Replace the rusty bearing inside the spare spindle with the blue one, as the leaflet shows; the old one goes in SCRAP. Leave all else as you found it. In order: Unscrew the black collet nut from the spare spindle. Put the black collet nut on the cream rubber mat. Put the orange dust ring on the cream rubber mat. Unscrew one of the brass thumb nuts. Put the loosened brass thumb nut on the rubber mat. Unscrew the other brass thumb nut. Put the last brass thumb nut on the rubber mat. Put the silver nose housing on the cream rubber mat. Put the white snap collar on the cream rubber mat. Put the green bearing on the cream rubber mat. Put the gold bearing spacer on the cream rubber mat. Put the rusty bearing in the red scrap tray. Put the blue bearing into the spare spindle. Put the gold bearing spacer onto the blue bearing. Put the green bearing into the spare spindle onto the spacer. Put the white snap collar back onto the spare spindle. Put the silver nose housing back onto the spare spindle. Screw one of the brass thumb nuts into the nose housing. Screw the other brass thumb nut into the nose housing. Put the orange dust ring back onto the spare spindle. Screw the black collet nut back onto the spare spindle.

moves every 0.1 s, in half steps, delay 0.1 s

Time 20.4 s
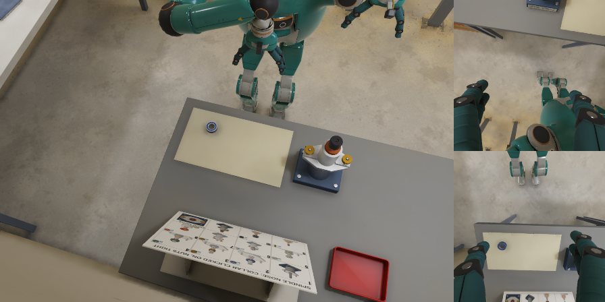C566 R520714415500600501598500481126t500425646i512574647m488574647e457688438 L599689427500600500402500520126t500575645i512426647m488426647e654658469

hold
B503498500
B511492500
B522484500
B532477500
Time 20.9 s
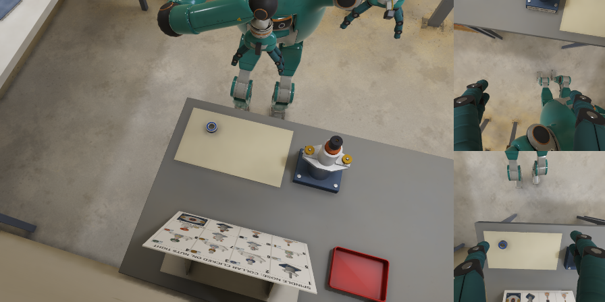C566 R518713414500600500598500481126t500425646i512574647m488574647e455688436 L597689425500600500402500520126t500575645i512426647m488426647e653658467

B539472500
B543469500
B544469500
B542470500
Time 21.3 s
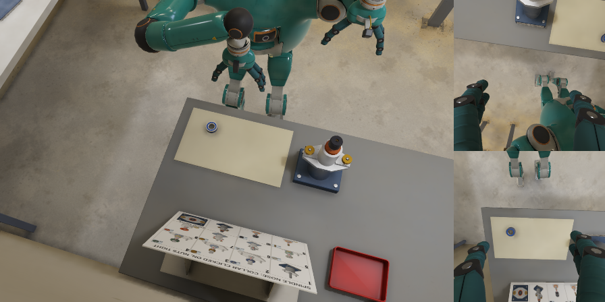C566 R502714398500600500598500481126t500425646i512574647m488574647e441688423 L581689410500600500402500520126t500575645i512426647m488426647e638658454

B537474500
B530479500
B520486500
B509494500
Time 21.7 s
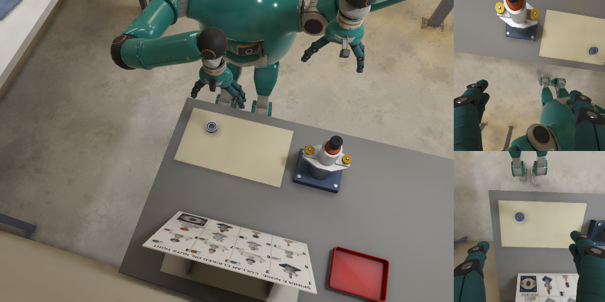C566 R488714385500600501598500481126t500425646i512574647m488574647e426688409 L567689397500600501402500520126t500575645i512426647m488426647e624658440

hold
hold
hold
hold
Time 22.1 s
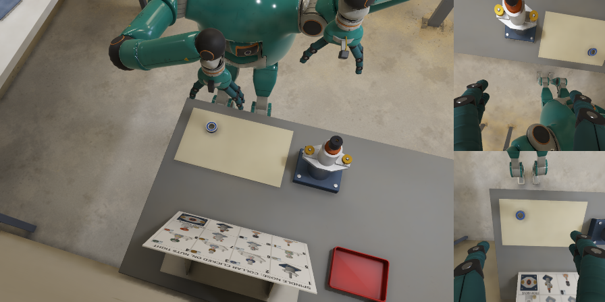C566 R488714385500600500598500481126t500425646i512574647m488574647e424688407 L567689397500600500402500520126t500575645i512426647m488426647e622658438

hold
hold
hold
hold
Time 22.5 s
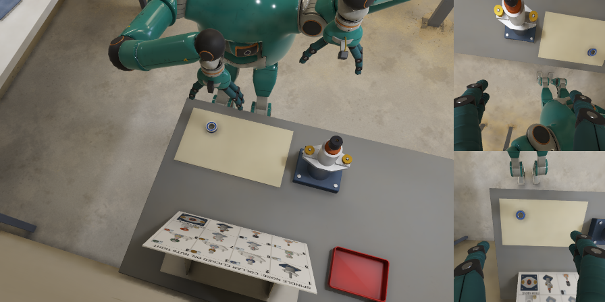C566 R487714384500600501598500481126t500425646i512574647m488574647e424688407 L567689396500600500402500520126t500575645i512426647m488426647e622658438

L502500498
L506498496500500502500
L512498494498500504500
L518498492498500504500e512508508
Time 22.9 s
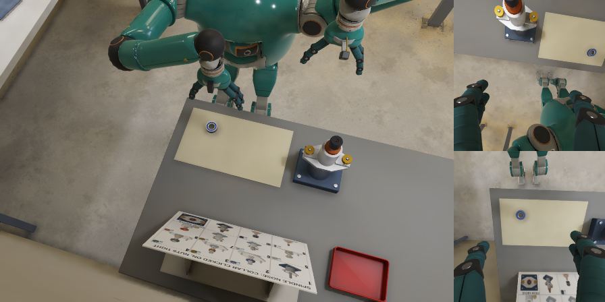C566 R487714384500600501598500481126t500425646i512574647m488574647e424688407 L567689396499600500402499520126t500575645i512426647m488426647e622658438

L524496490498500506500e514508510
L526496486496500508500e518514508
L532498482496502508500e520520506
L536500482496504510500e522524506
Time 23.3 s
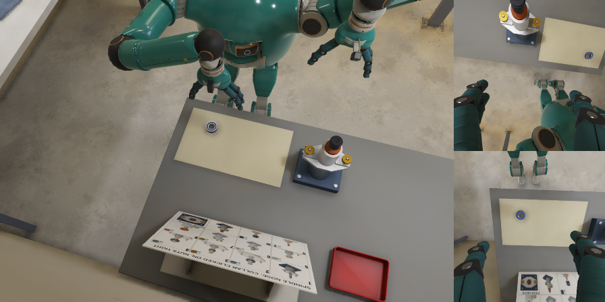C566 R487714384500600500598500481126t500425646i512574647m488574647e424688407 L572688393494600498402494520126t500575645i512426647m488426647e626661439

L538502480496504512500e524528504
L540504478496504512500e524530502
L542508474496506512500e522532498
L540512472496508512500e522536494
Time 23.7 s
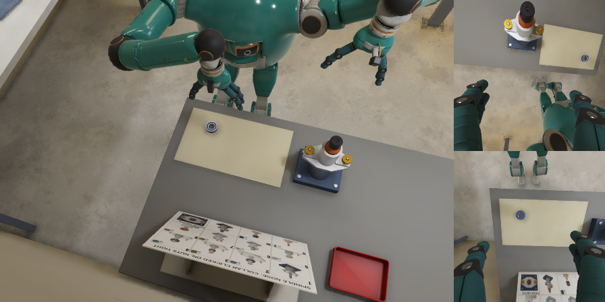C566 R487714384500600500598500481126t500425646i512574647m488574647e424688407 L581689388485599496404486524126t500575645i512426647m488426647e631667440

L538516470498510512500e520538488
L534520468498512512500e518538484
L528524466498512512500e516538480
L522526464498516510500e512540476
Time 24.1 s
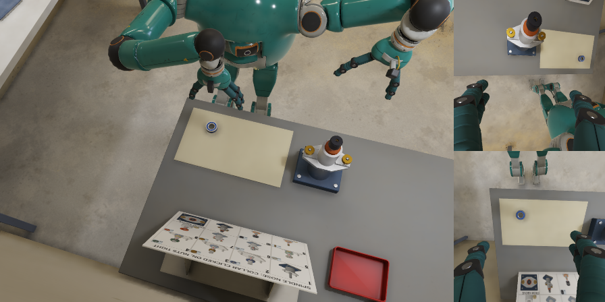C566 R487714384500600500598500481126t500425646i512574647m488574647e424688407 L588692381474597495408477532126t500575645i512426647m488426647e636676438

L514530462498518508500e506538468
L506532460498520508500e500536464
L498532458498524506500e496532460
L490530458496526504500e490524454
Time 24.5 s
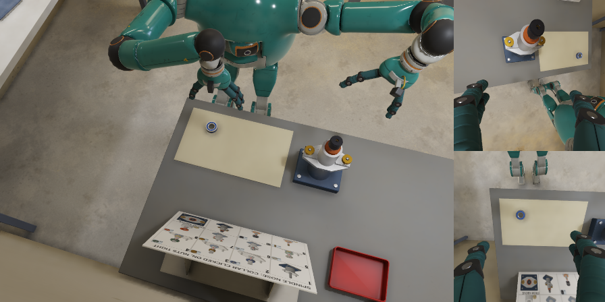C566 R487714384500600500598500481126t500425646i512574647m488574647e424688407 L590699373467594498416471545126t500575645i512426647m488426647e637684431

L482528458496526502500e486520454
L476524458498526500500e480514452
L470522460496528498500e476506452
L466516462496528494500e472500454
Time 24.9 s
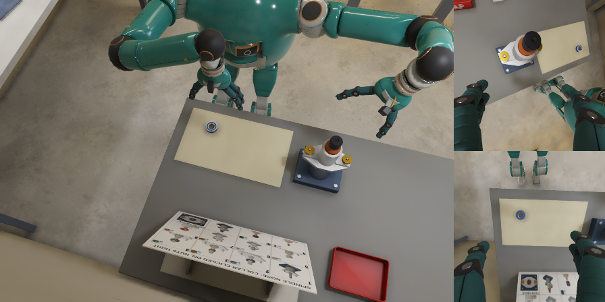C566 R487714384500600500598500481126t500425646i512574647m488574647e424688407 L587704365466594503425471560126t500575645i512426647m488426647e634688420

L466512464496528492500e468494454
L464508468494528490500e468488460
L464502470494526490500e466482464
L466498474494526488500e464478466
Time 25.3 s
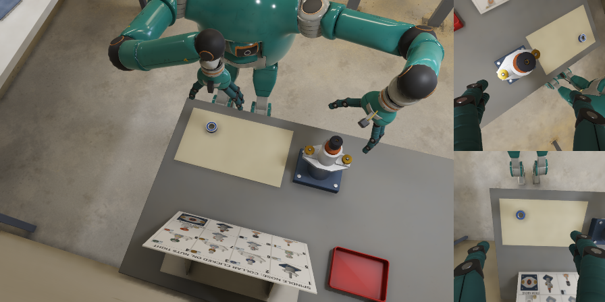C566 R487714384500600500598500481126t500425646i512574647m488574647e424688407 L578707356474596507441478578126t500575645i512426647m488426647e627687410

L470494476492524486500e466474474
L472490478492522486500e466472476
L476488482494518486500e470472484
L478488484494518488500e472474486
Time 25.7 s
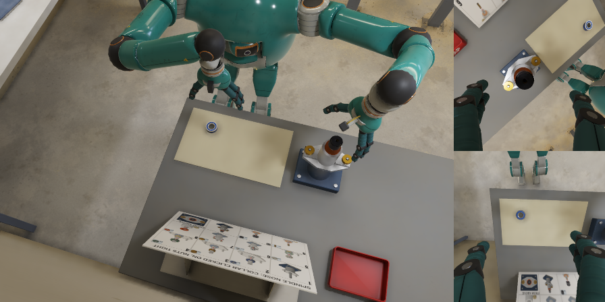C566 R487714384500600500598500481126t500425646i512574647m488574647e424688407 L572705351485599506454488588126t500575645i512426647m488426647e619682404

L482486486492516488500e474472490
L484486490494512488500e476474492
L488484492494510488500e480480494
L492488492496510490500e482480496
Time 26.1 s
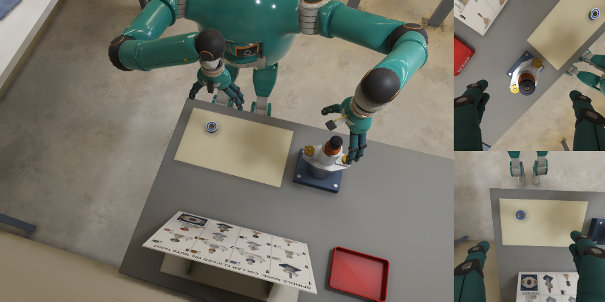C566 R487714384500600501598500481126t500425646i512574647m488574647e424688407 L568702348495600503463496593126t500575645i512426647m488426647e613676401

L494490494496508494500e486484496
L496492496498504496500e490486500
L498494498498502496500e494492500
hold
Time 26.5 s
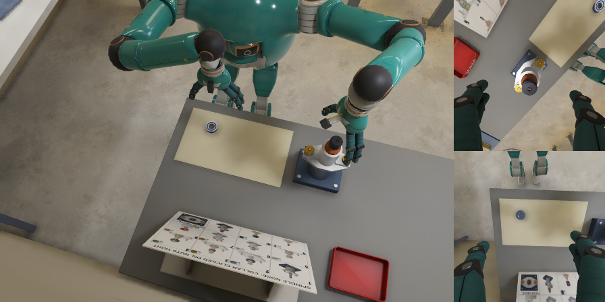C566 R487714384500600501598500481126t500425646i512574647m488574647e424688407 L567700347500600501468499595126t500575645i512426647m488426647e610672401

hold
R486500510e482488510 L502508502t500498500i500502500m500502500
R470500522e458480522 L506514502t500490500i500510500m500510500
R452500538e438466538 L506516502t500488500i500512500m500512500
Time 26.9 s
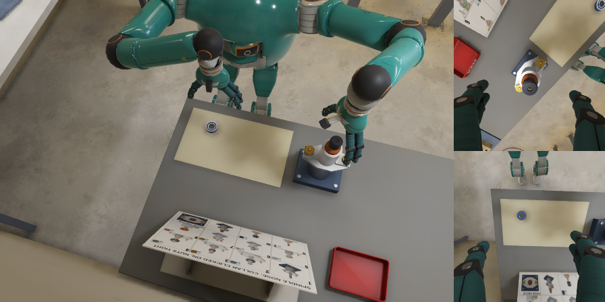C566 R486714385500600501598500481126t500425646i512574647m488574647e423687408 L567701347500600500468500595126t500575646i512427647m488427647e610672401

R438500550e420452558 L506516502t500489500i500511500m500511500
R426500556e414452572 L506518504t500492500i500511500m500511500
R422498560e416456582 L506514502t500494500i500511500m500511500
R422500562e422476580 L506516502t500495500i500511500m500511500
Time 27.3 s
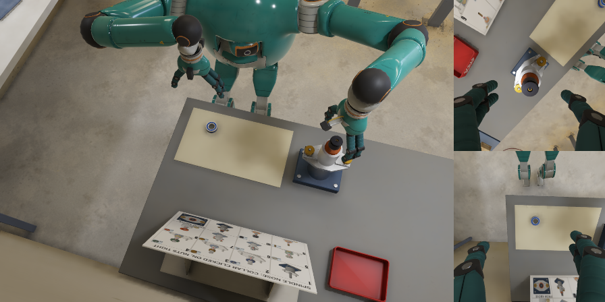C566 R471714397500600500598500481126t500425646i512574647m488574647e407678420 L569705348500600500468500595100t500560646i512443647m488443647e612674402

R422500562 L504514500t500494500i500511500m500511500
R422500560 L502514500t500493500i500511500m500511500
R420500560 L502514500t500492500i500511500m500511500
R420500560 L502514500t500491500i500512500m500512500
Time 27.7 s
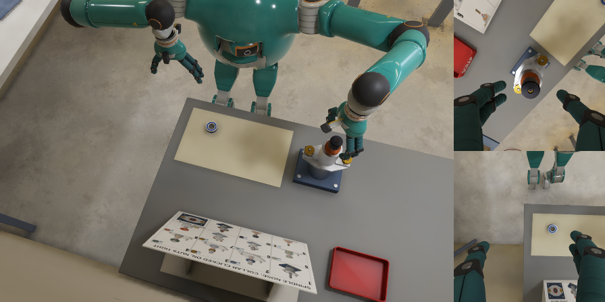C566 R454714410500600500598500481126t500425646i512574647m488574647e390676437 L570708348500600500468500595079t500552646i512456647m488456647e614675403

R420500560 L500512500t500491500i500511500m500511500
R422500560 L500512500t500491500i500505500m500505500
R422500560 L500514500t500492500i500504500m500504500
R428500556 L500514500t500489500
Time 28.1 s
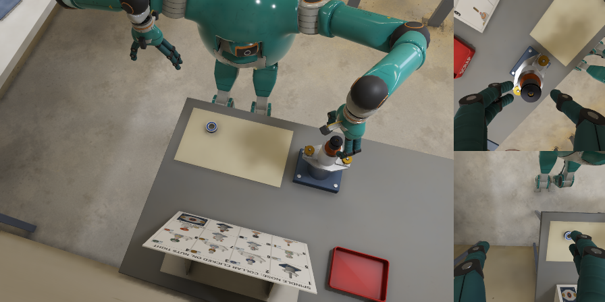C566 R437714424500600500598500481126t500425646i512574647m488574647e378679459 L570711348500600500468500595058t500542646i512467647m488467647e615676403

R440500548 L500512500t500490498i500511498m500511498
R458500534 Lt500497500i500501500m500501500
R474500520 L500502500t500498500i500499500m500499500
R486500508
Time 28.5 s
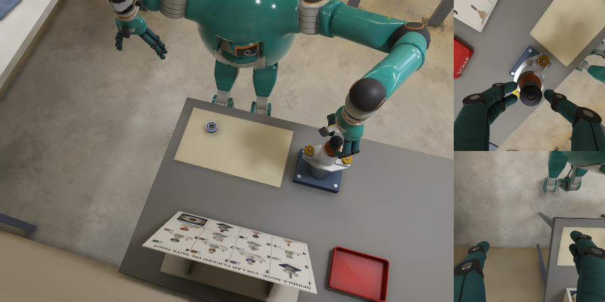C566 R425714433500600500598500481126t500425646i512574647m488574647e374682480 L570713348500600500468500595044t500533645i512472646m488472646e616677403

Lt500499500
hold
hold
Lt500495500i500505500m500505500
hold
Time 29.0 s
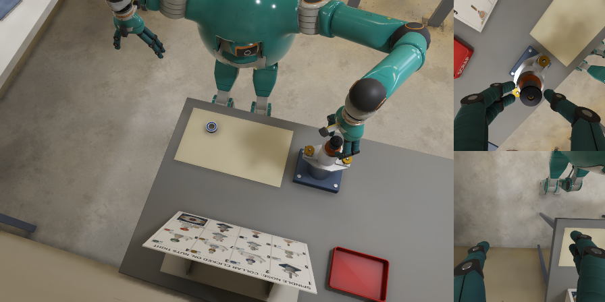C566 R424714434500600501598500481126t500425646i512574647m488574647e374682482 L570713348500600500468500595046t500532646i512470647m488470647e616677403

Lt500495500i500505500m500505500
Lt500495500i500505500m500505500
Lt500495500i500505500m500505500
Lt500500499i500505500m500505500
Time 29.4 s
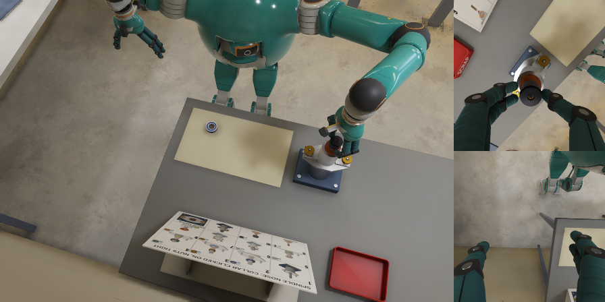C566 R424714434500600501598500481126t500425646i512574647m488574647e374682482 L570713348500600500468500595035t500527646i512475647m488475647e616677403

Lt500501499i500505500m500505500
Li500505500m500505500
Li500505500m500505500
Li500505500m500505500
Lt500494498i500505498m500505498
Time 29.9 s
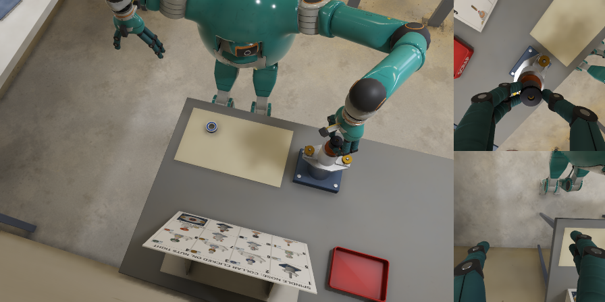C566 R424714434500600501598500481126t500425646i512574647m488574647e374682482 L570713348500600500468500595028t500528645i512482647m488483647e616677403

Lt500477492i500516493m500516493
Lt500464483i500527487m500526487
Lt500461479i500530484m500529485
L498498502500492500500i500531484m500530485
L496498502500478500500
L494498504500456500500t500463480
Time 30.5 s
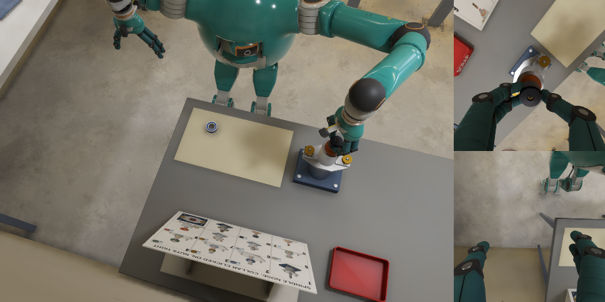C566 R424714434500600501598500481126t500425646i512574647m488574647e374682482 L570713348500600500463500593023t500524644i512483646m488484646e616677403

L494498504500434500500
L496498502502418500500m500532483
L498498502502412502500e498490504
L498498502500432502500
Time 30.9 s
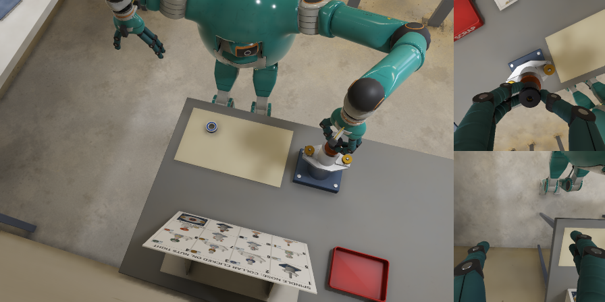C566 R424714434500600501598500481126t500425646i512574647m488574647e374682482 L569713348500600500423500563023t500523644i512484646m488482647e615677403

L496500504500466500500
hold
hold
L496498502t500472487i500524489m500526488
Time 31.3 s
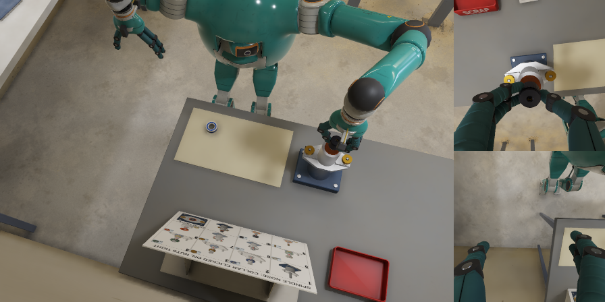C566 R424714434500600501598500481126t500425646i512574647m488574647e374682482 L570713348501600500410501544023t500523644i512484646m488483647e615676404

L496496502t500490497i500509497m500509497
L496494502t500501500i500499500m500499500
L498492500t500502500i500498500m500498500
L504494494t500503500i500498500m500498500
L512496484t500504500i500497500m500497500
L524500466t500506501i500491500m500492500
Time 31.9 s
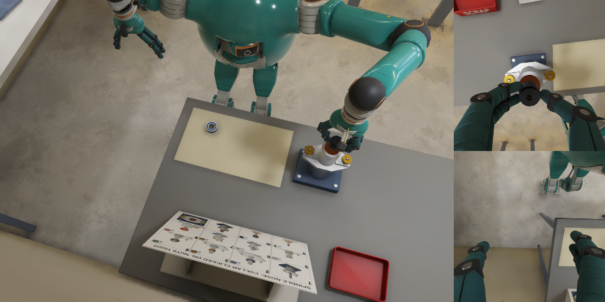C566 R424714434500600501598500481126t500425646i512574647m488574647e374682482 L570712348500600500410500544029t500526644i512481647m488479647e615675403

L526502456t500505501i500492500
L488502466t500501500m500495499
R502500500 L442502486500500500500
L426500516t500498500
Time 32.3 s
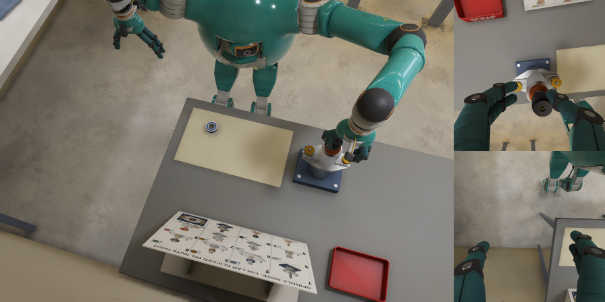C566 R424714434500600501598500481126t500425646i512574647m488574647e374682482 L571712340500600500410500544046t500535646i512473647m488472647e611676400

L442498538t500496500
L488498528t500495500
L526500512m500503500
L538500524m500505500
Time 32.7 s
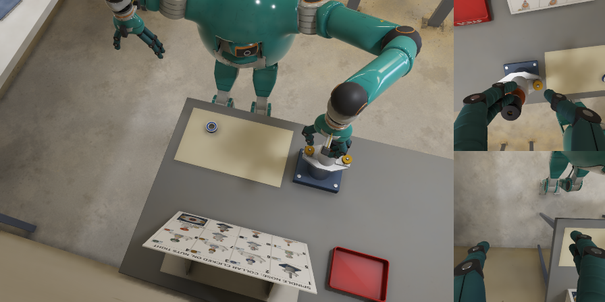C566 R424714433500600501598500481126t500425646i512574647m488574647e374682482 L560711344500600499411500545045t500532645i512472647m488468647e608675398

L536500542m500505500e536498530
L544500542t500499500m500510499
L556498528m500511498
L552500506m500504499
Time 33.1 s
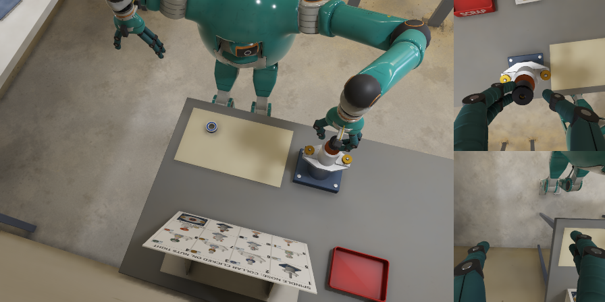C566 R424714434500600501598500481126t500425646i512574647m488574647e374682482 L568711350500600499410500545043t500530645i512470647m488470647e616675404

L532502486m500499500
L496502474
L470500464
L486502450t500494499
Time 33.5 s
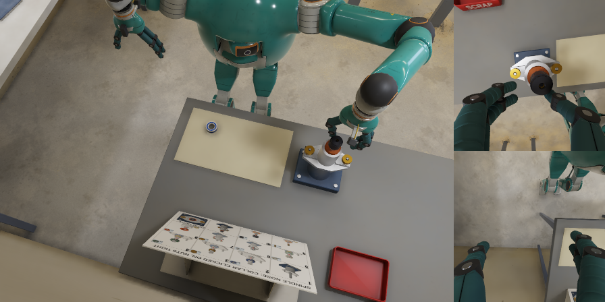C566 R424714434500600501598500481126t500425646i512574647m488574647e374682482 L575711350500600500410499545043t500533646i512472647m488474646e618676406

L510502448t500493499m500499500
L486500464t500492499
L444500486t500490499
L426500516t500496499e474486488
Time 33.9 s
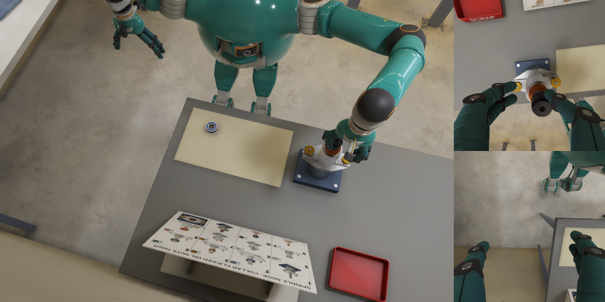C566 R424714434500600501598500481126t500425646i512574647m488574647e374682482 L571711341500600500410499544041t500530646i512472647m488472646e611676400

L440500538t500501500
L486498528t500503500
L528500512
L540500524m500504500
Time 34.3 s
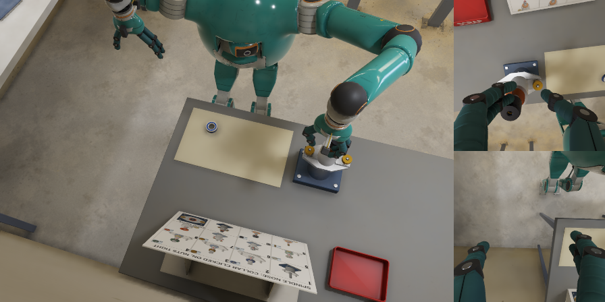C566 R424714433500600501598500481126t500425646i512574647m488574647e374682482 L559711344500600499411500545041t500528645i512472647m488469647e608674399

L536500544m500503500
L544498544m500509499
L556498528m500511498
L552500506m500504499
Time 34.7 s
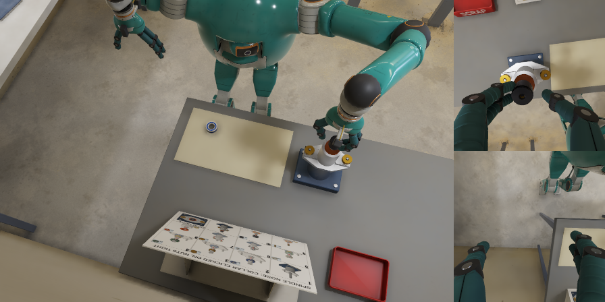C566 R424714434500600501598500481126t500425646i512574647m488574647e374682482 L568711351500600499410500545042t500529645i512470647m488470647e616675404

L532500486m500499500
L496500472
L470500464t500498500
L486502450t500495500
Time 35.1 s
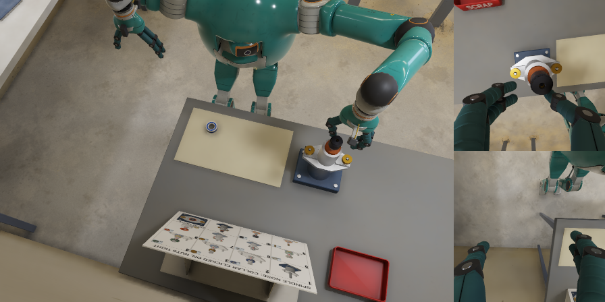C566 R424714434500600501598500481126t500425646i512574647m488574647e374682482 L575711350500600500410499545043t500533646i512472647m488473646e618676406

L510502448t500493499
L486502464t500491499e468492476
L444502486t500490498e462488476
L426498516t500496499e474488486
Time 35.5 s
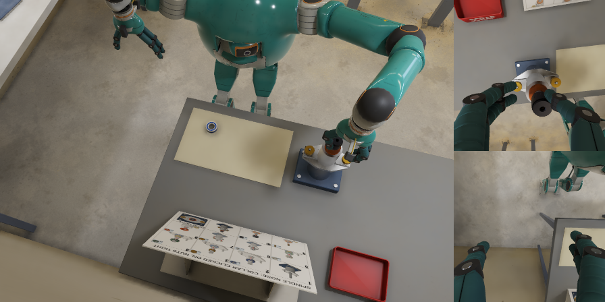C566 R424714434500600501598500481126t500425646i512574647m488574647e374682482 L571711340500600501410499544041t500530646i512472647m488472646e611676400

L440500538t500501500
L486498528t500503501
L528500512
L540500524m500504500
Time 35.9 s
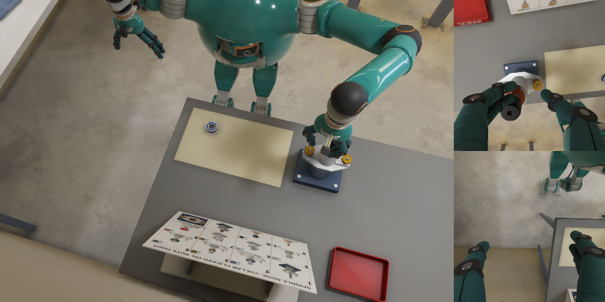C566 R424714433500600501598500481126t500425646i512574647m488574647e374682482 L559711344500600499411500545040t500528645i512472647m488469647e608674399

L538500544
L544498544m500508499
L556498528m500510498
L550500506m500503499
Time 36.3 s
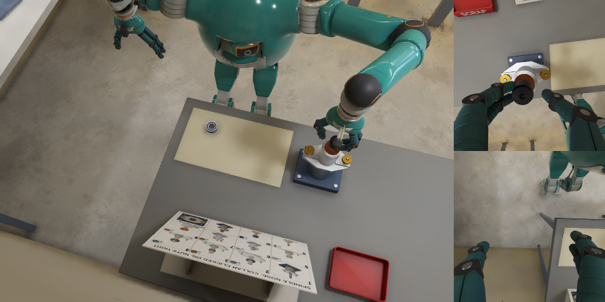C566 R424714434500600501598500481126t500425646i512574647m488574647e374682482 L568711351500600499410500545042t500529646i512470647m488470647e616675404

L532502486
L496500472m500499501
L472500464m500499500
L486502450t500494499m500499500
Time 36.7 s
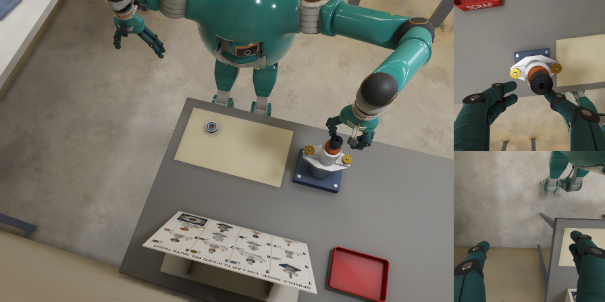C566 R424714434500600500598500481126t500425646i512574647m488574647e374682482 L574711350499600500411499545045t500534646i512472647m488473646e618676406

L510502448e472494478
L486502464t500491498e468490478
L448500484t500490498
L450500494t500496499
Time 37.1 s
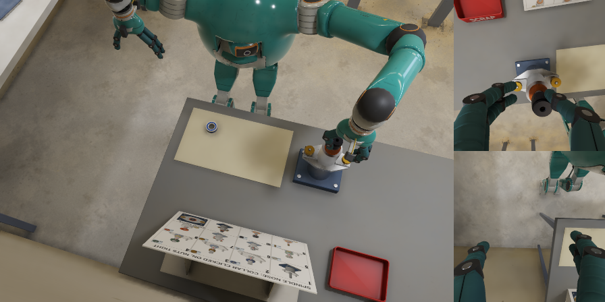C566 R424714434500600501598500481126t500425646i512574647m488574647e374682482 L571711340500600500410499544042t500531646i512472647m488472646e611675400

L478500498t500501500
Lt500503501
hold
hold
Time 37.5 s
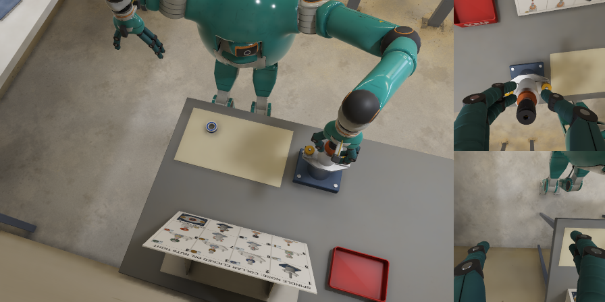C566 R424714434500600501598500481126t500425646i512574647m488574647e374682482 L564711340500600500410500544039t500528645i512472647m488472646e607675398

hold
L476500522
L460502540
L488500528
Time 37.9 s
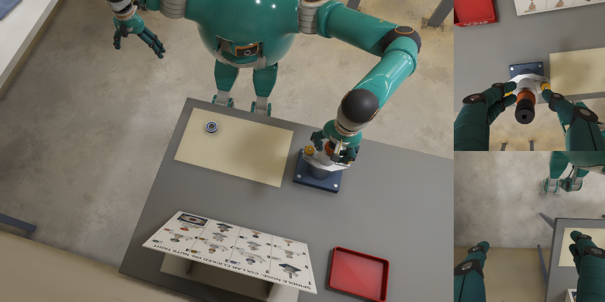C566 R424714434500600501598500481126t500425646i512574647m488574647e374682482 L563711342500600500410500544040t500529646i512472647m488472646e608674398

L524500512
L538500524m500505500
L536500542m500505500
L544500542m500509499
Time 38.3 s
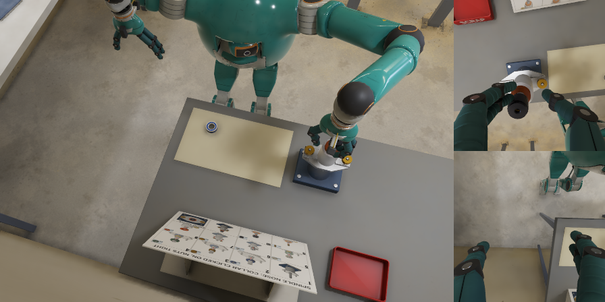C566 R424714433500600501598500481126t500425646i512574647m488574647e374682482 L564711345500600499411500545044t500529646i512472647m488465647e611675400

L556500528m500511498
L552500506m500504499
L532500486m500499500
L496500474
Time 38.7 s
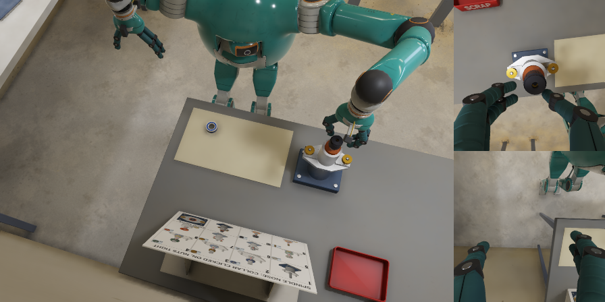C566 R424714434500600501598500481126t500425646i512574647m488574647e374682482 L574711351500600500410500544039t500529646i512472647m488474646e619677407

L470500464
L486502450t500494499e466490474
L510502448t500493499
L486500464t500491498
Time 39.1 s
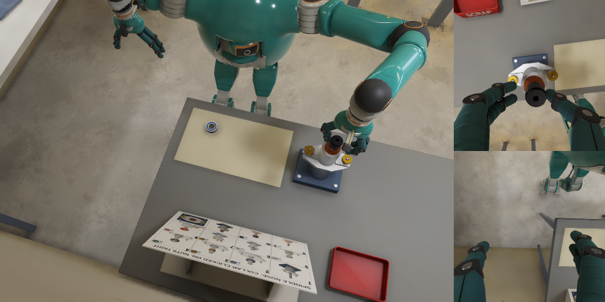C566 R424714434500600501598500481126t500425646i512574647m488574647e374682482 L571711345500600500411500545046t500535646i512472647m488473646e614676402

L444502488t500490498
L426500516t500496499
L440498536t500501500
L486498526t500503501
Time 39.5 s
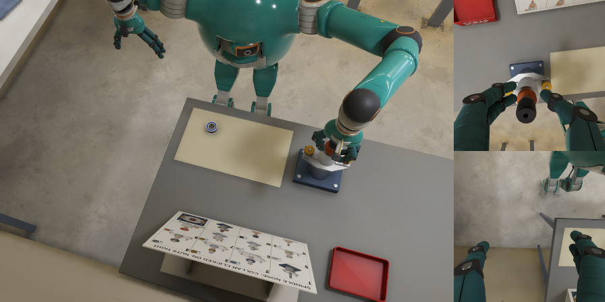C566 R424714434500600501598500481126t500425646i512574647m488574647e374682482 L563711342500600500410500544037t500526645i512472647m488472647e608675398

L526500512
L538500524
L536500544m500503500
L544498544m500509499
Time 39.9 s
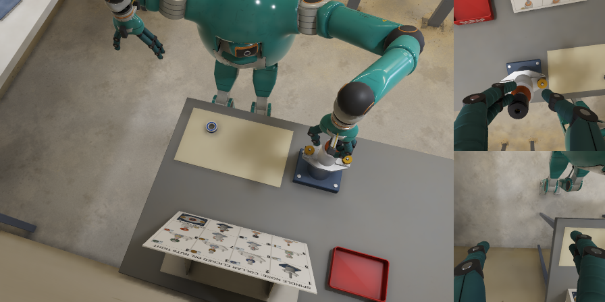C566 R424714433500600501598500481126t500425646i512574647m488574647e374682482 L564711345500600499411500545043t500529646i512472647m488465647e611675400

L556498528m500511498
L552500506m500504499
L534502486m500499500
L496502474e482492486
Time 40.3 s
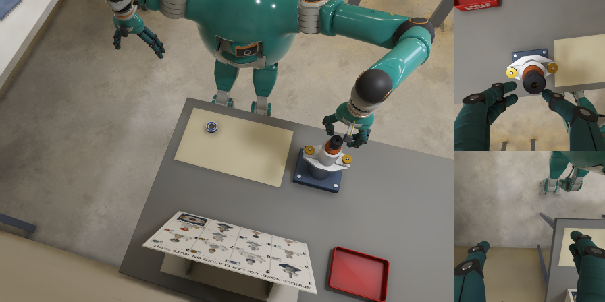C566 R424714434500600501598500481126t500425646i512574647m488574647e374682482 L574711352500600500410500544039t500529646i512471647m488474646e619677407

L470502464
L486502450t500495499
L510502446t500493499
L486500464
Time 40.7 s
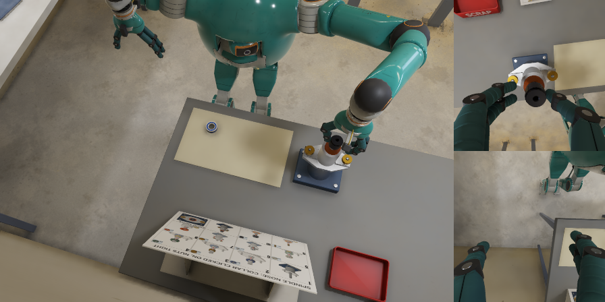C566 R424714434500600501598500481126t500425646i512574647m488574647e374682482 L571711346500600500411500545045t500534646i512472647m488472646e614676402

L444500488t500490498
L426500518t500497499
L440500536t500501500
L486498526
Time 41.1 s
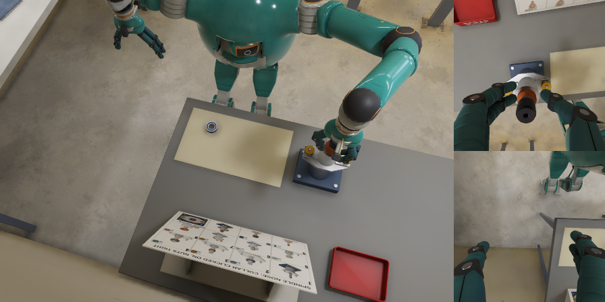C566 R424714434500600501598500481126t500425646i512574647m488574647e374682482 L563711342500600500410500544038t500526645i512472647m488472646e608675398

L526500512
L538500524m500505500
L536500542m500504500
L544498544t500501500m500509499e542500538
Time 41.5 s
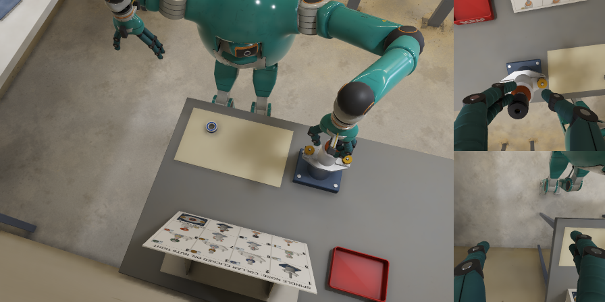C566 R424714433500600501598500481126t500425646i512574647m488574647e374682482 L564711345500600499411500545043t500528645i512472647m488465648e611675400

L556498528m500512498
L552500506m500504499
L534500486m500499500
L496500474
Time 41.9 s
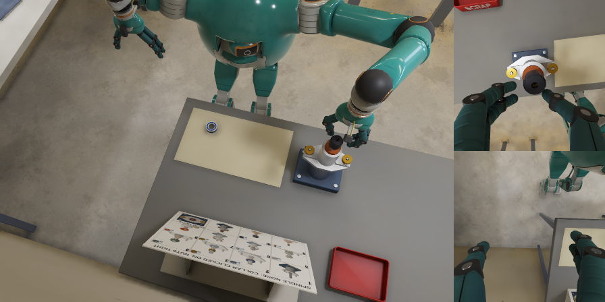C566 R424714434500600501598500481126t500425646i512574647m488574647e374682482 L574711351500600500410500544039t500529645i512472647m488475646e619676407

L470500464
L486502450t500494499
L510502448t500493499
L486502464t500491499
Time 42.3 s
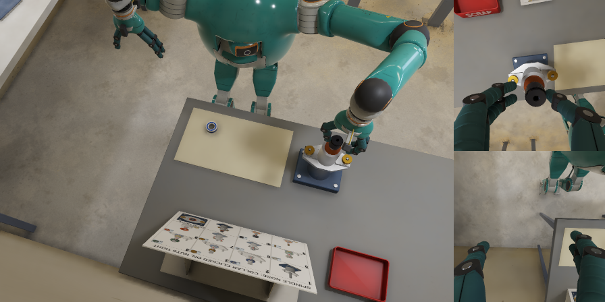C566 R424714434500600501598500481126t500425646i512574647m488574647e374682482 L571711345500600500411500545046t500535646i512472647m488473647e614676402

L448502482t500490499
L450500494t500496500
Lt500501500
L498500500t500503500
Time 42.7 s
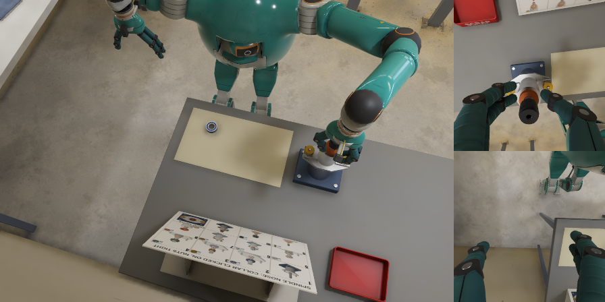C566 R424714434500600501598500481126t500425646i512574647m488574647e374682482 L565711340500600500410500544037t500526645i512472647m488472647e607675397

hold
L496500504
L476500522
L462498538e504488508
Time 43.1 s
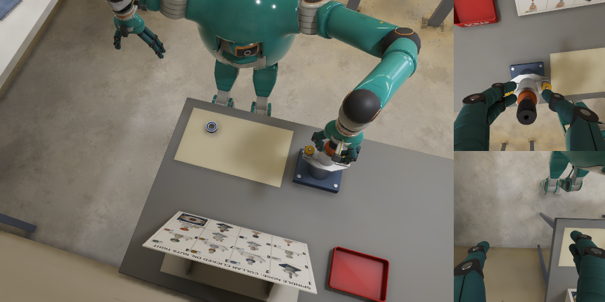C566 R424714434500600501598500481126t500425646i512574647m488574647e374682482 L564711340500600500410500544040t500529645i512472647m488472647e607675397

L488498528
L524500512
L536500524m500506499
L536500542m500506499
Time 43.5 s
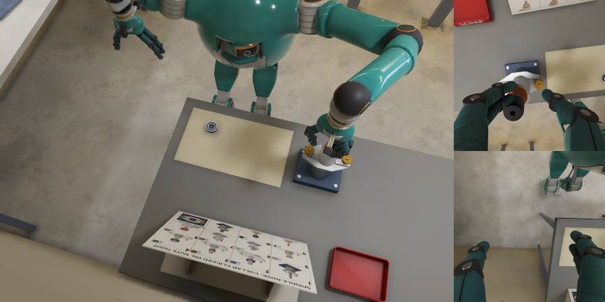C566 R424714433500600501598500481126t500425646i512574647m488574647e374682482 L560711344500600499411500545042t500529645i512472647m488468647e609674399

L544498542m500510498
L556498528m500512498
L550500506m500503499
L532502486m500499500
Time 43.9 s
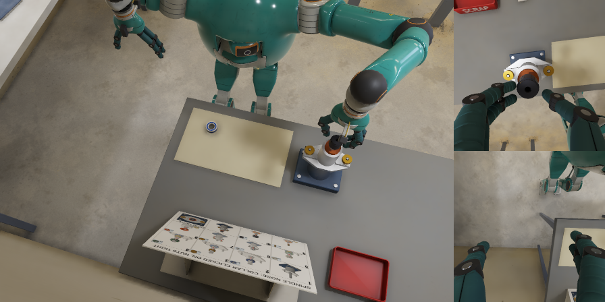C566 R424714434500600501598500481126t500425646i512574647m488574647e374682482 L572710352500600499410500544040t500529645i512471647m488474646e618676406

L496500472m500497501
L470500464
L486502450t500494500
L510502448t500493499
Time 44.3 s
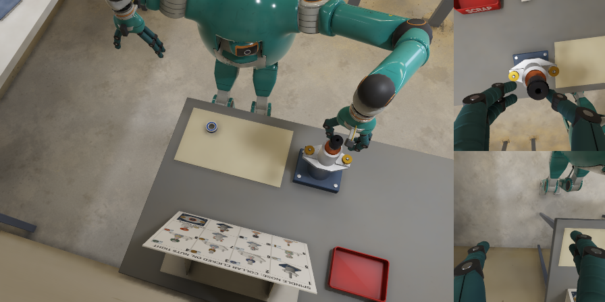C566 R424714434500600500598500481126t500425646i512574647m488574647e374682482 L573710349500600500411499545045t500534646i512472647m488473646e616676404

L486502464t500491499
L444500486t500490498e460486476
L426498516t500496499
L440498538t500501500
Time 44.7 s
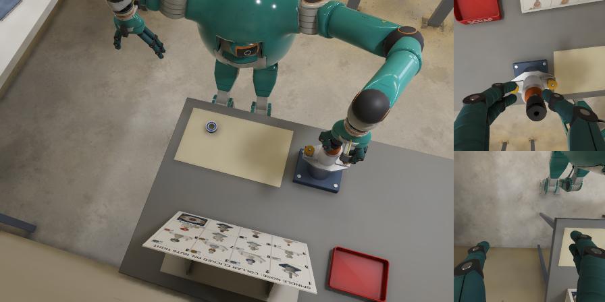C566 R424714434500600501598501481126t500425646i512574647m488574647e374682482 L567711340500600500410499544038t500527645i512472647m488472647e608675398

L486500528t500503501
L526500512
L538500524m500505499
L538500542m500504499
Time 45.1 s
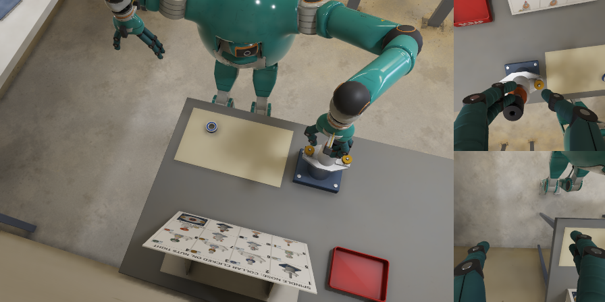C566 R424714433500600501598500481126t500425646i512574647m488574647e374682482 L561710344500600499411500545041t500528646i512472647m488469647e609674399

L546500542m500509499
L556500528m500511499
L550500506m500504500
L532500486m500499500
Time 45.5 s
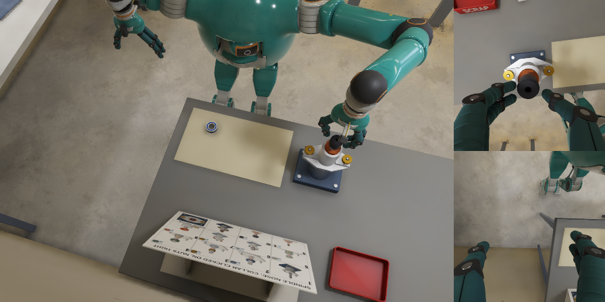C566 R424714434500600501598500481126t500425646i512574647m488574647e374682482 L572710352500600499410500544040t500529646i512471647m488473647e618676406

L496500474m500498500
L472500464t500497499
L486502450t500494499
L510502448t500493499
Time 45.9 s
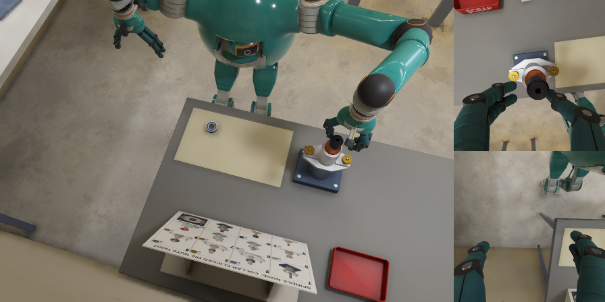C566 R424714434500600500598500481126t500425646i512574647m488574647e374682482 L572710348500600500411500545045t500534646i512472647m488472647e616676404

L486502464t500491498e468492478
L444502486t500490498e462490476
L426498516t500496499e474490486
L440498538t500501501e494490500
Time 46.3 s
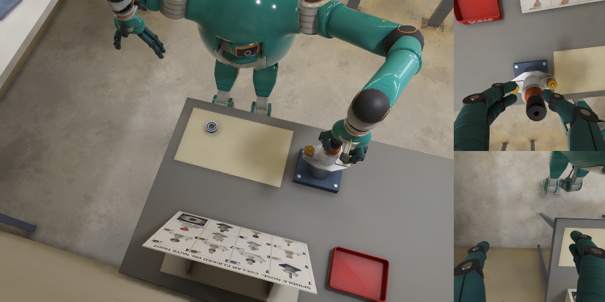C566 R424714434500600501598500481126t500425646i512574647m488574647e374682482 L567711340500600500410500544038t500527645i512472647m488472647e608675398

L486500528t500503501
L526500512
L540500524m500505499
L538500542
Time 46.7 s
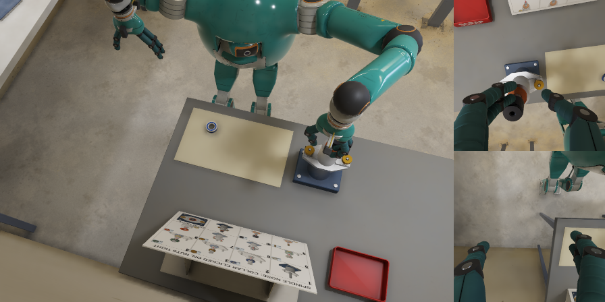C566 R424714433500600501598500481126t500425646i512574647m488574647e374682482 L561710344500600499411500545041t500528646i512472647m488470647e609674399

L544500544m500509499
L556500530m500511499
L552500506m500504500
L532500486m500499500
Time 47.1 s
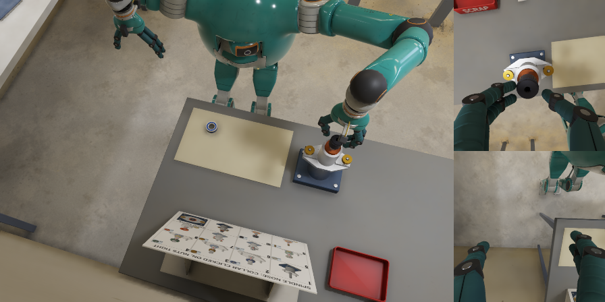C566 R424714434500600501598500481126t500425646i512574647m488574647e374682482 L572710352500600499410500544040t500529646i512471647m488473647e618676406

L496500472
L468500468500502498500
L464504480498514498500t500495499
L476508500500532500500t500494499
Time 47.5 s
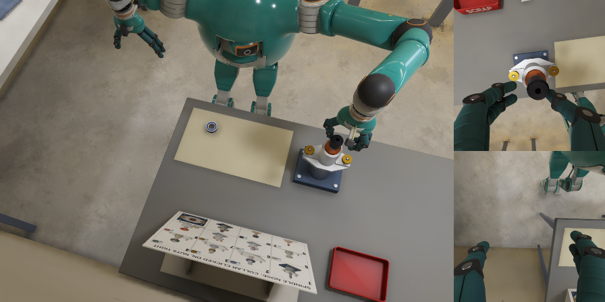C566 R424714434500600500598500481126t500425646i512574647m488574647e374682482 L572710348500600500411500545045t500534646i512472647m488472647e616676404

L490506510500556502500e502498502
L498502506498574500500t500499500
L500500502498582500500t500501500
L500502500500580500500t500501500
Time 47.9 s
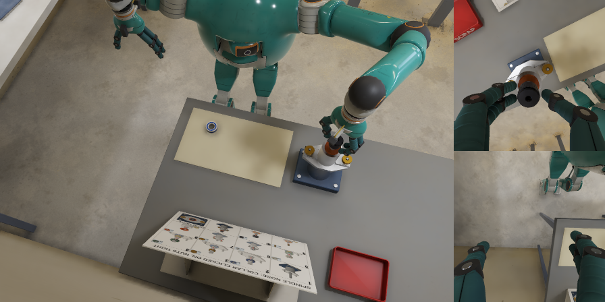C566 R424714434500600501598500481126t500425646i512574647m488574647e374682482 L569711348500600500435500576039t500528645i512472647m488472647e615676403

L500500498500550500500
hold
L500500500500502500500
hold
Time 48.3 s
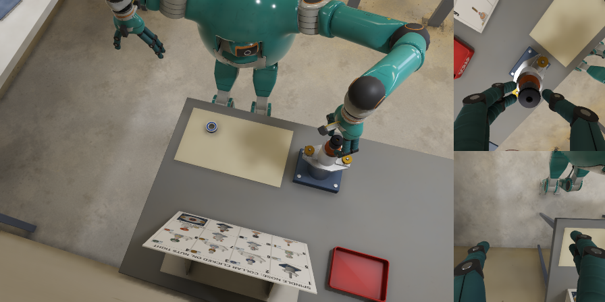C566 R424714434500600501598500481126t500425646i512574647m488574647e374682482 L569711348500600500468500595040t500529645i512472647m488472647e615677402

L500500500t500496500i500505500m500504500
Lt500495500m500505500
Lt500495500i500505500m500505500
Lt500495500i500505500m500505500
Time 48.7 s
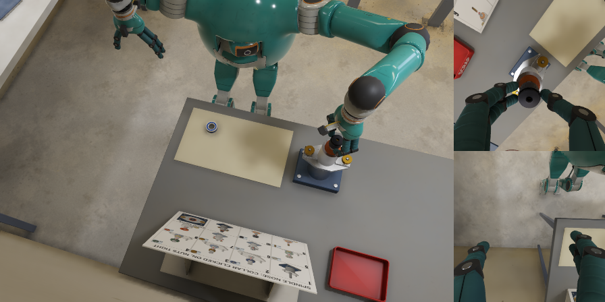C566 R424714434500600501598500481126t500425646i512574647m488574647e374682482 L569711348500600500468500595033t500525645i512476647m488476647e615677403

Lt500499500i500505500m500505500
Lt500501500i500505500m500505500
L500500500t500501500i500505500m500500499
Li500502500m500499500
Lt500491497i500505498m500506498
Lt500484495i500511496m500512497
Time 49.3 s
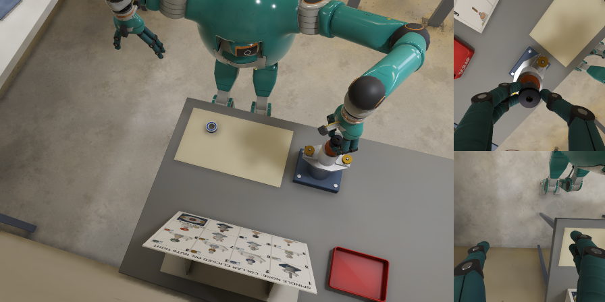C566 R424714434500600501598500481126t500425646i512574647m488574647e374682482 L569711348500600500468500595026t500523645i512481647m488479646e615677403

Lt500486496
L500496500t500486495i500512495m500513496
L500494500500494500500t500486495i500512496
L500494500500460500500m500512496
L500494500500422500500t500484494i500513495m500514495e498490504
L500494502500406500500t500481493i500514495m500515495
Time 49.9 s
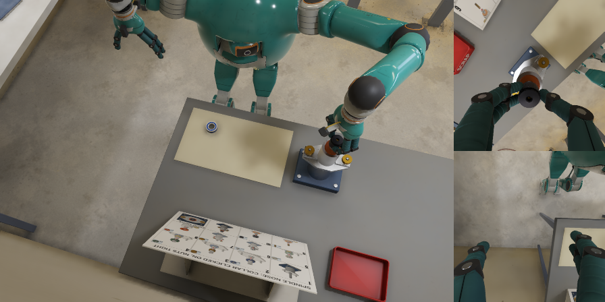C566 R424714434500600501598500481126t500425646i512574647m488574647e374682482 L569711348500600500463500593025t500523645i512482646m488480646e615677402

L500494502500402500500t500480492i500516494m500517494
L498494502500402500500t500480492
L498494502500402500500
L498496502500404500500e498490504
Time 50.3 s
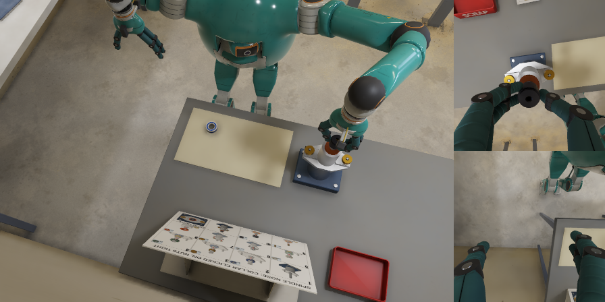C566 R424714434500600501598500481126t500425646i512574647m488574647e374682482 L569711348500600500408500538024t500522645i512482647m488480646e615676403

L500500500502402500500
L500500500502402502500
L500500500500402500500
L500500500500402500500e500490506
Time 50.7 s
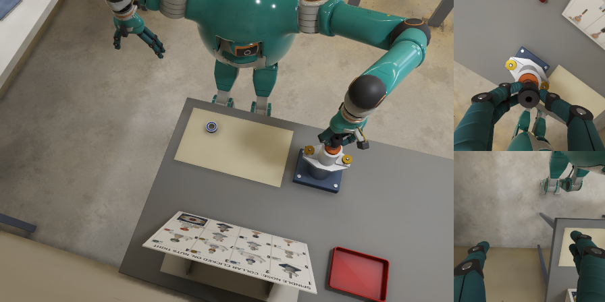C566 R424714434500600501598500481126t500425646i512574647m488574647e374682482 L569710348500600500406500466024t500522645i512482646m488480646e615674404

L500500500500404500500
L500500500502404500500
L500502500502402500500
L500500500500402500500
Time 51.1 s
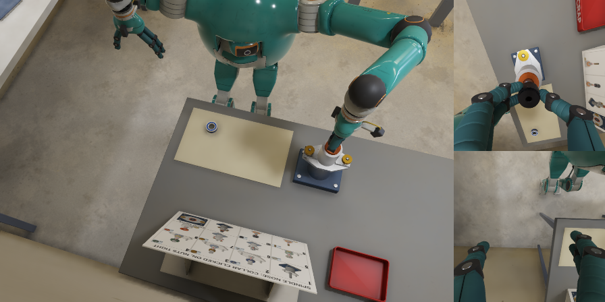C566 R424714434500600501598500481126t500425646i512574647m488574647e374682482 L569710348500600500452500412024t500522645i512482646m488480646e614673404

L500500500500402500500e500490506
L500500500500402500500
L500498500502410500500
L500482500502444500500
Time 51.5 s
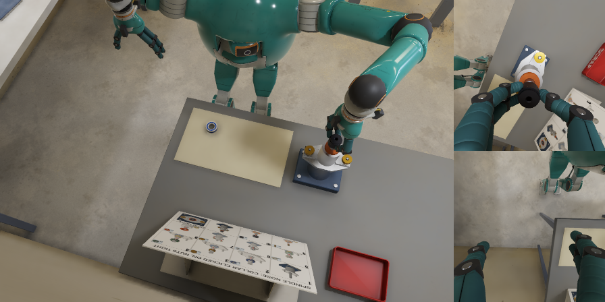C566 R424714434500600501598500481126t500425646i512574647m488574647e374682482 L569710348500600500524500403024t500522645i512482646m488480646e614671405

L498464502500482500500
L490458512498510500500t500483494i500514495m500516495
L480466524500526500500t500486495i500512496m500513495
L466484540500534500500t500483494i500513495m500515495
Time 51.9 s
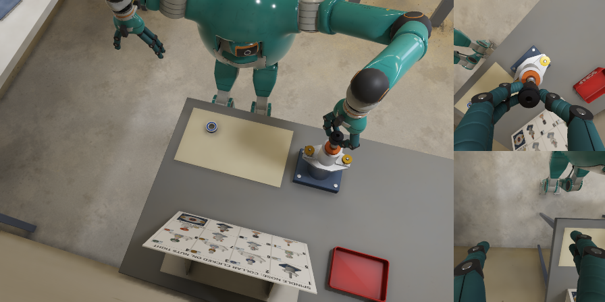C566 R424714434500600501598500481126t500425646i512574647m488574647e374682482 L568704349500600500544500410024t500522645i512482646m488480646e613669405

L456504550500536500500t500481493i500515495m500517494
L454516552500536500500t500480492i500516494m500517493e506496510
L458524548500536500500
L464534540500536500500
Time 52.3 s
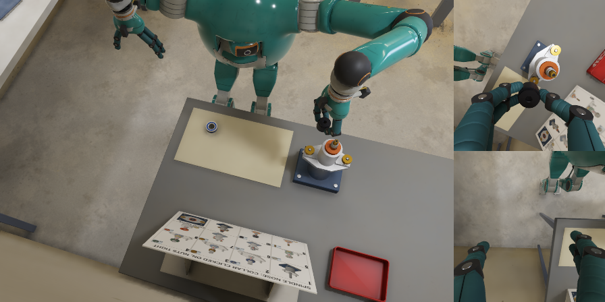C566 R424714434500600501598500481126t500425646i512574647m488574647e374682482 L560704359500600500519500402024t500522645i512482646m488480646e614668406

L470546534502536500500
L476560526502536502500
L480566522500534502500
L482570520500534500500
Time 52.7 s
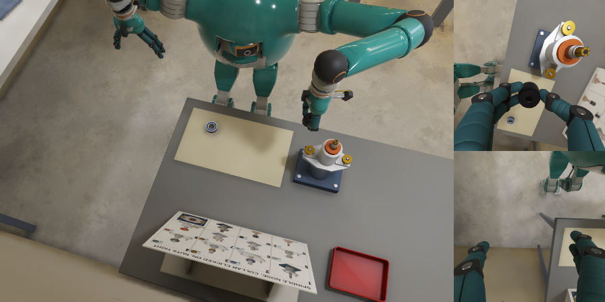C566 R424714434500600501598500481126t500425646i512574647m488574647e374682482 L553712367500600500495500400024t500522645i512482646m488480646e615671406

L480570520500536500500
L480570520500536500500e504514494
L482570520500534500500e500512492
L482570520500534500500e498514490
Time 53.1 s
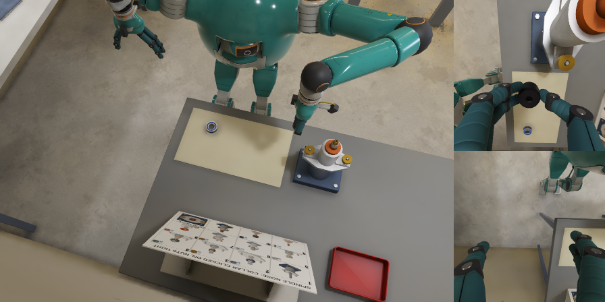C566 R424714434500600501598500481126t500425646i512574647m488574647e374682482 L549730372500600500465500406024t500522645i512482646m488480646e616675405

L482570520500534500500
L482570520500534500500
L482570518500534500500
L484572516500532500500
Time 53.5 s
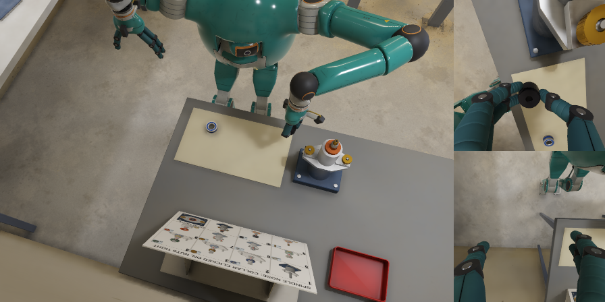C566 R424714434500600501598500481126t500425646i512574647m488574647e374682482 L545743376501600500445500416024t500522645i512482646m488480646e615679402

L486572514500526500500
L492568508500516500500
L498560502e494514488
L500544502e496510492
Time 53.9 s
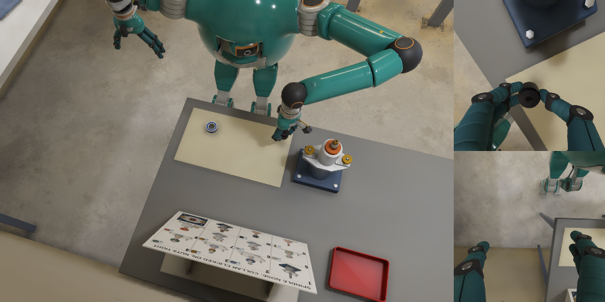C566 R424714434500600501598500481126t500425646i512574647m488574647e374682482 L542761380501600500428501431024t500522645i512482646m488480646e612684397

L500526500
L500512500
hold
hold
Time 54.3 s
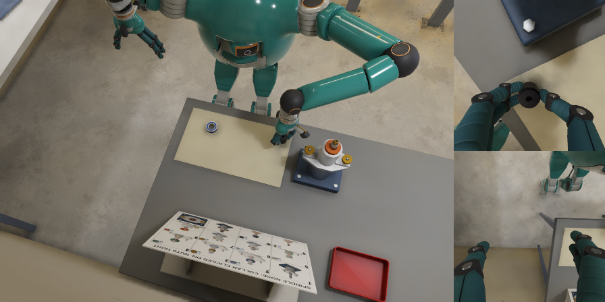C566 R424714434500600501598500481126t500425646i512574647m488574647e374682482 L542768380500600500428501431024t500522645i512482646m488480646e611686396

Lt500490496i500508497m500509497
L500498500t500499500i500501500m500501500
L500496500t500501500i500498500m500499500
L500494500t500502500i500497500m500497500
L500484500t500503500i500496500m500496500
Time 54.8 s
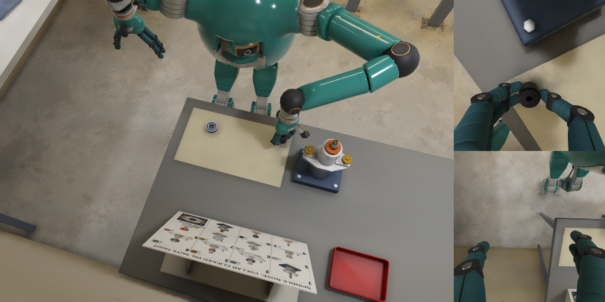C566 R424714434500600501598500481126t500425646i512574647m488574647e374682482 L542767380500600500428500431028t500525646i512481647m488479647e611686396

L500470500t500505500i500491500m500494500
L500458500i500493500
L500452500t500502500
L500460500
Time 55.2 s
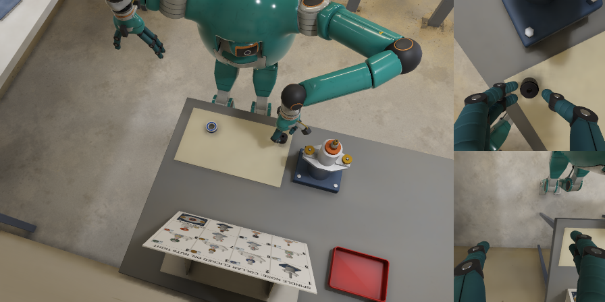C566 R424714434500600501598500481126t500425646i512574647m488574647e374682482 L542760380500600500428500431039t500529646i512473647m488473647e612684397

L500472500
L500488500500500500500
L500496500
hold
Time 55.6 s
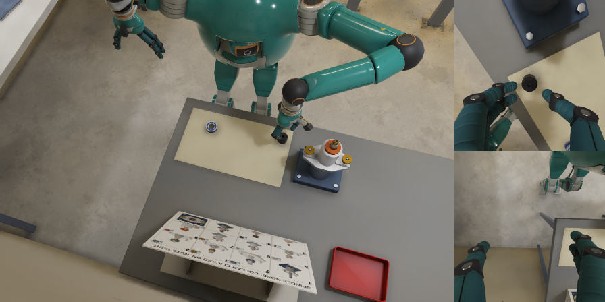C566 R424714434500600501598500481126t500425646i512574647m488574647e374682482 L542755380500600500428500431040t500529646i512472647m488472647e613682398

hold
Li500499500m500499500
Lt500507502i500493502m500493502
Lt500521505i500478504m500478504
Lt500536502i500468502m500466502
Lt500534499i500463498m500466499
Lt500526496i500473496m500474496
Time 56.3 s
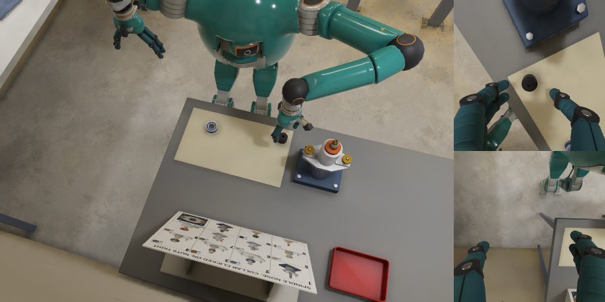C566 R424714434500600501598500481126t500425646i512574647m488574647e374682482 L542755380500600500428500431080t500549650i512453651m488452651e613682398

Lt500513496
hold
hold
L504484496t500497500i500504500m500503500
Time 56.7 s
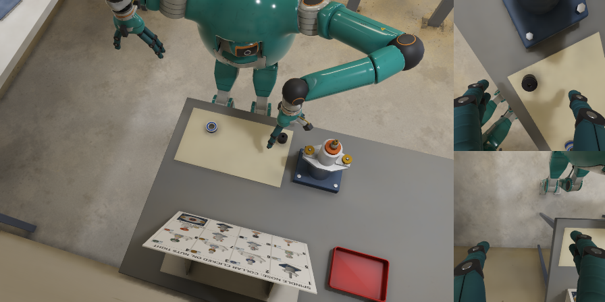C566 R424714434500600501598500481126t500425646i512574647m488574647e374682482 L542755380500600500428500431126t500574646i512427647m488428647e613682398

L508464492t500488500i500512500m500511500
L514440486t500488500m500511500e510480518
L518422480t500490499i500510499m500510499e512474522
L520412478t500493499i500510499m500510499e510476520
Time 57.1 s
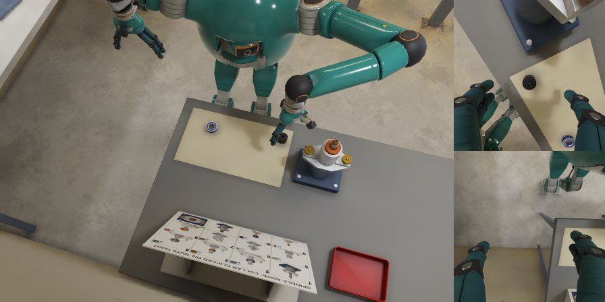C566 R424714434500600501598500481126t500425646i512574647m488574647e374682482 L544748378500600500428500431111t500564646i512437647m488437647e614680401

L522408478t500495500i500511500m500511500e504478516
L522406476t500495500i500512500m500512500e502478514
L522408476500500502500t500494500i500512498m500512498e498478512
L524414476t500492500i500512494m500512494
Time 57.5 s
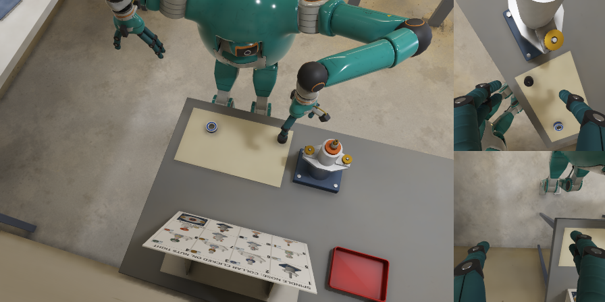C566 R424714434500600501598500481126t500425646i512574647m488574647e374682482 L548728373500600500428500431091t500557646i512449647m488449647e616675405

L526426474500502500500t500492500i500513487m500513487
L524442472500508498500t500491498i500510486m500510486
L522458474500514498500t500491494i500503493m500503493
L520472476500522500500t500491491i500501496m500501496
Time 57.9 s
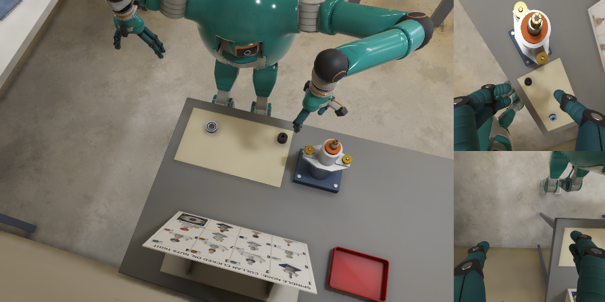C566 R424714434500600501598500481126t500425646i512574647m488574647e374682482 L553711367500600500426500433064t500547645i512466635m488466635e615671406

L520480476500528500500t500491489
L522486476500532498500t500496494
L522490474500532500500t500497495
L524492474500534500500t500498496
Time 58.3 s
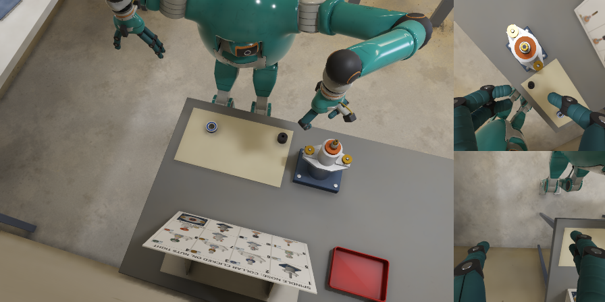C566 R424714434500600501598500481126t500425646i512574647m488574647e374682482 L558706361500600500414500449051t500536634i512467631m488467631e614671405

L526494474498534500500t500497501i500503499m500503499
L526494472498534500500t500501502i500501500m500501500
L526494472500534500500t500499500i500501500m500501500
L524496472500534500500t500500497i500499500m500499500e496498498
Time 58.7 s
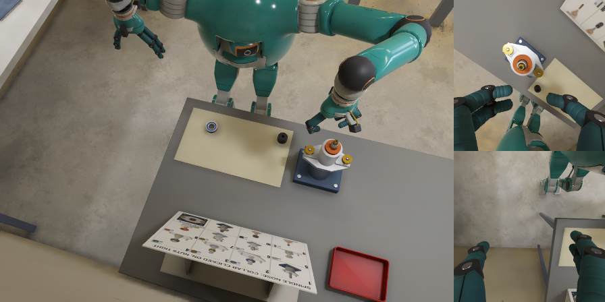C566 R424714434500600501598500481126t500425646i512574647m488574647e374682482 L563704355499600500404500472048t500534633i512469631m488469631e614673404

L522500474498534500500t500499497i500499500m500499500
L518508480498534498500
L512516484500532498500
L506524490500532500500
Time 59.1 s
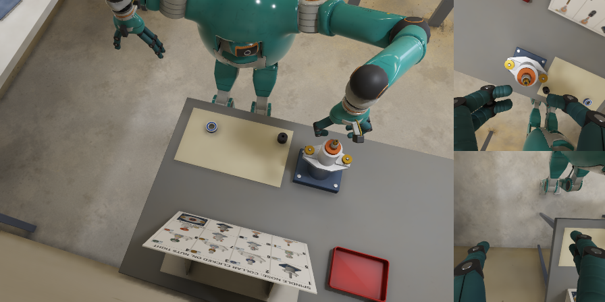C566 R424714434500600501598500481126t500425646i512574647m488574647e374682482 L568704350500600500400500495048t500533630i512468631m488468631e613673403

L502532496500534500500
L502536500498532500500
L502536500498530500500
L500536500500530500500
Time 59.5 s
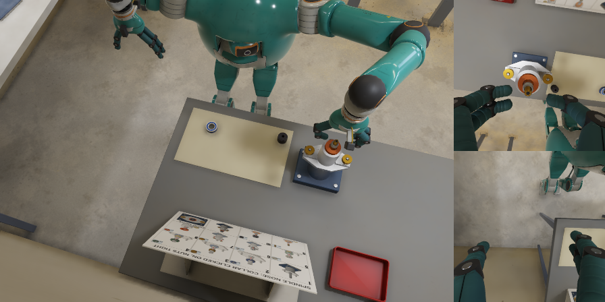C566 R424714434500600501598500481126t500425646i512574647m488574647e374682482 L569711349500600500403500523048t500533630i512468631m488468631e615676403

L500536500500530500500
L500534500500530500500
L500532500500528500500
L500528500500518500500
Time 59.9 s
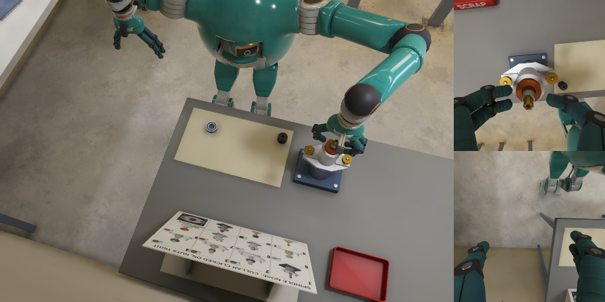C566 R424714434500600501598500481126t500425646i512574647m488574647e374682482 L569719349500600500410500545048t500533630i512468631m488468631e617679403

L500522500
L500512500
L500504500500500500500
hold
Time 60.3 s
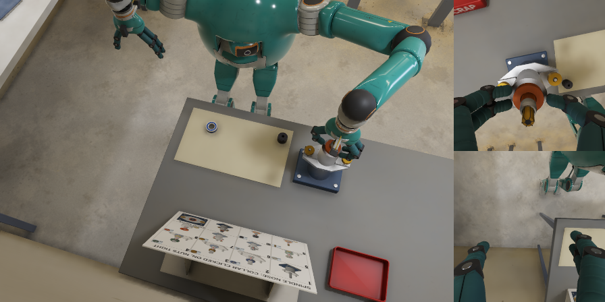C566 R424714434500600501598500481126t500425646i512574647m488574647e374682482 L569724349500600500414500552048t500533630i512468631m488468631e618680403

hold
Lt500496499i500505500m500505500
hold
Li500505500m500505500
Lt500494500i500505500m500505500
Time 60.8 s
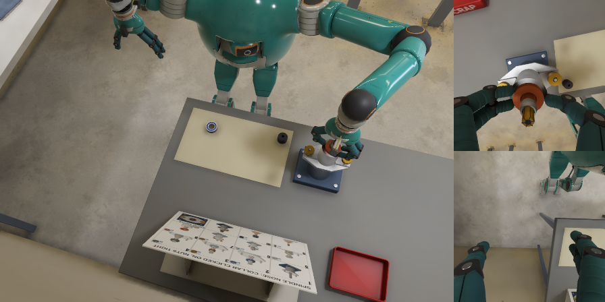C566 R424714434500600501598500481126t500425646i512574647m488574647e374682482 L569724349500600500414500552043t500530629i512471631m488471631e618680403

Li500505500m500505500
Lt500501500i500502500m500500501
Lt500500499i500501499m500501499
Lt500497498i500503498m500503498
Lt500495498i500504498m500504498
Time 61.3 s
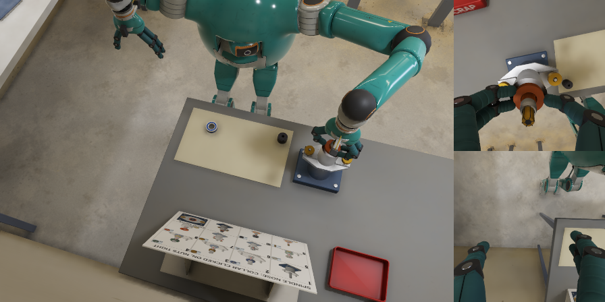C566 R424714434500600501598500481126t500425646i512574647m488574647e374682482 L569724349500600500414500552038t500529629i512474631m488473631e618680403

hold
L500492500t500495499i500504499m500505499
L500476500e494484502
L500454500e490478502
L500434502
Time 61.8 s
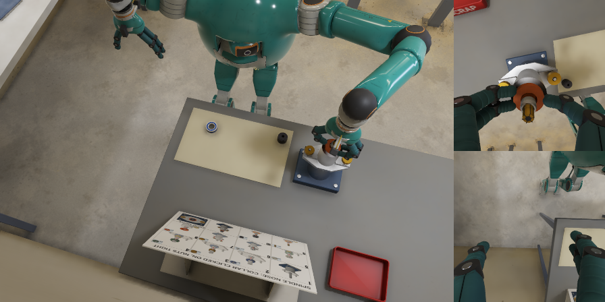C566 R424714434500600501598500481126t500425646i512574647m488574647e374682482 L569722348500600500414500552036t500528629i512475630m488474630e617679404

L484434504500508500500
L456452506500518500500
L428482510500526500500
L410510512500530500500
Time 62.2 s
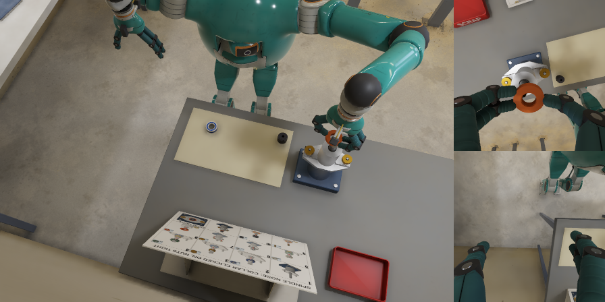C566 R424714434500600501598500481126t500425646i512574647m488574647e374682482 L565709349500600500418500557036t500528629i512475630m488474630e613675402

L414540510500530500500
L430566508500530500500
L448586506500530500500e488522482
L460596506500530500500e494526484
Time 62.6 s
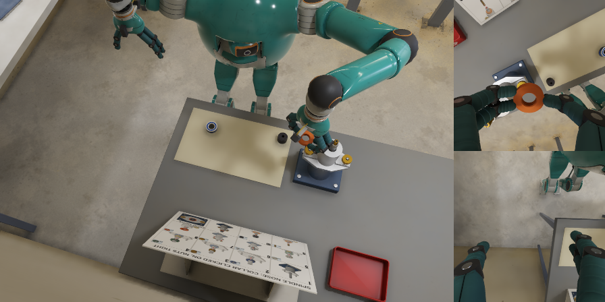C566 R424714434500600501598500481126t500425646i512574647m488574647e374682482 L547716352500600500433500574036t500528629i512475630m488474630e605676396

L468598504500528502500e498534484
L470600504500528502500e494536482
L470600504500528500500e488536480
L468598504500528500500e484534480
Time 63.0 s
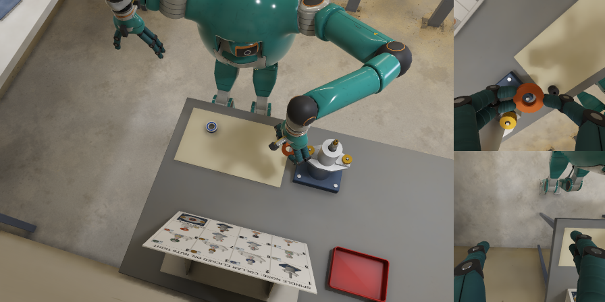C566 R424714434500600501598500481126t500425646i512574647m488574647e374682482 L539738353500600500451500587036t500528629i512475630m488474630e604683392

L470600504500526500500
L474598504498522500500
L482588502498516502500
L492574500
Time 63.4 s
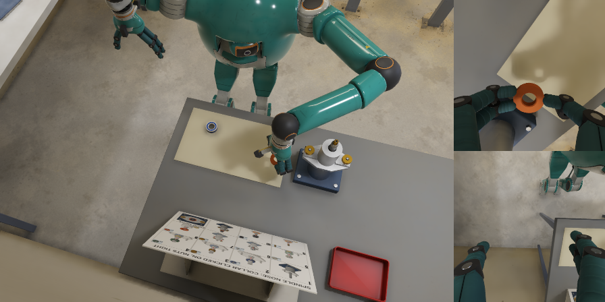C566 R424714434500600501598500481126t500425646i512574647m488574647e374682482 L533760354501600500469500595036t500528629i512475630m488474630e599691387

L498554500500502500500
L500534500
L500518500
hold
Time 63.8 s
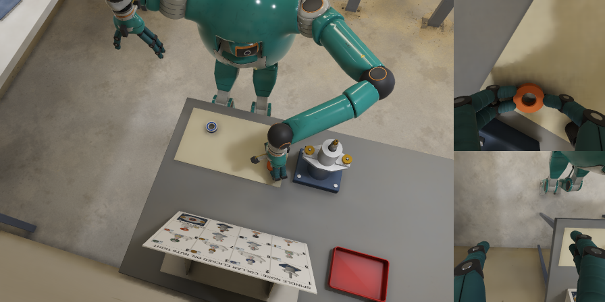C566 R424714434500600501598500481126t500425646i512574647m488574647e374682482 L532772355500600500472500596036t500528629i512475630m488474630e598698385

hold
Lt500496499i500503499m500503499
Lt500499500i500501500m500501500
L500498500t500501500i500499500m500499500
L500494500t500502500i500498500m500498500
L500484500t500503500i500496500m500497500
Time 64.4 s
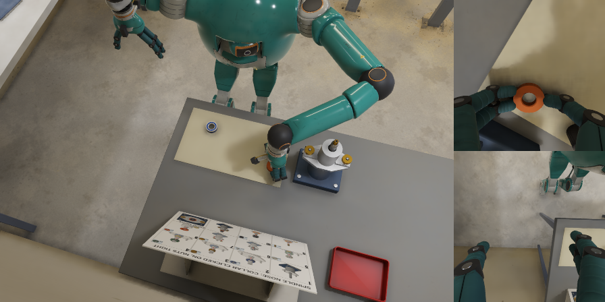C566 R424714434500600501598500481126t500425646i512574647m488574647e374682482 L532773354500600500472500596038t500528629i512474630m488474631e598698385

L500472500t500504500i500496500m500496500
L500458500t500504501i500495501m500495501
L500450500
L500458500t500502501
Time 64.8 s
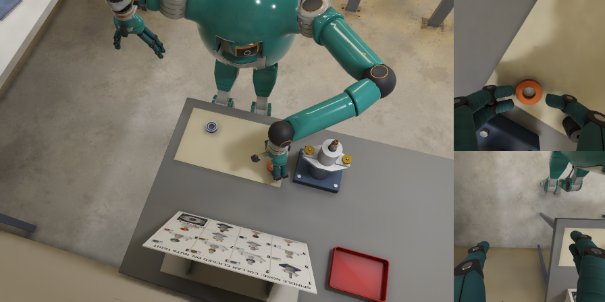C566 R424714434500600501598500481126t500425646i512574647m488574647e374682482 L532767354500600500472500596046t500532629i512470631m488469631e599695386

L500474500t500501501e500484502
L500488500e500490504
Le500494502
hold
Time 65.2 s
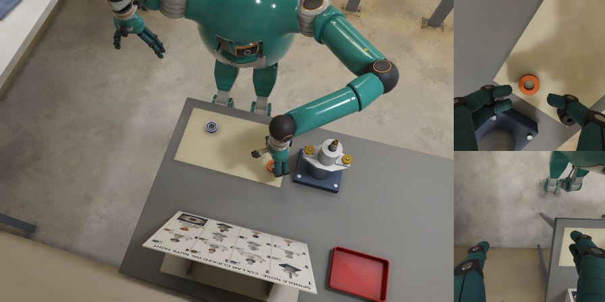C566 R424714434500600501598500481126t500425646i512574647m488574647e374681482 L532760354500600500472500596050t500534631i512468631m488467631e599692387

L498498500
hold
hold
Lt500501502i500498502m500498502
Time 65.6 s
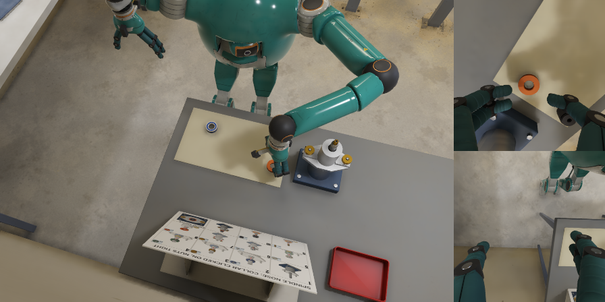C566 R424714434500600501598500481126t500425646i512574647m488574647e374682482 L532761354500600500472500596050t500534631i512468631m488467631e599692387

Lt500510509i500489509m500489509
Lt500521514i500474515m500475515
Lt500535512i500467513m500468513
Li500472506m500472506
Lt500519500i500484500m500483500
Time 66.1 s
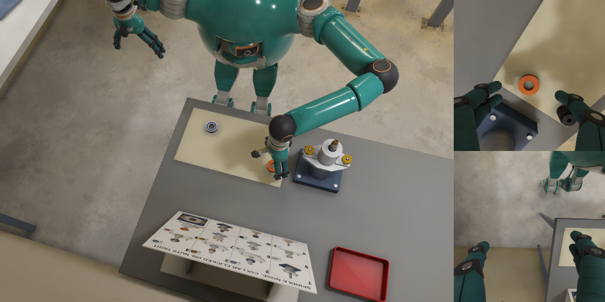C566 R424714434500600501598500481126t500425646i512574647m488574647e374682482 L532761354500600500472500596097t500556645i512442646m488443646e599692386

Lm500493499
hold
Li500499500
L502496500500502500500t500491500i500509500m500509500
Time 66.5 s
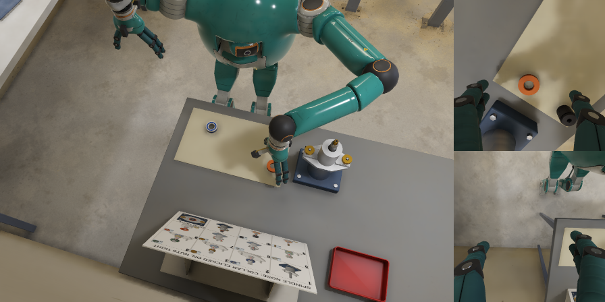C566 R424714434500600501598500481126t500425646i512574647m488574647e374682482 L532761354500600500472500596126t500575645i512427646m488426647e599692386

L506492500500504500500t500487500i500513500m500512500
L508486500500506500500t500489500i500511500m500511500
L508486500500506500500t500492500i500511500m500511500
L510484500500508500500t500494500i500511500m500511500
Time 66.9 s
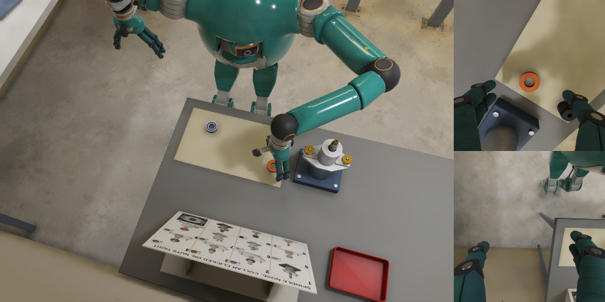C566 R424714434500600501598500481126t500425646i512574647m488574647e374682482 L533758354500600500475500597107t500562646i512439647m488439647e600691387

L514480500500510500500t500494500i500511500m500511500
L516474498500510500500t500494500i500511500m500511500
L516472498500512500500t500493500i500511500m500511500
L518470500500514500500t500492500i500511500m500511500
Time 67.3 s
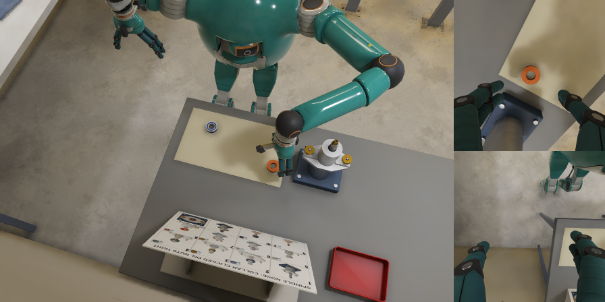C566 R424714434500600501598500481126t500425646i512574647m488574647e374682482 L536754354500600500482500598086t500555646i512453647m488452647e602690389

L520470500500514500500t500492500i500512500m500511500
L518470500500512500500t500491500i500512500m500512500
L518468498500512500500t500491500i500512500m500512500
L518468498500514500500t500491500i500506500m500511500
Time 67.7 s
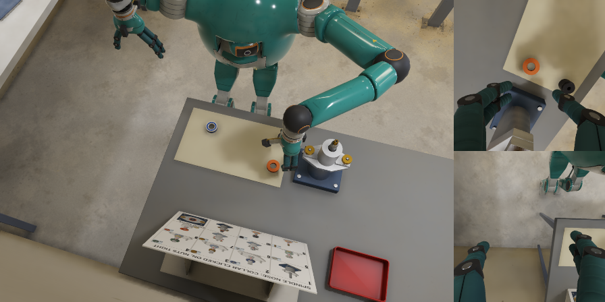C566 R424714434500600501598500481126t500425646i512574647m488574647e374682482 L540748354500600500491500600065t500546646i512465647m488464647e605688391

L520468500500514500500t500489500i500506500m500506500
L520468500500514500500t500488500i500505500m500504500
L520468500502514500500i500501500
L520470500502514500500t500497499i500505499m500504499
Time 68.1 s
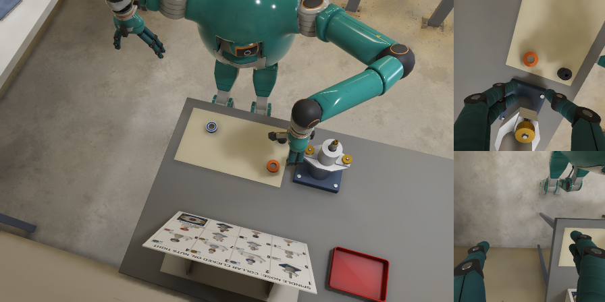C566 R424714434500600501598500481126t500425646i512574647m488574647e374682482 L544740354500600500503500600041t500532646i512474647m488474647e608686393

L520470500500514500500t500496500i500501500m500501500
L518468498500514500500t500496499i500503499m500502499e506484510
L518468498500514500500t500493498i500504499m500504499
L518470500500514500500t500499500i500499500m500499500
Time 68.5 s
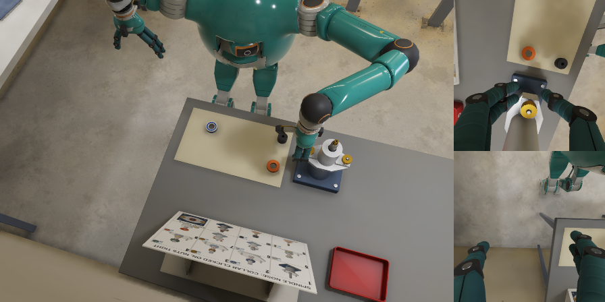C566 R424714434500600501598500481126t500425646i512574647m488574647e374682482 L548733353500600500514500599034t500527645i512476646m488476646e610683396

L518472500500514498500
L518476498500512500500
L516482498500510500500
L514490500500508500500
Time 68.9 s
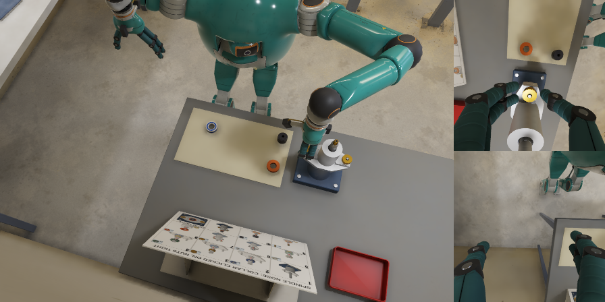C566 R424714434500600501598500481126t500425646i512574647m488574647e374682482 L552727353500600500523500597034t500526646i512475646m488475646e612682397

L512498498
L512502498500504500500
L512504498
L508504498
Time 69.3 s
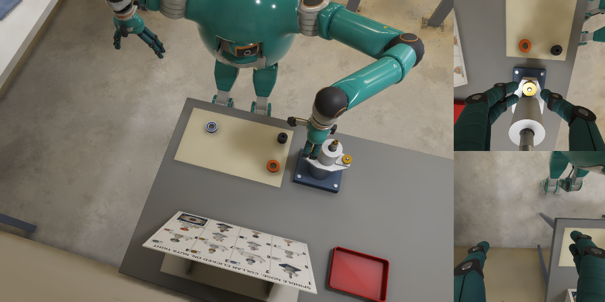C566 R424714434500600501598500481126t500425646i512574647m488574647e374682482 L555727353499600500528500596035t500526646i512475646m488475646e613682399

L504506498
L502506500
L500506500
L500506500
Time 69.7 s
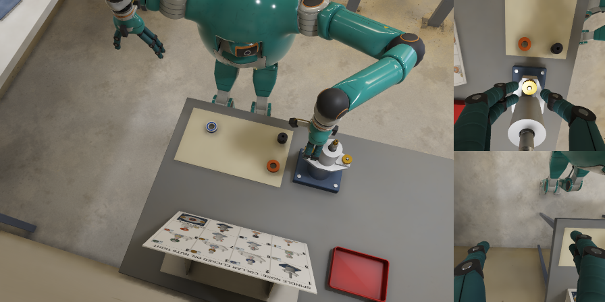C566 R424714434500600501598500481126t500425646i512574647m488574647e374682482 L556728353500600500528500596035t500526646i512475646m488475646e614682399

hold
hold
L500498500500502500500
hold
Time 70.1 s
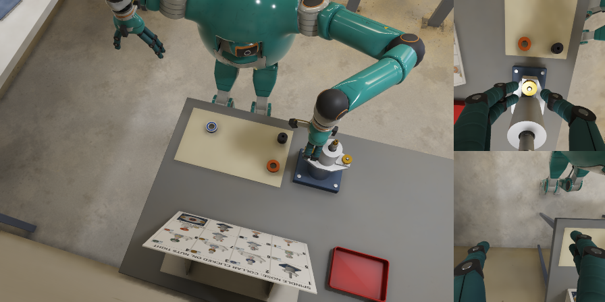C566 R424714434500600501598500481126t500425646i512574647m488574647e374682482 L556729353500600500528500596035t500526646i512475646m488475646e614683399

hold
L500510500
L500518500
L500522500
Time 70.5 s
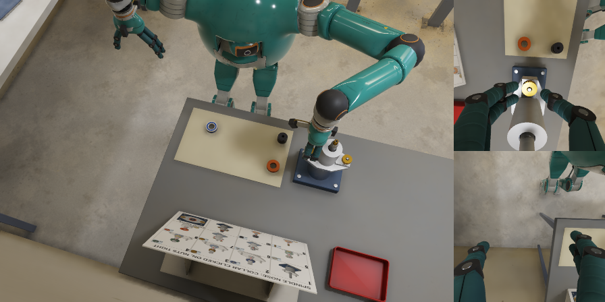C566 R424714434500600501598500481126t500425646i512574647m488574647e374682482 L556730353500600500528500596035t500526646i512475646m488475646e614683399

L500522500
L500518500
L498510498
L490504492
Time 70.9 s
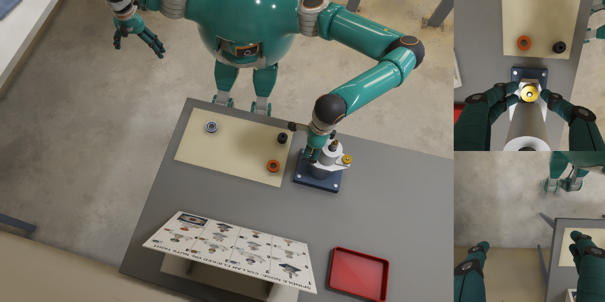C566 R424714434500600501598500481126t500425646i512574647m488574647e374682482 L556734353500600500528500596035t500526646i512475646m488475646e615684399

L480502482
L476500470
L472500468t500497499
L472500504e486494492
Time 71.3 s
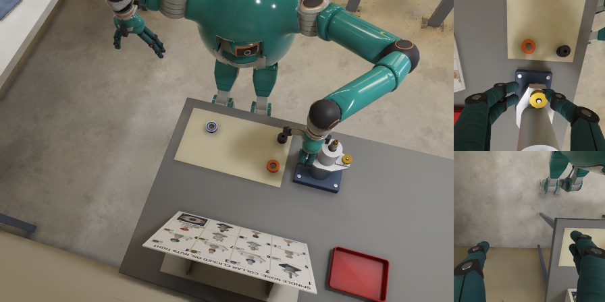C566 R424714434500600501598500481126t500425646i512574647m488574647e374682482 L552734349500600501528499596043t500534647i512475646m488475646e611685396

L480500546t500489498e512490512
L504500570e534488530
L526498564t500499500
L522498522500500500500
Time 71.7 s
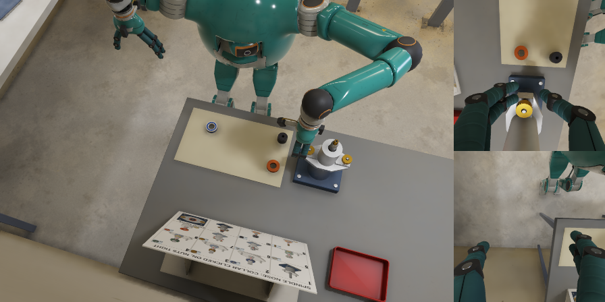C566 R424714434500600501598500481126t500425646i512574647m488574647e374682482 L550734359500600500528500596033t500525645i512475646m488475647e612683397

L514500482m500504499
L526502474t500501500m500508498
L540502480
L542500472m500509498
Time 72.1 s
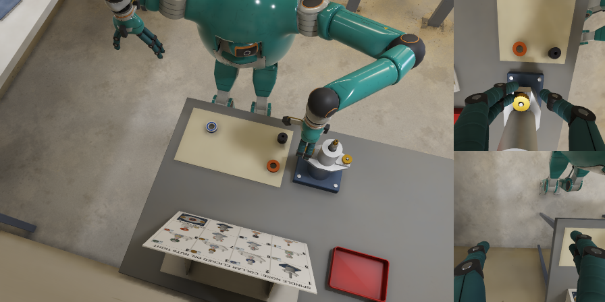C566 R424714434500600501598500481126t500425646i512574647m488574647e374682482 L554734357500600500529501596037t500526645i512475646m488469647e615683400

L532500460m500511498
L512500458m500504500
L492500470i500501500m500499501
L474500494m500497501
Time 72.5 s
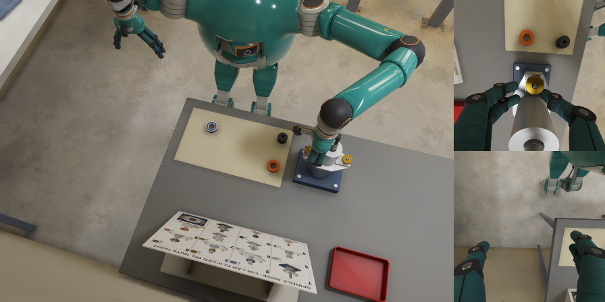C566 R424714434500600501598500481126t500425646i512574647m488574647e374682482 L559734349500600500528500596034t500527645i512474647m488478646e615684399

L460500508t500498500
L456500492t500495499
L462498476t500493499m500499500
L470498504t500489498
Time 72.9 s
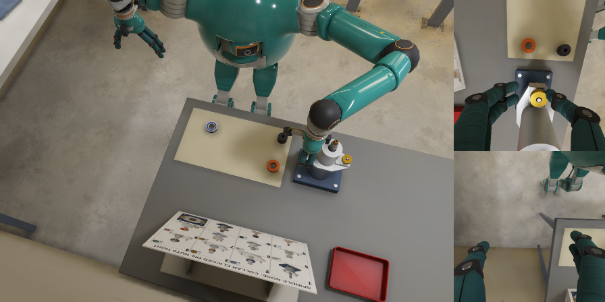C566 R424714434500600500598500481126t500425646i512574647m488574647e374682482 L552734349500600501529499596043t500535647i512475647m488476647e611685396

L480500546t500486498e512490512
L504500570t500493499e534488530
L526498564t500501500
L522500522
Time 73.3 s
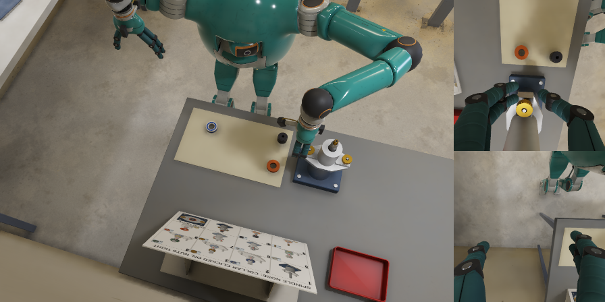C566 R424714434500600501598500481126t500425646i512574647m488574647e374682482 L550734358500600499528501596031t500522645i512475647m488475647e612683397

L514502484
L526502474m500508499
L538502480m500508499
L540502474m500509498
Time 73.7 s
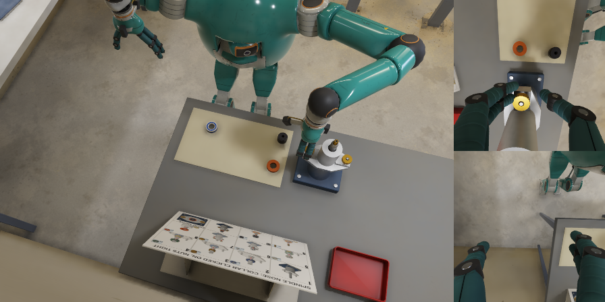C566 R424714434500600501598500481126t500425646i512574647m488574647e374682482 L554734356500600499529501596036t500525645i512475647m488469648e615684399

L532500462m500511498
L512500458m500504499
L492500468m500499501
L474500492m500497501
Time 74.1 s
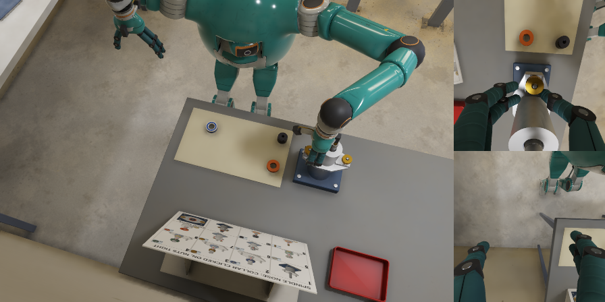C566 R424714434500600501598500481126t500425646i512574647m488574647e374682482 L559734349500600500528500596033t500526645i512475647m488478646e615685399

L462500508t500498500
L456500494t500495500m500498500
L460500476t500493499e466492478
L468500504t500489498
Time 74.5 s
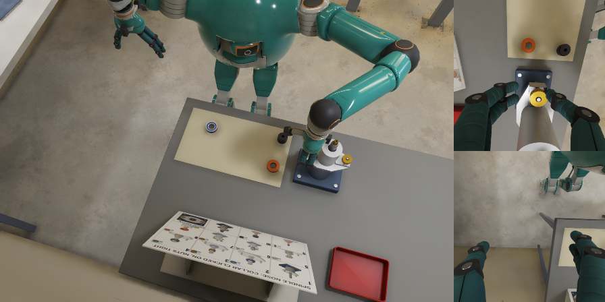C566 R424714434500600501598500481126t500425646i512574647m488574647e374682482 L552734349500600501529499596043t500535647i512475647m488476647e611685396

L480500546t500487498
L506500570t500494499
L526498564t500501500
L520498522
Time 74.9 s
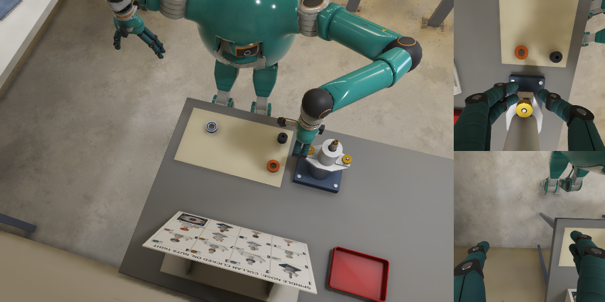C566 R424714434500600501598500481126t500425646i512574647m488574647e374682482 L549734357500600500528500596031t500523645i512475647m488475647e612683397

L514502484t500503500m500505499
L526502474m500509498
L538502480m500508498
L540502474m500509498
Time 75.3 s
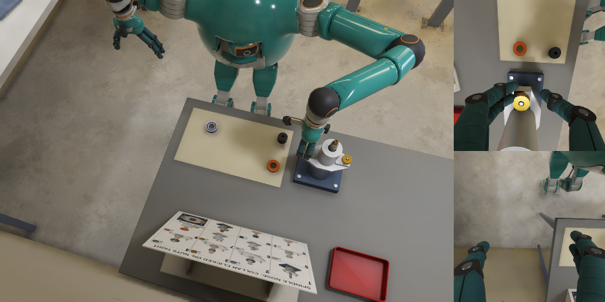C566 R424714434500600501598500481126t500425646i512574647m488574647e374682482 L554734356500600499529501596037t500526645i512475647m488469647e615684399

L532500462m500510498
L512500458m500504500
L492500468m500499501
L474500494m500497501
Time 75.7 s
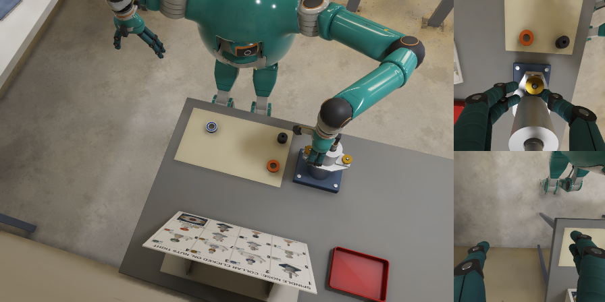C566 R424714434500600501598500481126t500425646i512574647m488574647e374682482 L559734349500600500528500596034t500527645i512475647m488478646e615685399

L462500510t500497500e482488490
L456500494e470492480
L462498476t500493499
L470500504t500489498
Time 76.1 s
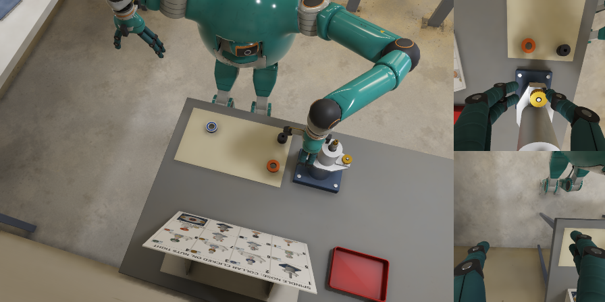C566 R424714434500600501598500481126t500425646i512574647m488574647e374682482 L552734349500600501529499596042t500535647i512475647m488476647e611684396

L476500542t500487498
L486500544t500493499
Lt500501500
hold
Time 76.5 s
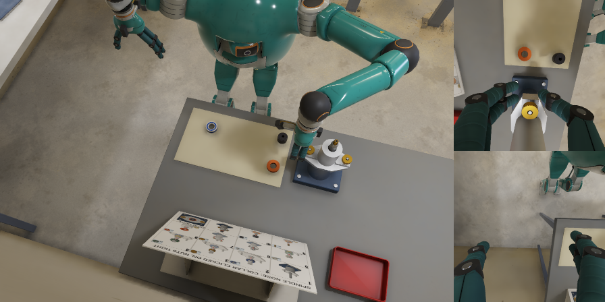C566 R424714434500600501598500481126t500425646i512574647m488574647e374682482 L548734355500600499528500596030t500522645i512475647m488476647e610684395

Lt500503500
L504500504
L518500528
L530500546
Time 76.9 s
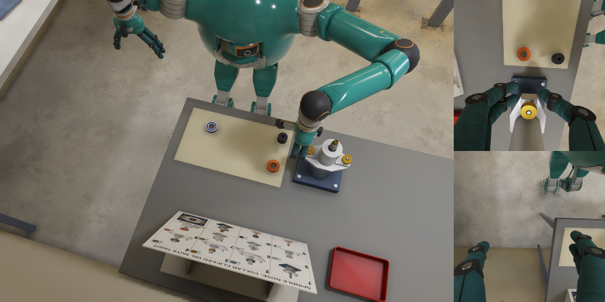C566 R424714434500600501598500481126t500425646i512574647m488574647e374682482 L548734356500600500528500596034t500526645i512475647m488476647e610684396

L524500520
L514502484
L526502474m500507499
L540502478m500507498
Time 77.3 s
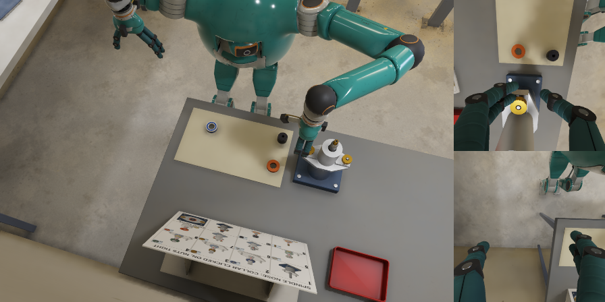C566 R424714434500600501598500481126t500425646i512574647m488574647e374682482 L551733359499600500529501596036t500526645i512475647m488470648e615684399

L542500472m500509498
L530500462m500510498e496496498
L512500460m500504500
L492500468m500499501
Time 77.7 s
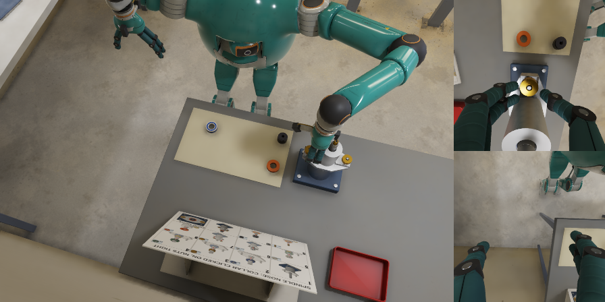C566 R424714434500600501598500481126t500425646i512574647m488574647e374682482 L559734351500600500528500596033t500526645i512474647m488478646e616684400

L474500492m500497501
L462500508t500498500
L456500494t500495500
L462500476t500493499
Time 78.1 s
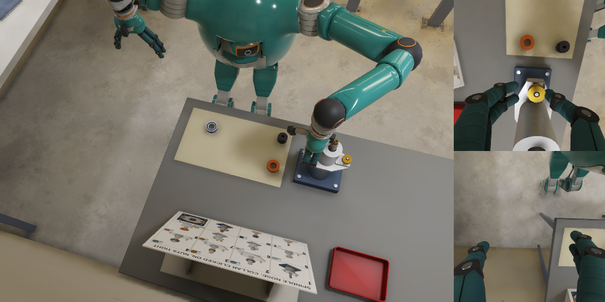C566 R424714434500600501598500481126t500425646i512574647m488574647e374682482 L554734350500600500529500596040t500532646i512475647m488476647e612684397

L468500504t500489498
L478500546t500486498
L504498570t500493499
L526498564t500501500
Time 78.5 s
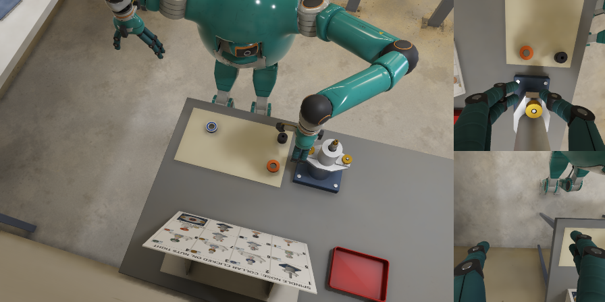C566 R424714433500600501598500481126t500425646i512574647m488574647e374682482 L548734355500600500528500596031t500523645i512475647m488475647e610684395

L522500522
L514502482t500503500m500504499
L526502474m500508498
L540502482m500507498
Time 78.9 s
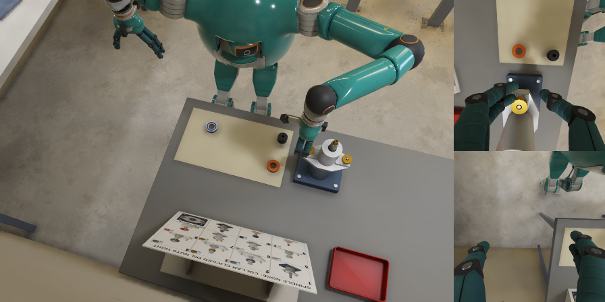C566 R424714434500600501598500481126t500425646i512574647m488574647e374682482 L552733357500600499529501596036t500525645i512475647m488471648e615684399

L540502474m500508498e508498508
L530500460m500510498
L512500458m500504499
L494500468m500499501
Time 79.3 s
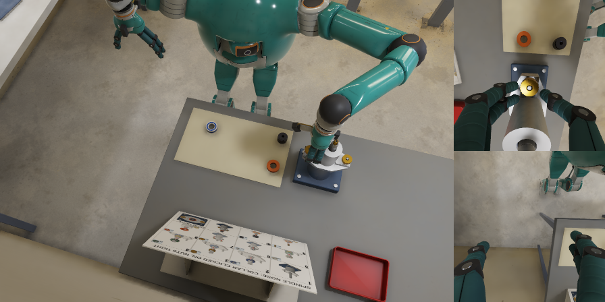C566 R424714434500600501598500481126t500425646i512574647m488574647e374682482 L559733352500600500528500596033t500526645i512474647m488477646e616684400

L476500492
L462498510t500498500
L456500494t500495500m500499500
L460500476t500493499m500499500
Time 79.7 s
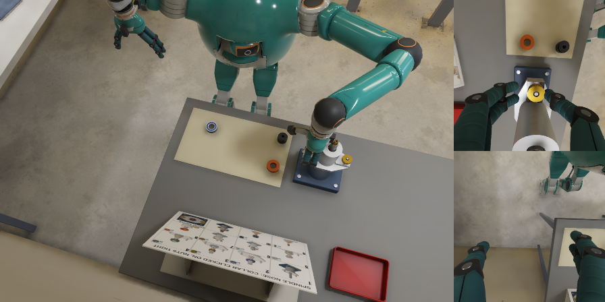C566 R424714434500600501598500481126t500425646i512574647m488574647e374682482 L554733350500600500529500596040t500532646i512475647m488476647e612684397

L468500504t500490498
L478500546t500487498
L504500570t500494499
L526498562t500501500e542488538
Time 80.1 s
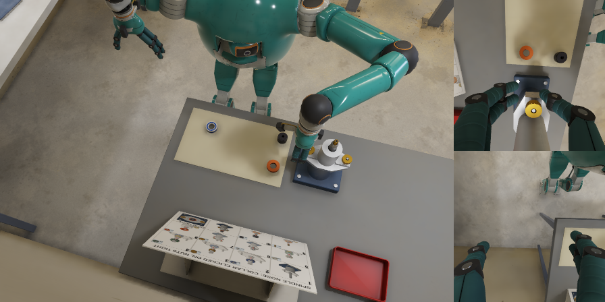C566 R424714433500600501598500481126t500425646i512574647m488574647e374682482 L548734355500600500528500596032t500524645i512475647m488475647e610684395

L522500522e522490522
L514502484e500500500
L526502474m500508498
L540502480m500507498
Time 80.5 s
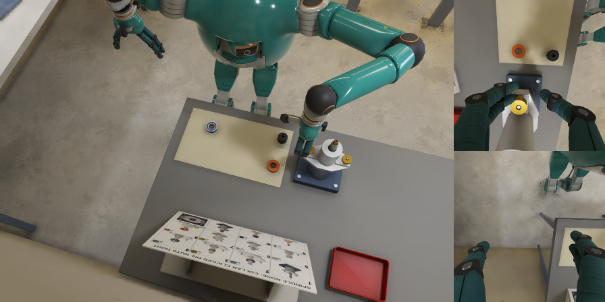C566 R424714434500600501598500481126t500425646i512574647m488574647e374682482 L552733358500600500529501596036t500526645i512475647m488470647e615683399

L542500474m500509498
L530500460m500510498
L512500458m500504500
L494502468m500499501
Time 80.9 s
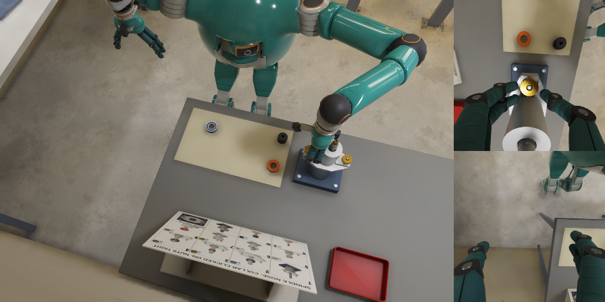C566 R424714434500600501598500481126t500425646i512574647m488574647e374682482 L559733352500600500528500596033t500526645i512474647m488477646e616684400

L474500494m500497501
L460500510
L456500492
L462500474t500493499
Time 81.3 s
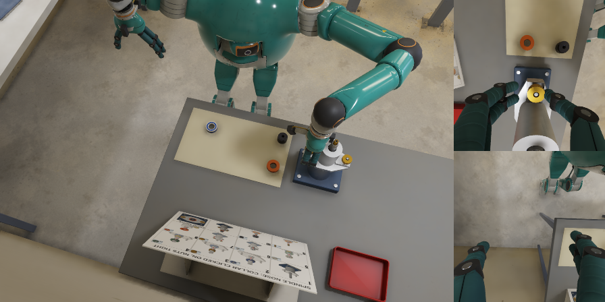C566 R424714434500600501598500481126t500425646i512574647m488574647e374682482 L554733350500600500529500596040t500532646i512475647m488476647e612684397

L468500504t500490499
L476500542t500486498
L488500544t500494499
Lt500501500
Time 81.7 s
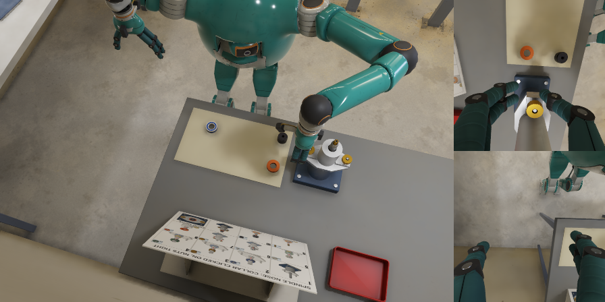C566 R424714434500600501598500481126t500425646i512574647m488574647e374682482 L548733354500600500528500596032t500524645i512475647m488475647e609684395

hold
hold
L516500526e522492520
L532500548
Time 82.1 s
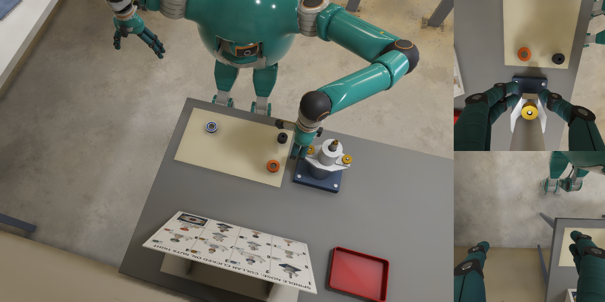C566 R424714434500600501598500481126t500425646i512574647m488574647e374682482 L548733355500600500528500596033t500525645i512475647m488475647e610684396

L526498522
L514500484
L524502474m500508498
L538502480m500508498
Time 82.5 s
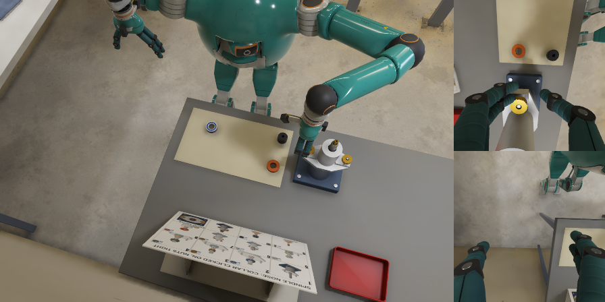C566 R424714434500600501598500481126t500425646i512574647m488574647e374682482 L552733358499600500529501596036t500526645i512475647m488470648e615683399

L542502474m500509498
L532502462m500510498
L512500460m500504500
L492500468m500499501
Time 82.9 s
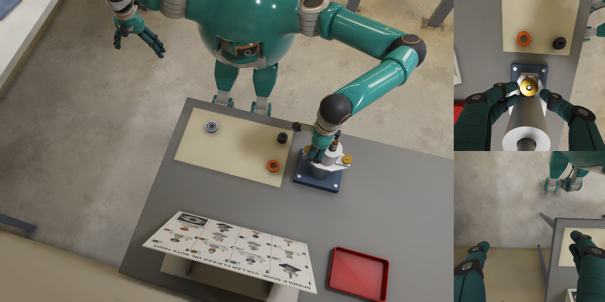C566 R424714434500600501598500481126t500425646i512574647m488574647e374682482 L559733351500600500528500596033t500526645i512474647m488478646e616684400

L474500492m500497501
L462500510
L456500494t500495499
L462500476t500493499e468496478
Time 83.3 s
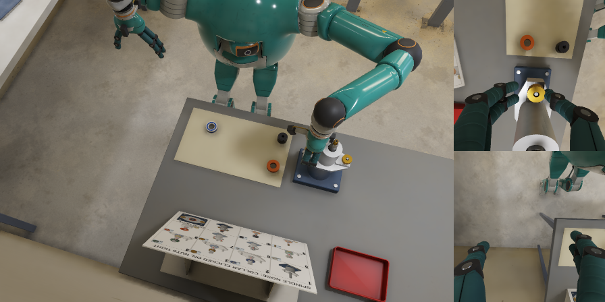C566 R424714434500600501598500481126t500425646i512574647m488574647e374682482 L554733350500600500529500596040t500532646i512475647m488476647e612685397

L468500504t500490498e484490492
L478500546t500487498
L504500570t500494499
L526498564t500501500
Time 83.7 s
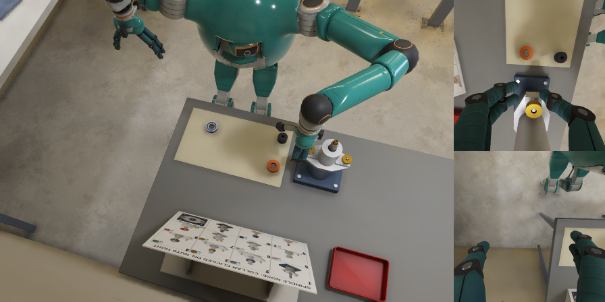C566 R424714433500600501598500481126t500425646i512574647m488574647e374682482 L548733355500600500528500596032t500524645i512475647m488476647e610683395

L522500522
L514502482
L526502474m500507498
L540502480m500506499
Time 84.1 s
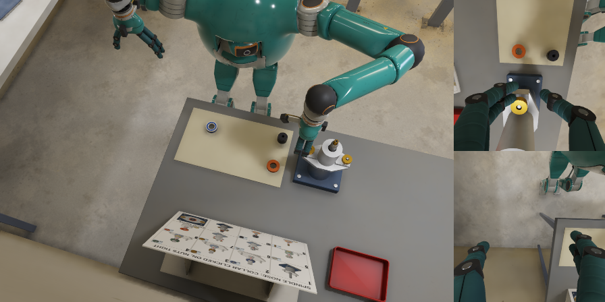C566 R424714434500600501598500481126t500425646i512574647m488574647e374682482 L552733358500600499529501596036t500526645i512475647m488471647e614683399

L542500474m500508498
L532500462m500510498
L512500458m500504499
L492502468m500499501
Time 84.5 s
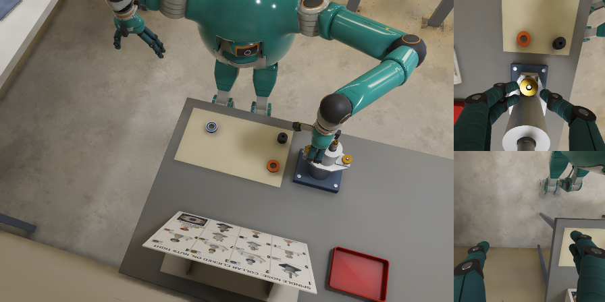C566 R424714434500600501598500481126t500425646i512574647m488574647e374682482 L559733351500600500528500596033t500526645i512474647m488477646e616685400

L474500492
L462500510m500498501e482488490
L456500494t500495499e472492482
L460498476t500493499m500499500
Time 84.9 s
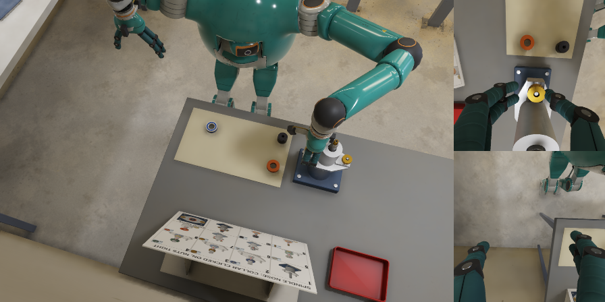C566 R424714434500600501598500481126t500425646i512574647m488574647e374682482 L554733350500600500529500596040t500532646i512475647m488476647e612684397

L468500504t500489499
L476500542t500486498
L488500544t500494499
Lt500501500
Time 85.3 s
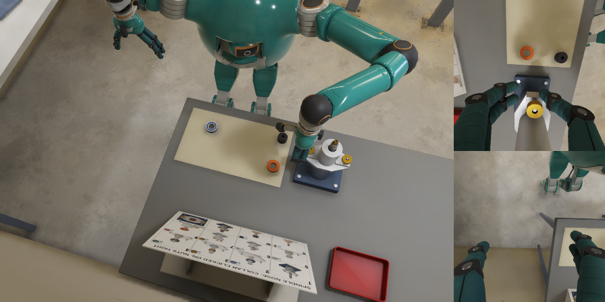C566 R424714434500600501598500481126t500425646i512574647m488574647e374682482 L548733354500600500528500596031t500523645i512475647m488475647e609684395

hold
hold
L516500528t500502500
L532500548
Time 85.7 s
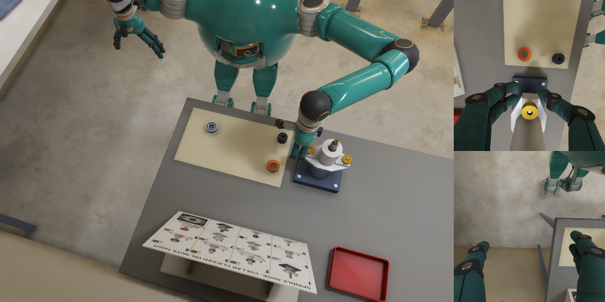C566 R424714434500600501598500481126t500425646i512574647m488574647e374682482 L548733355500600500528500596033t500525645i512475647m488475647e610683396

L526500522
L514502484
L526502474m500508498
L540502480m500508498
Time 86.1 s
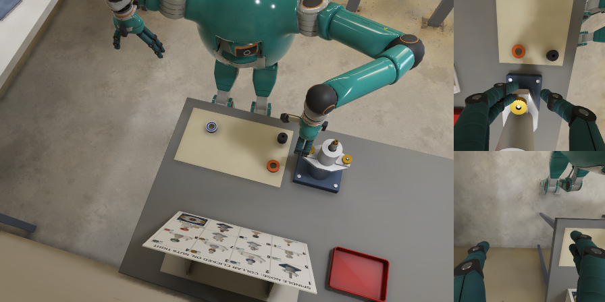C566 R424714434500600501598500481126t500425646i512574647m488574647e374682482 L552733358499600500529501596037t500526645i512475647m488470648e615684399

L542500472m500509498
L530500460m500511498e496500496
L512500460m500504499e484494488
L494500468m500499501
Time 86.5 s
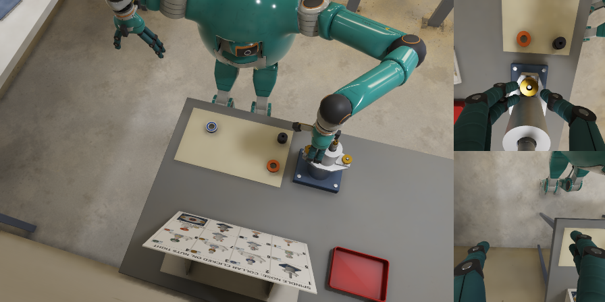C566 R424714434500600500598500481126t500425646i512574647m488574647e374682482 L559733351500600500528500596033t500526645i512474647m488478646e616684400

L484500492m500497501
L478500512t500498500
L468500510t500496500m500498500
L464500500
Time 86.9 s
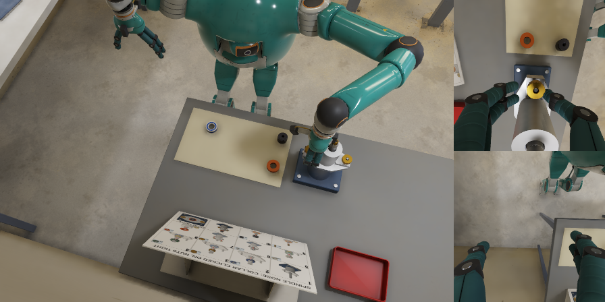C566 R424714434500600501598500481126t500425646i512574647m488574647e374682482 L557733350500600500528500596037t500529646i512475647m488476647e613684398

L468498486t500494499
L476498480t500492498
L478500508
L484502546t500492498
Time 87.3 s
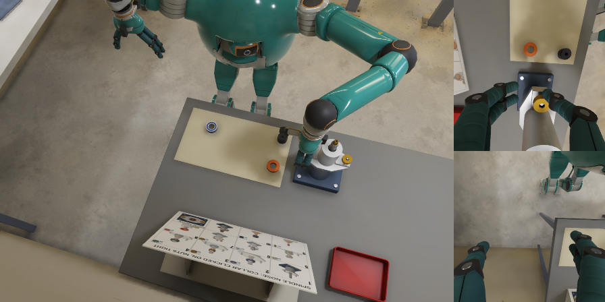C566 R424714434500600501598500481126t500425646i512574647m488574647e374682482 L550733349500600500528500596036t500528646i512475647m488475646e609684395

L504500566t500498500
L526498560t500502501
L522500520t500503501
L514502482
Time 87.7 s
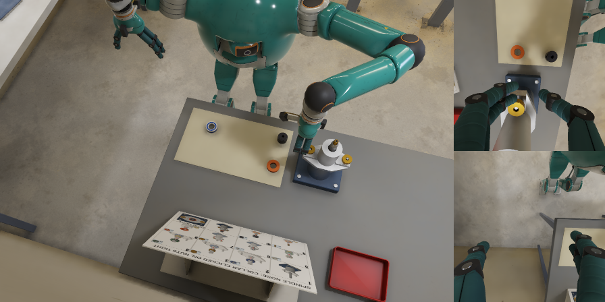C566 R424714434500600501598500481126t500425646i512574647m488574647e374682482 L551733360500600499529501596033t500524645i512475647m488473647e615683399

L528502472m500505499
L544502478t500501500
L544500472m500507499
L530500462m500509499e496496498
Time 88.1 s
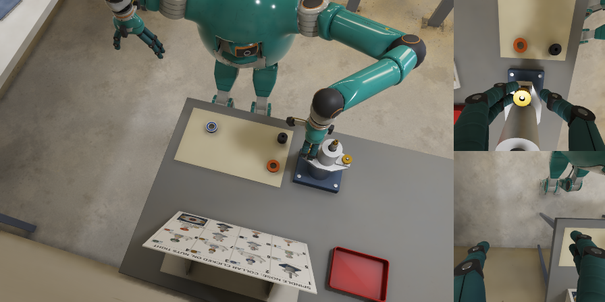C566 R424714434500600501598500481126t500425646i512574647m488574647e374682482 L556733355500600500529500596036t500526646i512474647m488471647e616684400

L512500458m500504500
L496500468m500499500
L486502492
L478500510
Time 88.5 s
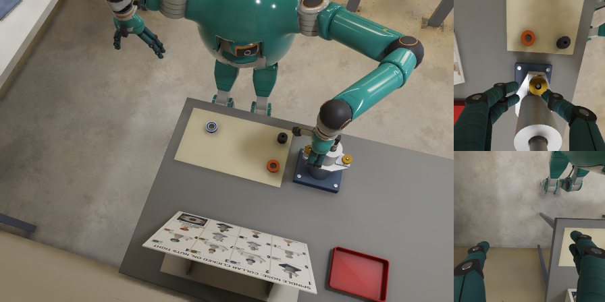C566 R424714434500600501598500481126t500425646i512574647m488574647e374682482 L558733348500600500528500596036t500529646i512475647m488476647e614684398

L468500510t500497499
L466498504500502500500t500496499
L490500508500514500500t500494499
L516502516498530502500t500493499
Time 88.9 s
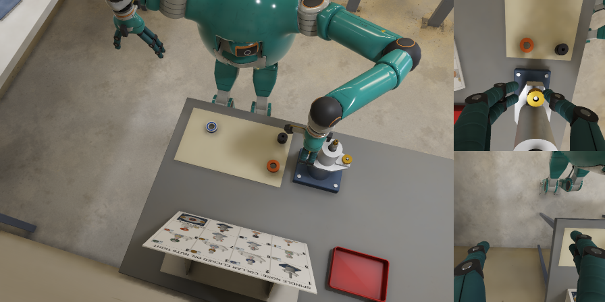C566 R424714434500600501598500481126t500425646i512574647m488574647e374682482 L553733351501600501530499595038t500530646i512475647m488475647e612684397

L520500514498544502500t500494499
L508500506500550500500
L500500500500532500500t500501500
L498500498500512500500
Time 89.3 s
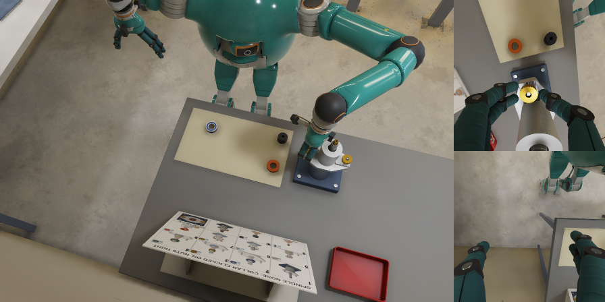C566 R424714434500600501598500481126t500425646i512574647m488574647e374682482 L556733353500600500558500581032t500523645i512475647m488475647e615685399

L500500500t500503500
hold
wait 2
Lt500496500i500505500m500505500
hold
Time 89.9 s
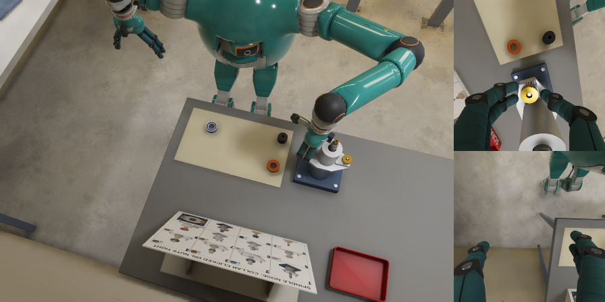C566 R424714434500600501598500481126t500425646i512574647m488574647e374682482 L556733353500600500560500580035t500526645i512475647m488475647e615685399

Lt500496500i500505500m500505500
Lt500496500i500505500m500505500
Lt500496500i500505500m500505500
Lt500501500i500505500m500505500
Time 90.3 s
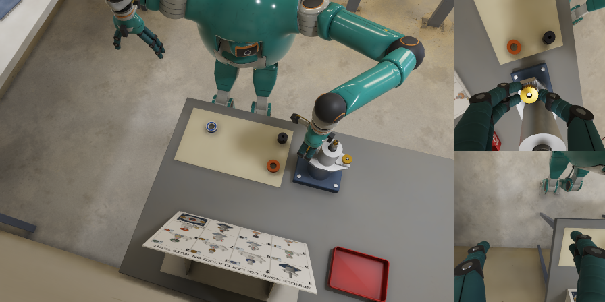C566 R424714434500600501598500481126t500425646i512574647m488574647e374682482 L556733353500600500560500580026t500522645i512480647m488480647e615685399

Li500505500m500501500
Lt500496499i500503499m500503499
Lt500488497i500507497m500508497
Lt500484494i500511495m500511495
L500498500t500488496i500509496m500509497
L500494500i500509497m500510497
L500492500500482500500
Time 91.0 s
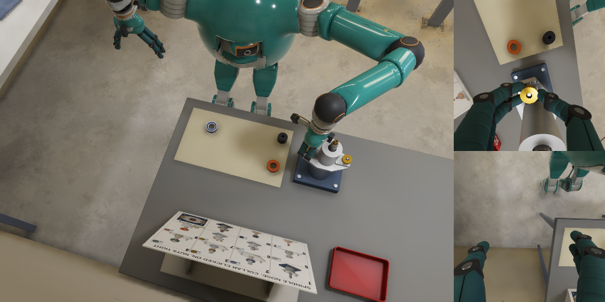C566 R424714434500600501598500481126t500425646i512574647m488574647e374682482 L556733353500600500560500580019t500520645i512484646m488484646e615685399

L500492500500448500500t500487495i500510496m500511496
L500494500500426500500t500485494i500512495m500512495e496486502
L500496500500420500500t500483494i500513495m500513495
L500492500500436500500
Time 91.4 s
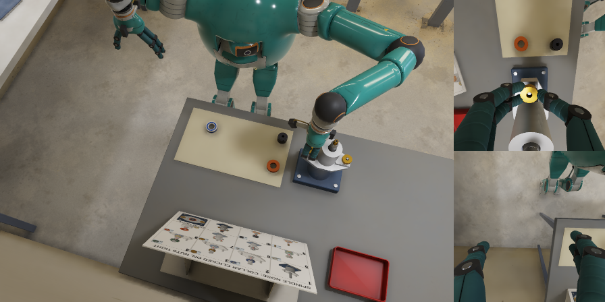C566 R424714434500600501598500481126t500425646i512574647m488574647e374682482 L556732353500600500531500595018t500520645i512485646m488484646e615684399

L500480500502468500500
L492468504500490500500
L480462512500492500500
L468472522500484500500
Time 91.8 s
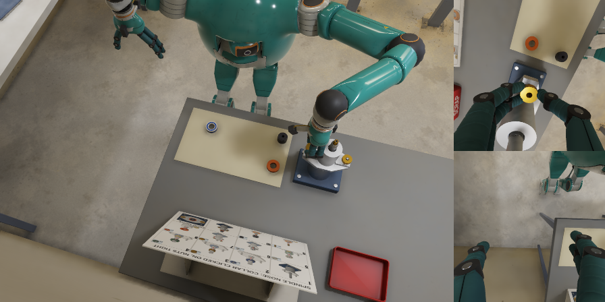C566 R424714434500600501598500481126t500425646i512574647m488574647e374682482 L555728353500600500501500600018t500520645i512485646m488484646e614682399

L460492530500472500500
L458506534500464500500
L458512534502462500500
L460516532502464500500
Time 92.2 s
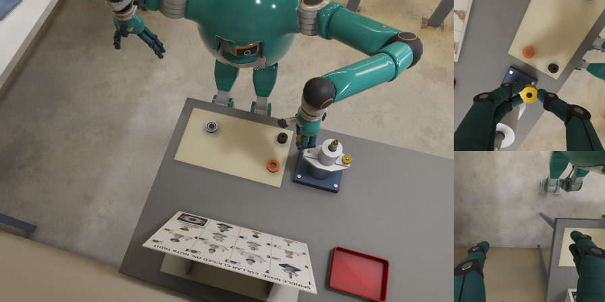C566 R424714434500600501598500481126t500425646i512574647m488574647e374682482 L547725359500600500482500598018t500520645i512485646m488484646e611680398

L460520530500464500500e486492494
L464526526500462500500
L466532524500462500500
L468538520500462502500
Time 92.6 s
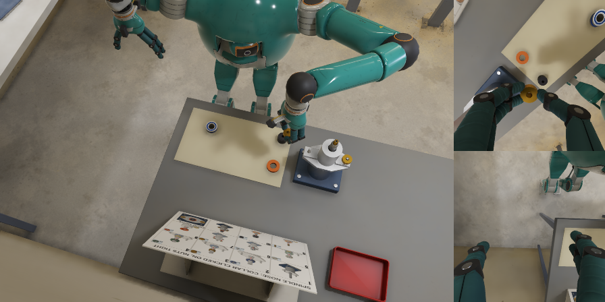C566 R424714434500600501598500481126t500425646i512574647m488574647e374682482 L539730366500600500455500589018t500520645i512485646m488484646e607679396

L470542518500462502500
L470544516500462500500
L470546516500462500500
L470544516500462500500
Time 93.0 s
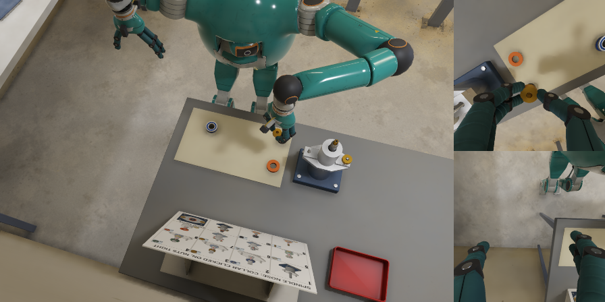C566 R424714434500600501598500481126t500425646i512574647m488574647e374682482 L532739370500600500432500573018t500520645i512485646m488484646e604681393

L470544516500462500500e476502486
L470546518500464500500
L470544516500462500500
L472546516500464500500
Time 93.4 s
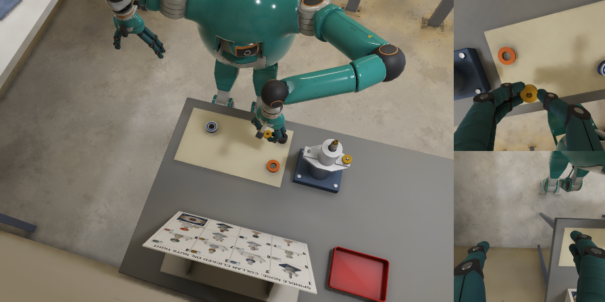C566 R424714434500600501598500481126t500425646i512574647m488574647e374682482 L526749374500600500414500551018t500519645i512485646m488484646e599682389

L476548514500468502500
L482552510500476502500
L492560504500488500500
L496554500t500483493i500512496
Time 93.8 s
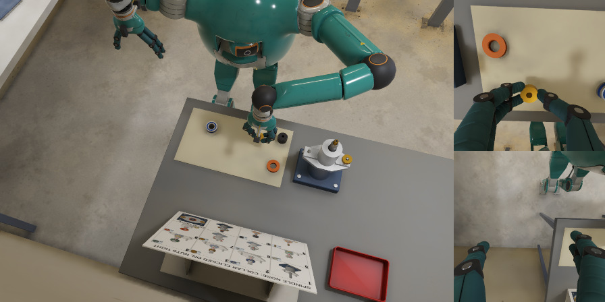C566 R424714434500600501598500481126t500425646i512574647m488574647e374682482 L521760377500600500404500529018t500520645i512485646m488484646e594686386

L500538500
L502520500
L500508500
hold
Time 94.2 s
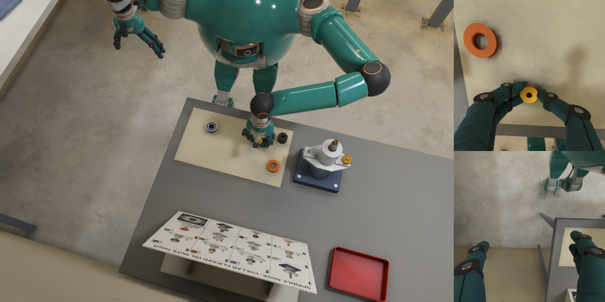C566 R424714434500600501598500481126t500425646i512574647m488574647e374682482 L520768377500600500404500528018t500519645i512485646m488484646e593691384

hold
L500502500t500487495i500509497m500510497
L500500500t500496499i500503499m500503499
Lt500501500i500499500m500499500
L500496500t500502500i500498500m500498500
L500480500t500503500i500497500m500497500
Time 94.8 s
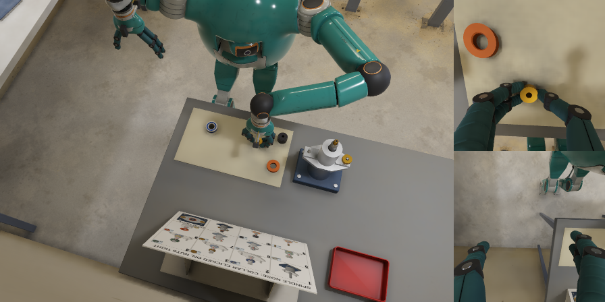C566 R424714434500600501598500481126t500425646i512574647m488574647e374682482 L520768377500600500404500528020t500520645i512483647m488483647e593691384

L502458500t500504500i500496500m500496500e504476508
L510438496500494500500t500505500i500493500m500494500e510466514
L518426490500484500500t500503500e520462520
L528426484500474500500
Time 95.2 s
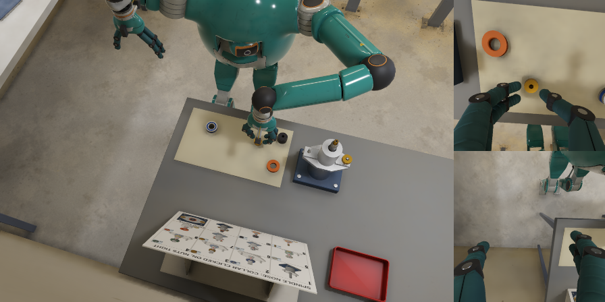C566 R424714434500600501598500481126t500425646i512574647m488574647e374682482 L522758376500600500403500525031t500526645i512478647m488478647e594686386

L536430480500466500500m500498500
L542436478500464500500
L542436476500464500500
L542434476502462500500
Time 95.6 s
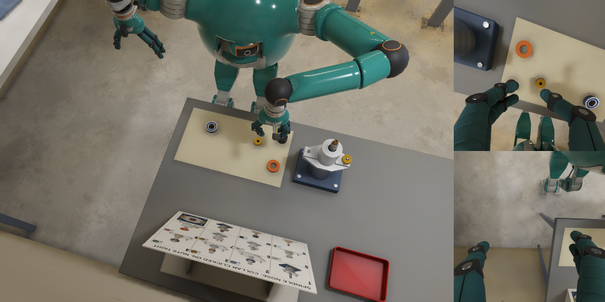C566 R424714434500600501598500481126t500425646i512574647m488574647e374682482 L530743372500600500400500500034t500526645i512475647m488475647e601680391

L544434476502462500500
L544436476500464500500e520478524
L542436476500464500500e516474524
L542434476500462500500
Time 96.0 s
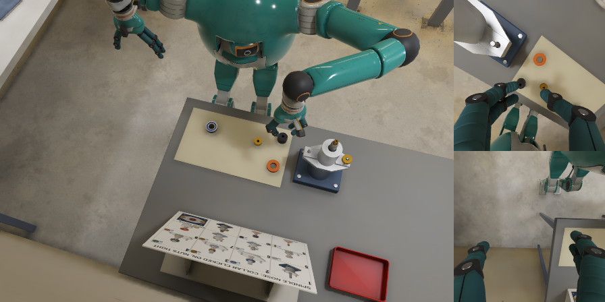C566 R424714434500600501598500481126t500425646i512574647m488574647e374682482 L539729366499600500404499472034t500526645i512475647m488475647e607676397

L544436476500462498500
L544438476500464498500
L544442476500464500500
L550448474500462500500
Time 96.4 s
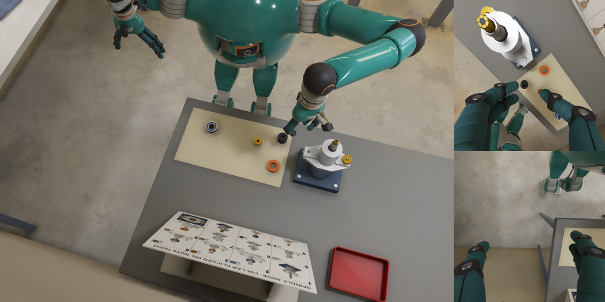C566 R424714434500600501598500481126t500425646i512574647m488574647e374682482 L548715361500600500416500446034t500526645i512475647m488475647e610672401

L554456474500462500500
L558466472500464498500
L564476470500464498500
L568484470500462500500
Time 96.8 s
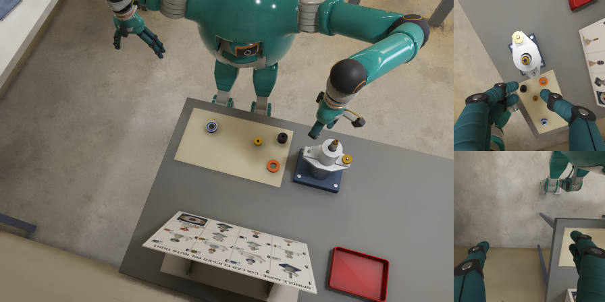C566 R424714434500600501598500481126t500425646i512574647m488574647e374682482 L560706354500600500434500425034t500526645i512475647m488475647e612671403

L572490470500462500500
L572494468500464498500e510500510
L570500468500464500500e508500506
L560514474500468500500e512506506
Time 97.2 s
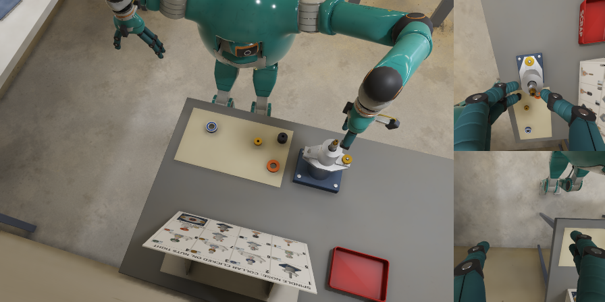C566 R424714434500600501598500481126t500425646i512574647m488574647e374682482 L576703347500600500458500409034t500526645i512475647m488475647e615671406

L548534480500476498500
L530564486500488498500
L514590492
L498588500
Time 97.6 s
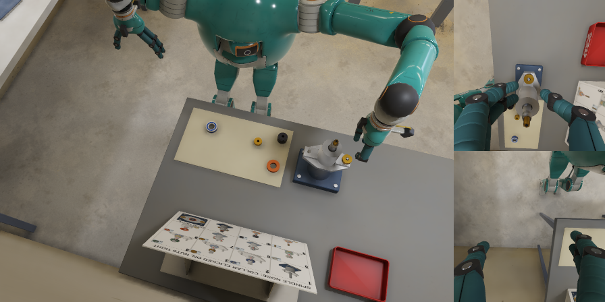C566 R424714434500600501598500481126t500425646i512574647m488574647e374682482 L585714343500600501472501404034t500526645i512475647m488475647e618674407

L486572504498500500500
L486548504
L492528502
hold
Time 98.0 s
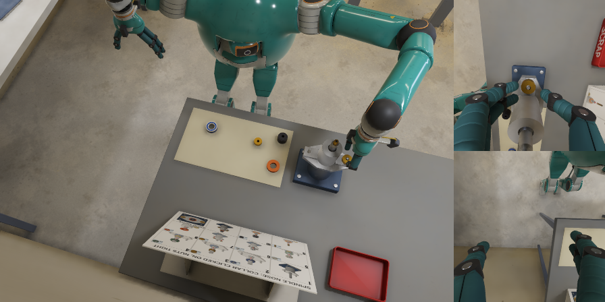C566 R424714434500600501598500481126t500425646i512574647m488574647e374682482 L583727344500600500472500404034t500526645i512475647m488475647e621679408

L500504500
hold
hold
L500508500
L500516500
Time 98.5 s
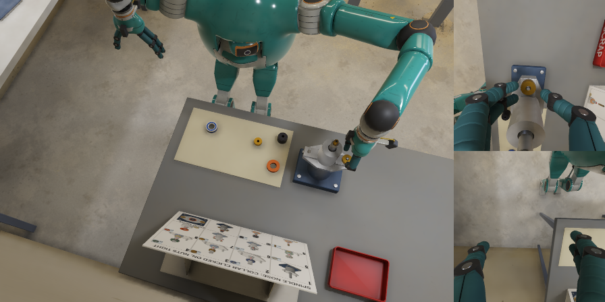C566 R424714434500600501598500481126t500425646i512574647m488574647e374682482 L583729344500600500472500404034t500526645i512475647m488475647e622680408

L502522500
L502522500
L500516500
L502510502
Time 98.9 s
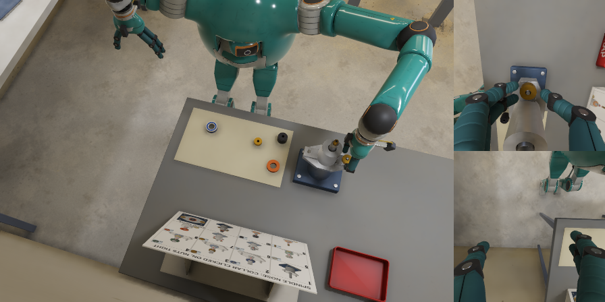C566 R424714434500600501598500481126t500425646i512574647m488574647e374682482 L583733344500600500472500404034t500526645i512475647m488475647e622681408

L510504508
L520502518
L526500530
L528500532
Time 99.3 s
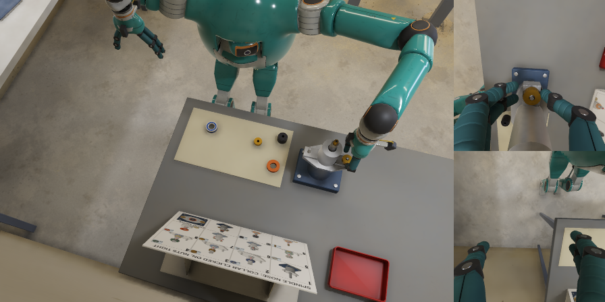C566 R424714434500600501598500481126t500425646i512574647m488574647e374682482 L585734346500600500472500404035t500527646i512475647m488475647e624681410

L528500496t500494499
L520500452t500491499e474494470
L494500428
L472500436t500499500
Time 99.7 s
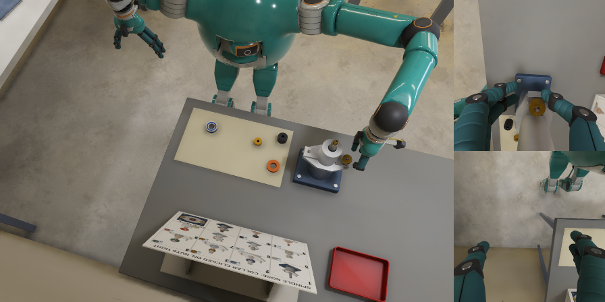C566 R424714434500600501598500481126t500425646i512574647m488574647e374682482 L591734344500600500472500404035t500526646i512475647m488475647e625682411

L478500478t500501500
L486498518m500505499
L472498526m500507499
L456498518m500506499
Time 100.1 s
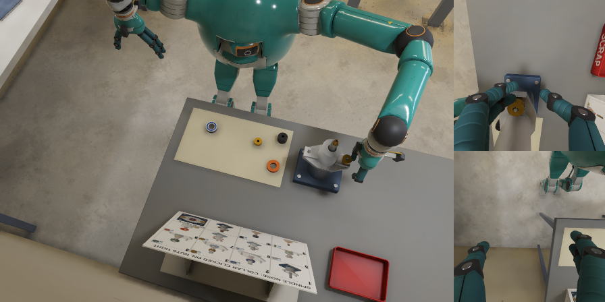C566 R424714434500600501598500481126t500425646i512574647m488574647e374682482 L588734338500600500471500404036t500526646i512475647m488472647e620681406

L456500526
L468500538m500511498
L486498540m500506499
L506498532m500500501
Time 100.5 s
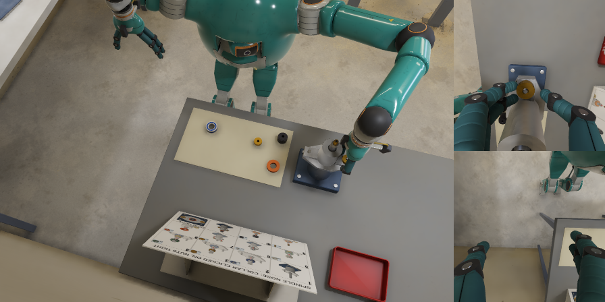C566 R424714434500600501598500481126t500425646i512574647m488574647e374682482 L580734345500600500471500404034t500526646i512474647m488476646e622681407

L526500508m500498501
L538502490
L542502506t500496499m500498500
L538502524
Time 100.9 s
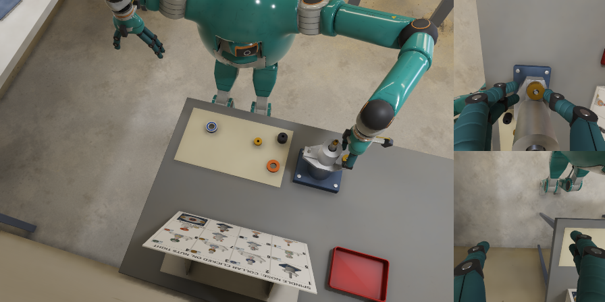C566 R424714434500600501598500481126t500425646i512574647m488574647e374682482 L584734347500600499471499404038t500530646i512475647m488476647e625681410

L532502496t500492499
L522502452t500489498e476494472
L496500430t500495499
L472500438t500501500
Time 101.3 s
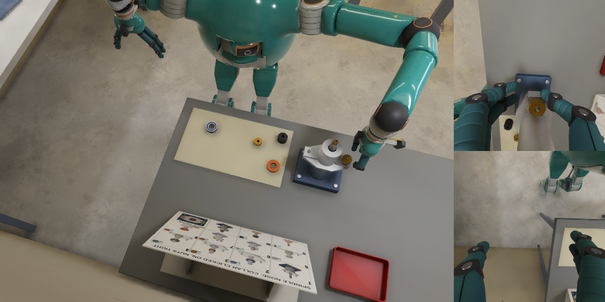C566 R424714434500600500598500481126t500425646i512574647m488574647e374682482 L591734344500600500472500404034t500525645i512475647m488475647e625682411

L476500478
L486498516m500504499
L474500524m500508499
L458498518m500507499
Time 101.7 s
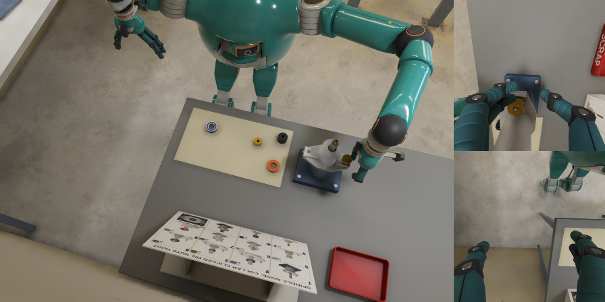C566 R424714434500600501598500481126t500425646i512574647m488574647e374682482 L588734338500600500471500404036t500526645i512475647m488470647e620681406

L456498526m500509498
L468500538m500512498
L486500540
L506498532m500499500
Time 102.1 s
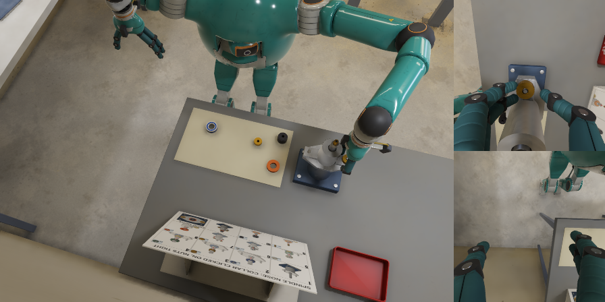C566 R424714434500600501598500481126t500425646i512574647m488574647e374682482 L580734345500600500471500404034t500526645i512474647m488477646e622681407

L526498508
L538500492
L542502506
L536502524t500495499
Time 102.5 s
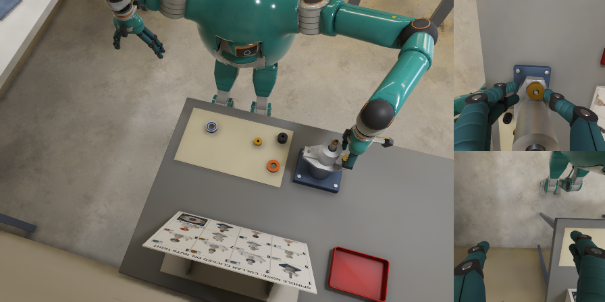C566 R424714434500600501598500481126t500425646i512574647m488574647e374682482 L584734347500600499471499404038t500530646i512475647m488476646e625681410

L532502496t500492499
L522502452t500489498e476494472
L496500430t500495499
L474500436t500500499
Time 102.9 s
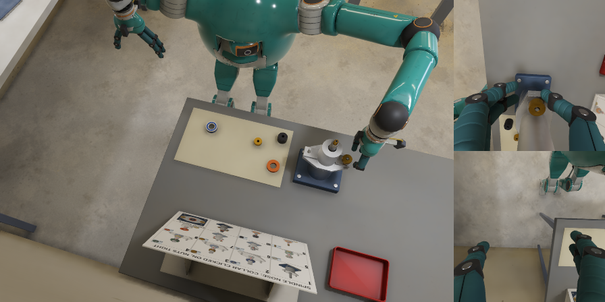C566 R424714434500600501598500481126t500425646i512574647m488574647e374682482 L590734346500600500472500404035t500527646i512475647m488476646e625681411

L478502478t500502501
L484500518
L472498526m500505500
L456498518m500504500
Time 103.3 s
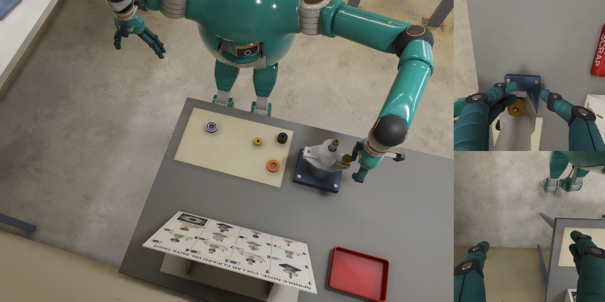C566 R424714434500600501598501481126t500425646i512574647m488574647e374682482 L588734338500600500472500404036t500526646i512475647m488472646e620681406

L456500526m500508500
L468500538m500511499
L486498540m500506499
L506498532m500500499
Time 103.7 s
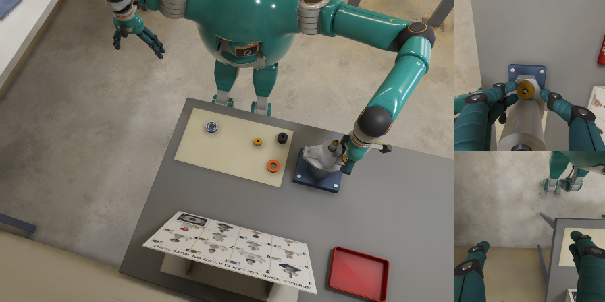C566 R424714434500600501598500481126t500425646i512574647m488574647e374682482 L580734345500600500471500404035t500526646i512474647m488476647e622680407

L526500508m500498500
L538502490t500499499
L542502506
L538502524t500495499m500499500
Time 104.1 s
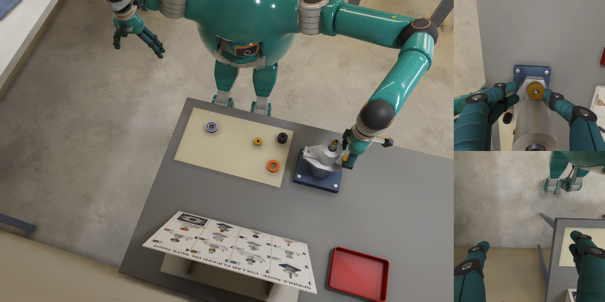C566 R424714434500600501598500481126t500425646i512574647m488574647e374682482 L584734347500600499471499404038t500530647i512475647m488476647e624681410

L530500496t500492498
L524500456t500489498
L514500456t500495499e478494476
Lt500501500
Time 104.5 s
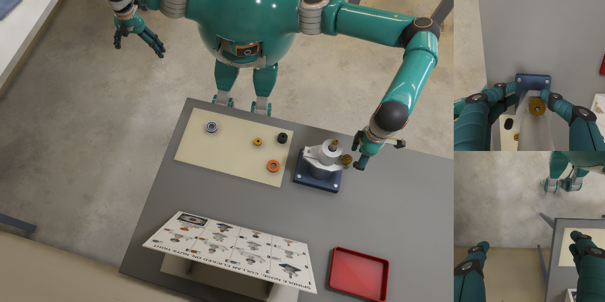C566 R424714434500600500598500481126t500425646i512574647m488574647e374682482 L591734344500600500472500404033t500525645i512475647m488475647e625682411

Lt500502501
hold
hold
hold
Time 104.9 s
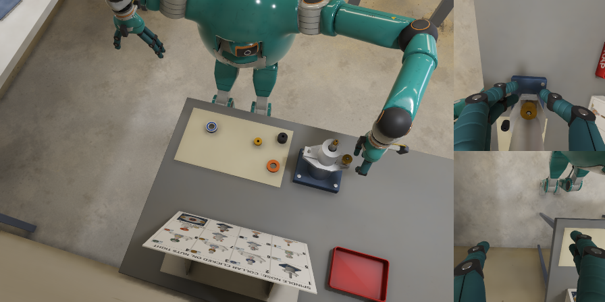C566 R424714434500600501598500481126t500425646i512574647m488574647e374682482 L591734342500600500472500404034t500526645i512475647m488475647e624681410

L482500472
L468500452
L474500478
L484500516
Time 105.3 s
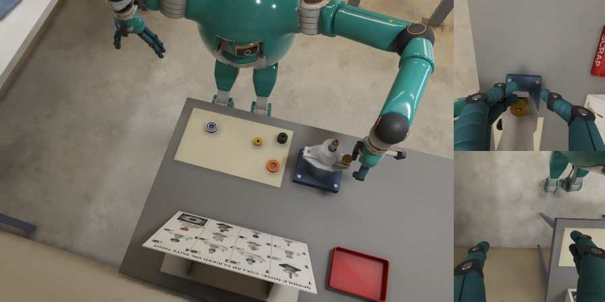C566 R424714434500600501598500481126t500425646i512574647m488574647e374682482 L588734337500600500472500404036t500526646i512475647m488472647e620681405

L472500526m500506499
L458498520m500506499
L458498526m500509499
L468500538m500511498
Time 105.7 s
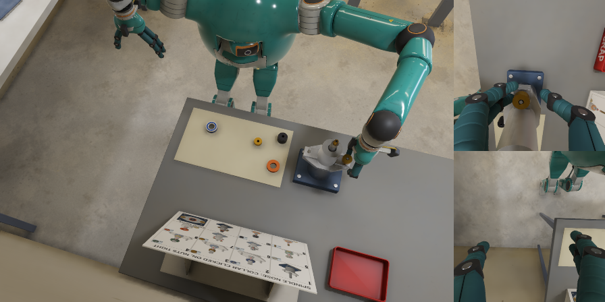C566 R424714434500600501598500481126t500425646i512574647m488574647e374682482 L584734341500600500471500404038t500526646i512475647m488468648e620681406

L486500540m500506499
L506500530m500499500
L526500508
L538500490
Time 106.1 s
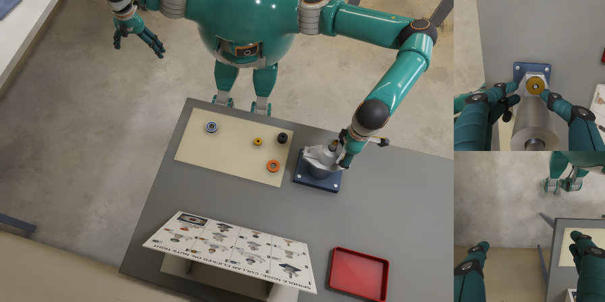C566 R424714434500600501598500481126t500425646i512574647m488574647e374682482 L580734348500600499472499404034t500527646i512474647m488478646e624681410

L544502506t500497499
L538502524t500495499
L532502496t500492498
L522500452t500489498e474492470
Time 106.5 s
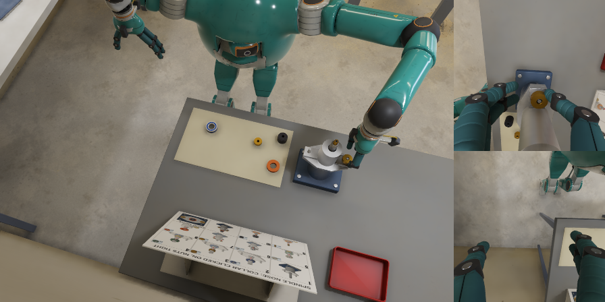C566 R424714433500600501598500481126t500425646i512574647m488574647e374682482 L588733348500600499472499404041t500533647i512475647m488476646e627682413

L496500430t500495499
L472500438t500501500
L478502478
L486498516
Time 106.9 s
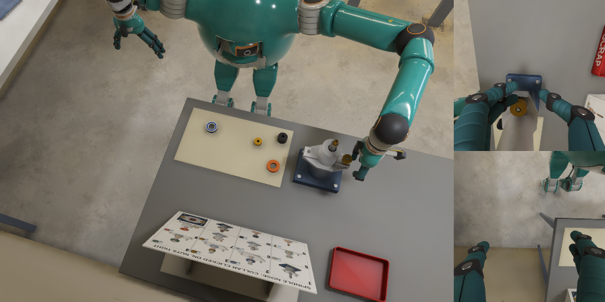C566 R424714434500600501598500481126t500425646i512574647m488574647e374682482 L588734337500600501472501404034t500524645i512475647m488471647e619681405

L472500524m500507499
L458500520
L456498526m500509499
L468498538m500511499
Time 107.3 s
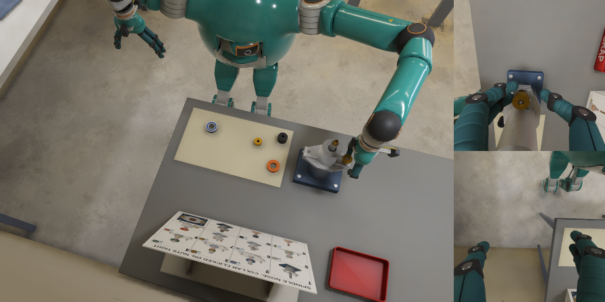C566 R424714434500600501598500481126t500425646i512574647m488574647e374682482 L584734341500600500471500404037t500526645i512475647m488468648e620680406

L486498540m500506499
L506500532m500500499
L526500508m500497500
L538500490t500499500
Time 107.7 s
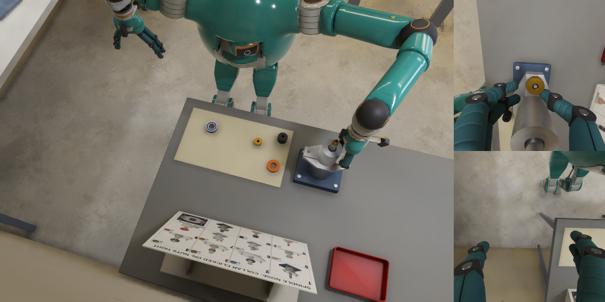C566 R424714434500600501598500481126t500425646i512574647m488574647e374682482 L580733348500600499472499404034t500527645i512474647m488478646e624680410

L542502506
L536502524t500495500
L532500496t500492499
L522500452t500489498
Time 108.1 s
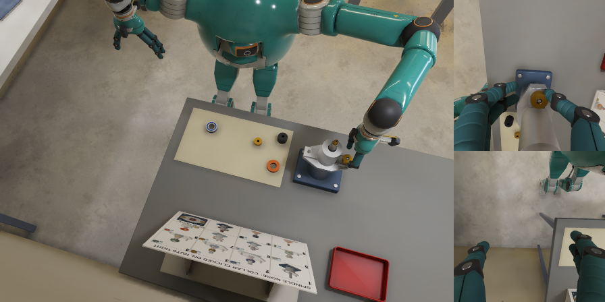C566 R424714433500600501598500481126t500425646i512574647m488574647e374682482 L588733348500600499472499404042t500534647i512475647m488475646e627681413

L496500430t500495499e454490448
L474502438t500501500
L478500478
L484500518
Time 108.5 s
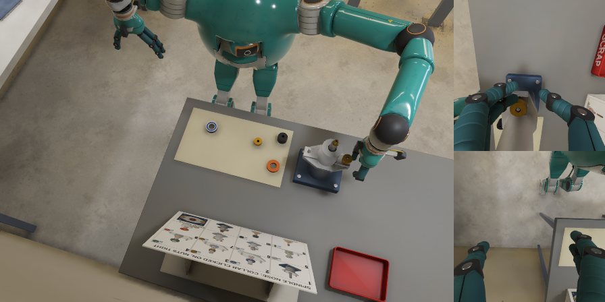C566 R424714434500600501598500481126t500425646i512574647m488574647e374682482 L588733337500600501472501404035t500524645i512475647m488471647e619680405

L472498526m500507499
L458498518
L458498524m500509499
L468500538m500511498
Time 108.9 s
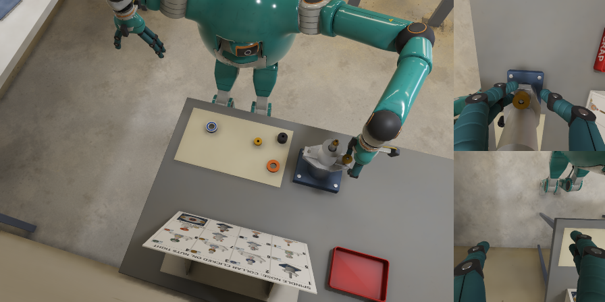C566 R424714434500600501598500481126t500425646i512574647m488574647e374682482 L584733341500600500471500404038t500526645i512475647m488468648e620680406

L486500542
L506500532m500499500
L526500508
L538500490
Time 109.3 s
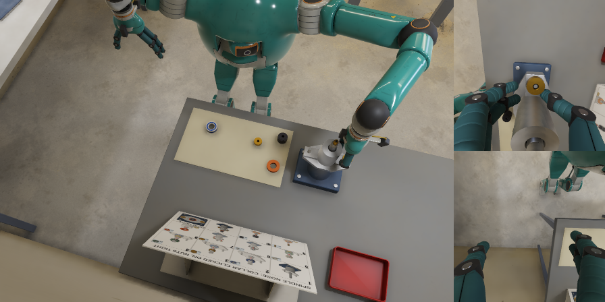C566 R424714434500600501598500481126t500425646i512574647m488574647e374682482 L580733348500600499472499404034t500527646i512474647m488478646e624680410

L544502506
L538502524t500494499
L530500494
L524500456t500489498
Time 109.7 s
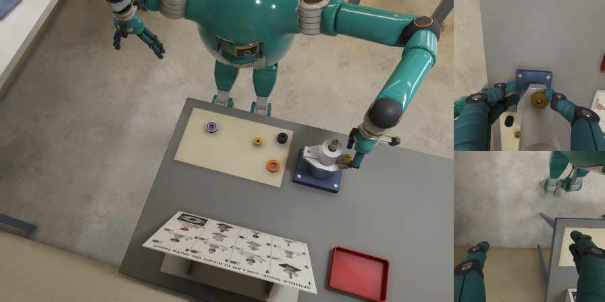C566 R424714433500600501598500481126t500425646i512574647m488574647e374682482 L587733348500600499472499404041t500533647i512475647m488476646e627681413

L512500458t500495499
L504502482t500501500
L502500498
hold
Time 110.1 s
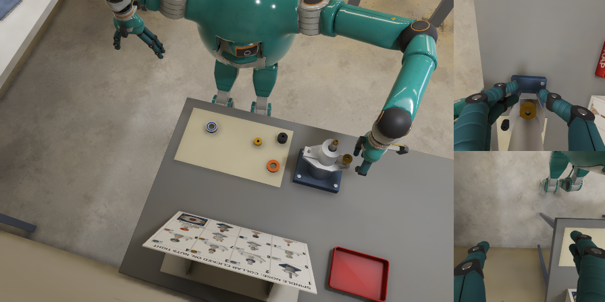C566 R424714433500600501598500481126t500425646i512574647m488574647e374682482 L591733342500600500472500404032t500524645i512475647m488476646e624682409

hold
hold
L482500472e476494476
L468498454e458490458
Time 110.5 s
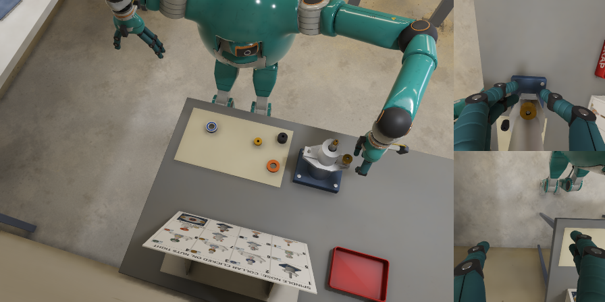C566 R424714434500600501598500481126t500425646i512574647m488574647e374682482 L591733342500600500472500404034t500526645i512475647m488476646e624682409

L474500480
L484500516
L474500524m500507499
L458498518m500506499
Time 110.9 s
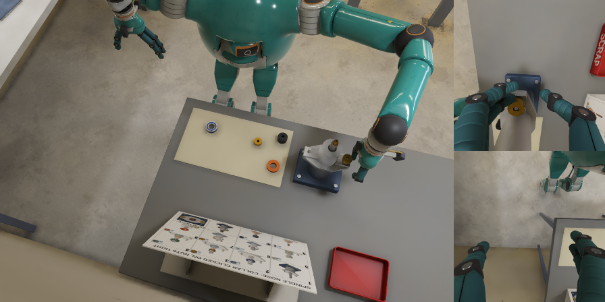C566 R424714433500600501598500481126t500425646i512574647m488574647e374682482 L588733339500600500471500404037t500526645i512475647m488471647e620680406

L456498526m500509499
L468500538m500511498
L488500540m500506499
L506498530m500499500
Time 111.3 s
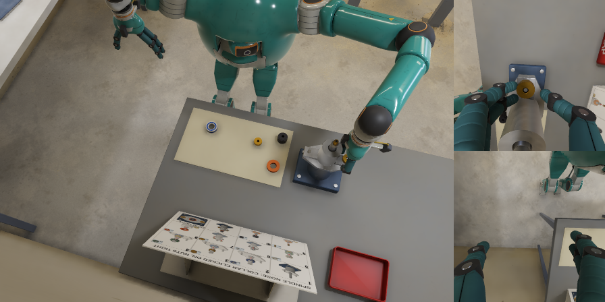C566 R424714434500600501598500481126t500425646i512574647m488574647e374682482 L580733345500600500471500404034t500526645i512474647m488476646e622680407

L526500508
L538502490
L542502506t500496500
L536500524t500494499
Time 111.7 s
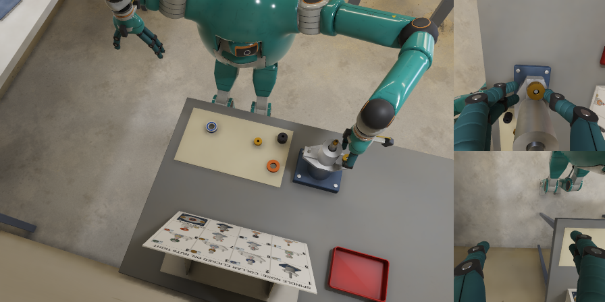C566 R424714434500600501598500481126t500425646i512574647m488574647e374682482 L584733347500600499471499404038t500531646i512475647m488476646e624681410

L530500496t500492499
L522500452t500489498
L496500430t500495499e454492448
L474502438t500500499e450488450
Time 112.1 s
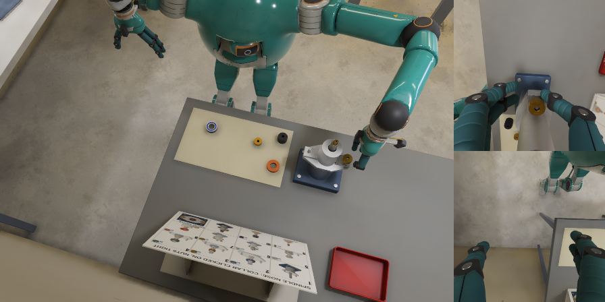C566 R424714434500600501598500481126t500425646i512574647m488574647e374682482 L590733346500600500472500404034t500527646i512475647m488476646e625681410

L478498478t500502500e478494480
L484498516
L472500524m500506499
L458498518m500506500
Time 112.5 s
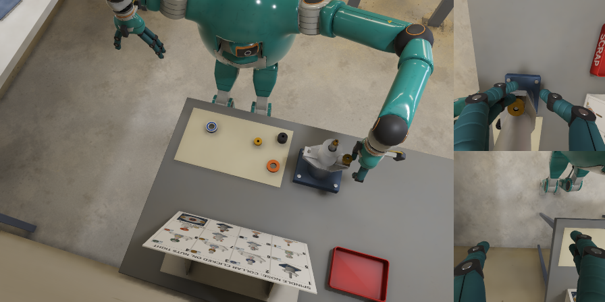C566 R424714434500600501598500481126t500425646i512574647m488574647e374682482 L588733338500600500471501404036t500525645i512475647m488471647e620680406

L456498526m500509499
L468500538m500512498
L486500540m500506498
L504498532m500499500
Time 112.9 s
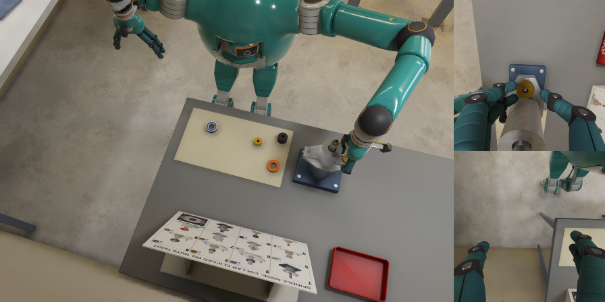C566 R424714434500600501598500481126t500425646i512574647m488574647e374682482 L581733344500600500471500404035t500526645i512473647m488475647e621680407

L516498510
L522500490
L530502488
L536502498m500499500
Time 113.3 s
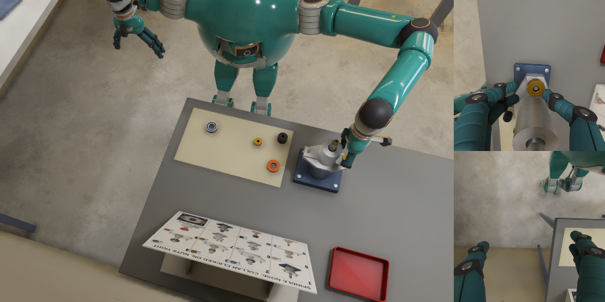C566 R424714434500600501598500481126t500425646i512574647m488574647e374682482 L582733347500600500471500404036t500528646i512475647m488476646e624680410

L532502514t500496500
L524500520t500495499
L522500490t500494499
L518500454t500493499
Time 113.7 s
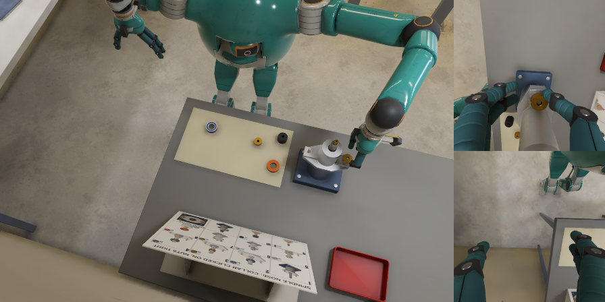C566 R424714434500600501598500481126t500425646i512574647m488574647e374682482 L588733348500600499472499404039t500530646i512475647m488475647e627681413

L496502436t500497500
L474502442t500501500e454490452
L476500480
L484498516
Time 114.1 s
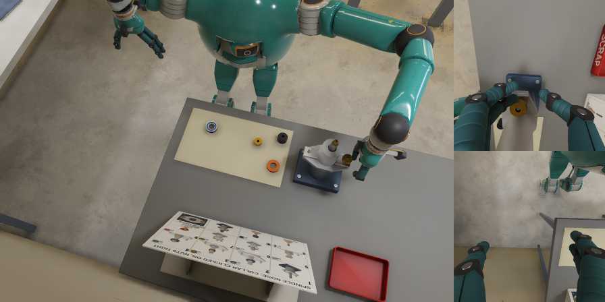C566 R424714434500600501598500481126t500425646i512574647m488574647e374682482 L588733337500600501472501404034t500524645i512475647m488471647e619681405

L474500524t500501500m500507499
L458498518m500507499
L456498526m500509499
L468498538m500512498
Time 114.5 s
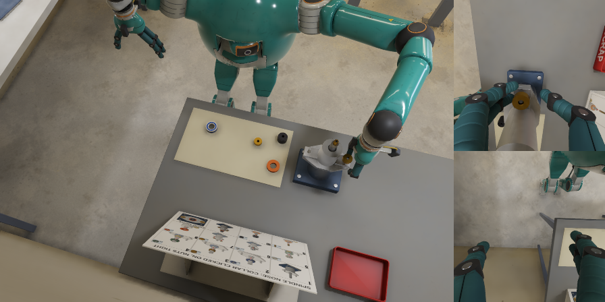C566 R424714434500600501598500481126t500425646i512574647m488574647e374682482 L584733341500600500471500404038t500526645i512475647m488468648e620680406

L486498540m500506499
L506500532m500499500
L516500508
L520502488
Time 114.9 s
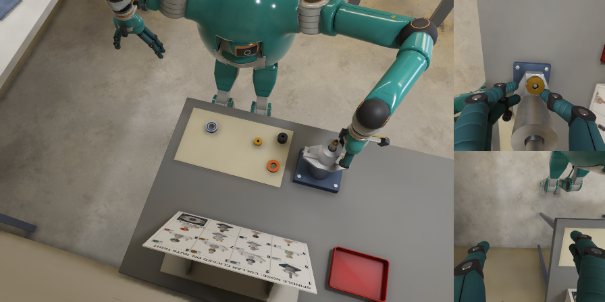C566 R424714434500600501598500481126t500425646i512574647m488574647e374682482 L580733348500600499472500404034t500527646i512474647m488478646e624680410

L530502490
L530502496502502500500t500497500
L506502492500514500500t500496499m500499500
L482502484500534500500
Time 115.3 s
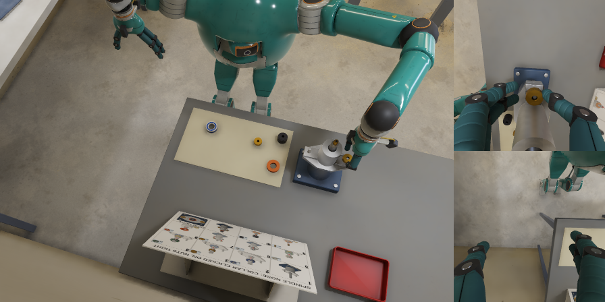C566 R424714434500600501598500481126t500425646i512574647m488574647e374682482 L586733346500600500471500404036t500529646i512475647m488476646e624681410

L480502486500566500500t500497499
L492502494500584500500t500499500e492496494
L500500500498558500500t500501500
L500498500498522500500
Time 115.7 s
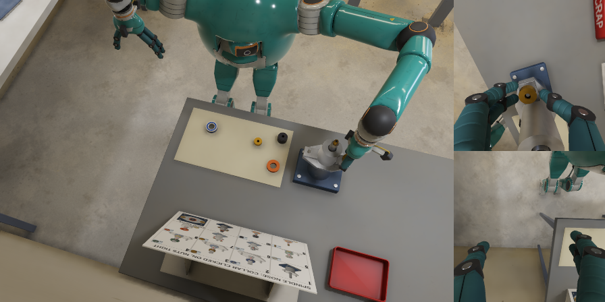C566 R424714434500600501598500481126t500425646i512574647m488574647e374682482 L583734344500600501433500425033t500525645i512475647m488475646e622680408

hold
hold
Lt500497500i500505500m500504500
Lt500496500
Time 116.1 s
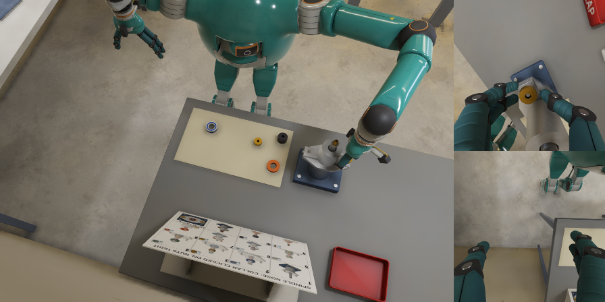C566 R424714434500600501598500481126t500425646i512574647m488574647e374682482 L583733344500600500426500432034t500526645i512475647m488475646e622680408

Li500505500m500504500
Lt500496500i500506500m500504500
Lt500496500i500505500m500504500
Lt500496500i500506500m500505500
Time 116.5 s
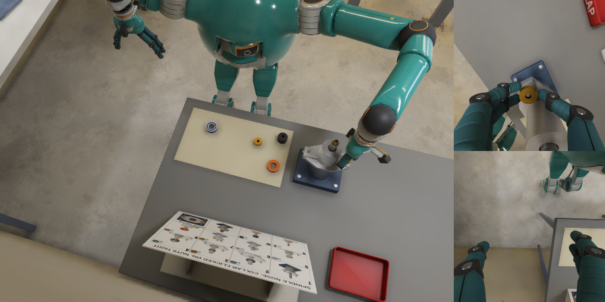C566 R424714434500600501598500481126t500425646i512574647m488574647e374682482 L583733344500600500426500432025t500522645i512480647m488479646e622680408

Lt500501500i500506500m500499500
Lt500497499i500503499m500503499
Lt500490496i500507496m500508497
Lt500487496i500508496m500510497
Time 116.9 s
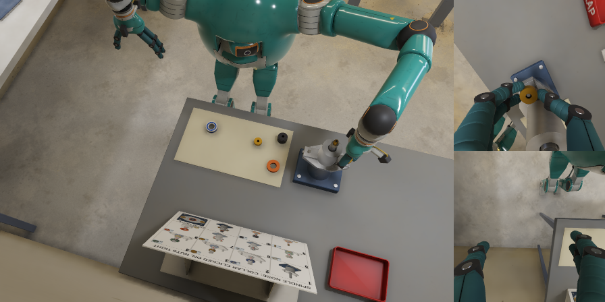C566 R424714434500600501598500481126t500425646i512574647m488574647e374682482 L583733344500600500427500432022t500521645i512484647m488480647e622680408

Lt500489496
L500496500
L500492500500492500500i500508497m500510497
L500494500500456500500
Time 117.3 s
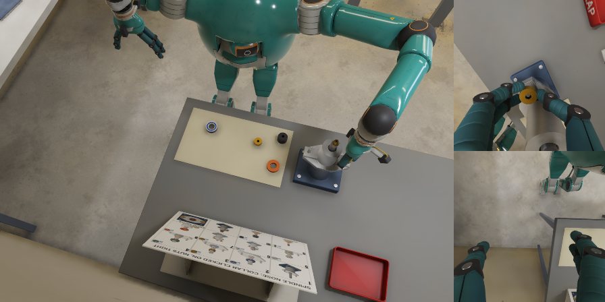C566 R424714434500600501598500481126t500425646i512574647m488574647e374682482 L583733344500600500427500432019t500518645i512485646m488481646e622680408

L500498500500416500500t500489496
L500498500502398500500t500488496i500509497m500511497
L498496500502402500500t500486495i500510496m500512496
L498486500500438500500t500485494i500512496m500514495
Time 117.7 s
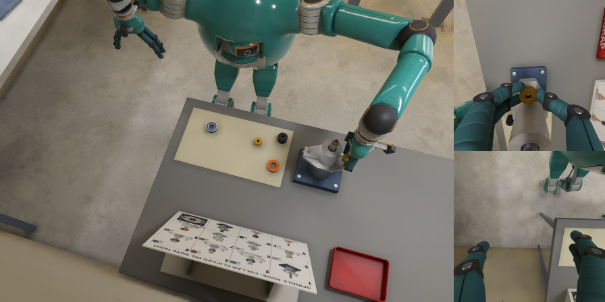C566 R424714434500600501598500481126t500425646i512574647m488574647e374682482 L583732344500600500470500404019t500518645i512485646m488481646e622680408

L500468500
L508440498500496500500e492480502
L516418496e486472500
L508402498
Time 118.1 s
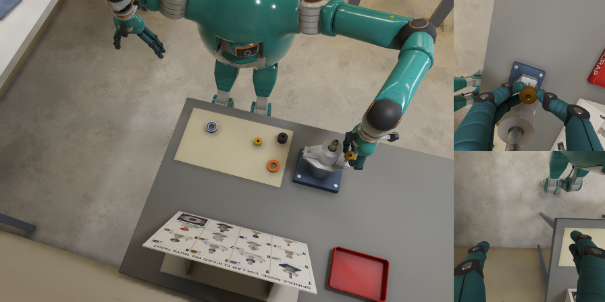C566 R424714434500600501598500481126t500425646i512574647m488574647e374682482 L584725344500600500498500400018t500518645i512485646m488481646e621678408

L488400504500502500500
L450426512500504500500
L418458518500508500500
L400486520500510500500
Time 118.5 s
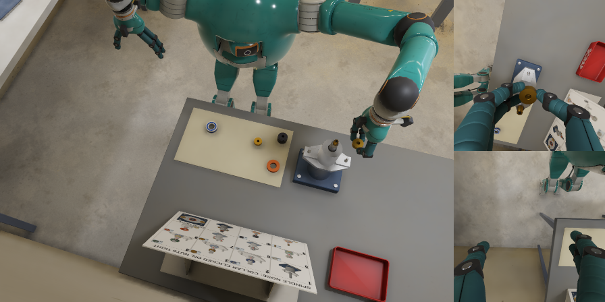C566 R424714434500600501598500481126t500425646i512574647m488574647e374682482 L583707344500600500497500400018t500518645i512485646m488481646e616672406

L394506520500508500500e462482480
L396526520502508500500
L402540520500510500500
L412560516500510500500
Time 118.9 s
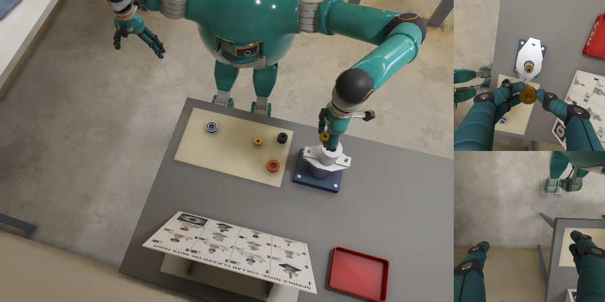C566 R424714434500600501598500481126t500425646i512574647m488574647e374682482 L561705349500600500491500400018t500518645i512485646m488481646e608668402

L424574512500508500500
L432584508500508502500
L436588506500508502500e474518474
L438590508500508500500e468518472
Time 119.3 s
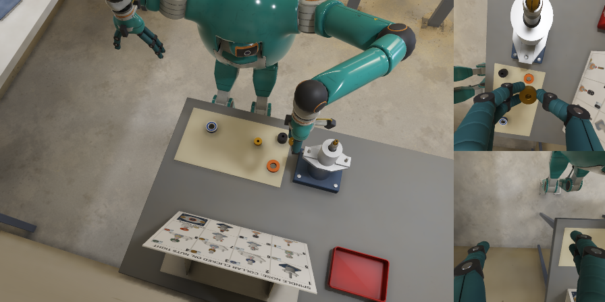C566 R424714434500600501598500481126t500425646i512574647m488574647e374682482 L541722352500600500483500401018t500518645i512485646m488481646e601672396

L438590508500508500500e464524470
L440592506500508502500e462528470
L440590506500508502500
L442590508498508500500
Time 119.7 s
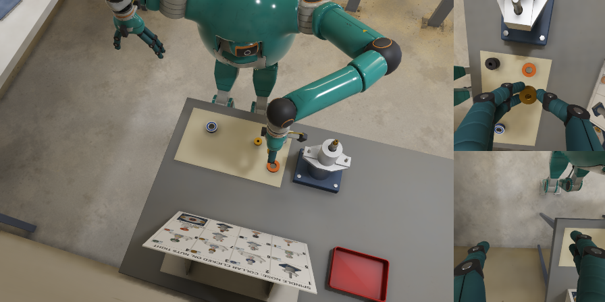C566 R424714434500600501598500481126t500425646i512574647m488574647e374682482 L527742354500600500477500403018t500518645i512485646m488481646e593676389

L450592506498508500500
L470582504
L490568500
L498548500
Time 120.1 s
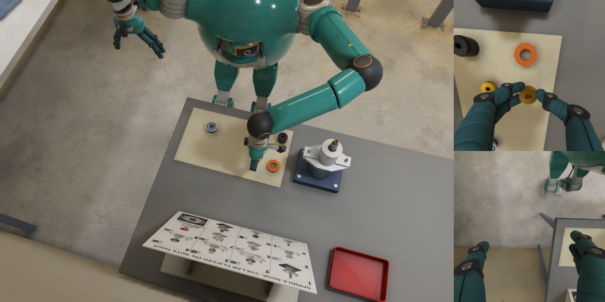C566 R424714434500600501598500481126t500425646i512574647m488574647e374682482 L517761356500600500472500404018t500518645i512485646m488481646e585685383

L500528500
L500512500
hold
hold
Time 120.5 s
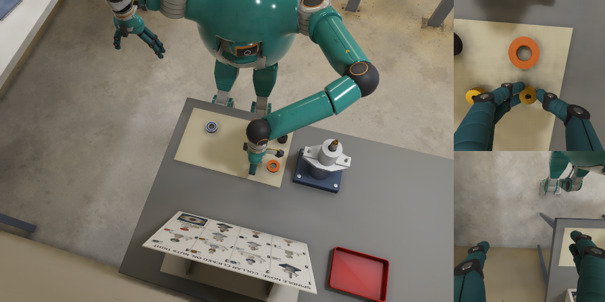C566 R424714434500600501598500481126t500425646i512574647m488574647e374682482 L517768356500600500472500404018t500518645i512485646m488481646e584688382

Lt500489495i500508497m500511496
L500498500t500496499i500503499m500504499
Lt500501500i500499500m500499500
L500494500t500502500i500498500m500498500
L500480500t500503500i500497500m500497500
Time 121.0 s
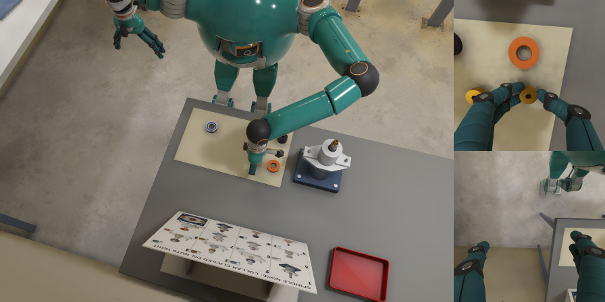C566 R424714434500600501598500481126t500425646i512574647m488574647e374682482 L517768356500600500472500404021t500520645i512484647m488480647e584688382

L502462500t500503500i500496500m500496500
L508438500t500512500i500486500m500488500
L520422500t500519500i500479500m500481500e520460518
L536414496t500518500i500480500e530458524
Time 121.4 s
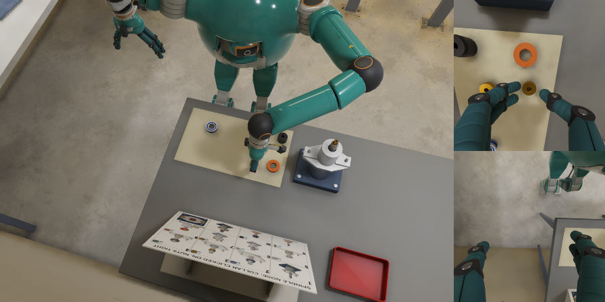C566 R424714434500600501598500481126t500425646i512574647m488574647e374682482 L518758356500600499472499404037t500528645i512475647m488472647e585685383

L548414494t500511500e538466526
L552414494e540470528
L554412494m500498500e538472528
L556416494502500500500e534474528
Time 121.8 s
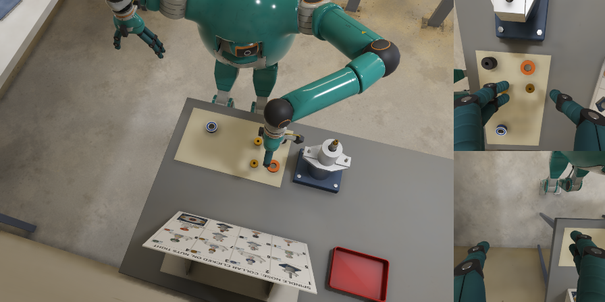C566 R424714434500600501598500481126t500425646i512574647m488574647e374682482 L528739354500600499472499404066t500542645i512459647m488459647e594676389

L556416492
L554416494
L556416494
L562422492
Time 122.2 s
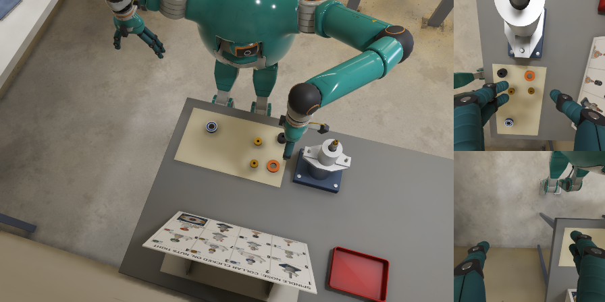C566 R424714434500600501598500481126t500425646i512574647m488574647e374682482 L540720353499600500472500404067t500542645i512459647m488459647e601671395

L572432490
L582450488
L590470486
L586498486e536508522
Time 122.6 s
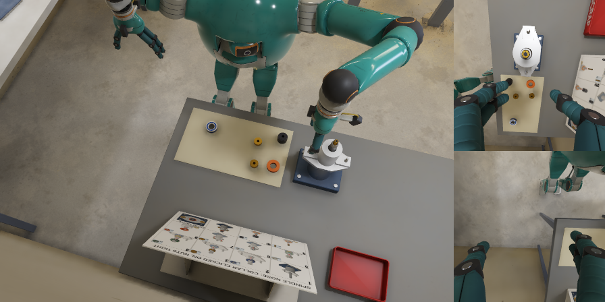C566 R424714434500600501598500481126t500425646i512574647m488574647e374682482 L554708350499600500472500404067t500542645i512459647m488459647e607669400

L572524488e536512522
L542556492
L514580496
L500580498
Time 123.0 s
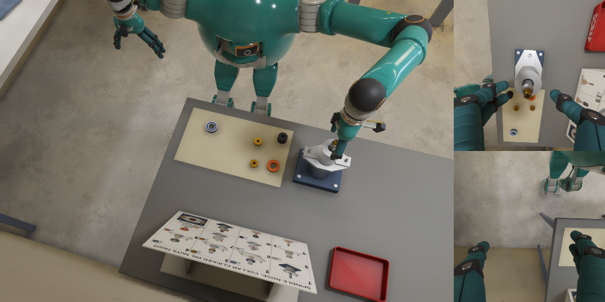C566 R424714434500600501598500481126t500425646i512574647m488574647e374682482 L570715348500600500472500404067t500542645i512459647m488459647e615673405

L498562500
L500542500
L500528500
L500514500
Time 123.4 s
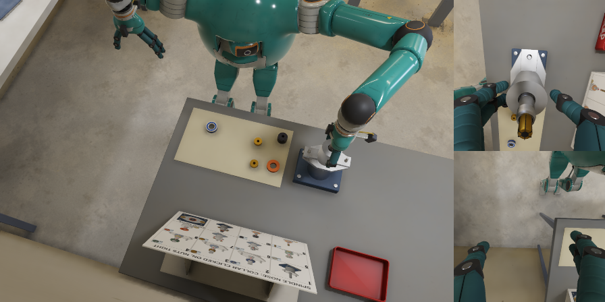C566 R424714434500600501598500481126t500425646i512574647m488574647e374682482 L569727348500600500472500404067t500542645i512459647m488459647e617677405

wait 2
Lt500496500i500504500m500504500
Lt500495500i500505500m500505500
Lt500495500i500505500m500505500
Lt500495500i500505500m500505500
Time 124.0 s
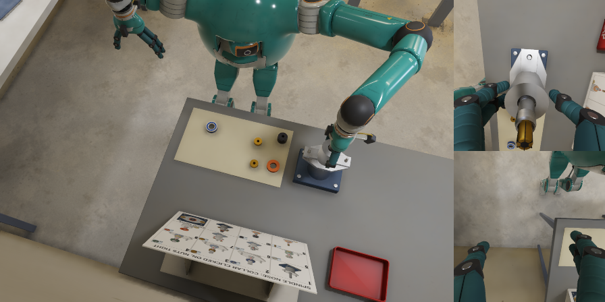C566 R424714434500600501598500481126t500425646i512574647m488574647e374682482 L569728348500600500472500404061t500540645i512461647m488461647e618678405

Lt500495500i500505500m500500499
Lt500495500i500501500m500499500
Lt500495500i500499500
Lt500491498i500508498m500508499
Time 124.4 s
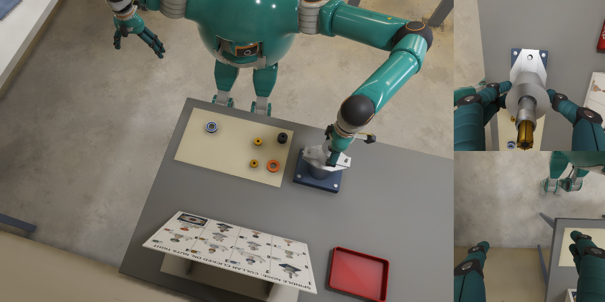C566 R424714434500600501598500481126t500425646i512574647m488574647e374682482 L569728348500600500472500404054t500534646i512463647m488462647e618678405

Lt500482495i500517497m500517497
Lt500474491i500525494m500523495
L500498500i500523495
L498486500t500473491i500524494m500522495
L498470500
L500448500
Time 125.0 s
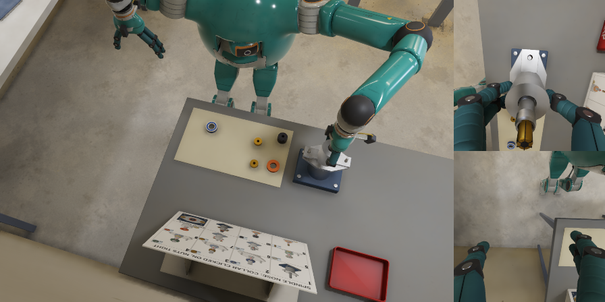C566 R424714434500600501598500481126t500425646i512574647m488574647e374682482 L569727348500600500472500404050t500532645i512466646m488465646e618678405

L500432500e486474502
L498420502
L500412502
L500412502500502500500
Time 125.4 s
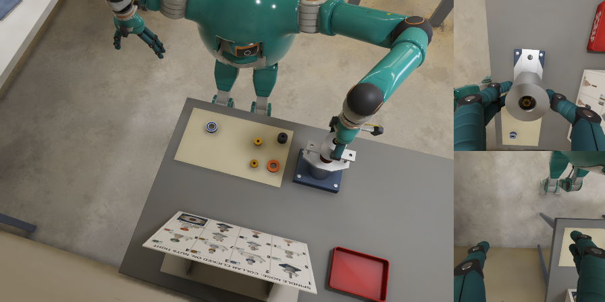C566 R424714434500600501598500481126t500425646i512574647m488574647e374682482 L569714348500600500472500404050t500532645i512466646m488465646e615673405

L494416502
L466436506
L436460510
L412486512
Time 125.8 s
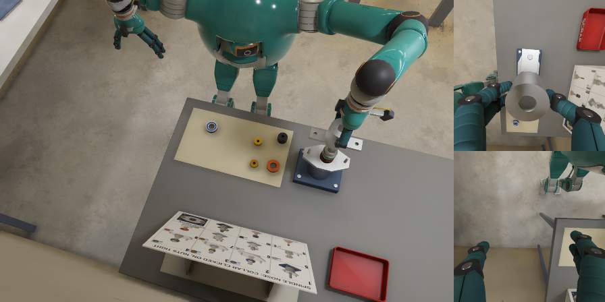C566 R424714434500600501598500481126t500425646i512574647m488574647e374682482 L566697348500600500472500404050t500532645i512466646m488465646e609667403

L398502516e452480482
L396518516
L398526516
L402538514
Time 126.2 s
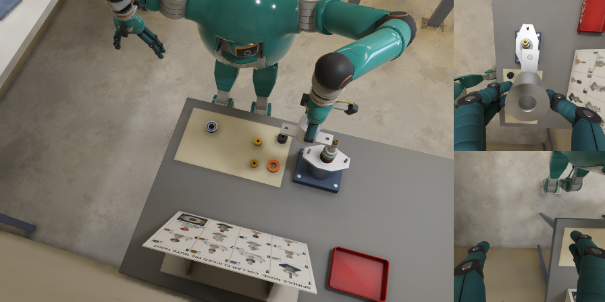C566 R424714434500600501598500481126t500425646i512574647m488574647e374682482 L548696351500600500472500404050t500532645i512466646m488465646e598664399

L406548514
L412556512
L416562512e452508478
L418564510e448510478
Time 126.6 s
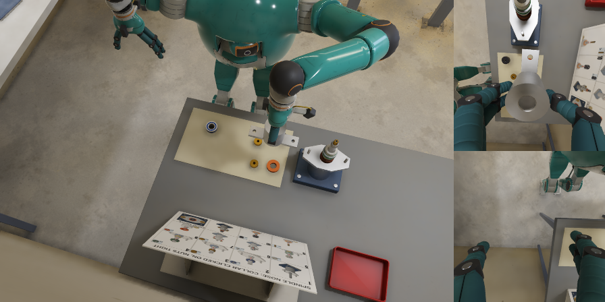C566 R424714434500600501598500481126t500425646i512574647m488574647e374682482 L525707355500600500472500404050t500532645i512466646m488465646e588665393

L418564510e444514478
L418566510
L418564512
L416562512
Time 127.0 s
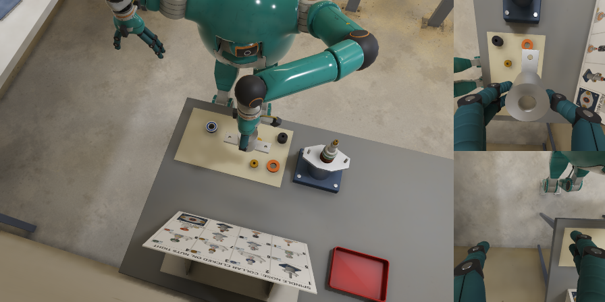C566 R424714434500600501598500481126t500425646i512574647m488574647e374682482 L507722357500600500472500404050t500532645i512466646m488465646e575668388

L416564510
L418566512
L420566512
L430572510
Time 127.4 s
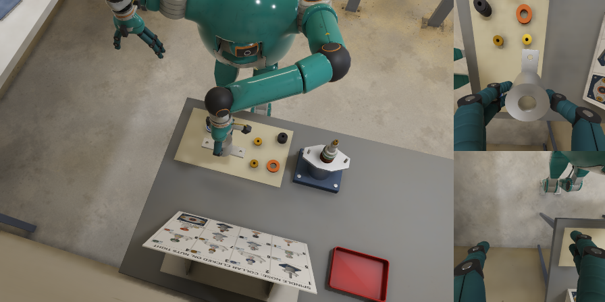C566 R424714434500600501598500481126t500425646i512574647m488574647e374682482 L489737360500600500472500404050t500532645i512466646m488465646e560675385

L444578508
L468574502
L490562500
L500542500
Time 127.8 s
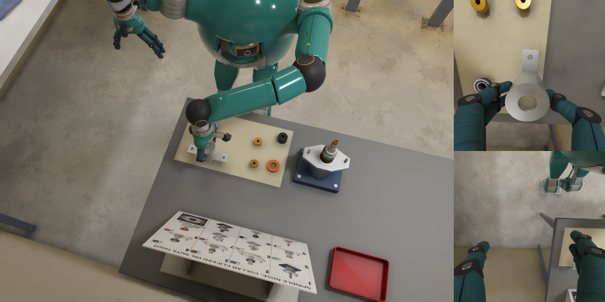C566 R424714434500600501598500481126t500425646i512574647m488574647e374682482 L477753362500600500471500404050t500532645i512466646m488465646e548684383

L502524502e494504498
L500512500
L500502500
hold
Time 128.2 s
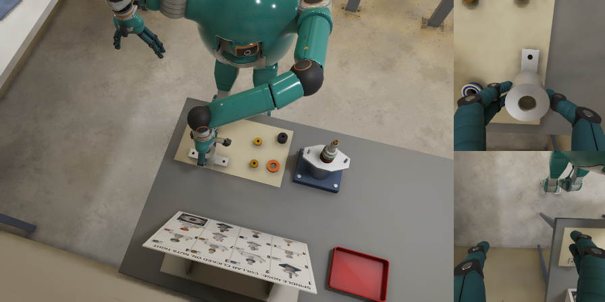C566 R424714434500600501598500481126t500425646i512574647m488574647e374681482 L477760362500600500471500404050t500532645i512466646m488465646e547686382

hold
Lt500479494i500518497m500517497
Lt500493498i500506499m500506499
L500496500t500501500i500499500m500499500
L500494500t500502500i500498500m500498500
L500478500t500502500i500497500m500497500
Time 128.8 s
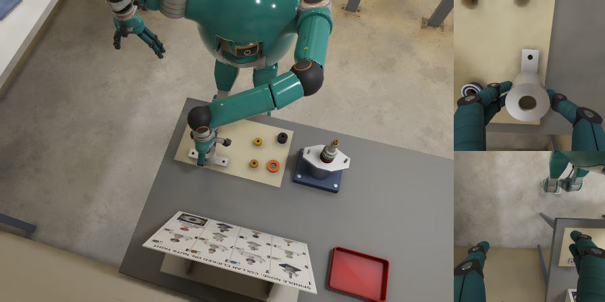C566 R424714434500600501598500481126t500425646i512574647m488574647e374682482 L477760362500600500471500404051t500533645i512465647m488464646e548686382

L502460500t500503500i500496500m500496500
L510438500t500507500i500496500m500495500
L522422498t500505500i500498500m500498500
L550424494
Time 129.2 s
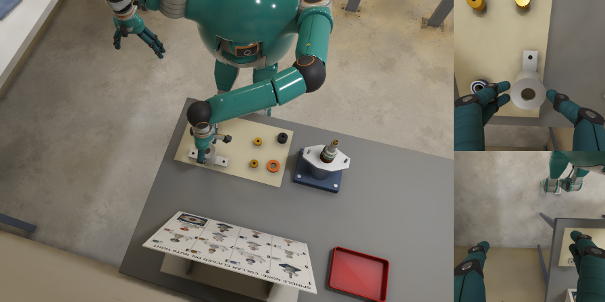C566 R424714434500600501598500481126t500425646i512574647m488574647e374682482 L477754362500600500472500404058t500536645i512462647m488461646e549682383

L576438490m500501500
L590448488
L592452488
L592452488
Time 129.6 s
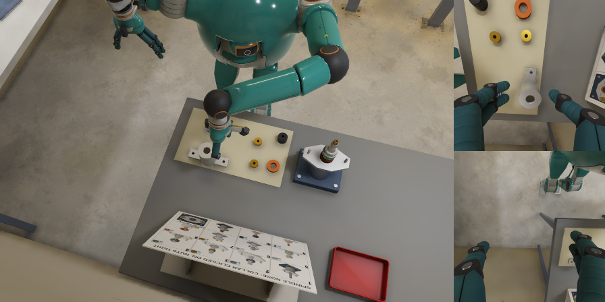C566 R424714434500600501598500481126t500425646i512574647m488574647e374682482 L492737360499600500472499404064t500540645i512460647m488459646e563674384

L592452488
L594452488e572478524
L594454486
L592452486
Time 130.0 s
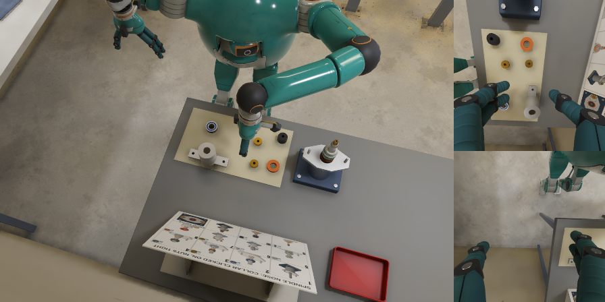C566 R424714434500600501598500481126t500425646i512574647m488574647e374682482 L512727357499600500472500404064t500541645i512460647m488460646e581670388

L592452488
L592452488
L594454488
L596458486
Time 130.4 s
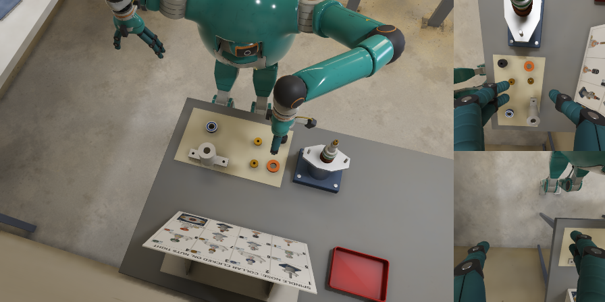C566 R424714434500600501598500481126t500425646i512574647m488574647e374682482 L530717354499600500472500404064t500541645i512460647m488460646e595669394

L596462486
L598470486e544498530
L598482486
L590502488
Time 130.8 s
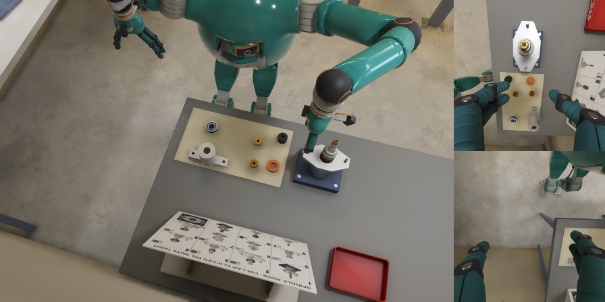C566 R424714434500600501598500481126t500425646i512574647m488574647e374682482 L554708350499600500472500404064t500541645i512460647m488460646e607669401

L576524488
L544550492
L514568496
L500564498
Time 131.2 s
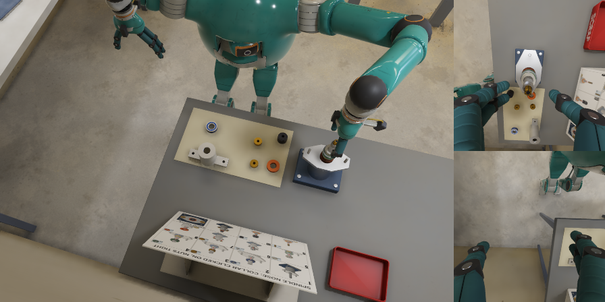C566 R424714434500600501598500481126t500425646i512574647m488574647e374682482 L569712348499600500472500404064t500541645i512460647m488460646e615673405

L498550500
L500534500
L500522500
L500512500
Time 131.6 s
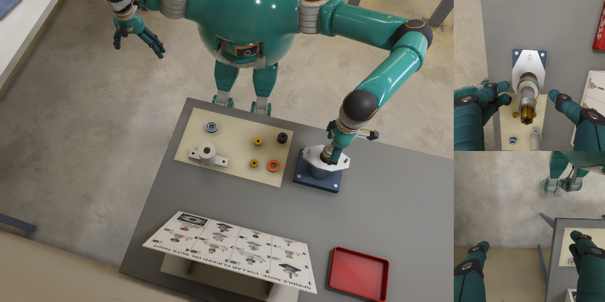C566 R424714434500600501598500481126t500425646i512574647m488574647e374682482 L569724348500600500471500404064t500541645i512460647m488460646e617677405

hold
hold
hold
Lt500495500i500505500m500505500
hold
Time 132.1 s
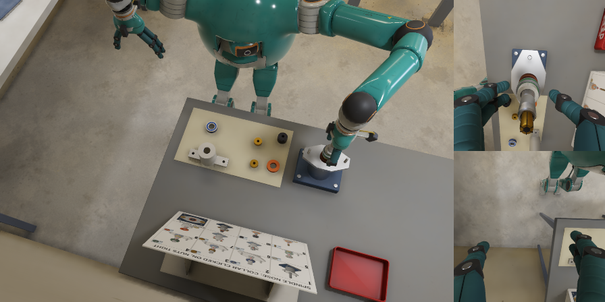C566 R424714434500600501598500481126t500425646i512574647m488574647e374682482 L569725348500600500472500404063t500540645i512460647m488460646e618677405

Lt500495500i500505500m500505500
Lt500495500i500505500m500505500
Lt500495500i500505500m500505500
Lt500495500i500505500m500505500
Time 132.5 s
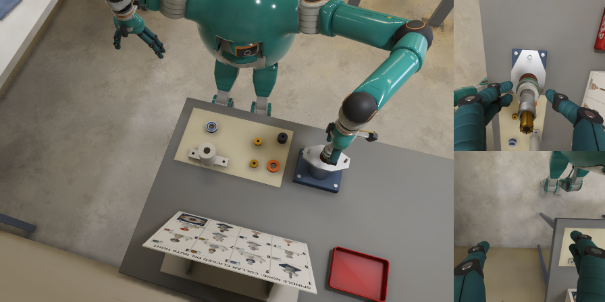C566 R424714434500600501598500481126t500425646i512574647m488574647e374682482 L569725348500600500472500404051t500534645i512467647m488466647e618677405

Lt500495500i500505500m500505500
Lt500496500i500505500m500505500
Lt500496500i500505500m500505500
Lt500496500i500505500m500505500
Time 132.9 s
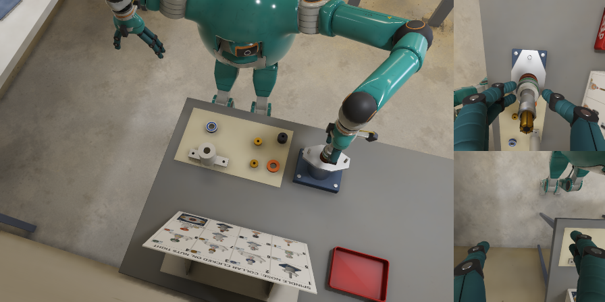C566 R424714434500600501598500481126t500425646i512574647m488574647e374682482 L569725348500600500472500404040t500528645i512472647m488472647e618677405

Lt500496500i500505500m500505500
Lt500496500i500505500m500505500
Lt500496500i500505500m500505500
Lt500496500i500501500m500499500
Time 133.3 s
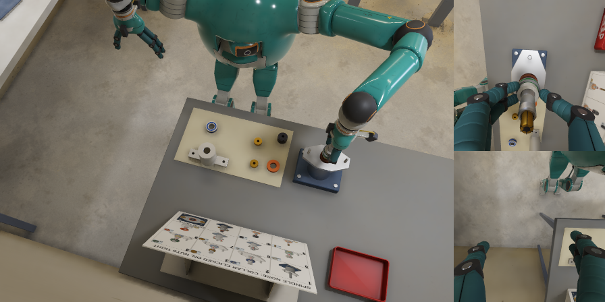C566 R424714434500600501598500481126t500425646i512574647m488574647e374682482 L569725348500600500472500404030t500524645i512477647m488476647e618677405

Lt500500501i500501500m500501500
Lt500494498i500506498m500506498
Lt500487495i500512496m500513496
Lt500482493i500516495m500516495
L498498500
L498496500
L498492500
L498490500
L498484500
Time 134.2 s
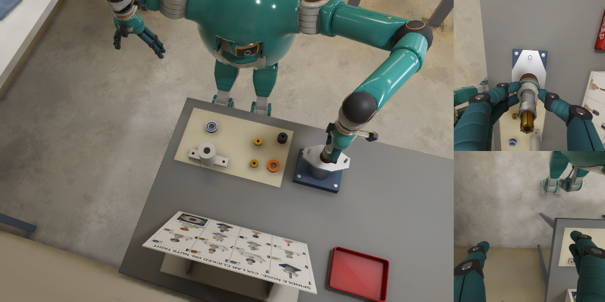C566 R424714434500600501598500481126t500425646i512574647m488574647e374682482 L570725348500600500472500404026t500521645i512479647m488478646e618677405

L498474500
L500466500e492484502
L500458500
L500444500t500486495i500512496m500514496
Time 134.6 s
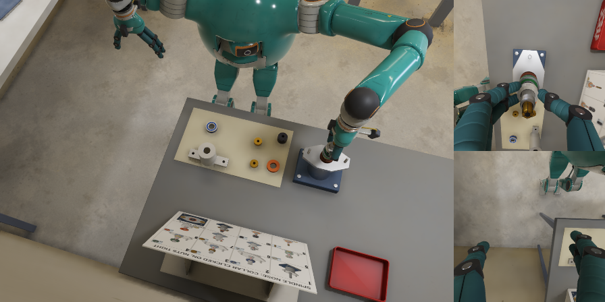C566 R424714434500600501598500481126t500425646i512574647m488574647e374682482 L569720348500600500472500404025t500521645i512480647m488478647e617675405

L500434500t500485494i500513495m500515495
L484438512t500489496i500509497m500511497
L458456532
L436484548
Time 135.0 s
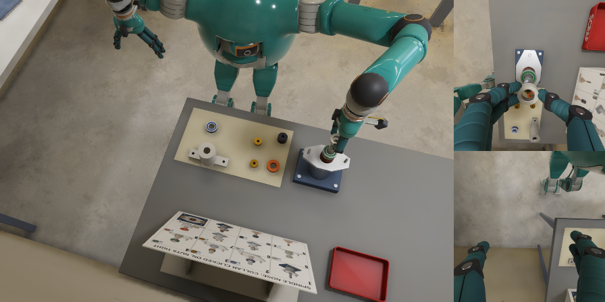C566 R424714434500600501598500481126t500425646i512574647m488574647e374682482 L568707349500600500472500404025t500521645i512480646m488478647e613671405

L422510558
L420534560e490492496
L424552556t500486495i500510497m500512496e490494494
L430568550t500485494i500512496m500514495e488502488
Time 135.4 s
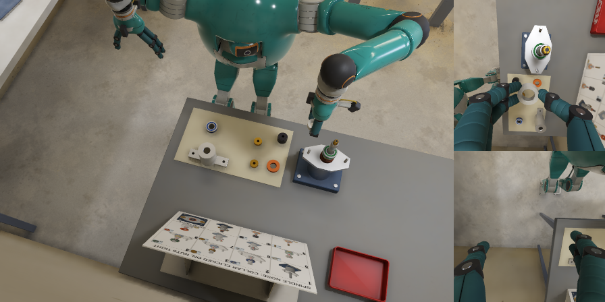C566 R424714434500600501598500481126t500425646i512574647m488574647e374682482 L553708361500600499472500404026t500521645i512480646m488478647e611669404

L436578546t500483493i500513496m500515495e484508482
L438580544e480510480
L438580544e472508476
L440580544
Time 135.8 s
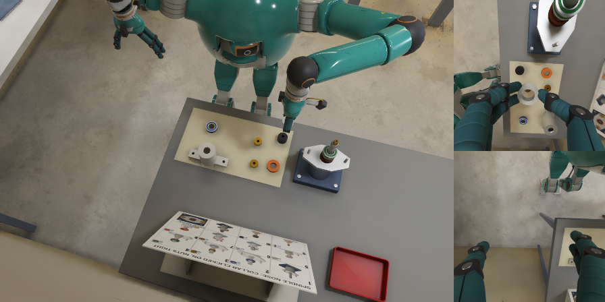C566 R424714434500600501598500481126t500425646i512574647m488574647e374682482 L538724372500600500472500404025t500521645i512480646m488478646e607670401

L438578544
L438580542500500500500
L438580542
L440582542
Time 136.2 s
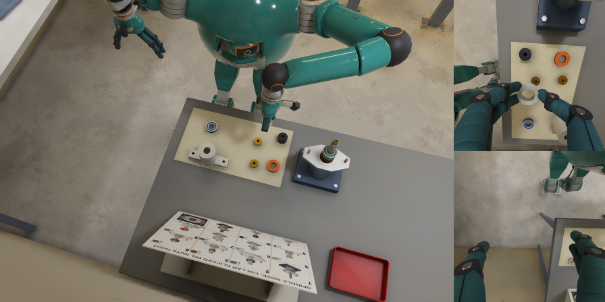C566 R424714434500600501598500481126t500425646i512574647m488574647e374682482 L525742382500600500472500404025t500521645i512480646m488478646e598672393

L444584542e434520466
L458582530
L478574516
L494560504
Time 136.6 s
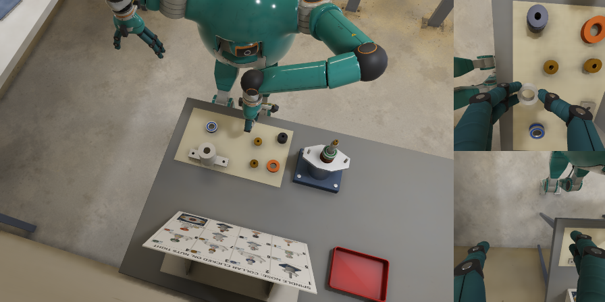C566 R424714434500600501598500481126t500425646i512574647m488574647e374682482 L513760390500600500472500404025t500521645i512480646m488478646e584677386

L500538500t500486495i500511497m500513496
L500520500t500489496i500509497m500511497
L500508500
Lt500486495i500510497m500512497
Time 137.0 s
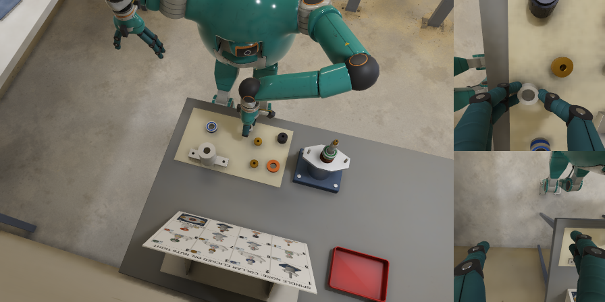C566 R424714434500600501598500481126t500425646i512574647m488574647e374682482 L513769391500600500472500404025t500521645i512480646m488478646e582682383

Lt500484494i500510497m500512496
Lt500482493i500512496m500514496
Lt500491497i500506498m500507498
L500504498t500501500i500501500m500501500
L500502498t500502500i500498500m500499500
Lt500503500i500497500m500497500
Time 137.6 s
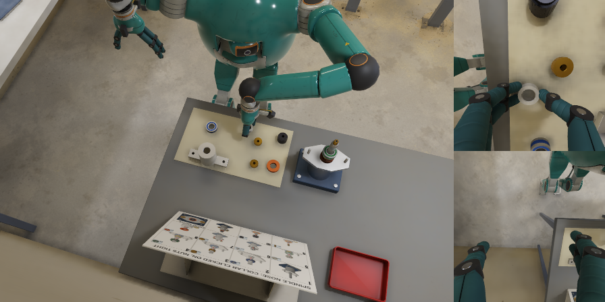C566 R424714434500600501598500481126t500425646i512574647m488574647e374682482 L513769391500600501471500404027t500523645i512480646m488478646e582682383

L500492500t500503500i500496500m500496500
L500474500t500508500i500490500m500491500
L506450496t500510500i500489500m500490500
L516428488t500507500e528464522
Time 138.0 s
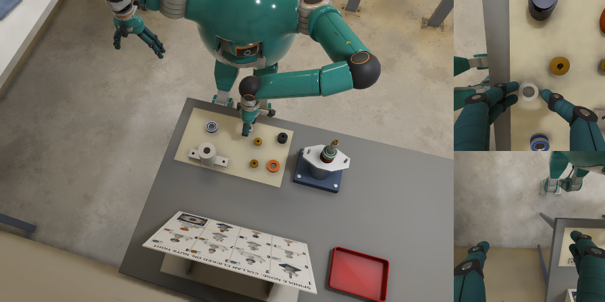C566 R424714434500600501598500481126t500425646i512574647m488574647e374682482 L513766391500600500472500404036t500527645i512475646m488474646e582681384

L532420478i500495501m500496501e544460530
L546422468
L556426462
L560428458
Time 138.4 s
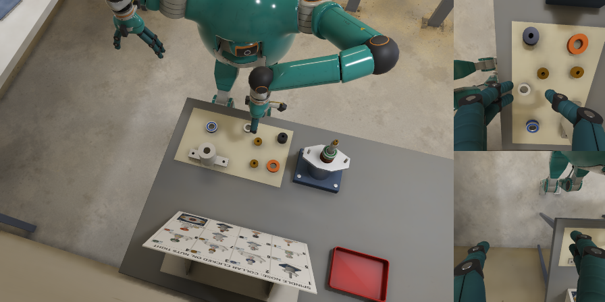C566 R424714434500600501598500481126t500425646i512574647m488574647e374682482 L520748385500600500472500404051t500534645i512466647m488466647e592674390

L558426456
L558426458
L558428460
L558428458
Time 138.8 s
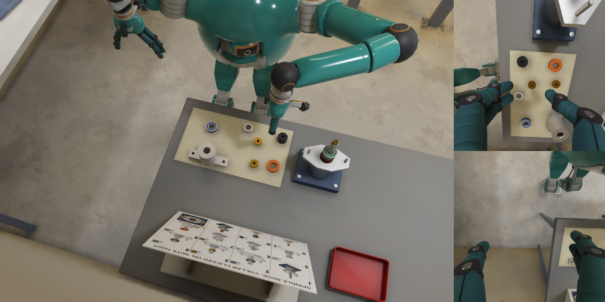C566 R424714434500600501598500481126t500425646i512574647m488574647e374682482 L533732375500600500472500404051t500534645i512466647m488466647e604672397

L558428458e524488526
L558428458e518484524
L562432456
L566440452500500500500
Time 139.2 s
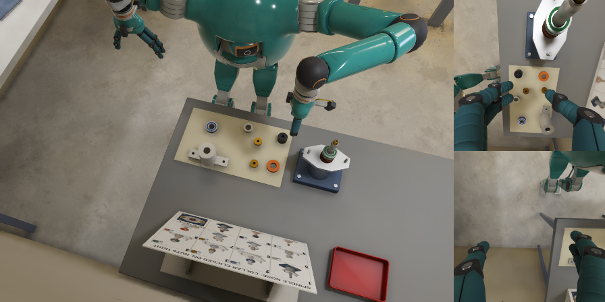C566 R424714434500600501598500481126t500425646i512574647m488574647e374682482 L546716366500600500472500404051t500534645i512466647m488466647e610669403

L570454448
L576466444
L574486446
L566510450
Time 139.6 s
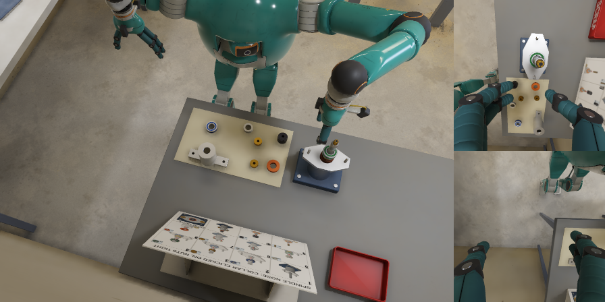C566 R424714434500600501598500481126t500425646i512574647m488574647e374682482 L561707354499600500472500404051t500534645i512466647m488466647e613670405

L546540464
L520572482
L504582496e518522504
L500572500e512514504
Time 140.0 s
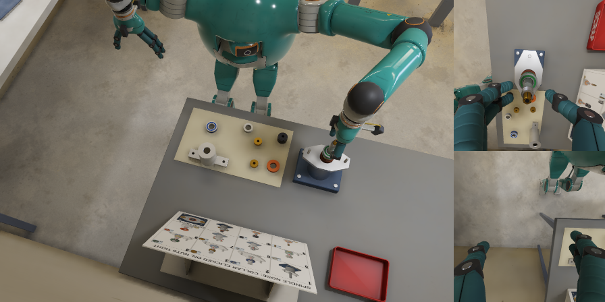C566 R424714434500600501598500481126t500425646i512574647m488574647e374682482 L569718348500600500471500404051t500534645i512466647m488466647e616674404

L500552500
L500534502
L500520502
hold
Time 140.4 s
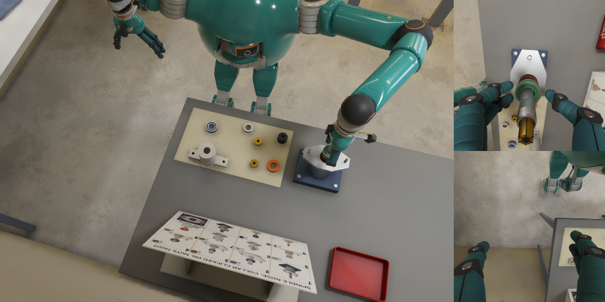C566 R424714434500600501598500481126t500425646i512574647m488574647e374682482 L569728348500600500471500404051t500534645i512466647m488466647e618677405

hold
hold
Lt500496501i500505500m500506500
hold
Lt500496501i500506500m500506500
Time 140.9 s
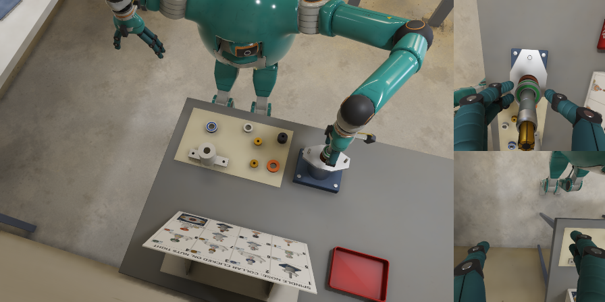C566 R424714434500600501598500481126t500425646i512574647m488574647e374682482 L569728348500600500472500404047t500532645i512468647m488469647e618677405

Lt500495500i500506500m500506500
Lt500494500i500506500m500506500
Lt500494500i500506500m500501500
Lt500498499i500502499m500502499
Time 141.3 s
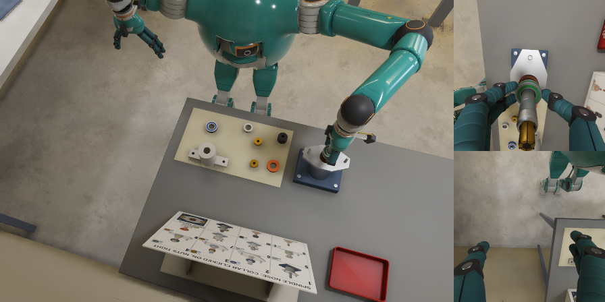C566 R424714434500600501598500481126t500425646i512574647m488574647e374682482 L569728348500600500472500404036t500527646i512474647m488474647e618677405

Lt500494498i500505498m500506498
Lt500489496i500509497m500511497
Lt500486496i500511497m500512497
L500492498
L500478498t500487496i500511497m500512497
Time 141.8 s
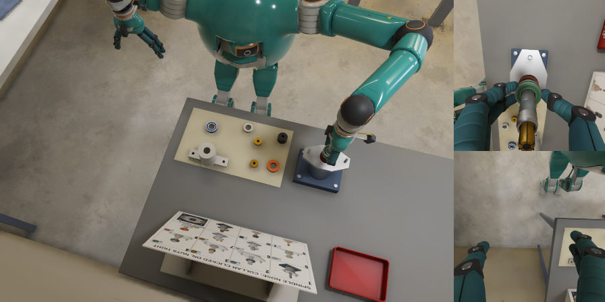C566 R424714434500600501598500481126t500425646i512574647m488574647e374682482 L569729348500600500472500404035t500526645i512475647m488474647e618677405

L498458500
L498440500
L500424500
L500414500
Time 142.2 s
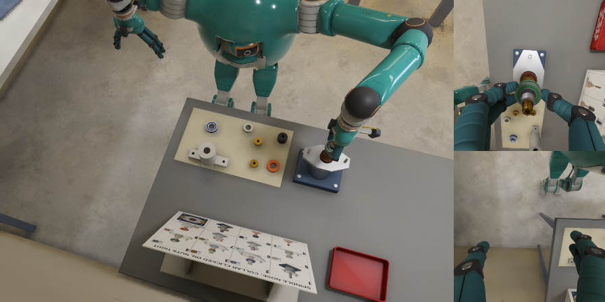C566 R424714434500600501598500481126t500425646i512574647m488574647e374682482 L569720348500600500472500404034t500525645i512475647m488474647e617675405

L482424504
L450450512e466470488
L422480516e462474484
L406508520e460484478
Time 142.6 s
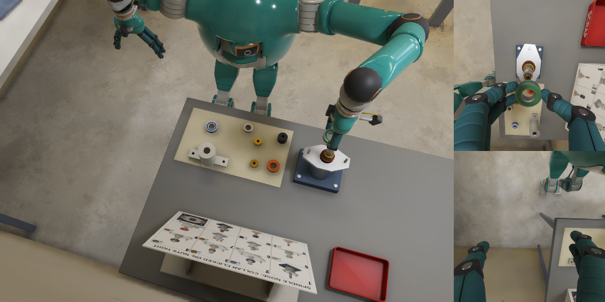C566 R424714434500600501598500481126t500425646i512574647m488574647e374682482 L562704350500600500472500404034t500526645i512475646m488474647e611670403

L404534520e462496476
L412554518e466502476
L420566516
L426574514
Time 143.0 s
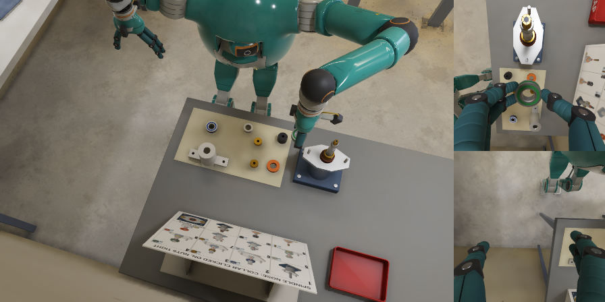C566 R424714434500600501598500481126t500425646i512574647m488574647e374682482 L542713354500600500472500404034t500526645i512475646m488474647e603668398

L430582514
L432582512
L432580512
L430580514
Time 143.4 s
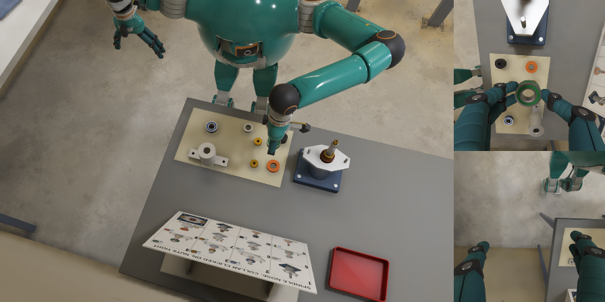C566 R424714434500600501598500481126t500425646i512574647m488574647e374682482 L529729357500600500472500404034t500526645i512475646m488474647e595672392

L430580512e446520472
L430580512500500500500
L434582512
L440584512
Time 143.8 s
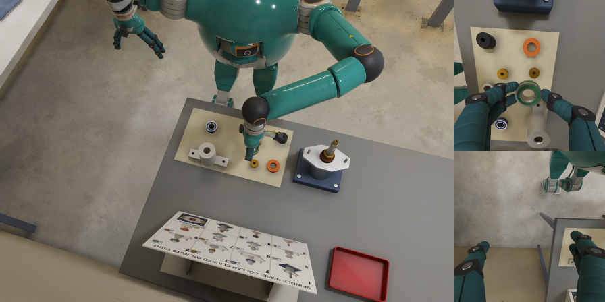C566 R424714434500600501598500481126t500425646i512574647m488574647e374682482 L512749360500600500472501404034t500526645i512475646m488474647e583677386

L456580508
L478572504
L494556502
L500536500
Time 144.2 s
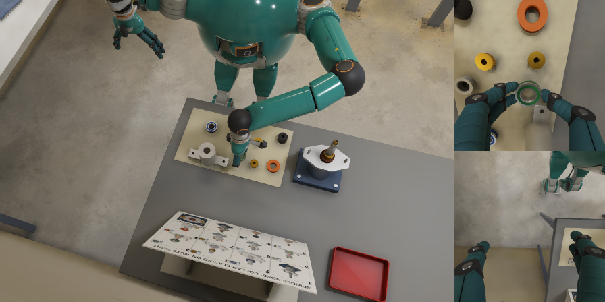C566 R424714434500600501598500481126t500425646i512574647m488574647e374682482 L504765362500600501472501404034t500526645i512475646m488474647e574685381

L500518500
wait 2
Lt500494498i500505499m500506499
Lt500499500i500500501m500500501
L500500500t500501500i500498500m500498500
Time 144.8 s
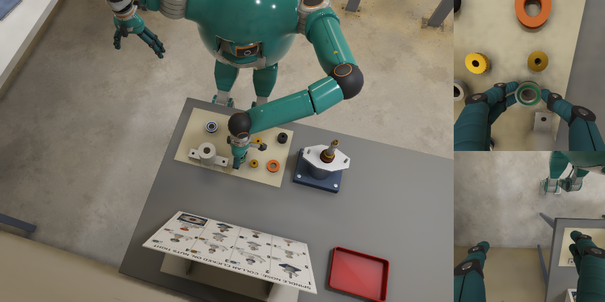C566 R424714434500600501598500481126t500425646i512574647m488574647e374682482 L504769362500600501472500404034t500526645i512475646m488474647e574688380

L500496500t500502500i500497500m500497500
L500480502t500503500i500496500m500495500
L504456500t500505500i500495500m500495500
L518432498e518460514
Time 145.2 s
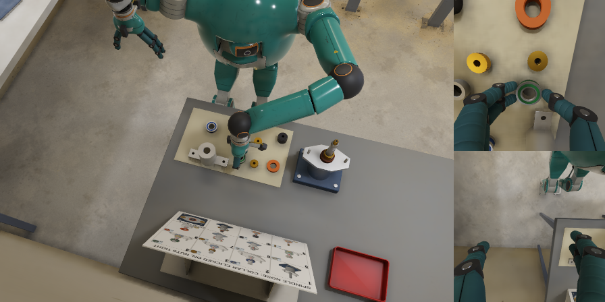C566 R424714434500600501598500481126t500425646i512574647m488574647e374682482 L504767362500600501472500404040t500529646i512472647m488471647e574687381

L532416494
L552412490
L568418488
L574418486
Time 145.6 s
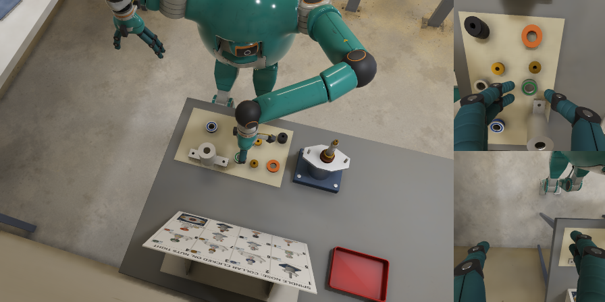C566 R424714434500600501598500481126t500425646i512574647m488574647e374682482 L511750361500600500472500404048t500533646i512468647m488468647e581678385

L572418486
L572418486
L572418486
L574420486e540476532
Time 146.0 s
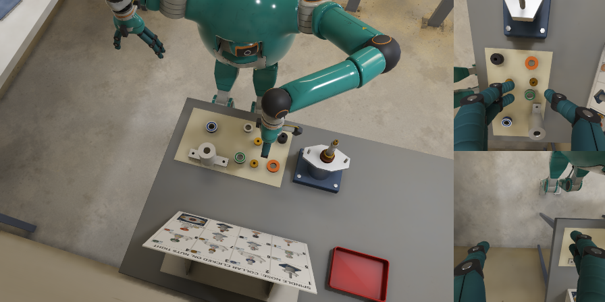C566 R424714434500600501598500481126t500425646i512574647m488574647e374682482 L527732357500600500472500404048t500533646i512468647m488468647e594673391

L574420486
L578424486
L582432484500500500500
L592448480
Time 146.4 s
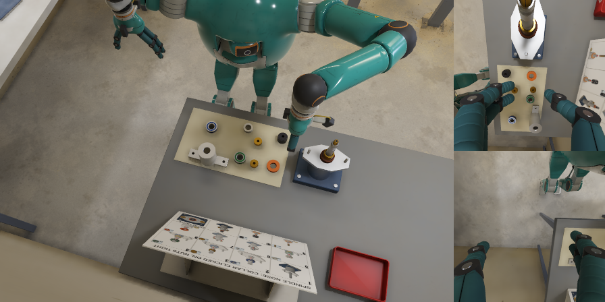C566 R424714434500600501598500481126t500425646i512574647m488574647e374682482 L543715354500600500472500404048t500533646i512468647m488468647e603669398

L598468478
L592496480
L578522484
L546560490e530520514
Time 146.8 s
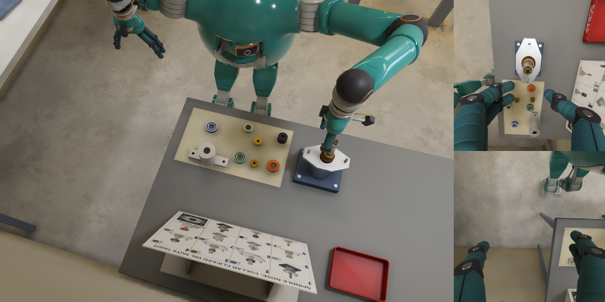C566 R424714434500600501598500481126t500425646i512574647m488574647e374682482 L563707349499600500472500404048t500533646i512468647m488468647e612671403

L514592494e522522508
L500594498
L500580500
L500554500
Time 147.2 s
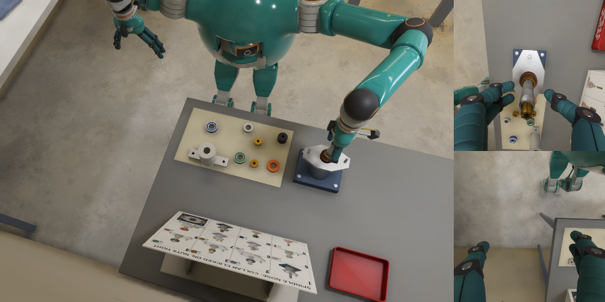C566 R424714434500600501598500481126t500425646i512574647m488574647e374682482 L569724348500600500472500404048t500533646i512468647m488468647e617676405

L500534500
L500516500
hold
hold
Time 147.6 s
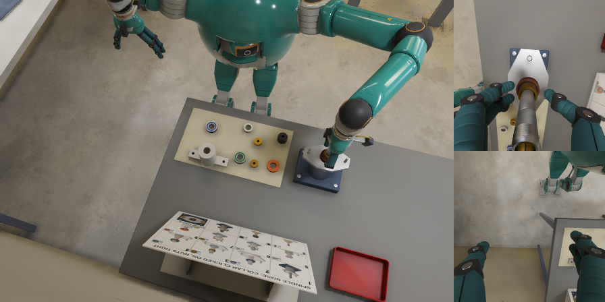C566 R424714434500600501598500481126t500425646i512574647m488574647e374682482 L569732348500600500472500404048t500533646i512468647m488468647e618678405

hold
Lt500495500i500505500m500506500
hold
Lt500495500i500505500m500506500
Lt500495500i500505500m500506500
Lt500495500i500505500m500506500
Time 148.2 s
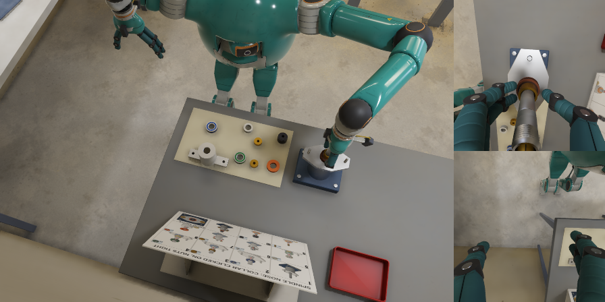C566 R424714434500600501598500481126t500425646i512574647m488574647e374682482 L569732348500600500472500404039t500528646i512473647m488473647e618678405

Lt500495500i500505500m500506500
Lt500494500i500505500m500506500
Lt500495500i500505500m500506500
Lt500495500i500505500m500501500
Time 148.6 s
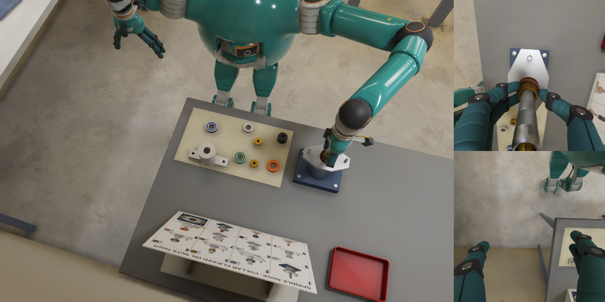C566 R424714434500600501598500481126t500425646i512574647m488574647e374682482 L569732348500600500472500404027t500522646i512478647m488479647e618678405

Lt500499500i500501500m500503499
Lt500494498i500504499m500506498
Lt500490496i500507497m500510496
L500490500m500510497
L500474500t500490496i500508497m500510497
L498448500i500507498
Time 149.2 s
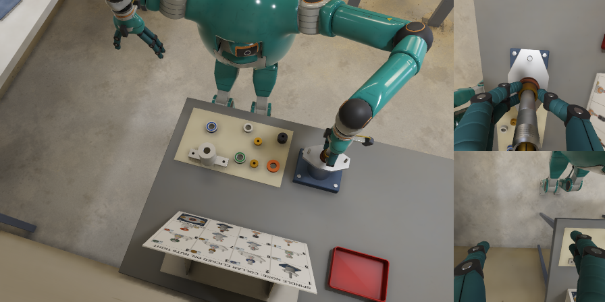C566 R424714434500600501598500481126t500425646i512574647m488574647e374682482 L569732348500600500472500404022t500520646i512481646m488480647e618678405

L498424500
L498408500t500489496i500508498m500511497
L500400500t500488495i500509497m500512496e476464498
L486414510t500487495i500510497m500513496
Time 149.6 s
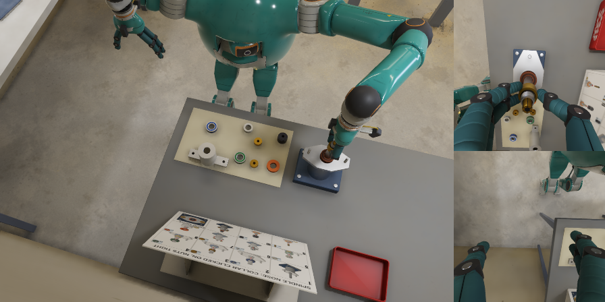C566 R424714434500600501598500481126t500425646i512574647m488574647e374682482 L569717348500600500472500404022t500519645i512481646m488480647e616675405

L458444528
L434480542
L418506550t500491497i500506498m500510497
L416528552
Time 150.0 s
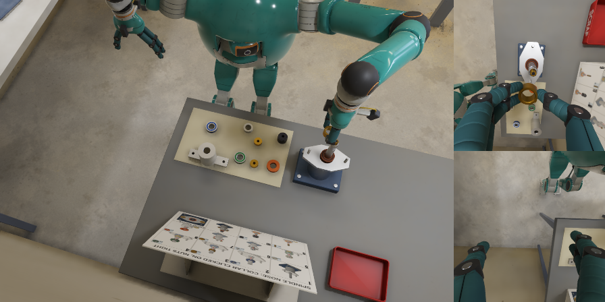C566 R424714434500600501598500481126t500425646i512574647m488574647e374682482 L563704352500600500472500404021t500519645i512482646m488481647e611669404

L418546550t500489497i500507498m500511497e482494490
L422558546t500488495i500508497m500512496
L428564544t500486495i500509497m500513496
L430568542
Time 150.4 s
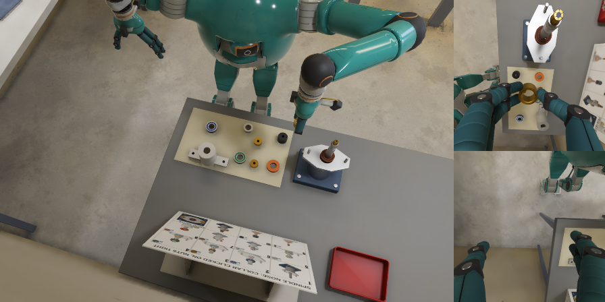C566 R424714434500600501598500481126t500425646i512574647m488574647e374682482 L544713364500600499472500404021t500519645i512482646m488481647e607668402

L430570542t500487495
L430568542
L430568540e454500474
L430570540
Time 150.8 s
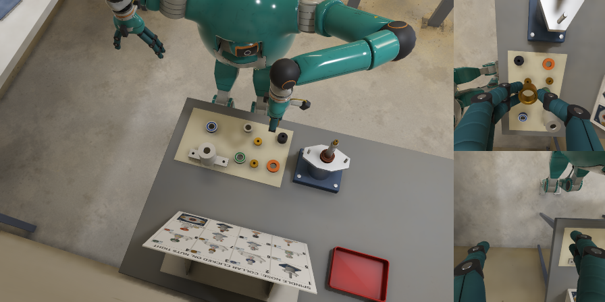C566 R424714434500600501598500481126t500425646i512574647m488574647e374682482 L528728374500600500472500404021t500519645i512482646m488481647e600669396

L430570542
L432570542500500500500
L432568542
L434570540
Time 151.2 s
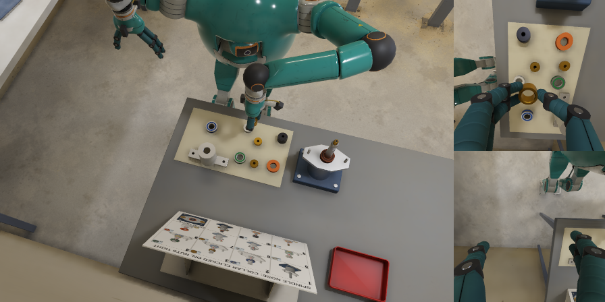C566 R424714434500600501598500481126t500425646i512574647m488574647e374682482 L513744384500600500472500404021t500519645i512482646m488481647e587671389

L438576538
L454574528e438528480
L478568512e462526486
L494554502
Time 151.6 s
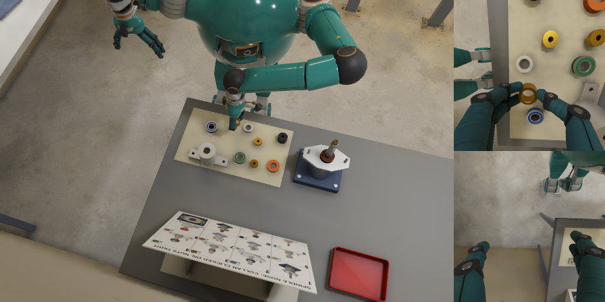C566 R424714434500600501598500481126t500425646i512574647m488574647e374682482 L501760392501600500472500404021t500519645i512482646m488481647e571677384

L500536500
L500518500t500489496i500508497m500511496
L500506500t500491497i500506498m500510497
hold
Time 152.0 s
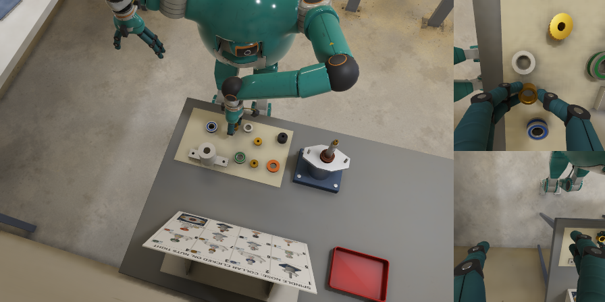C566 R424714434500600501598500481126t500425646i512574647m488574647e374682482 L500768392500600500472500404021t500519645i512482646m488481647e569681382

hold
Lt500495498i500503499m500505498
Lt500499500i500501500m500501500
L500498500t500501500i500499500m500498500
L500494500t500502500i500497500m500497500
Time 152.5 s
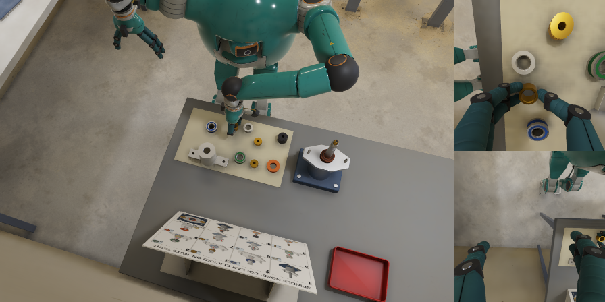C566 R424714434500600501598500481126t500425646i512574647m488574647e374682482 L500768392500600500472500404023t500520646i512481646m488480647e569681382

L500478500t500503500i500496500m500496500
L504458498t500508500i500492500m500492500
L518436490500500502500t500514500i500486500m500487500
L534422480502500504500
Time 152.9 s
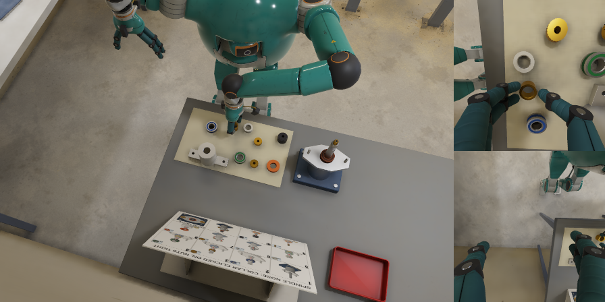C566 R424714434500600501598500481126t500425646i512574647m488574647e374682482 L500765392500600500472500404029t500523646i512478647m488477647e570678383

L554420468502500506500
L568426460502500508500
L574430456504500510500m500499499e594486538
L576432456504500508500i500499500
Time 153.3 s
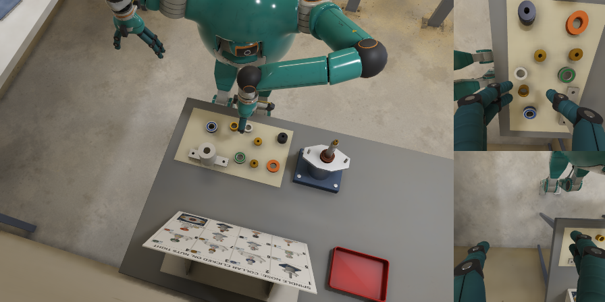C566 R424714434500600501598500481126t500425646i512574647m488574647e374682482 L511747385495600501472500404054t500536646i512465647m488465647e587673388

L574432456502500508500
L574432454502500508500
L574432454502500508500
L574432456504500508500
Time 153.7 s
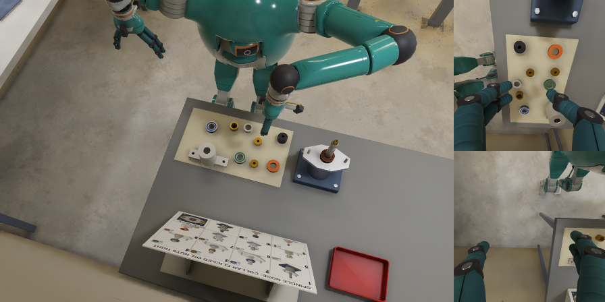C566 R424714434500600501598500481126t500425646i512574647m488574647e374682482 L527732375488599503472500404055t500536646i512465647m488465646e605672397

L574432458504500508500
L574432456502500508500
L576438454502500508500
L580446452502500510500e518496520
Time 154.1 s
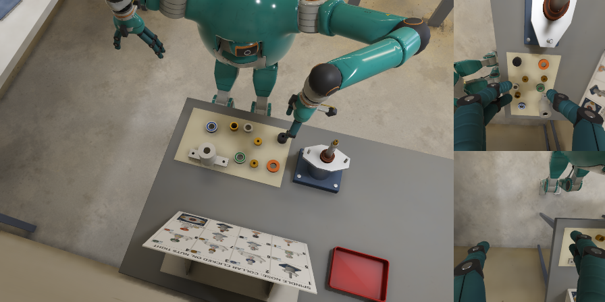C566 R424714434500600501598500481126t500425646i512574647m488574647e374682482 L543716365481598506472500404055t500536646i512465647m488465646e614673404

L584458448502500510500
L588472446502500508500
L582498450502500508500
L570524456502500508500
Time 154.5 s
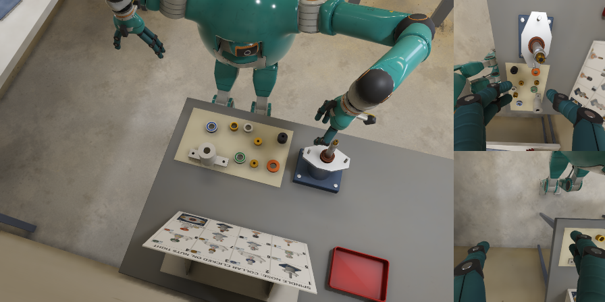C566 R424714434500600501598500481126t500425646i512574647m488574647e374682482 L561707354474596508472500404055t500536646i512465647m488465646e618674407

L540554474
L512578490
L500588498
L500586500
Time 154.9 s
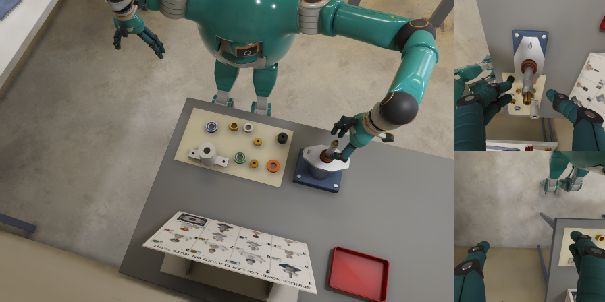C566 R424714434500600501598500481126t500425646i512574647m488574647e374682482 L570717348470595509472500404055t500536646i512465647m488465646e621679407

L500572500
L500554500
L500536500e502500502
L500524500e502498504
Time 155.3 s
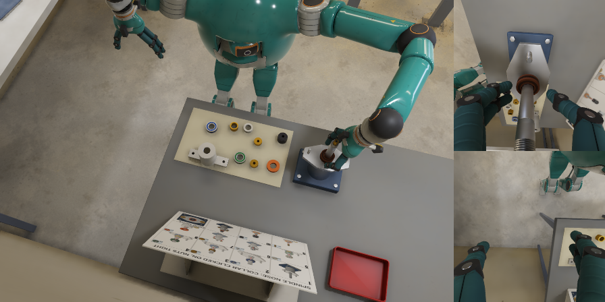C566 R424714434500600501598500481126t500425646i512574647m488574647e374682482 L570732348470595509472500404055t500536646i512465647m488465646e624683408

L498510500
L500504500
L500502500
hold
Lt500495500i500504500m500504500
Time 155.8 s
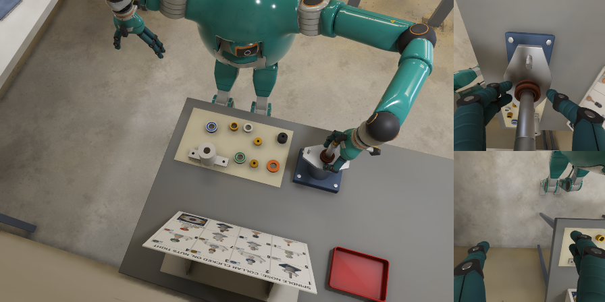C566 R424714434500600501598500481126t500425646i512574647m488574647e374682482 L570736348470595509472500404055t500536646i512465646m488465646e624683408

Li500505500m500505500
Lt500495500
Lt500494500i500505500m500505500
Lt500494500i500505500m500505500
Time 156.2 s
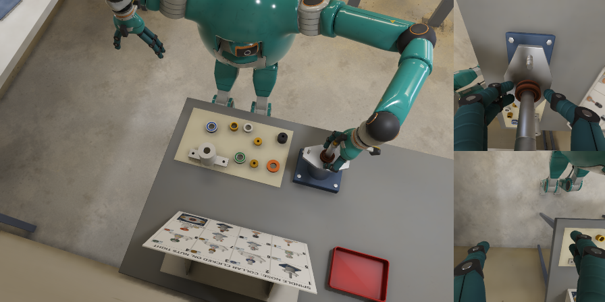C566 R424714434500600501598500481126t500425646i512574647m488574647e374682482 L570736348470595509472500404046t500531646i512467646m488469646e624683408

Lt500494499i500505500m500505500
Lt500494500i500505500m500505500
Lt500499500i500505500m500499500
Li500505500m500499500
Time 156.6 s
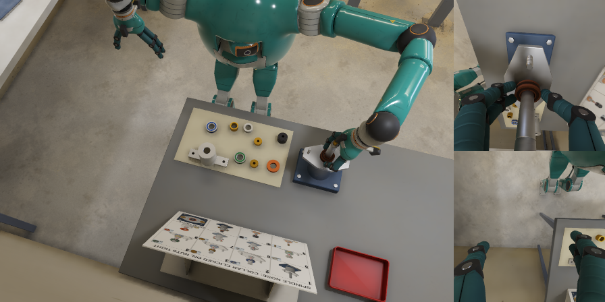C566 R424714434500600501598500481126t500425646i512574647m488574647e374682482 L570736348470595509472500404037t500526646i512471646m488472647e624683408

Li500501500
Lt500492498i500504499m500506499
Lt500485496i500508498m500511498
L500500500t500481494i500512497m500514497
L500488500t500483494i500512497
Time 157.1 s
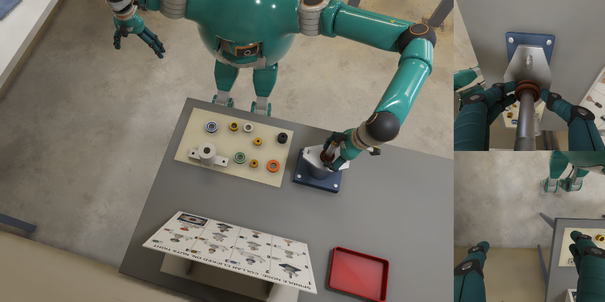C566 R424714434500600501598500481126t500425646i512574647m488574647e374682482 L570736348470595509472500404036t500525646i512473646m488472647e624683408

L500470500t500486495m500513497
L498448500t500489496i500509498m500511497
L498432500
L500420502t500488496
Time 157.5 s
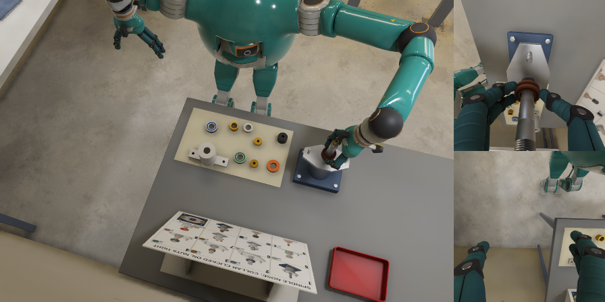C566 R424714434500600501598500481126t500425646i512574647m488574647e374682482 L570730348470595509472500404034t500524645i512473646m488472647e623682408

L500412500t500486495i500511497m500512497
L500416500t500484494i500512497m500513496
L498426502t500483494m500514496
L500444502
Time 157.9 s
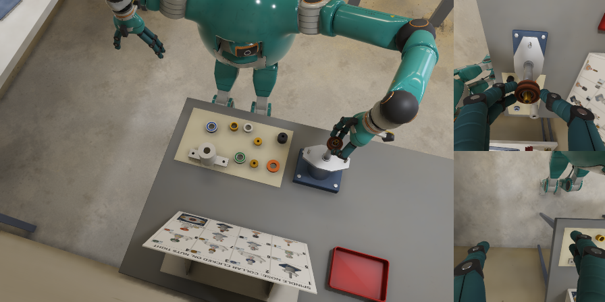C566 R424714434500600501598500481126t500425646i512574647m488574647e374682482 L570712348470595508472500404034t500524645i512473646m488473647e620678407

L500464500e488482498
L500478500
L500486500
L500494500
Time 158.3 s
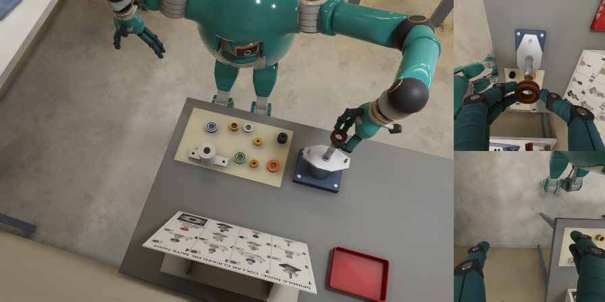C566 R424714434500600501598500481126t500425646i512574647m488574647e374682482 L570703348471595508472500404034t500524645i512473646m488473646e617674406

hold
hold
hold
L502500502 B500501498
L504500508500498500500 B501503496
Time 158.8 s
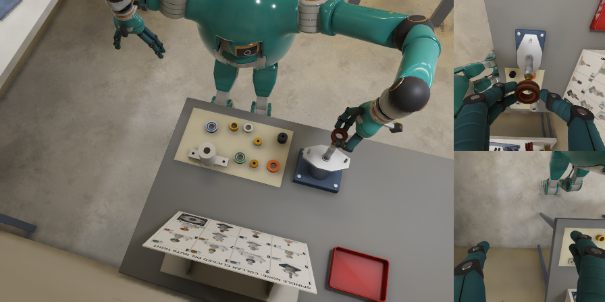C566 R424714434500600501598500481126t500425646i512574647m488574647e374682482 L570702348471595508472500404034t500524645i512473646m488473646e617674406

L508500512500496500500 B502505493
L510500514500496502500 B503506490
L512500520502494502500 B503508487
L512500524502494500500 B504509485
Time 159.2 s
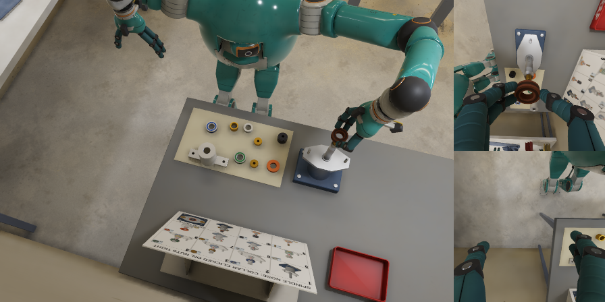C566 R425714434500600501598500479126t500425646i512574647m488574647e375682484 L570702348470595508472500404034t500524645i512473646m488473646e619675405

L516500528500494500500 B504510483
L516500530500492500500 B505512481
L516500532500492500500 B505513480
L520500532500492500500 B506513479
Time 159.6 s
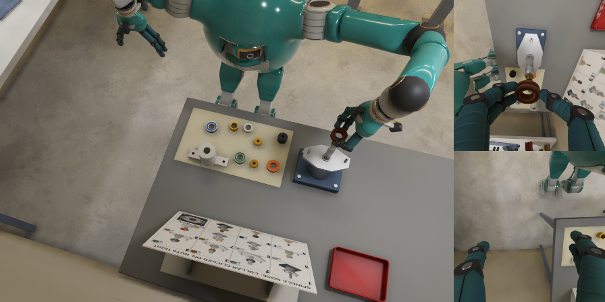C566 R426714437500600501596500473126t500425646i512574647m488574647e379682488 L570702348470595508472500404034t500524645i512473646m488473646e624676402

L520500534502492500500 B506514478
L518498536502492500500 B506514477
L518498536500490500500 B506514477
L518500536500490500500 B506513478
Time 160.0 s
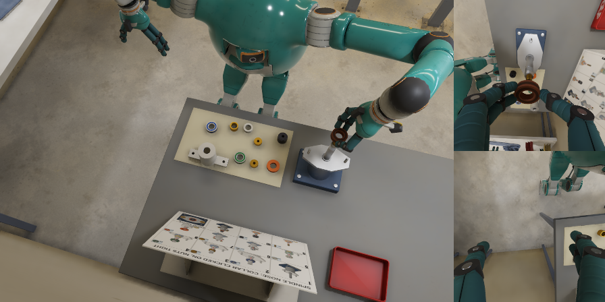C566 R428714439500600501594500467126t500425646i512574647m488574647e385682493 L570702348470595509472500404034t500524645i512473646m488473646e630678396

L518500532500492500500 B506513479
L516500530500494500500 B505512480
L514500528502494500500 B505512481
L514498528502494500500 B504511483
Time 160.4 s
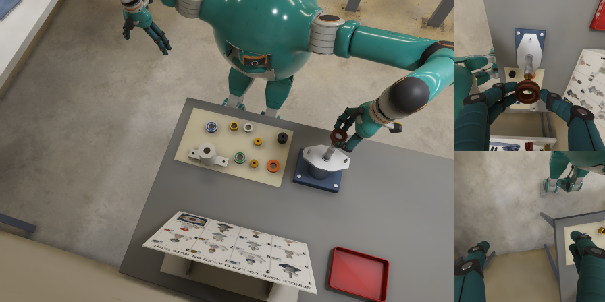C566 R430714441500600501592500461126t500425646i512574647m488574647e390682498 L570702348470595508472500404034t500524645i512473646m488473646e634681391

L512498524500494500500 B504509485
L510500518500496500500 B503507488
L506500514500496500500 B502505491
L504500510 B502504494
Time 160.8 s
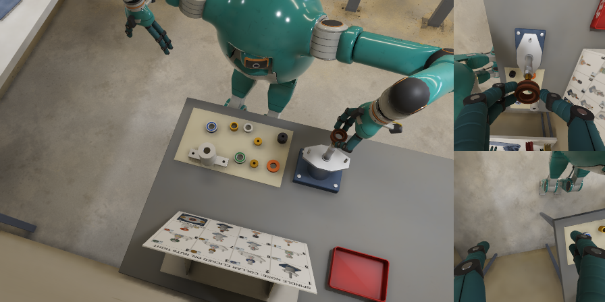C566 R431714442500600501590500457126t500425646i512574647m488574647e394682501 L570702348470595509472500404034t500524645i512473646m488473646e637683387

L502498506 B501502496
hold
hold
hold
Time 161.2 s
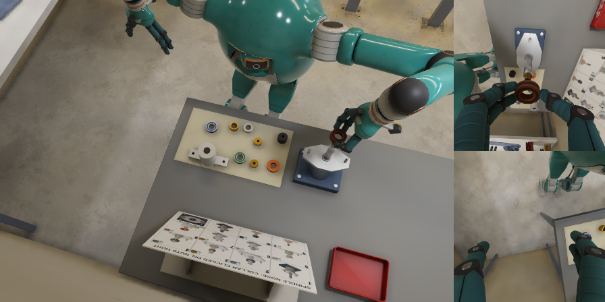C566 R431714442500600501590500456126t500425646i512574647m488574647e395682502 L569702348470595509472500404034t500524645i512473646m488473646e637683385

hold
hold
L506502484500492500500
L510504464500482500500
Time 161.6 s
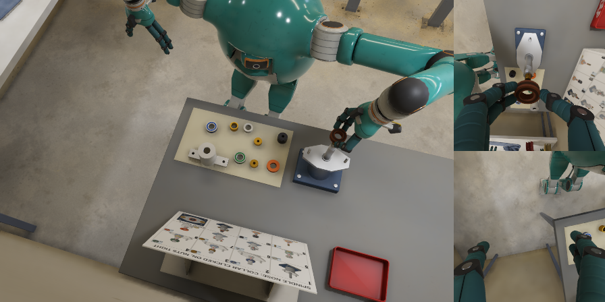C566 R431714442500600501590500456126t500425646i512574647m488574647e395682502 L569702347470595508472500404034t500524645i512473646m488473646e637683385

L514512448500474500500
L518522438500468500500
L520532434500466500500
L518538436500464500500
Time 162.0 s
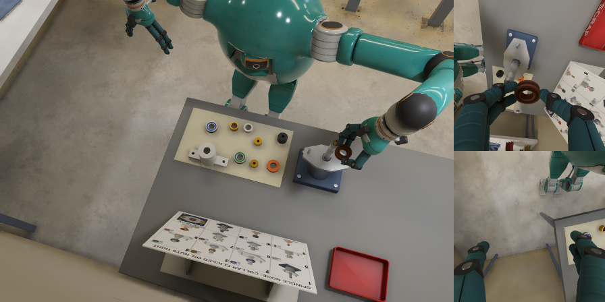C566 R431714442500600501590500456126t500425646i512574647m488574647e395682502 L573706335469595502493500400034t500524645i512473646m488473646e636683384

L518540438500464500500
L518540436500464498500
L518540436498464498500
L518542438498466500500
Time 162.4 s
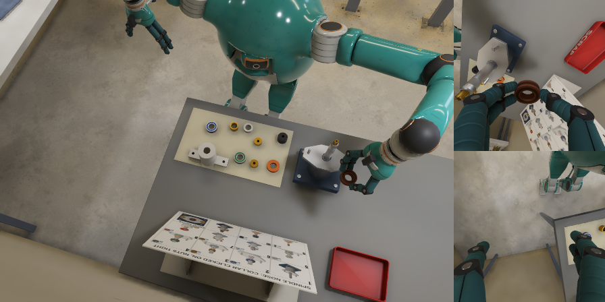C566 R431714442500600501590500456126t500425646i512574647m488574647e395682502 L576715321470595495519501402034t500524645i512473646m488473646e635684383

L518540438500466500500
L518540436500464500500
L516540436498464500500
L516540436498464500500
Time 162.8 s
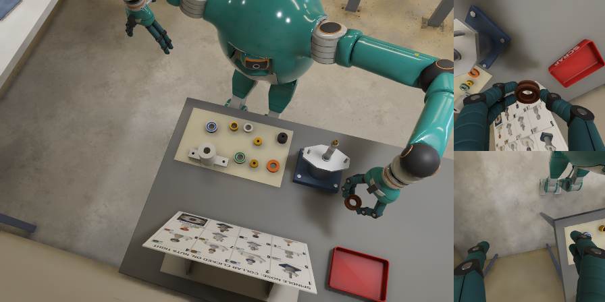C566 R431714442500600501590500456126t500425646i512574647m488574647e395682502 L580724307472595487545501411034t500524645i512473646m488473646e633684379

L518540438500466500500
L518540438500466500500
L518540436498464498500
L516542436498464498500e468498472
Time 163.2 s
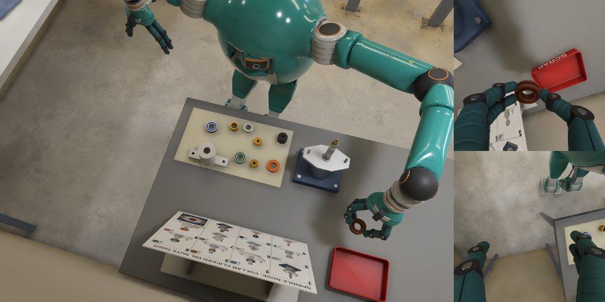C566 R431714442500600501590500456126t500425646i512574647m488574647e395682502 L584733293477595480566501425034t500524645i512473646m488473646e628685374

L516540438498464500500t500484495i500513497m500515496e466500470
L516538438498464500500
L518542438500466500500
L516542438500466500500
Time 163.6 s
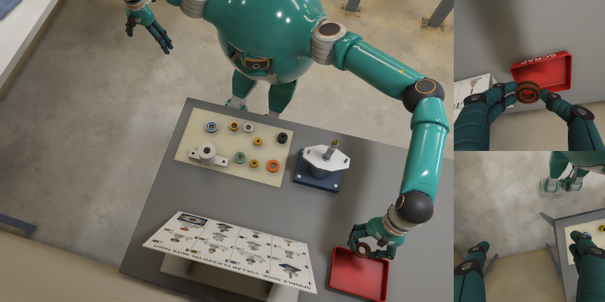C566 R431714442500600501590500456126t500425646i512574647m488574647e395682502 L588742279483595474584500446034t500524645i512474646m488473646e620686367

L512544448498466500500
L508548462498468498500
L506542478500474498500
L502530490500484500500
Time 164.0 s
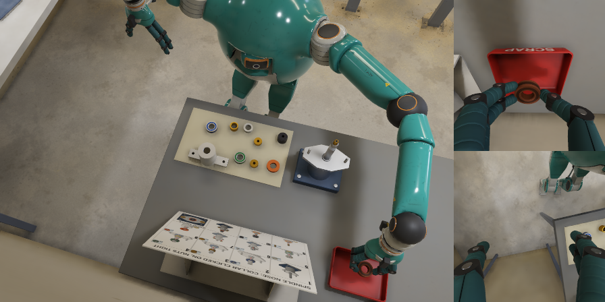C566 R431714442500600501590500456126t500425646i512574647m488574647e395682502 L590753268490595471595500468034t500524645i512474646m488473646e611691359

L502514498498492500500
hold
hold
hold
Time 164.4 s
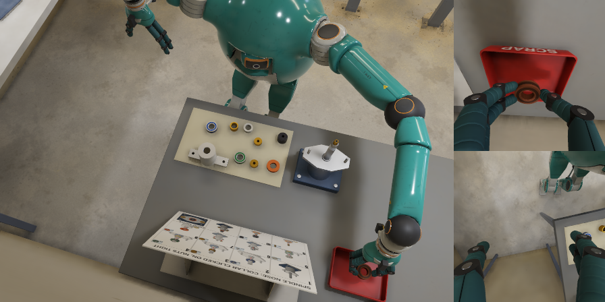C566 R431714442500600501590500456126t500425646i512574647m488574647e395682502 L590755268492595470596500473034t500524645i512474646m488473646e610693359

hold
L498516496
L496536492
L496548494
L498550496
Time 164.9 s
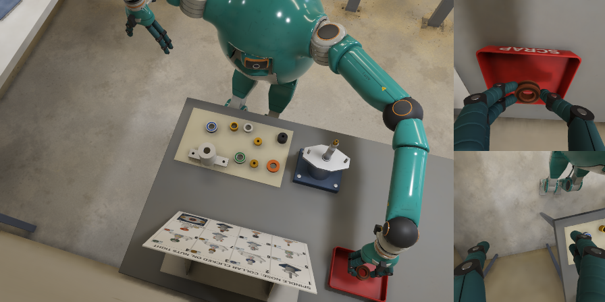C566 R431714442500600501590500456126t500425646i512574647m488574647e395682502 L590759267492595470596500473034t500524645i512474646m488473646e609694358

L500538498
L502524500
L500510500
hold
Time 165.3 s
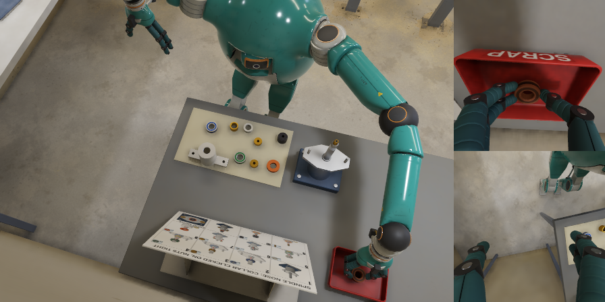C566 R431714442500600501590500456126t500425646i512574647m488574647e395682502 L590768266492595470596500473034t500524645i512474646m488473646e608698357

hold
hold
Lt500492498i500506499m500507499
Lt500499500i500501500m500501500
L500498500t500501500i500498500m500498500
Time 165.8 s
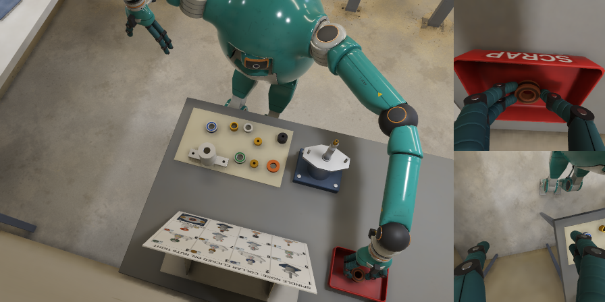C566 R431714442500600501590500456126t500425646i512574647m488574647e395682502 L590768266492595470596500473035t500525646i512474646m488473647e608698356

L500494500t500502500i500497500m500497500
L500478500t500503500i500496500m500496500
L500460502t500507500i500495500m500496500
L496442506i500497500m500498500
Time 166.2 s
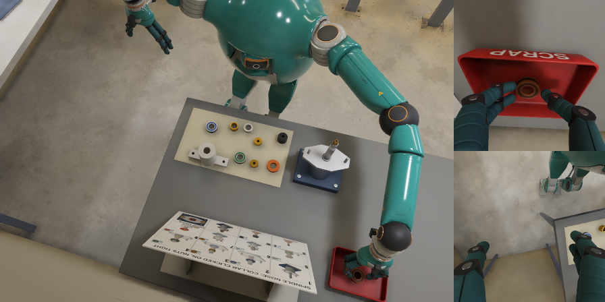C566 R431714442500600501590500456126t500425646i512574647m488574647e395682502 L590766266492595470596500473040t500527646i512471646m488470647e608697357

L492430512500502500500
L484436522502514498500
L476450530504528494500
L468460536504536494500
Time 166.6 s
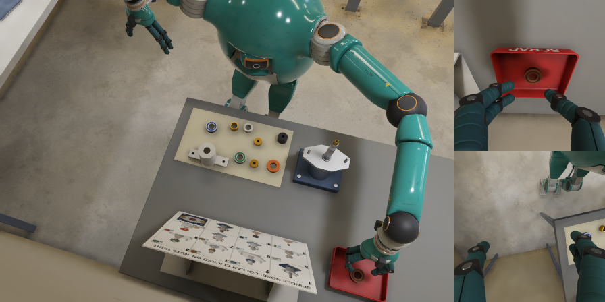C566 R431714442500600501590500456126t500425646i512574647m488574647e395682502 L587751270491595471594499466048t500533646i512468646m488468647e611691359

L466464540502536494500
L464464544502536494500
L464464544504536494500
L464464544504536494500e508480512
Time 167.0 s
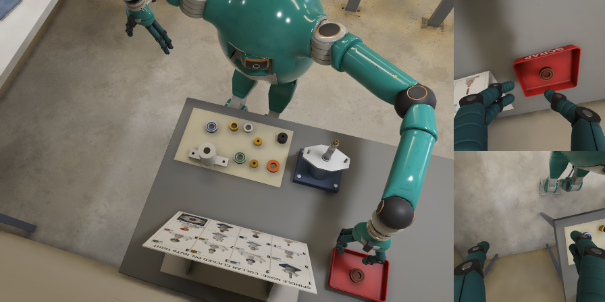C566 R431714442500600501590500456126t500425646i512574647m488574647e395682502 L580743279488596476581495441048t500533646i512468646m488468647e615687363

L464464544504536492500e504478510
L464464544504536492500
L464464544504536494500
L464466544504534494500
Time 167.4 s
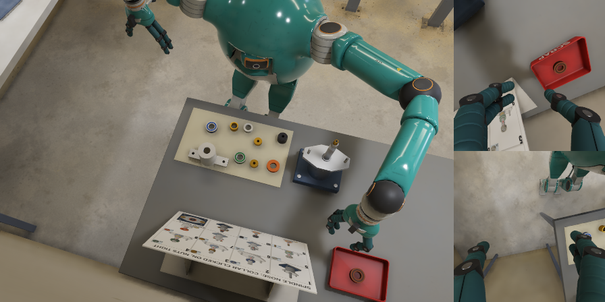C566 R431714442500600501590500456126t500425646i512574647m488574647e395682502 L572735289488597481562492422048t500533646i512468646m488468647e616683365

L464464542504534494500
L464464542504536494500
L462464544504536494500
L462464544502536494500
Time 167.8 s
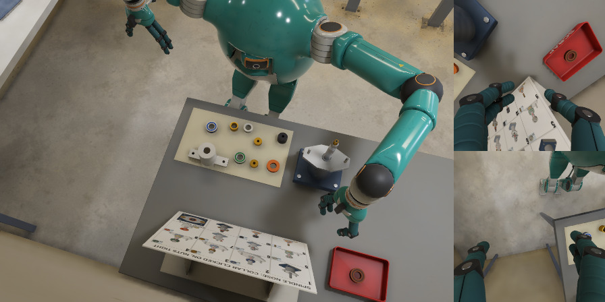C566 R431714442500600501590500456126t500425646i512574647m488574647e395682502 L565728298488598486541492409048t500533646i512468646m488468647e616681366

L464464544502536494500
L464464544504536494500
L462464544504536494500
L462464542504536494500
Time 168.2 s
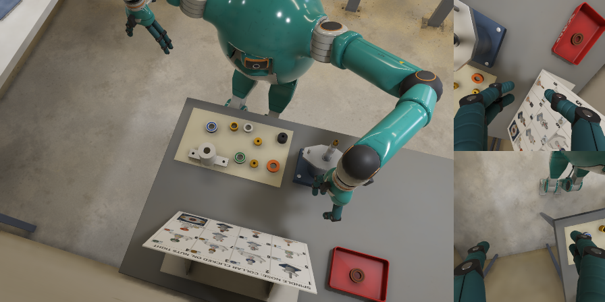C566 R431714442500600501590500456126t500425646i512574647m488574647e395682502 L558720308490599491515492401048t500533646i512468646m488468647e614678366

L464464542504534494500e480478498
L464464544504534494500
L462464544502536494500
L462464544502536494500
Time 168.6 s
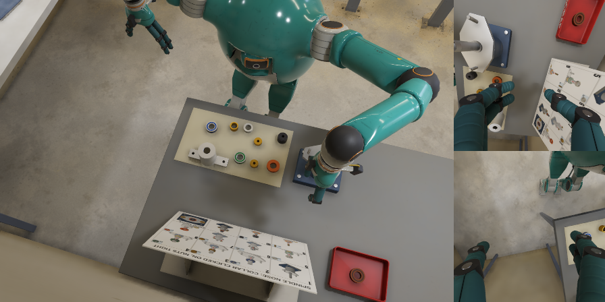C566 R431714442500600501590500456126t500425646i512574647m488574647e395681502 L549711319493600496485495401048t500533646i512468646m488468647e610674365

L464464544504536492500
L464464544504536494500
L464466542504534494500
L470472534502528494500
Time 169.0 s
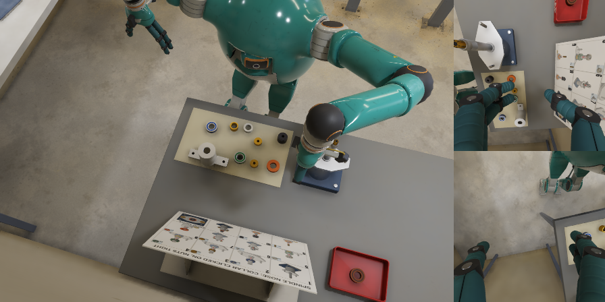C566 R431714442500600501590500456126t500425646i512574647m488574647e395681502 L541703328498600499458498409048t500533646i512468646m488468647e605670364

L480482524502518496500
L492492512502510498500
L498498504500504500500
hold
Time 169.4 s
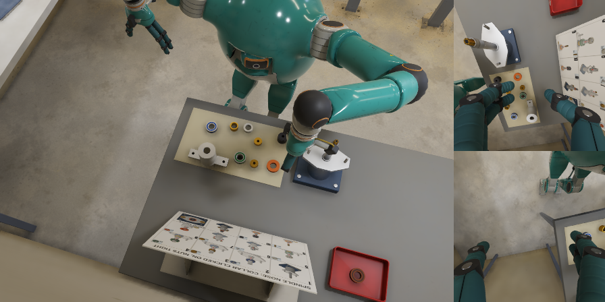C566 R431714442500600501590500456126t500425646i512574647m488574647e395681502 L537700333501600500447500415048t500533646i512468646m488468647e600668364

hold
B500499501
B498495507
B496489519
L498498502 B494481532
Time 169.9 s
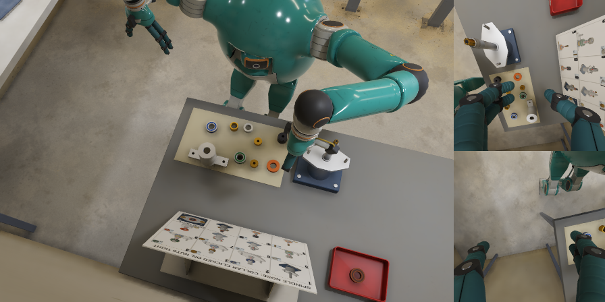C566 R431714442500600501590500457126t500425646i512574647m488574647e394681502 L538700333500600500448500415048t500533646i512468646m488468647e601668365

B492474542
B491470549
B490469551
B491470548
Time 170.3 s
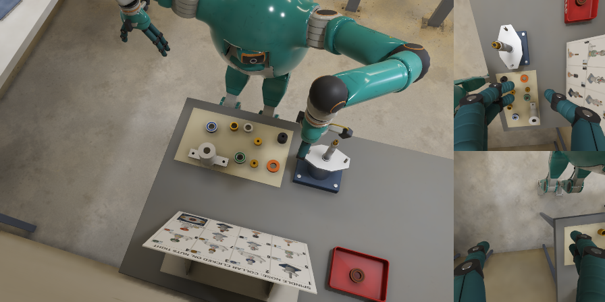C566 R427714438500600501595500468126t500425646i512574647m488574647e384681493 L547700343500600500459500409048t500533646i512468646m488468647e605668381

B492474542
B494480532
B496488520
hold
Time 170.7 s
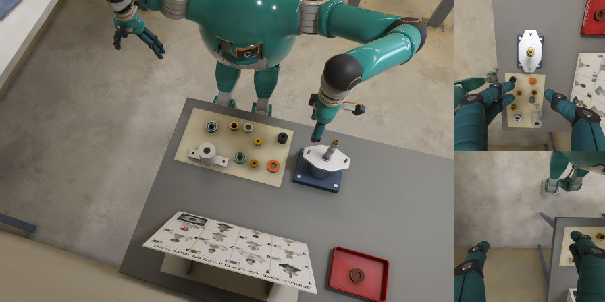C566 R424714433500600501598500480126t500425646i512574647m488574647e374681482 L554700354500600500471500404048t500533646i512468646m488468647e608668400

hold
hold
hold
hold
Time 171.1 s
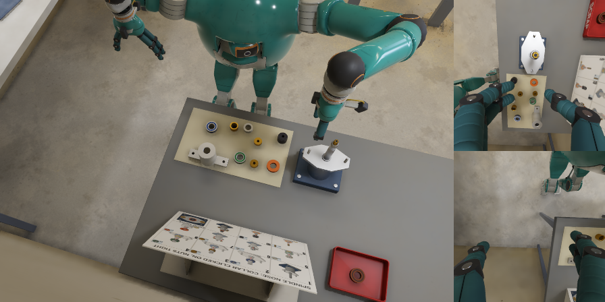C566 R424714432500600501598500481126t500425646i512574647m488574647e374681480 L556700355500600500472500404048t500533646i512468646m488468647e608668401

hold
hold
L484502508
L464508516
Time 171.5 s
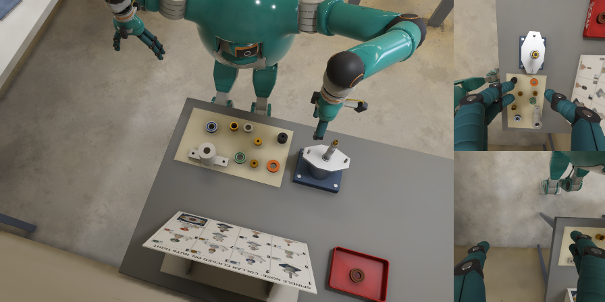C566 R424714432500600501598500481126t500425646i512574647m488574647e374681480 L556700355500600500472500404048t500533646i512468646m488468647e608668401

L442522524
L430540532
L422552534
L420554534
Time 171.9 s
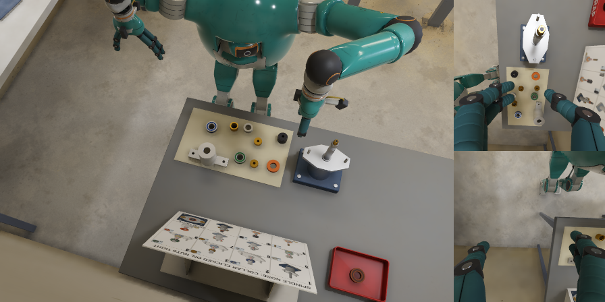C566 R424714432500600501598500481126t500425646i512574647m488574647e373681481 L546703359500600500472500404048t500533646i512468646m488468647e605668399

L418556536e464498480
L418556538
L420556536
L420558536
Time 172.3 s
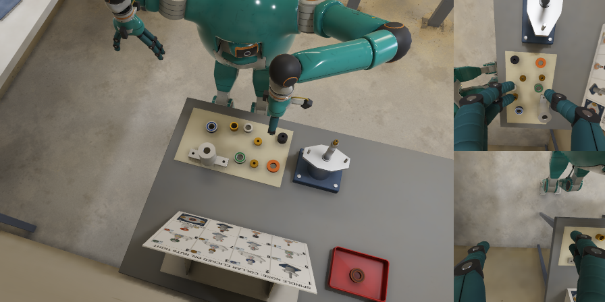C566 R424714432500600501598500481126t500425646i512574647m488574647e373682480 L527717368501600500472500404048t500533646i512468646m488468647e596668394

L420558536
L418556536
L418556536e430506478
L420558536
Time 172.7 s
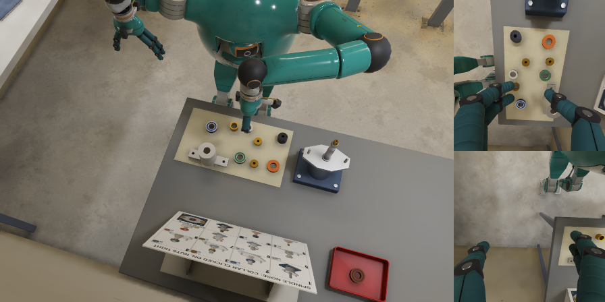C566 R424714432500600501598500481126t500425646i512574647m488574647e373682480 L509730377500600500472500404048t500533646i512468646m488468647e583670388

L420558536
L420558536
L420556534
L424558534
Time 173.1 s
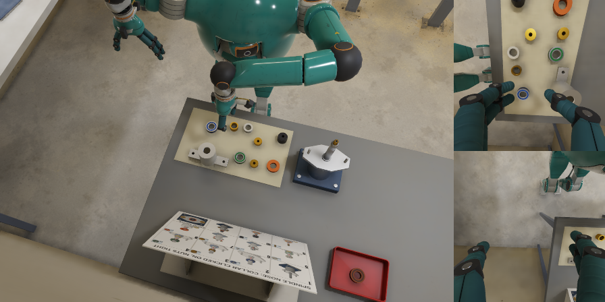C566 R424714432500600501598500481126t500425646i512574647m488574647e373681480 L492742385500600500472500404048t500533646i512468646m488468647e566673384

L442560526
L462558516
L480546508
L494532504e488506500
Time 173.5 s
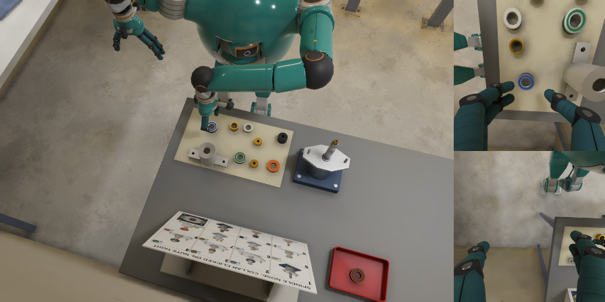C566 R424714432500600501598500481126t500425646i512574647m488574647e373681480 L479755391500600500472500404048t500533646i512468646m488468647e552680383

L500516500e496502500
L500504500
hold
L500500500
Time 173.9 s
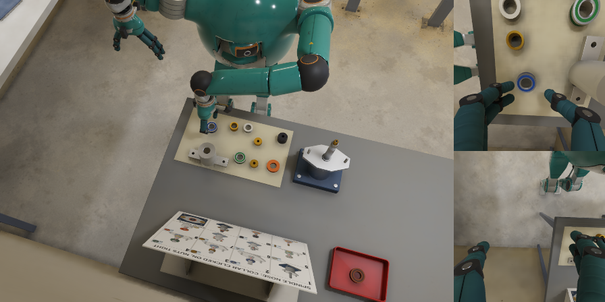C566 R424714432500600501598500481126t500425646i512574647m488574647e373681481 L478760391500600500472500404048t500533646i512468646m488468647e550681382

L500502500
L504512504
L506522506
L506530504
L504532502
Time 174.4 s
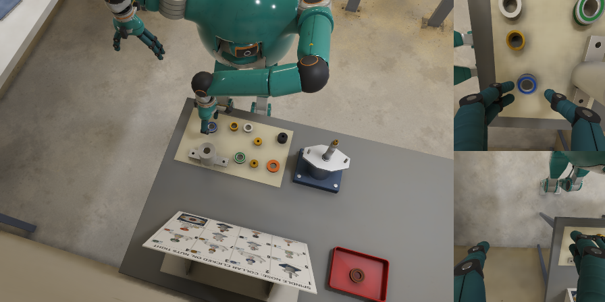C566 R424714432500600501598500481126t500425646i512574647m488574647e373681481 L479762392500600500472500404048t500533646i512468646m488468647e550682382

L502528500
L500520500
L500510500
hold
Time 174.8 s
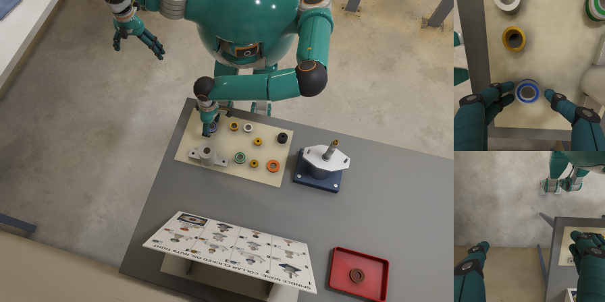C566 R424714432500600501598500481126t500425646i512574647m488574647e373681481 L479768392500600501472500404048t500533646i512468646m488468647e550685381

hold
Lt500494500i500505500m500505500
hold
Lt500494500i500505500m500505500
Lt500494500i500505500m500505500
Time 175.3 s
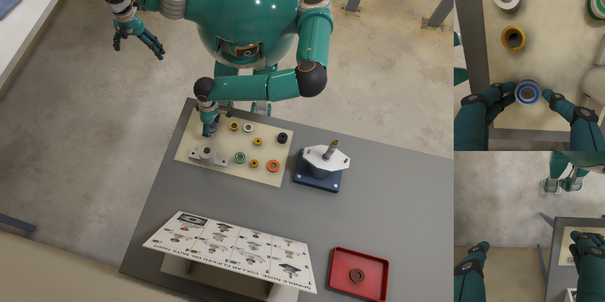C566 R424714432500600501598500481126t500425646i512574647m488574647e373681481 L479768392500600500472500404041t500529646i512471646m488471647e550685381

Lt500494500i500499500m500505500
Lt500498499i500501500m500501500
Lt500494498i500505499m500504499
Lt500489496i500510498m500508497
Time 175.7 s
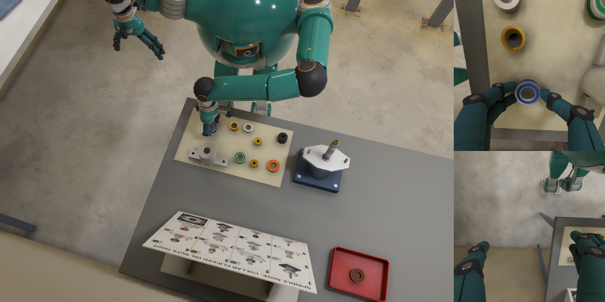C566 R424714432500600501598500481126t500425646i512574647m488574647e373681481 L479768392500600500472500404036t500526646i512472647m488473647e550685381

L500490500t500490497i500508498
L500470500t500490497i500508498m500509498
L510446496
L526426490t500489497i500508498
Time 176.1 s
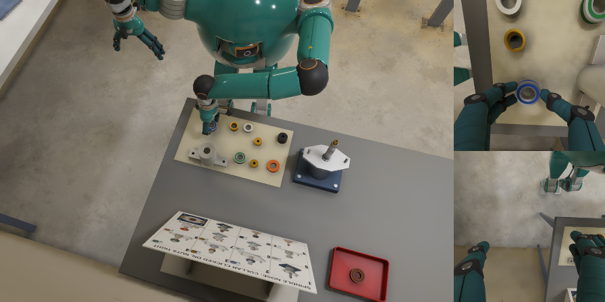C566 R424714432500600501598500481126t500425646i512574647m488574647e373681481 L479764392500600500472500404034t500525646i512474647m488474646e550684381

L548422478t500488497i500509498m500509498
L568430468t500487495i500510497m500510497
L582436462t500486495i500511497m500511497e586464514
L584438460t500487496e588470518
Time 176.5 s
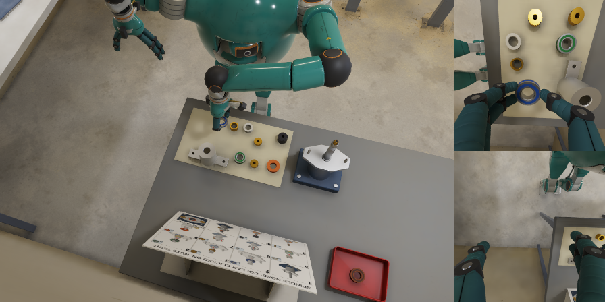C566 R424714432500600501598500481126t500425646i512574647m488574647e373681481 L491748386499600500472500404033t500524645i512474646m488474647e563676383

L584438462
L584438462
L586438460
L586440460
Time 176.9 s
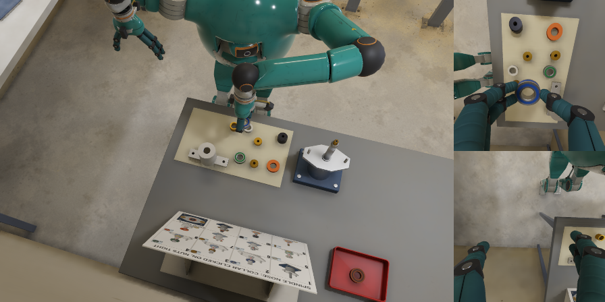C566 R424714432500600501598500481126t500425646i512574647m488574647e373682480 L510734377499600500472500404033t500524645i512474646m488474647e582671387

L584438462
L584438462
L584440462e552490532
L584438460e544490530
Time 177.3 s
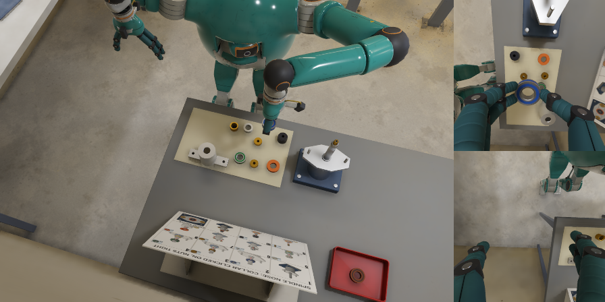C566 R424714432500600501598500481126t500425646i512574647m488574647e373682480 L528721369499600500472500404033t500524645i512474646m488474647e597670393

L584440460e538492528
L586444460
L590450458
L592460456
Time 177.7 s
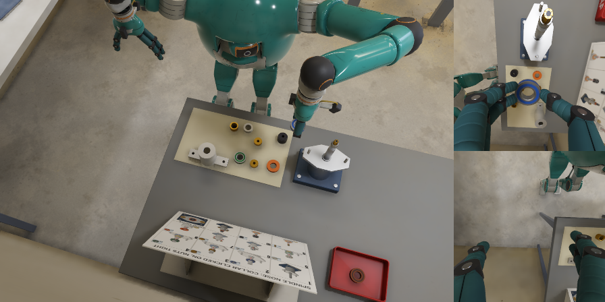C566 R424714432500600501598500481126t500425646i512574647m488574647e373681481 L547708359500600500472500404033t500524645i512474646m488474647e606669400

L592472456
L588484456
L568500466
L538518480
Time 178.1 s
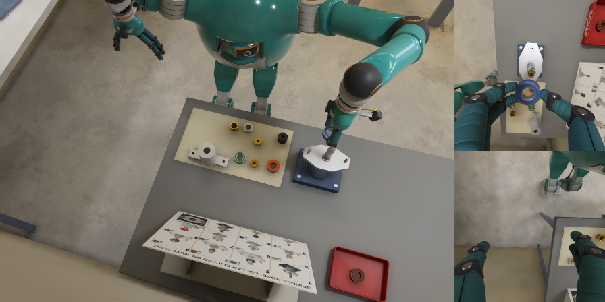C566 R424714432500600501598500481126t500425646i512574647m488574647e373681481 L564703351500600500472500404033t500524645i512474646m488474647e612671403

L514520492
L504510498
hold
hold
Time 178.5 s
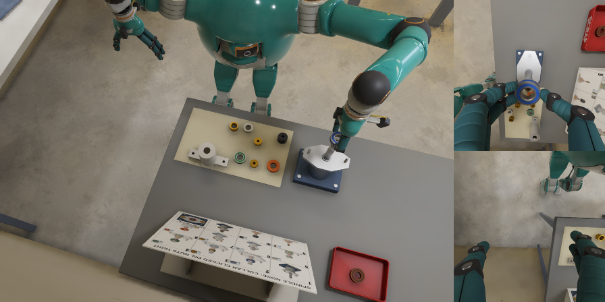C566 R424714432500600501598500481126t500425646i512574647m488574647e373681481 L569706348500600500472500404033t500524645i512474646m488474647e614673403

L498512500
L498526500
L500528500
L500526502
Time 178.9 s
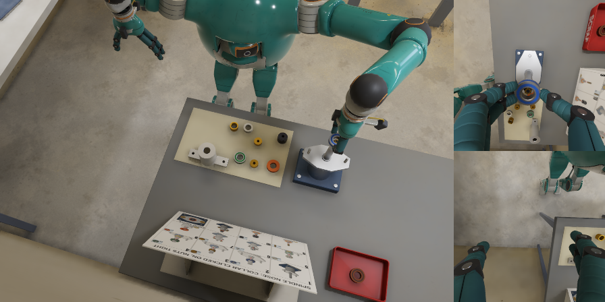C566 R424714432500600501598500481126t500425646i512574647m488574647e373681481 L569710348500600500472500404033t500524645i512474646m488474647e614674403

L500532502e508504506
L500540500
L500552500
L500566500
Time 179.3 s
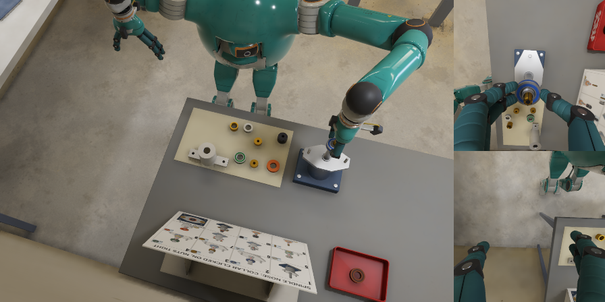C566 R424714432500600501598500481126t500425646i512574647m488574647e373682480 L569716348500600500472500404033t500524645i512474646m488474647e616675404

L500566500
L500556500
L500538500
L500522500
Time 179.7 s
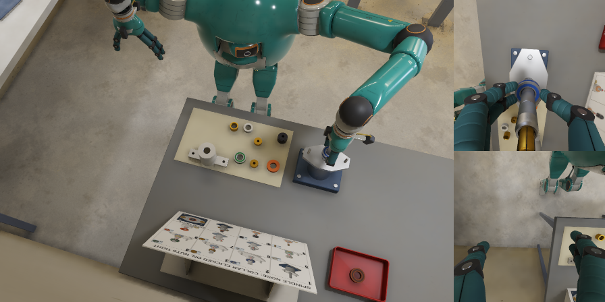C566 R424714432500600501598500481126t500425646i512574647m488574647e373682480 L569731348500600500472500404033t500524645i512474646m488474647e619679404

L502510500
hold
L500500500
hold
L500500500500500502500t500488497i500509498m500510498
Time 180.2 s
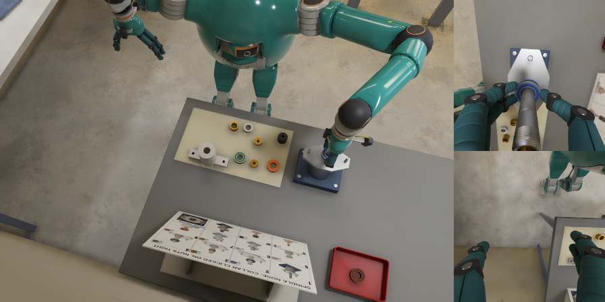C566 R424714432500600501598500481126t500425646i512574647m488574647e373682480 L569733348500600500472500404033t500524645i512474646m488474647e619680404

L502498498502500510500t500490497i500508498m500508498
L504498498506500522500t500491498i500507498
L504500498508500526500t500492498m500507498
L504500498508500526500t500493498i500506498m500506498
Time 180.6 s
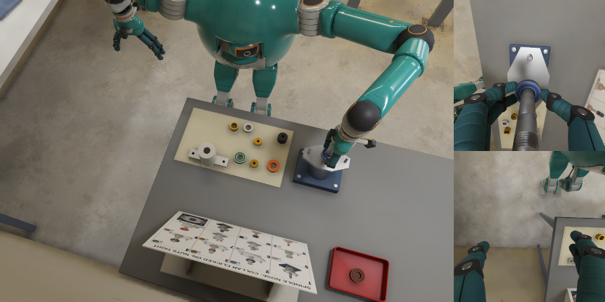C566 R424714432500600501598500481126t500425646i512574647m488574647e373682480 L570733348489599503472500404034t500525646i512474646m488474647e621681405

L504500498506500526500i500505499
L504502498506500526500t500493498
L502508498504500516500t500494498
L502514500
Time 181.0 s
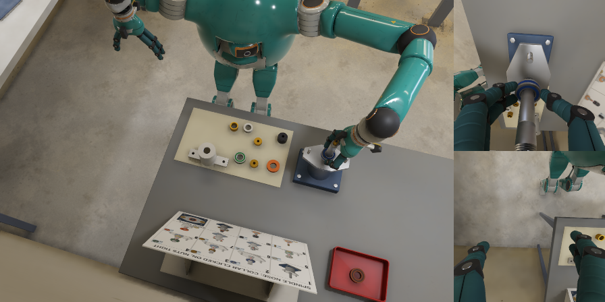C566 R424714432500600501598500481126t500425646i512574647m488574647e373682480 L570733348471595508472500404034t500525646i512474646m488474647e624684408

L500518500
L500516500t500494499m500506499
L500510500
hold
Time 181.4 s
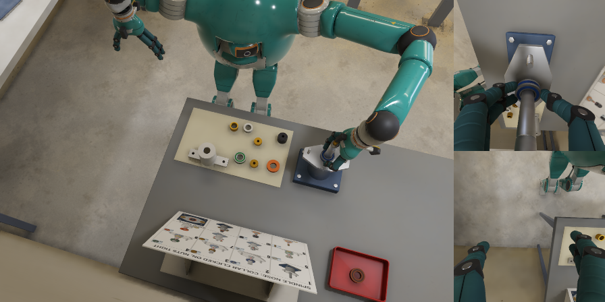C566 R424714432500600501598500481126t500425646i512574647m488574647e373682480 L570736348471595509472500404034t500525646i512474646m488474647e624685408

hold
Lt500495499i500503500m500504499
Lt500498500i500501500m500501500
L502500500t500501500i500499500m500499500
L500496500t500502500i500498500m500498500e500492504
L500480500t500503500i500497500m500497500
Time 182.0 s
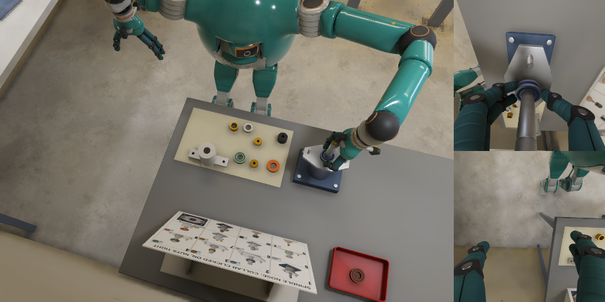C566 R424714432500600501598500481126t500425646i512574647m488574647e373682480 L570736348471595509472500404037t500527646i512473646m488473647e625685408

L500460500t500504500i500496500m500496500
L500434500t500506500i500495500m500496500
L498414500i500498500
L498402502t500503499
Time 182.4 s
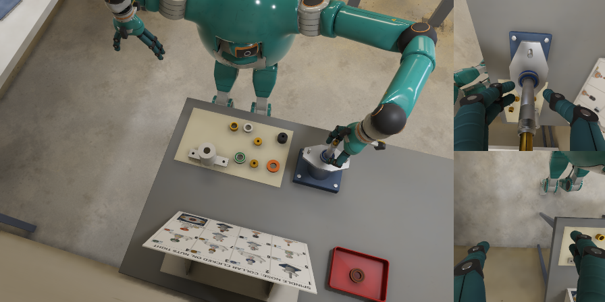C566 R424714432500600501598500481126t500425646i512574647m488574647e373681480 L570725348471595508472500404046t500532646i512468646m488469647e624682408

L494402504
L472428518500500498500
L446462534498500492500e486474500
L426492546498500490500
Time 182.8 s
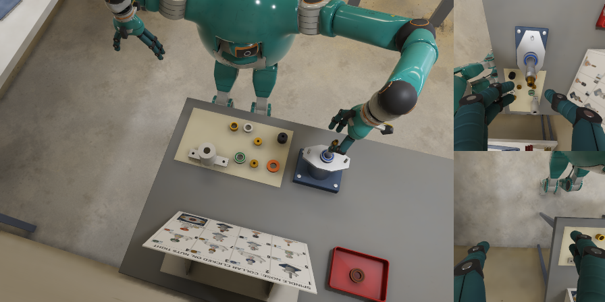C566 R424714432500600501598500481126t500425646i512574647m488574647e373681481 L567708350471595508472500404048t500533645i512468646m488468647e620677406

L414514552498500490500
L414534550498500492500
L418546548498500492500
L422556546498500492500
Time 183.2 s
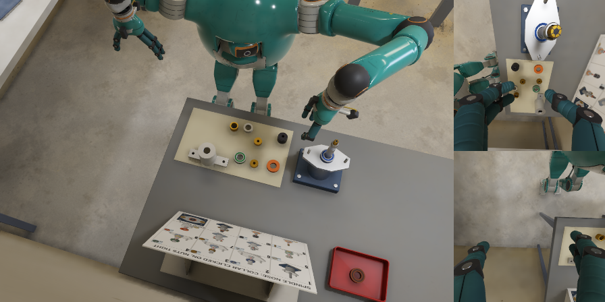C566 R424714432500600501598500481126t500425646i512574647m488574647e373681481 L548712362479598506472500404049t500534645i512468646m488468647e617674405

L426560544498500492500e472494478
L428562544498500492500e466492476
L426564542498500492500
L426566542498500492500
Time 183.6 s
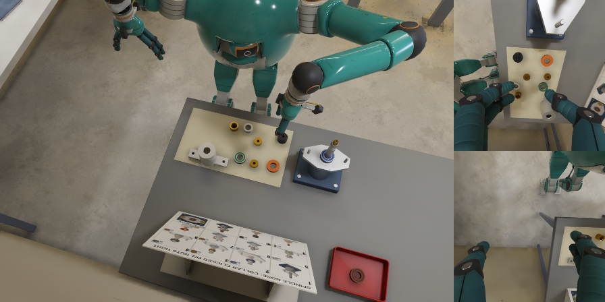C566 R424714432500600501598500481126t500425646i512574647m488574647e373681481 L532725372486599504472500404049t500534645i512468646m488468647e610673400

L428564542498500492500
L428562544498500492500
L426564544498500492500
L426564544498500492500e412498466
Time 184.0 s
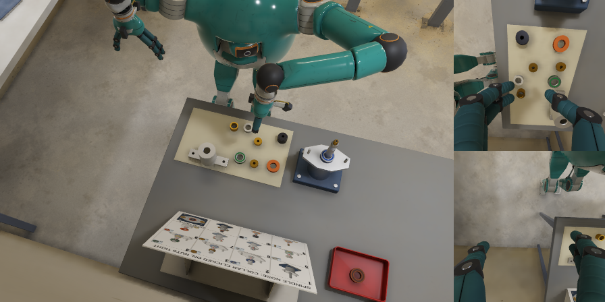C566 R424714432500600501598500481126t500425646i512574647m488574647e373681480 L517739382493600502472500404049t500534645i512468646m488468647e597673391

L428564542498500492500
L438562538496500492500
L450560530498500494500
L470548518
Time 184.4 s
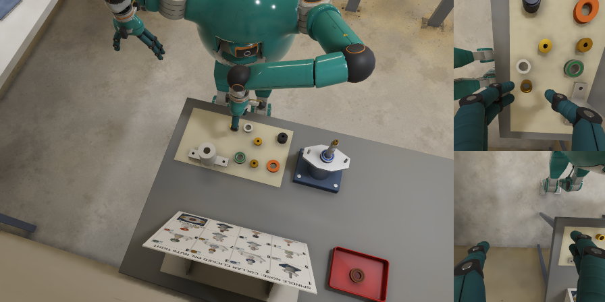C566 R424714432500600501598500481126t500425646i512574647m488574647e373681480 L502753390500600500472500404049t500534645i512468646m488468647e577675385

L488534506
L498518502
L500506500
hold
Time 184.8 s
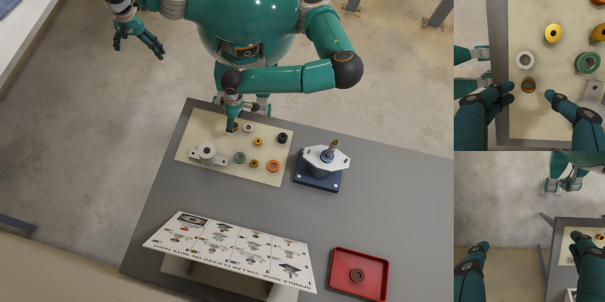C566 R424714432500600501598500481126t500425646i512574647m488574647e373681480 L500760392500600500472500404049t500534645i512468646m488468647e571678382

hold
L500510500t500495500i500505500m500506499
L500522500
L500530500m500505500
L498532500i500501500m500501500
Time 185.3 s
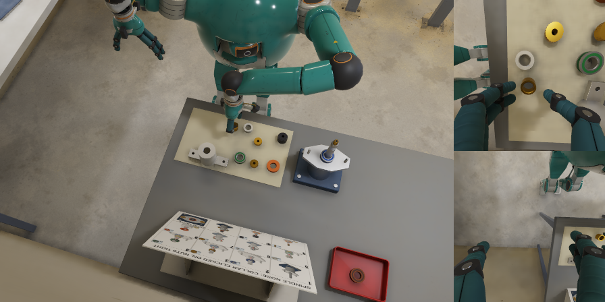C566 R424714432500600501598500481126t500425646i512574647m488574647e373681481 L500762392500600501472500404042t500530645i512471646m488472646e570679382

L498526500t500495499i500504499m500504499
L500518498498500500500t500499500i500501500m500501500
L502510500t500496500i500503500m500503500
Lt500501501i500499501m500499501
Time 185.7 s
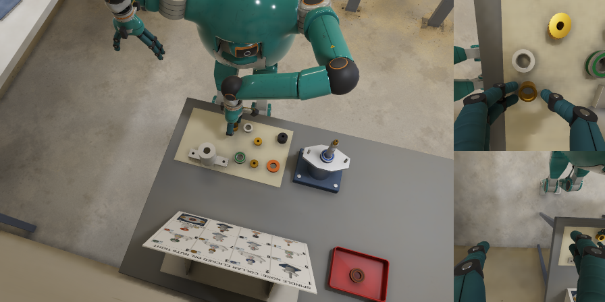C566 R424714432500600501598500481126t500425646i512574647m488574647e373681481 L499768392500600500472500404035t500527645i512475646m488475646e569682381

L500500500
Lm500498500
Lt500496500i500504500m500504500
Lt500495500i500505500m500505500
Lt500494500i500505500m500505500
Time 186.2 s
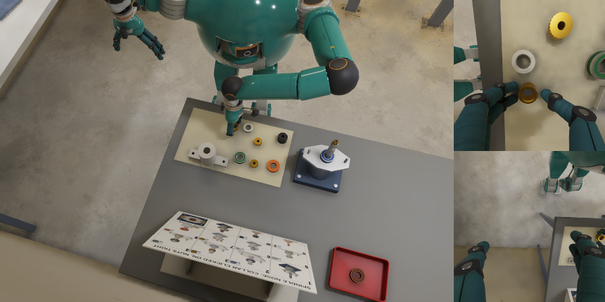C566 R424714432500600501598500481126t500425646i512574647m488574647e373681481 L500768392500600500472500404035t500526646i512475647m488475647e569683381

Lt500495500i500505500m500505500
Lt500495500i500505500m500505500
Lt500499500i500502500m500501500
Lt500495498i500504499m500504499
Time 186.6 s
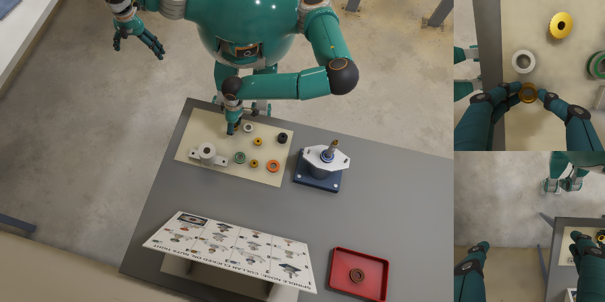C566 R424714432500600501598500481126t500425646i512574647m488574647e373681481 L500768392500600500472500404024t500521646i512480647m488480647e569683381

Lt500490496i500507497m500507497
L500496500t500486494i500510496m500511496
L500480500t500487495
L502460498t500487495
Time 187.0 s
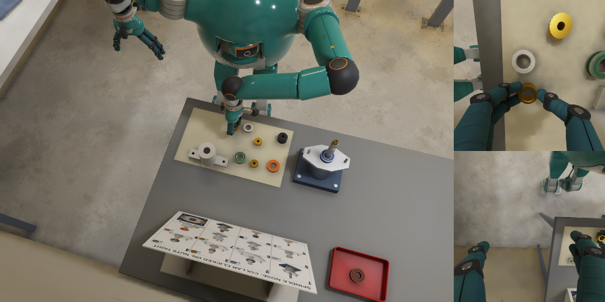C566 R424714432500600501598500481126t500425646i512574647m488574647e373681481 L500767392500600500472500404022t500519645i512481646m488480646e569683381

L514436492e524462516
L528420484
L548418472
L566426462
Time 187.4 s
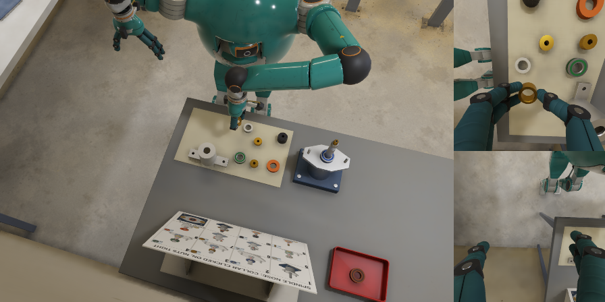C566 R424714432500600501598500481126t500425646i512574647m488574647e373681481 L504753389500600499472499404021t500519645i512481646m488480646e575675384

L572428458502500500500
L572430458
L570428458
L572428456e556486534
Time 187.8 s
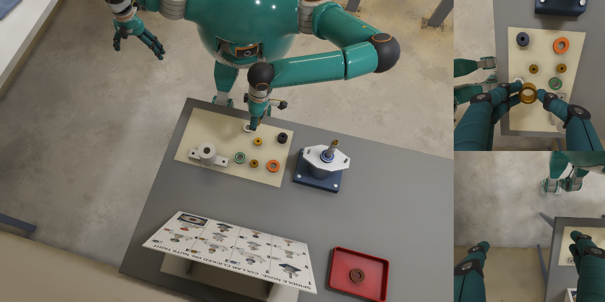C566 R424714432500600501598500481126t500425646i512574647m488574647e373681481 L519737380499600500472500404021t500519645i512481646m488480646e592672390

L572430456e550486534
L572430458e542488532
L572430458
L572430458
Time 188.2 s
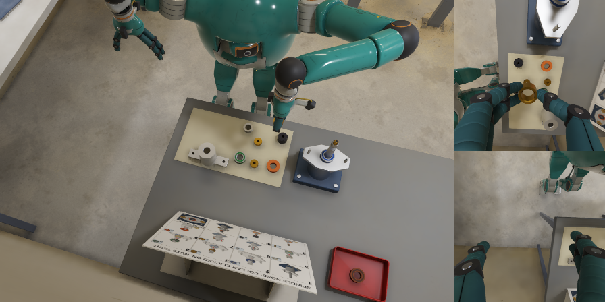C566 R424714432500600501598500481126t500425646i512574647m488574647e373681481 L533723371499600500472500404021t500519645i512481646m488480646e603669397

L572432456
L574436454
L580450450
L584464448
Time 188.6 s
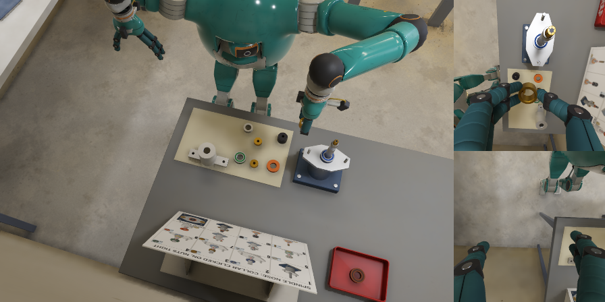C566 R424714432500600501598500481126t500425646i512574647m488574647e373682481 L551707360500600500472500404021t500519645i512481646m488480646e609669402

L584478448
L574492452e508502506
L548510468
L522520486
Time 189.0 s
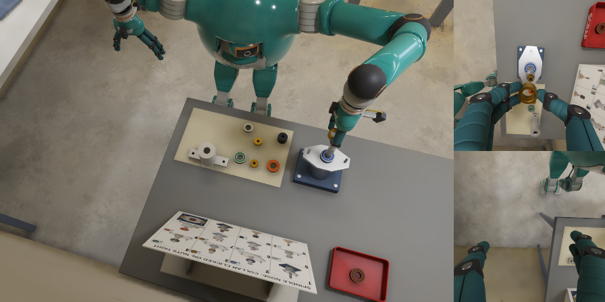C566 R424714432500600501598500481126t500425646i512574647m488574647e373682480 L568703349500600500472500404021t500519645i512481646m488480646e612670403

L508516496
hold
L498500500
hold
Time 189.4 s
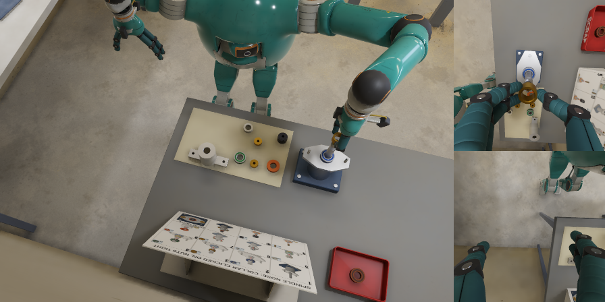C566 R424714432500600501598500481126t500425646i512574647m488574647e373682480 L569706348500600500472500404021t500519645i512481646m488480646e613671404

hold
L500500500
L500508500
L502520500
L502528500
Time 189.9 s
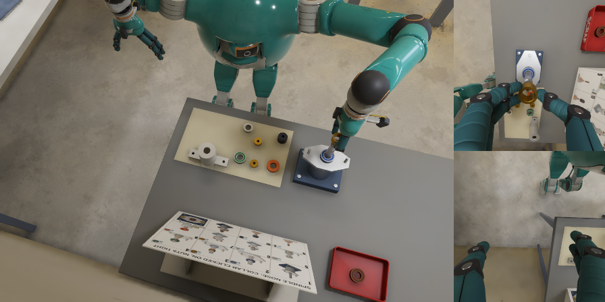C566 R424714432500600501598500481126t500425646i512574647m488574647e373682480 L569706348500600500472500404021t500519645i512481646m488480646e614671404

L502528502
L500530500
L500536500
L500550500
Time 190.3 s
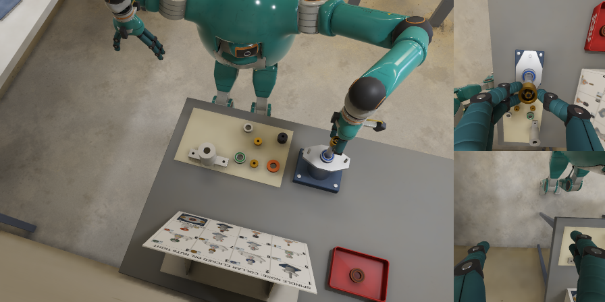C566 R424714432500600501598500481126t500425646i512574647m488574647e373682480 L569713348500600500472500404021t500519645i512481646m488480646e615673404

L500566500
L500570498
L500560498
L500544500
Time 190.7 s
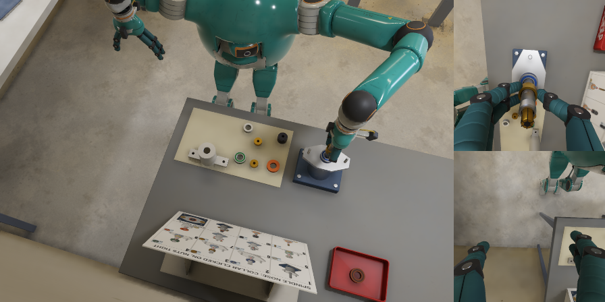C566 R424714432500600501598500481126t500425646i512574647m488574647e373682480 L569726348500600500472500404021t500519645i512481646m488480646e618678404

L500528500
L500514500
hold
hold
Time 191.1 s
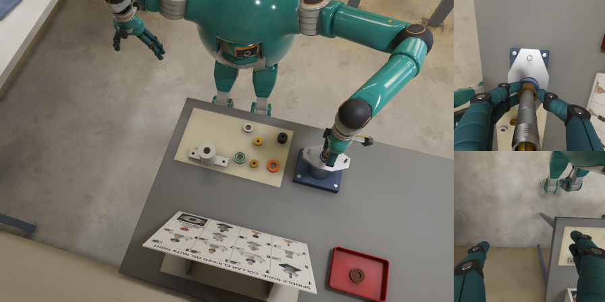C566 R424714432500600501598500481126t500425646i512574647m488574647e373682480 L569732348500600500472500404021t500519645i512481646m488481646e619680404

Lt500494498i500505499m500505498
Lt500501500i500501500m500500501
L500502500t500502500i500499500m500499500
L500498500t500502500i500497500m500497500
L500484500t500503500i500496500m500496500e496488502
L500466500t500508500i500492500m500492500
L500444502t500511500i500490500m500490500
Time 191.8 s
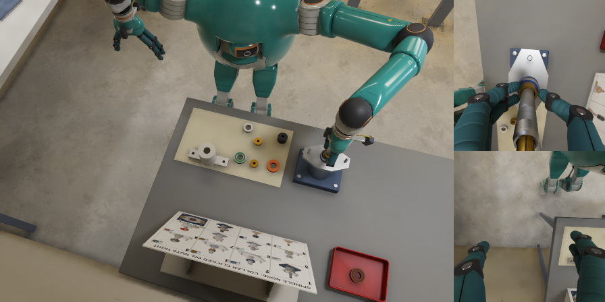C566 R424714432500600501598500481126t500425646i512574647m488574647e373682480 L569730348500600500472500404029t500523645i512477646m488477647e619679404

L500426500
L500412500i500495500
L494412502
L468434508
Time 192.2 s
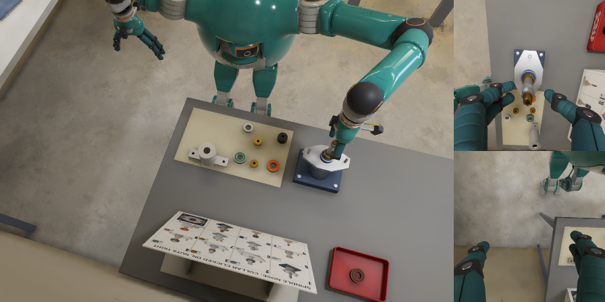C566 R424714432500600501598500481126t500425646i512574647m488574647e373682480 L569713348500600500472500404048t500533645i512468646m488468647e616675404

L438464514
L416496518e462480480
L404518518e458484476
L406540518e460494474
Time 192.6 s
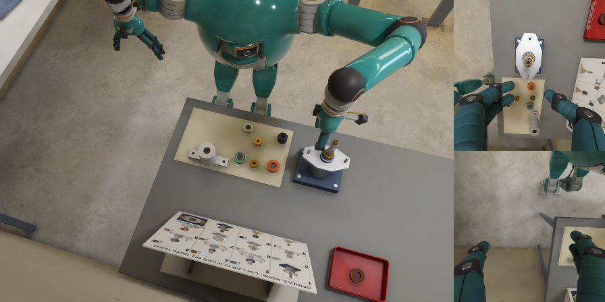C566 R424714432500600501598500481126t500425646i512574647m488574647e373682480 L555708351500600500472500404048t500533645i512468646m488467647e609670401

L414556516
L422568514
L426572514
L428574514
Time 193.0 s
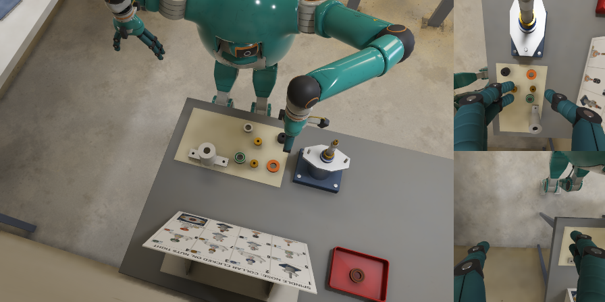C566 R424714432500600501598500481126t500425646i512574647m488574647e373681480 L537721355500600500472500404049t500533645i512468646m488467647e601670395

L428574514
L428576512
L428576512e446516472
L428576514
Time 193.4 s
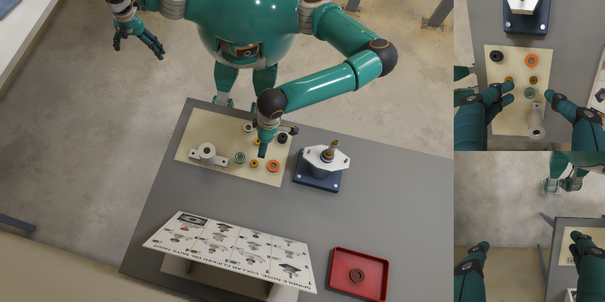C566 R424714432500600501598500481126t500425646i512574647m488574647e373681480 L521737358500600500472500404049t500533645i512468646m488467647e591675388

L428574514
L438572512
L452566508
L472552504
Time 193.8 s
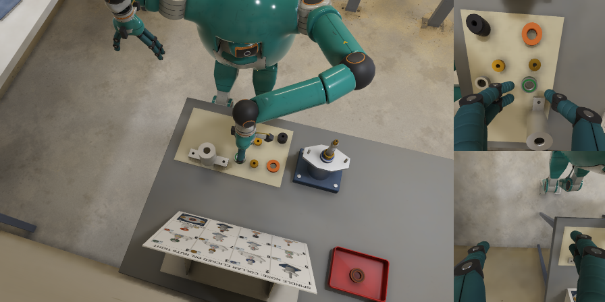C566 R424714432500600501598500481126t500425646i512574647m488574647e373681480 L508751361500600500472500404049t500533645i512468646m488467647e579680383

L490536502
L498518500
hold
hold
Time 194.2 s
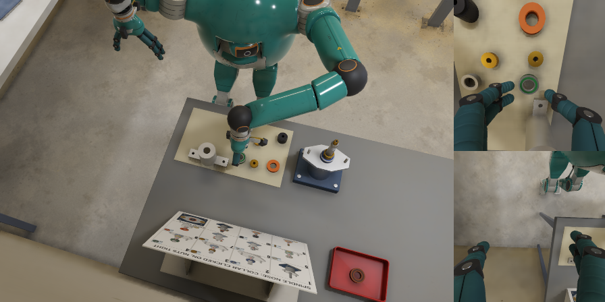C566 R424714432500600501598500481126t500425646i512574647m488574647e373681481 L504760362500600500472500404049t500533645i512468646m488467647e575684381

hold
L500512500
L500524498
L500532498
L500532498
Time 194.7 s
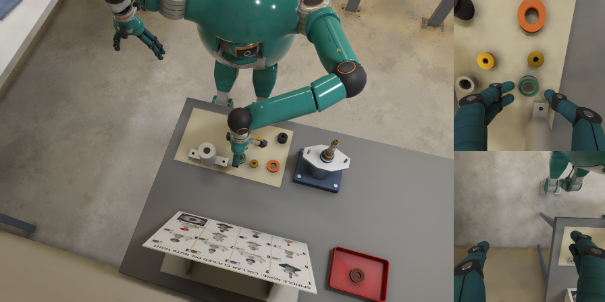C566 R424714432500600501598500481126t500425646i512574647m488574647e373681481 L504763362500600500472500404049t500533645i512468646m488467647e575686380

L500528500
L500520502
L500510500
L500504500
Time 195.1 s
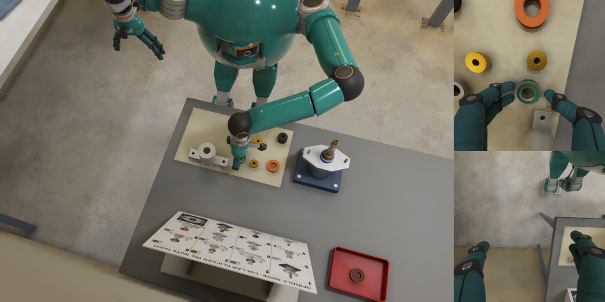C566 R424714432500600501598500481126t500425646i512574647m488574647e373681481 L504768362500600500472500404049t500533645i512468646m488467647e574689379

hold
hold
Lt500496500i500504500m500504500
Li500505500m500505500
Lt500496500m500505500
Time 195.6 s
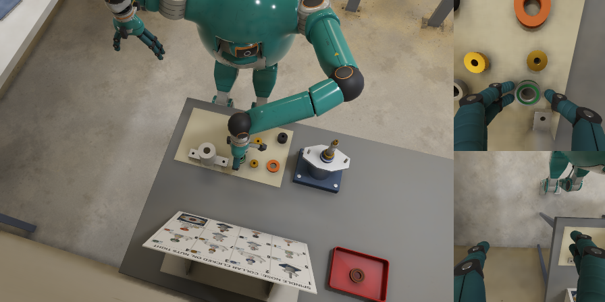C566 R424714432500600501598500481126t500425646i512574647m488574647e373681481 L504769362500600500472500404047t500532645i512469646m488468647e574689379

Lt500496500i500505500m500505500
Lt500496500i500505500m500505500
Lt500496500m500505500
Lt500498500i500501500m500502500
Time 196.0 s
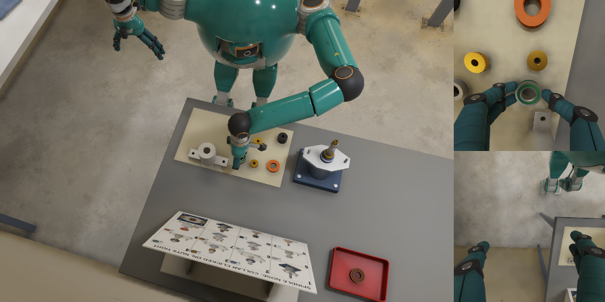C566 R424714432500600501598500481126t500425646i512574647m488574647e373681481 L504769362500600500472500404037t500528645i512474647m488474647e574689379

Lt500493498i500505498m500505498
Lt500488496i500508497m500509497
Lt500487496i500510497m500510497
L500496500t500487496m500510497
L500478500
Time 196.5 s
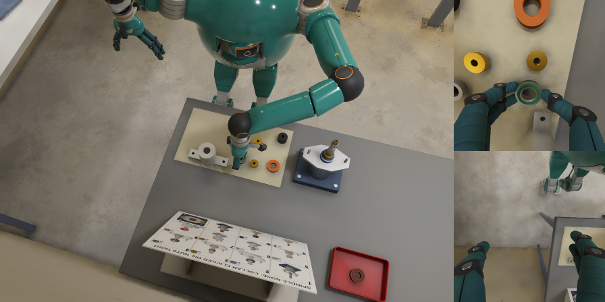C566 R424714432500600501598500481126t500425646i512574647m488574647e373681481 L504769362500600500472500404034t500526645i512475646m488475646e574689379

L502458500
L512434498
L528416496e524452518
L548410492e544452524
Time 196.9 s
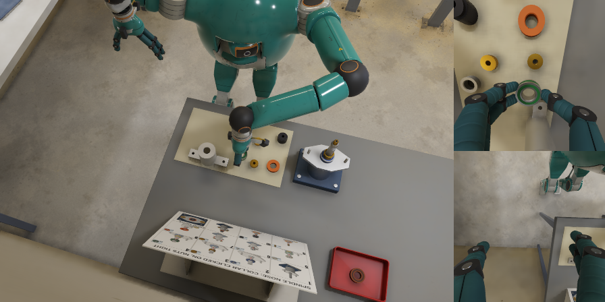C566 R424714432500600501598500481126t500425646i512574647m488574647e373681481 L506758361500600500472500404034t500526645i512475646m488475646e576685381

L564414490
L572416488
L572416486
L572418486
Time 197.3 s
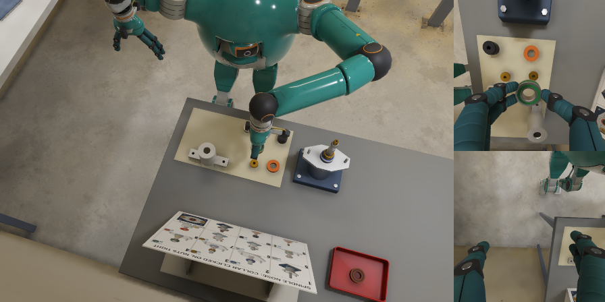C566 R424714432500600501598500481126t500425646i512574647m488574647e373681481 L518741359499600500472500404034t500526645i512475646m488475646e588676386

L570418486
L572418488
L572418488
L574418486e530478530
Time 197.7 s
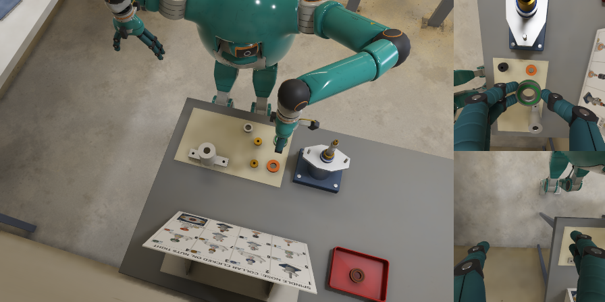C566 R424714432500600501598500481126t500425646i512574647m488574647e373681481 L533723356500600500472500404034t500526645i512475646m488475646e599672393

L578424486e528480530
L586440484e532492526
L594456482e536500524
L596474480e536506524
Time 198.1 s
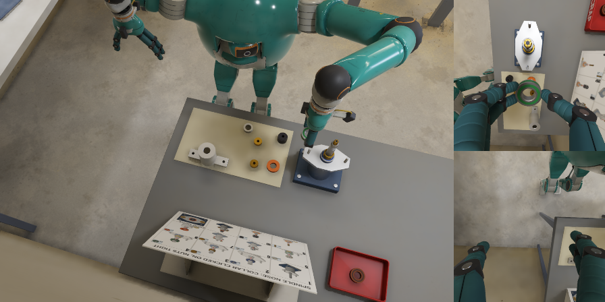C566 R424714432500600501598500481126t500425646i512574647m488574647e373682480 L551707352500600500472500404034t500526645i512475646m488475646e606669399

L588490482e532510520
L558510488e524512512
L526520494
L508516498
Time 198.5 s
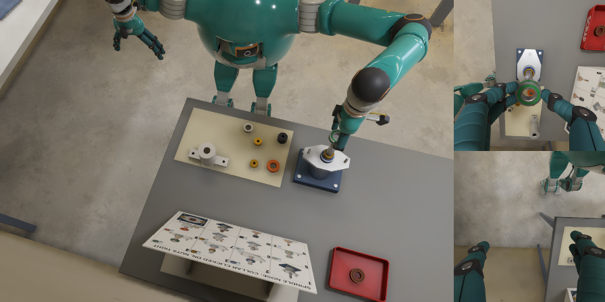C566 R424714432500600501598500481126t500425646i512574647m488574647e373681481 L569705348500600500472500404034t500526645i512475646m488475646e613670404

hold
L500500500
hold
L498502500
L500512500
L500522502
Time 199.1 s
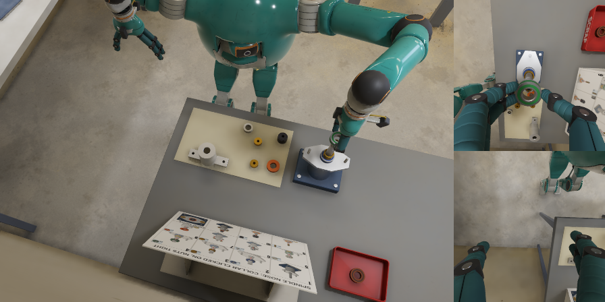C566 R424714432500600501598500481126t500425646i512574647m488574647e373681481 L569707348500600500472500404034t500526645i512475646m488475646e614671404

L502526502
L500524500
L500528500
L500532500
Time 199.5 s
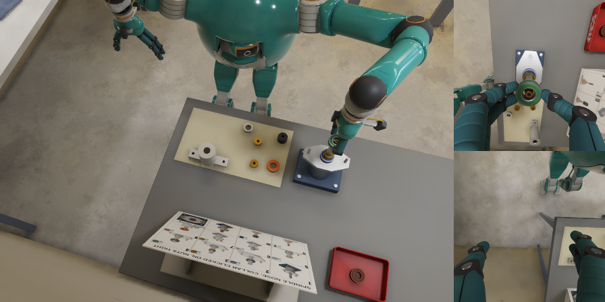C566 R424714432500600501598500481126t500425646i512574647m488574647e373681481 L569712348500600500472500404034t500526645i512475646m488475646e616673404

L500546500
L500558498
L500554500
L500542500
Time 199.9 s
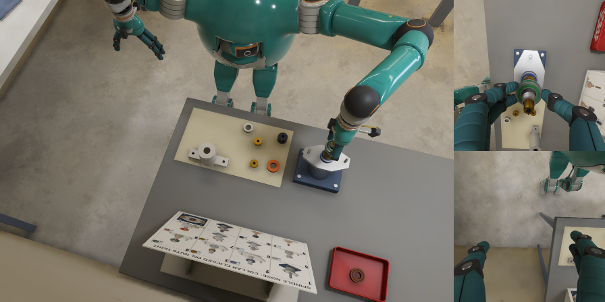C566 R424714432500600501598500481126t500425646i512574647m488574647e373681481 L569722348500600500472500404034t500526645i512475646m488475646e618676404

L500528500
L500518500
hold
L500504500
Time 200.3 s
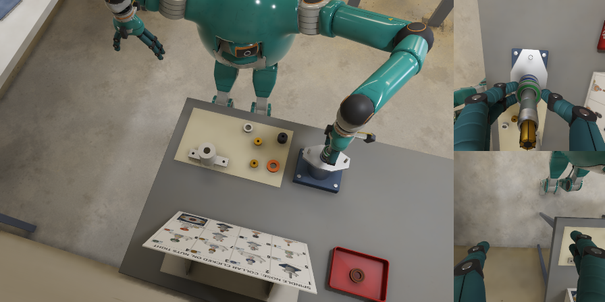C566 R424714432500600501598500481126t500425646i512574647m488574647e373681481 L569728348500600500472500404034t500526645i512475646m488475646e619678404

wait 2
Lt500494498i500505499m500505499
Lt500501500i500501500m500501500
L500502500t500501500i500498500m500499500
L500498500t500502500i500497500m500497500
L500488500t500503500i500496500m500496500
L500472500t500504500i500496500m500496500e494486502
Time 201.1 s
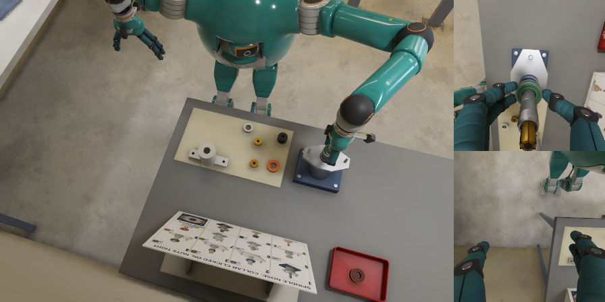C566 R424714432500600501598500481126t500425646i512574647m488574647e373681481 L569728348500600500472500404038t500528645i512473646m488473646e619678404

L500454500
L500440500i500497500m500498500
L500430502
L494426504t500501500m500499500
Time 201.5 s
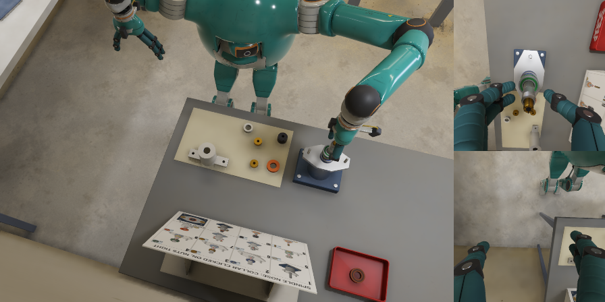C566 R424714432500600501598500481126t500425646i512574647m488574647e373681480 L570717348500600500472500404046t500532645i512469646m488469646e617675405

L472442520
L446466538
L428494552e486482498
L420518558e486484498
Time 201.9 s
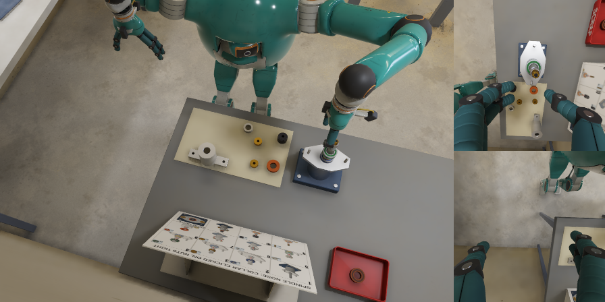C566 R424714432500600501598500481126t500425646i512574647m488574647e373681480 L562707354500600499472500404047t500533645i512468646m488469646e614671404

L420540558
L426556554
L432566548
L434572546
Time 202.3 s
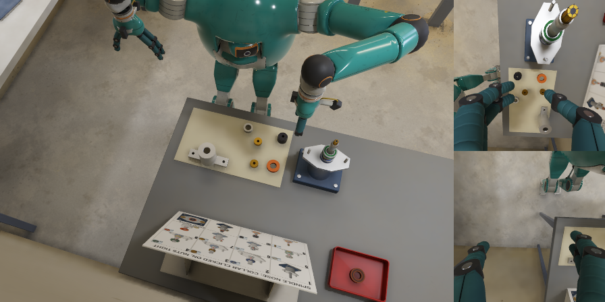C566 R424714432500600501598500481126t500425646i512574647m488574647e373682480 L545717367501600499472500404047t500533645i512468646m488469646e611670402

L434574546
L436574546
L436574546e458506470
L436574546e450506468
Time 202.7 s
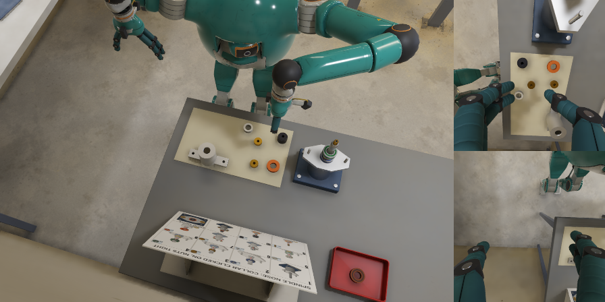C566 R424714432500600501598500481126t500425646i512574647m488574647e373682480 L531733377500600500472500404047t500533645i512468646m488469646e605672397

L436574546e444508466
L436574544
L444572540
L454568532500500500500
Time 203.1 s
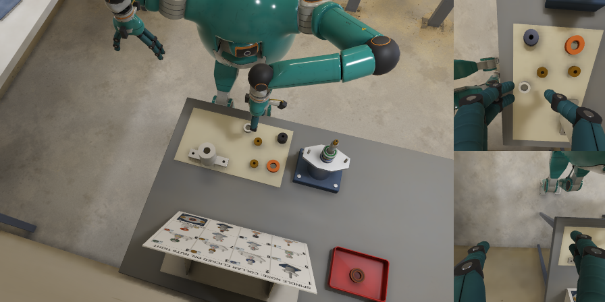C566 R424714432500600501598500481126t500425646i512574647m488574647e373681481 L517749387500600500472500404047t500533645i512468646m488469646e592673389

L472552520
L490536508
L500520502
hold
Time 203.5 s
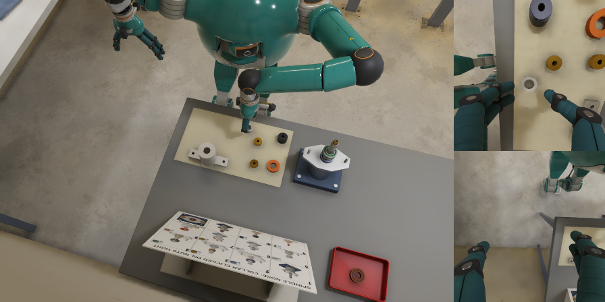C566 R424714432500600501598500481126t500425646i512574647m488574647e373681481 L512759391500600500472500404047t500533645i512468646m488469646e583678384

hold
hold
L500512498t500499500
L500524496t500495500i500504500m500504500
L500532498t500499500i500500501m500501500
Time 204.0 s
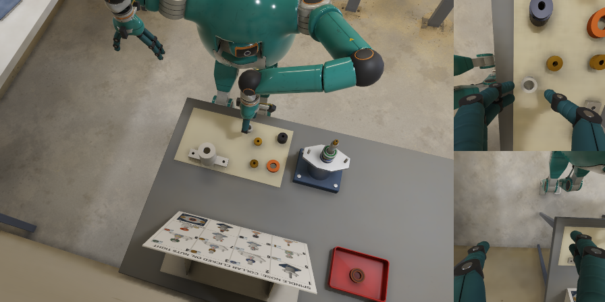C566 R424714432500600501598500481126t500425646i512574647m488574647e373681481 L512761391500600500472500404047t500533645i512468646m488469646e584679384

L500534500t500495500i500504500m500505500e492512494
L500530500t500500501i500502500m500501500
L500520500t500496500i500504500m500503500
Lt500501500i500501500m500499500
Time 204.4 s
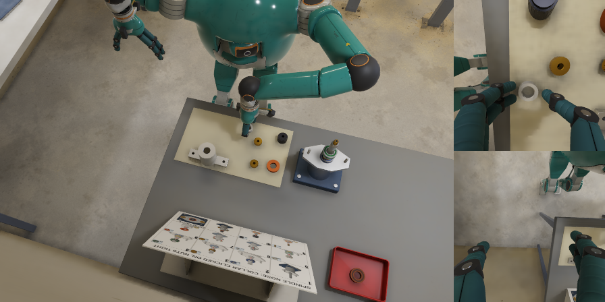C566 R424714432500600501598500481126t500425646i512574647m488574647e373681481 L512767391500600500472500404040t500529645i512471646m488472646e582682383

L500502500t500501500
Li500499500
hold
Lt500496500i500504500m500504500
Lt500495500
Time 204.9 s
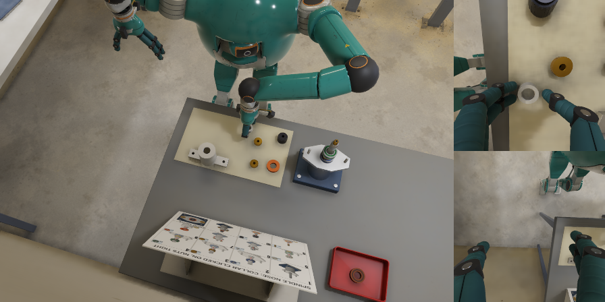C566 R424714432500600501598500481126t500425646i512574647m488574647e373681481 L512769391500600500472500404040t500529645i512472646m488471646e582683382

Lt500495500m500504500
Lt500495500i500504500m500504500
Lt500495500i500504500m500504500
Lt500495500i500504500m500504500
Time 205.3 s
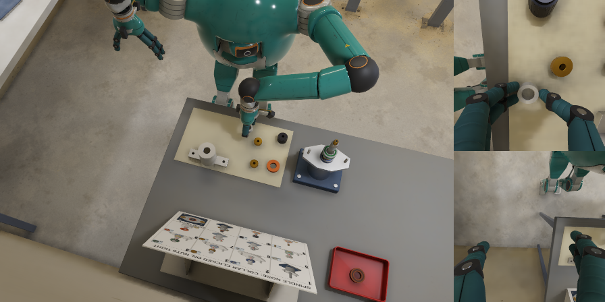C566 R424714432500600501598500481126t500425646i512574647m488574647e373681481 L512769391500600500472500404030t500523645i512477646m488476646e582683382

Lt500501500i500505500m500499500
Lt500493498i500504499m500504499
Lt500486495i500509497m500510497
Lt500483493i500511496m500512496
L500498500t500488495i500508497m500510497
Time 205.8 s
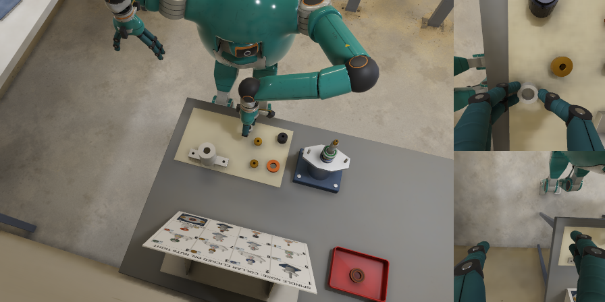C566 R424714432500600501598500481126t500425646i512574647m488574647e373681481 L512769391500600500472500404026t500521645i512479647m488477646e582683382

L500482500t500488496i500509498m500512497
L502462498
L508440494
L518424488
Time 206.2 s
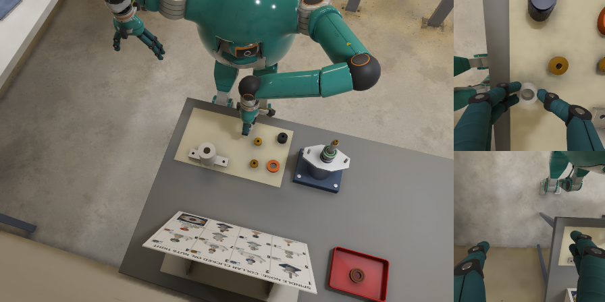C566 R424714432500600501598500481126t500425646i512574647m488574647e373681481 L512766391500600500472500404025t500520645i512479646m488477646e583681383

L536420476
L550422464e560468536
L558424460t500487496i500509497
L558426460m500511497
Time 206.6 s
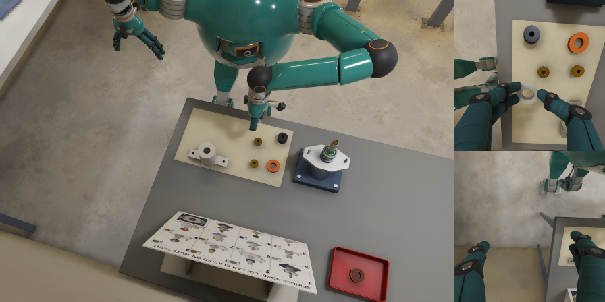C566 R424714432500600501598500481126t500425646i512574647m488574647e373681481 L520748385500600500472500404025t500521645i512479647m488477646e593674389

L558426458m500512497
L558426458t500485494i500511496m500513496
L558426458t500487495i500509497m500512496
L558426460500500500500t500485494i500510496m500513496
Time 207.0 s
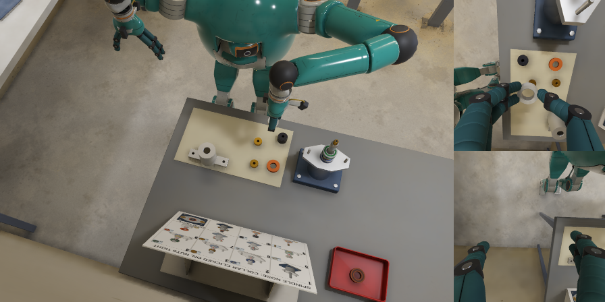C566 R424714432500600501598500481126t500425646i512574647m488574647e373681481 L532731376500600500472500404025t500521645i512480646m488477647e605671397

L558426460t500483493i500512496m500515495
L558428458t500482493e514486520
L560432456
L566438454
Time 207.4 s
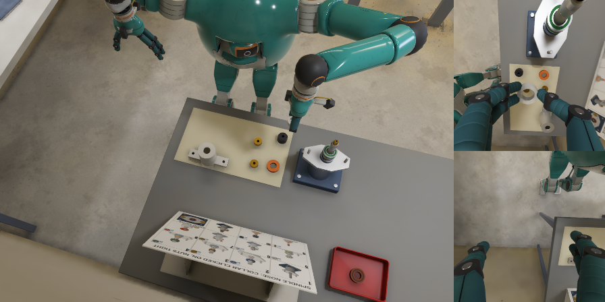C566 R424714432500600501598500481126t500425646i512574647m488574647e373681481 L545715367499600500472500404025t500520645i512480646m488477646e610669402

L572454448
L576468444
L574484446
L564496454
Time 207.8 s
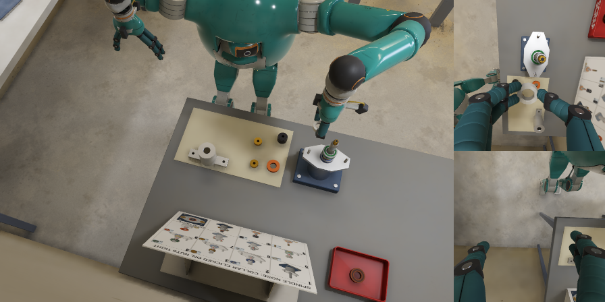C566 R424714432500600501598500481126t500425646i512574647m488574647e373681481 L560704355500600500472500404025t500520645i512480646m488477646e612670404

L540512470
L518520486t500485495i500510497m500514496
L504516494t500487495i500509497m500512496
L500506498t500488496i500508498m500511497
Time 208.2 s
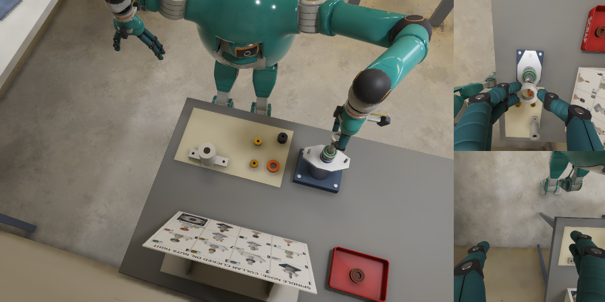C566 R424714432500600501598500481126t500425646i512574647m488574647e373681481 L569706348500600500472500404025t500520645i512480646m488477646e614672404

hold
hold
L502512500
L502522500e506502504
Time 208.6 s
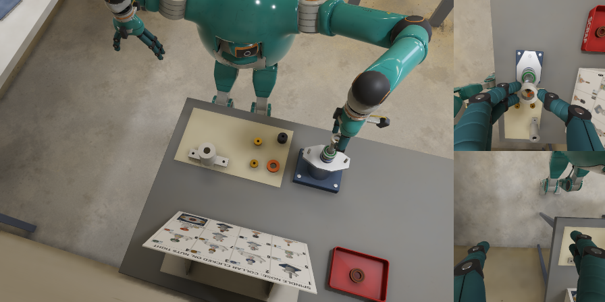C566 R424714432500600501598500481126t500425646i512574647m488574647e373681481 L570707348500600500472500404025t500520645i512479646m488477647e614672404

L502526500e506502504
L498524500
L500528500
L500534498
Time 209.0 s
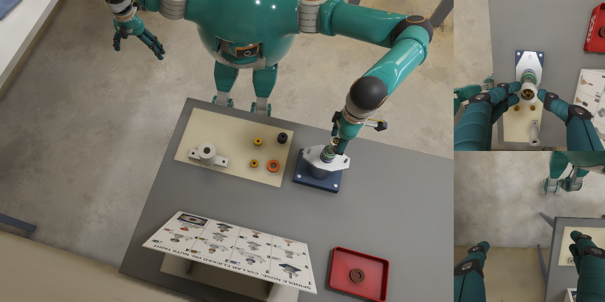C566 R424714432500600501598500481126t500425646i512574647m488574647e373681481 L570712348500600500472500404025t500520645i512479646m488477647e615673404

L500544498
L500550500
L500542500
L500528500
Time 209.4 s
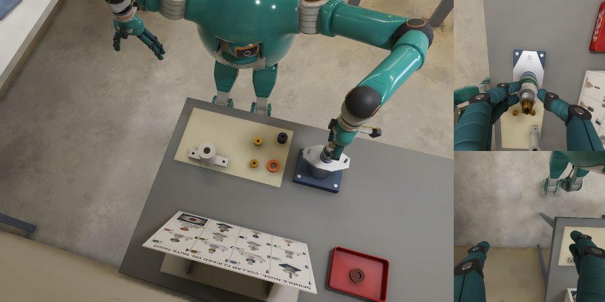C566 R424714432500600501598500481126t500425646i512574647m488574647e373681481 L570721348500600500472500404025t500520645i512479646m488477647e617676405

L500518500
L500514500
Lt500487495i500509497m500512496
Lt500485495i500510497m500513496
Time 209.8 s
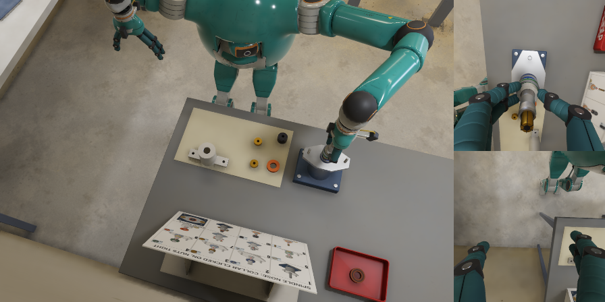C566 R424714432500600501598500481126t500425646i512574647m488574647e373681481 L570725348500600500472500404025t500521645i512480646m488478646e618677405

L500510500t500483493i500511496m500514495
Lt500482493i500512496m500515495
hold
L500502500i500511497
L500496500
L500496500
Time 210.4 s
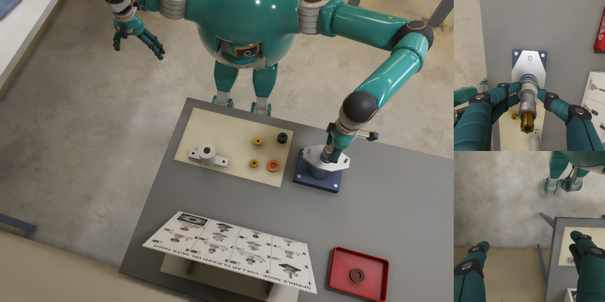C566 R424714432500600501598500481126t500425646i512574647m488574647e373681481 L570725348500600500472500404025t500521645i512480646m488478646e618677405

L500496500t500485494i500510497m500513496
Lt500488496i500507498m500511497
Lt500486495i500509498m500512497
Lt500488496i500507498m500510497
L500496500t500496499i500503499m500504499
Lt500501500i500499500m500499500
L500494500t500502500i500498500m500498500
L500492500t500503500i500497500m500497500
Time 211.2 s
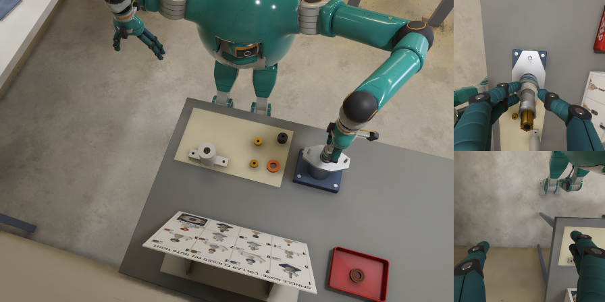C566 R424714432500600501598500481126t500425646i512574647m488574647e373681480 L570724348500600500472500404027t500522646i512479646m488477646e618677405

L500480500t500504500i500496500m500496500
L500464500t500513500i500488500m500488500
L498438500t500517500i500484500m500485500e486476500
L494424502m500489500
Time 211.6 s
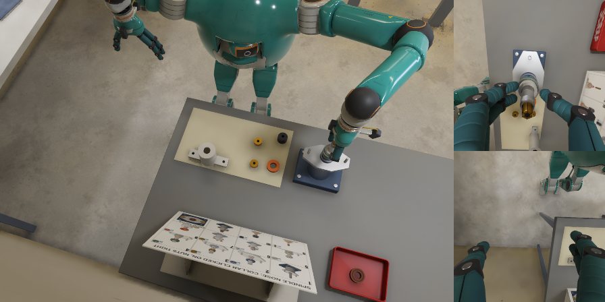C566 R424714432500600501598500481126t500425646i512574647m488574647e373681480 L570720348500600500472500404039t500528646i512473647m488471647e617676404

L466438508i500492500m500494500
L434466512
L410492514
L398512514
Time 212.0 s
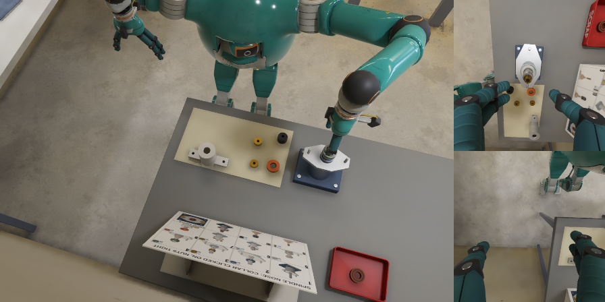C566 R424714432500600501598500481126t500425646i512574647m488574647e373681481 L563707349500600500472500404064t500541646i512461647m488460647e611671402

L396528514502502500500e448490470
L396538514e446492472
L400544514
L402548514
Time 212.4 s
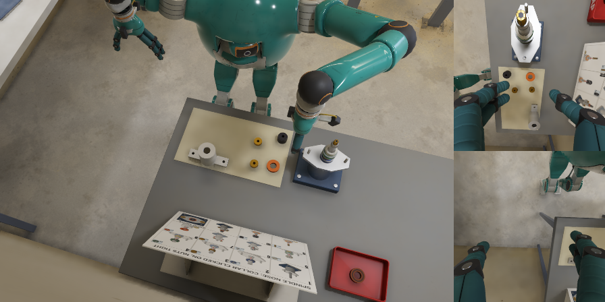C566 R424714432500600501598500481126t500425646i512574647m488574647e373681480 L543711352500600500471500404064t500541646i512460647m488460647e600668396

L402548512
L402548512
L402548512
L402548512e424508478
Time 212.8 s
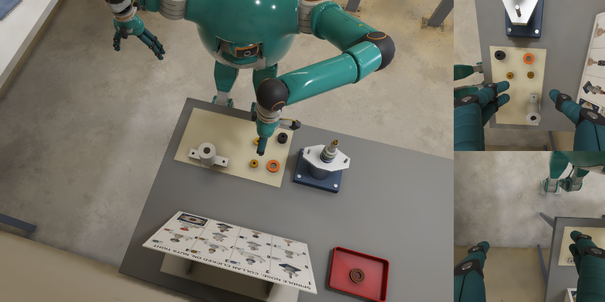C566 R424714432500600501598500481126t500425646i512574647m488574647e373682480 L522721356501600501471501404064t500541646i512460647m488460647e586670389

L404548514498502500500
L404548514
L404548512
L404548512
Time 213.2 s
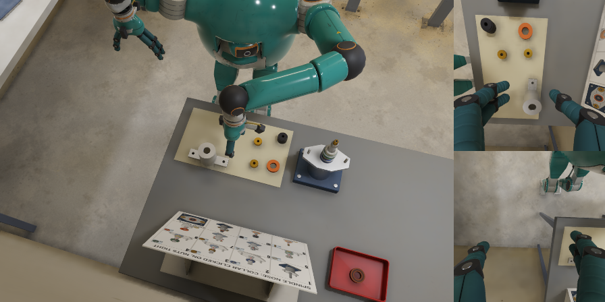C566 R424714432500600501598500481126t500425646i512574647m488574647e373682480 L498733359501600500470500405064t500541646i512460647m488460647e568673384

L414550512
L428550510
L456542506
L482534502
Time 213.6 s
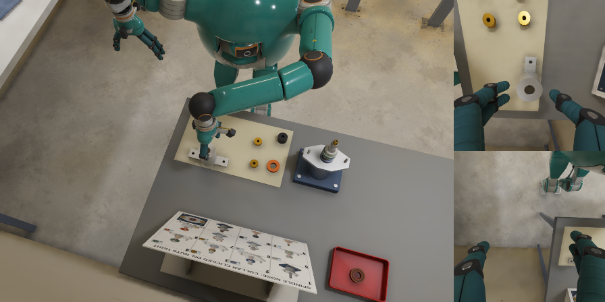C566 R424714432500600501598500481126t500425646i512574647m488574647e373682480 L479744362501600500470500405064t500541646i512460647m488460647e550679383

L496518500
L500506500
hold
hold
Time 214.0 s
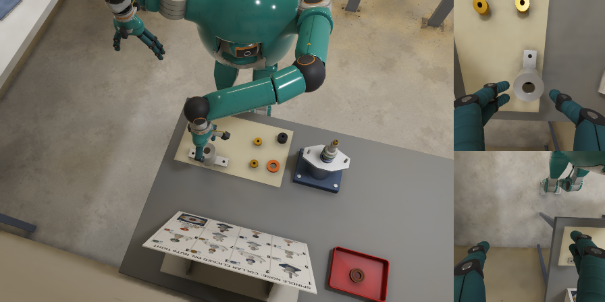C566 R424714432500600501598500481126t500425646i512574647m488574647e373682480 L476749362500600500470500405064t500541646i512460647m488460647e548682383

L500514498
L500530498
L500540500
L500538500
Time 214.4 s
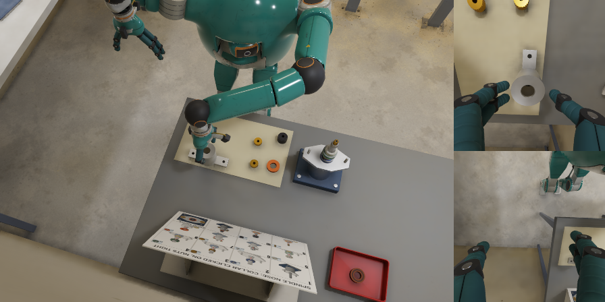C566 R424714432500600501598500481126t500425646i512574647m488574647e373682480 L476752362500600500470500405064t500541646i512460647m488460647e548683382

L500532500
L502524500
L500514500
hold
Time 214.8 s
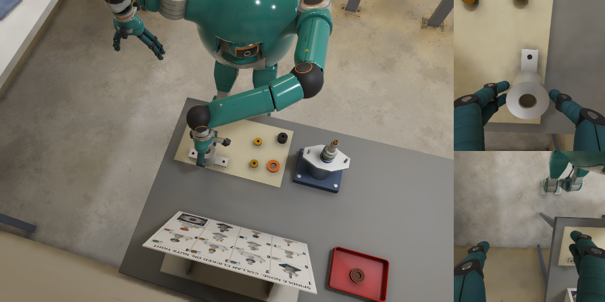C566 R424714432500600501598500481126t500425646i512574647m488574647e373682480 L477759362500600500470500405064t500541646i512460647m488460647e548687381

L500500500
hold
Lt500496500i500504500m500504500
Lt500495500i500505500m500505500
Lt500495500i500505500m500505500
Lt500495500i500505500m500505500
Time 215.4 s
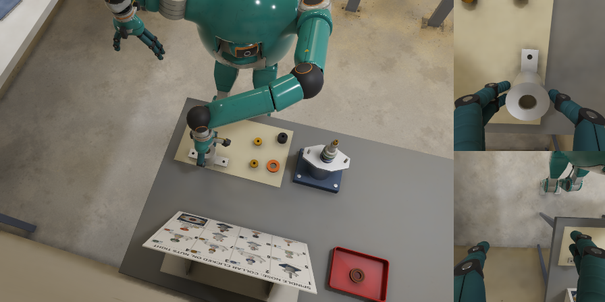C566 R424714432500600501598500481126t500425646i512574647m488574647e373682480 L477760362500600500470500405059t500539646i512463647m488463647e548687381

Lt500495500i500501500m500501500
Lt500495500i500499500m500499500
Lt500495499i500505499m500505499
Lt500485496i500514497m500514497
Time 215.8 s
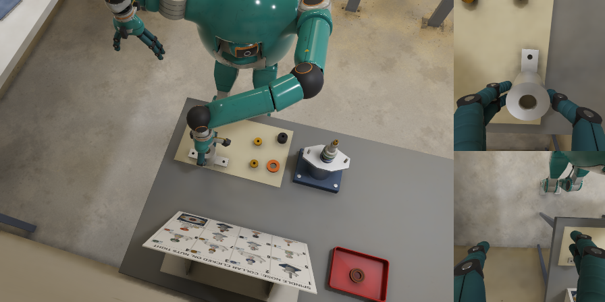C566 R424714432500600501598500481126t500425646i512574647m488574647e373682480 L477760362500600500470500405054t500534646i512464647m488463647e548687381

Lt500476492i500522495m500522495
Lt500474491i500523495m500523495
L500496500t500473491i500523495m500524495
L500478500e500480506
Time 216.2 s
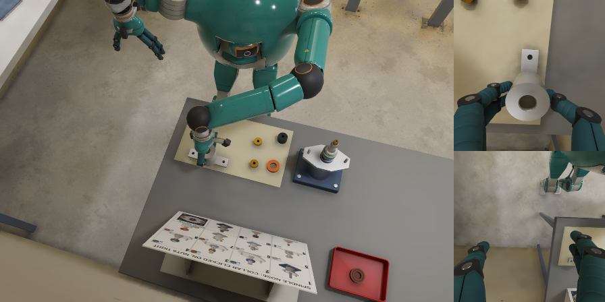C566 R424714432500600501598500481126t500425646i512574647m488574647e373682480 L477760362500600500470500405050t500532645i512466646m488465646e548687381

L500456500e504472508
L508430500e512466508
L524416498e528462508
L548410494e548454508
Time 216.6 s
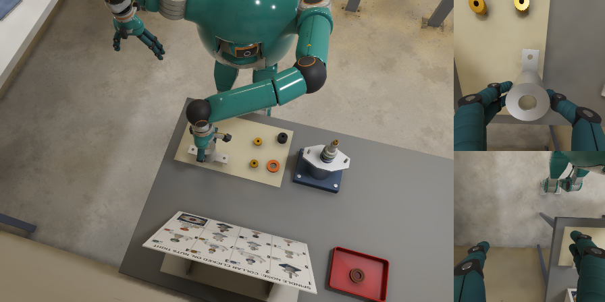C566 R424714432500600501598500481126t500425646i512574647m488574647e373682480 L478749362500600500470500405050t500532645i512466646m488466647e549683382

L572422490e568458508
L584430490e578464510
L586432490e576470512
L586430490e574472516
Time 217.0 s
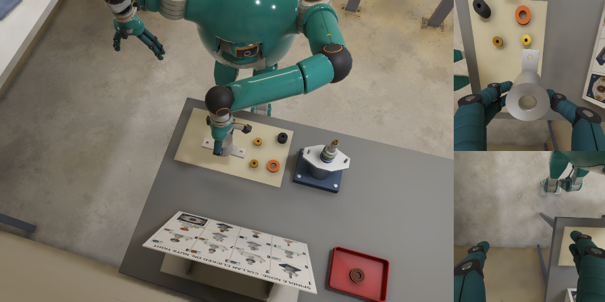C566 R424714432500600501598500481126t500425646i512574647m488574647e373682481 L494732360500600500470500405050t500532645i512466646m488466647e562673384

L584430490502500500500e570472520
L584432488
L584430488
L586432490
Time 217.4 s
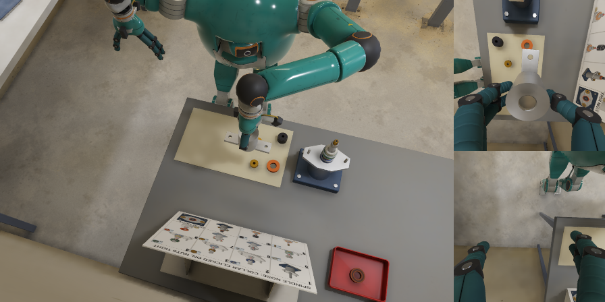C566 R424714432500600501598500481126t500425646i512574647m488574647e373681481 L512717357500600500470500404050t500532645i512466646m488466647e578668388

L586432490
L588434490
L590438488
L594450486
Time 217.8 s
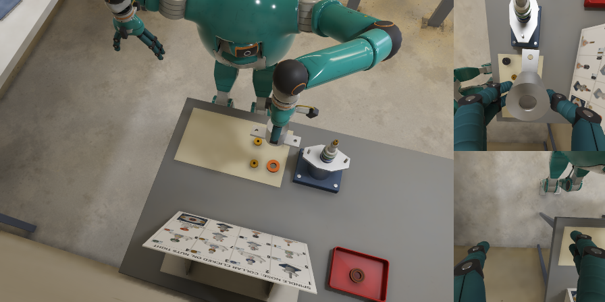C566 R424714432500600501598500481126t500425646i512574647m488574647e373681481 L531703354500600500470500404050t500532645i512466646m488466647e590665393

L600460486e548496528
L604472486e550500530
L606482486e550510526
L600490486e544512522
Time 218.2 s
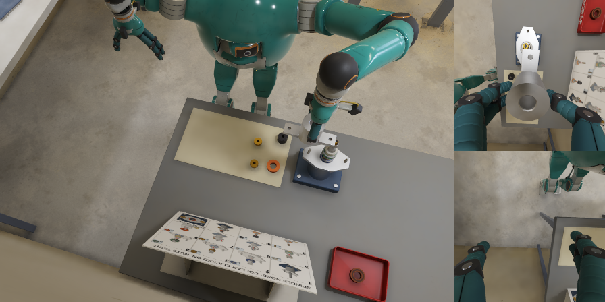C566 R424714432500600501598500481126t500425646i512574647m488574647e373681481 L553695351500600500470500404050t500532645i512466646m488466647e601664399

L586498486e538512522
L556510492
L526520496
L508514498
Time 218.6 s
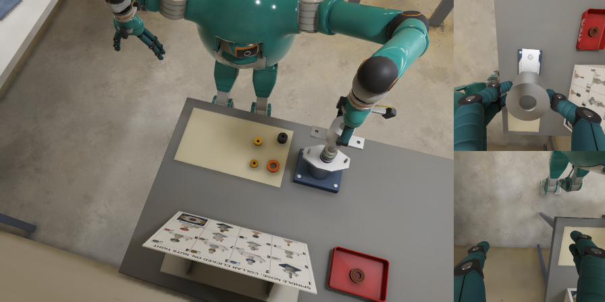C566 R424714432500600501598500481126t500425646i512574647m488574647e373681481 L569696348500600500470500404050t500532645i512466646m488466647e610667403

hold
hold
L498514502500498500500
L498530500500496502500
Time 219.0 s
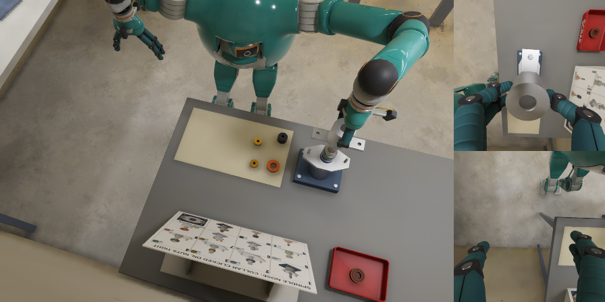C566 R424714432500600501598500481126t500425646i512574647m488574647e373681481 L570698348500600500471500404050t500532645i512466646m488466647e611668403

L500544500
L500552500
L500556500
L500556500
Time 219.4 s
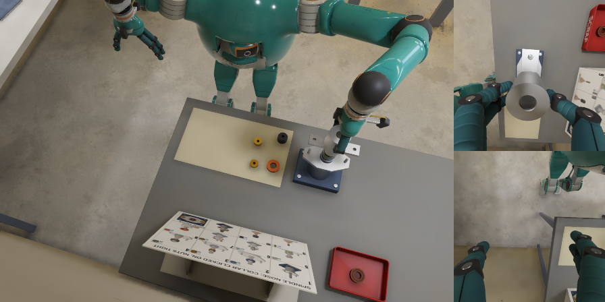C566 R424714432500600501598500481126t500425646i512574647m488574647e373681481 L569708348499600500472500404050t500532645i512466646m488466647e614672404

L500548500
L500536500
L500528500
L500522500
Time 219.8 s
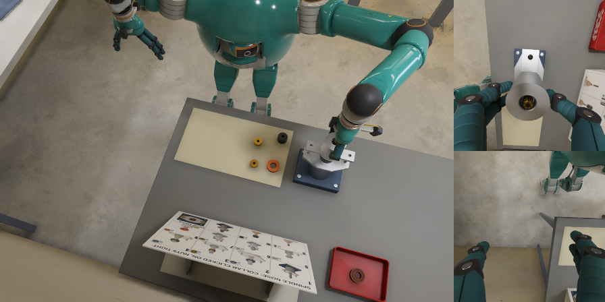C566 R424714432500600501598500481126t500425646i512574647m488574647e373681481 L569718348499600500472500404050t500532645i512466646m488466647e617675404

L500516500500496500500
L500510500500494500500
L500504500500494500500
hold
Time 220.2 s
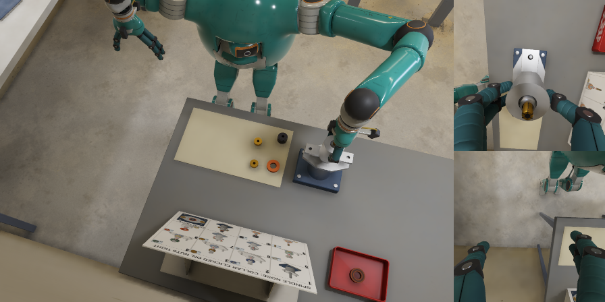C566 R424714432500600501598500481126t500425646i512574647m488574647e373681481 L569722348499600500475500403050t500532645i512466646m488466647e618677404

L500500500500502500500
L500502500500508500500
L500502500500510500500
L500500500500510500500
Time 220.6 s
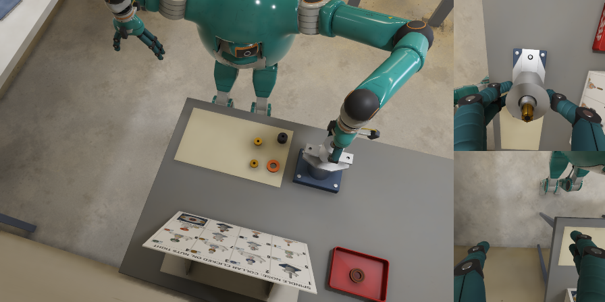C566 R424714432500600501598500481126t500425646i512574647m488574647e373681481 L569722348499600500472500404050t500532645i512466646m488466647e618677404

L500500500500504500500
L500504500500496500500e500494504
L500516500
L500524500498498500500
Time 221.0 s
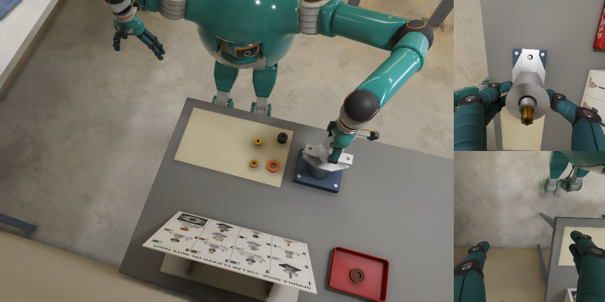C566 R424714432500600501598500481126t500425646i512574647m488574647e373682480 L570723348499600500471500404050t500532645i512466646m488466647e618677405

L500526500
L500520500500498500500
L500510500
hold
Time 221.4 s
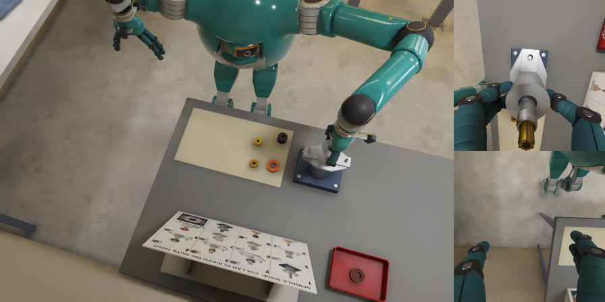C566 R424714432500600501598500481126t500425646i512574647m488574647e373682480 L569728348499600500472500404050t500532645i512466646m488466647e619678405

hold
Lt500486497i500512498m500512498
Lt500501500i500501500m500501500
L500502500t500501500i500499500m500499500
L500500500t500502500i500497500m500497500
L500488500t500503500i500496500m500496500
L500474500t500506500i500495500m500495500
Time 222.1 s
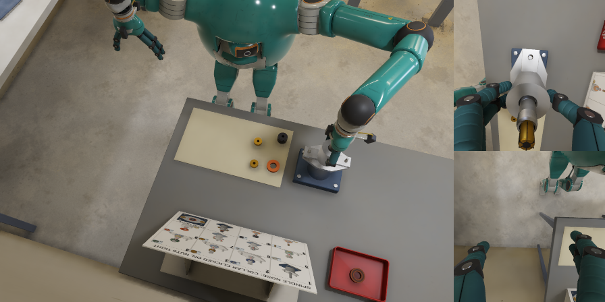C566 R424714432500600501598500481126t500425646i512574647m488574647e373682480 L569728348499600500472500404055t500536645i512464646m488463647e618678405

L500456502m500497500
L500442502i500498500
L498430502
L494426502
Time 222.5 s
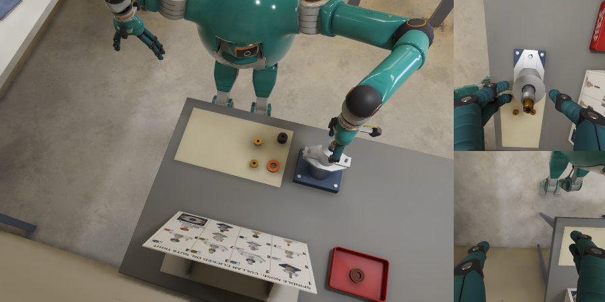C566 R424714432500600501598500481126t500425646i512574647m488574647e373682480 L570717348499600500472500404064t500541645i512460646m488460647e617676405

L466442504
L434466508e460474480
L412498512e456478476
L402522514e456488474
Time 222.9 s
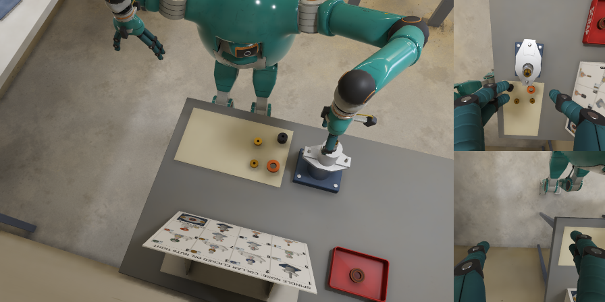C566 R424714432500600501598500481126t500425646i512574647m488574647e373682480 L560707350500600500472500404064t500541645i512460646m488460647e611671402

L408550512
L420568510
L432582508500500500500
L436588506
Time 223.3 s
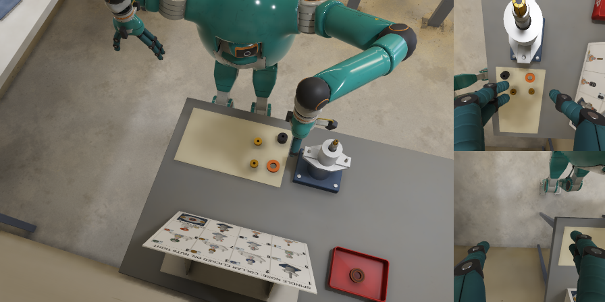C566 R424714432500600501598500481126t500425646i512574647m488574647e373682480 L541719353500600500472500404064t500541645i512460646m488460647e602670396

L438590506
L438588508e464522472
L438588508e458520472
L440588506
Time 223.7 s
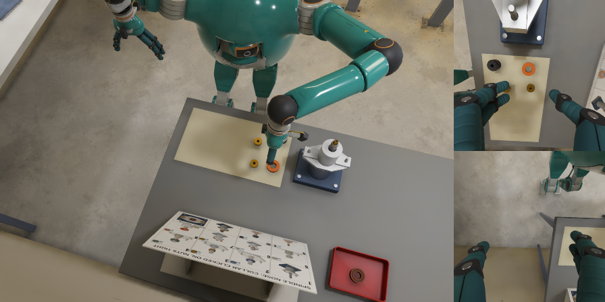C566 R424714432500600501598500481126t500425646i512574647m488574647e373682480 L527738354500600500472500404064t500541645i512460646m488460647e595676389

L448584506
L458578504
L474558502
L490538502
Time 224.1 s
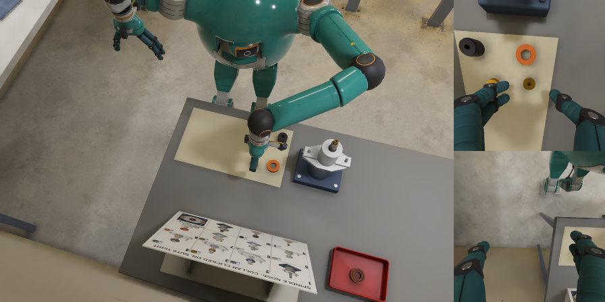C566 R424714432500600501598500481126t500425646i512574647m488574647e373681481 L517754356500600500472500404064t500541645i512460646m488460647e586682384

L500518500
L500506500
hold
hold
L500512500t500492500i500508500m500508500
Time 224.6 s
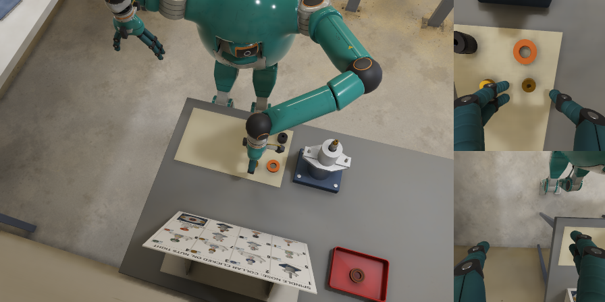C566 R424714432500600501598500481126t500425646i512574647m488574647e373681481 L516760356500600500472500404064t500541645i512460646m488460647e585685382

L500524498t500497500i500502500m500502500
L500532498500500498500t500488498i500509499m500509499
L500532498t500495500i500505500m500505500
L500526500t500495500i500505500m500505500
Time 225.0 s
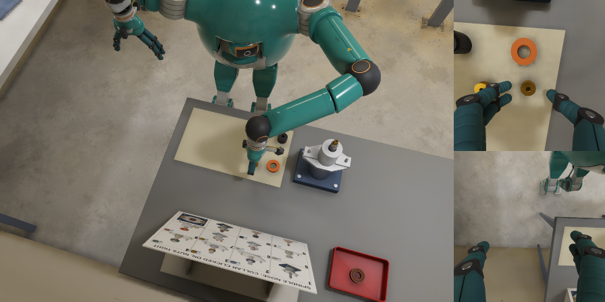C566 R424714432500600501598500481126t500425646i512574647m488574647e373681481 L516764356500600500472500404054t500535645i512464646m488464647e584687382

L500518500t500496500i500503500m500503500
L500510500t500485497i500511498m500511498
L500504500t500496500i500503500m500503500
Lt500504501i500499501m500499501
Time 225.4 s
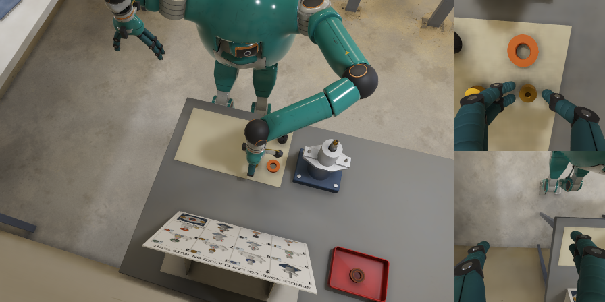C566 R424714432500600501598500481126t500425646i512574647m488574647e373681481 L516768356500600500472500404038t500526644i512471646m488472646e583689381

Lm500496501
hold
Lt500496500i500504500m500505500
Lt500495500i500505500m500505500
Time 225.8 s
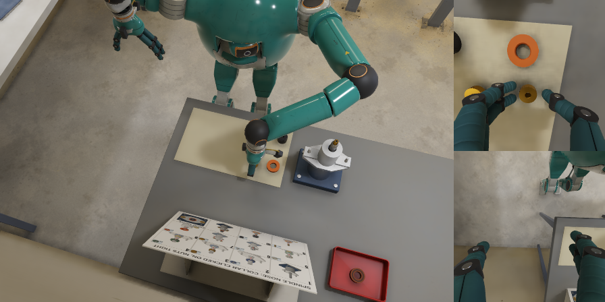C566 R424714432500600501598500481126t500425646i512574647m488574647e373681481 L516768356500600500472500404041t500529645i512471647m488471647e583689381

Li500505500m500505500
Lt500496500i500505500m500505500
Lt500496500i500505500m500505500
Lt500496500i500505500m500505500
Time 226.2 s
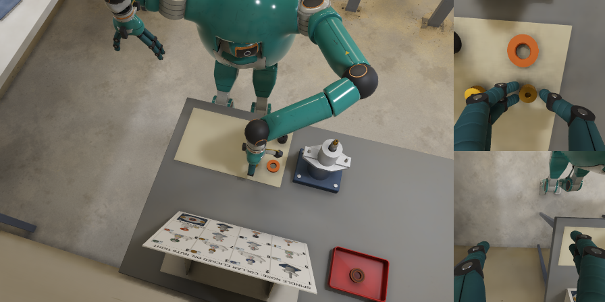C566 R424714432500600501598500481126t500425646i512574647m488574647e373681481 L516768356500600500472500404031t500524645i512476647m488477647e583689381

Lt500496500i500505500m500505500
Lt500496500i500505500m500505500
Lt500501500i500505500m500500499
Lt500497499i500503499m500504499
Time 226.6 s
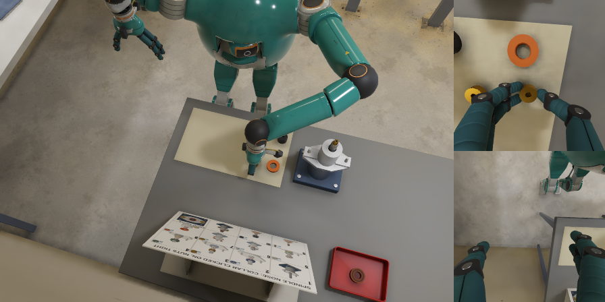C566 R424714432500600501598500481126t500425646i512574647m488574647e373681481 L516768356500600500472500404022t500520646i512482647m488481647e583689381

Lt500490496i500507497m500508497
Lt500484494i500510496m500512496
L500498500t500488495i500507497m500509497
L500480500i500508497
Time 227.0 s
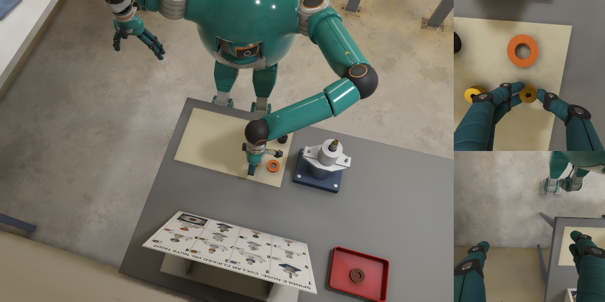C566 R424714432500600501598500481126t500425646i512574647m488574647e373681481 L516768356500600500472500404019t500519645i512483646m488482646e583689381

L502458500t500489496m500510497
L510434500
L522418498e520458518
L538410496e536456526
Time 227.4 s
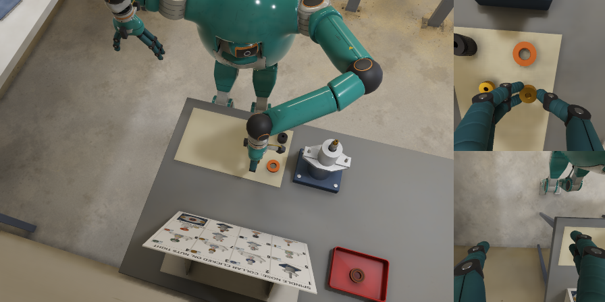C566 R424714432500600501598500481126t500425646i512574647m488574647e373681481 L517758355500600500472500404019t500519645i512483646m488482646e585685382

L554410496e546462530
L562412494e548466532
L562412492t500488496i500509497
L560412492
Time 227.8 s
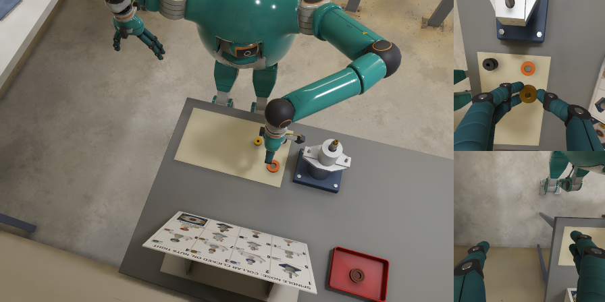C566 R424714432500600501598500481126t500425646i512574647m488574647e373681481 L529738354500600500472500404019t500519645i512483646m488482646e594677389

L560412494m500511497
L562414494500500500500m500511496
L564414492t500486495i500511496m500513496
L572422490t500488496i500509497m500511496
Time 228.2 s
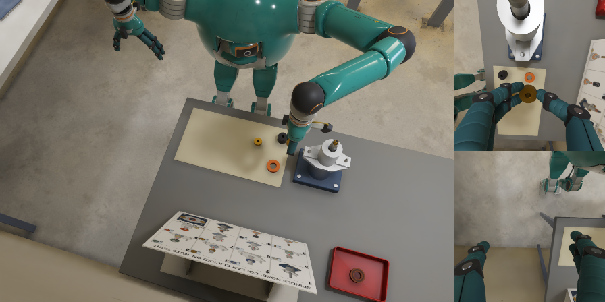C566 R424714432500600501598500481126t500425646i512574647m488574647e373681481 L543719352500600499472499404019t500519645i512483646m488482647e602672395

L580432488502500500500
L590450484t500487495i500510497m500512496
L598466482t500485494i500511496m500513495e532500526
L602480478t500484494i500512496e532502526
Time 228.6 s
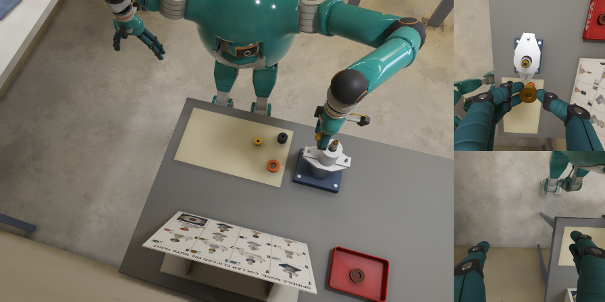C566 R424714432500600501598500481126t500425646i512574647m488574647e373681481 L561706349499600500472500404019t500519645i512484646m488482647e609670400

L602494478t500487495i500510497m500512496e530508522
L590522480t500488496i500508497m500510497
L574550484t500489496
L544572490
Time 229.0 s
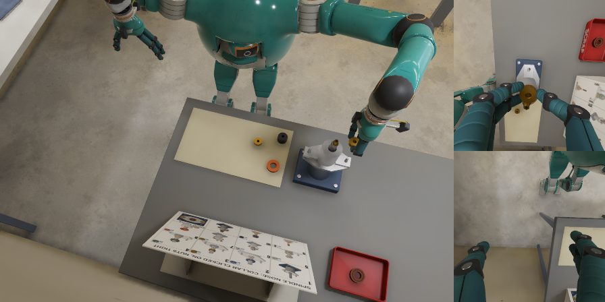C566 R424714432500600501598500481126t500425646i512574647m488574647e373682481 L581707344500600500472500404019t500519645i512484646m488482647e616672405

L516582494
L496574500
L488558504t500487495i500509497m500511496
L488542504t500486494i500510496m500512495
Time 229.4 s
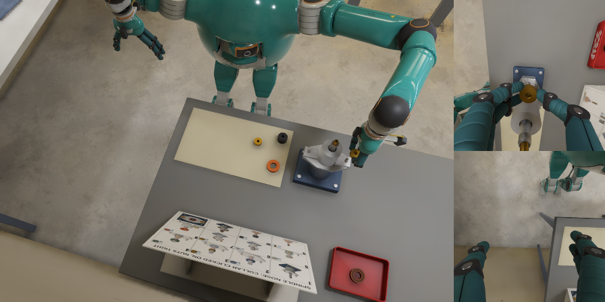C566 R424714432500600501598500481126t500425646i512574647m488574647e373682481 L585722343500600501472500404019t500519645i512484646m488482647e621678407

L490530502t500487495i500509497m500511496
L494516502t500489496i500508497m500510497
hold
hold
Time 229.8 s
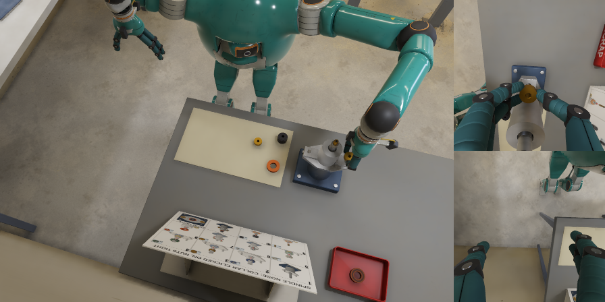C566 R424714432500600501598500481126t500425646i512574647m488574647e373682480 L583729344500600501472500404019t500519645i512484646m488482647e622680407

L500504500
L500512500
L500516502
L500516502
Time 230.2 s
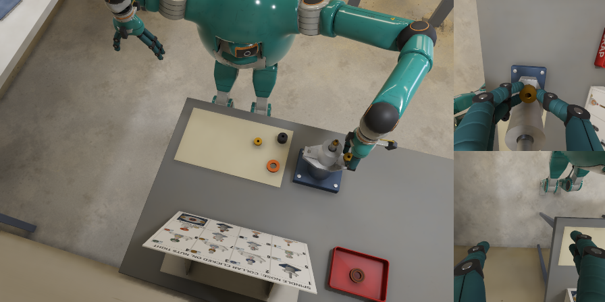C566 R424714432500600501598500481126t500425646i512574647m488574647e373682480 L583731344500600500472500404019t500518645i512483646m488482647e622680407

L500516500
L500516500
L500510500
Lm500511496
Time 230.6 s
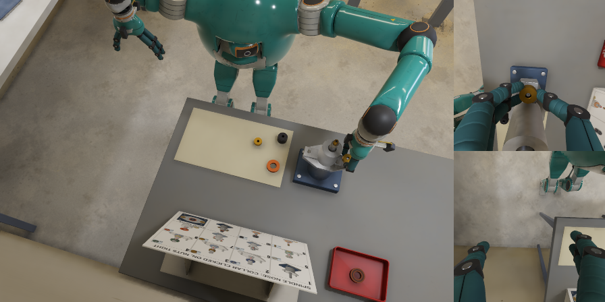C566 R424714432500600501598500481126t500425646i512574647m488574647e373682480 L583733344500600500472500404019t500518645i512483646m488482647e623681407

Lt500487495i500510497m500512496
Lt500485494i500511496m500513495
Lt500488495i500509497m500510496
L500504500t500496499i500503499m500503499
L500502500t500501500i500499500m500499500
L500500500t500502500i500498500m500498500
L502498498t500503500i500497500m500497500
L514498484t500504500i500496500m500496500
L526500468t500505500i500493500m500495500e490494492
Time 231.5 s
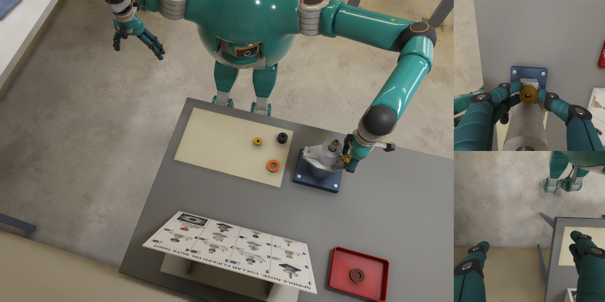C566 R424714432500600501598500481126t500425646i512574647m488574647e373682480 L583733344500600500472500404024t500521645i512481646m488480646e623681407

L522500458i500495500m500498499
L510500462m500503499
L516502498m500508498
L524500540m500512498
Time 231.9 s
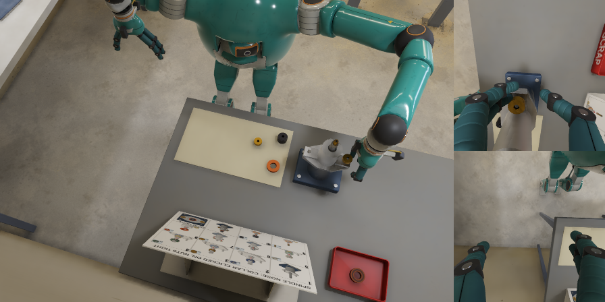C566 R424714432500600501598500481126t500425646i512574647m488574647e374681481 L587733337500600501472501404039t500526645i512475646m488465648e620681404

L512498570m500510498
L488498572m500503500
L476500528m500500501
L470502486
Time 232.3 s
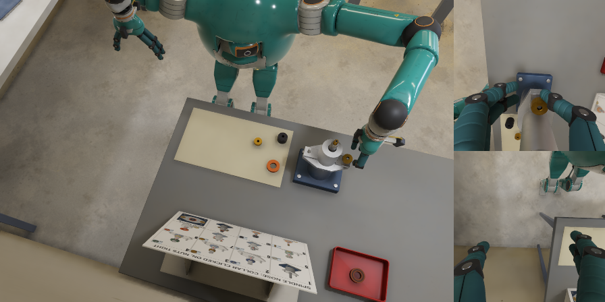C566 R424714432500600501598500481126t500425646i512574647m488574647e373681481 L589733349500600500472500404034t500527645i512475646m488477646e627681413

L454502490t500499500
L446500510
L460498506t500495499
L482498486500502500500t500492499
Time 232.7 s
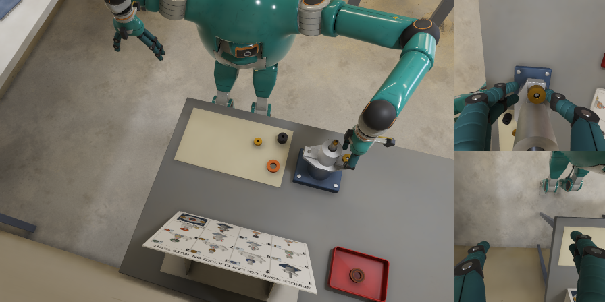C566 R424714432500600501598500481126t500425646i512574647m488574647e373681481 L582733348500600500473500404040t500532646i512475646m488475647e625681410

L506502462
L520502454t500499500
L530500466t500501500
L534500480
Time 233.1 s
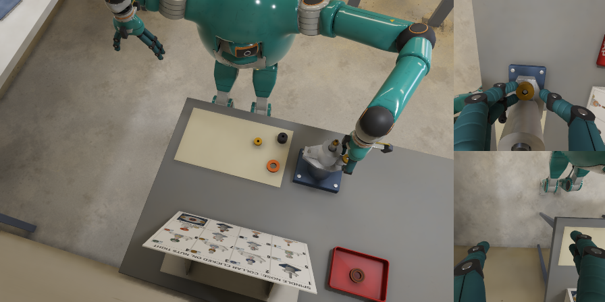C566 R424714432500600501598500481126t500425646i512574647m488574647e373681481 L582733342500600500472500404034t500525645i512473647m488475647e621681406

L528502474e492496494
L514502468i500501500m500510498
L516500500m500512498
L524500540m500515497
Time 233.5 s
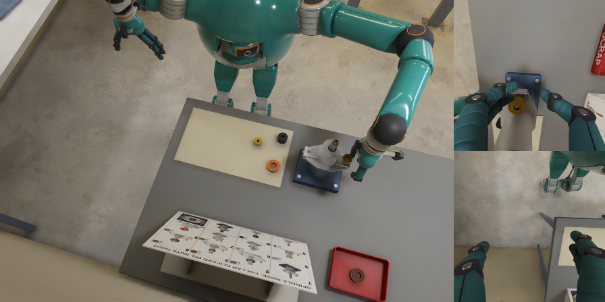C566 R424714432500600501598500481126t500425646i512574647m488574647e373682480 L588733337500600501472501404039t500526645i512475646m488466648e620681404

L510500568m500512497
L488500572m500501500
L476500530m500496501
L470500486
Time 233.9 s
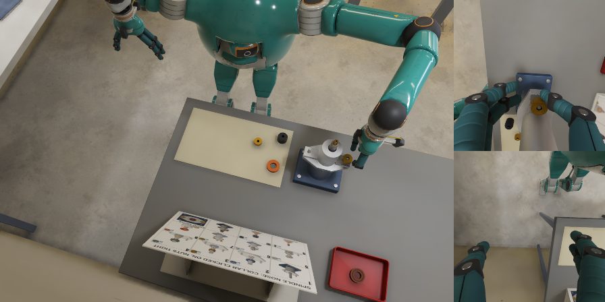C566 R424714432500600501598500481126t500425646i512574647m488574647e373682480 L589733349500600499472499404032t500526645i512475646m488480645e628682413

L454500490
L448498510
L462498506t500494499
L482500486t500492499
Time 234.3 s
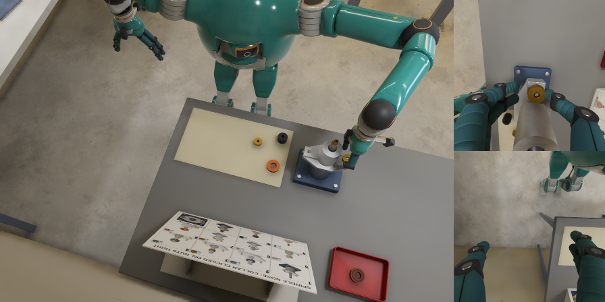C566 R424714432500600501598500481126t500425646i512574647m488574647e373682480 L582734348500600500473500404039t500532646i512475646m488476646e625681410

L504502462
L520502454t500499500
L532500468t500501500e492496492
L534498480t500502500
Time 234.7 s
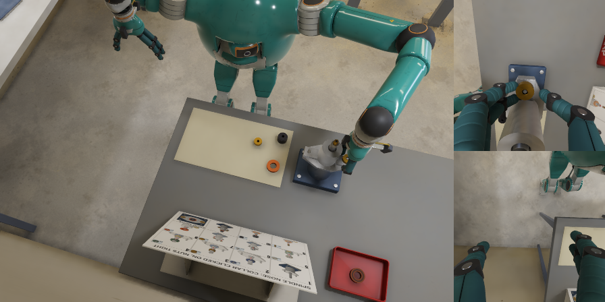C566 R424714432500600501598500481126t500425646i512574647m488574647e373682480 L581734343500600500472500404033t500524645i512474647m488476646e621681406

L526500472
L514504468m500509499
L518502500m500512498
L524500540m500515498
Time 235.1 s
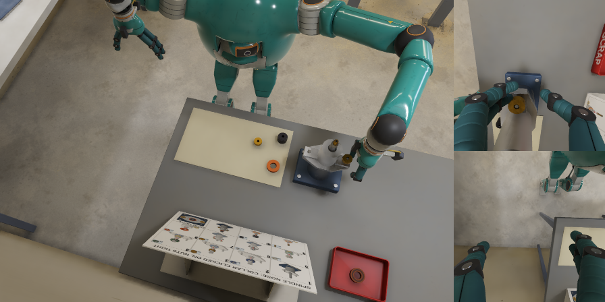C566 R424714432500600501598500481126t500425646i512574647m488574647e374681481 L588734337500600501472501404039t500526645i512475647m488465648e620681404

L510498568m500511498
L488500572m500501500
L476500530m500497501
L470500486m500496501
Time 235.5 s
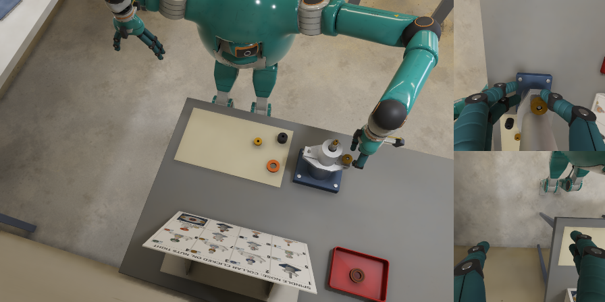C566 R424714432500600501598500481126t500425646i512574647m488574647e373681481 L589734349500600499472499404033t500527646i512475646m488479646e628682413

L454500488t500498500
L446500510
L460498506
L482500486t500493499
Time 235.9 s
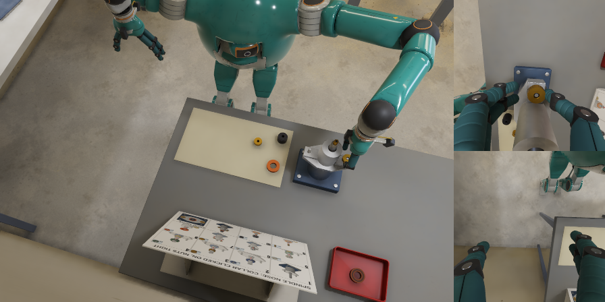C566 R424714432500600501598500481126t500425646i512574647m488574647e373681481 L582734348500600500473500404039t500531646i512475647m488476647e625681410

L506502464
L520502454t500499500e480496480
L530500466t500501500e490496492
L534498480
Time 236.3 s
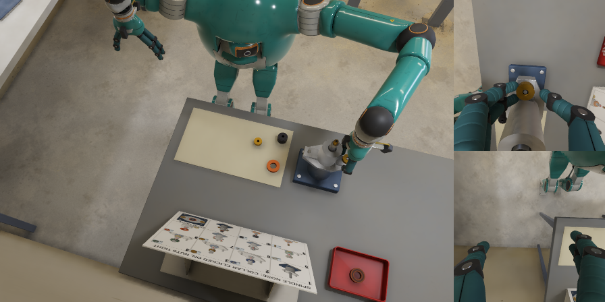C566 R424714432500600501598500481126t500425646i512574647m488574647e373682480 L582734342500600501472501404034t500525646i512473647m488475647e621681406

L528500474
L514502468m500510498
L518502498m500512498
L526500534m500515497
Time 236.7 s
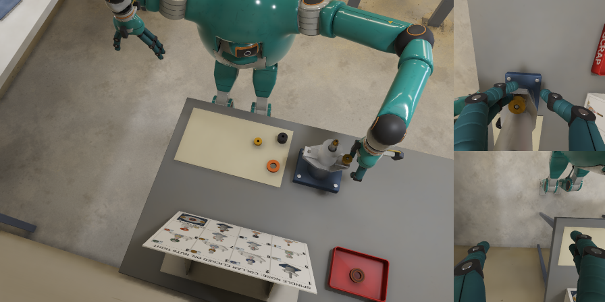C566 R424714432500600500598500481126t500425646i512574647m488574647e373682480 L587734338500600501472501404039t500526646i512475647m488466648e620681404

L520500536m500512497
L508500516m500501500
Lm500496501
L500500498
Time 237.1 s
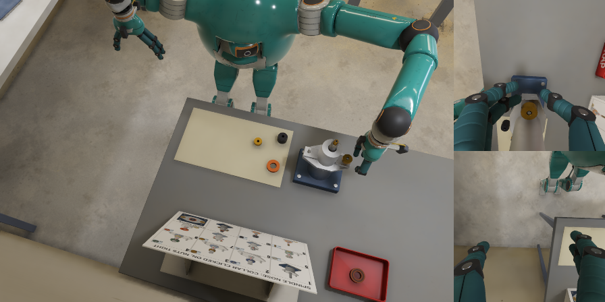C566 R424714432500600501598500481126t500425646i512574647m488574647e373682480 L591734343500600500472500404032t500526646i512475647m488480645e625682410

hold
hold
L490500534
L478500560
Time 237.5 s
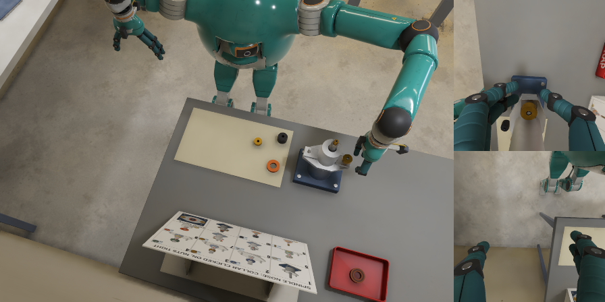C566 R424714432500600501598500481126t500425646i512574647m488574647e373682480 L591734342500600500472500404034t500526646i512475647m488476646e625682409

L474500530
L472500488
L454500490t500497499
L448500510
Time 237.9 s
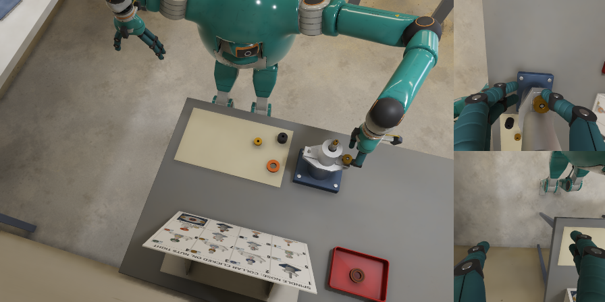C566 R425714432500600501598501481126t500425646i512574647m488574647e374682480 L588734348500600499473499404036t500528646i512475646m488475646e626682412

L462500506t500494499
L484500484t500492498
L504500462t500494499e480492480
L518502454t500499500
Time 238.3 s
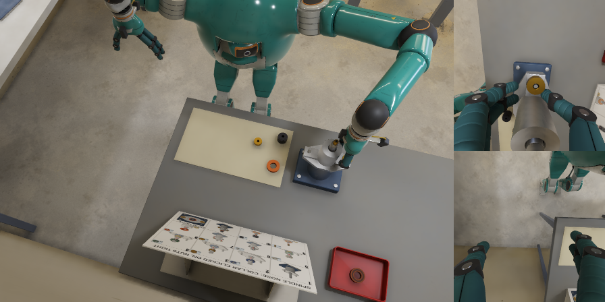C566 R424714433500600501598500481126t500425646i512574647m488574647e373682480 L580734347500600500472500404034t500526645i512475646m488475646e623681408

L530500468t500502501
L536502480
L530502472m500506499
L514502468m500509499
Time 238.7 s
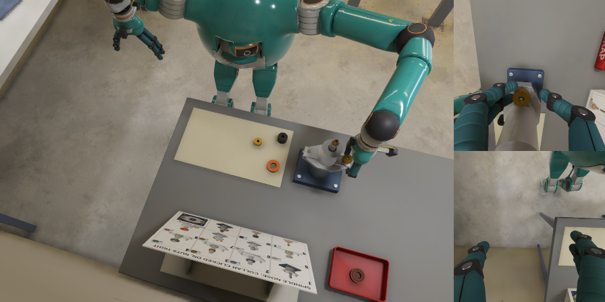C566 R424714432500600501598500481126t500425646i512574647m488574647e373681481 L584734341500600501472501404037t500525645i512474647m488468647e621681406

L516500500m500512498
L522500540m500514498
L510500568m500512498
L490500572m500501500
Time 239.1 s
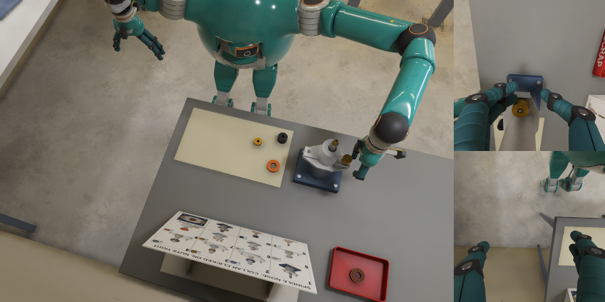C566 R424714432500600501598500481126t500425646i512574647m488574647e373681481 L590734341500600500472500404034t500526646i512475647m488476646e623681408

L476500530m500497501
L470500486
L454500488t500498499m500497500
L448498510t500497499
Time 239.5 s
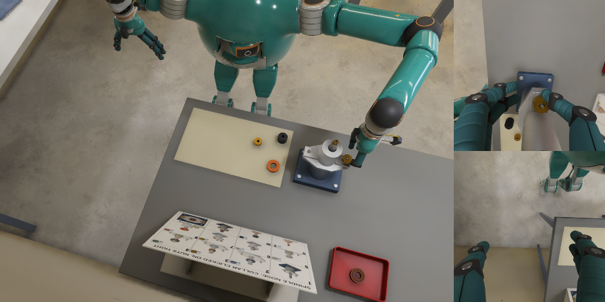C566 R424714432500600501598500481126t500425646i512574647m488574647e374681481 L589734349500600499473499404035t500528646i512475647m488477646e627682412

L462498506m500499500
L484500486t500492498
L506502464t500495499e480494480
L520502454t500499500
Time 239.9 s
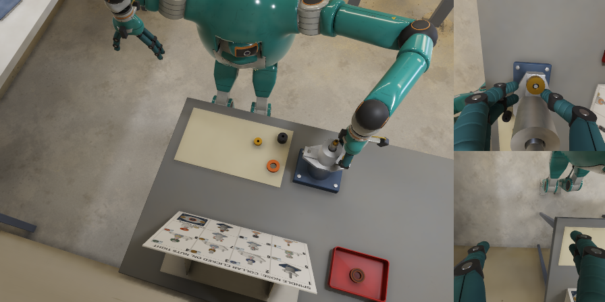C566 R424714432500600501598500481126t500425646i512574647m488574647e373681481 L580734347500600500472500404034t500526645i512475646m488475647e623681408

L530498466t500502501
L534500480
L528502472m500507499
L514502468m500510498
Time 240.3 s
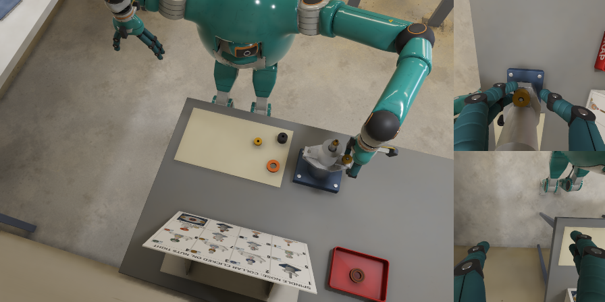C566 R424714432500600500598500481126t500425646i512574647m488574647e373681481 L585734340500600501472501404038t500526645i512474647m488468648e621681406

L516500500m500512498
L522500540m500514497
L510498570m500511498
L490500572m500501500
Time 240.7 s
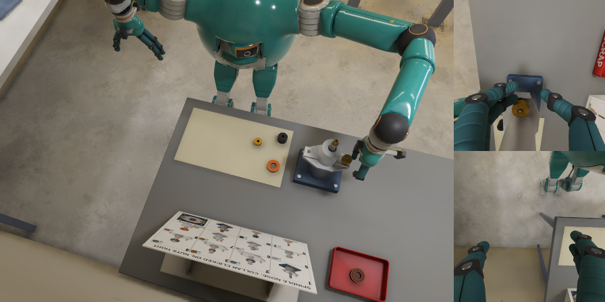C566 R424714432500600501598500481126t500425646i512574647m488574647e373681480 L590734341500600500472500404034t500526646i512475646m488476646e623682408

L476500528m500497501
L470500484m500496501
L454500488
L448500510t500498499m500498500
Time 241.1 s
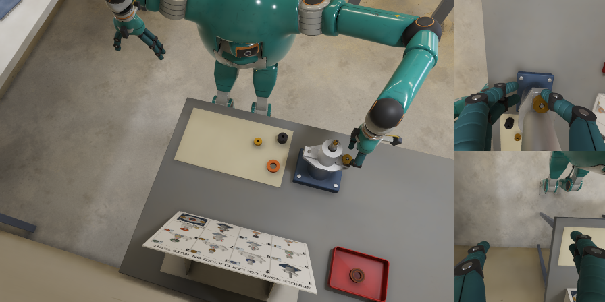C566 R424714432500600501598500481126t500425646i512574647m488574647e374681480 L588734348500600499473500404035t500528646i512475646m488477646e626682412

L462498506
L484500486t500493498e482492482
L504502464e480492480
L518500454t500499500
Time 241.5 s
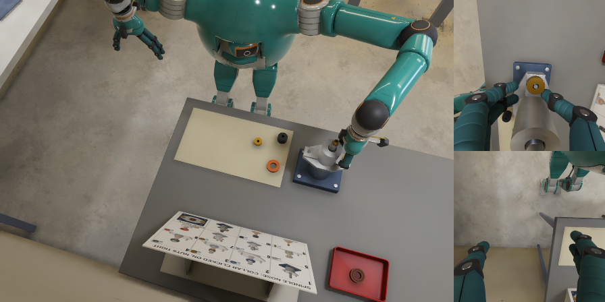C566 R424714432500600501598500481126t500425646i512574647m488574647e373681481 L580734347500600500472500404035t500526645i512475646m488475646e623681408

L532500466t500501501
L536500480
L528502474m500507499
L514502468m500510499
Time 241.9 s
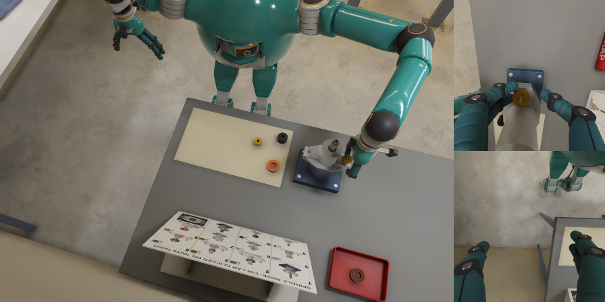C566 R424714432500600501598500481126t500425646i512574647m488574647e373681481 L585734340500600501472501404038t500526645i512474647m488468647e621681406

L516500498m500512499
L524500534m500514498
L520500536m500511498
Lm500501500
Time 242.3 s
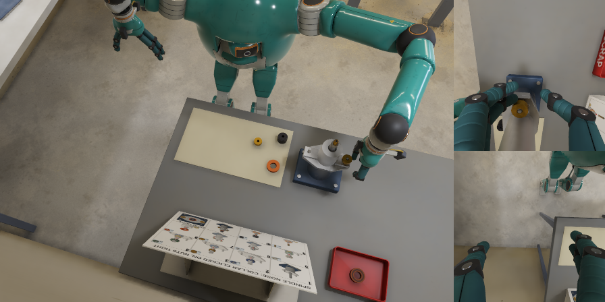C566 R424714432500600501598500481126t500425646i512574647m488574647e373681481 L590734340500600500472500404034t500526646i512475647m488476647e623681408

Lm500497501
L500500498m500496501
Lm500497500
hold
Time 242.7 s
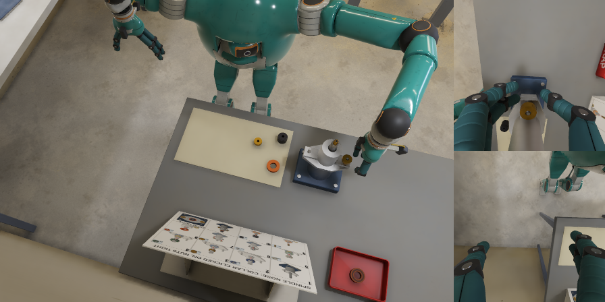C566 R424714432500600501598500481126t500425646i512574647m488574647e373681481 L591734342500600500472500404034t500526646i512475647m488477647e625682409

hold
L502500500
hold
hold
hold
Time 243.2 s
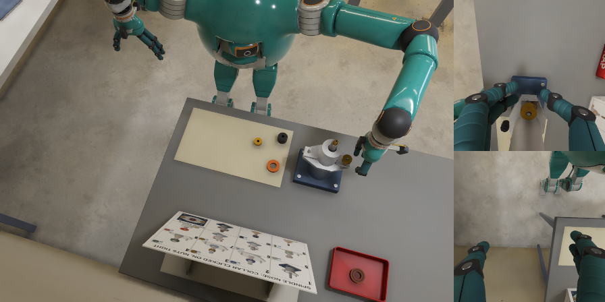C566 R424714432500600501598500481126t500425646i512574647m488574647e373681481 L591734342500600500472500404034t500526646i512475647m488475647e625682409

L490500530
L480500552
L478500530
L478500494
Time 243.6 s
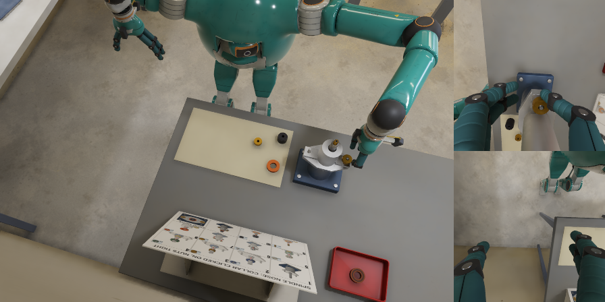C566 R424714432500600501598500481126t500425646i512574647m488574647e373681481 L589734348500600500472500404034t500526646i512475646m488475647e627682413

L468500484
L460500494
L464500510t500498499
L474500518t500496499
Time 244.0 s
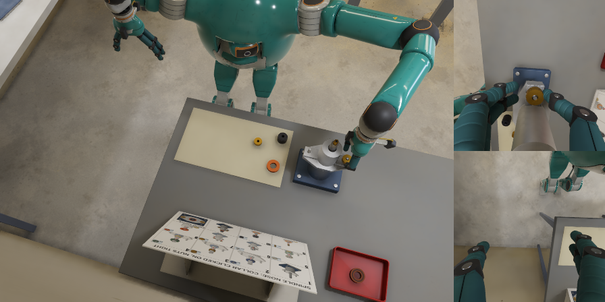C566 R424714432500600501598500481126t500425646i512574647m488574647e374681481 L583734347500600500472500404038t500530646i512475646m488475647e625681410

L482500504t500494499
L490500484t500493498
L504500464t500494498e480494480
L520500454t500499500
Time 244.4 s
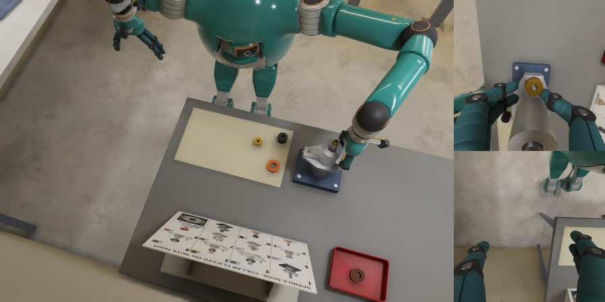C566 R424714432500600501598500481126t500425646i512574647m488574647e373681481 L580734347500600500472500404034t500526645i512475646m488475647e623681408

L532500466t500501501
L536500480t500502501
L526500474m500507499
L512500470m500509498
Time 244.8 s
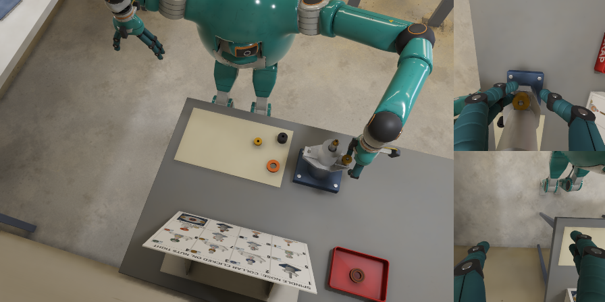C566 R424714432500600501598500481126t500425646i512574647m488574647e373681481 L586734340500600501472501404037t500525645i512474647m488468648e621681406

L516500500m500511498
L524500538m500514498
L512500564m500512498
L490500564m500501500
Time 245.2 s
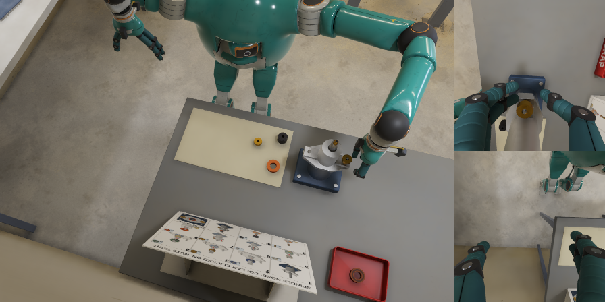C566 R424714432500600501598500481126t500425646i512574647m488574647e373681481 L590734343500600500472500404033t500526645i512475646m488477646e623682408

L480500528m500497501
L478500492
L470500486
L462498494m500498500
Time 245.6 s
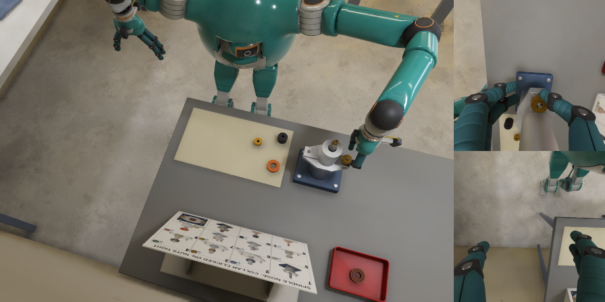C566 R424714432500600501598500481126t500425646i512574647m488574647e374681481 L588734347500600500473500404033t500526645i512475647m488476647e627682412

L460498510
L470500518
L482500504t500495499
L492500482t500494499e486492488
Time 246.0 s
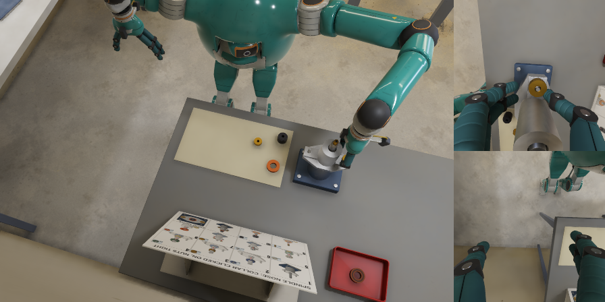C566 R424714432500600501598500481126t500425646i512574647m488574647e373681481 L581734349500600500472500404038t500530646i512475646m488475647e625681410

L504502464t500495499
L518500456t500499500
L532500468t500501500
L532500486498498500500m500501500
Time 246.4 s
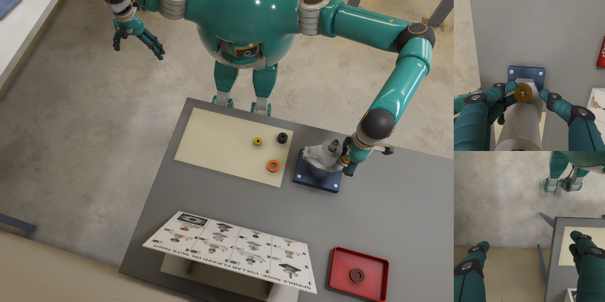C566 R424714432500600501598500481126t500425646i512574647m488574647e373681481 L583734342500600501472501404036t500525645i512473647m488471647e621681406

L512502508498484500500m500507499
L484502524500470500500m500508498
L480500520500460500500m500507498
L492500508500458500500m500503499
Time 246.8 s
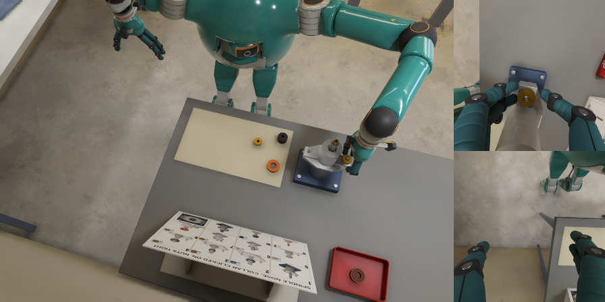C566 R424714432500600501598500481126t500425646i512574647m488574647e374681481 L583735344500600500487500401034t500526645i512475647m488475646e623681408

L498500502500474500500m500500501
L500500500m500498501
hold
hold
hold
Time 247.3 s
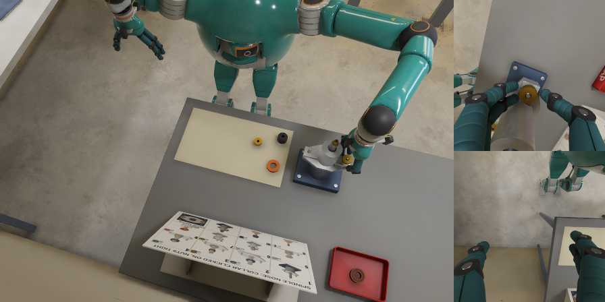C566 R424714432500600501598500481126t500425646i512574647m488574647e373681481 L583734344500600500503500400034t500526645i512475647m488475647e623681408

hold
L500502500
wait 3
Lt500495500i500505500m500505500
hold
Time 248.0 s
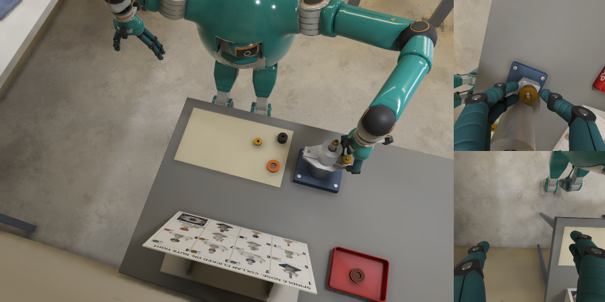C566 R424714432500600501598500481126t500425646i512574647m488574647e373681481 L583735344500600500503500400034t500526645i512475647m488475647e623681408

Lt500495500i500505500m500505500
Lt500495500i500505500m500500499
Lt500495500i500505500m500500499
Lt500501500i500505500
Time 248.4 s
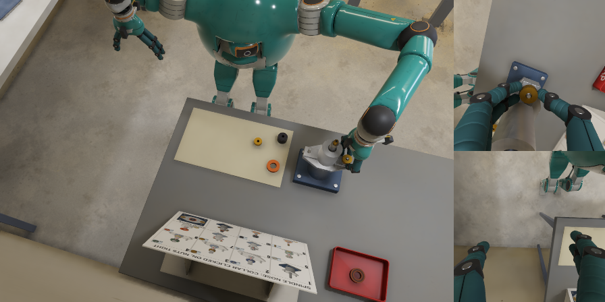C566 R424714432500600501598500481126t500425646i512574647m488574647e373681481 L583735344500600500503500400025t500520646i512481647m488477647e623681408

Lt500493497i500505498m500506498
Lt500478490i500517493m500518494
Lt500465480i500526487m500527489
L498500500t500466480i500527487m500524490
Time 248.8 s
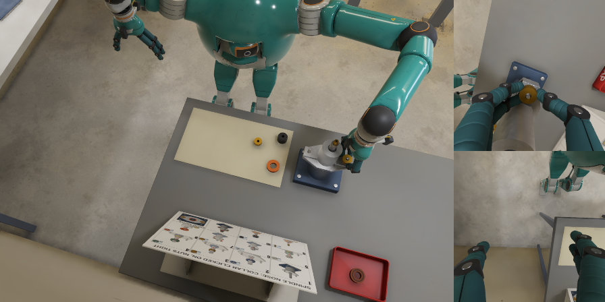C566 R424714432500600501598500481126t500425646i512574647m488574647e373681481 L583735344500600500503500400018t500518645i512483646m488482645e623681408

L498500500500510500500t500469482i500526488m500522491
L498500500500526500500t500469482
L498500500500538500500t500466479i500529485m500524489
L498500502500544500500t500464477i500529485m500526488
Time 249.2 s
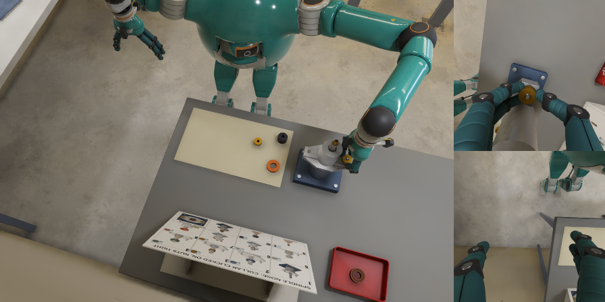C566 R424714432500600501598500481126t500425646i512574647m488574647e373681481 L583735344500600500491500400017t500517644i512484646m488482645e623681407

L498500502498540500500
L500500500500494500500
hold
hold
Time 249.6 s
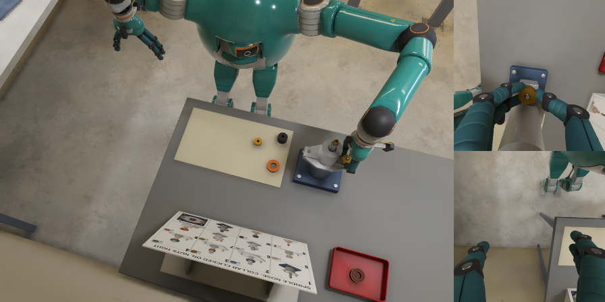C566 R424714432500600501598500481126t500425646i512574647m488574647e373681481 L583735344500600501482501402016t500516644i512485645m488482645e623682407

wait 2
L498498502t500471484i500523490m500522491
Lt500488495i500509497m500509497
L498496500t500501500i500499500m500499500
L498494500t500502500i500498500m500498500
L500490500t500502500i500497500m500497500
L500482500t500503500i500497500m500497500
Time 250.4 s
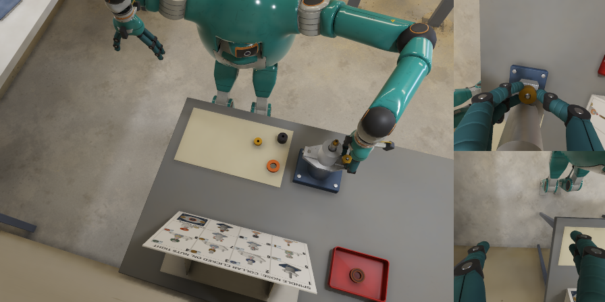C566 R424714432500600501598500481126t500425646i512574647m488574647e373681481 L583735344500600501481501402020t500519645i512483646m488480645e623682407

L500474500t500506500i500494499m500495500
L502466500i500494500m500496501
L510442498t500504501m500498501
L516418496
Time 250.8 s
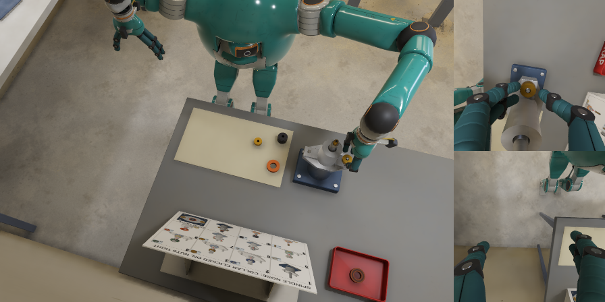C566 R424714432500600501598500481126t500425646i512574647m488574647e373681481 L583729344500600501482501402031t500524645i512477646m488475646e622680407

L510406498
L496408502500502500500e476468492
L478428510500510500500e478472494
L464454516500518500500e482480494
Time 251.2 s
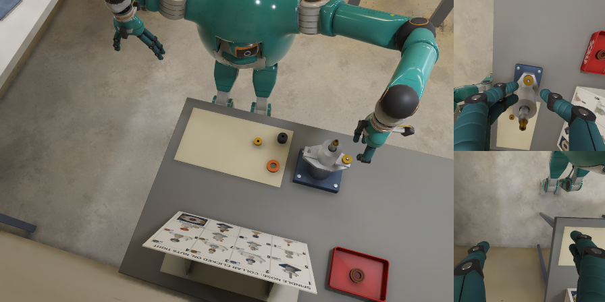C566 R424714432500600501598500481126t500425646i512574647m488574647e373681481 L585710343500600500481500402034t500526646i512475646m488475646e619675406

L452480520500526500500
L442494524500532500500
L438502526500534500500
L436506528500534500500
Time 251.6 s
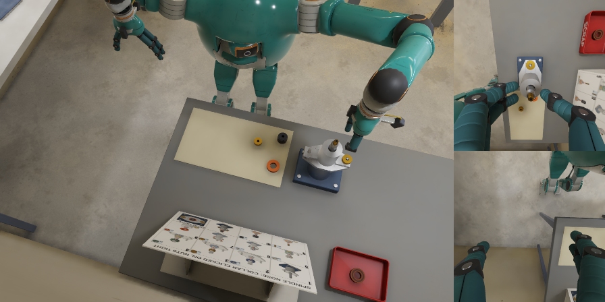C566 R424714432500600501598500481126t500425646i512574647m488574647e373681480 L577704347500600500466500406034t500526646i512475646m488475646e616672405

L436510528500536500500
L438514528500536500500
L442520526502536500500
L446526524500534500500e488496492
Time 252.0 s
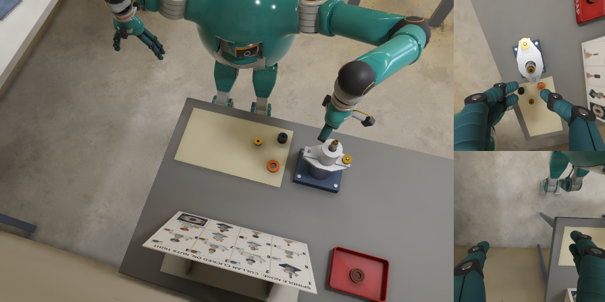C566 R424714432500600501598500481126t500425646i512574647m488574647e373681480 L561706354500600500440500420034t500526646i512475646m488475646e613672403

L450532524500534502500
L452536524500536502500
L456546522500536500500
L458552522500534500500
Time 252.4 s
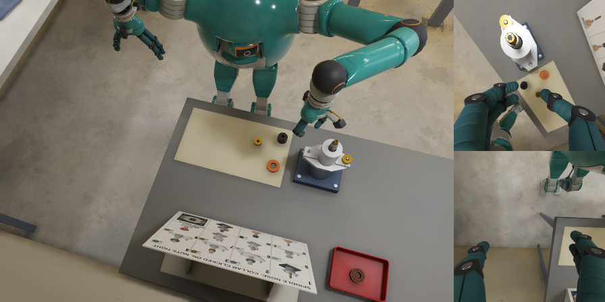C566 R424714432500600501598500481126t500425646i512574647m488574647e373681480 L550713360500600500421500439034t500526646i512475646m488475646e610672400

L460554522500534500500
L460554522500536502500
L460554520500536502500
L462556520500536500500
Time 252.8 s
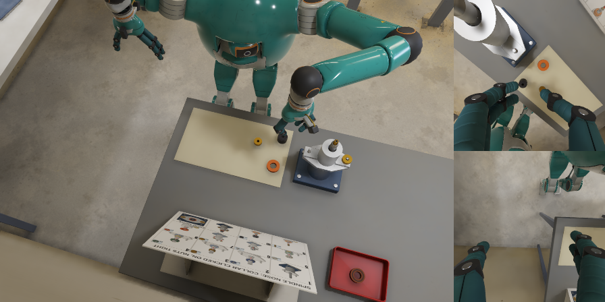C566 R424714432500600501598500481126t500425646i512574647m488574647e373681481 L541724365500600500407500462034t500526646i512475646m488475646e608675397

L460556522500534500500e480510482
L460556522500534500500
L460554522500536500500
L462556522500536502500
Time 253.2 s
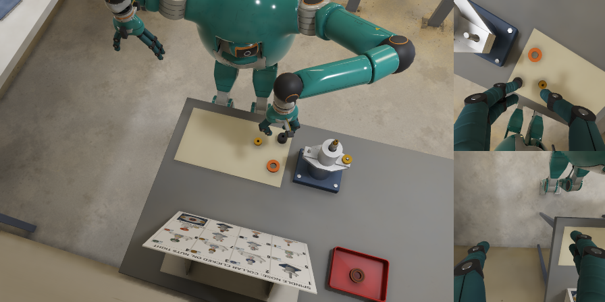C566 R424714432500600501598500481126t500425646i512574647m488574647e373681481 L533735369500600500401500485034t500526646i512475646m488475646e604678393

L462556520500534502500
L462556520500534500500
L466556518500532500500
L472556516500528500500
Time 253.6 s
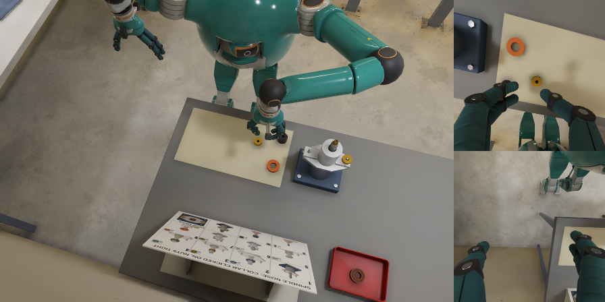C566 R424714432500600501598500481126t500425646i512574647m488574647e373681481 L525747374500600500401500512034t500526646i512475646m488475646e597683387

L482548510500516500500e482514488
L492534504e492508494
L498516502
hold
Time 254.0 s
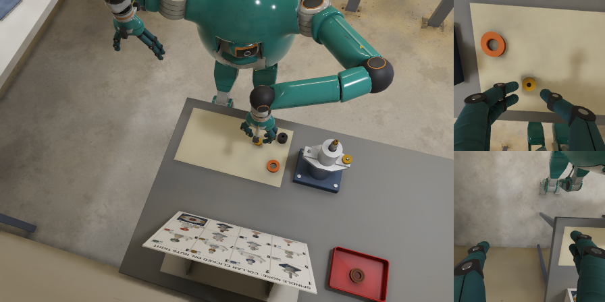C566 R424714432500600501598500481126t500425646i512574647m488574647e373681480 L520759377500600500404500528034t500526646i512475646m488475646e593687384

hold
hold
L500512500
L500526500
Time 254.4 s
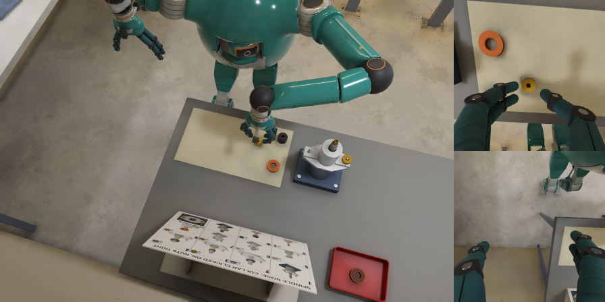C566 R424714432500600501598500481126t500425646i512574647m488574647e373681481 L520760377500600500404500528034t500526646i512475646m488475646e593688384

L498532500
L498532500
L500528500
L500520500
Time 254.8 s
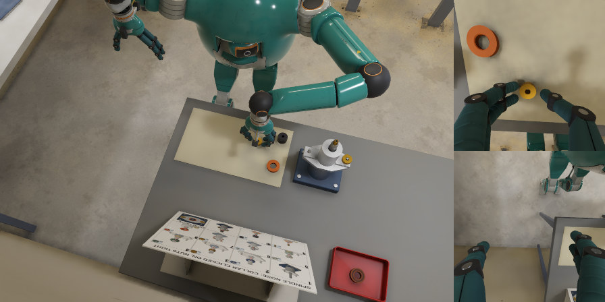C566 R424714432500600501598500481126t500425646i512574647m488574647e373681481 L520767377500600501404500528034t500526646i512475646m488475646e592691383

hold
hold
hold
Lt500495500i500504500m500505500
hold
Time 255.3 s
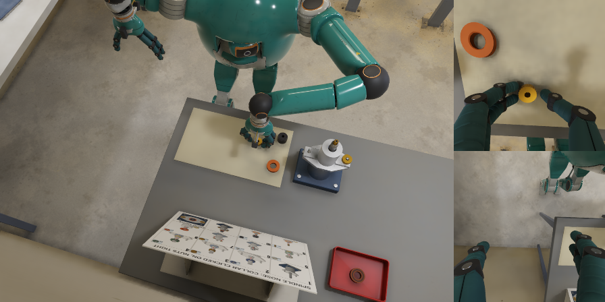C566 R424714432500600501598500481126t500425646i512574647m488574647e373681481 L519768377500600500404500528034t500526646i512475646m488475646e592692383

Lt500495500i500504500
Lt500495500i500504500m500505500
Lt500495500i500504500
Lt500495500i500504500m500505500
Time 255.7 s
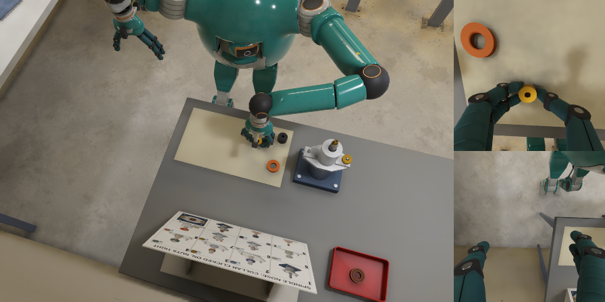C566 R424714432500600501598500481126t500425646i512574647m488574647e373681481 L519768377500600500404500528024t500520646i512479646m488480646e592692383

Lt500499500i500499500m500501500
Lt500493497i500504499m500505498
Lt500487494i500509497m500510496
Lt500482492i500513495m500514495
L500490500t500484493
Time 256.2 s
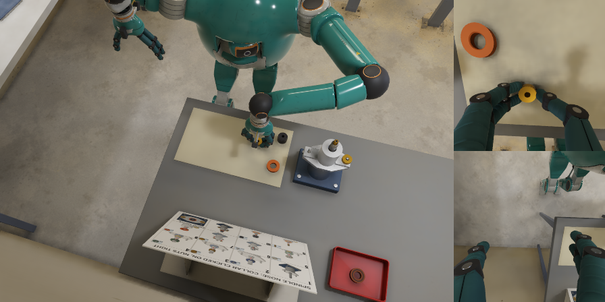C566 R424714432500600501598500481126t500425646i512574647m488574647e373681481 L519768377500600500404500528020t500518645i512480646m488481647e592692383

L500470500i500513496m500514495
L502452498498502500500
L506442498500506500500
L512444494500514500500
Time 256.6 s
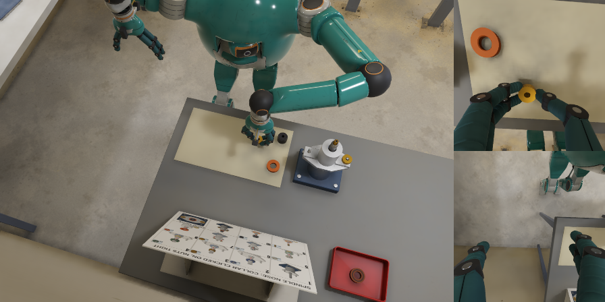C566 R424714432500600501598500481126t500425646i512574647m488574647e373681481 L520763377500600500404500528018t500517645i512481646m488482646e593690384

L518452490500526500500
L522460488500534500500e518482514
L524464486500538500500e518484514
L526464486500538500500e520488514
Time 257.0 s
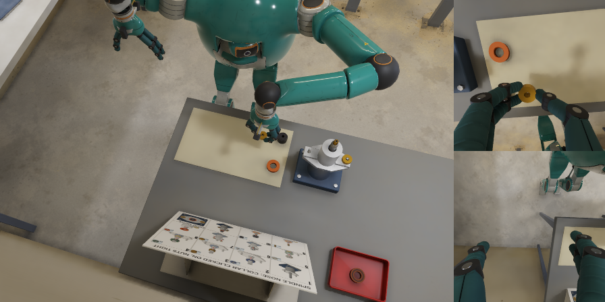C566 R424714432500600501598500481126t500425646i512574647m488574647e373681481 L523752375500600500411500545018t500517645i512481646m488482646e597685387

L526462486502536500500e522490514
L526464486500536498500e520488514
L524464486500538500500
L524462486500538500500
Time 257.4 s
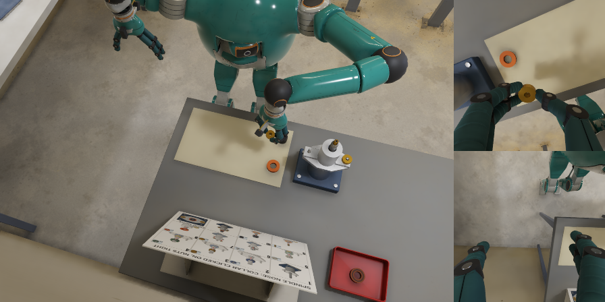C566 R424714432500600501598500481126t500425646i512574647m488574647e373681481 L529744372500600500427500568018t500517645i512481646m488482646e602683390

L526464486500538500500
L526464486500536500500
L526464486500536498500
L526466486500538498500
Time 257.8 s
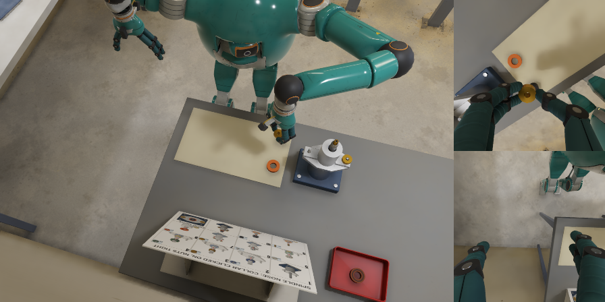C566 R424714432500600501598500481126t500425646i512574647m488574647e373681481 L534736369500600500449500586018t500517645i512481646m488482646e606682393

L526470484500538500500
L530474480500538500500
L532478478500536500500
L532482478500536500500
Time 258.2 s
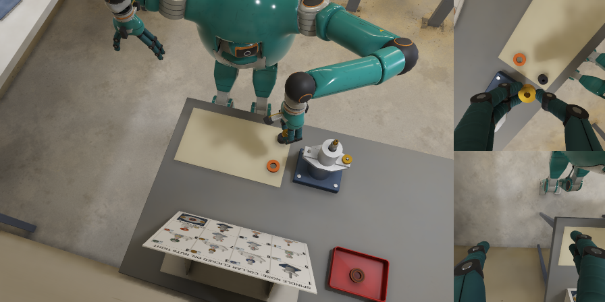C566 R424714432500600501598500481126t500425646i512574647m488574647e373681481 L540729365500600500475500597018t500517645i512481646m488482646e608681395

L534486476500538500500
L534488472500538500500e512498510
L536490472500538498500
L534496474500536498500
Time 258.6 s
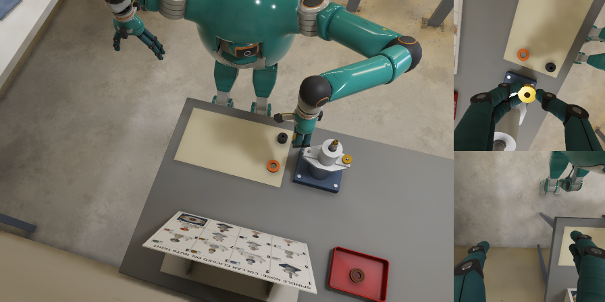C566 R424714432500600501598500481126t500425646i512574647m488574647e373681481 L547726359500600500503500600018t500517645i512481646m488482646e611681397

L532504476500534500500
L528510480498524500500
L524520486498512500500
L514518492
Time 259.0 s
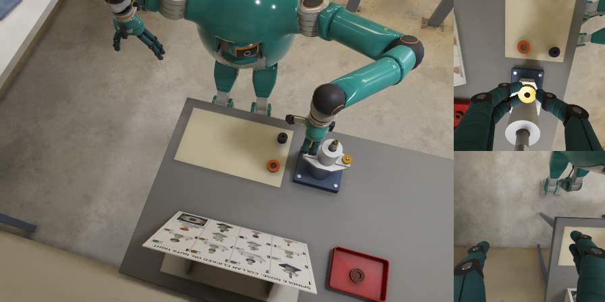C566 R424714432500600501598500481126t500425646i512574647m488574647e373681481 L554726355500600500525500597018t500517645i512481646m488482646e614683398

L506510498
hold
hold
hold
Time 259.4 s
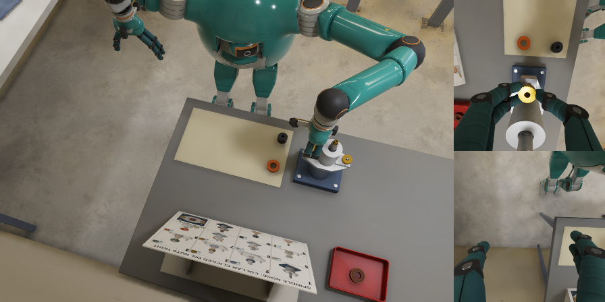C566 R424714432500600501598500481126t500425646i512574647m488574647e373681481 L556729353500600500528500596018t500517645i512481646m488482646e615684398

L500506502
L500512502
L500514500
L500516500
L500518500
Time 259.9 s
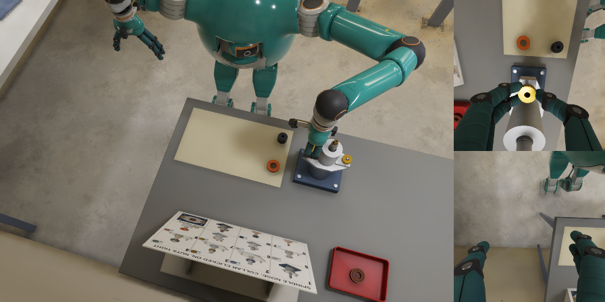C566 R424714432500600501598500481126t500425646i512574647m488574647e373681481 L556731353500600500528500596018t500517645i512481646m488482646e615685398

L500516500
L500510500
hold
hold
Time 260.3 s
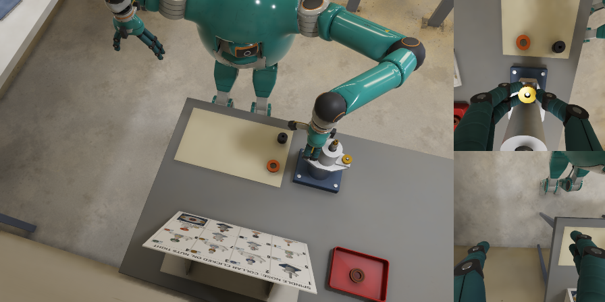C566 R424714432500600501598500481126t500425646i512574647m488574647e373681481 L556733353500600499528501596018t500517645i512482646m488482646e616686399

L500504500t500489496i500510497m500510497
L500502500t500496499i500503499m500504499
L500500498t500501500i500499500m500499500
L496498498502500500500t500502500i500498500m500498500
L484500514t500502499i500496500m500496500
L472500532t500503499i500495500m500496500
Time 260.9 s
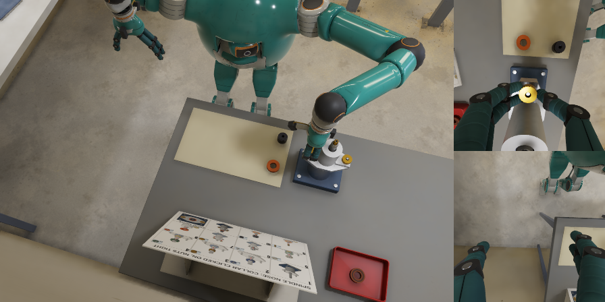C566 R424714432500600501598500481126t500425646i512574647m488574647e373681481 L556733353500600500528500596022t500519646i512480646m488481646e615686398

L476500542t500506500m500497499
L488500538m500502499
L484500502m500507498e488494492
L476500460m500511498e466496474
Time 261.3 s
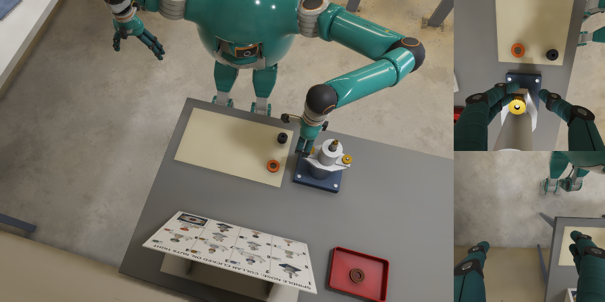C566 R424714432500600501598500481126t500425646i512574647m488574647e373681481 L551733360500600500528501596037t500524645i512476646m488465648e616685399

L488500432m500509498
L510502428m500503500
L524500472
L532500516m500499501
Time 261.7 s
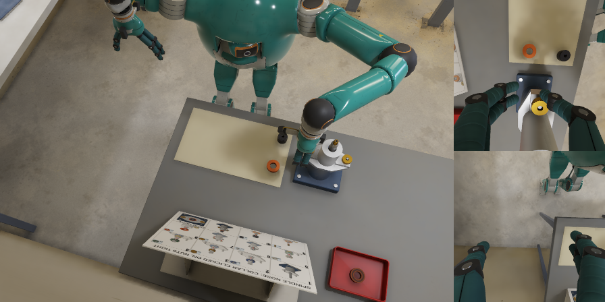C566 R424714432500600501598500481126t500425646i512574647m488574647e373681480 L549733348500600501528499596034t500526645i512476646m488476646e609685393

L548500510
L556502490t500501500
L542502492t500495499
L518502514t500492499
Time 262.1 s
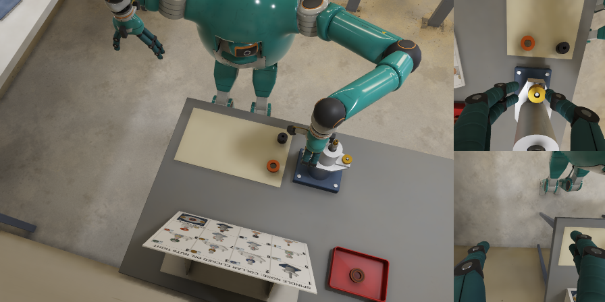C566 R424714433500600500598500481126t500425646i512574647m488574647e373681481 L557733349500600500528500596040t500532646i512476646m488475647e614686397

L494500538
L480498546t500499500
L468500534t500501500
L464502520i500502500
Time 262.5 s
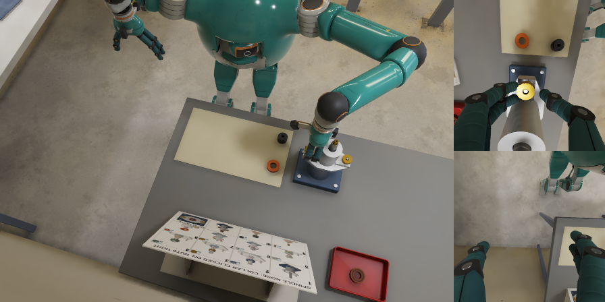C566 R424714432500600501598500481126t500425646i512574647m488574647e373681481 L557733355500600500528500596034t500525645i512473647m488475647e617686399

L474500528i500502500m500506499e494492498
L488500532m500509499
L482500500m500512498
L476500460m500515497
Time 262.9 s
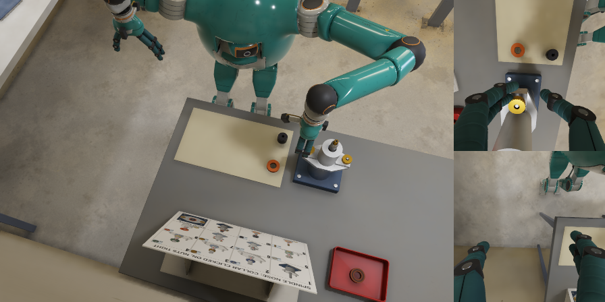C566 R424714432500600501598500481126t500425646i512574647m488574647e373681480 L552733359500600500528500596039t500526645i512475647m488465648e616684399

L490502430m500511498
L512502428m500501500
L524502472m500497501
L530500514m500496501
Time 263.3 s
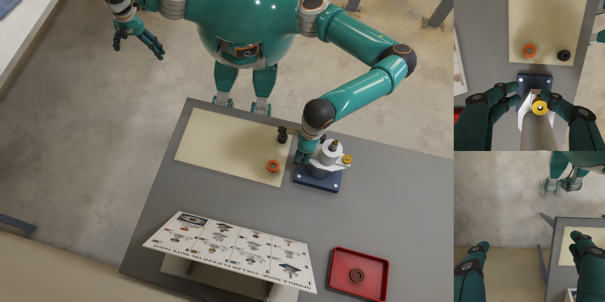C566 R424714432500600501598500481126t500425646i512574647m488574647e373681480 L549733348500600501528499596033t500527646i512475647m488479646e609686393

L548502510t500498500
L554502490
L538500492t500494499
L516500514t500492498e518492518
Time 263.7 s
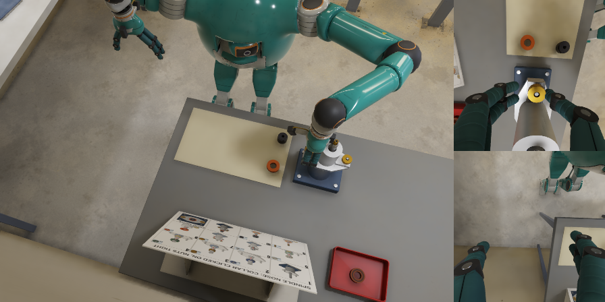C566 R424714433500600500598500481126t500425646i512574647m488574647e373681481 L557734349500600500528500596039t500532647i512475647m488476647e614686397

L494500538
L480498546t500499500
L470500532t500501501
L466502520t500502501
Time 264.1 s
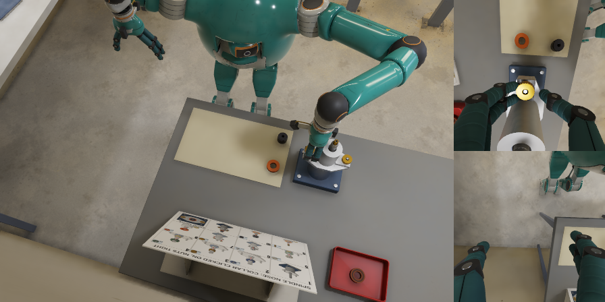C566 R424714432500600501598500481126t500425646i512574647m488574647e373681480 L557733355500600500528500596033t500524645i512473647m488475647e617685400

L472502528
L484500532m500509498
L482500500m500512498
L476500460m500515497
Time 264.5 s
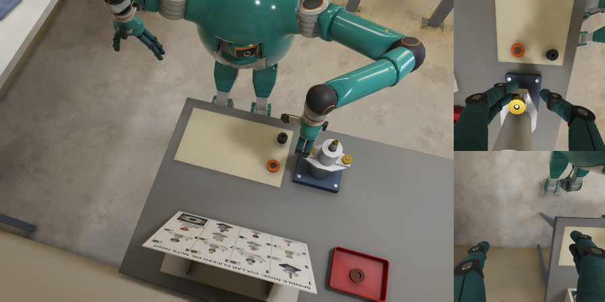C566 R424714432500600501598500481126t500425646i512574647m488574647e373681480 L551734360500600500528501596039t500526646i512475647m488465648e616685399

L490502430
L512502428m500501500e474502480
L526500472m500497501
L530498514m500496501
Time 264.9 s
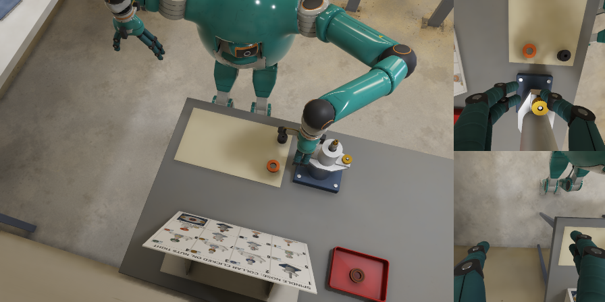C566 R424714432500600501598500481126t500425646i512574647m488574647e373681481 L549734348500600501528499596033t500527646i512475647m488479646e609686393

L548502510t500498499
L554502490
L540502492t500494498
L516500514t500492498
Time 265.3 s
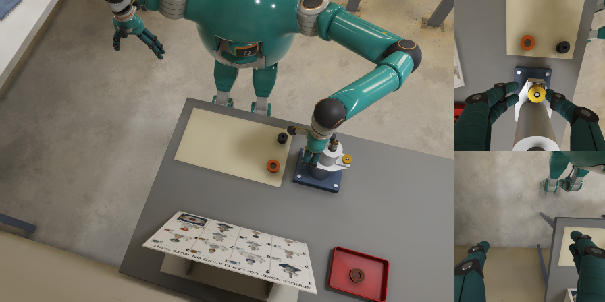C566 R424714433500600500598500481126t500425646i512574647m488574647e373681481 L557734349500600500528500596040t500532646i512475647m488476646e614686397

L494500538
L480498546t500499500
L470500534t500501501
L466500520
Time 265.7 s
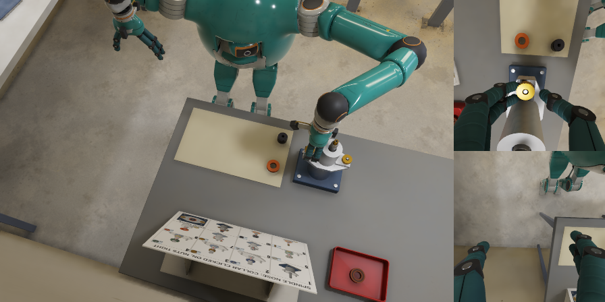C566 R424714432500600501598500481126t500425646i512574647m488574647e373681481 L558734354500600500528500596033t500524645i512475647m488475646e617686399

L472500526m500506499
L484500532m500509499
L482500500m500512498e488494492
L474502466m500515498
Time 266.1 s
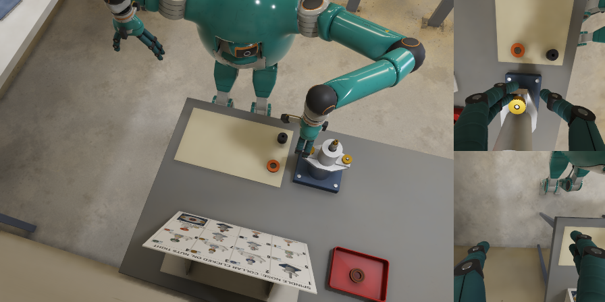C566 R424714432500600501598500481126t500425646i512574647m488574647e373681481 L551734360500600500528500596039t500526646i512475647m488465648e616685398

L478500466m500511498
Lm500501500
L500500498m500497500
Lm500496501
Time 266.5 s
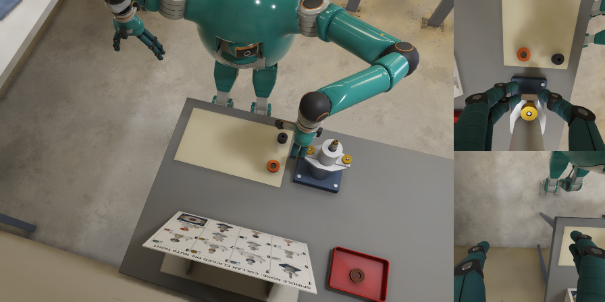C566 R424714432500600501598500481126t500425646i512574647m488574647e373681481 L547734355500600501528500596032t500526646i512475647m488479646e611685395

L502500494
L510500464m500498500
L520502442
L526502474
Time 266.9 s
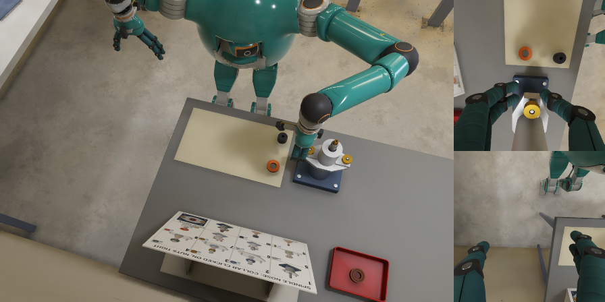C566 R424714432500600501598500481126t500425646i512574647m488574647e373681481 L548734352500600500528500596034t500526646i512475647m488476647e610685394

L530500514
L548502510
L554502488t500498499
L538502492
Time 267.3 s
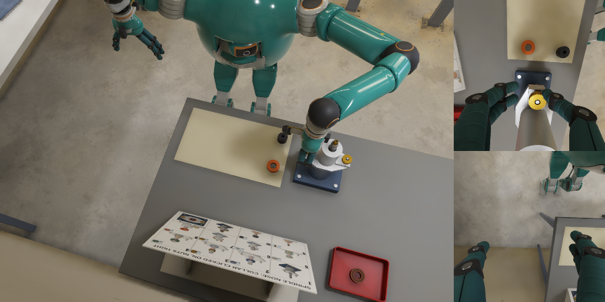C566 R423714433500600500598500481126t500425646i512574647m488574647e373681481 L554734350500600500528500596039t500531647i512475647m488475646e613686396

L516500514t500493498
L494498538
L480498546t500499500
L468500534t500501501
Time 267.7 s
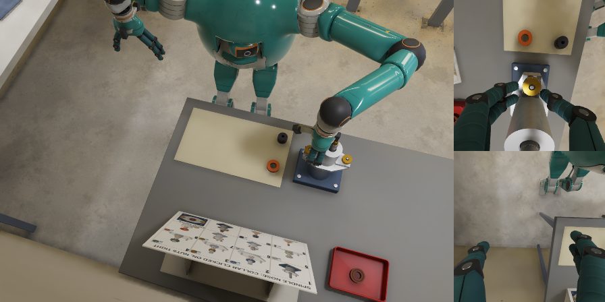C566 R424714432500600501598500481126t500425646i512574647m488574647e374681481 L558734352500600500528500596033t500525645i512475647m488475646e617686399

L464500520e486490492
L472500526m500506499
L486500532m500509499
L484500500m500511499
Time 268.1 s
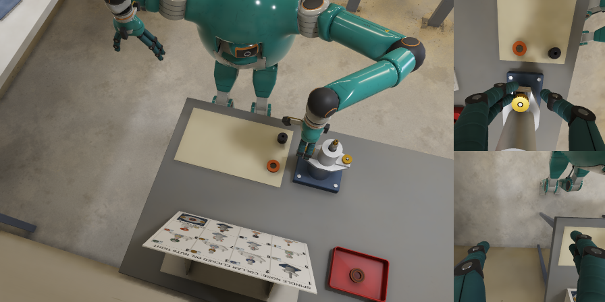C566 R424714432500600501598500481126t500425646i512574647m488574647e373682480 L552734358500600500528500596039t500526646i512475647m488467648e615685398

L476502460m500514498
L490502430m500512498
L512500428m500501500
L524500472m500497501
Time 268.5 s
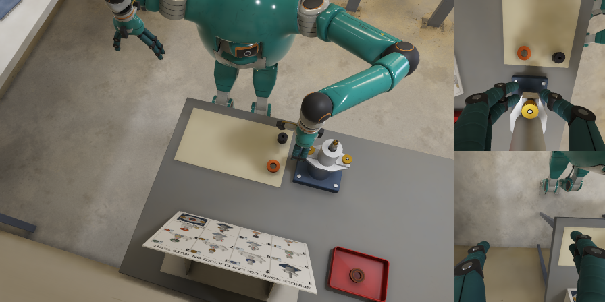C566 R424714432500600501598500481126t500425646i512574647m488574647e373682480 L548734354500600500528500596033t500526646i512475647m488477646e610686394

L530500514
L548502510t500498499m500497500
L554502490t500497499
L538502494t500493499
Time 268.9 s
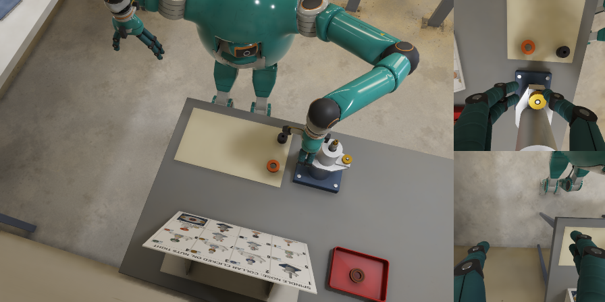C566 R424714433500600500598500481126t500425646i512574647m488574647e373682481 L554734350500600500528500596039t500531647i512475647m488476647e612686396

L516500514t500492498
L494500536
L480498546t500499500e510490512
L470500534t500502501e496490500
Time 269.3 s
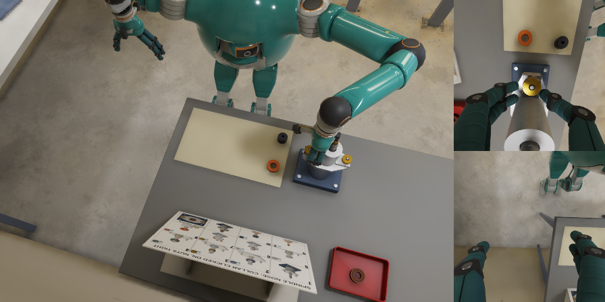C566 R424714432500600501598500481126t500425646i512574647m488574647e373682480 L558734352500600500528500596033t500524645i512475647m488475647e617686399

L464500520
L472502526m500506499
L486500532m500509499
L484500500m500512498
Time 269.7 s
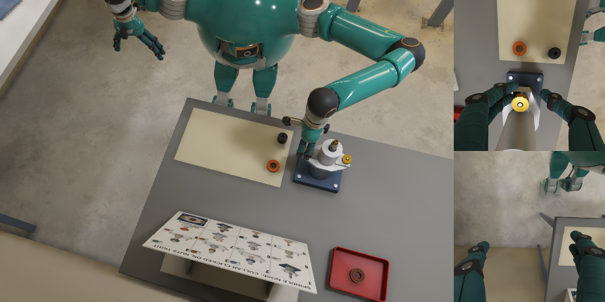C566 R424714432500600501598500481126t500425646i512574647m488574647e373681480 L552734358500600500528500596038t500526646i512475647m488467648e615685398

L476500460m500515498
L490502430m500512498
L512502428m500501500
L524502472m500497501
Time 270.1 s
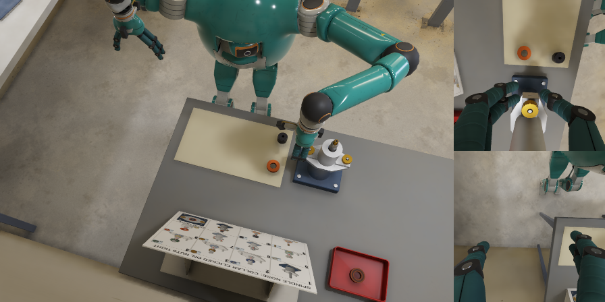C566 R424714432500600501598500481126t500425646i512574647m488574647e374681480 L549734352500600500528500596032t500526646i512475647m488479646e610686394

L530500514m500495501
L546500510t500498499m500497500
L554500488t500497499e524496520
L538502492t500493499e520494518
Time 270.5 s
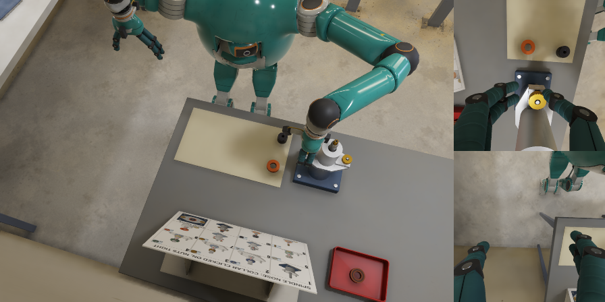C566 R424714433500600500598500481126t500425646i512574647m488574647e373681481 L554734350500600501528500596039t500531647i512475647m488476647e612687396

L516500514t500492498
L494500538t500494499
L480500546t500499500
L468500534t500501500
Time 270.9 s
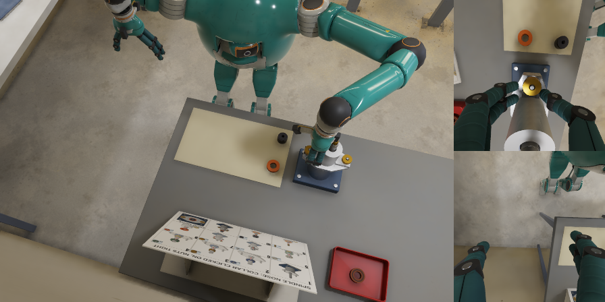C566 R424714432500600501598500481126t500425646i512574647m488574647e374681481 L559734351500600500528500596033t500525645i512475647m488475646e617686399

L466500520t500502500
L474500528
L486500532m500509499
L482500500m500512498
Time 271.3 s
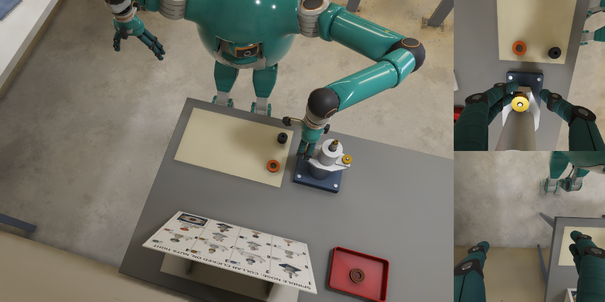C566 R424714432500600501598500481126t500425646i512574647m488574647e373681481 L552734358500600500528500596038t500525645i512475647m488466648e616685398

L474500466m500516498
L478500466m500512498
L490500484m500501500
Lm500497501
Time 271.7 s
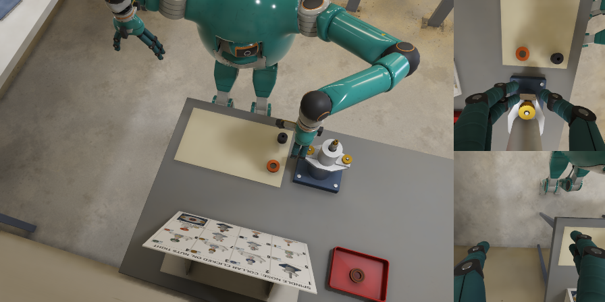C566 R424714432500600501598500481126t500425646i512574647m488574647e374681481 L548734355500600500528500596032t500526645i512475647m488479646e611686395

Lm500495501
L502500496
L510500470
L520500452e490498494
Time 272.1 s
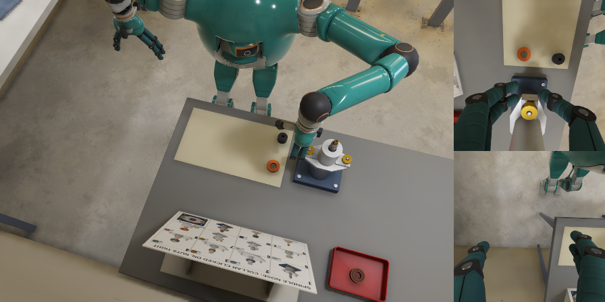C566 R424714432500600501598500481126t500425646i512574647m488574647e374681481 L548734354500600500528500596033t500526645i512475647m488476647e611686394

L522502474
L520500506
L532502512t500498500
L540502504
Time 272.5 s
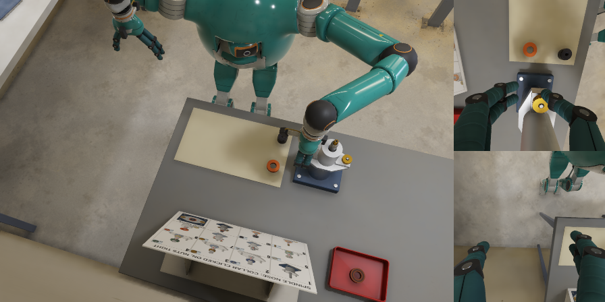C566 R424714432500600501598500481126t500425646i512574647m488574647e373681481 L550734349499600500528500596035t500527645i512475647m488475647e611686394

L536502488
L526500480t500495500
L516500496t500494499
L508500518t500493499
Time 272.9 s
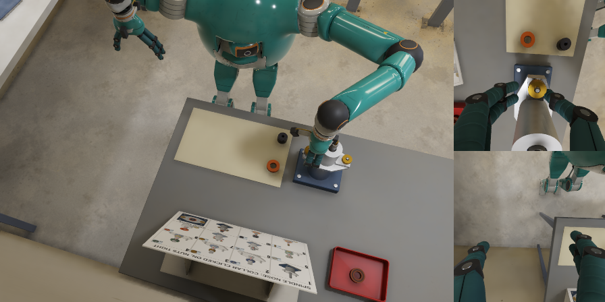C566 R424714432500600501598500481126t500425646i512574647m488574647e374681481 L558734349500600500528500596038t500530646i512475647m488475647e614686397

L496500536t500494499
L482500544t500499500
L468500534t500502500
L464500520
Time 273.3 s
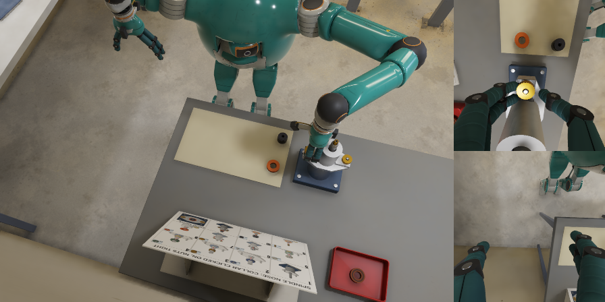C566 R424714432500600501598500481126t500425646i512574647m488574647e373681481 L558734354500600500528500596032t500524645i512474647m488475647e617686399

L472500526m500506499
L486500532m500509498
L482500500m500512498
L474500462m500516497e464498472
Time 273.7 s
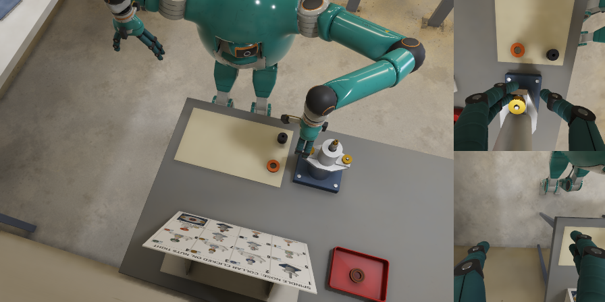C566 R424714432500600501598500481126t500425646i512574647m488574647e373681481 L552734359500600500528500596039t500526646i512475647m488465648e616685399

L488500436m500513497e462496472
L510500436m500501500e476500482
L520500472m500497501e500506498
L522502508m500496501e518504512
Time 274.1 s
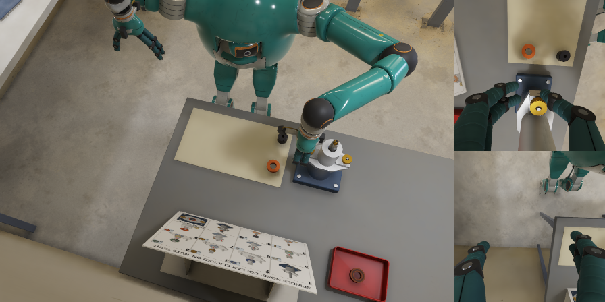C566 R424714432500600501598500481126t500425646i512574647m488574647e373681481 L550734349500600501528500596032t500526646i512475647m488479645e609685394

L534502512
L540502508500498498500
L530502510500484498500m500499500
L512502514500470500500t500496499
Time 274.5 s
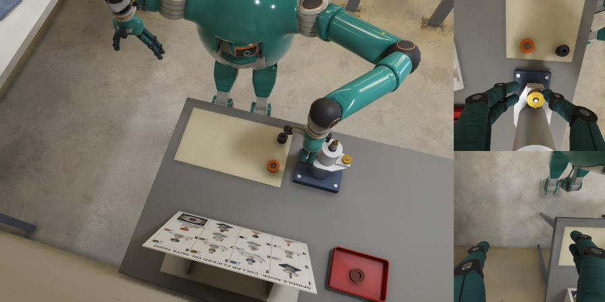C566 R424714432500600500598500481126t500425646i512574647m488574647e373682481 L554734351500600500527500596037t500529646i512475647m488476646e613686396

L500502512500462500500
L498500506500460500500t500499500
L500500502500474500500
hold
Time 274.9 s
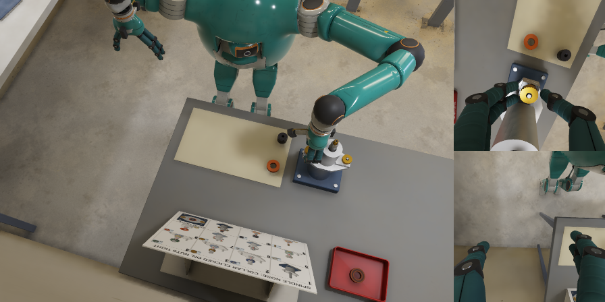C566 R424714432500600501598500481126t500425646i512574647m488574647e373682480 L556735353500600500501500600034t500526645i512475647m488475646e615686398

hold
L500500500500500500500
Lt500496500i500504500m500504500
Lt500495500i500505500m500505500
Lt500495500i500505500
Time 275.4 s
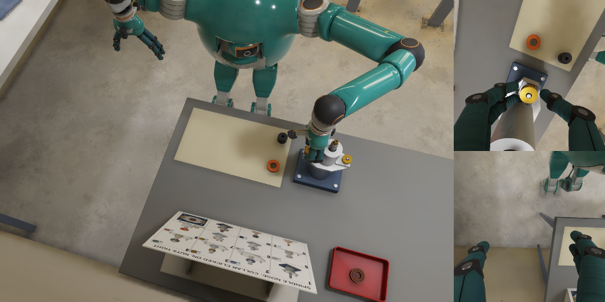C566 R424714432500600501598500481126t500425646i512574647m488574647e373682480 L556735353500600500497500600032t500525646i512476647m488476646e615686398

Lt500495500i500505500m500499500
Lt500499500i500505500m500499500
Lt500501500i500505500
Lt500498500i500501500m500502500
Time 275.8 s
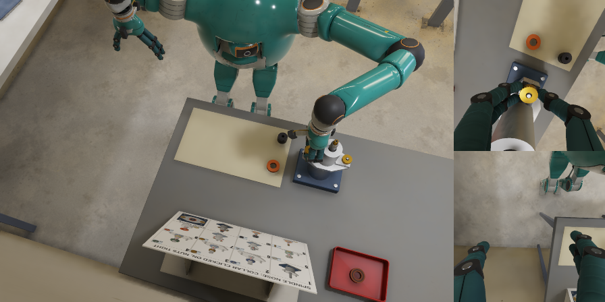C566 R424714432500600501598500481126t500425646i512574647m488574647e373682480 L556735353500600500497500600025t500520646i512482647m488476647e615686398

Lt500486495i500509496m500511497
Lt500478491i500515494m500517495
Lt500478490i500516493m500518493
L500500500500502500500t500475488i500518492m500522492
L500500500500516500500t500472485i500521490m500525490
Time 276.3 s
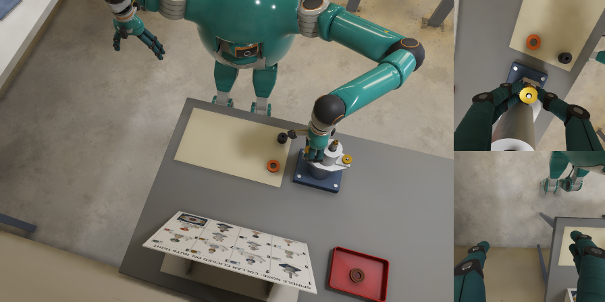C566 R424714432500600501598500481126t500425646i512574647m488574647e373682480 L556735353500600500498500600022t500519645i512484646m488476647e615686398

L500500500500530500500t500469482i500524488m500528488
L502500500500536500500t500465480i500527487m500529487
L504498498500536500500t500463477i500528486m500531485
L506498496500536500500i500525487e500494502
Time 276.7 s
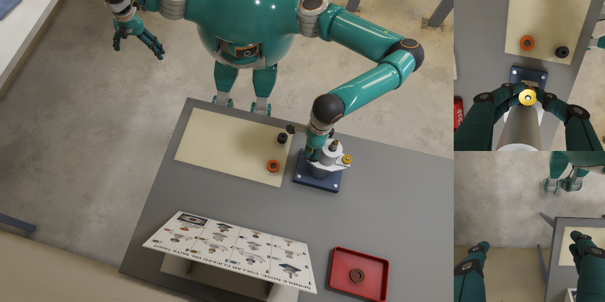C566 R424714432500600501598500481126t500425646i512574647m488574647e373682481 L555735353500600500520500598016t500517644i512487645m488480646e615686398

L506498496500536500500i500525488
L506498496500536498500
L508498494500536498500i500520490
L510498492500528500500i500516492m500530486
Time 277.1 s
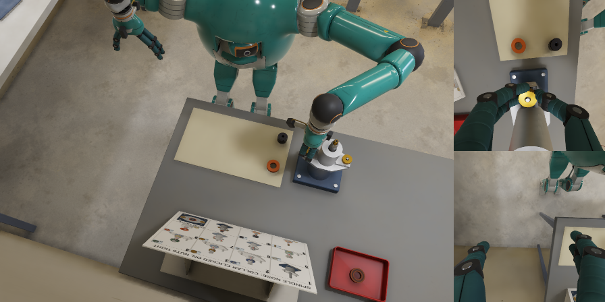C566 R424714432500600501598500481126t500425646i512574647m488574647e373681481 L555735354500600500545500589012t500516644i512493643m488480646e615686398

L502502498500496500500
hold
hold
Lt500466478m500531485
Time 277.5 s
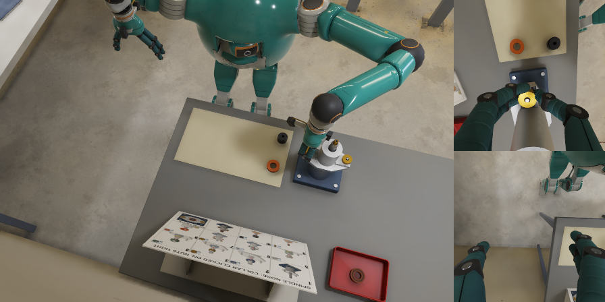C566 R424714432500600501598500481126t500425646i512574647m488574647e374681480 L555735354500600500547500588012t500515644i512493643m488480646e615686398

hold
Lt500470482i500513494m500527488
L502500496t500487494i500505498m500512496
L502498496t500501500i500499500m500500501
Lt500502500i500498500m500498500
L502496498t500502500i500497500m500497500
L504486498t500502500i500496500m500496500
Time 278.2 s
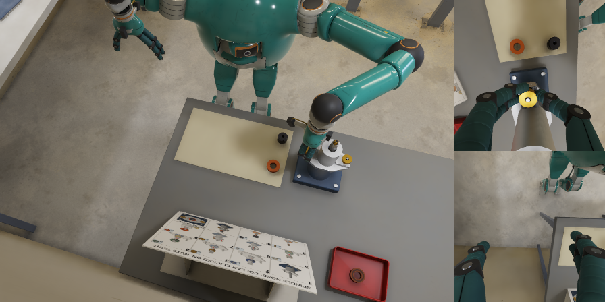C566 R424714432500600501598500481126t500425646i512574647m488574647e373681481 L555735354500600500547500588017t500518644i512491643m488478646e615686398

L504472498t500506500i500487502m500495500
L502468500t500507501i500485502m500497500
L500472500i500487502m500501500
L500484500i500494501m500502500
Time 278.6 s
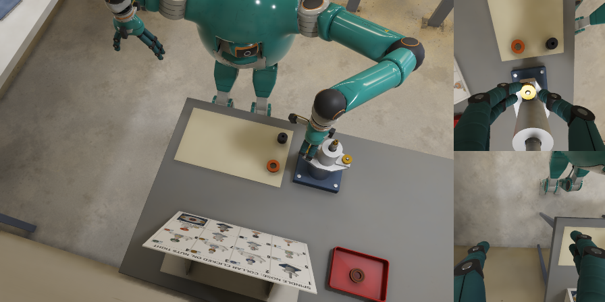C566 R424714432500600501598500481126t500425646i512574647m488574647e374681480 L555730354500600500547500588030t500523645i512481645m488473646e615685398

Li500499501
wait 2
Lt500501501i500499501m500498501
Lt500511503i500489503m500489503
Lt500525504i500472504m500472504
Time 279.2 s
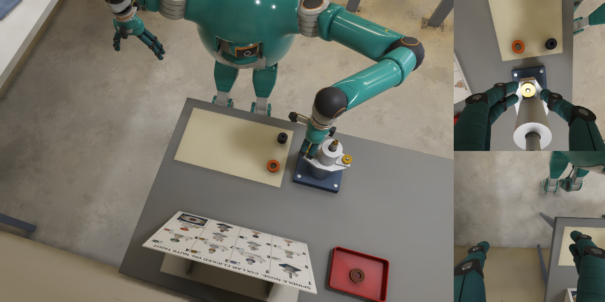C566 R424714432500600501598500481126t500425646i512574647m488574647e373681481 L555728354500600500547500588035t500526646i512475647m488475647e614684398

Lt500537502i500464501m500461501
Lt500534498i500464497m500462497
Lt500523496i500475495
Lt500514496i500487497
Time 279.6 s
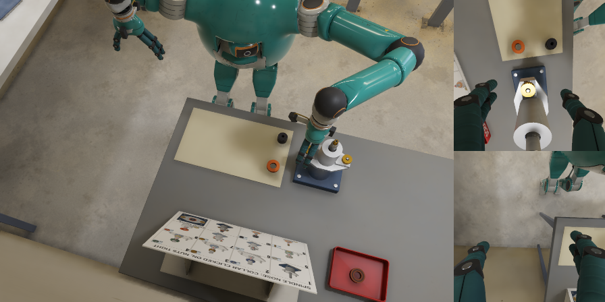C566 R424714432500600501598500481126t500425646i512574647m488574647e373681481 L555728354500600500547500588115t500565648i512435649m488432649e614684398

Lt500507498
hold
hold
L494508500500496500500t500493500i500507500m500507500
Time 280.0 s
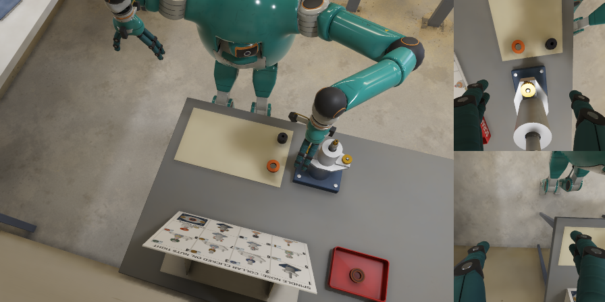C566 R424714432500600501598500481126t500425646i512574647m488574647e373681481 L555728354500600500547500588126t500575646i512426647m488426647e614684398

L488514500500492500500t500488500i500512500m500512500
L486518500500490500500t500489500i500511500
L486520500500488500500t500491499i500510499m500510499
L484524500500484500500t500493499i500510499m500510499
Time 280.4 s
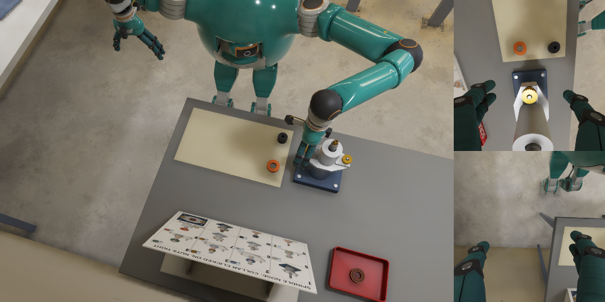C566 R424714432500600501598500481126t500425646i512574647m488574647e373681481 L553731354500600500541500591108t500563646i512438647m488438647e613685397

L480526500500482500500t500494500i500511500m500511500
L478526500500482500500t500494500i500512500m500512500
L478528502500482500500t500493500i500512496m500512497
L478528502500482500500t500492500i500512492m500512493
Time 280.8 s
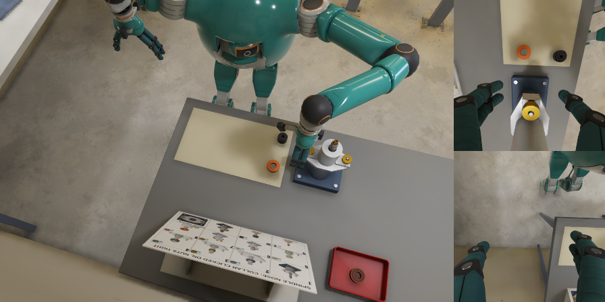C566 R424714432500600501598500481126t500425646i512574647m488574647e373681481 L548737354500600500529500596087t500555646i512452647m488452647e611687395

L478528500500482500500t500492500i500513485m500513486e490502492
L478528500500482500500t500492497i500505493m500506491
L478528500500482500500t500491494i500504493m500503493
L480528500500482500500t500491490m500502496
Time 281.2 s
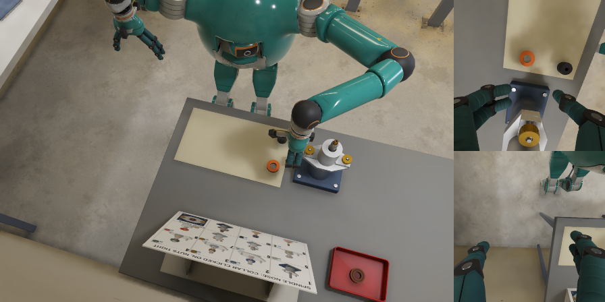C566 R424714432500600501598500481126t500425646i512574647m488574647e373681481 L544742354500600500517500599064t500547645i512466635m488466635e609688392

L478528500500482500500t500492491
L478528500500482500500
L478528500500482500500t500497495i500500499
L480528500498482500500t500498496
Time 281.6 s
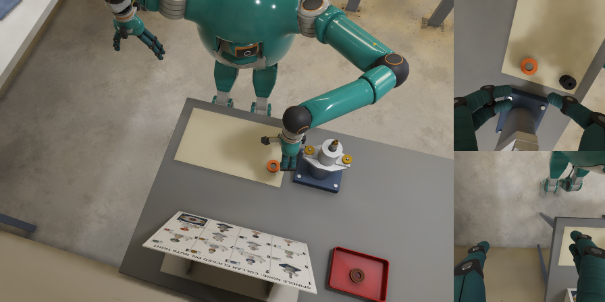C566 R424714432500600501598500481126t500425646i512574647m488574647e373681481 L539749354500600501501499600051t500535634i512468632m488468631e605690390

L480528500498482500500t500497501i500504499m500503499
L480528502500482500500t500501502i500501500m500500499
L482528502500482502500t500499500m500501500
L484530500500484502500t500500497i500498500m500498500
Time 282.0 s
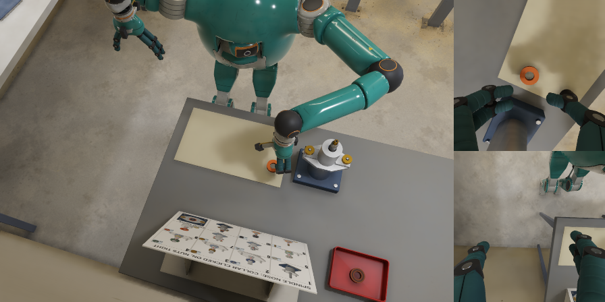C566 R424714432500600501598500481126t500425646i512574647m488574647e373681481 L534756355500600500488500599048t500534633i512469631m488469630e602693387

L488528500500484500500
L490524500500486500500m500499500
L494520500500488500500
L498518500500490500500
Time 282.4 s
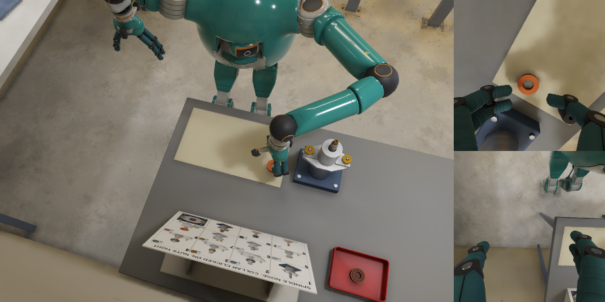C566 R424714432500600501598500481126t500425646i512574647m488574647e373681481 L532761355500600500478500597049t500533630i512468631m488468631e600695386

L500514500500494500500
L500508500500496500500e500498500
Le498494500
hold
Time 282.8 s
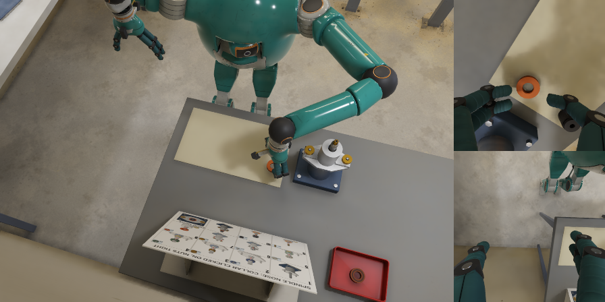C566 R424714432500600501598500481126t500425646i512574647m488574647e373681481 L532764355500600500472500596049t500533630i512468631m488468631e600696385

hold
L500514500
L500526498
L500534498
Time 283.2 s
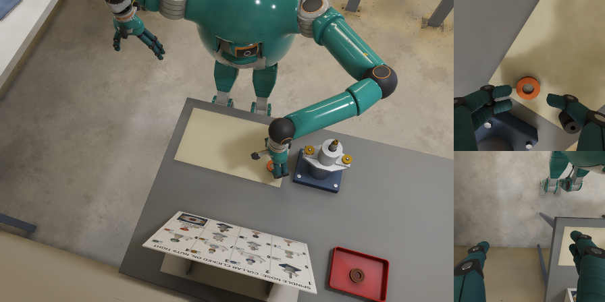C566 R424714432500600501598500481126t500425646i512574647m488574647e373681481 L532766355500600500472500596049t500533630i512468631m488468631e600696385

L500534500
L500528500
L500520500
L500510500
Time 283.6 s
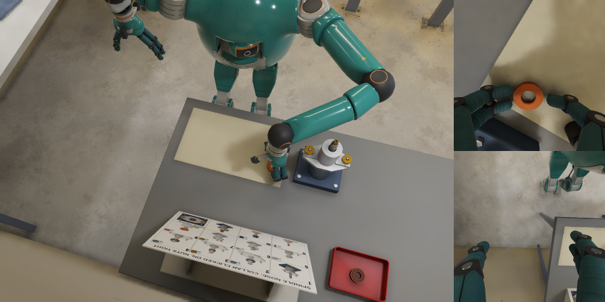C566 R424714432500600501598500481126t500425646i512574647m488574647e373681481 L532772355500600501472499596049t500533630i512468631m488468631e599700385

hold
hold
Lt500495499i500505500m500505500
hold
Lt500496500i500505500m500505500
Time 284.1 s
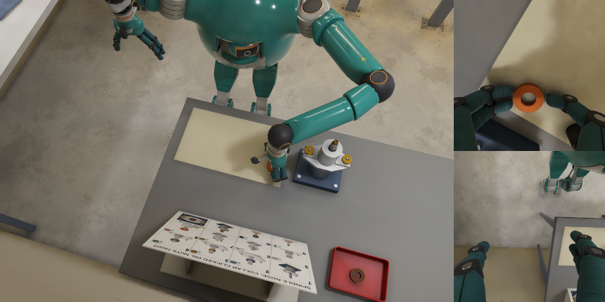C566 R424714432500600501598500481126t500425646i512574647m488574647e373681481 L532773355500600500472500596045t500531630i512469631m488470631e599700385

Lt500494500i500505500m500505500
Li500505500m500505500
Lt500501500i500505500m500500501
Lt500500499i500501499m500502499
Lt500497498i500502498m500503498
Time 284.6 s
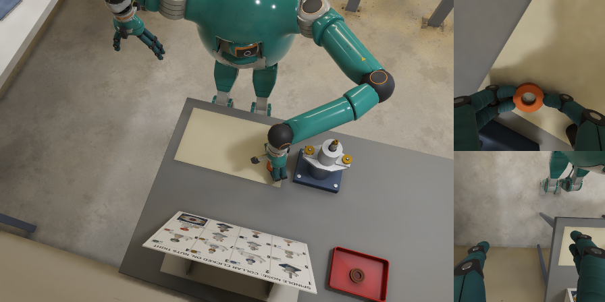C566 R424714432500600501598500481126t500425646i512574647m488574647e373681481 L532773355500600500472500596038t500528630i512474631m488473631e599700385

Lt500494497i500503498m500504498
Lt500495498i500503499
L500490500i500504499m500504499
L500472500t500495499
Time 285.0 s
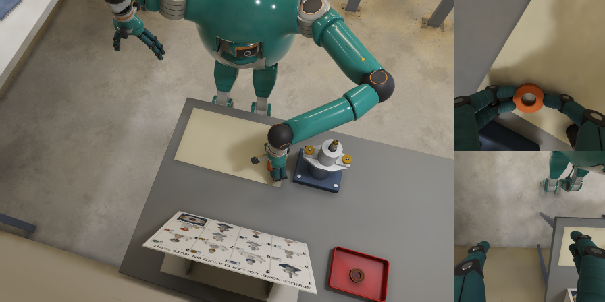C566 R424714432500600501598500481126t500425646i512574647m488574647e373681481 L532773355500600501472499596036t500527629i512474630m488474630e599700385

L502446498498498500500
L506422498500494500500
L514406498500486500500e512454514
L524400498500478500500e516450520
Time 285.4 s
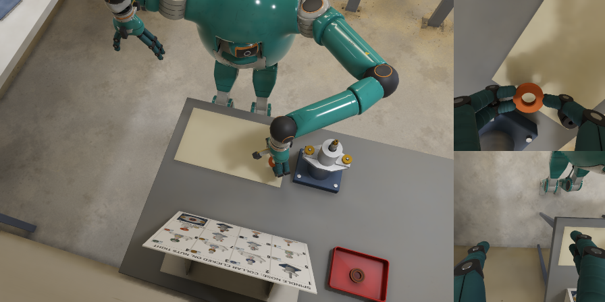C566 R424714432500600501598500481126t500425646i512574647m488574647e373681481 L533760354500600500469500595036t500527629i512474630m488474630e600696386

L532398496502474500500
L534402496502472500500
L532396496500472500500
L532400496500472500500
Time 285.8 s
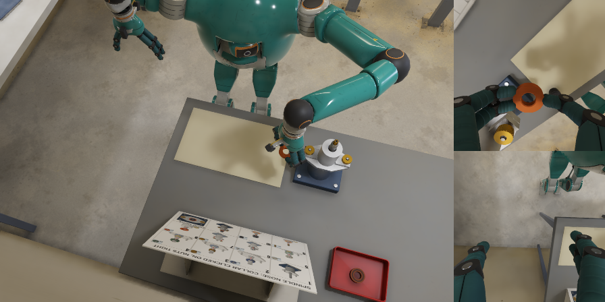C566 R424714432500600501598500481126t500425646i512574647m488574647e373681481 L540737353500600500450500587036t500527629i512474630m488474630e604686390

L534400496500472500500
L540402496502470500500e504462518
L552414492502470500500e510466522
L572434490500470498500
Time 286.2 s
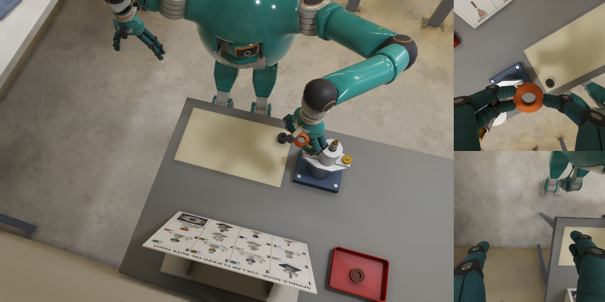C566 R424714432500600501598500481126t500425646i512574647m488574647e373681481 L548715352499600500432500574036t500527629i512474630m488474630e606678394

L586458488500470498500
L588480488500472500500
L570502490500478500500
L540518494500484498500
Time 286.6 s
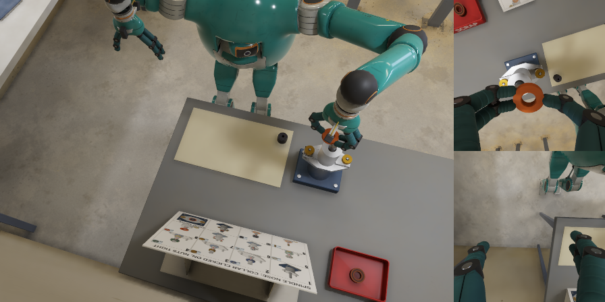C566 R424714432500600501598500481126t500425646i512574647m488574647e373681481 L566708349499600500418500557036t500527629i512474630m488474630e613676400

L514520496500490498500
hold
L500502500
L500500500500500500500
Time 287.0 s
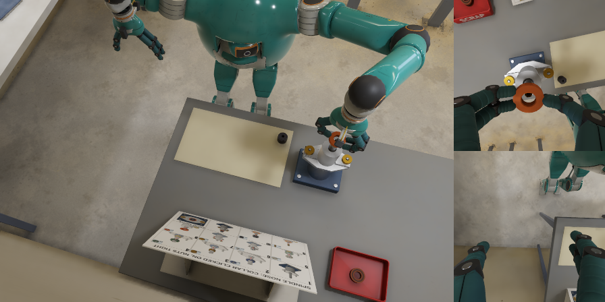C566 R424714432500600501598500481126t500425646i512574647m488574647e373681481 L569711349500600500415500552036t500527629i512474630m488474630e616678402

hold
L500506500
L500518500
L502524500
L502524500
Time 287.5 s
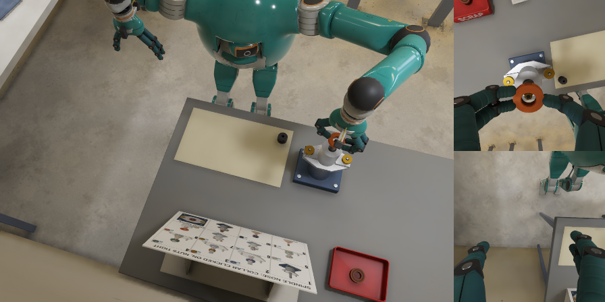C566 R424714432500600501598500481126t500425646i512574647m488574647e373681481 L569713349500600500415500552036t500527629i512474630m488474630e616678402

L500526500
L500526500
L500528500
L500532500
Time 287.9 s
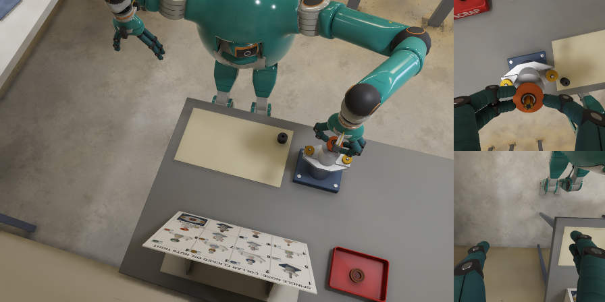C566 R424714432500600501598500481126t500425646i512574647m488574647e373681481 L569719349500600500415500552036t500527629i512474630m488474630e617680402

L500528500
L500520500
L500512500e502496504
hold
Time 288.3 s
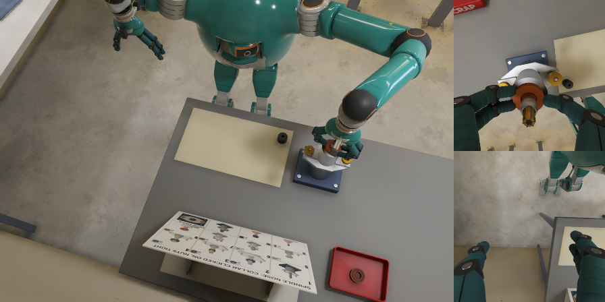C566 R424714432500600501598500481126t500425646i512574647m488574647e373681481 L569724349500600500415500552036t500527629i512474630m488474630e619682403

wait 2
Lt500498500i500502500m500502500
L500504500t500499500i500500501m500501500
L500502500t500502500i500498500m500499500
L500500500t500503500i500497500m500497500
L500486500t500504500i500496500m500496500
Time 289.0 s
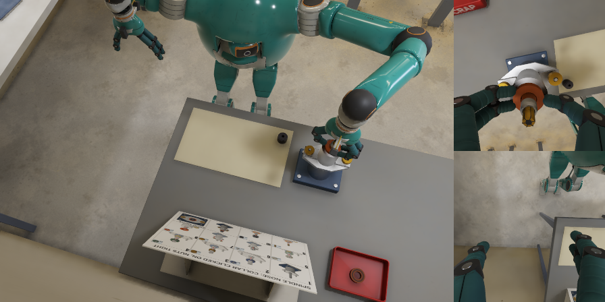C566 R424714432500600501598500481126t500425646i512574647m488574647e373681481 L569724349500600500415500552038t500528629i512474630m488474630e619681403

L500472500t500505501i500494502m500494502
L500470500t500504502
L500476500
L500486500
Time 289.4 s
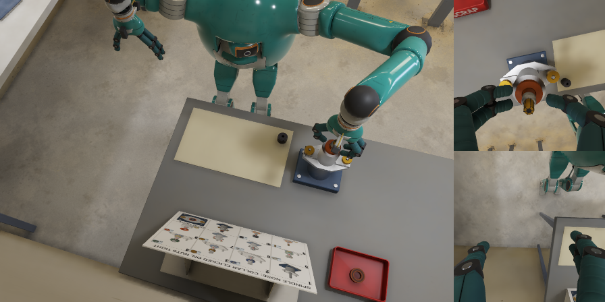C566 R424714432500600501598500481126t500425646i512574647m488574647e373681481 L569720349500600500415500552047t500533630i512469631m488469631e618680403

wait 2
L500500500
Lt500505505i500495505m500495505
Lt500515512i500482513m500482513
Lt500529515i500473515m500473515
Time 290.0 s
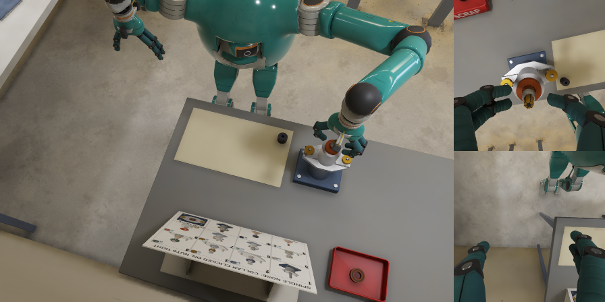C566 R424714432500600501598500481126t500425646i512574647m488574647e373681481 L569718349500600500415500552053t500535632i512466633m488466633e617680403

Lt500534509i500470510m500470510
Li500481503
Lt500512498i500487499m500487499
Lt500504499m500494499
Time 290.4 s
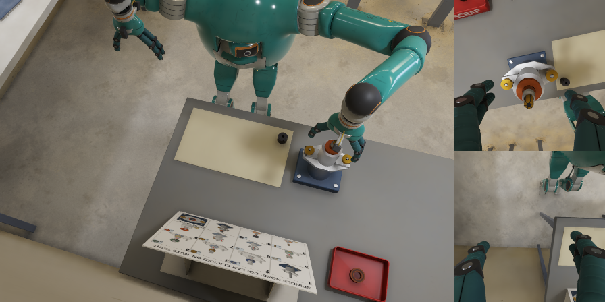C566 R424714432500600501598500481126t500425646i512574647m488574647e373681481 L569718349500600500415500552122t500571647i512432648m488432648e617680403

hold
L500498500500498500500t500495500i500504500m500504500
L500484500500488500500t500487500i500512500m500512500
L500470500500478500500i500512500m500511500
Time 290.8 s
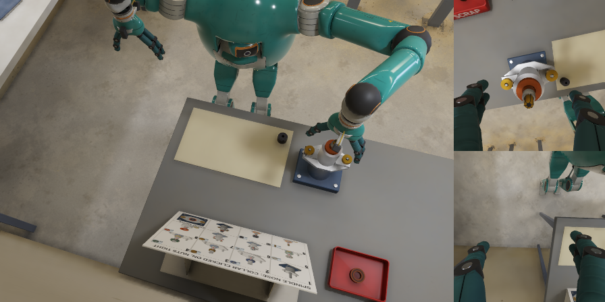C566 R424714432500600501598500481126t500425646i512574647m488574647e373681481 L569718349500600500415500552126t500575645i512426647m488426647e617679403

L500462500500470500500t500490499i500511499m500510499
L500462500500468500500t500493500i500511500m500511500
L496466502500468500500t500495500i500512500m500511500
L494476506502466500500t500495500i500512500m500512500
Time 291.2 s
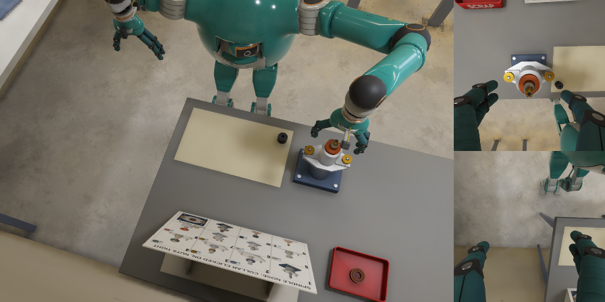C566 R424714432500600501598500481126t500425646i512574647m488574647e373681481 L569710349500600500406500533100t500559645i512443646m488442647e616677402

L490490510500466500500t500494500i500512500m500511500
L488504514500468500500t500493500i500512500m500511500
L484514518500468500500t500492500i500512500m500512500
L482522520500466500500t500491500i500512500m500512500
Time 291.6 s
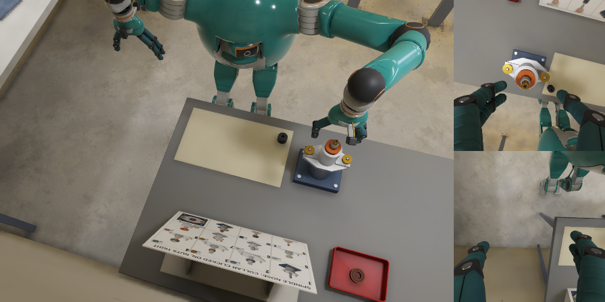C566 R424714432500600501598500481126t500425646i512574647m488574647e373681481 L567707351500600500400500508079t500552646i512458647m488456647e615676402

L480528522500466500500t500491500i500510500m500512500e508498508
L478530522502466500500t500491500i500505500m500505500
L478530522502466500500t500490500i500504500m500505500
L480532522500468500500t500488500i500502500
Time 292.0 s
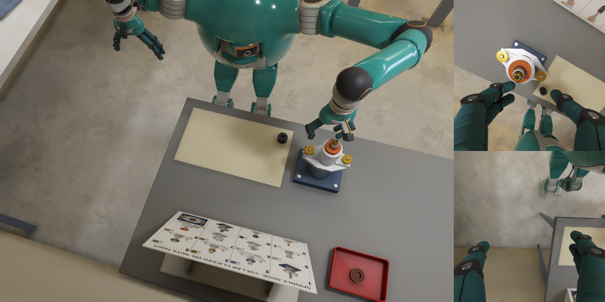C566 R424714432500600501598500481126t500425646i512574647m488574647e373681481 L563713356500600500402500483056t500542646i512470647m488469647e616676404

L480530522500468500500t500498499i500503499m500504499
L480530522500466500500t500496499i500505499m500505499
L480530520500466500500i500501500m500501500
L480530520500466502500t500494500i500502500m500502500
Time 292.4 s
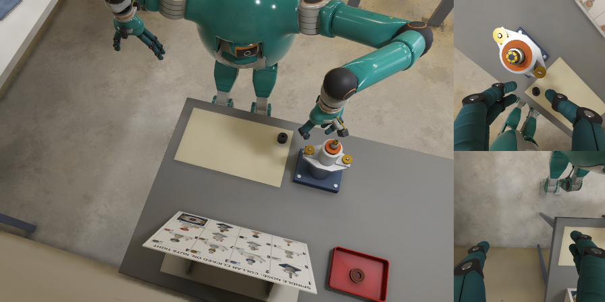C566 R424714432500600501598500481126t500425646i512574647m488574647e373681481 L559720361501600500409500459044t500534645i512473646m488473646e618677404

L480532520500468502500t500498501i500498501m500498501
L480534522500470500500t500498500m500498500
L480538522500474500500
L476544524500480500500e498500498
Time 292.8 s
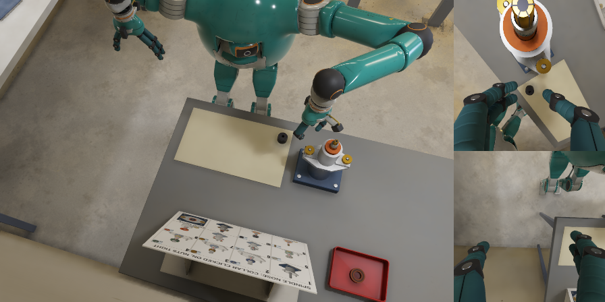C566 R424714432500600501598500481126t500425646i512574647m488574647e373681481 L554727365500600500422500438040t500530645i512473647m488473647e618678404

L472554530
L466564534
L466576536
L466580536
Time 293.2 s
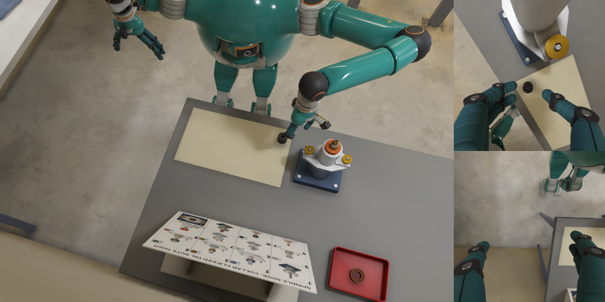C566 R424714432500600501598500481126t500425646i512574647m488574647e373681481 L548739372500600500428500431040t500529645i512472647m488472646e617680402

L470576530
L478568524
L488550514
L494534506e492508492
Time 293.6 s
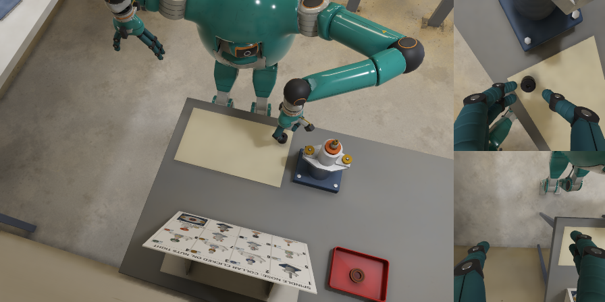C566 R424714432500600501598500481126t500425646i512574647m488574647e373681481 L542755379500600500427500431040t500529645i512472647m488472646e614685397

L498518502e494502496
Le498498500
hold
hold
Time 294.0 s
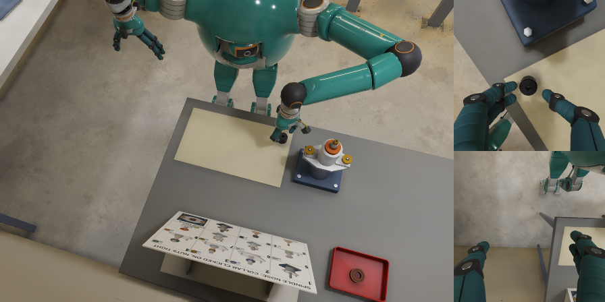C566 R424714432500600501598500481126t500425646i512574647m488574647e373681480 L541760380500600500427500431040t500529645i512472647m488472646e613686396

L502516498
L500534498
L500538498
L500530498
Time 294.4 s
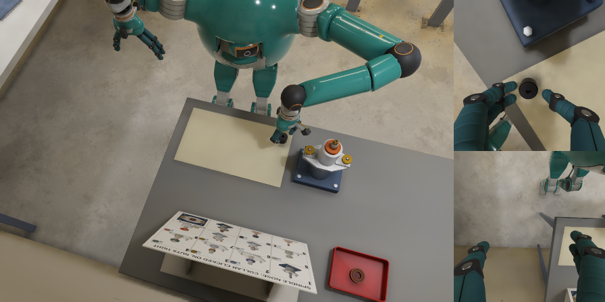C566 R424714432500600501598500481126t500425646i512574647m488574647e373682480 L541763380500600500427500431040t500529645i512472647m488472646e613687396

L500518500
L500506500
hold
hold
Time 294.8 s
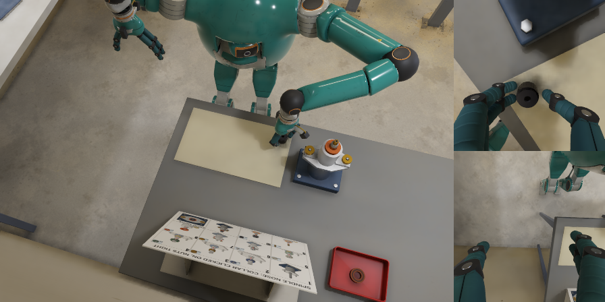C566 R424714432500600501598500481126t500425646i512574647m488574647e373682480 L541767379500600500427500431040t500529645i512472647m488472646e612689395

Lt500496500i500506499m500505500
hold
Lt500496501i500505500m500505500
Lt500496500i500504500m500505500
Lt500496500i500504500m500505500
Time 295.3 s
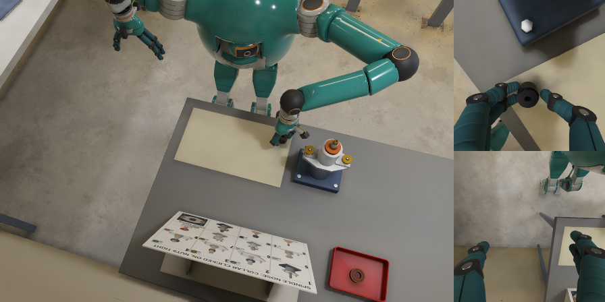C566 R424714432500600501598500481126t500425646i512574647m488574647e373682480 L541767379500600500427500431032t500526645i512477646m488476646e612689395

Lt500495500i500505500m500499500
Lt500501500i500505500
Lt500493498i500505498m500507498
Lt500487495i500510496m500512497
Lt500490497i500506498m500509498
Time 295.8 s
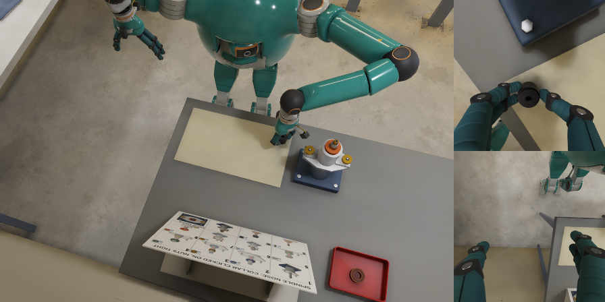C566 R424714432500600501598500481126t500425646i512574647m488574647e373682480 L541767379500600500427500431027t500523645i512480647m488477646e612689395

L500490500t500488496i500507498m500508498
L500470500t500487495i500509497m500510497
L502444498500498500500t500486495i500510497m500511497
L506420494500494500500t500485495i500511496m500512497
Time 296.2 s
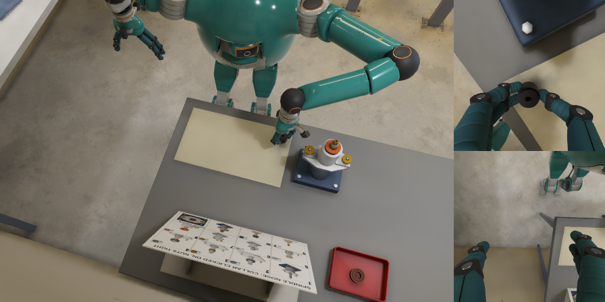C566 R424714432500600501598500481126t500425646i512574647m488574647e373682480 L541765379500600500427500431025t500522645i512481646m488479646e613688395

L512406486500490500500t500484494i500513496m500514496e510464522
L520400478500484500500t500482493i500515495m500515495e512462526
L526398474502480500500t500480492i500516494m500517494
L528398472502480500500
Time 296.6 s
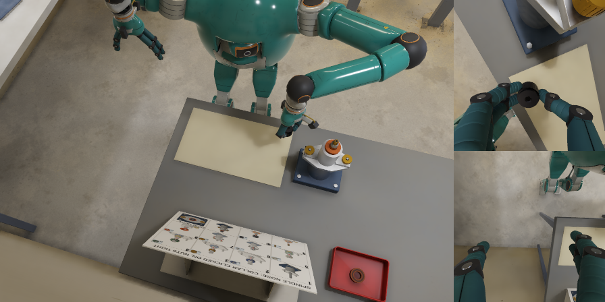C566 R424714432500600501598500481126t500425646i512574647m488574647e373682480 L544745376500600499433499426024t500521645i512481646m488479647e615681400

L528398472500480500500
L528400472500480500500
L528400470500480500500
L530402468500480498500e488472504
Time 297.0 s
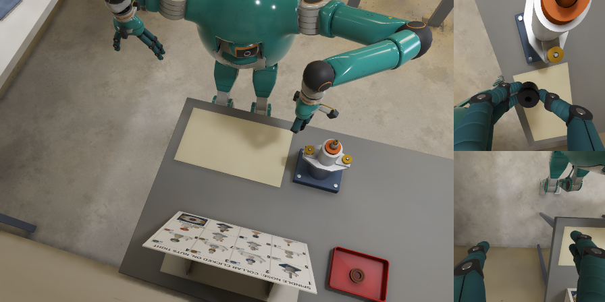C566 R424714432500600501598500481126t500425646i512574647m488574647e373682480 L550723370499600500445499416024t500521645i512481646m488479647e617676404

L540416458500480498500e488474504
L554438442502478500500
L562460432502478500500
L562480432500480498500
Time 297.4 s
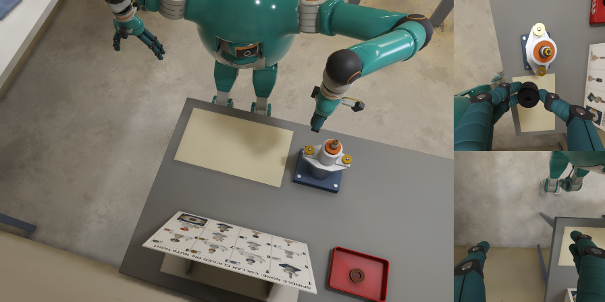C566 R424714432500600501598500481126t500425646i512574647m488574647e373682480 L557706362500600500457500410024t500521645i512481646m488479647e614672404

L548500446498484498500
L528518470498490498500
L512522488498494498500
L504512496
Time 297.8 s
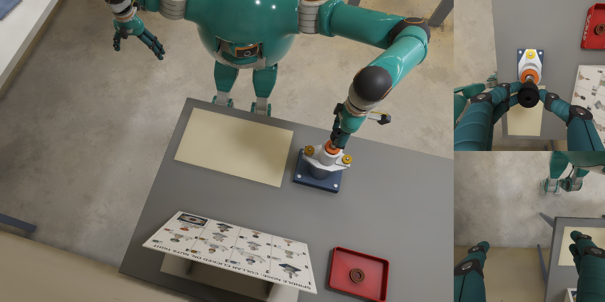C566 R424714432500600501598500481126t500425646i512574647m488574647e373682480 L569704348500600501470501404024t500521645i512481646m488479647e613673403

hold
L498500500
hold
hold
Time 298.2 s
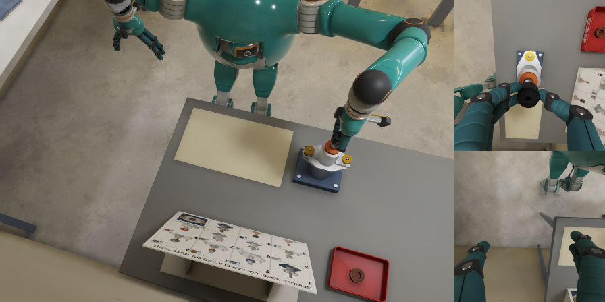C566 R424714432500600501598500481126t500425646i512574647m488574647e373682480 L570705348500600500472500404024t500521645i512481646m488479647e614673403

hold
hold
L498500500
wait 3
L502510502
L502520502
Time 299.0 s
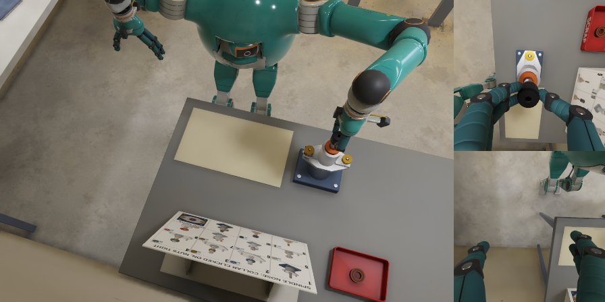C566 R424714432500600501598500481126t500425646i512574647m488574647e373682480 L569706348500600500472500404024t500521645i512481646m488479647e614673403

L502524500
L502522500
L500518500
L500514500
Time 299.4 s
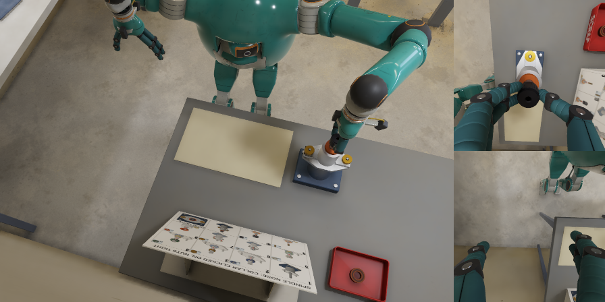C566 R424714432500600501598500481126t500425646i512574647m488574647e373682480 L570710348500600500472500404024t500521645i512481646m488479647e615675403

hold
L500506500
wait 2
Lt500490497i500508498m500508498
L500504500t500499500i500501500m500501500
L498498500t500501500i500499500m500499500
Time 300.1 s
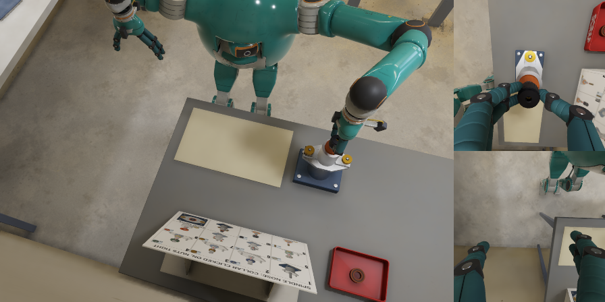C566 R424714432500600501598500481126t500425646i512574647m488574647e373682480 L570711348500600500472500404025t500522645i512481646m488479646e616675403

L500494498t500502500i500497500m500497500
L514494484t500503500i500496500m500496500
L528496466t500505500i500493500m500495500
L524500454m500498499e482496486
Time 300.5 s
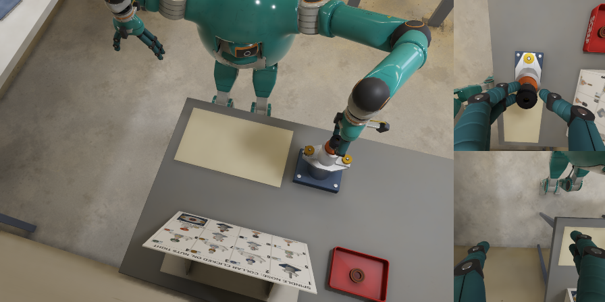C566 R424714432500600501598500481126t500425646i512574647m488574647e373682480 L571710347500600500472500404032t500524645i512478646m488474647e615675403

L514502458e480494486
L518502494m500508498
L526500538m500512498
L514498572m500509499
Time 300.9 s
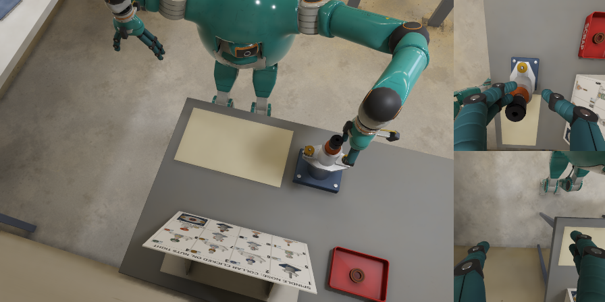C566 R424714432500600501598500481126t500425646i512574647m488574647e373682480 L576711342500600500471500404041t500529645i512472647m488469646e614675402

L490500576m500502500
L470500532m500500501
L458500488m500499501
L442500498502502502500
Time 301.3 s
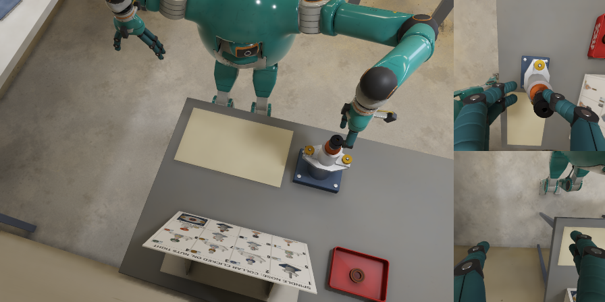C566 R425714432500600501598500481126t500425646i512574647m488574647e373681480 L576711352501600499473499404041t500530646i512472647m488473646e621676408

L440498524
L460498518t500493499
L484500488t500491499
L508502456
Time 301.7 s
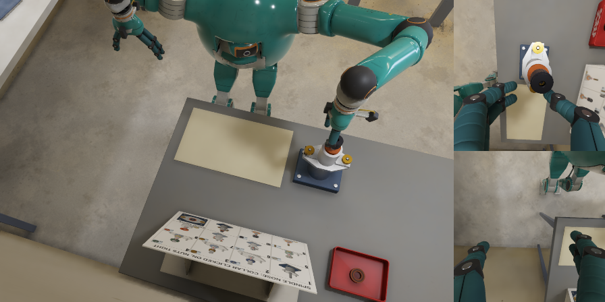C566 R424714432500600501598500481126t500425646i512574647m488574647e373681481 L566710354500600500472500404042t500531646i512472647m488472647e617675405

L526502442t500499500e480496484
L538502458t500501500
L540498476t500502500
L530500470
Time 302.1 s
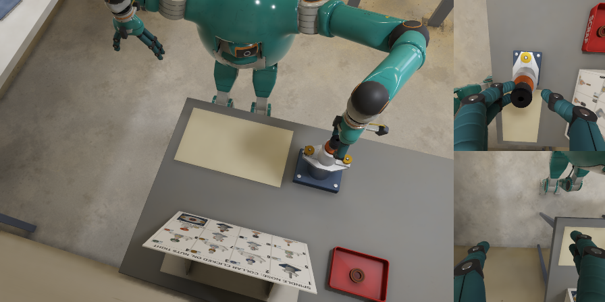C566 R424714432500600501598500481126t500425646i512574647m488574647e373682480 L571711345500600501472501404043t500528645i512471647m488465648e613674402

L516502462m500509498
L518502496m500512498
L526502540m500515498
L512498572m500512498
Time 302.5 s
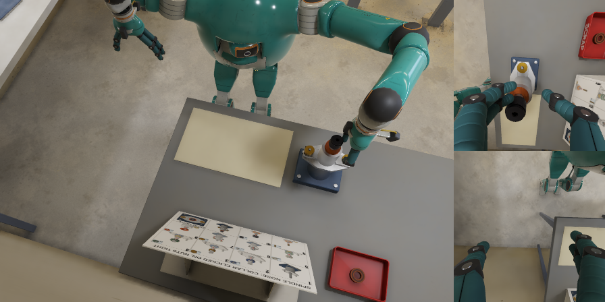C566 R424714432500600501598500481126t500425646i512574647m488574647e374682480 L576711342500600500472500404041t500529645i512472647m488471647e614675401

L490498576m500501500
L470500532m500497501
L458502488
L442500498t500498500m500497501
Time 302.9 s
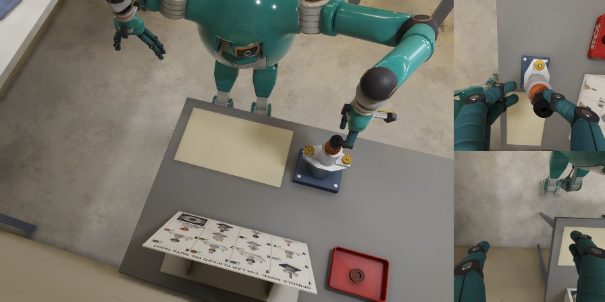C566 R425714432500600501598500481126t500425646i512574647m488574647e374682480 L576711352501600499474499404041t500531646i512472647m488474646e621676408

L442500526m500498500
L462498518t500493499e488490494
L484500488t500491499e482490488
L508502456t500494499
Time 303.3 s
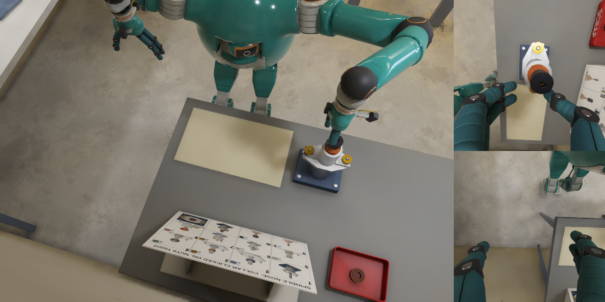C566 R424714432500600501598500481126t500425646i512574647m488574647e373682480 L566711354500600500472500404043t500532646i512472647m488472647e617674405

L526504442t500499500
L538500458t500501500
L540498476t500502500
L530500470m500507499
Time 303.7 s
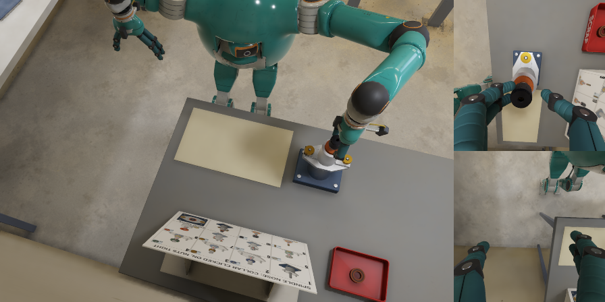C566 R424714432500600501598500481126t500425646i512574647m488574647e373681481 L571711345500600501472501404043t500528645i512471647m488465648e614675402

L516502464m500510499
L518502496m500512498
L524502540m500515498
L512500572m500511498
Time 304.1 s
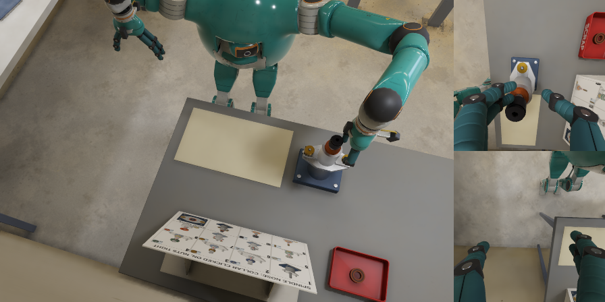C566 R424714432500600501598500481126t500425646i512574647m488574647e374681481 L576711342500600500472500404040t500529645i512472647m488471647e614675401

L490498576m500501500
L470498532m500496501
L458500488
L444500498e474486480
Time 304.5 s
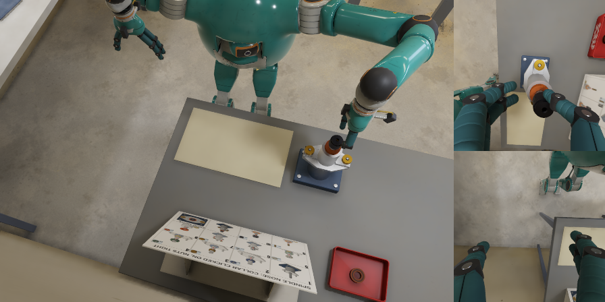C566 R425714432500600501598500481126t500425646i512574647m488574647e374681480 L576711352501600499474499404041t500531646i512472647m488474646e621676408

L442498526
L460498518t500493499
L484500488t500491499
L508502456
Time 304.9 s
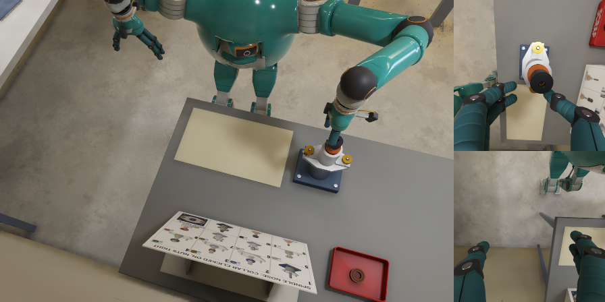C566 R424714433500600501598500481126t500425646i512574647m488574647e373681481 L565711354500600500472500404041t500530645i512472647m488472647e617674405

L526502442t500499500
L538502458t500501500
L540500476t500502500
L530500470m500506499
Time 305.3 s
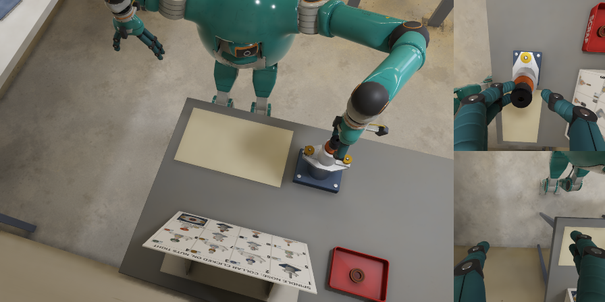C566 R424714432500600501598500481126t500425646i512574647m488574647e373681481 L571711345500600501472501404043t500528645i512471647m488465648e614675402

L516502464m500509498
L518502496m500512498
L526500534m500515498
L522500536m500512498
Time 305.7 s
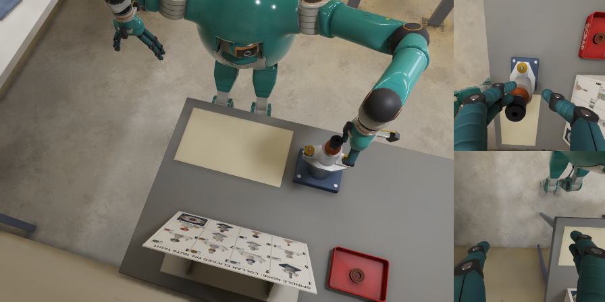C566 R424714432500600501598500481126t500425646i512574647m488574647e374681481 L576711342500600500472500404041t500529645i512472647m488470646e614676401

Lm500501500
L500500500m500497501
hold
hold
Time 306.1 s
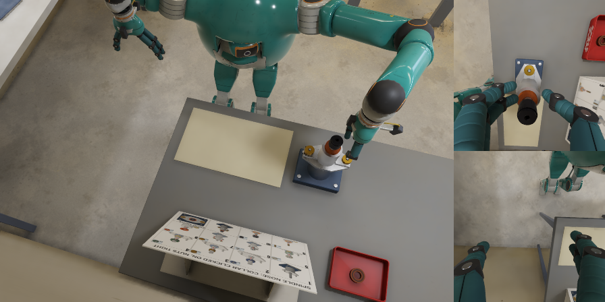C566 R424714432500600501598500481126t500425646i512574647m488574647e373681481 L578711345500600500472500404039t500529645i512472647m488475646e618676405

Lm500498500
Lm500499500
L502500500
hold
hold
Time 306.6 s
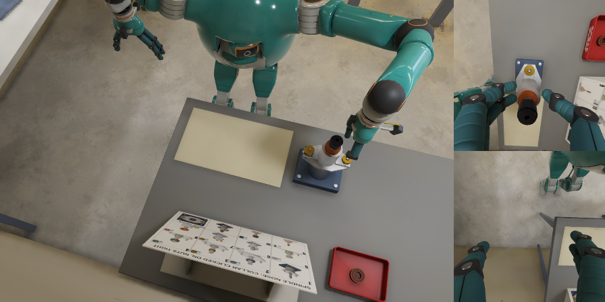C566 R424714432500600501598500481126t500425646i512574647m488574647e373681481 L579711345500600500472500404040t500529645i512472647m488472647e618676405

hold
L490500538
L478500566
L468498534
L460498490e476488482
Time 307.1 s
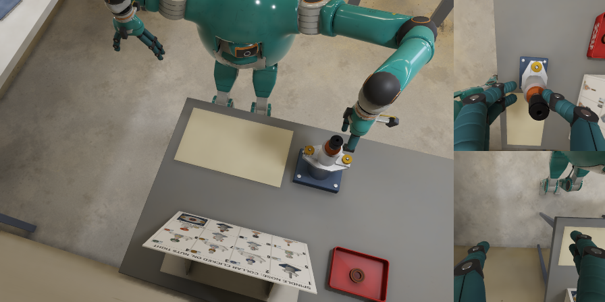C566 R424714432500600501598500481126t500425646i512574647m488574647e373681481 L577711351500600500472500404040t500529645i512472647m488472647e621676408

L444500498
L442498524t500496500
L460498518t500492499
L484498490t500490499
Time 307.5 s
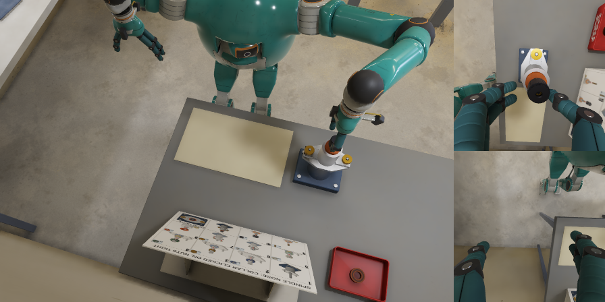C566 R424714432500600501598500481126t500425646i512574647m488574647e373682480 L568711353500600500473500404047t500536646i512472647m488472647e618675406

L508502456t500493499
L526502442t500499500
L538500458t500502500
L540500476
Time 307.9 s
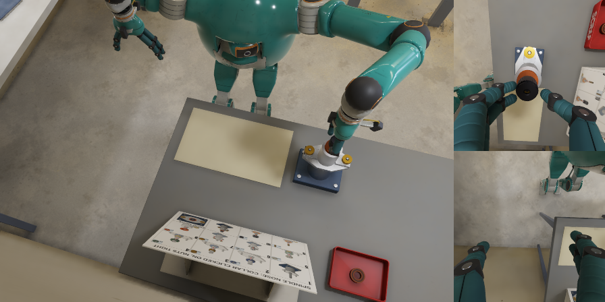C566 R424714432500600501598500481126t500425646i512574647m488574647e373682480 L568711346500600500472500404038t500526645i512470647m488472647e614675402

L530502470m500506499
L516502464m500509499
L518502496m500511498
L526502540m500514498
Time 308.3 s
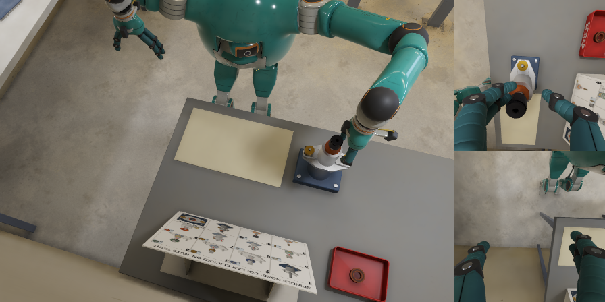C566 R424714432500600501598500481126t500425646i512574647m488574647e374682480 L575711341500600501472501404045t500529645i512472647m488463648e613676401

L514500572m500510498e550498550
L490498576m500501500
L468498532m500497501
L458500488
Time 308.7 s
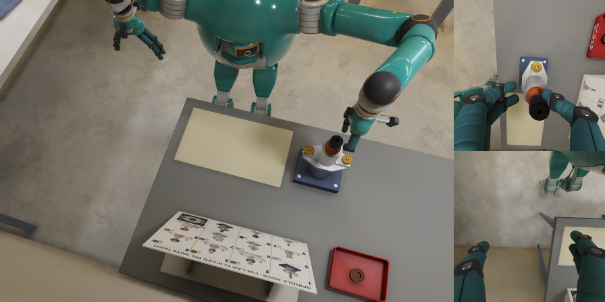C566 R424714432500600501598500481126t500425646i512574647m488574647e373681481 L577711353500600499472499404038t500529645i512472647m488476646e621676409

L444500498
L442498526
L460498518t500492499m500499500
L484498488t500490499
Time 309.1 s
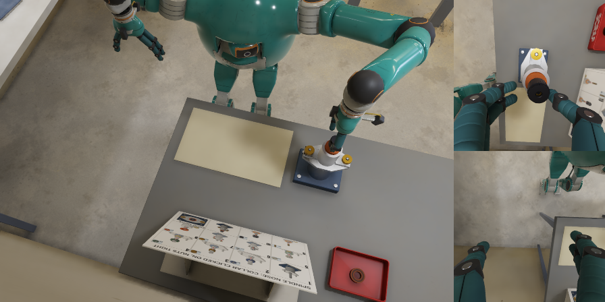C566 R424714432500600501598500481126t500425646i512574647m488574647e373681481 L568711353500600500473500404047t500536646i512472647m488473647e618675406

L508502456t500493499
L526502442t500499500
L538502458t500502500
L540500476
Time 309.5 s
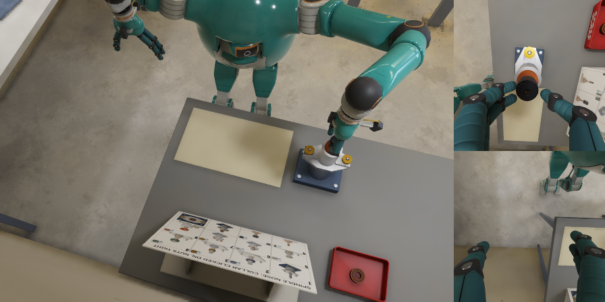C566 R424714432500600501598500481126t500425646i512574647m488574647e373681481 L568711346500600500472500404038t500527645i512470647m488472647e614675402

L530500470m500506499
L516502464m500509499
L518502496m500511498
L524500540m500514498
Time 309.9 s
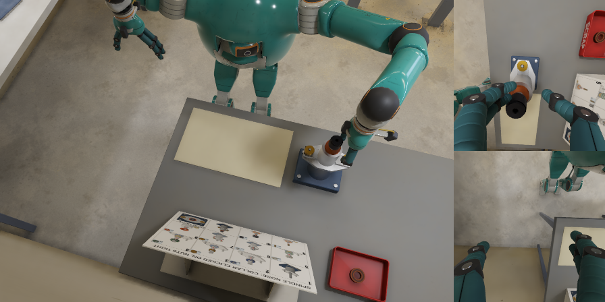C566 R424714432500600501598500481126t500425646i512574647m488574647e374681481 L575711341500600501472501404044t500529645i512472647m488463648e613676401

L512498572
L490498576m500501500e538498542
L470500534m500497501e504492510
L458500490e476490480
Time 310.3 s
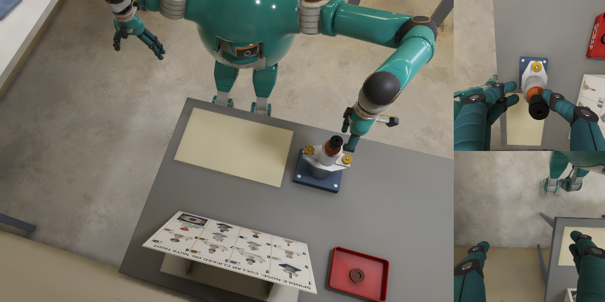C566 R424714432500600501598500481126t500425646i512574647m488574647e373681481 L577711353500600499472499404038t500529645i512472647m488476646e621676409

L444500498
L442500524t500496500
L460500518t500492499m500499500
L484500490t500490499
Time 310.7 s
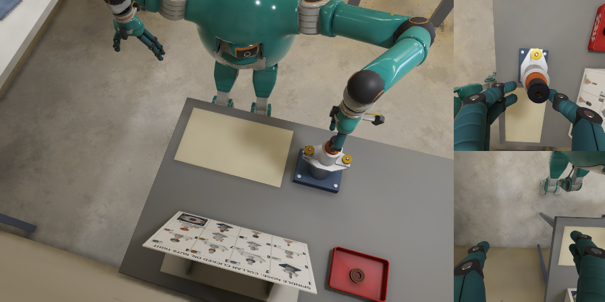C566 R424714432500600501598500481126t500425646i512574647m488574647e373681480 L568712353500600500473500404047t500536646i512472647m488473647e618675406

L508502456t500493499
L526502442t500498500
L536500458t500501500
L540500476t500503500
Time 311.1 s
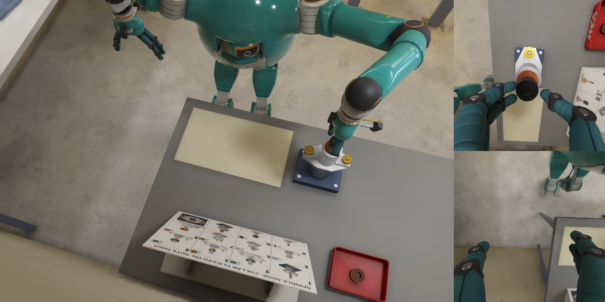C566 R424714432500600501598500481126t500425646i512574647m488574647e373681481 L568712347500600500472500404038t500526645i512470647m488472647e614675402

L530500470m500506499
L516502464m500509498
L518502496m500511498
L526500534m500514498
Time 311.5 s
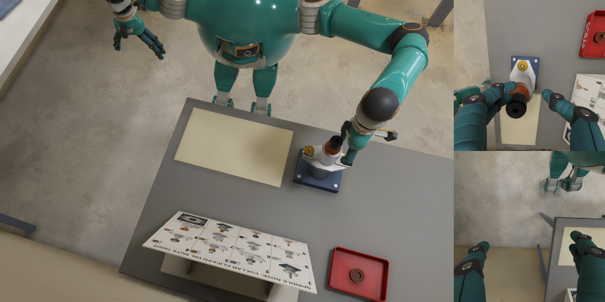C566 R424714432500600501598500481126t500425646i512574647m488574647e374681480 L575712341500600501472501404045t500529645i512472647m488463648e613676401

L522498536
L510500516m500501500
Lm500497501
hold
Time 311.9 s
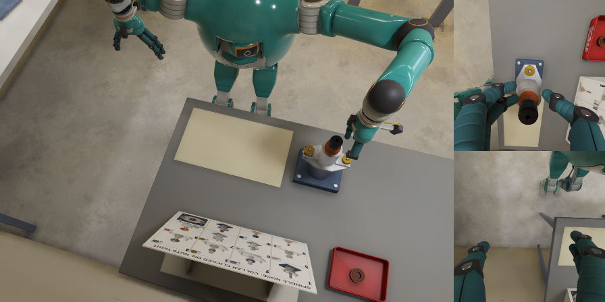C566 R424714432500600501598500481126t500425646i512574647m488574647e373681481 L579711346500600500472500404039t500529645i512472647m488476646e618676405

hold
hold
L490500536m500499500
L480500564
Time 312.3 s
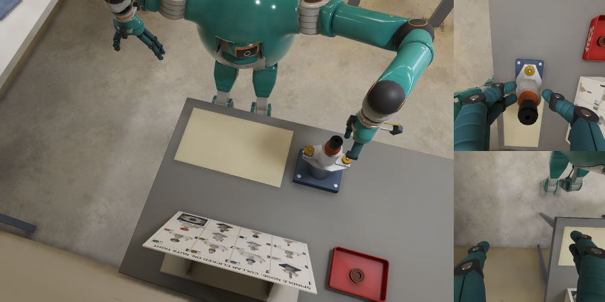C566 R424714432500600501598500481126t500425646i512574647m488574647e373681481 L579712346500600500472500404040t500529645i512472647m488473647e618676405

L470498534e504490510
L460498490
L444498498t500498500
L442498524t500496500
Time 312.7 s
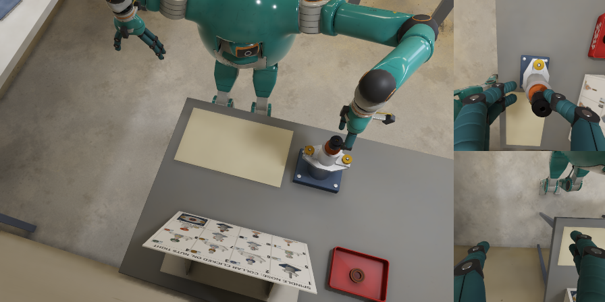C566 R425714432500600501598501481126t500425646i512574647m488574647e374681480 L575712352500600499474500404044t500533646i512472647m488472647e619675407

L460498518t500492499
L484500490t500490499
L508502456t500492499
L526502442t500498500
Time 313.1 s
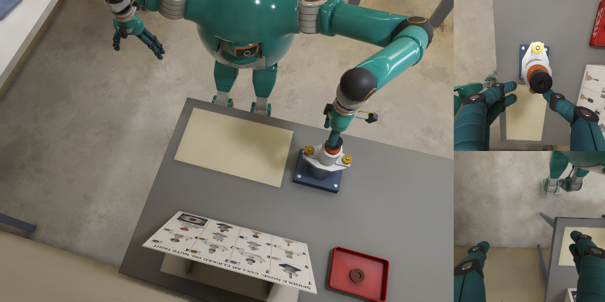C566 R424714433500600501598500481126t500425646i512574647m488574647e373681481 L566712353500600500472500404040t500529646i512472647m488472647e616674404

L536500458t500502500
L538500482500498500500
L514504506498484500500m500506499
L482508524498466500500m500508499
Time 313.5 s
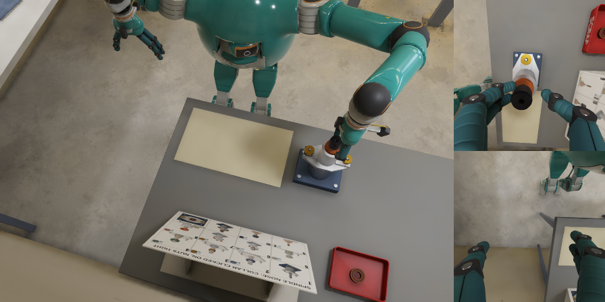C566 R424714432500600501598500481126t500425646i512574647m488574647e373681481 L572712345500600501473501404043t500528645i512471647m488466648e614675402

L476504522500436500500m500507499
L490500510500416500500m500503499e500490506
L500500502500440500500m500499500
hold
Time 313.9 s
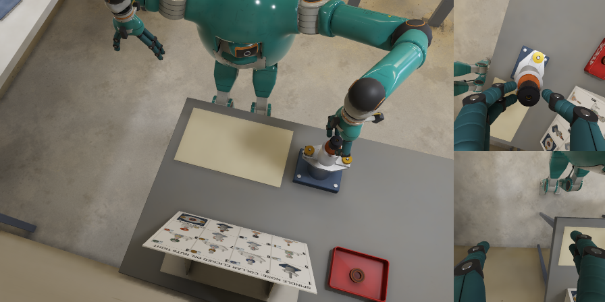C566 R424714432500600501598500481126t500425646i512574647m488574647e373682480 L569713348500600500508500400040t500529645i512472647m488473647e616675404

hold
hold
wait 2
Lt500495500i500505500m500505500
hold
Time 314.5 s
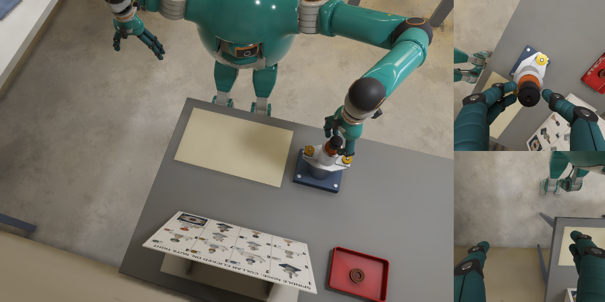C566 R424714432500600501598500481126t500425646i512574647m488574647e373682480 L569713348500600500525500403040t500529645i512472647m488472647e616674404

Lt500495500i500505500m500505500
Lt500495500i500505500m500505500
Lt500495500i500505500m500505500
Lt500501500i500505500m500505500
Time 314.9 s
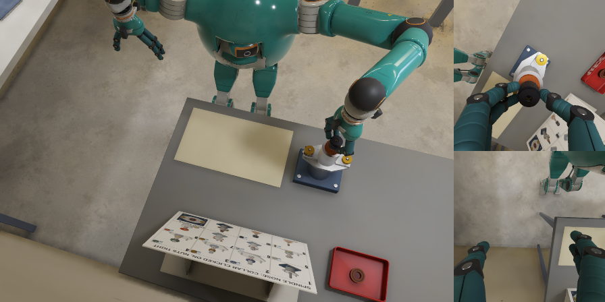C566 R424714432500600501598500481126t500425646i512574647m488574647e373682480 L570713348500600500525500403029t500524646i512478647m488477647e616674404

Lt500492497i500505498m500506498
Lt500476489i500517493m500517493
Lt500463480i500527488m500527488
Lt500461477i500530486m500530486
L500498500500512500500i500530486m500530486
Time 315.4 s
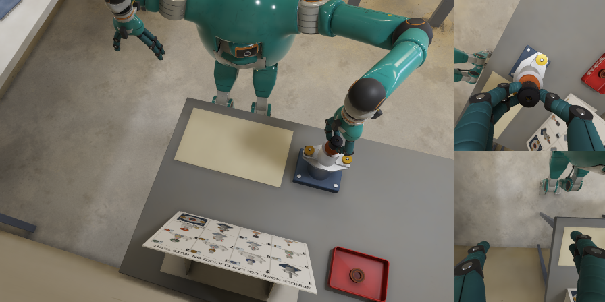C566 R424714432500600501598500481126t500425646i512574647m488574647e373682480 L570713348500600500525500403023t500521645i512480646m488481646e616674404

L500498502500534500500
L500498502500548500500
L500498502500552500500
L500498502500554500500
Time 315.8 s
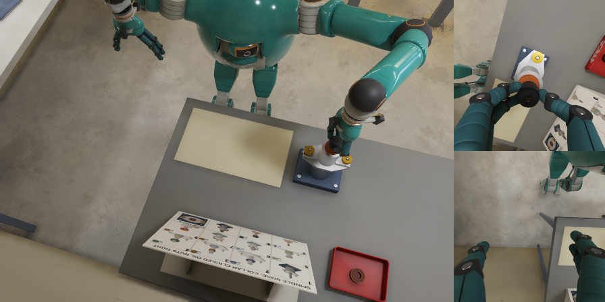C566 R424714432500600501598500481126t500425646i512574647m488574647e373682480 L569713348500600500499500400023t500521644i512480646m488481646e616675404

L500498502498554500500
L500498502498554500500
L500498502500554500500
L500498502500554500500e500496502
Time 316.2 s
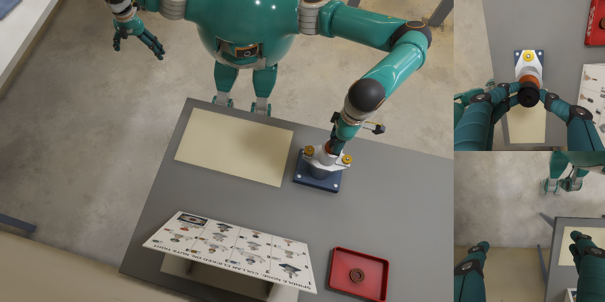C566 R424714432500600501598500481126t500425646i512574647m488574647e373682480 L569713348500600500460500409023t500521644i512481646m488481646e616676403

L502498502498554500500
L502498502498554500500
L502498502500552500500
L502498500500552500500
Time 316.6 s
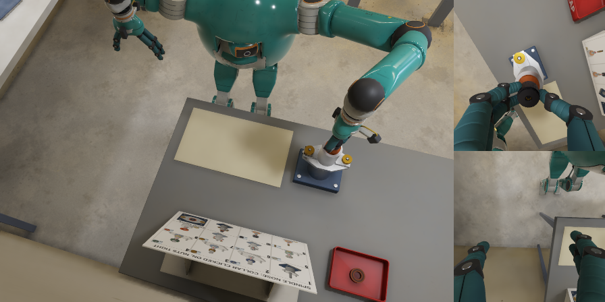C566 R424714432500600501598500481126t500425646i512574647m488574647e373681481 L569713348500600500427500432023t500521644i512481646m488481646e616676403

L502498500500554500500
L502498500498554500500
L502498500498554500500
L502498500500554502500
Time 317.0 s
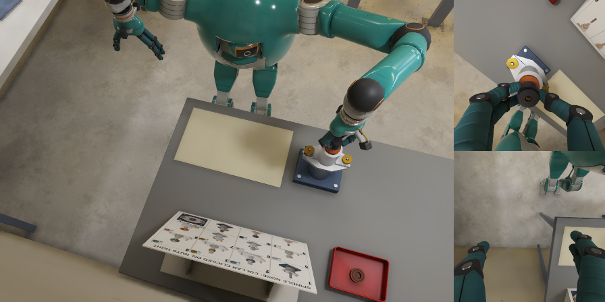C566 R424714432500600501598500481126t500425646i512574647m488574647e373681480 L569713348500600500406500466023t500521644i512481646m488481646e616677403

L504498500500552502500e502498502
L504498500500552500500
L502498500498554500500
L502498500498554500500
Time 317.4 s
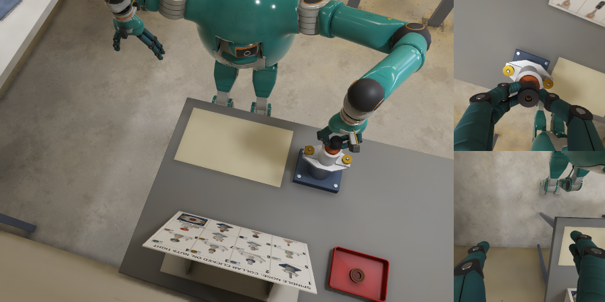C566 R424714432500600501598500481126t500425646i512574647m488574647e373681481 L569713348500600500400500501023t500521644i512481646m488481646e616677402

L504498500500554502500
L504498498500554500500
L502498498500554500500
L502498498500546500500
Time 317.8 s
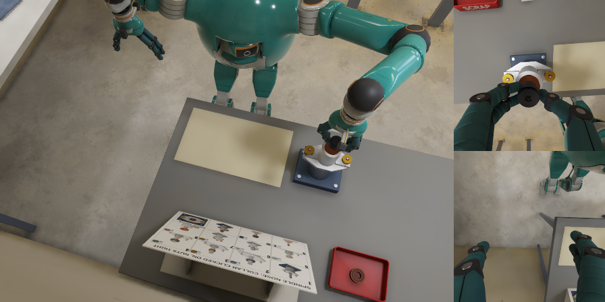C566 R424714432500600501598500481126t500425646i512574647m488574647e373681481 L569713349501600500411500545023t500521645i512481646m488481646e616678402

L502498498500532502500
L500500500500492500500
hold
Li500532485m500528486
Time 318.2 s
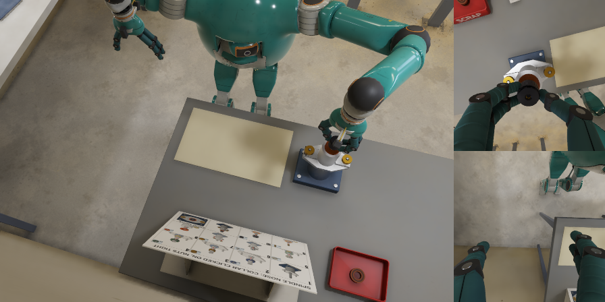C566 R424714432500600501598500481126t500425646i512574647m488574647e374681481 L569713349501600500415500553023t500521644i512480646m488482646e616679402

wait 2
L500500496t500472487i500523491m500521492
L500498496t500491497i500507498m500506498
Lt500501500i500499500m500499500
L500494496t500502500i500498500m500498500
L498482498t500502500i500497500m500497500
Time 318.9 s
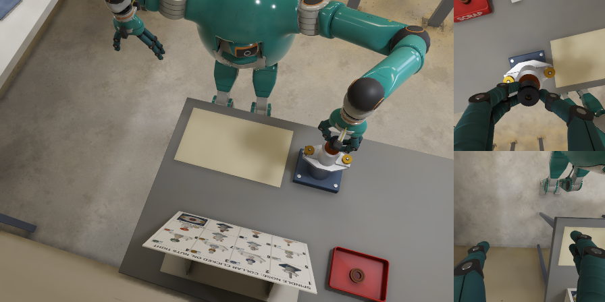C566 R424714432500600501598500481126t500425646i512574647m488574647e373681481 L569713349501600501415500553026t500523645i512479647m488481646e616679402

L498464500t500503500i500495500m500495500
L494444508500500500500t500513500i500487500m500485500e484474500
L488430518t500520500i500481500m500478499e482460506
L472434540t500516500m500483500e488456516
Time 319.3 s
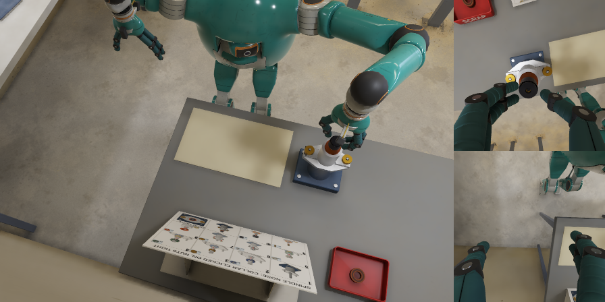C566 R424714432500600501598500481126t500425646i512574647m488574647e373681481 L569705349500600500415500553038t500528645i512473647m488474647e614676401

L458450560e494462518
L456464566m500497500
L462470560
L472480542
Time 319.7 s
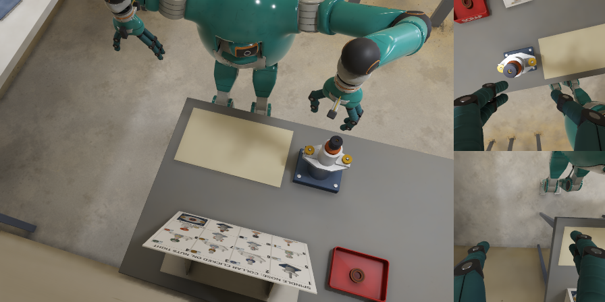C566 R424714432500600501598500481126t500425646i512574647m488574647e373681481 L561694360501600500415501552070t500544645i512458647m488457647e612668405

L482488526
L492494512
hold
hold
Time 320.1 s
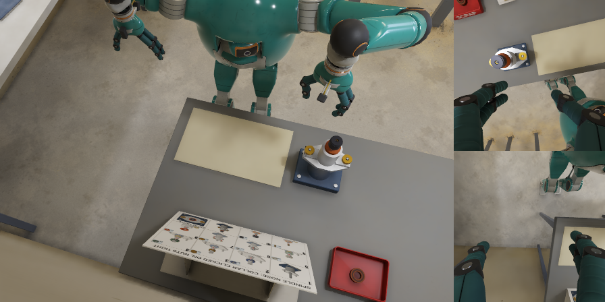C566 R424714432500600501598500481126t500425646i512574647m488574647e373681481 L557691367501600500415501552070t500544645i512457647m488457646e612666405

hold
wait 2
L500502498
hold
hold
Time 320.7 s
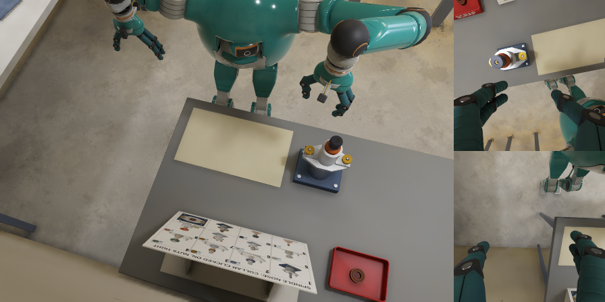C566 R424714432500600501598500481126t500425646i512574647m488574647e373681481 L557691367501600500415500552070t500544645i512457647m488457646e611666405

hold
hold
hold
hold
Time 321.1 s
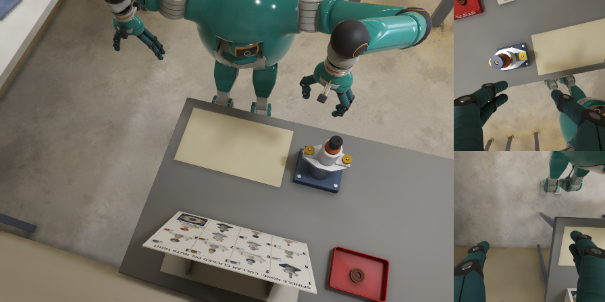C566 R424714432500600501598500481126t500425646i512574647m488574647e373681481 L557691367501600500415500552070t500544645i512457647m488457646e611666405

hold
hold
hold
hold
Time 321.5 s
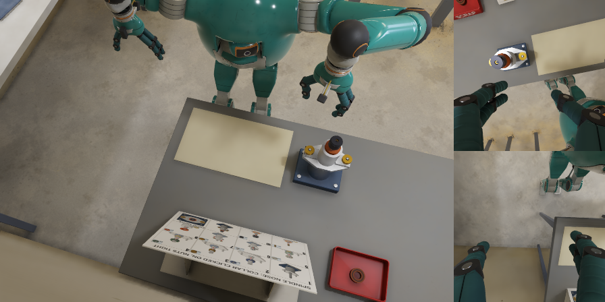C566 R424714432500600501598500481126t500425646i512574647m488574647e373681481 L557691367501600500415500552070t500544645i512457647m488457646e611666405

done
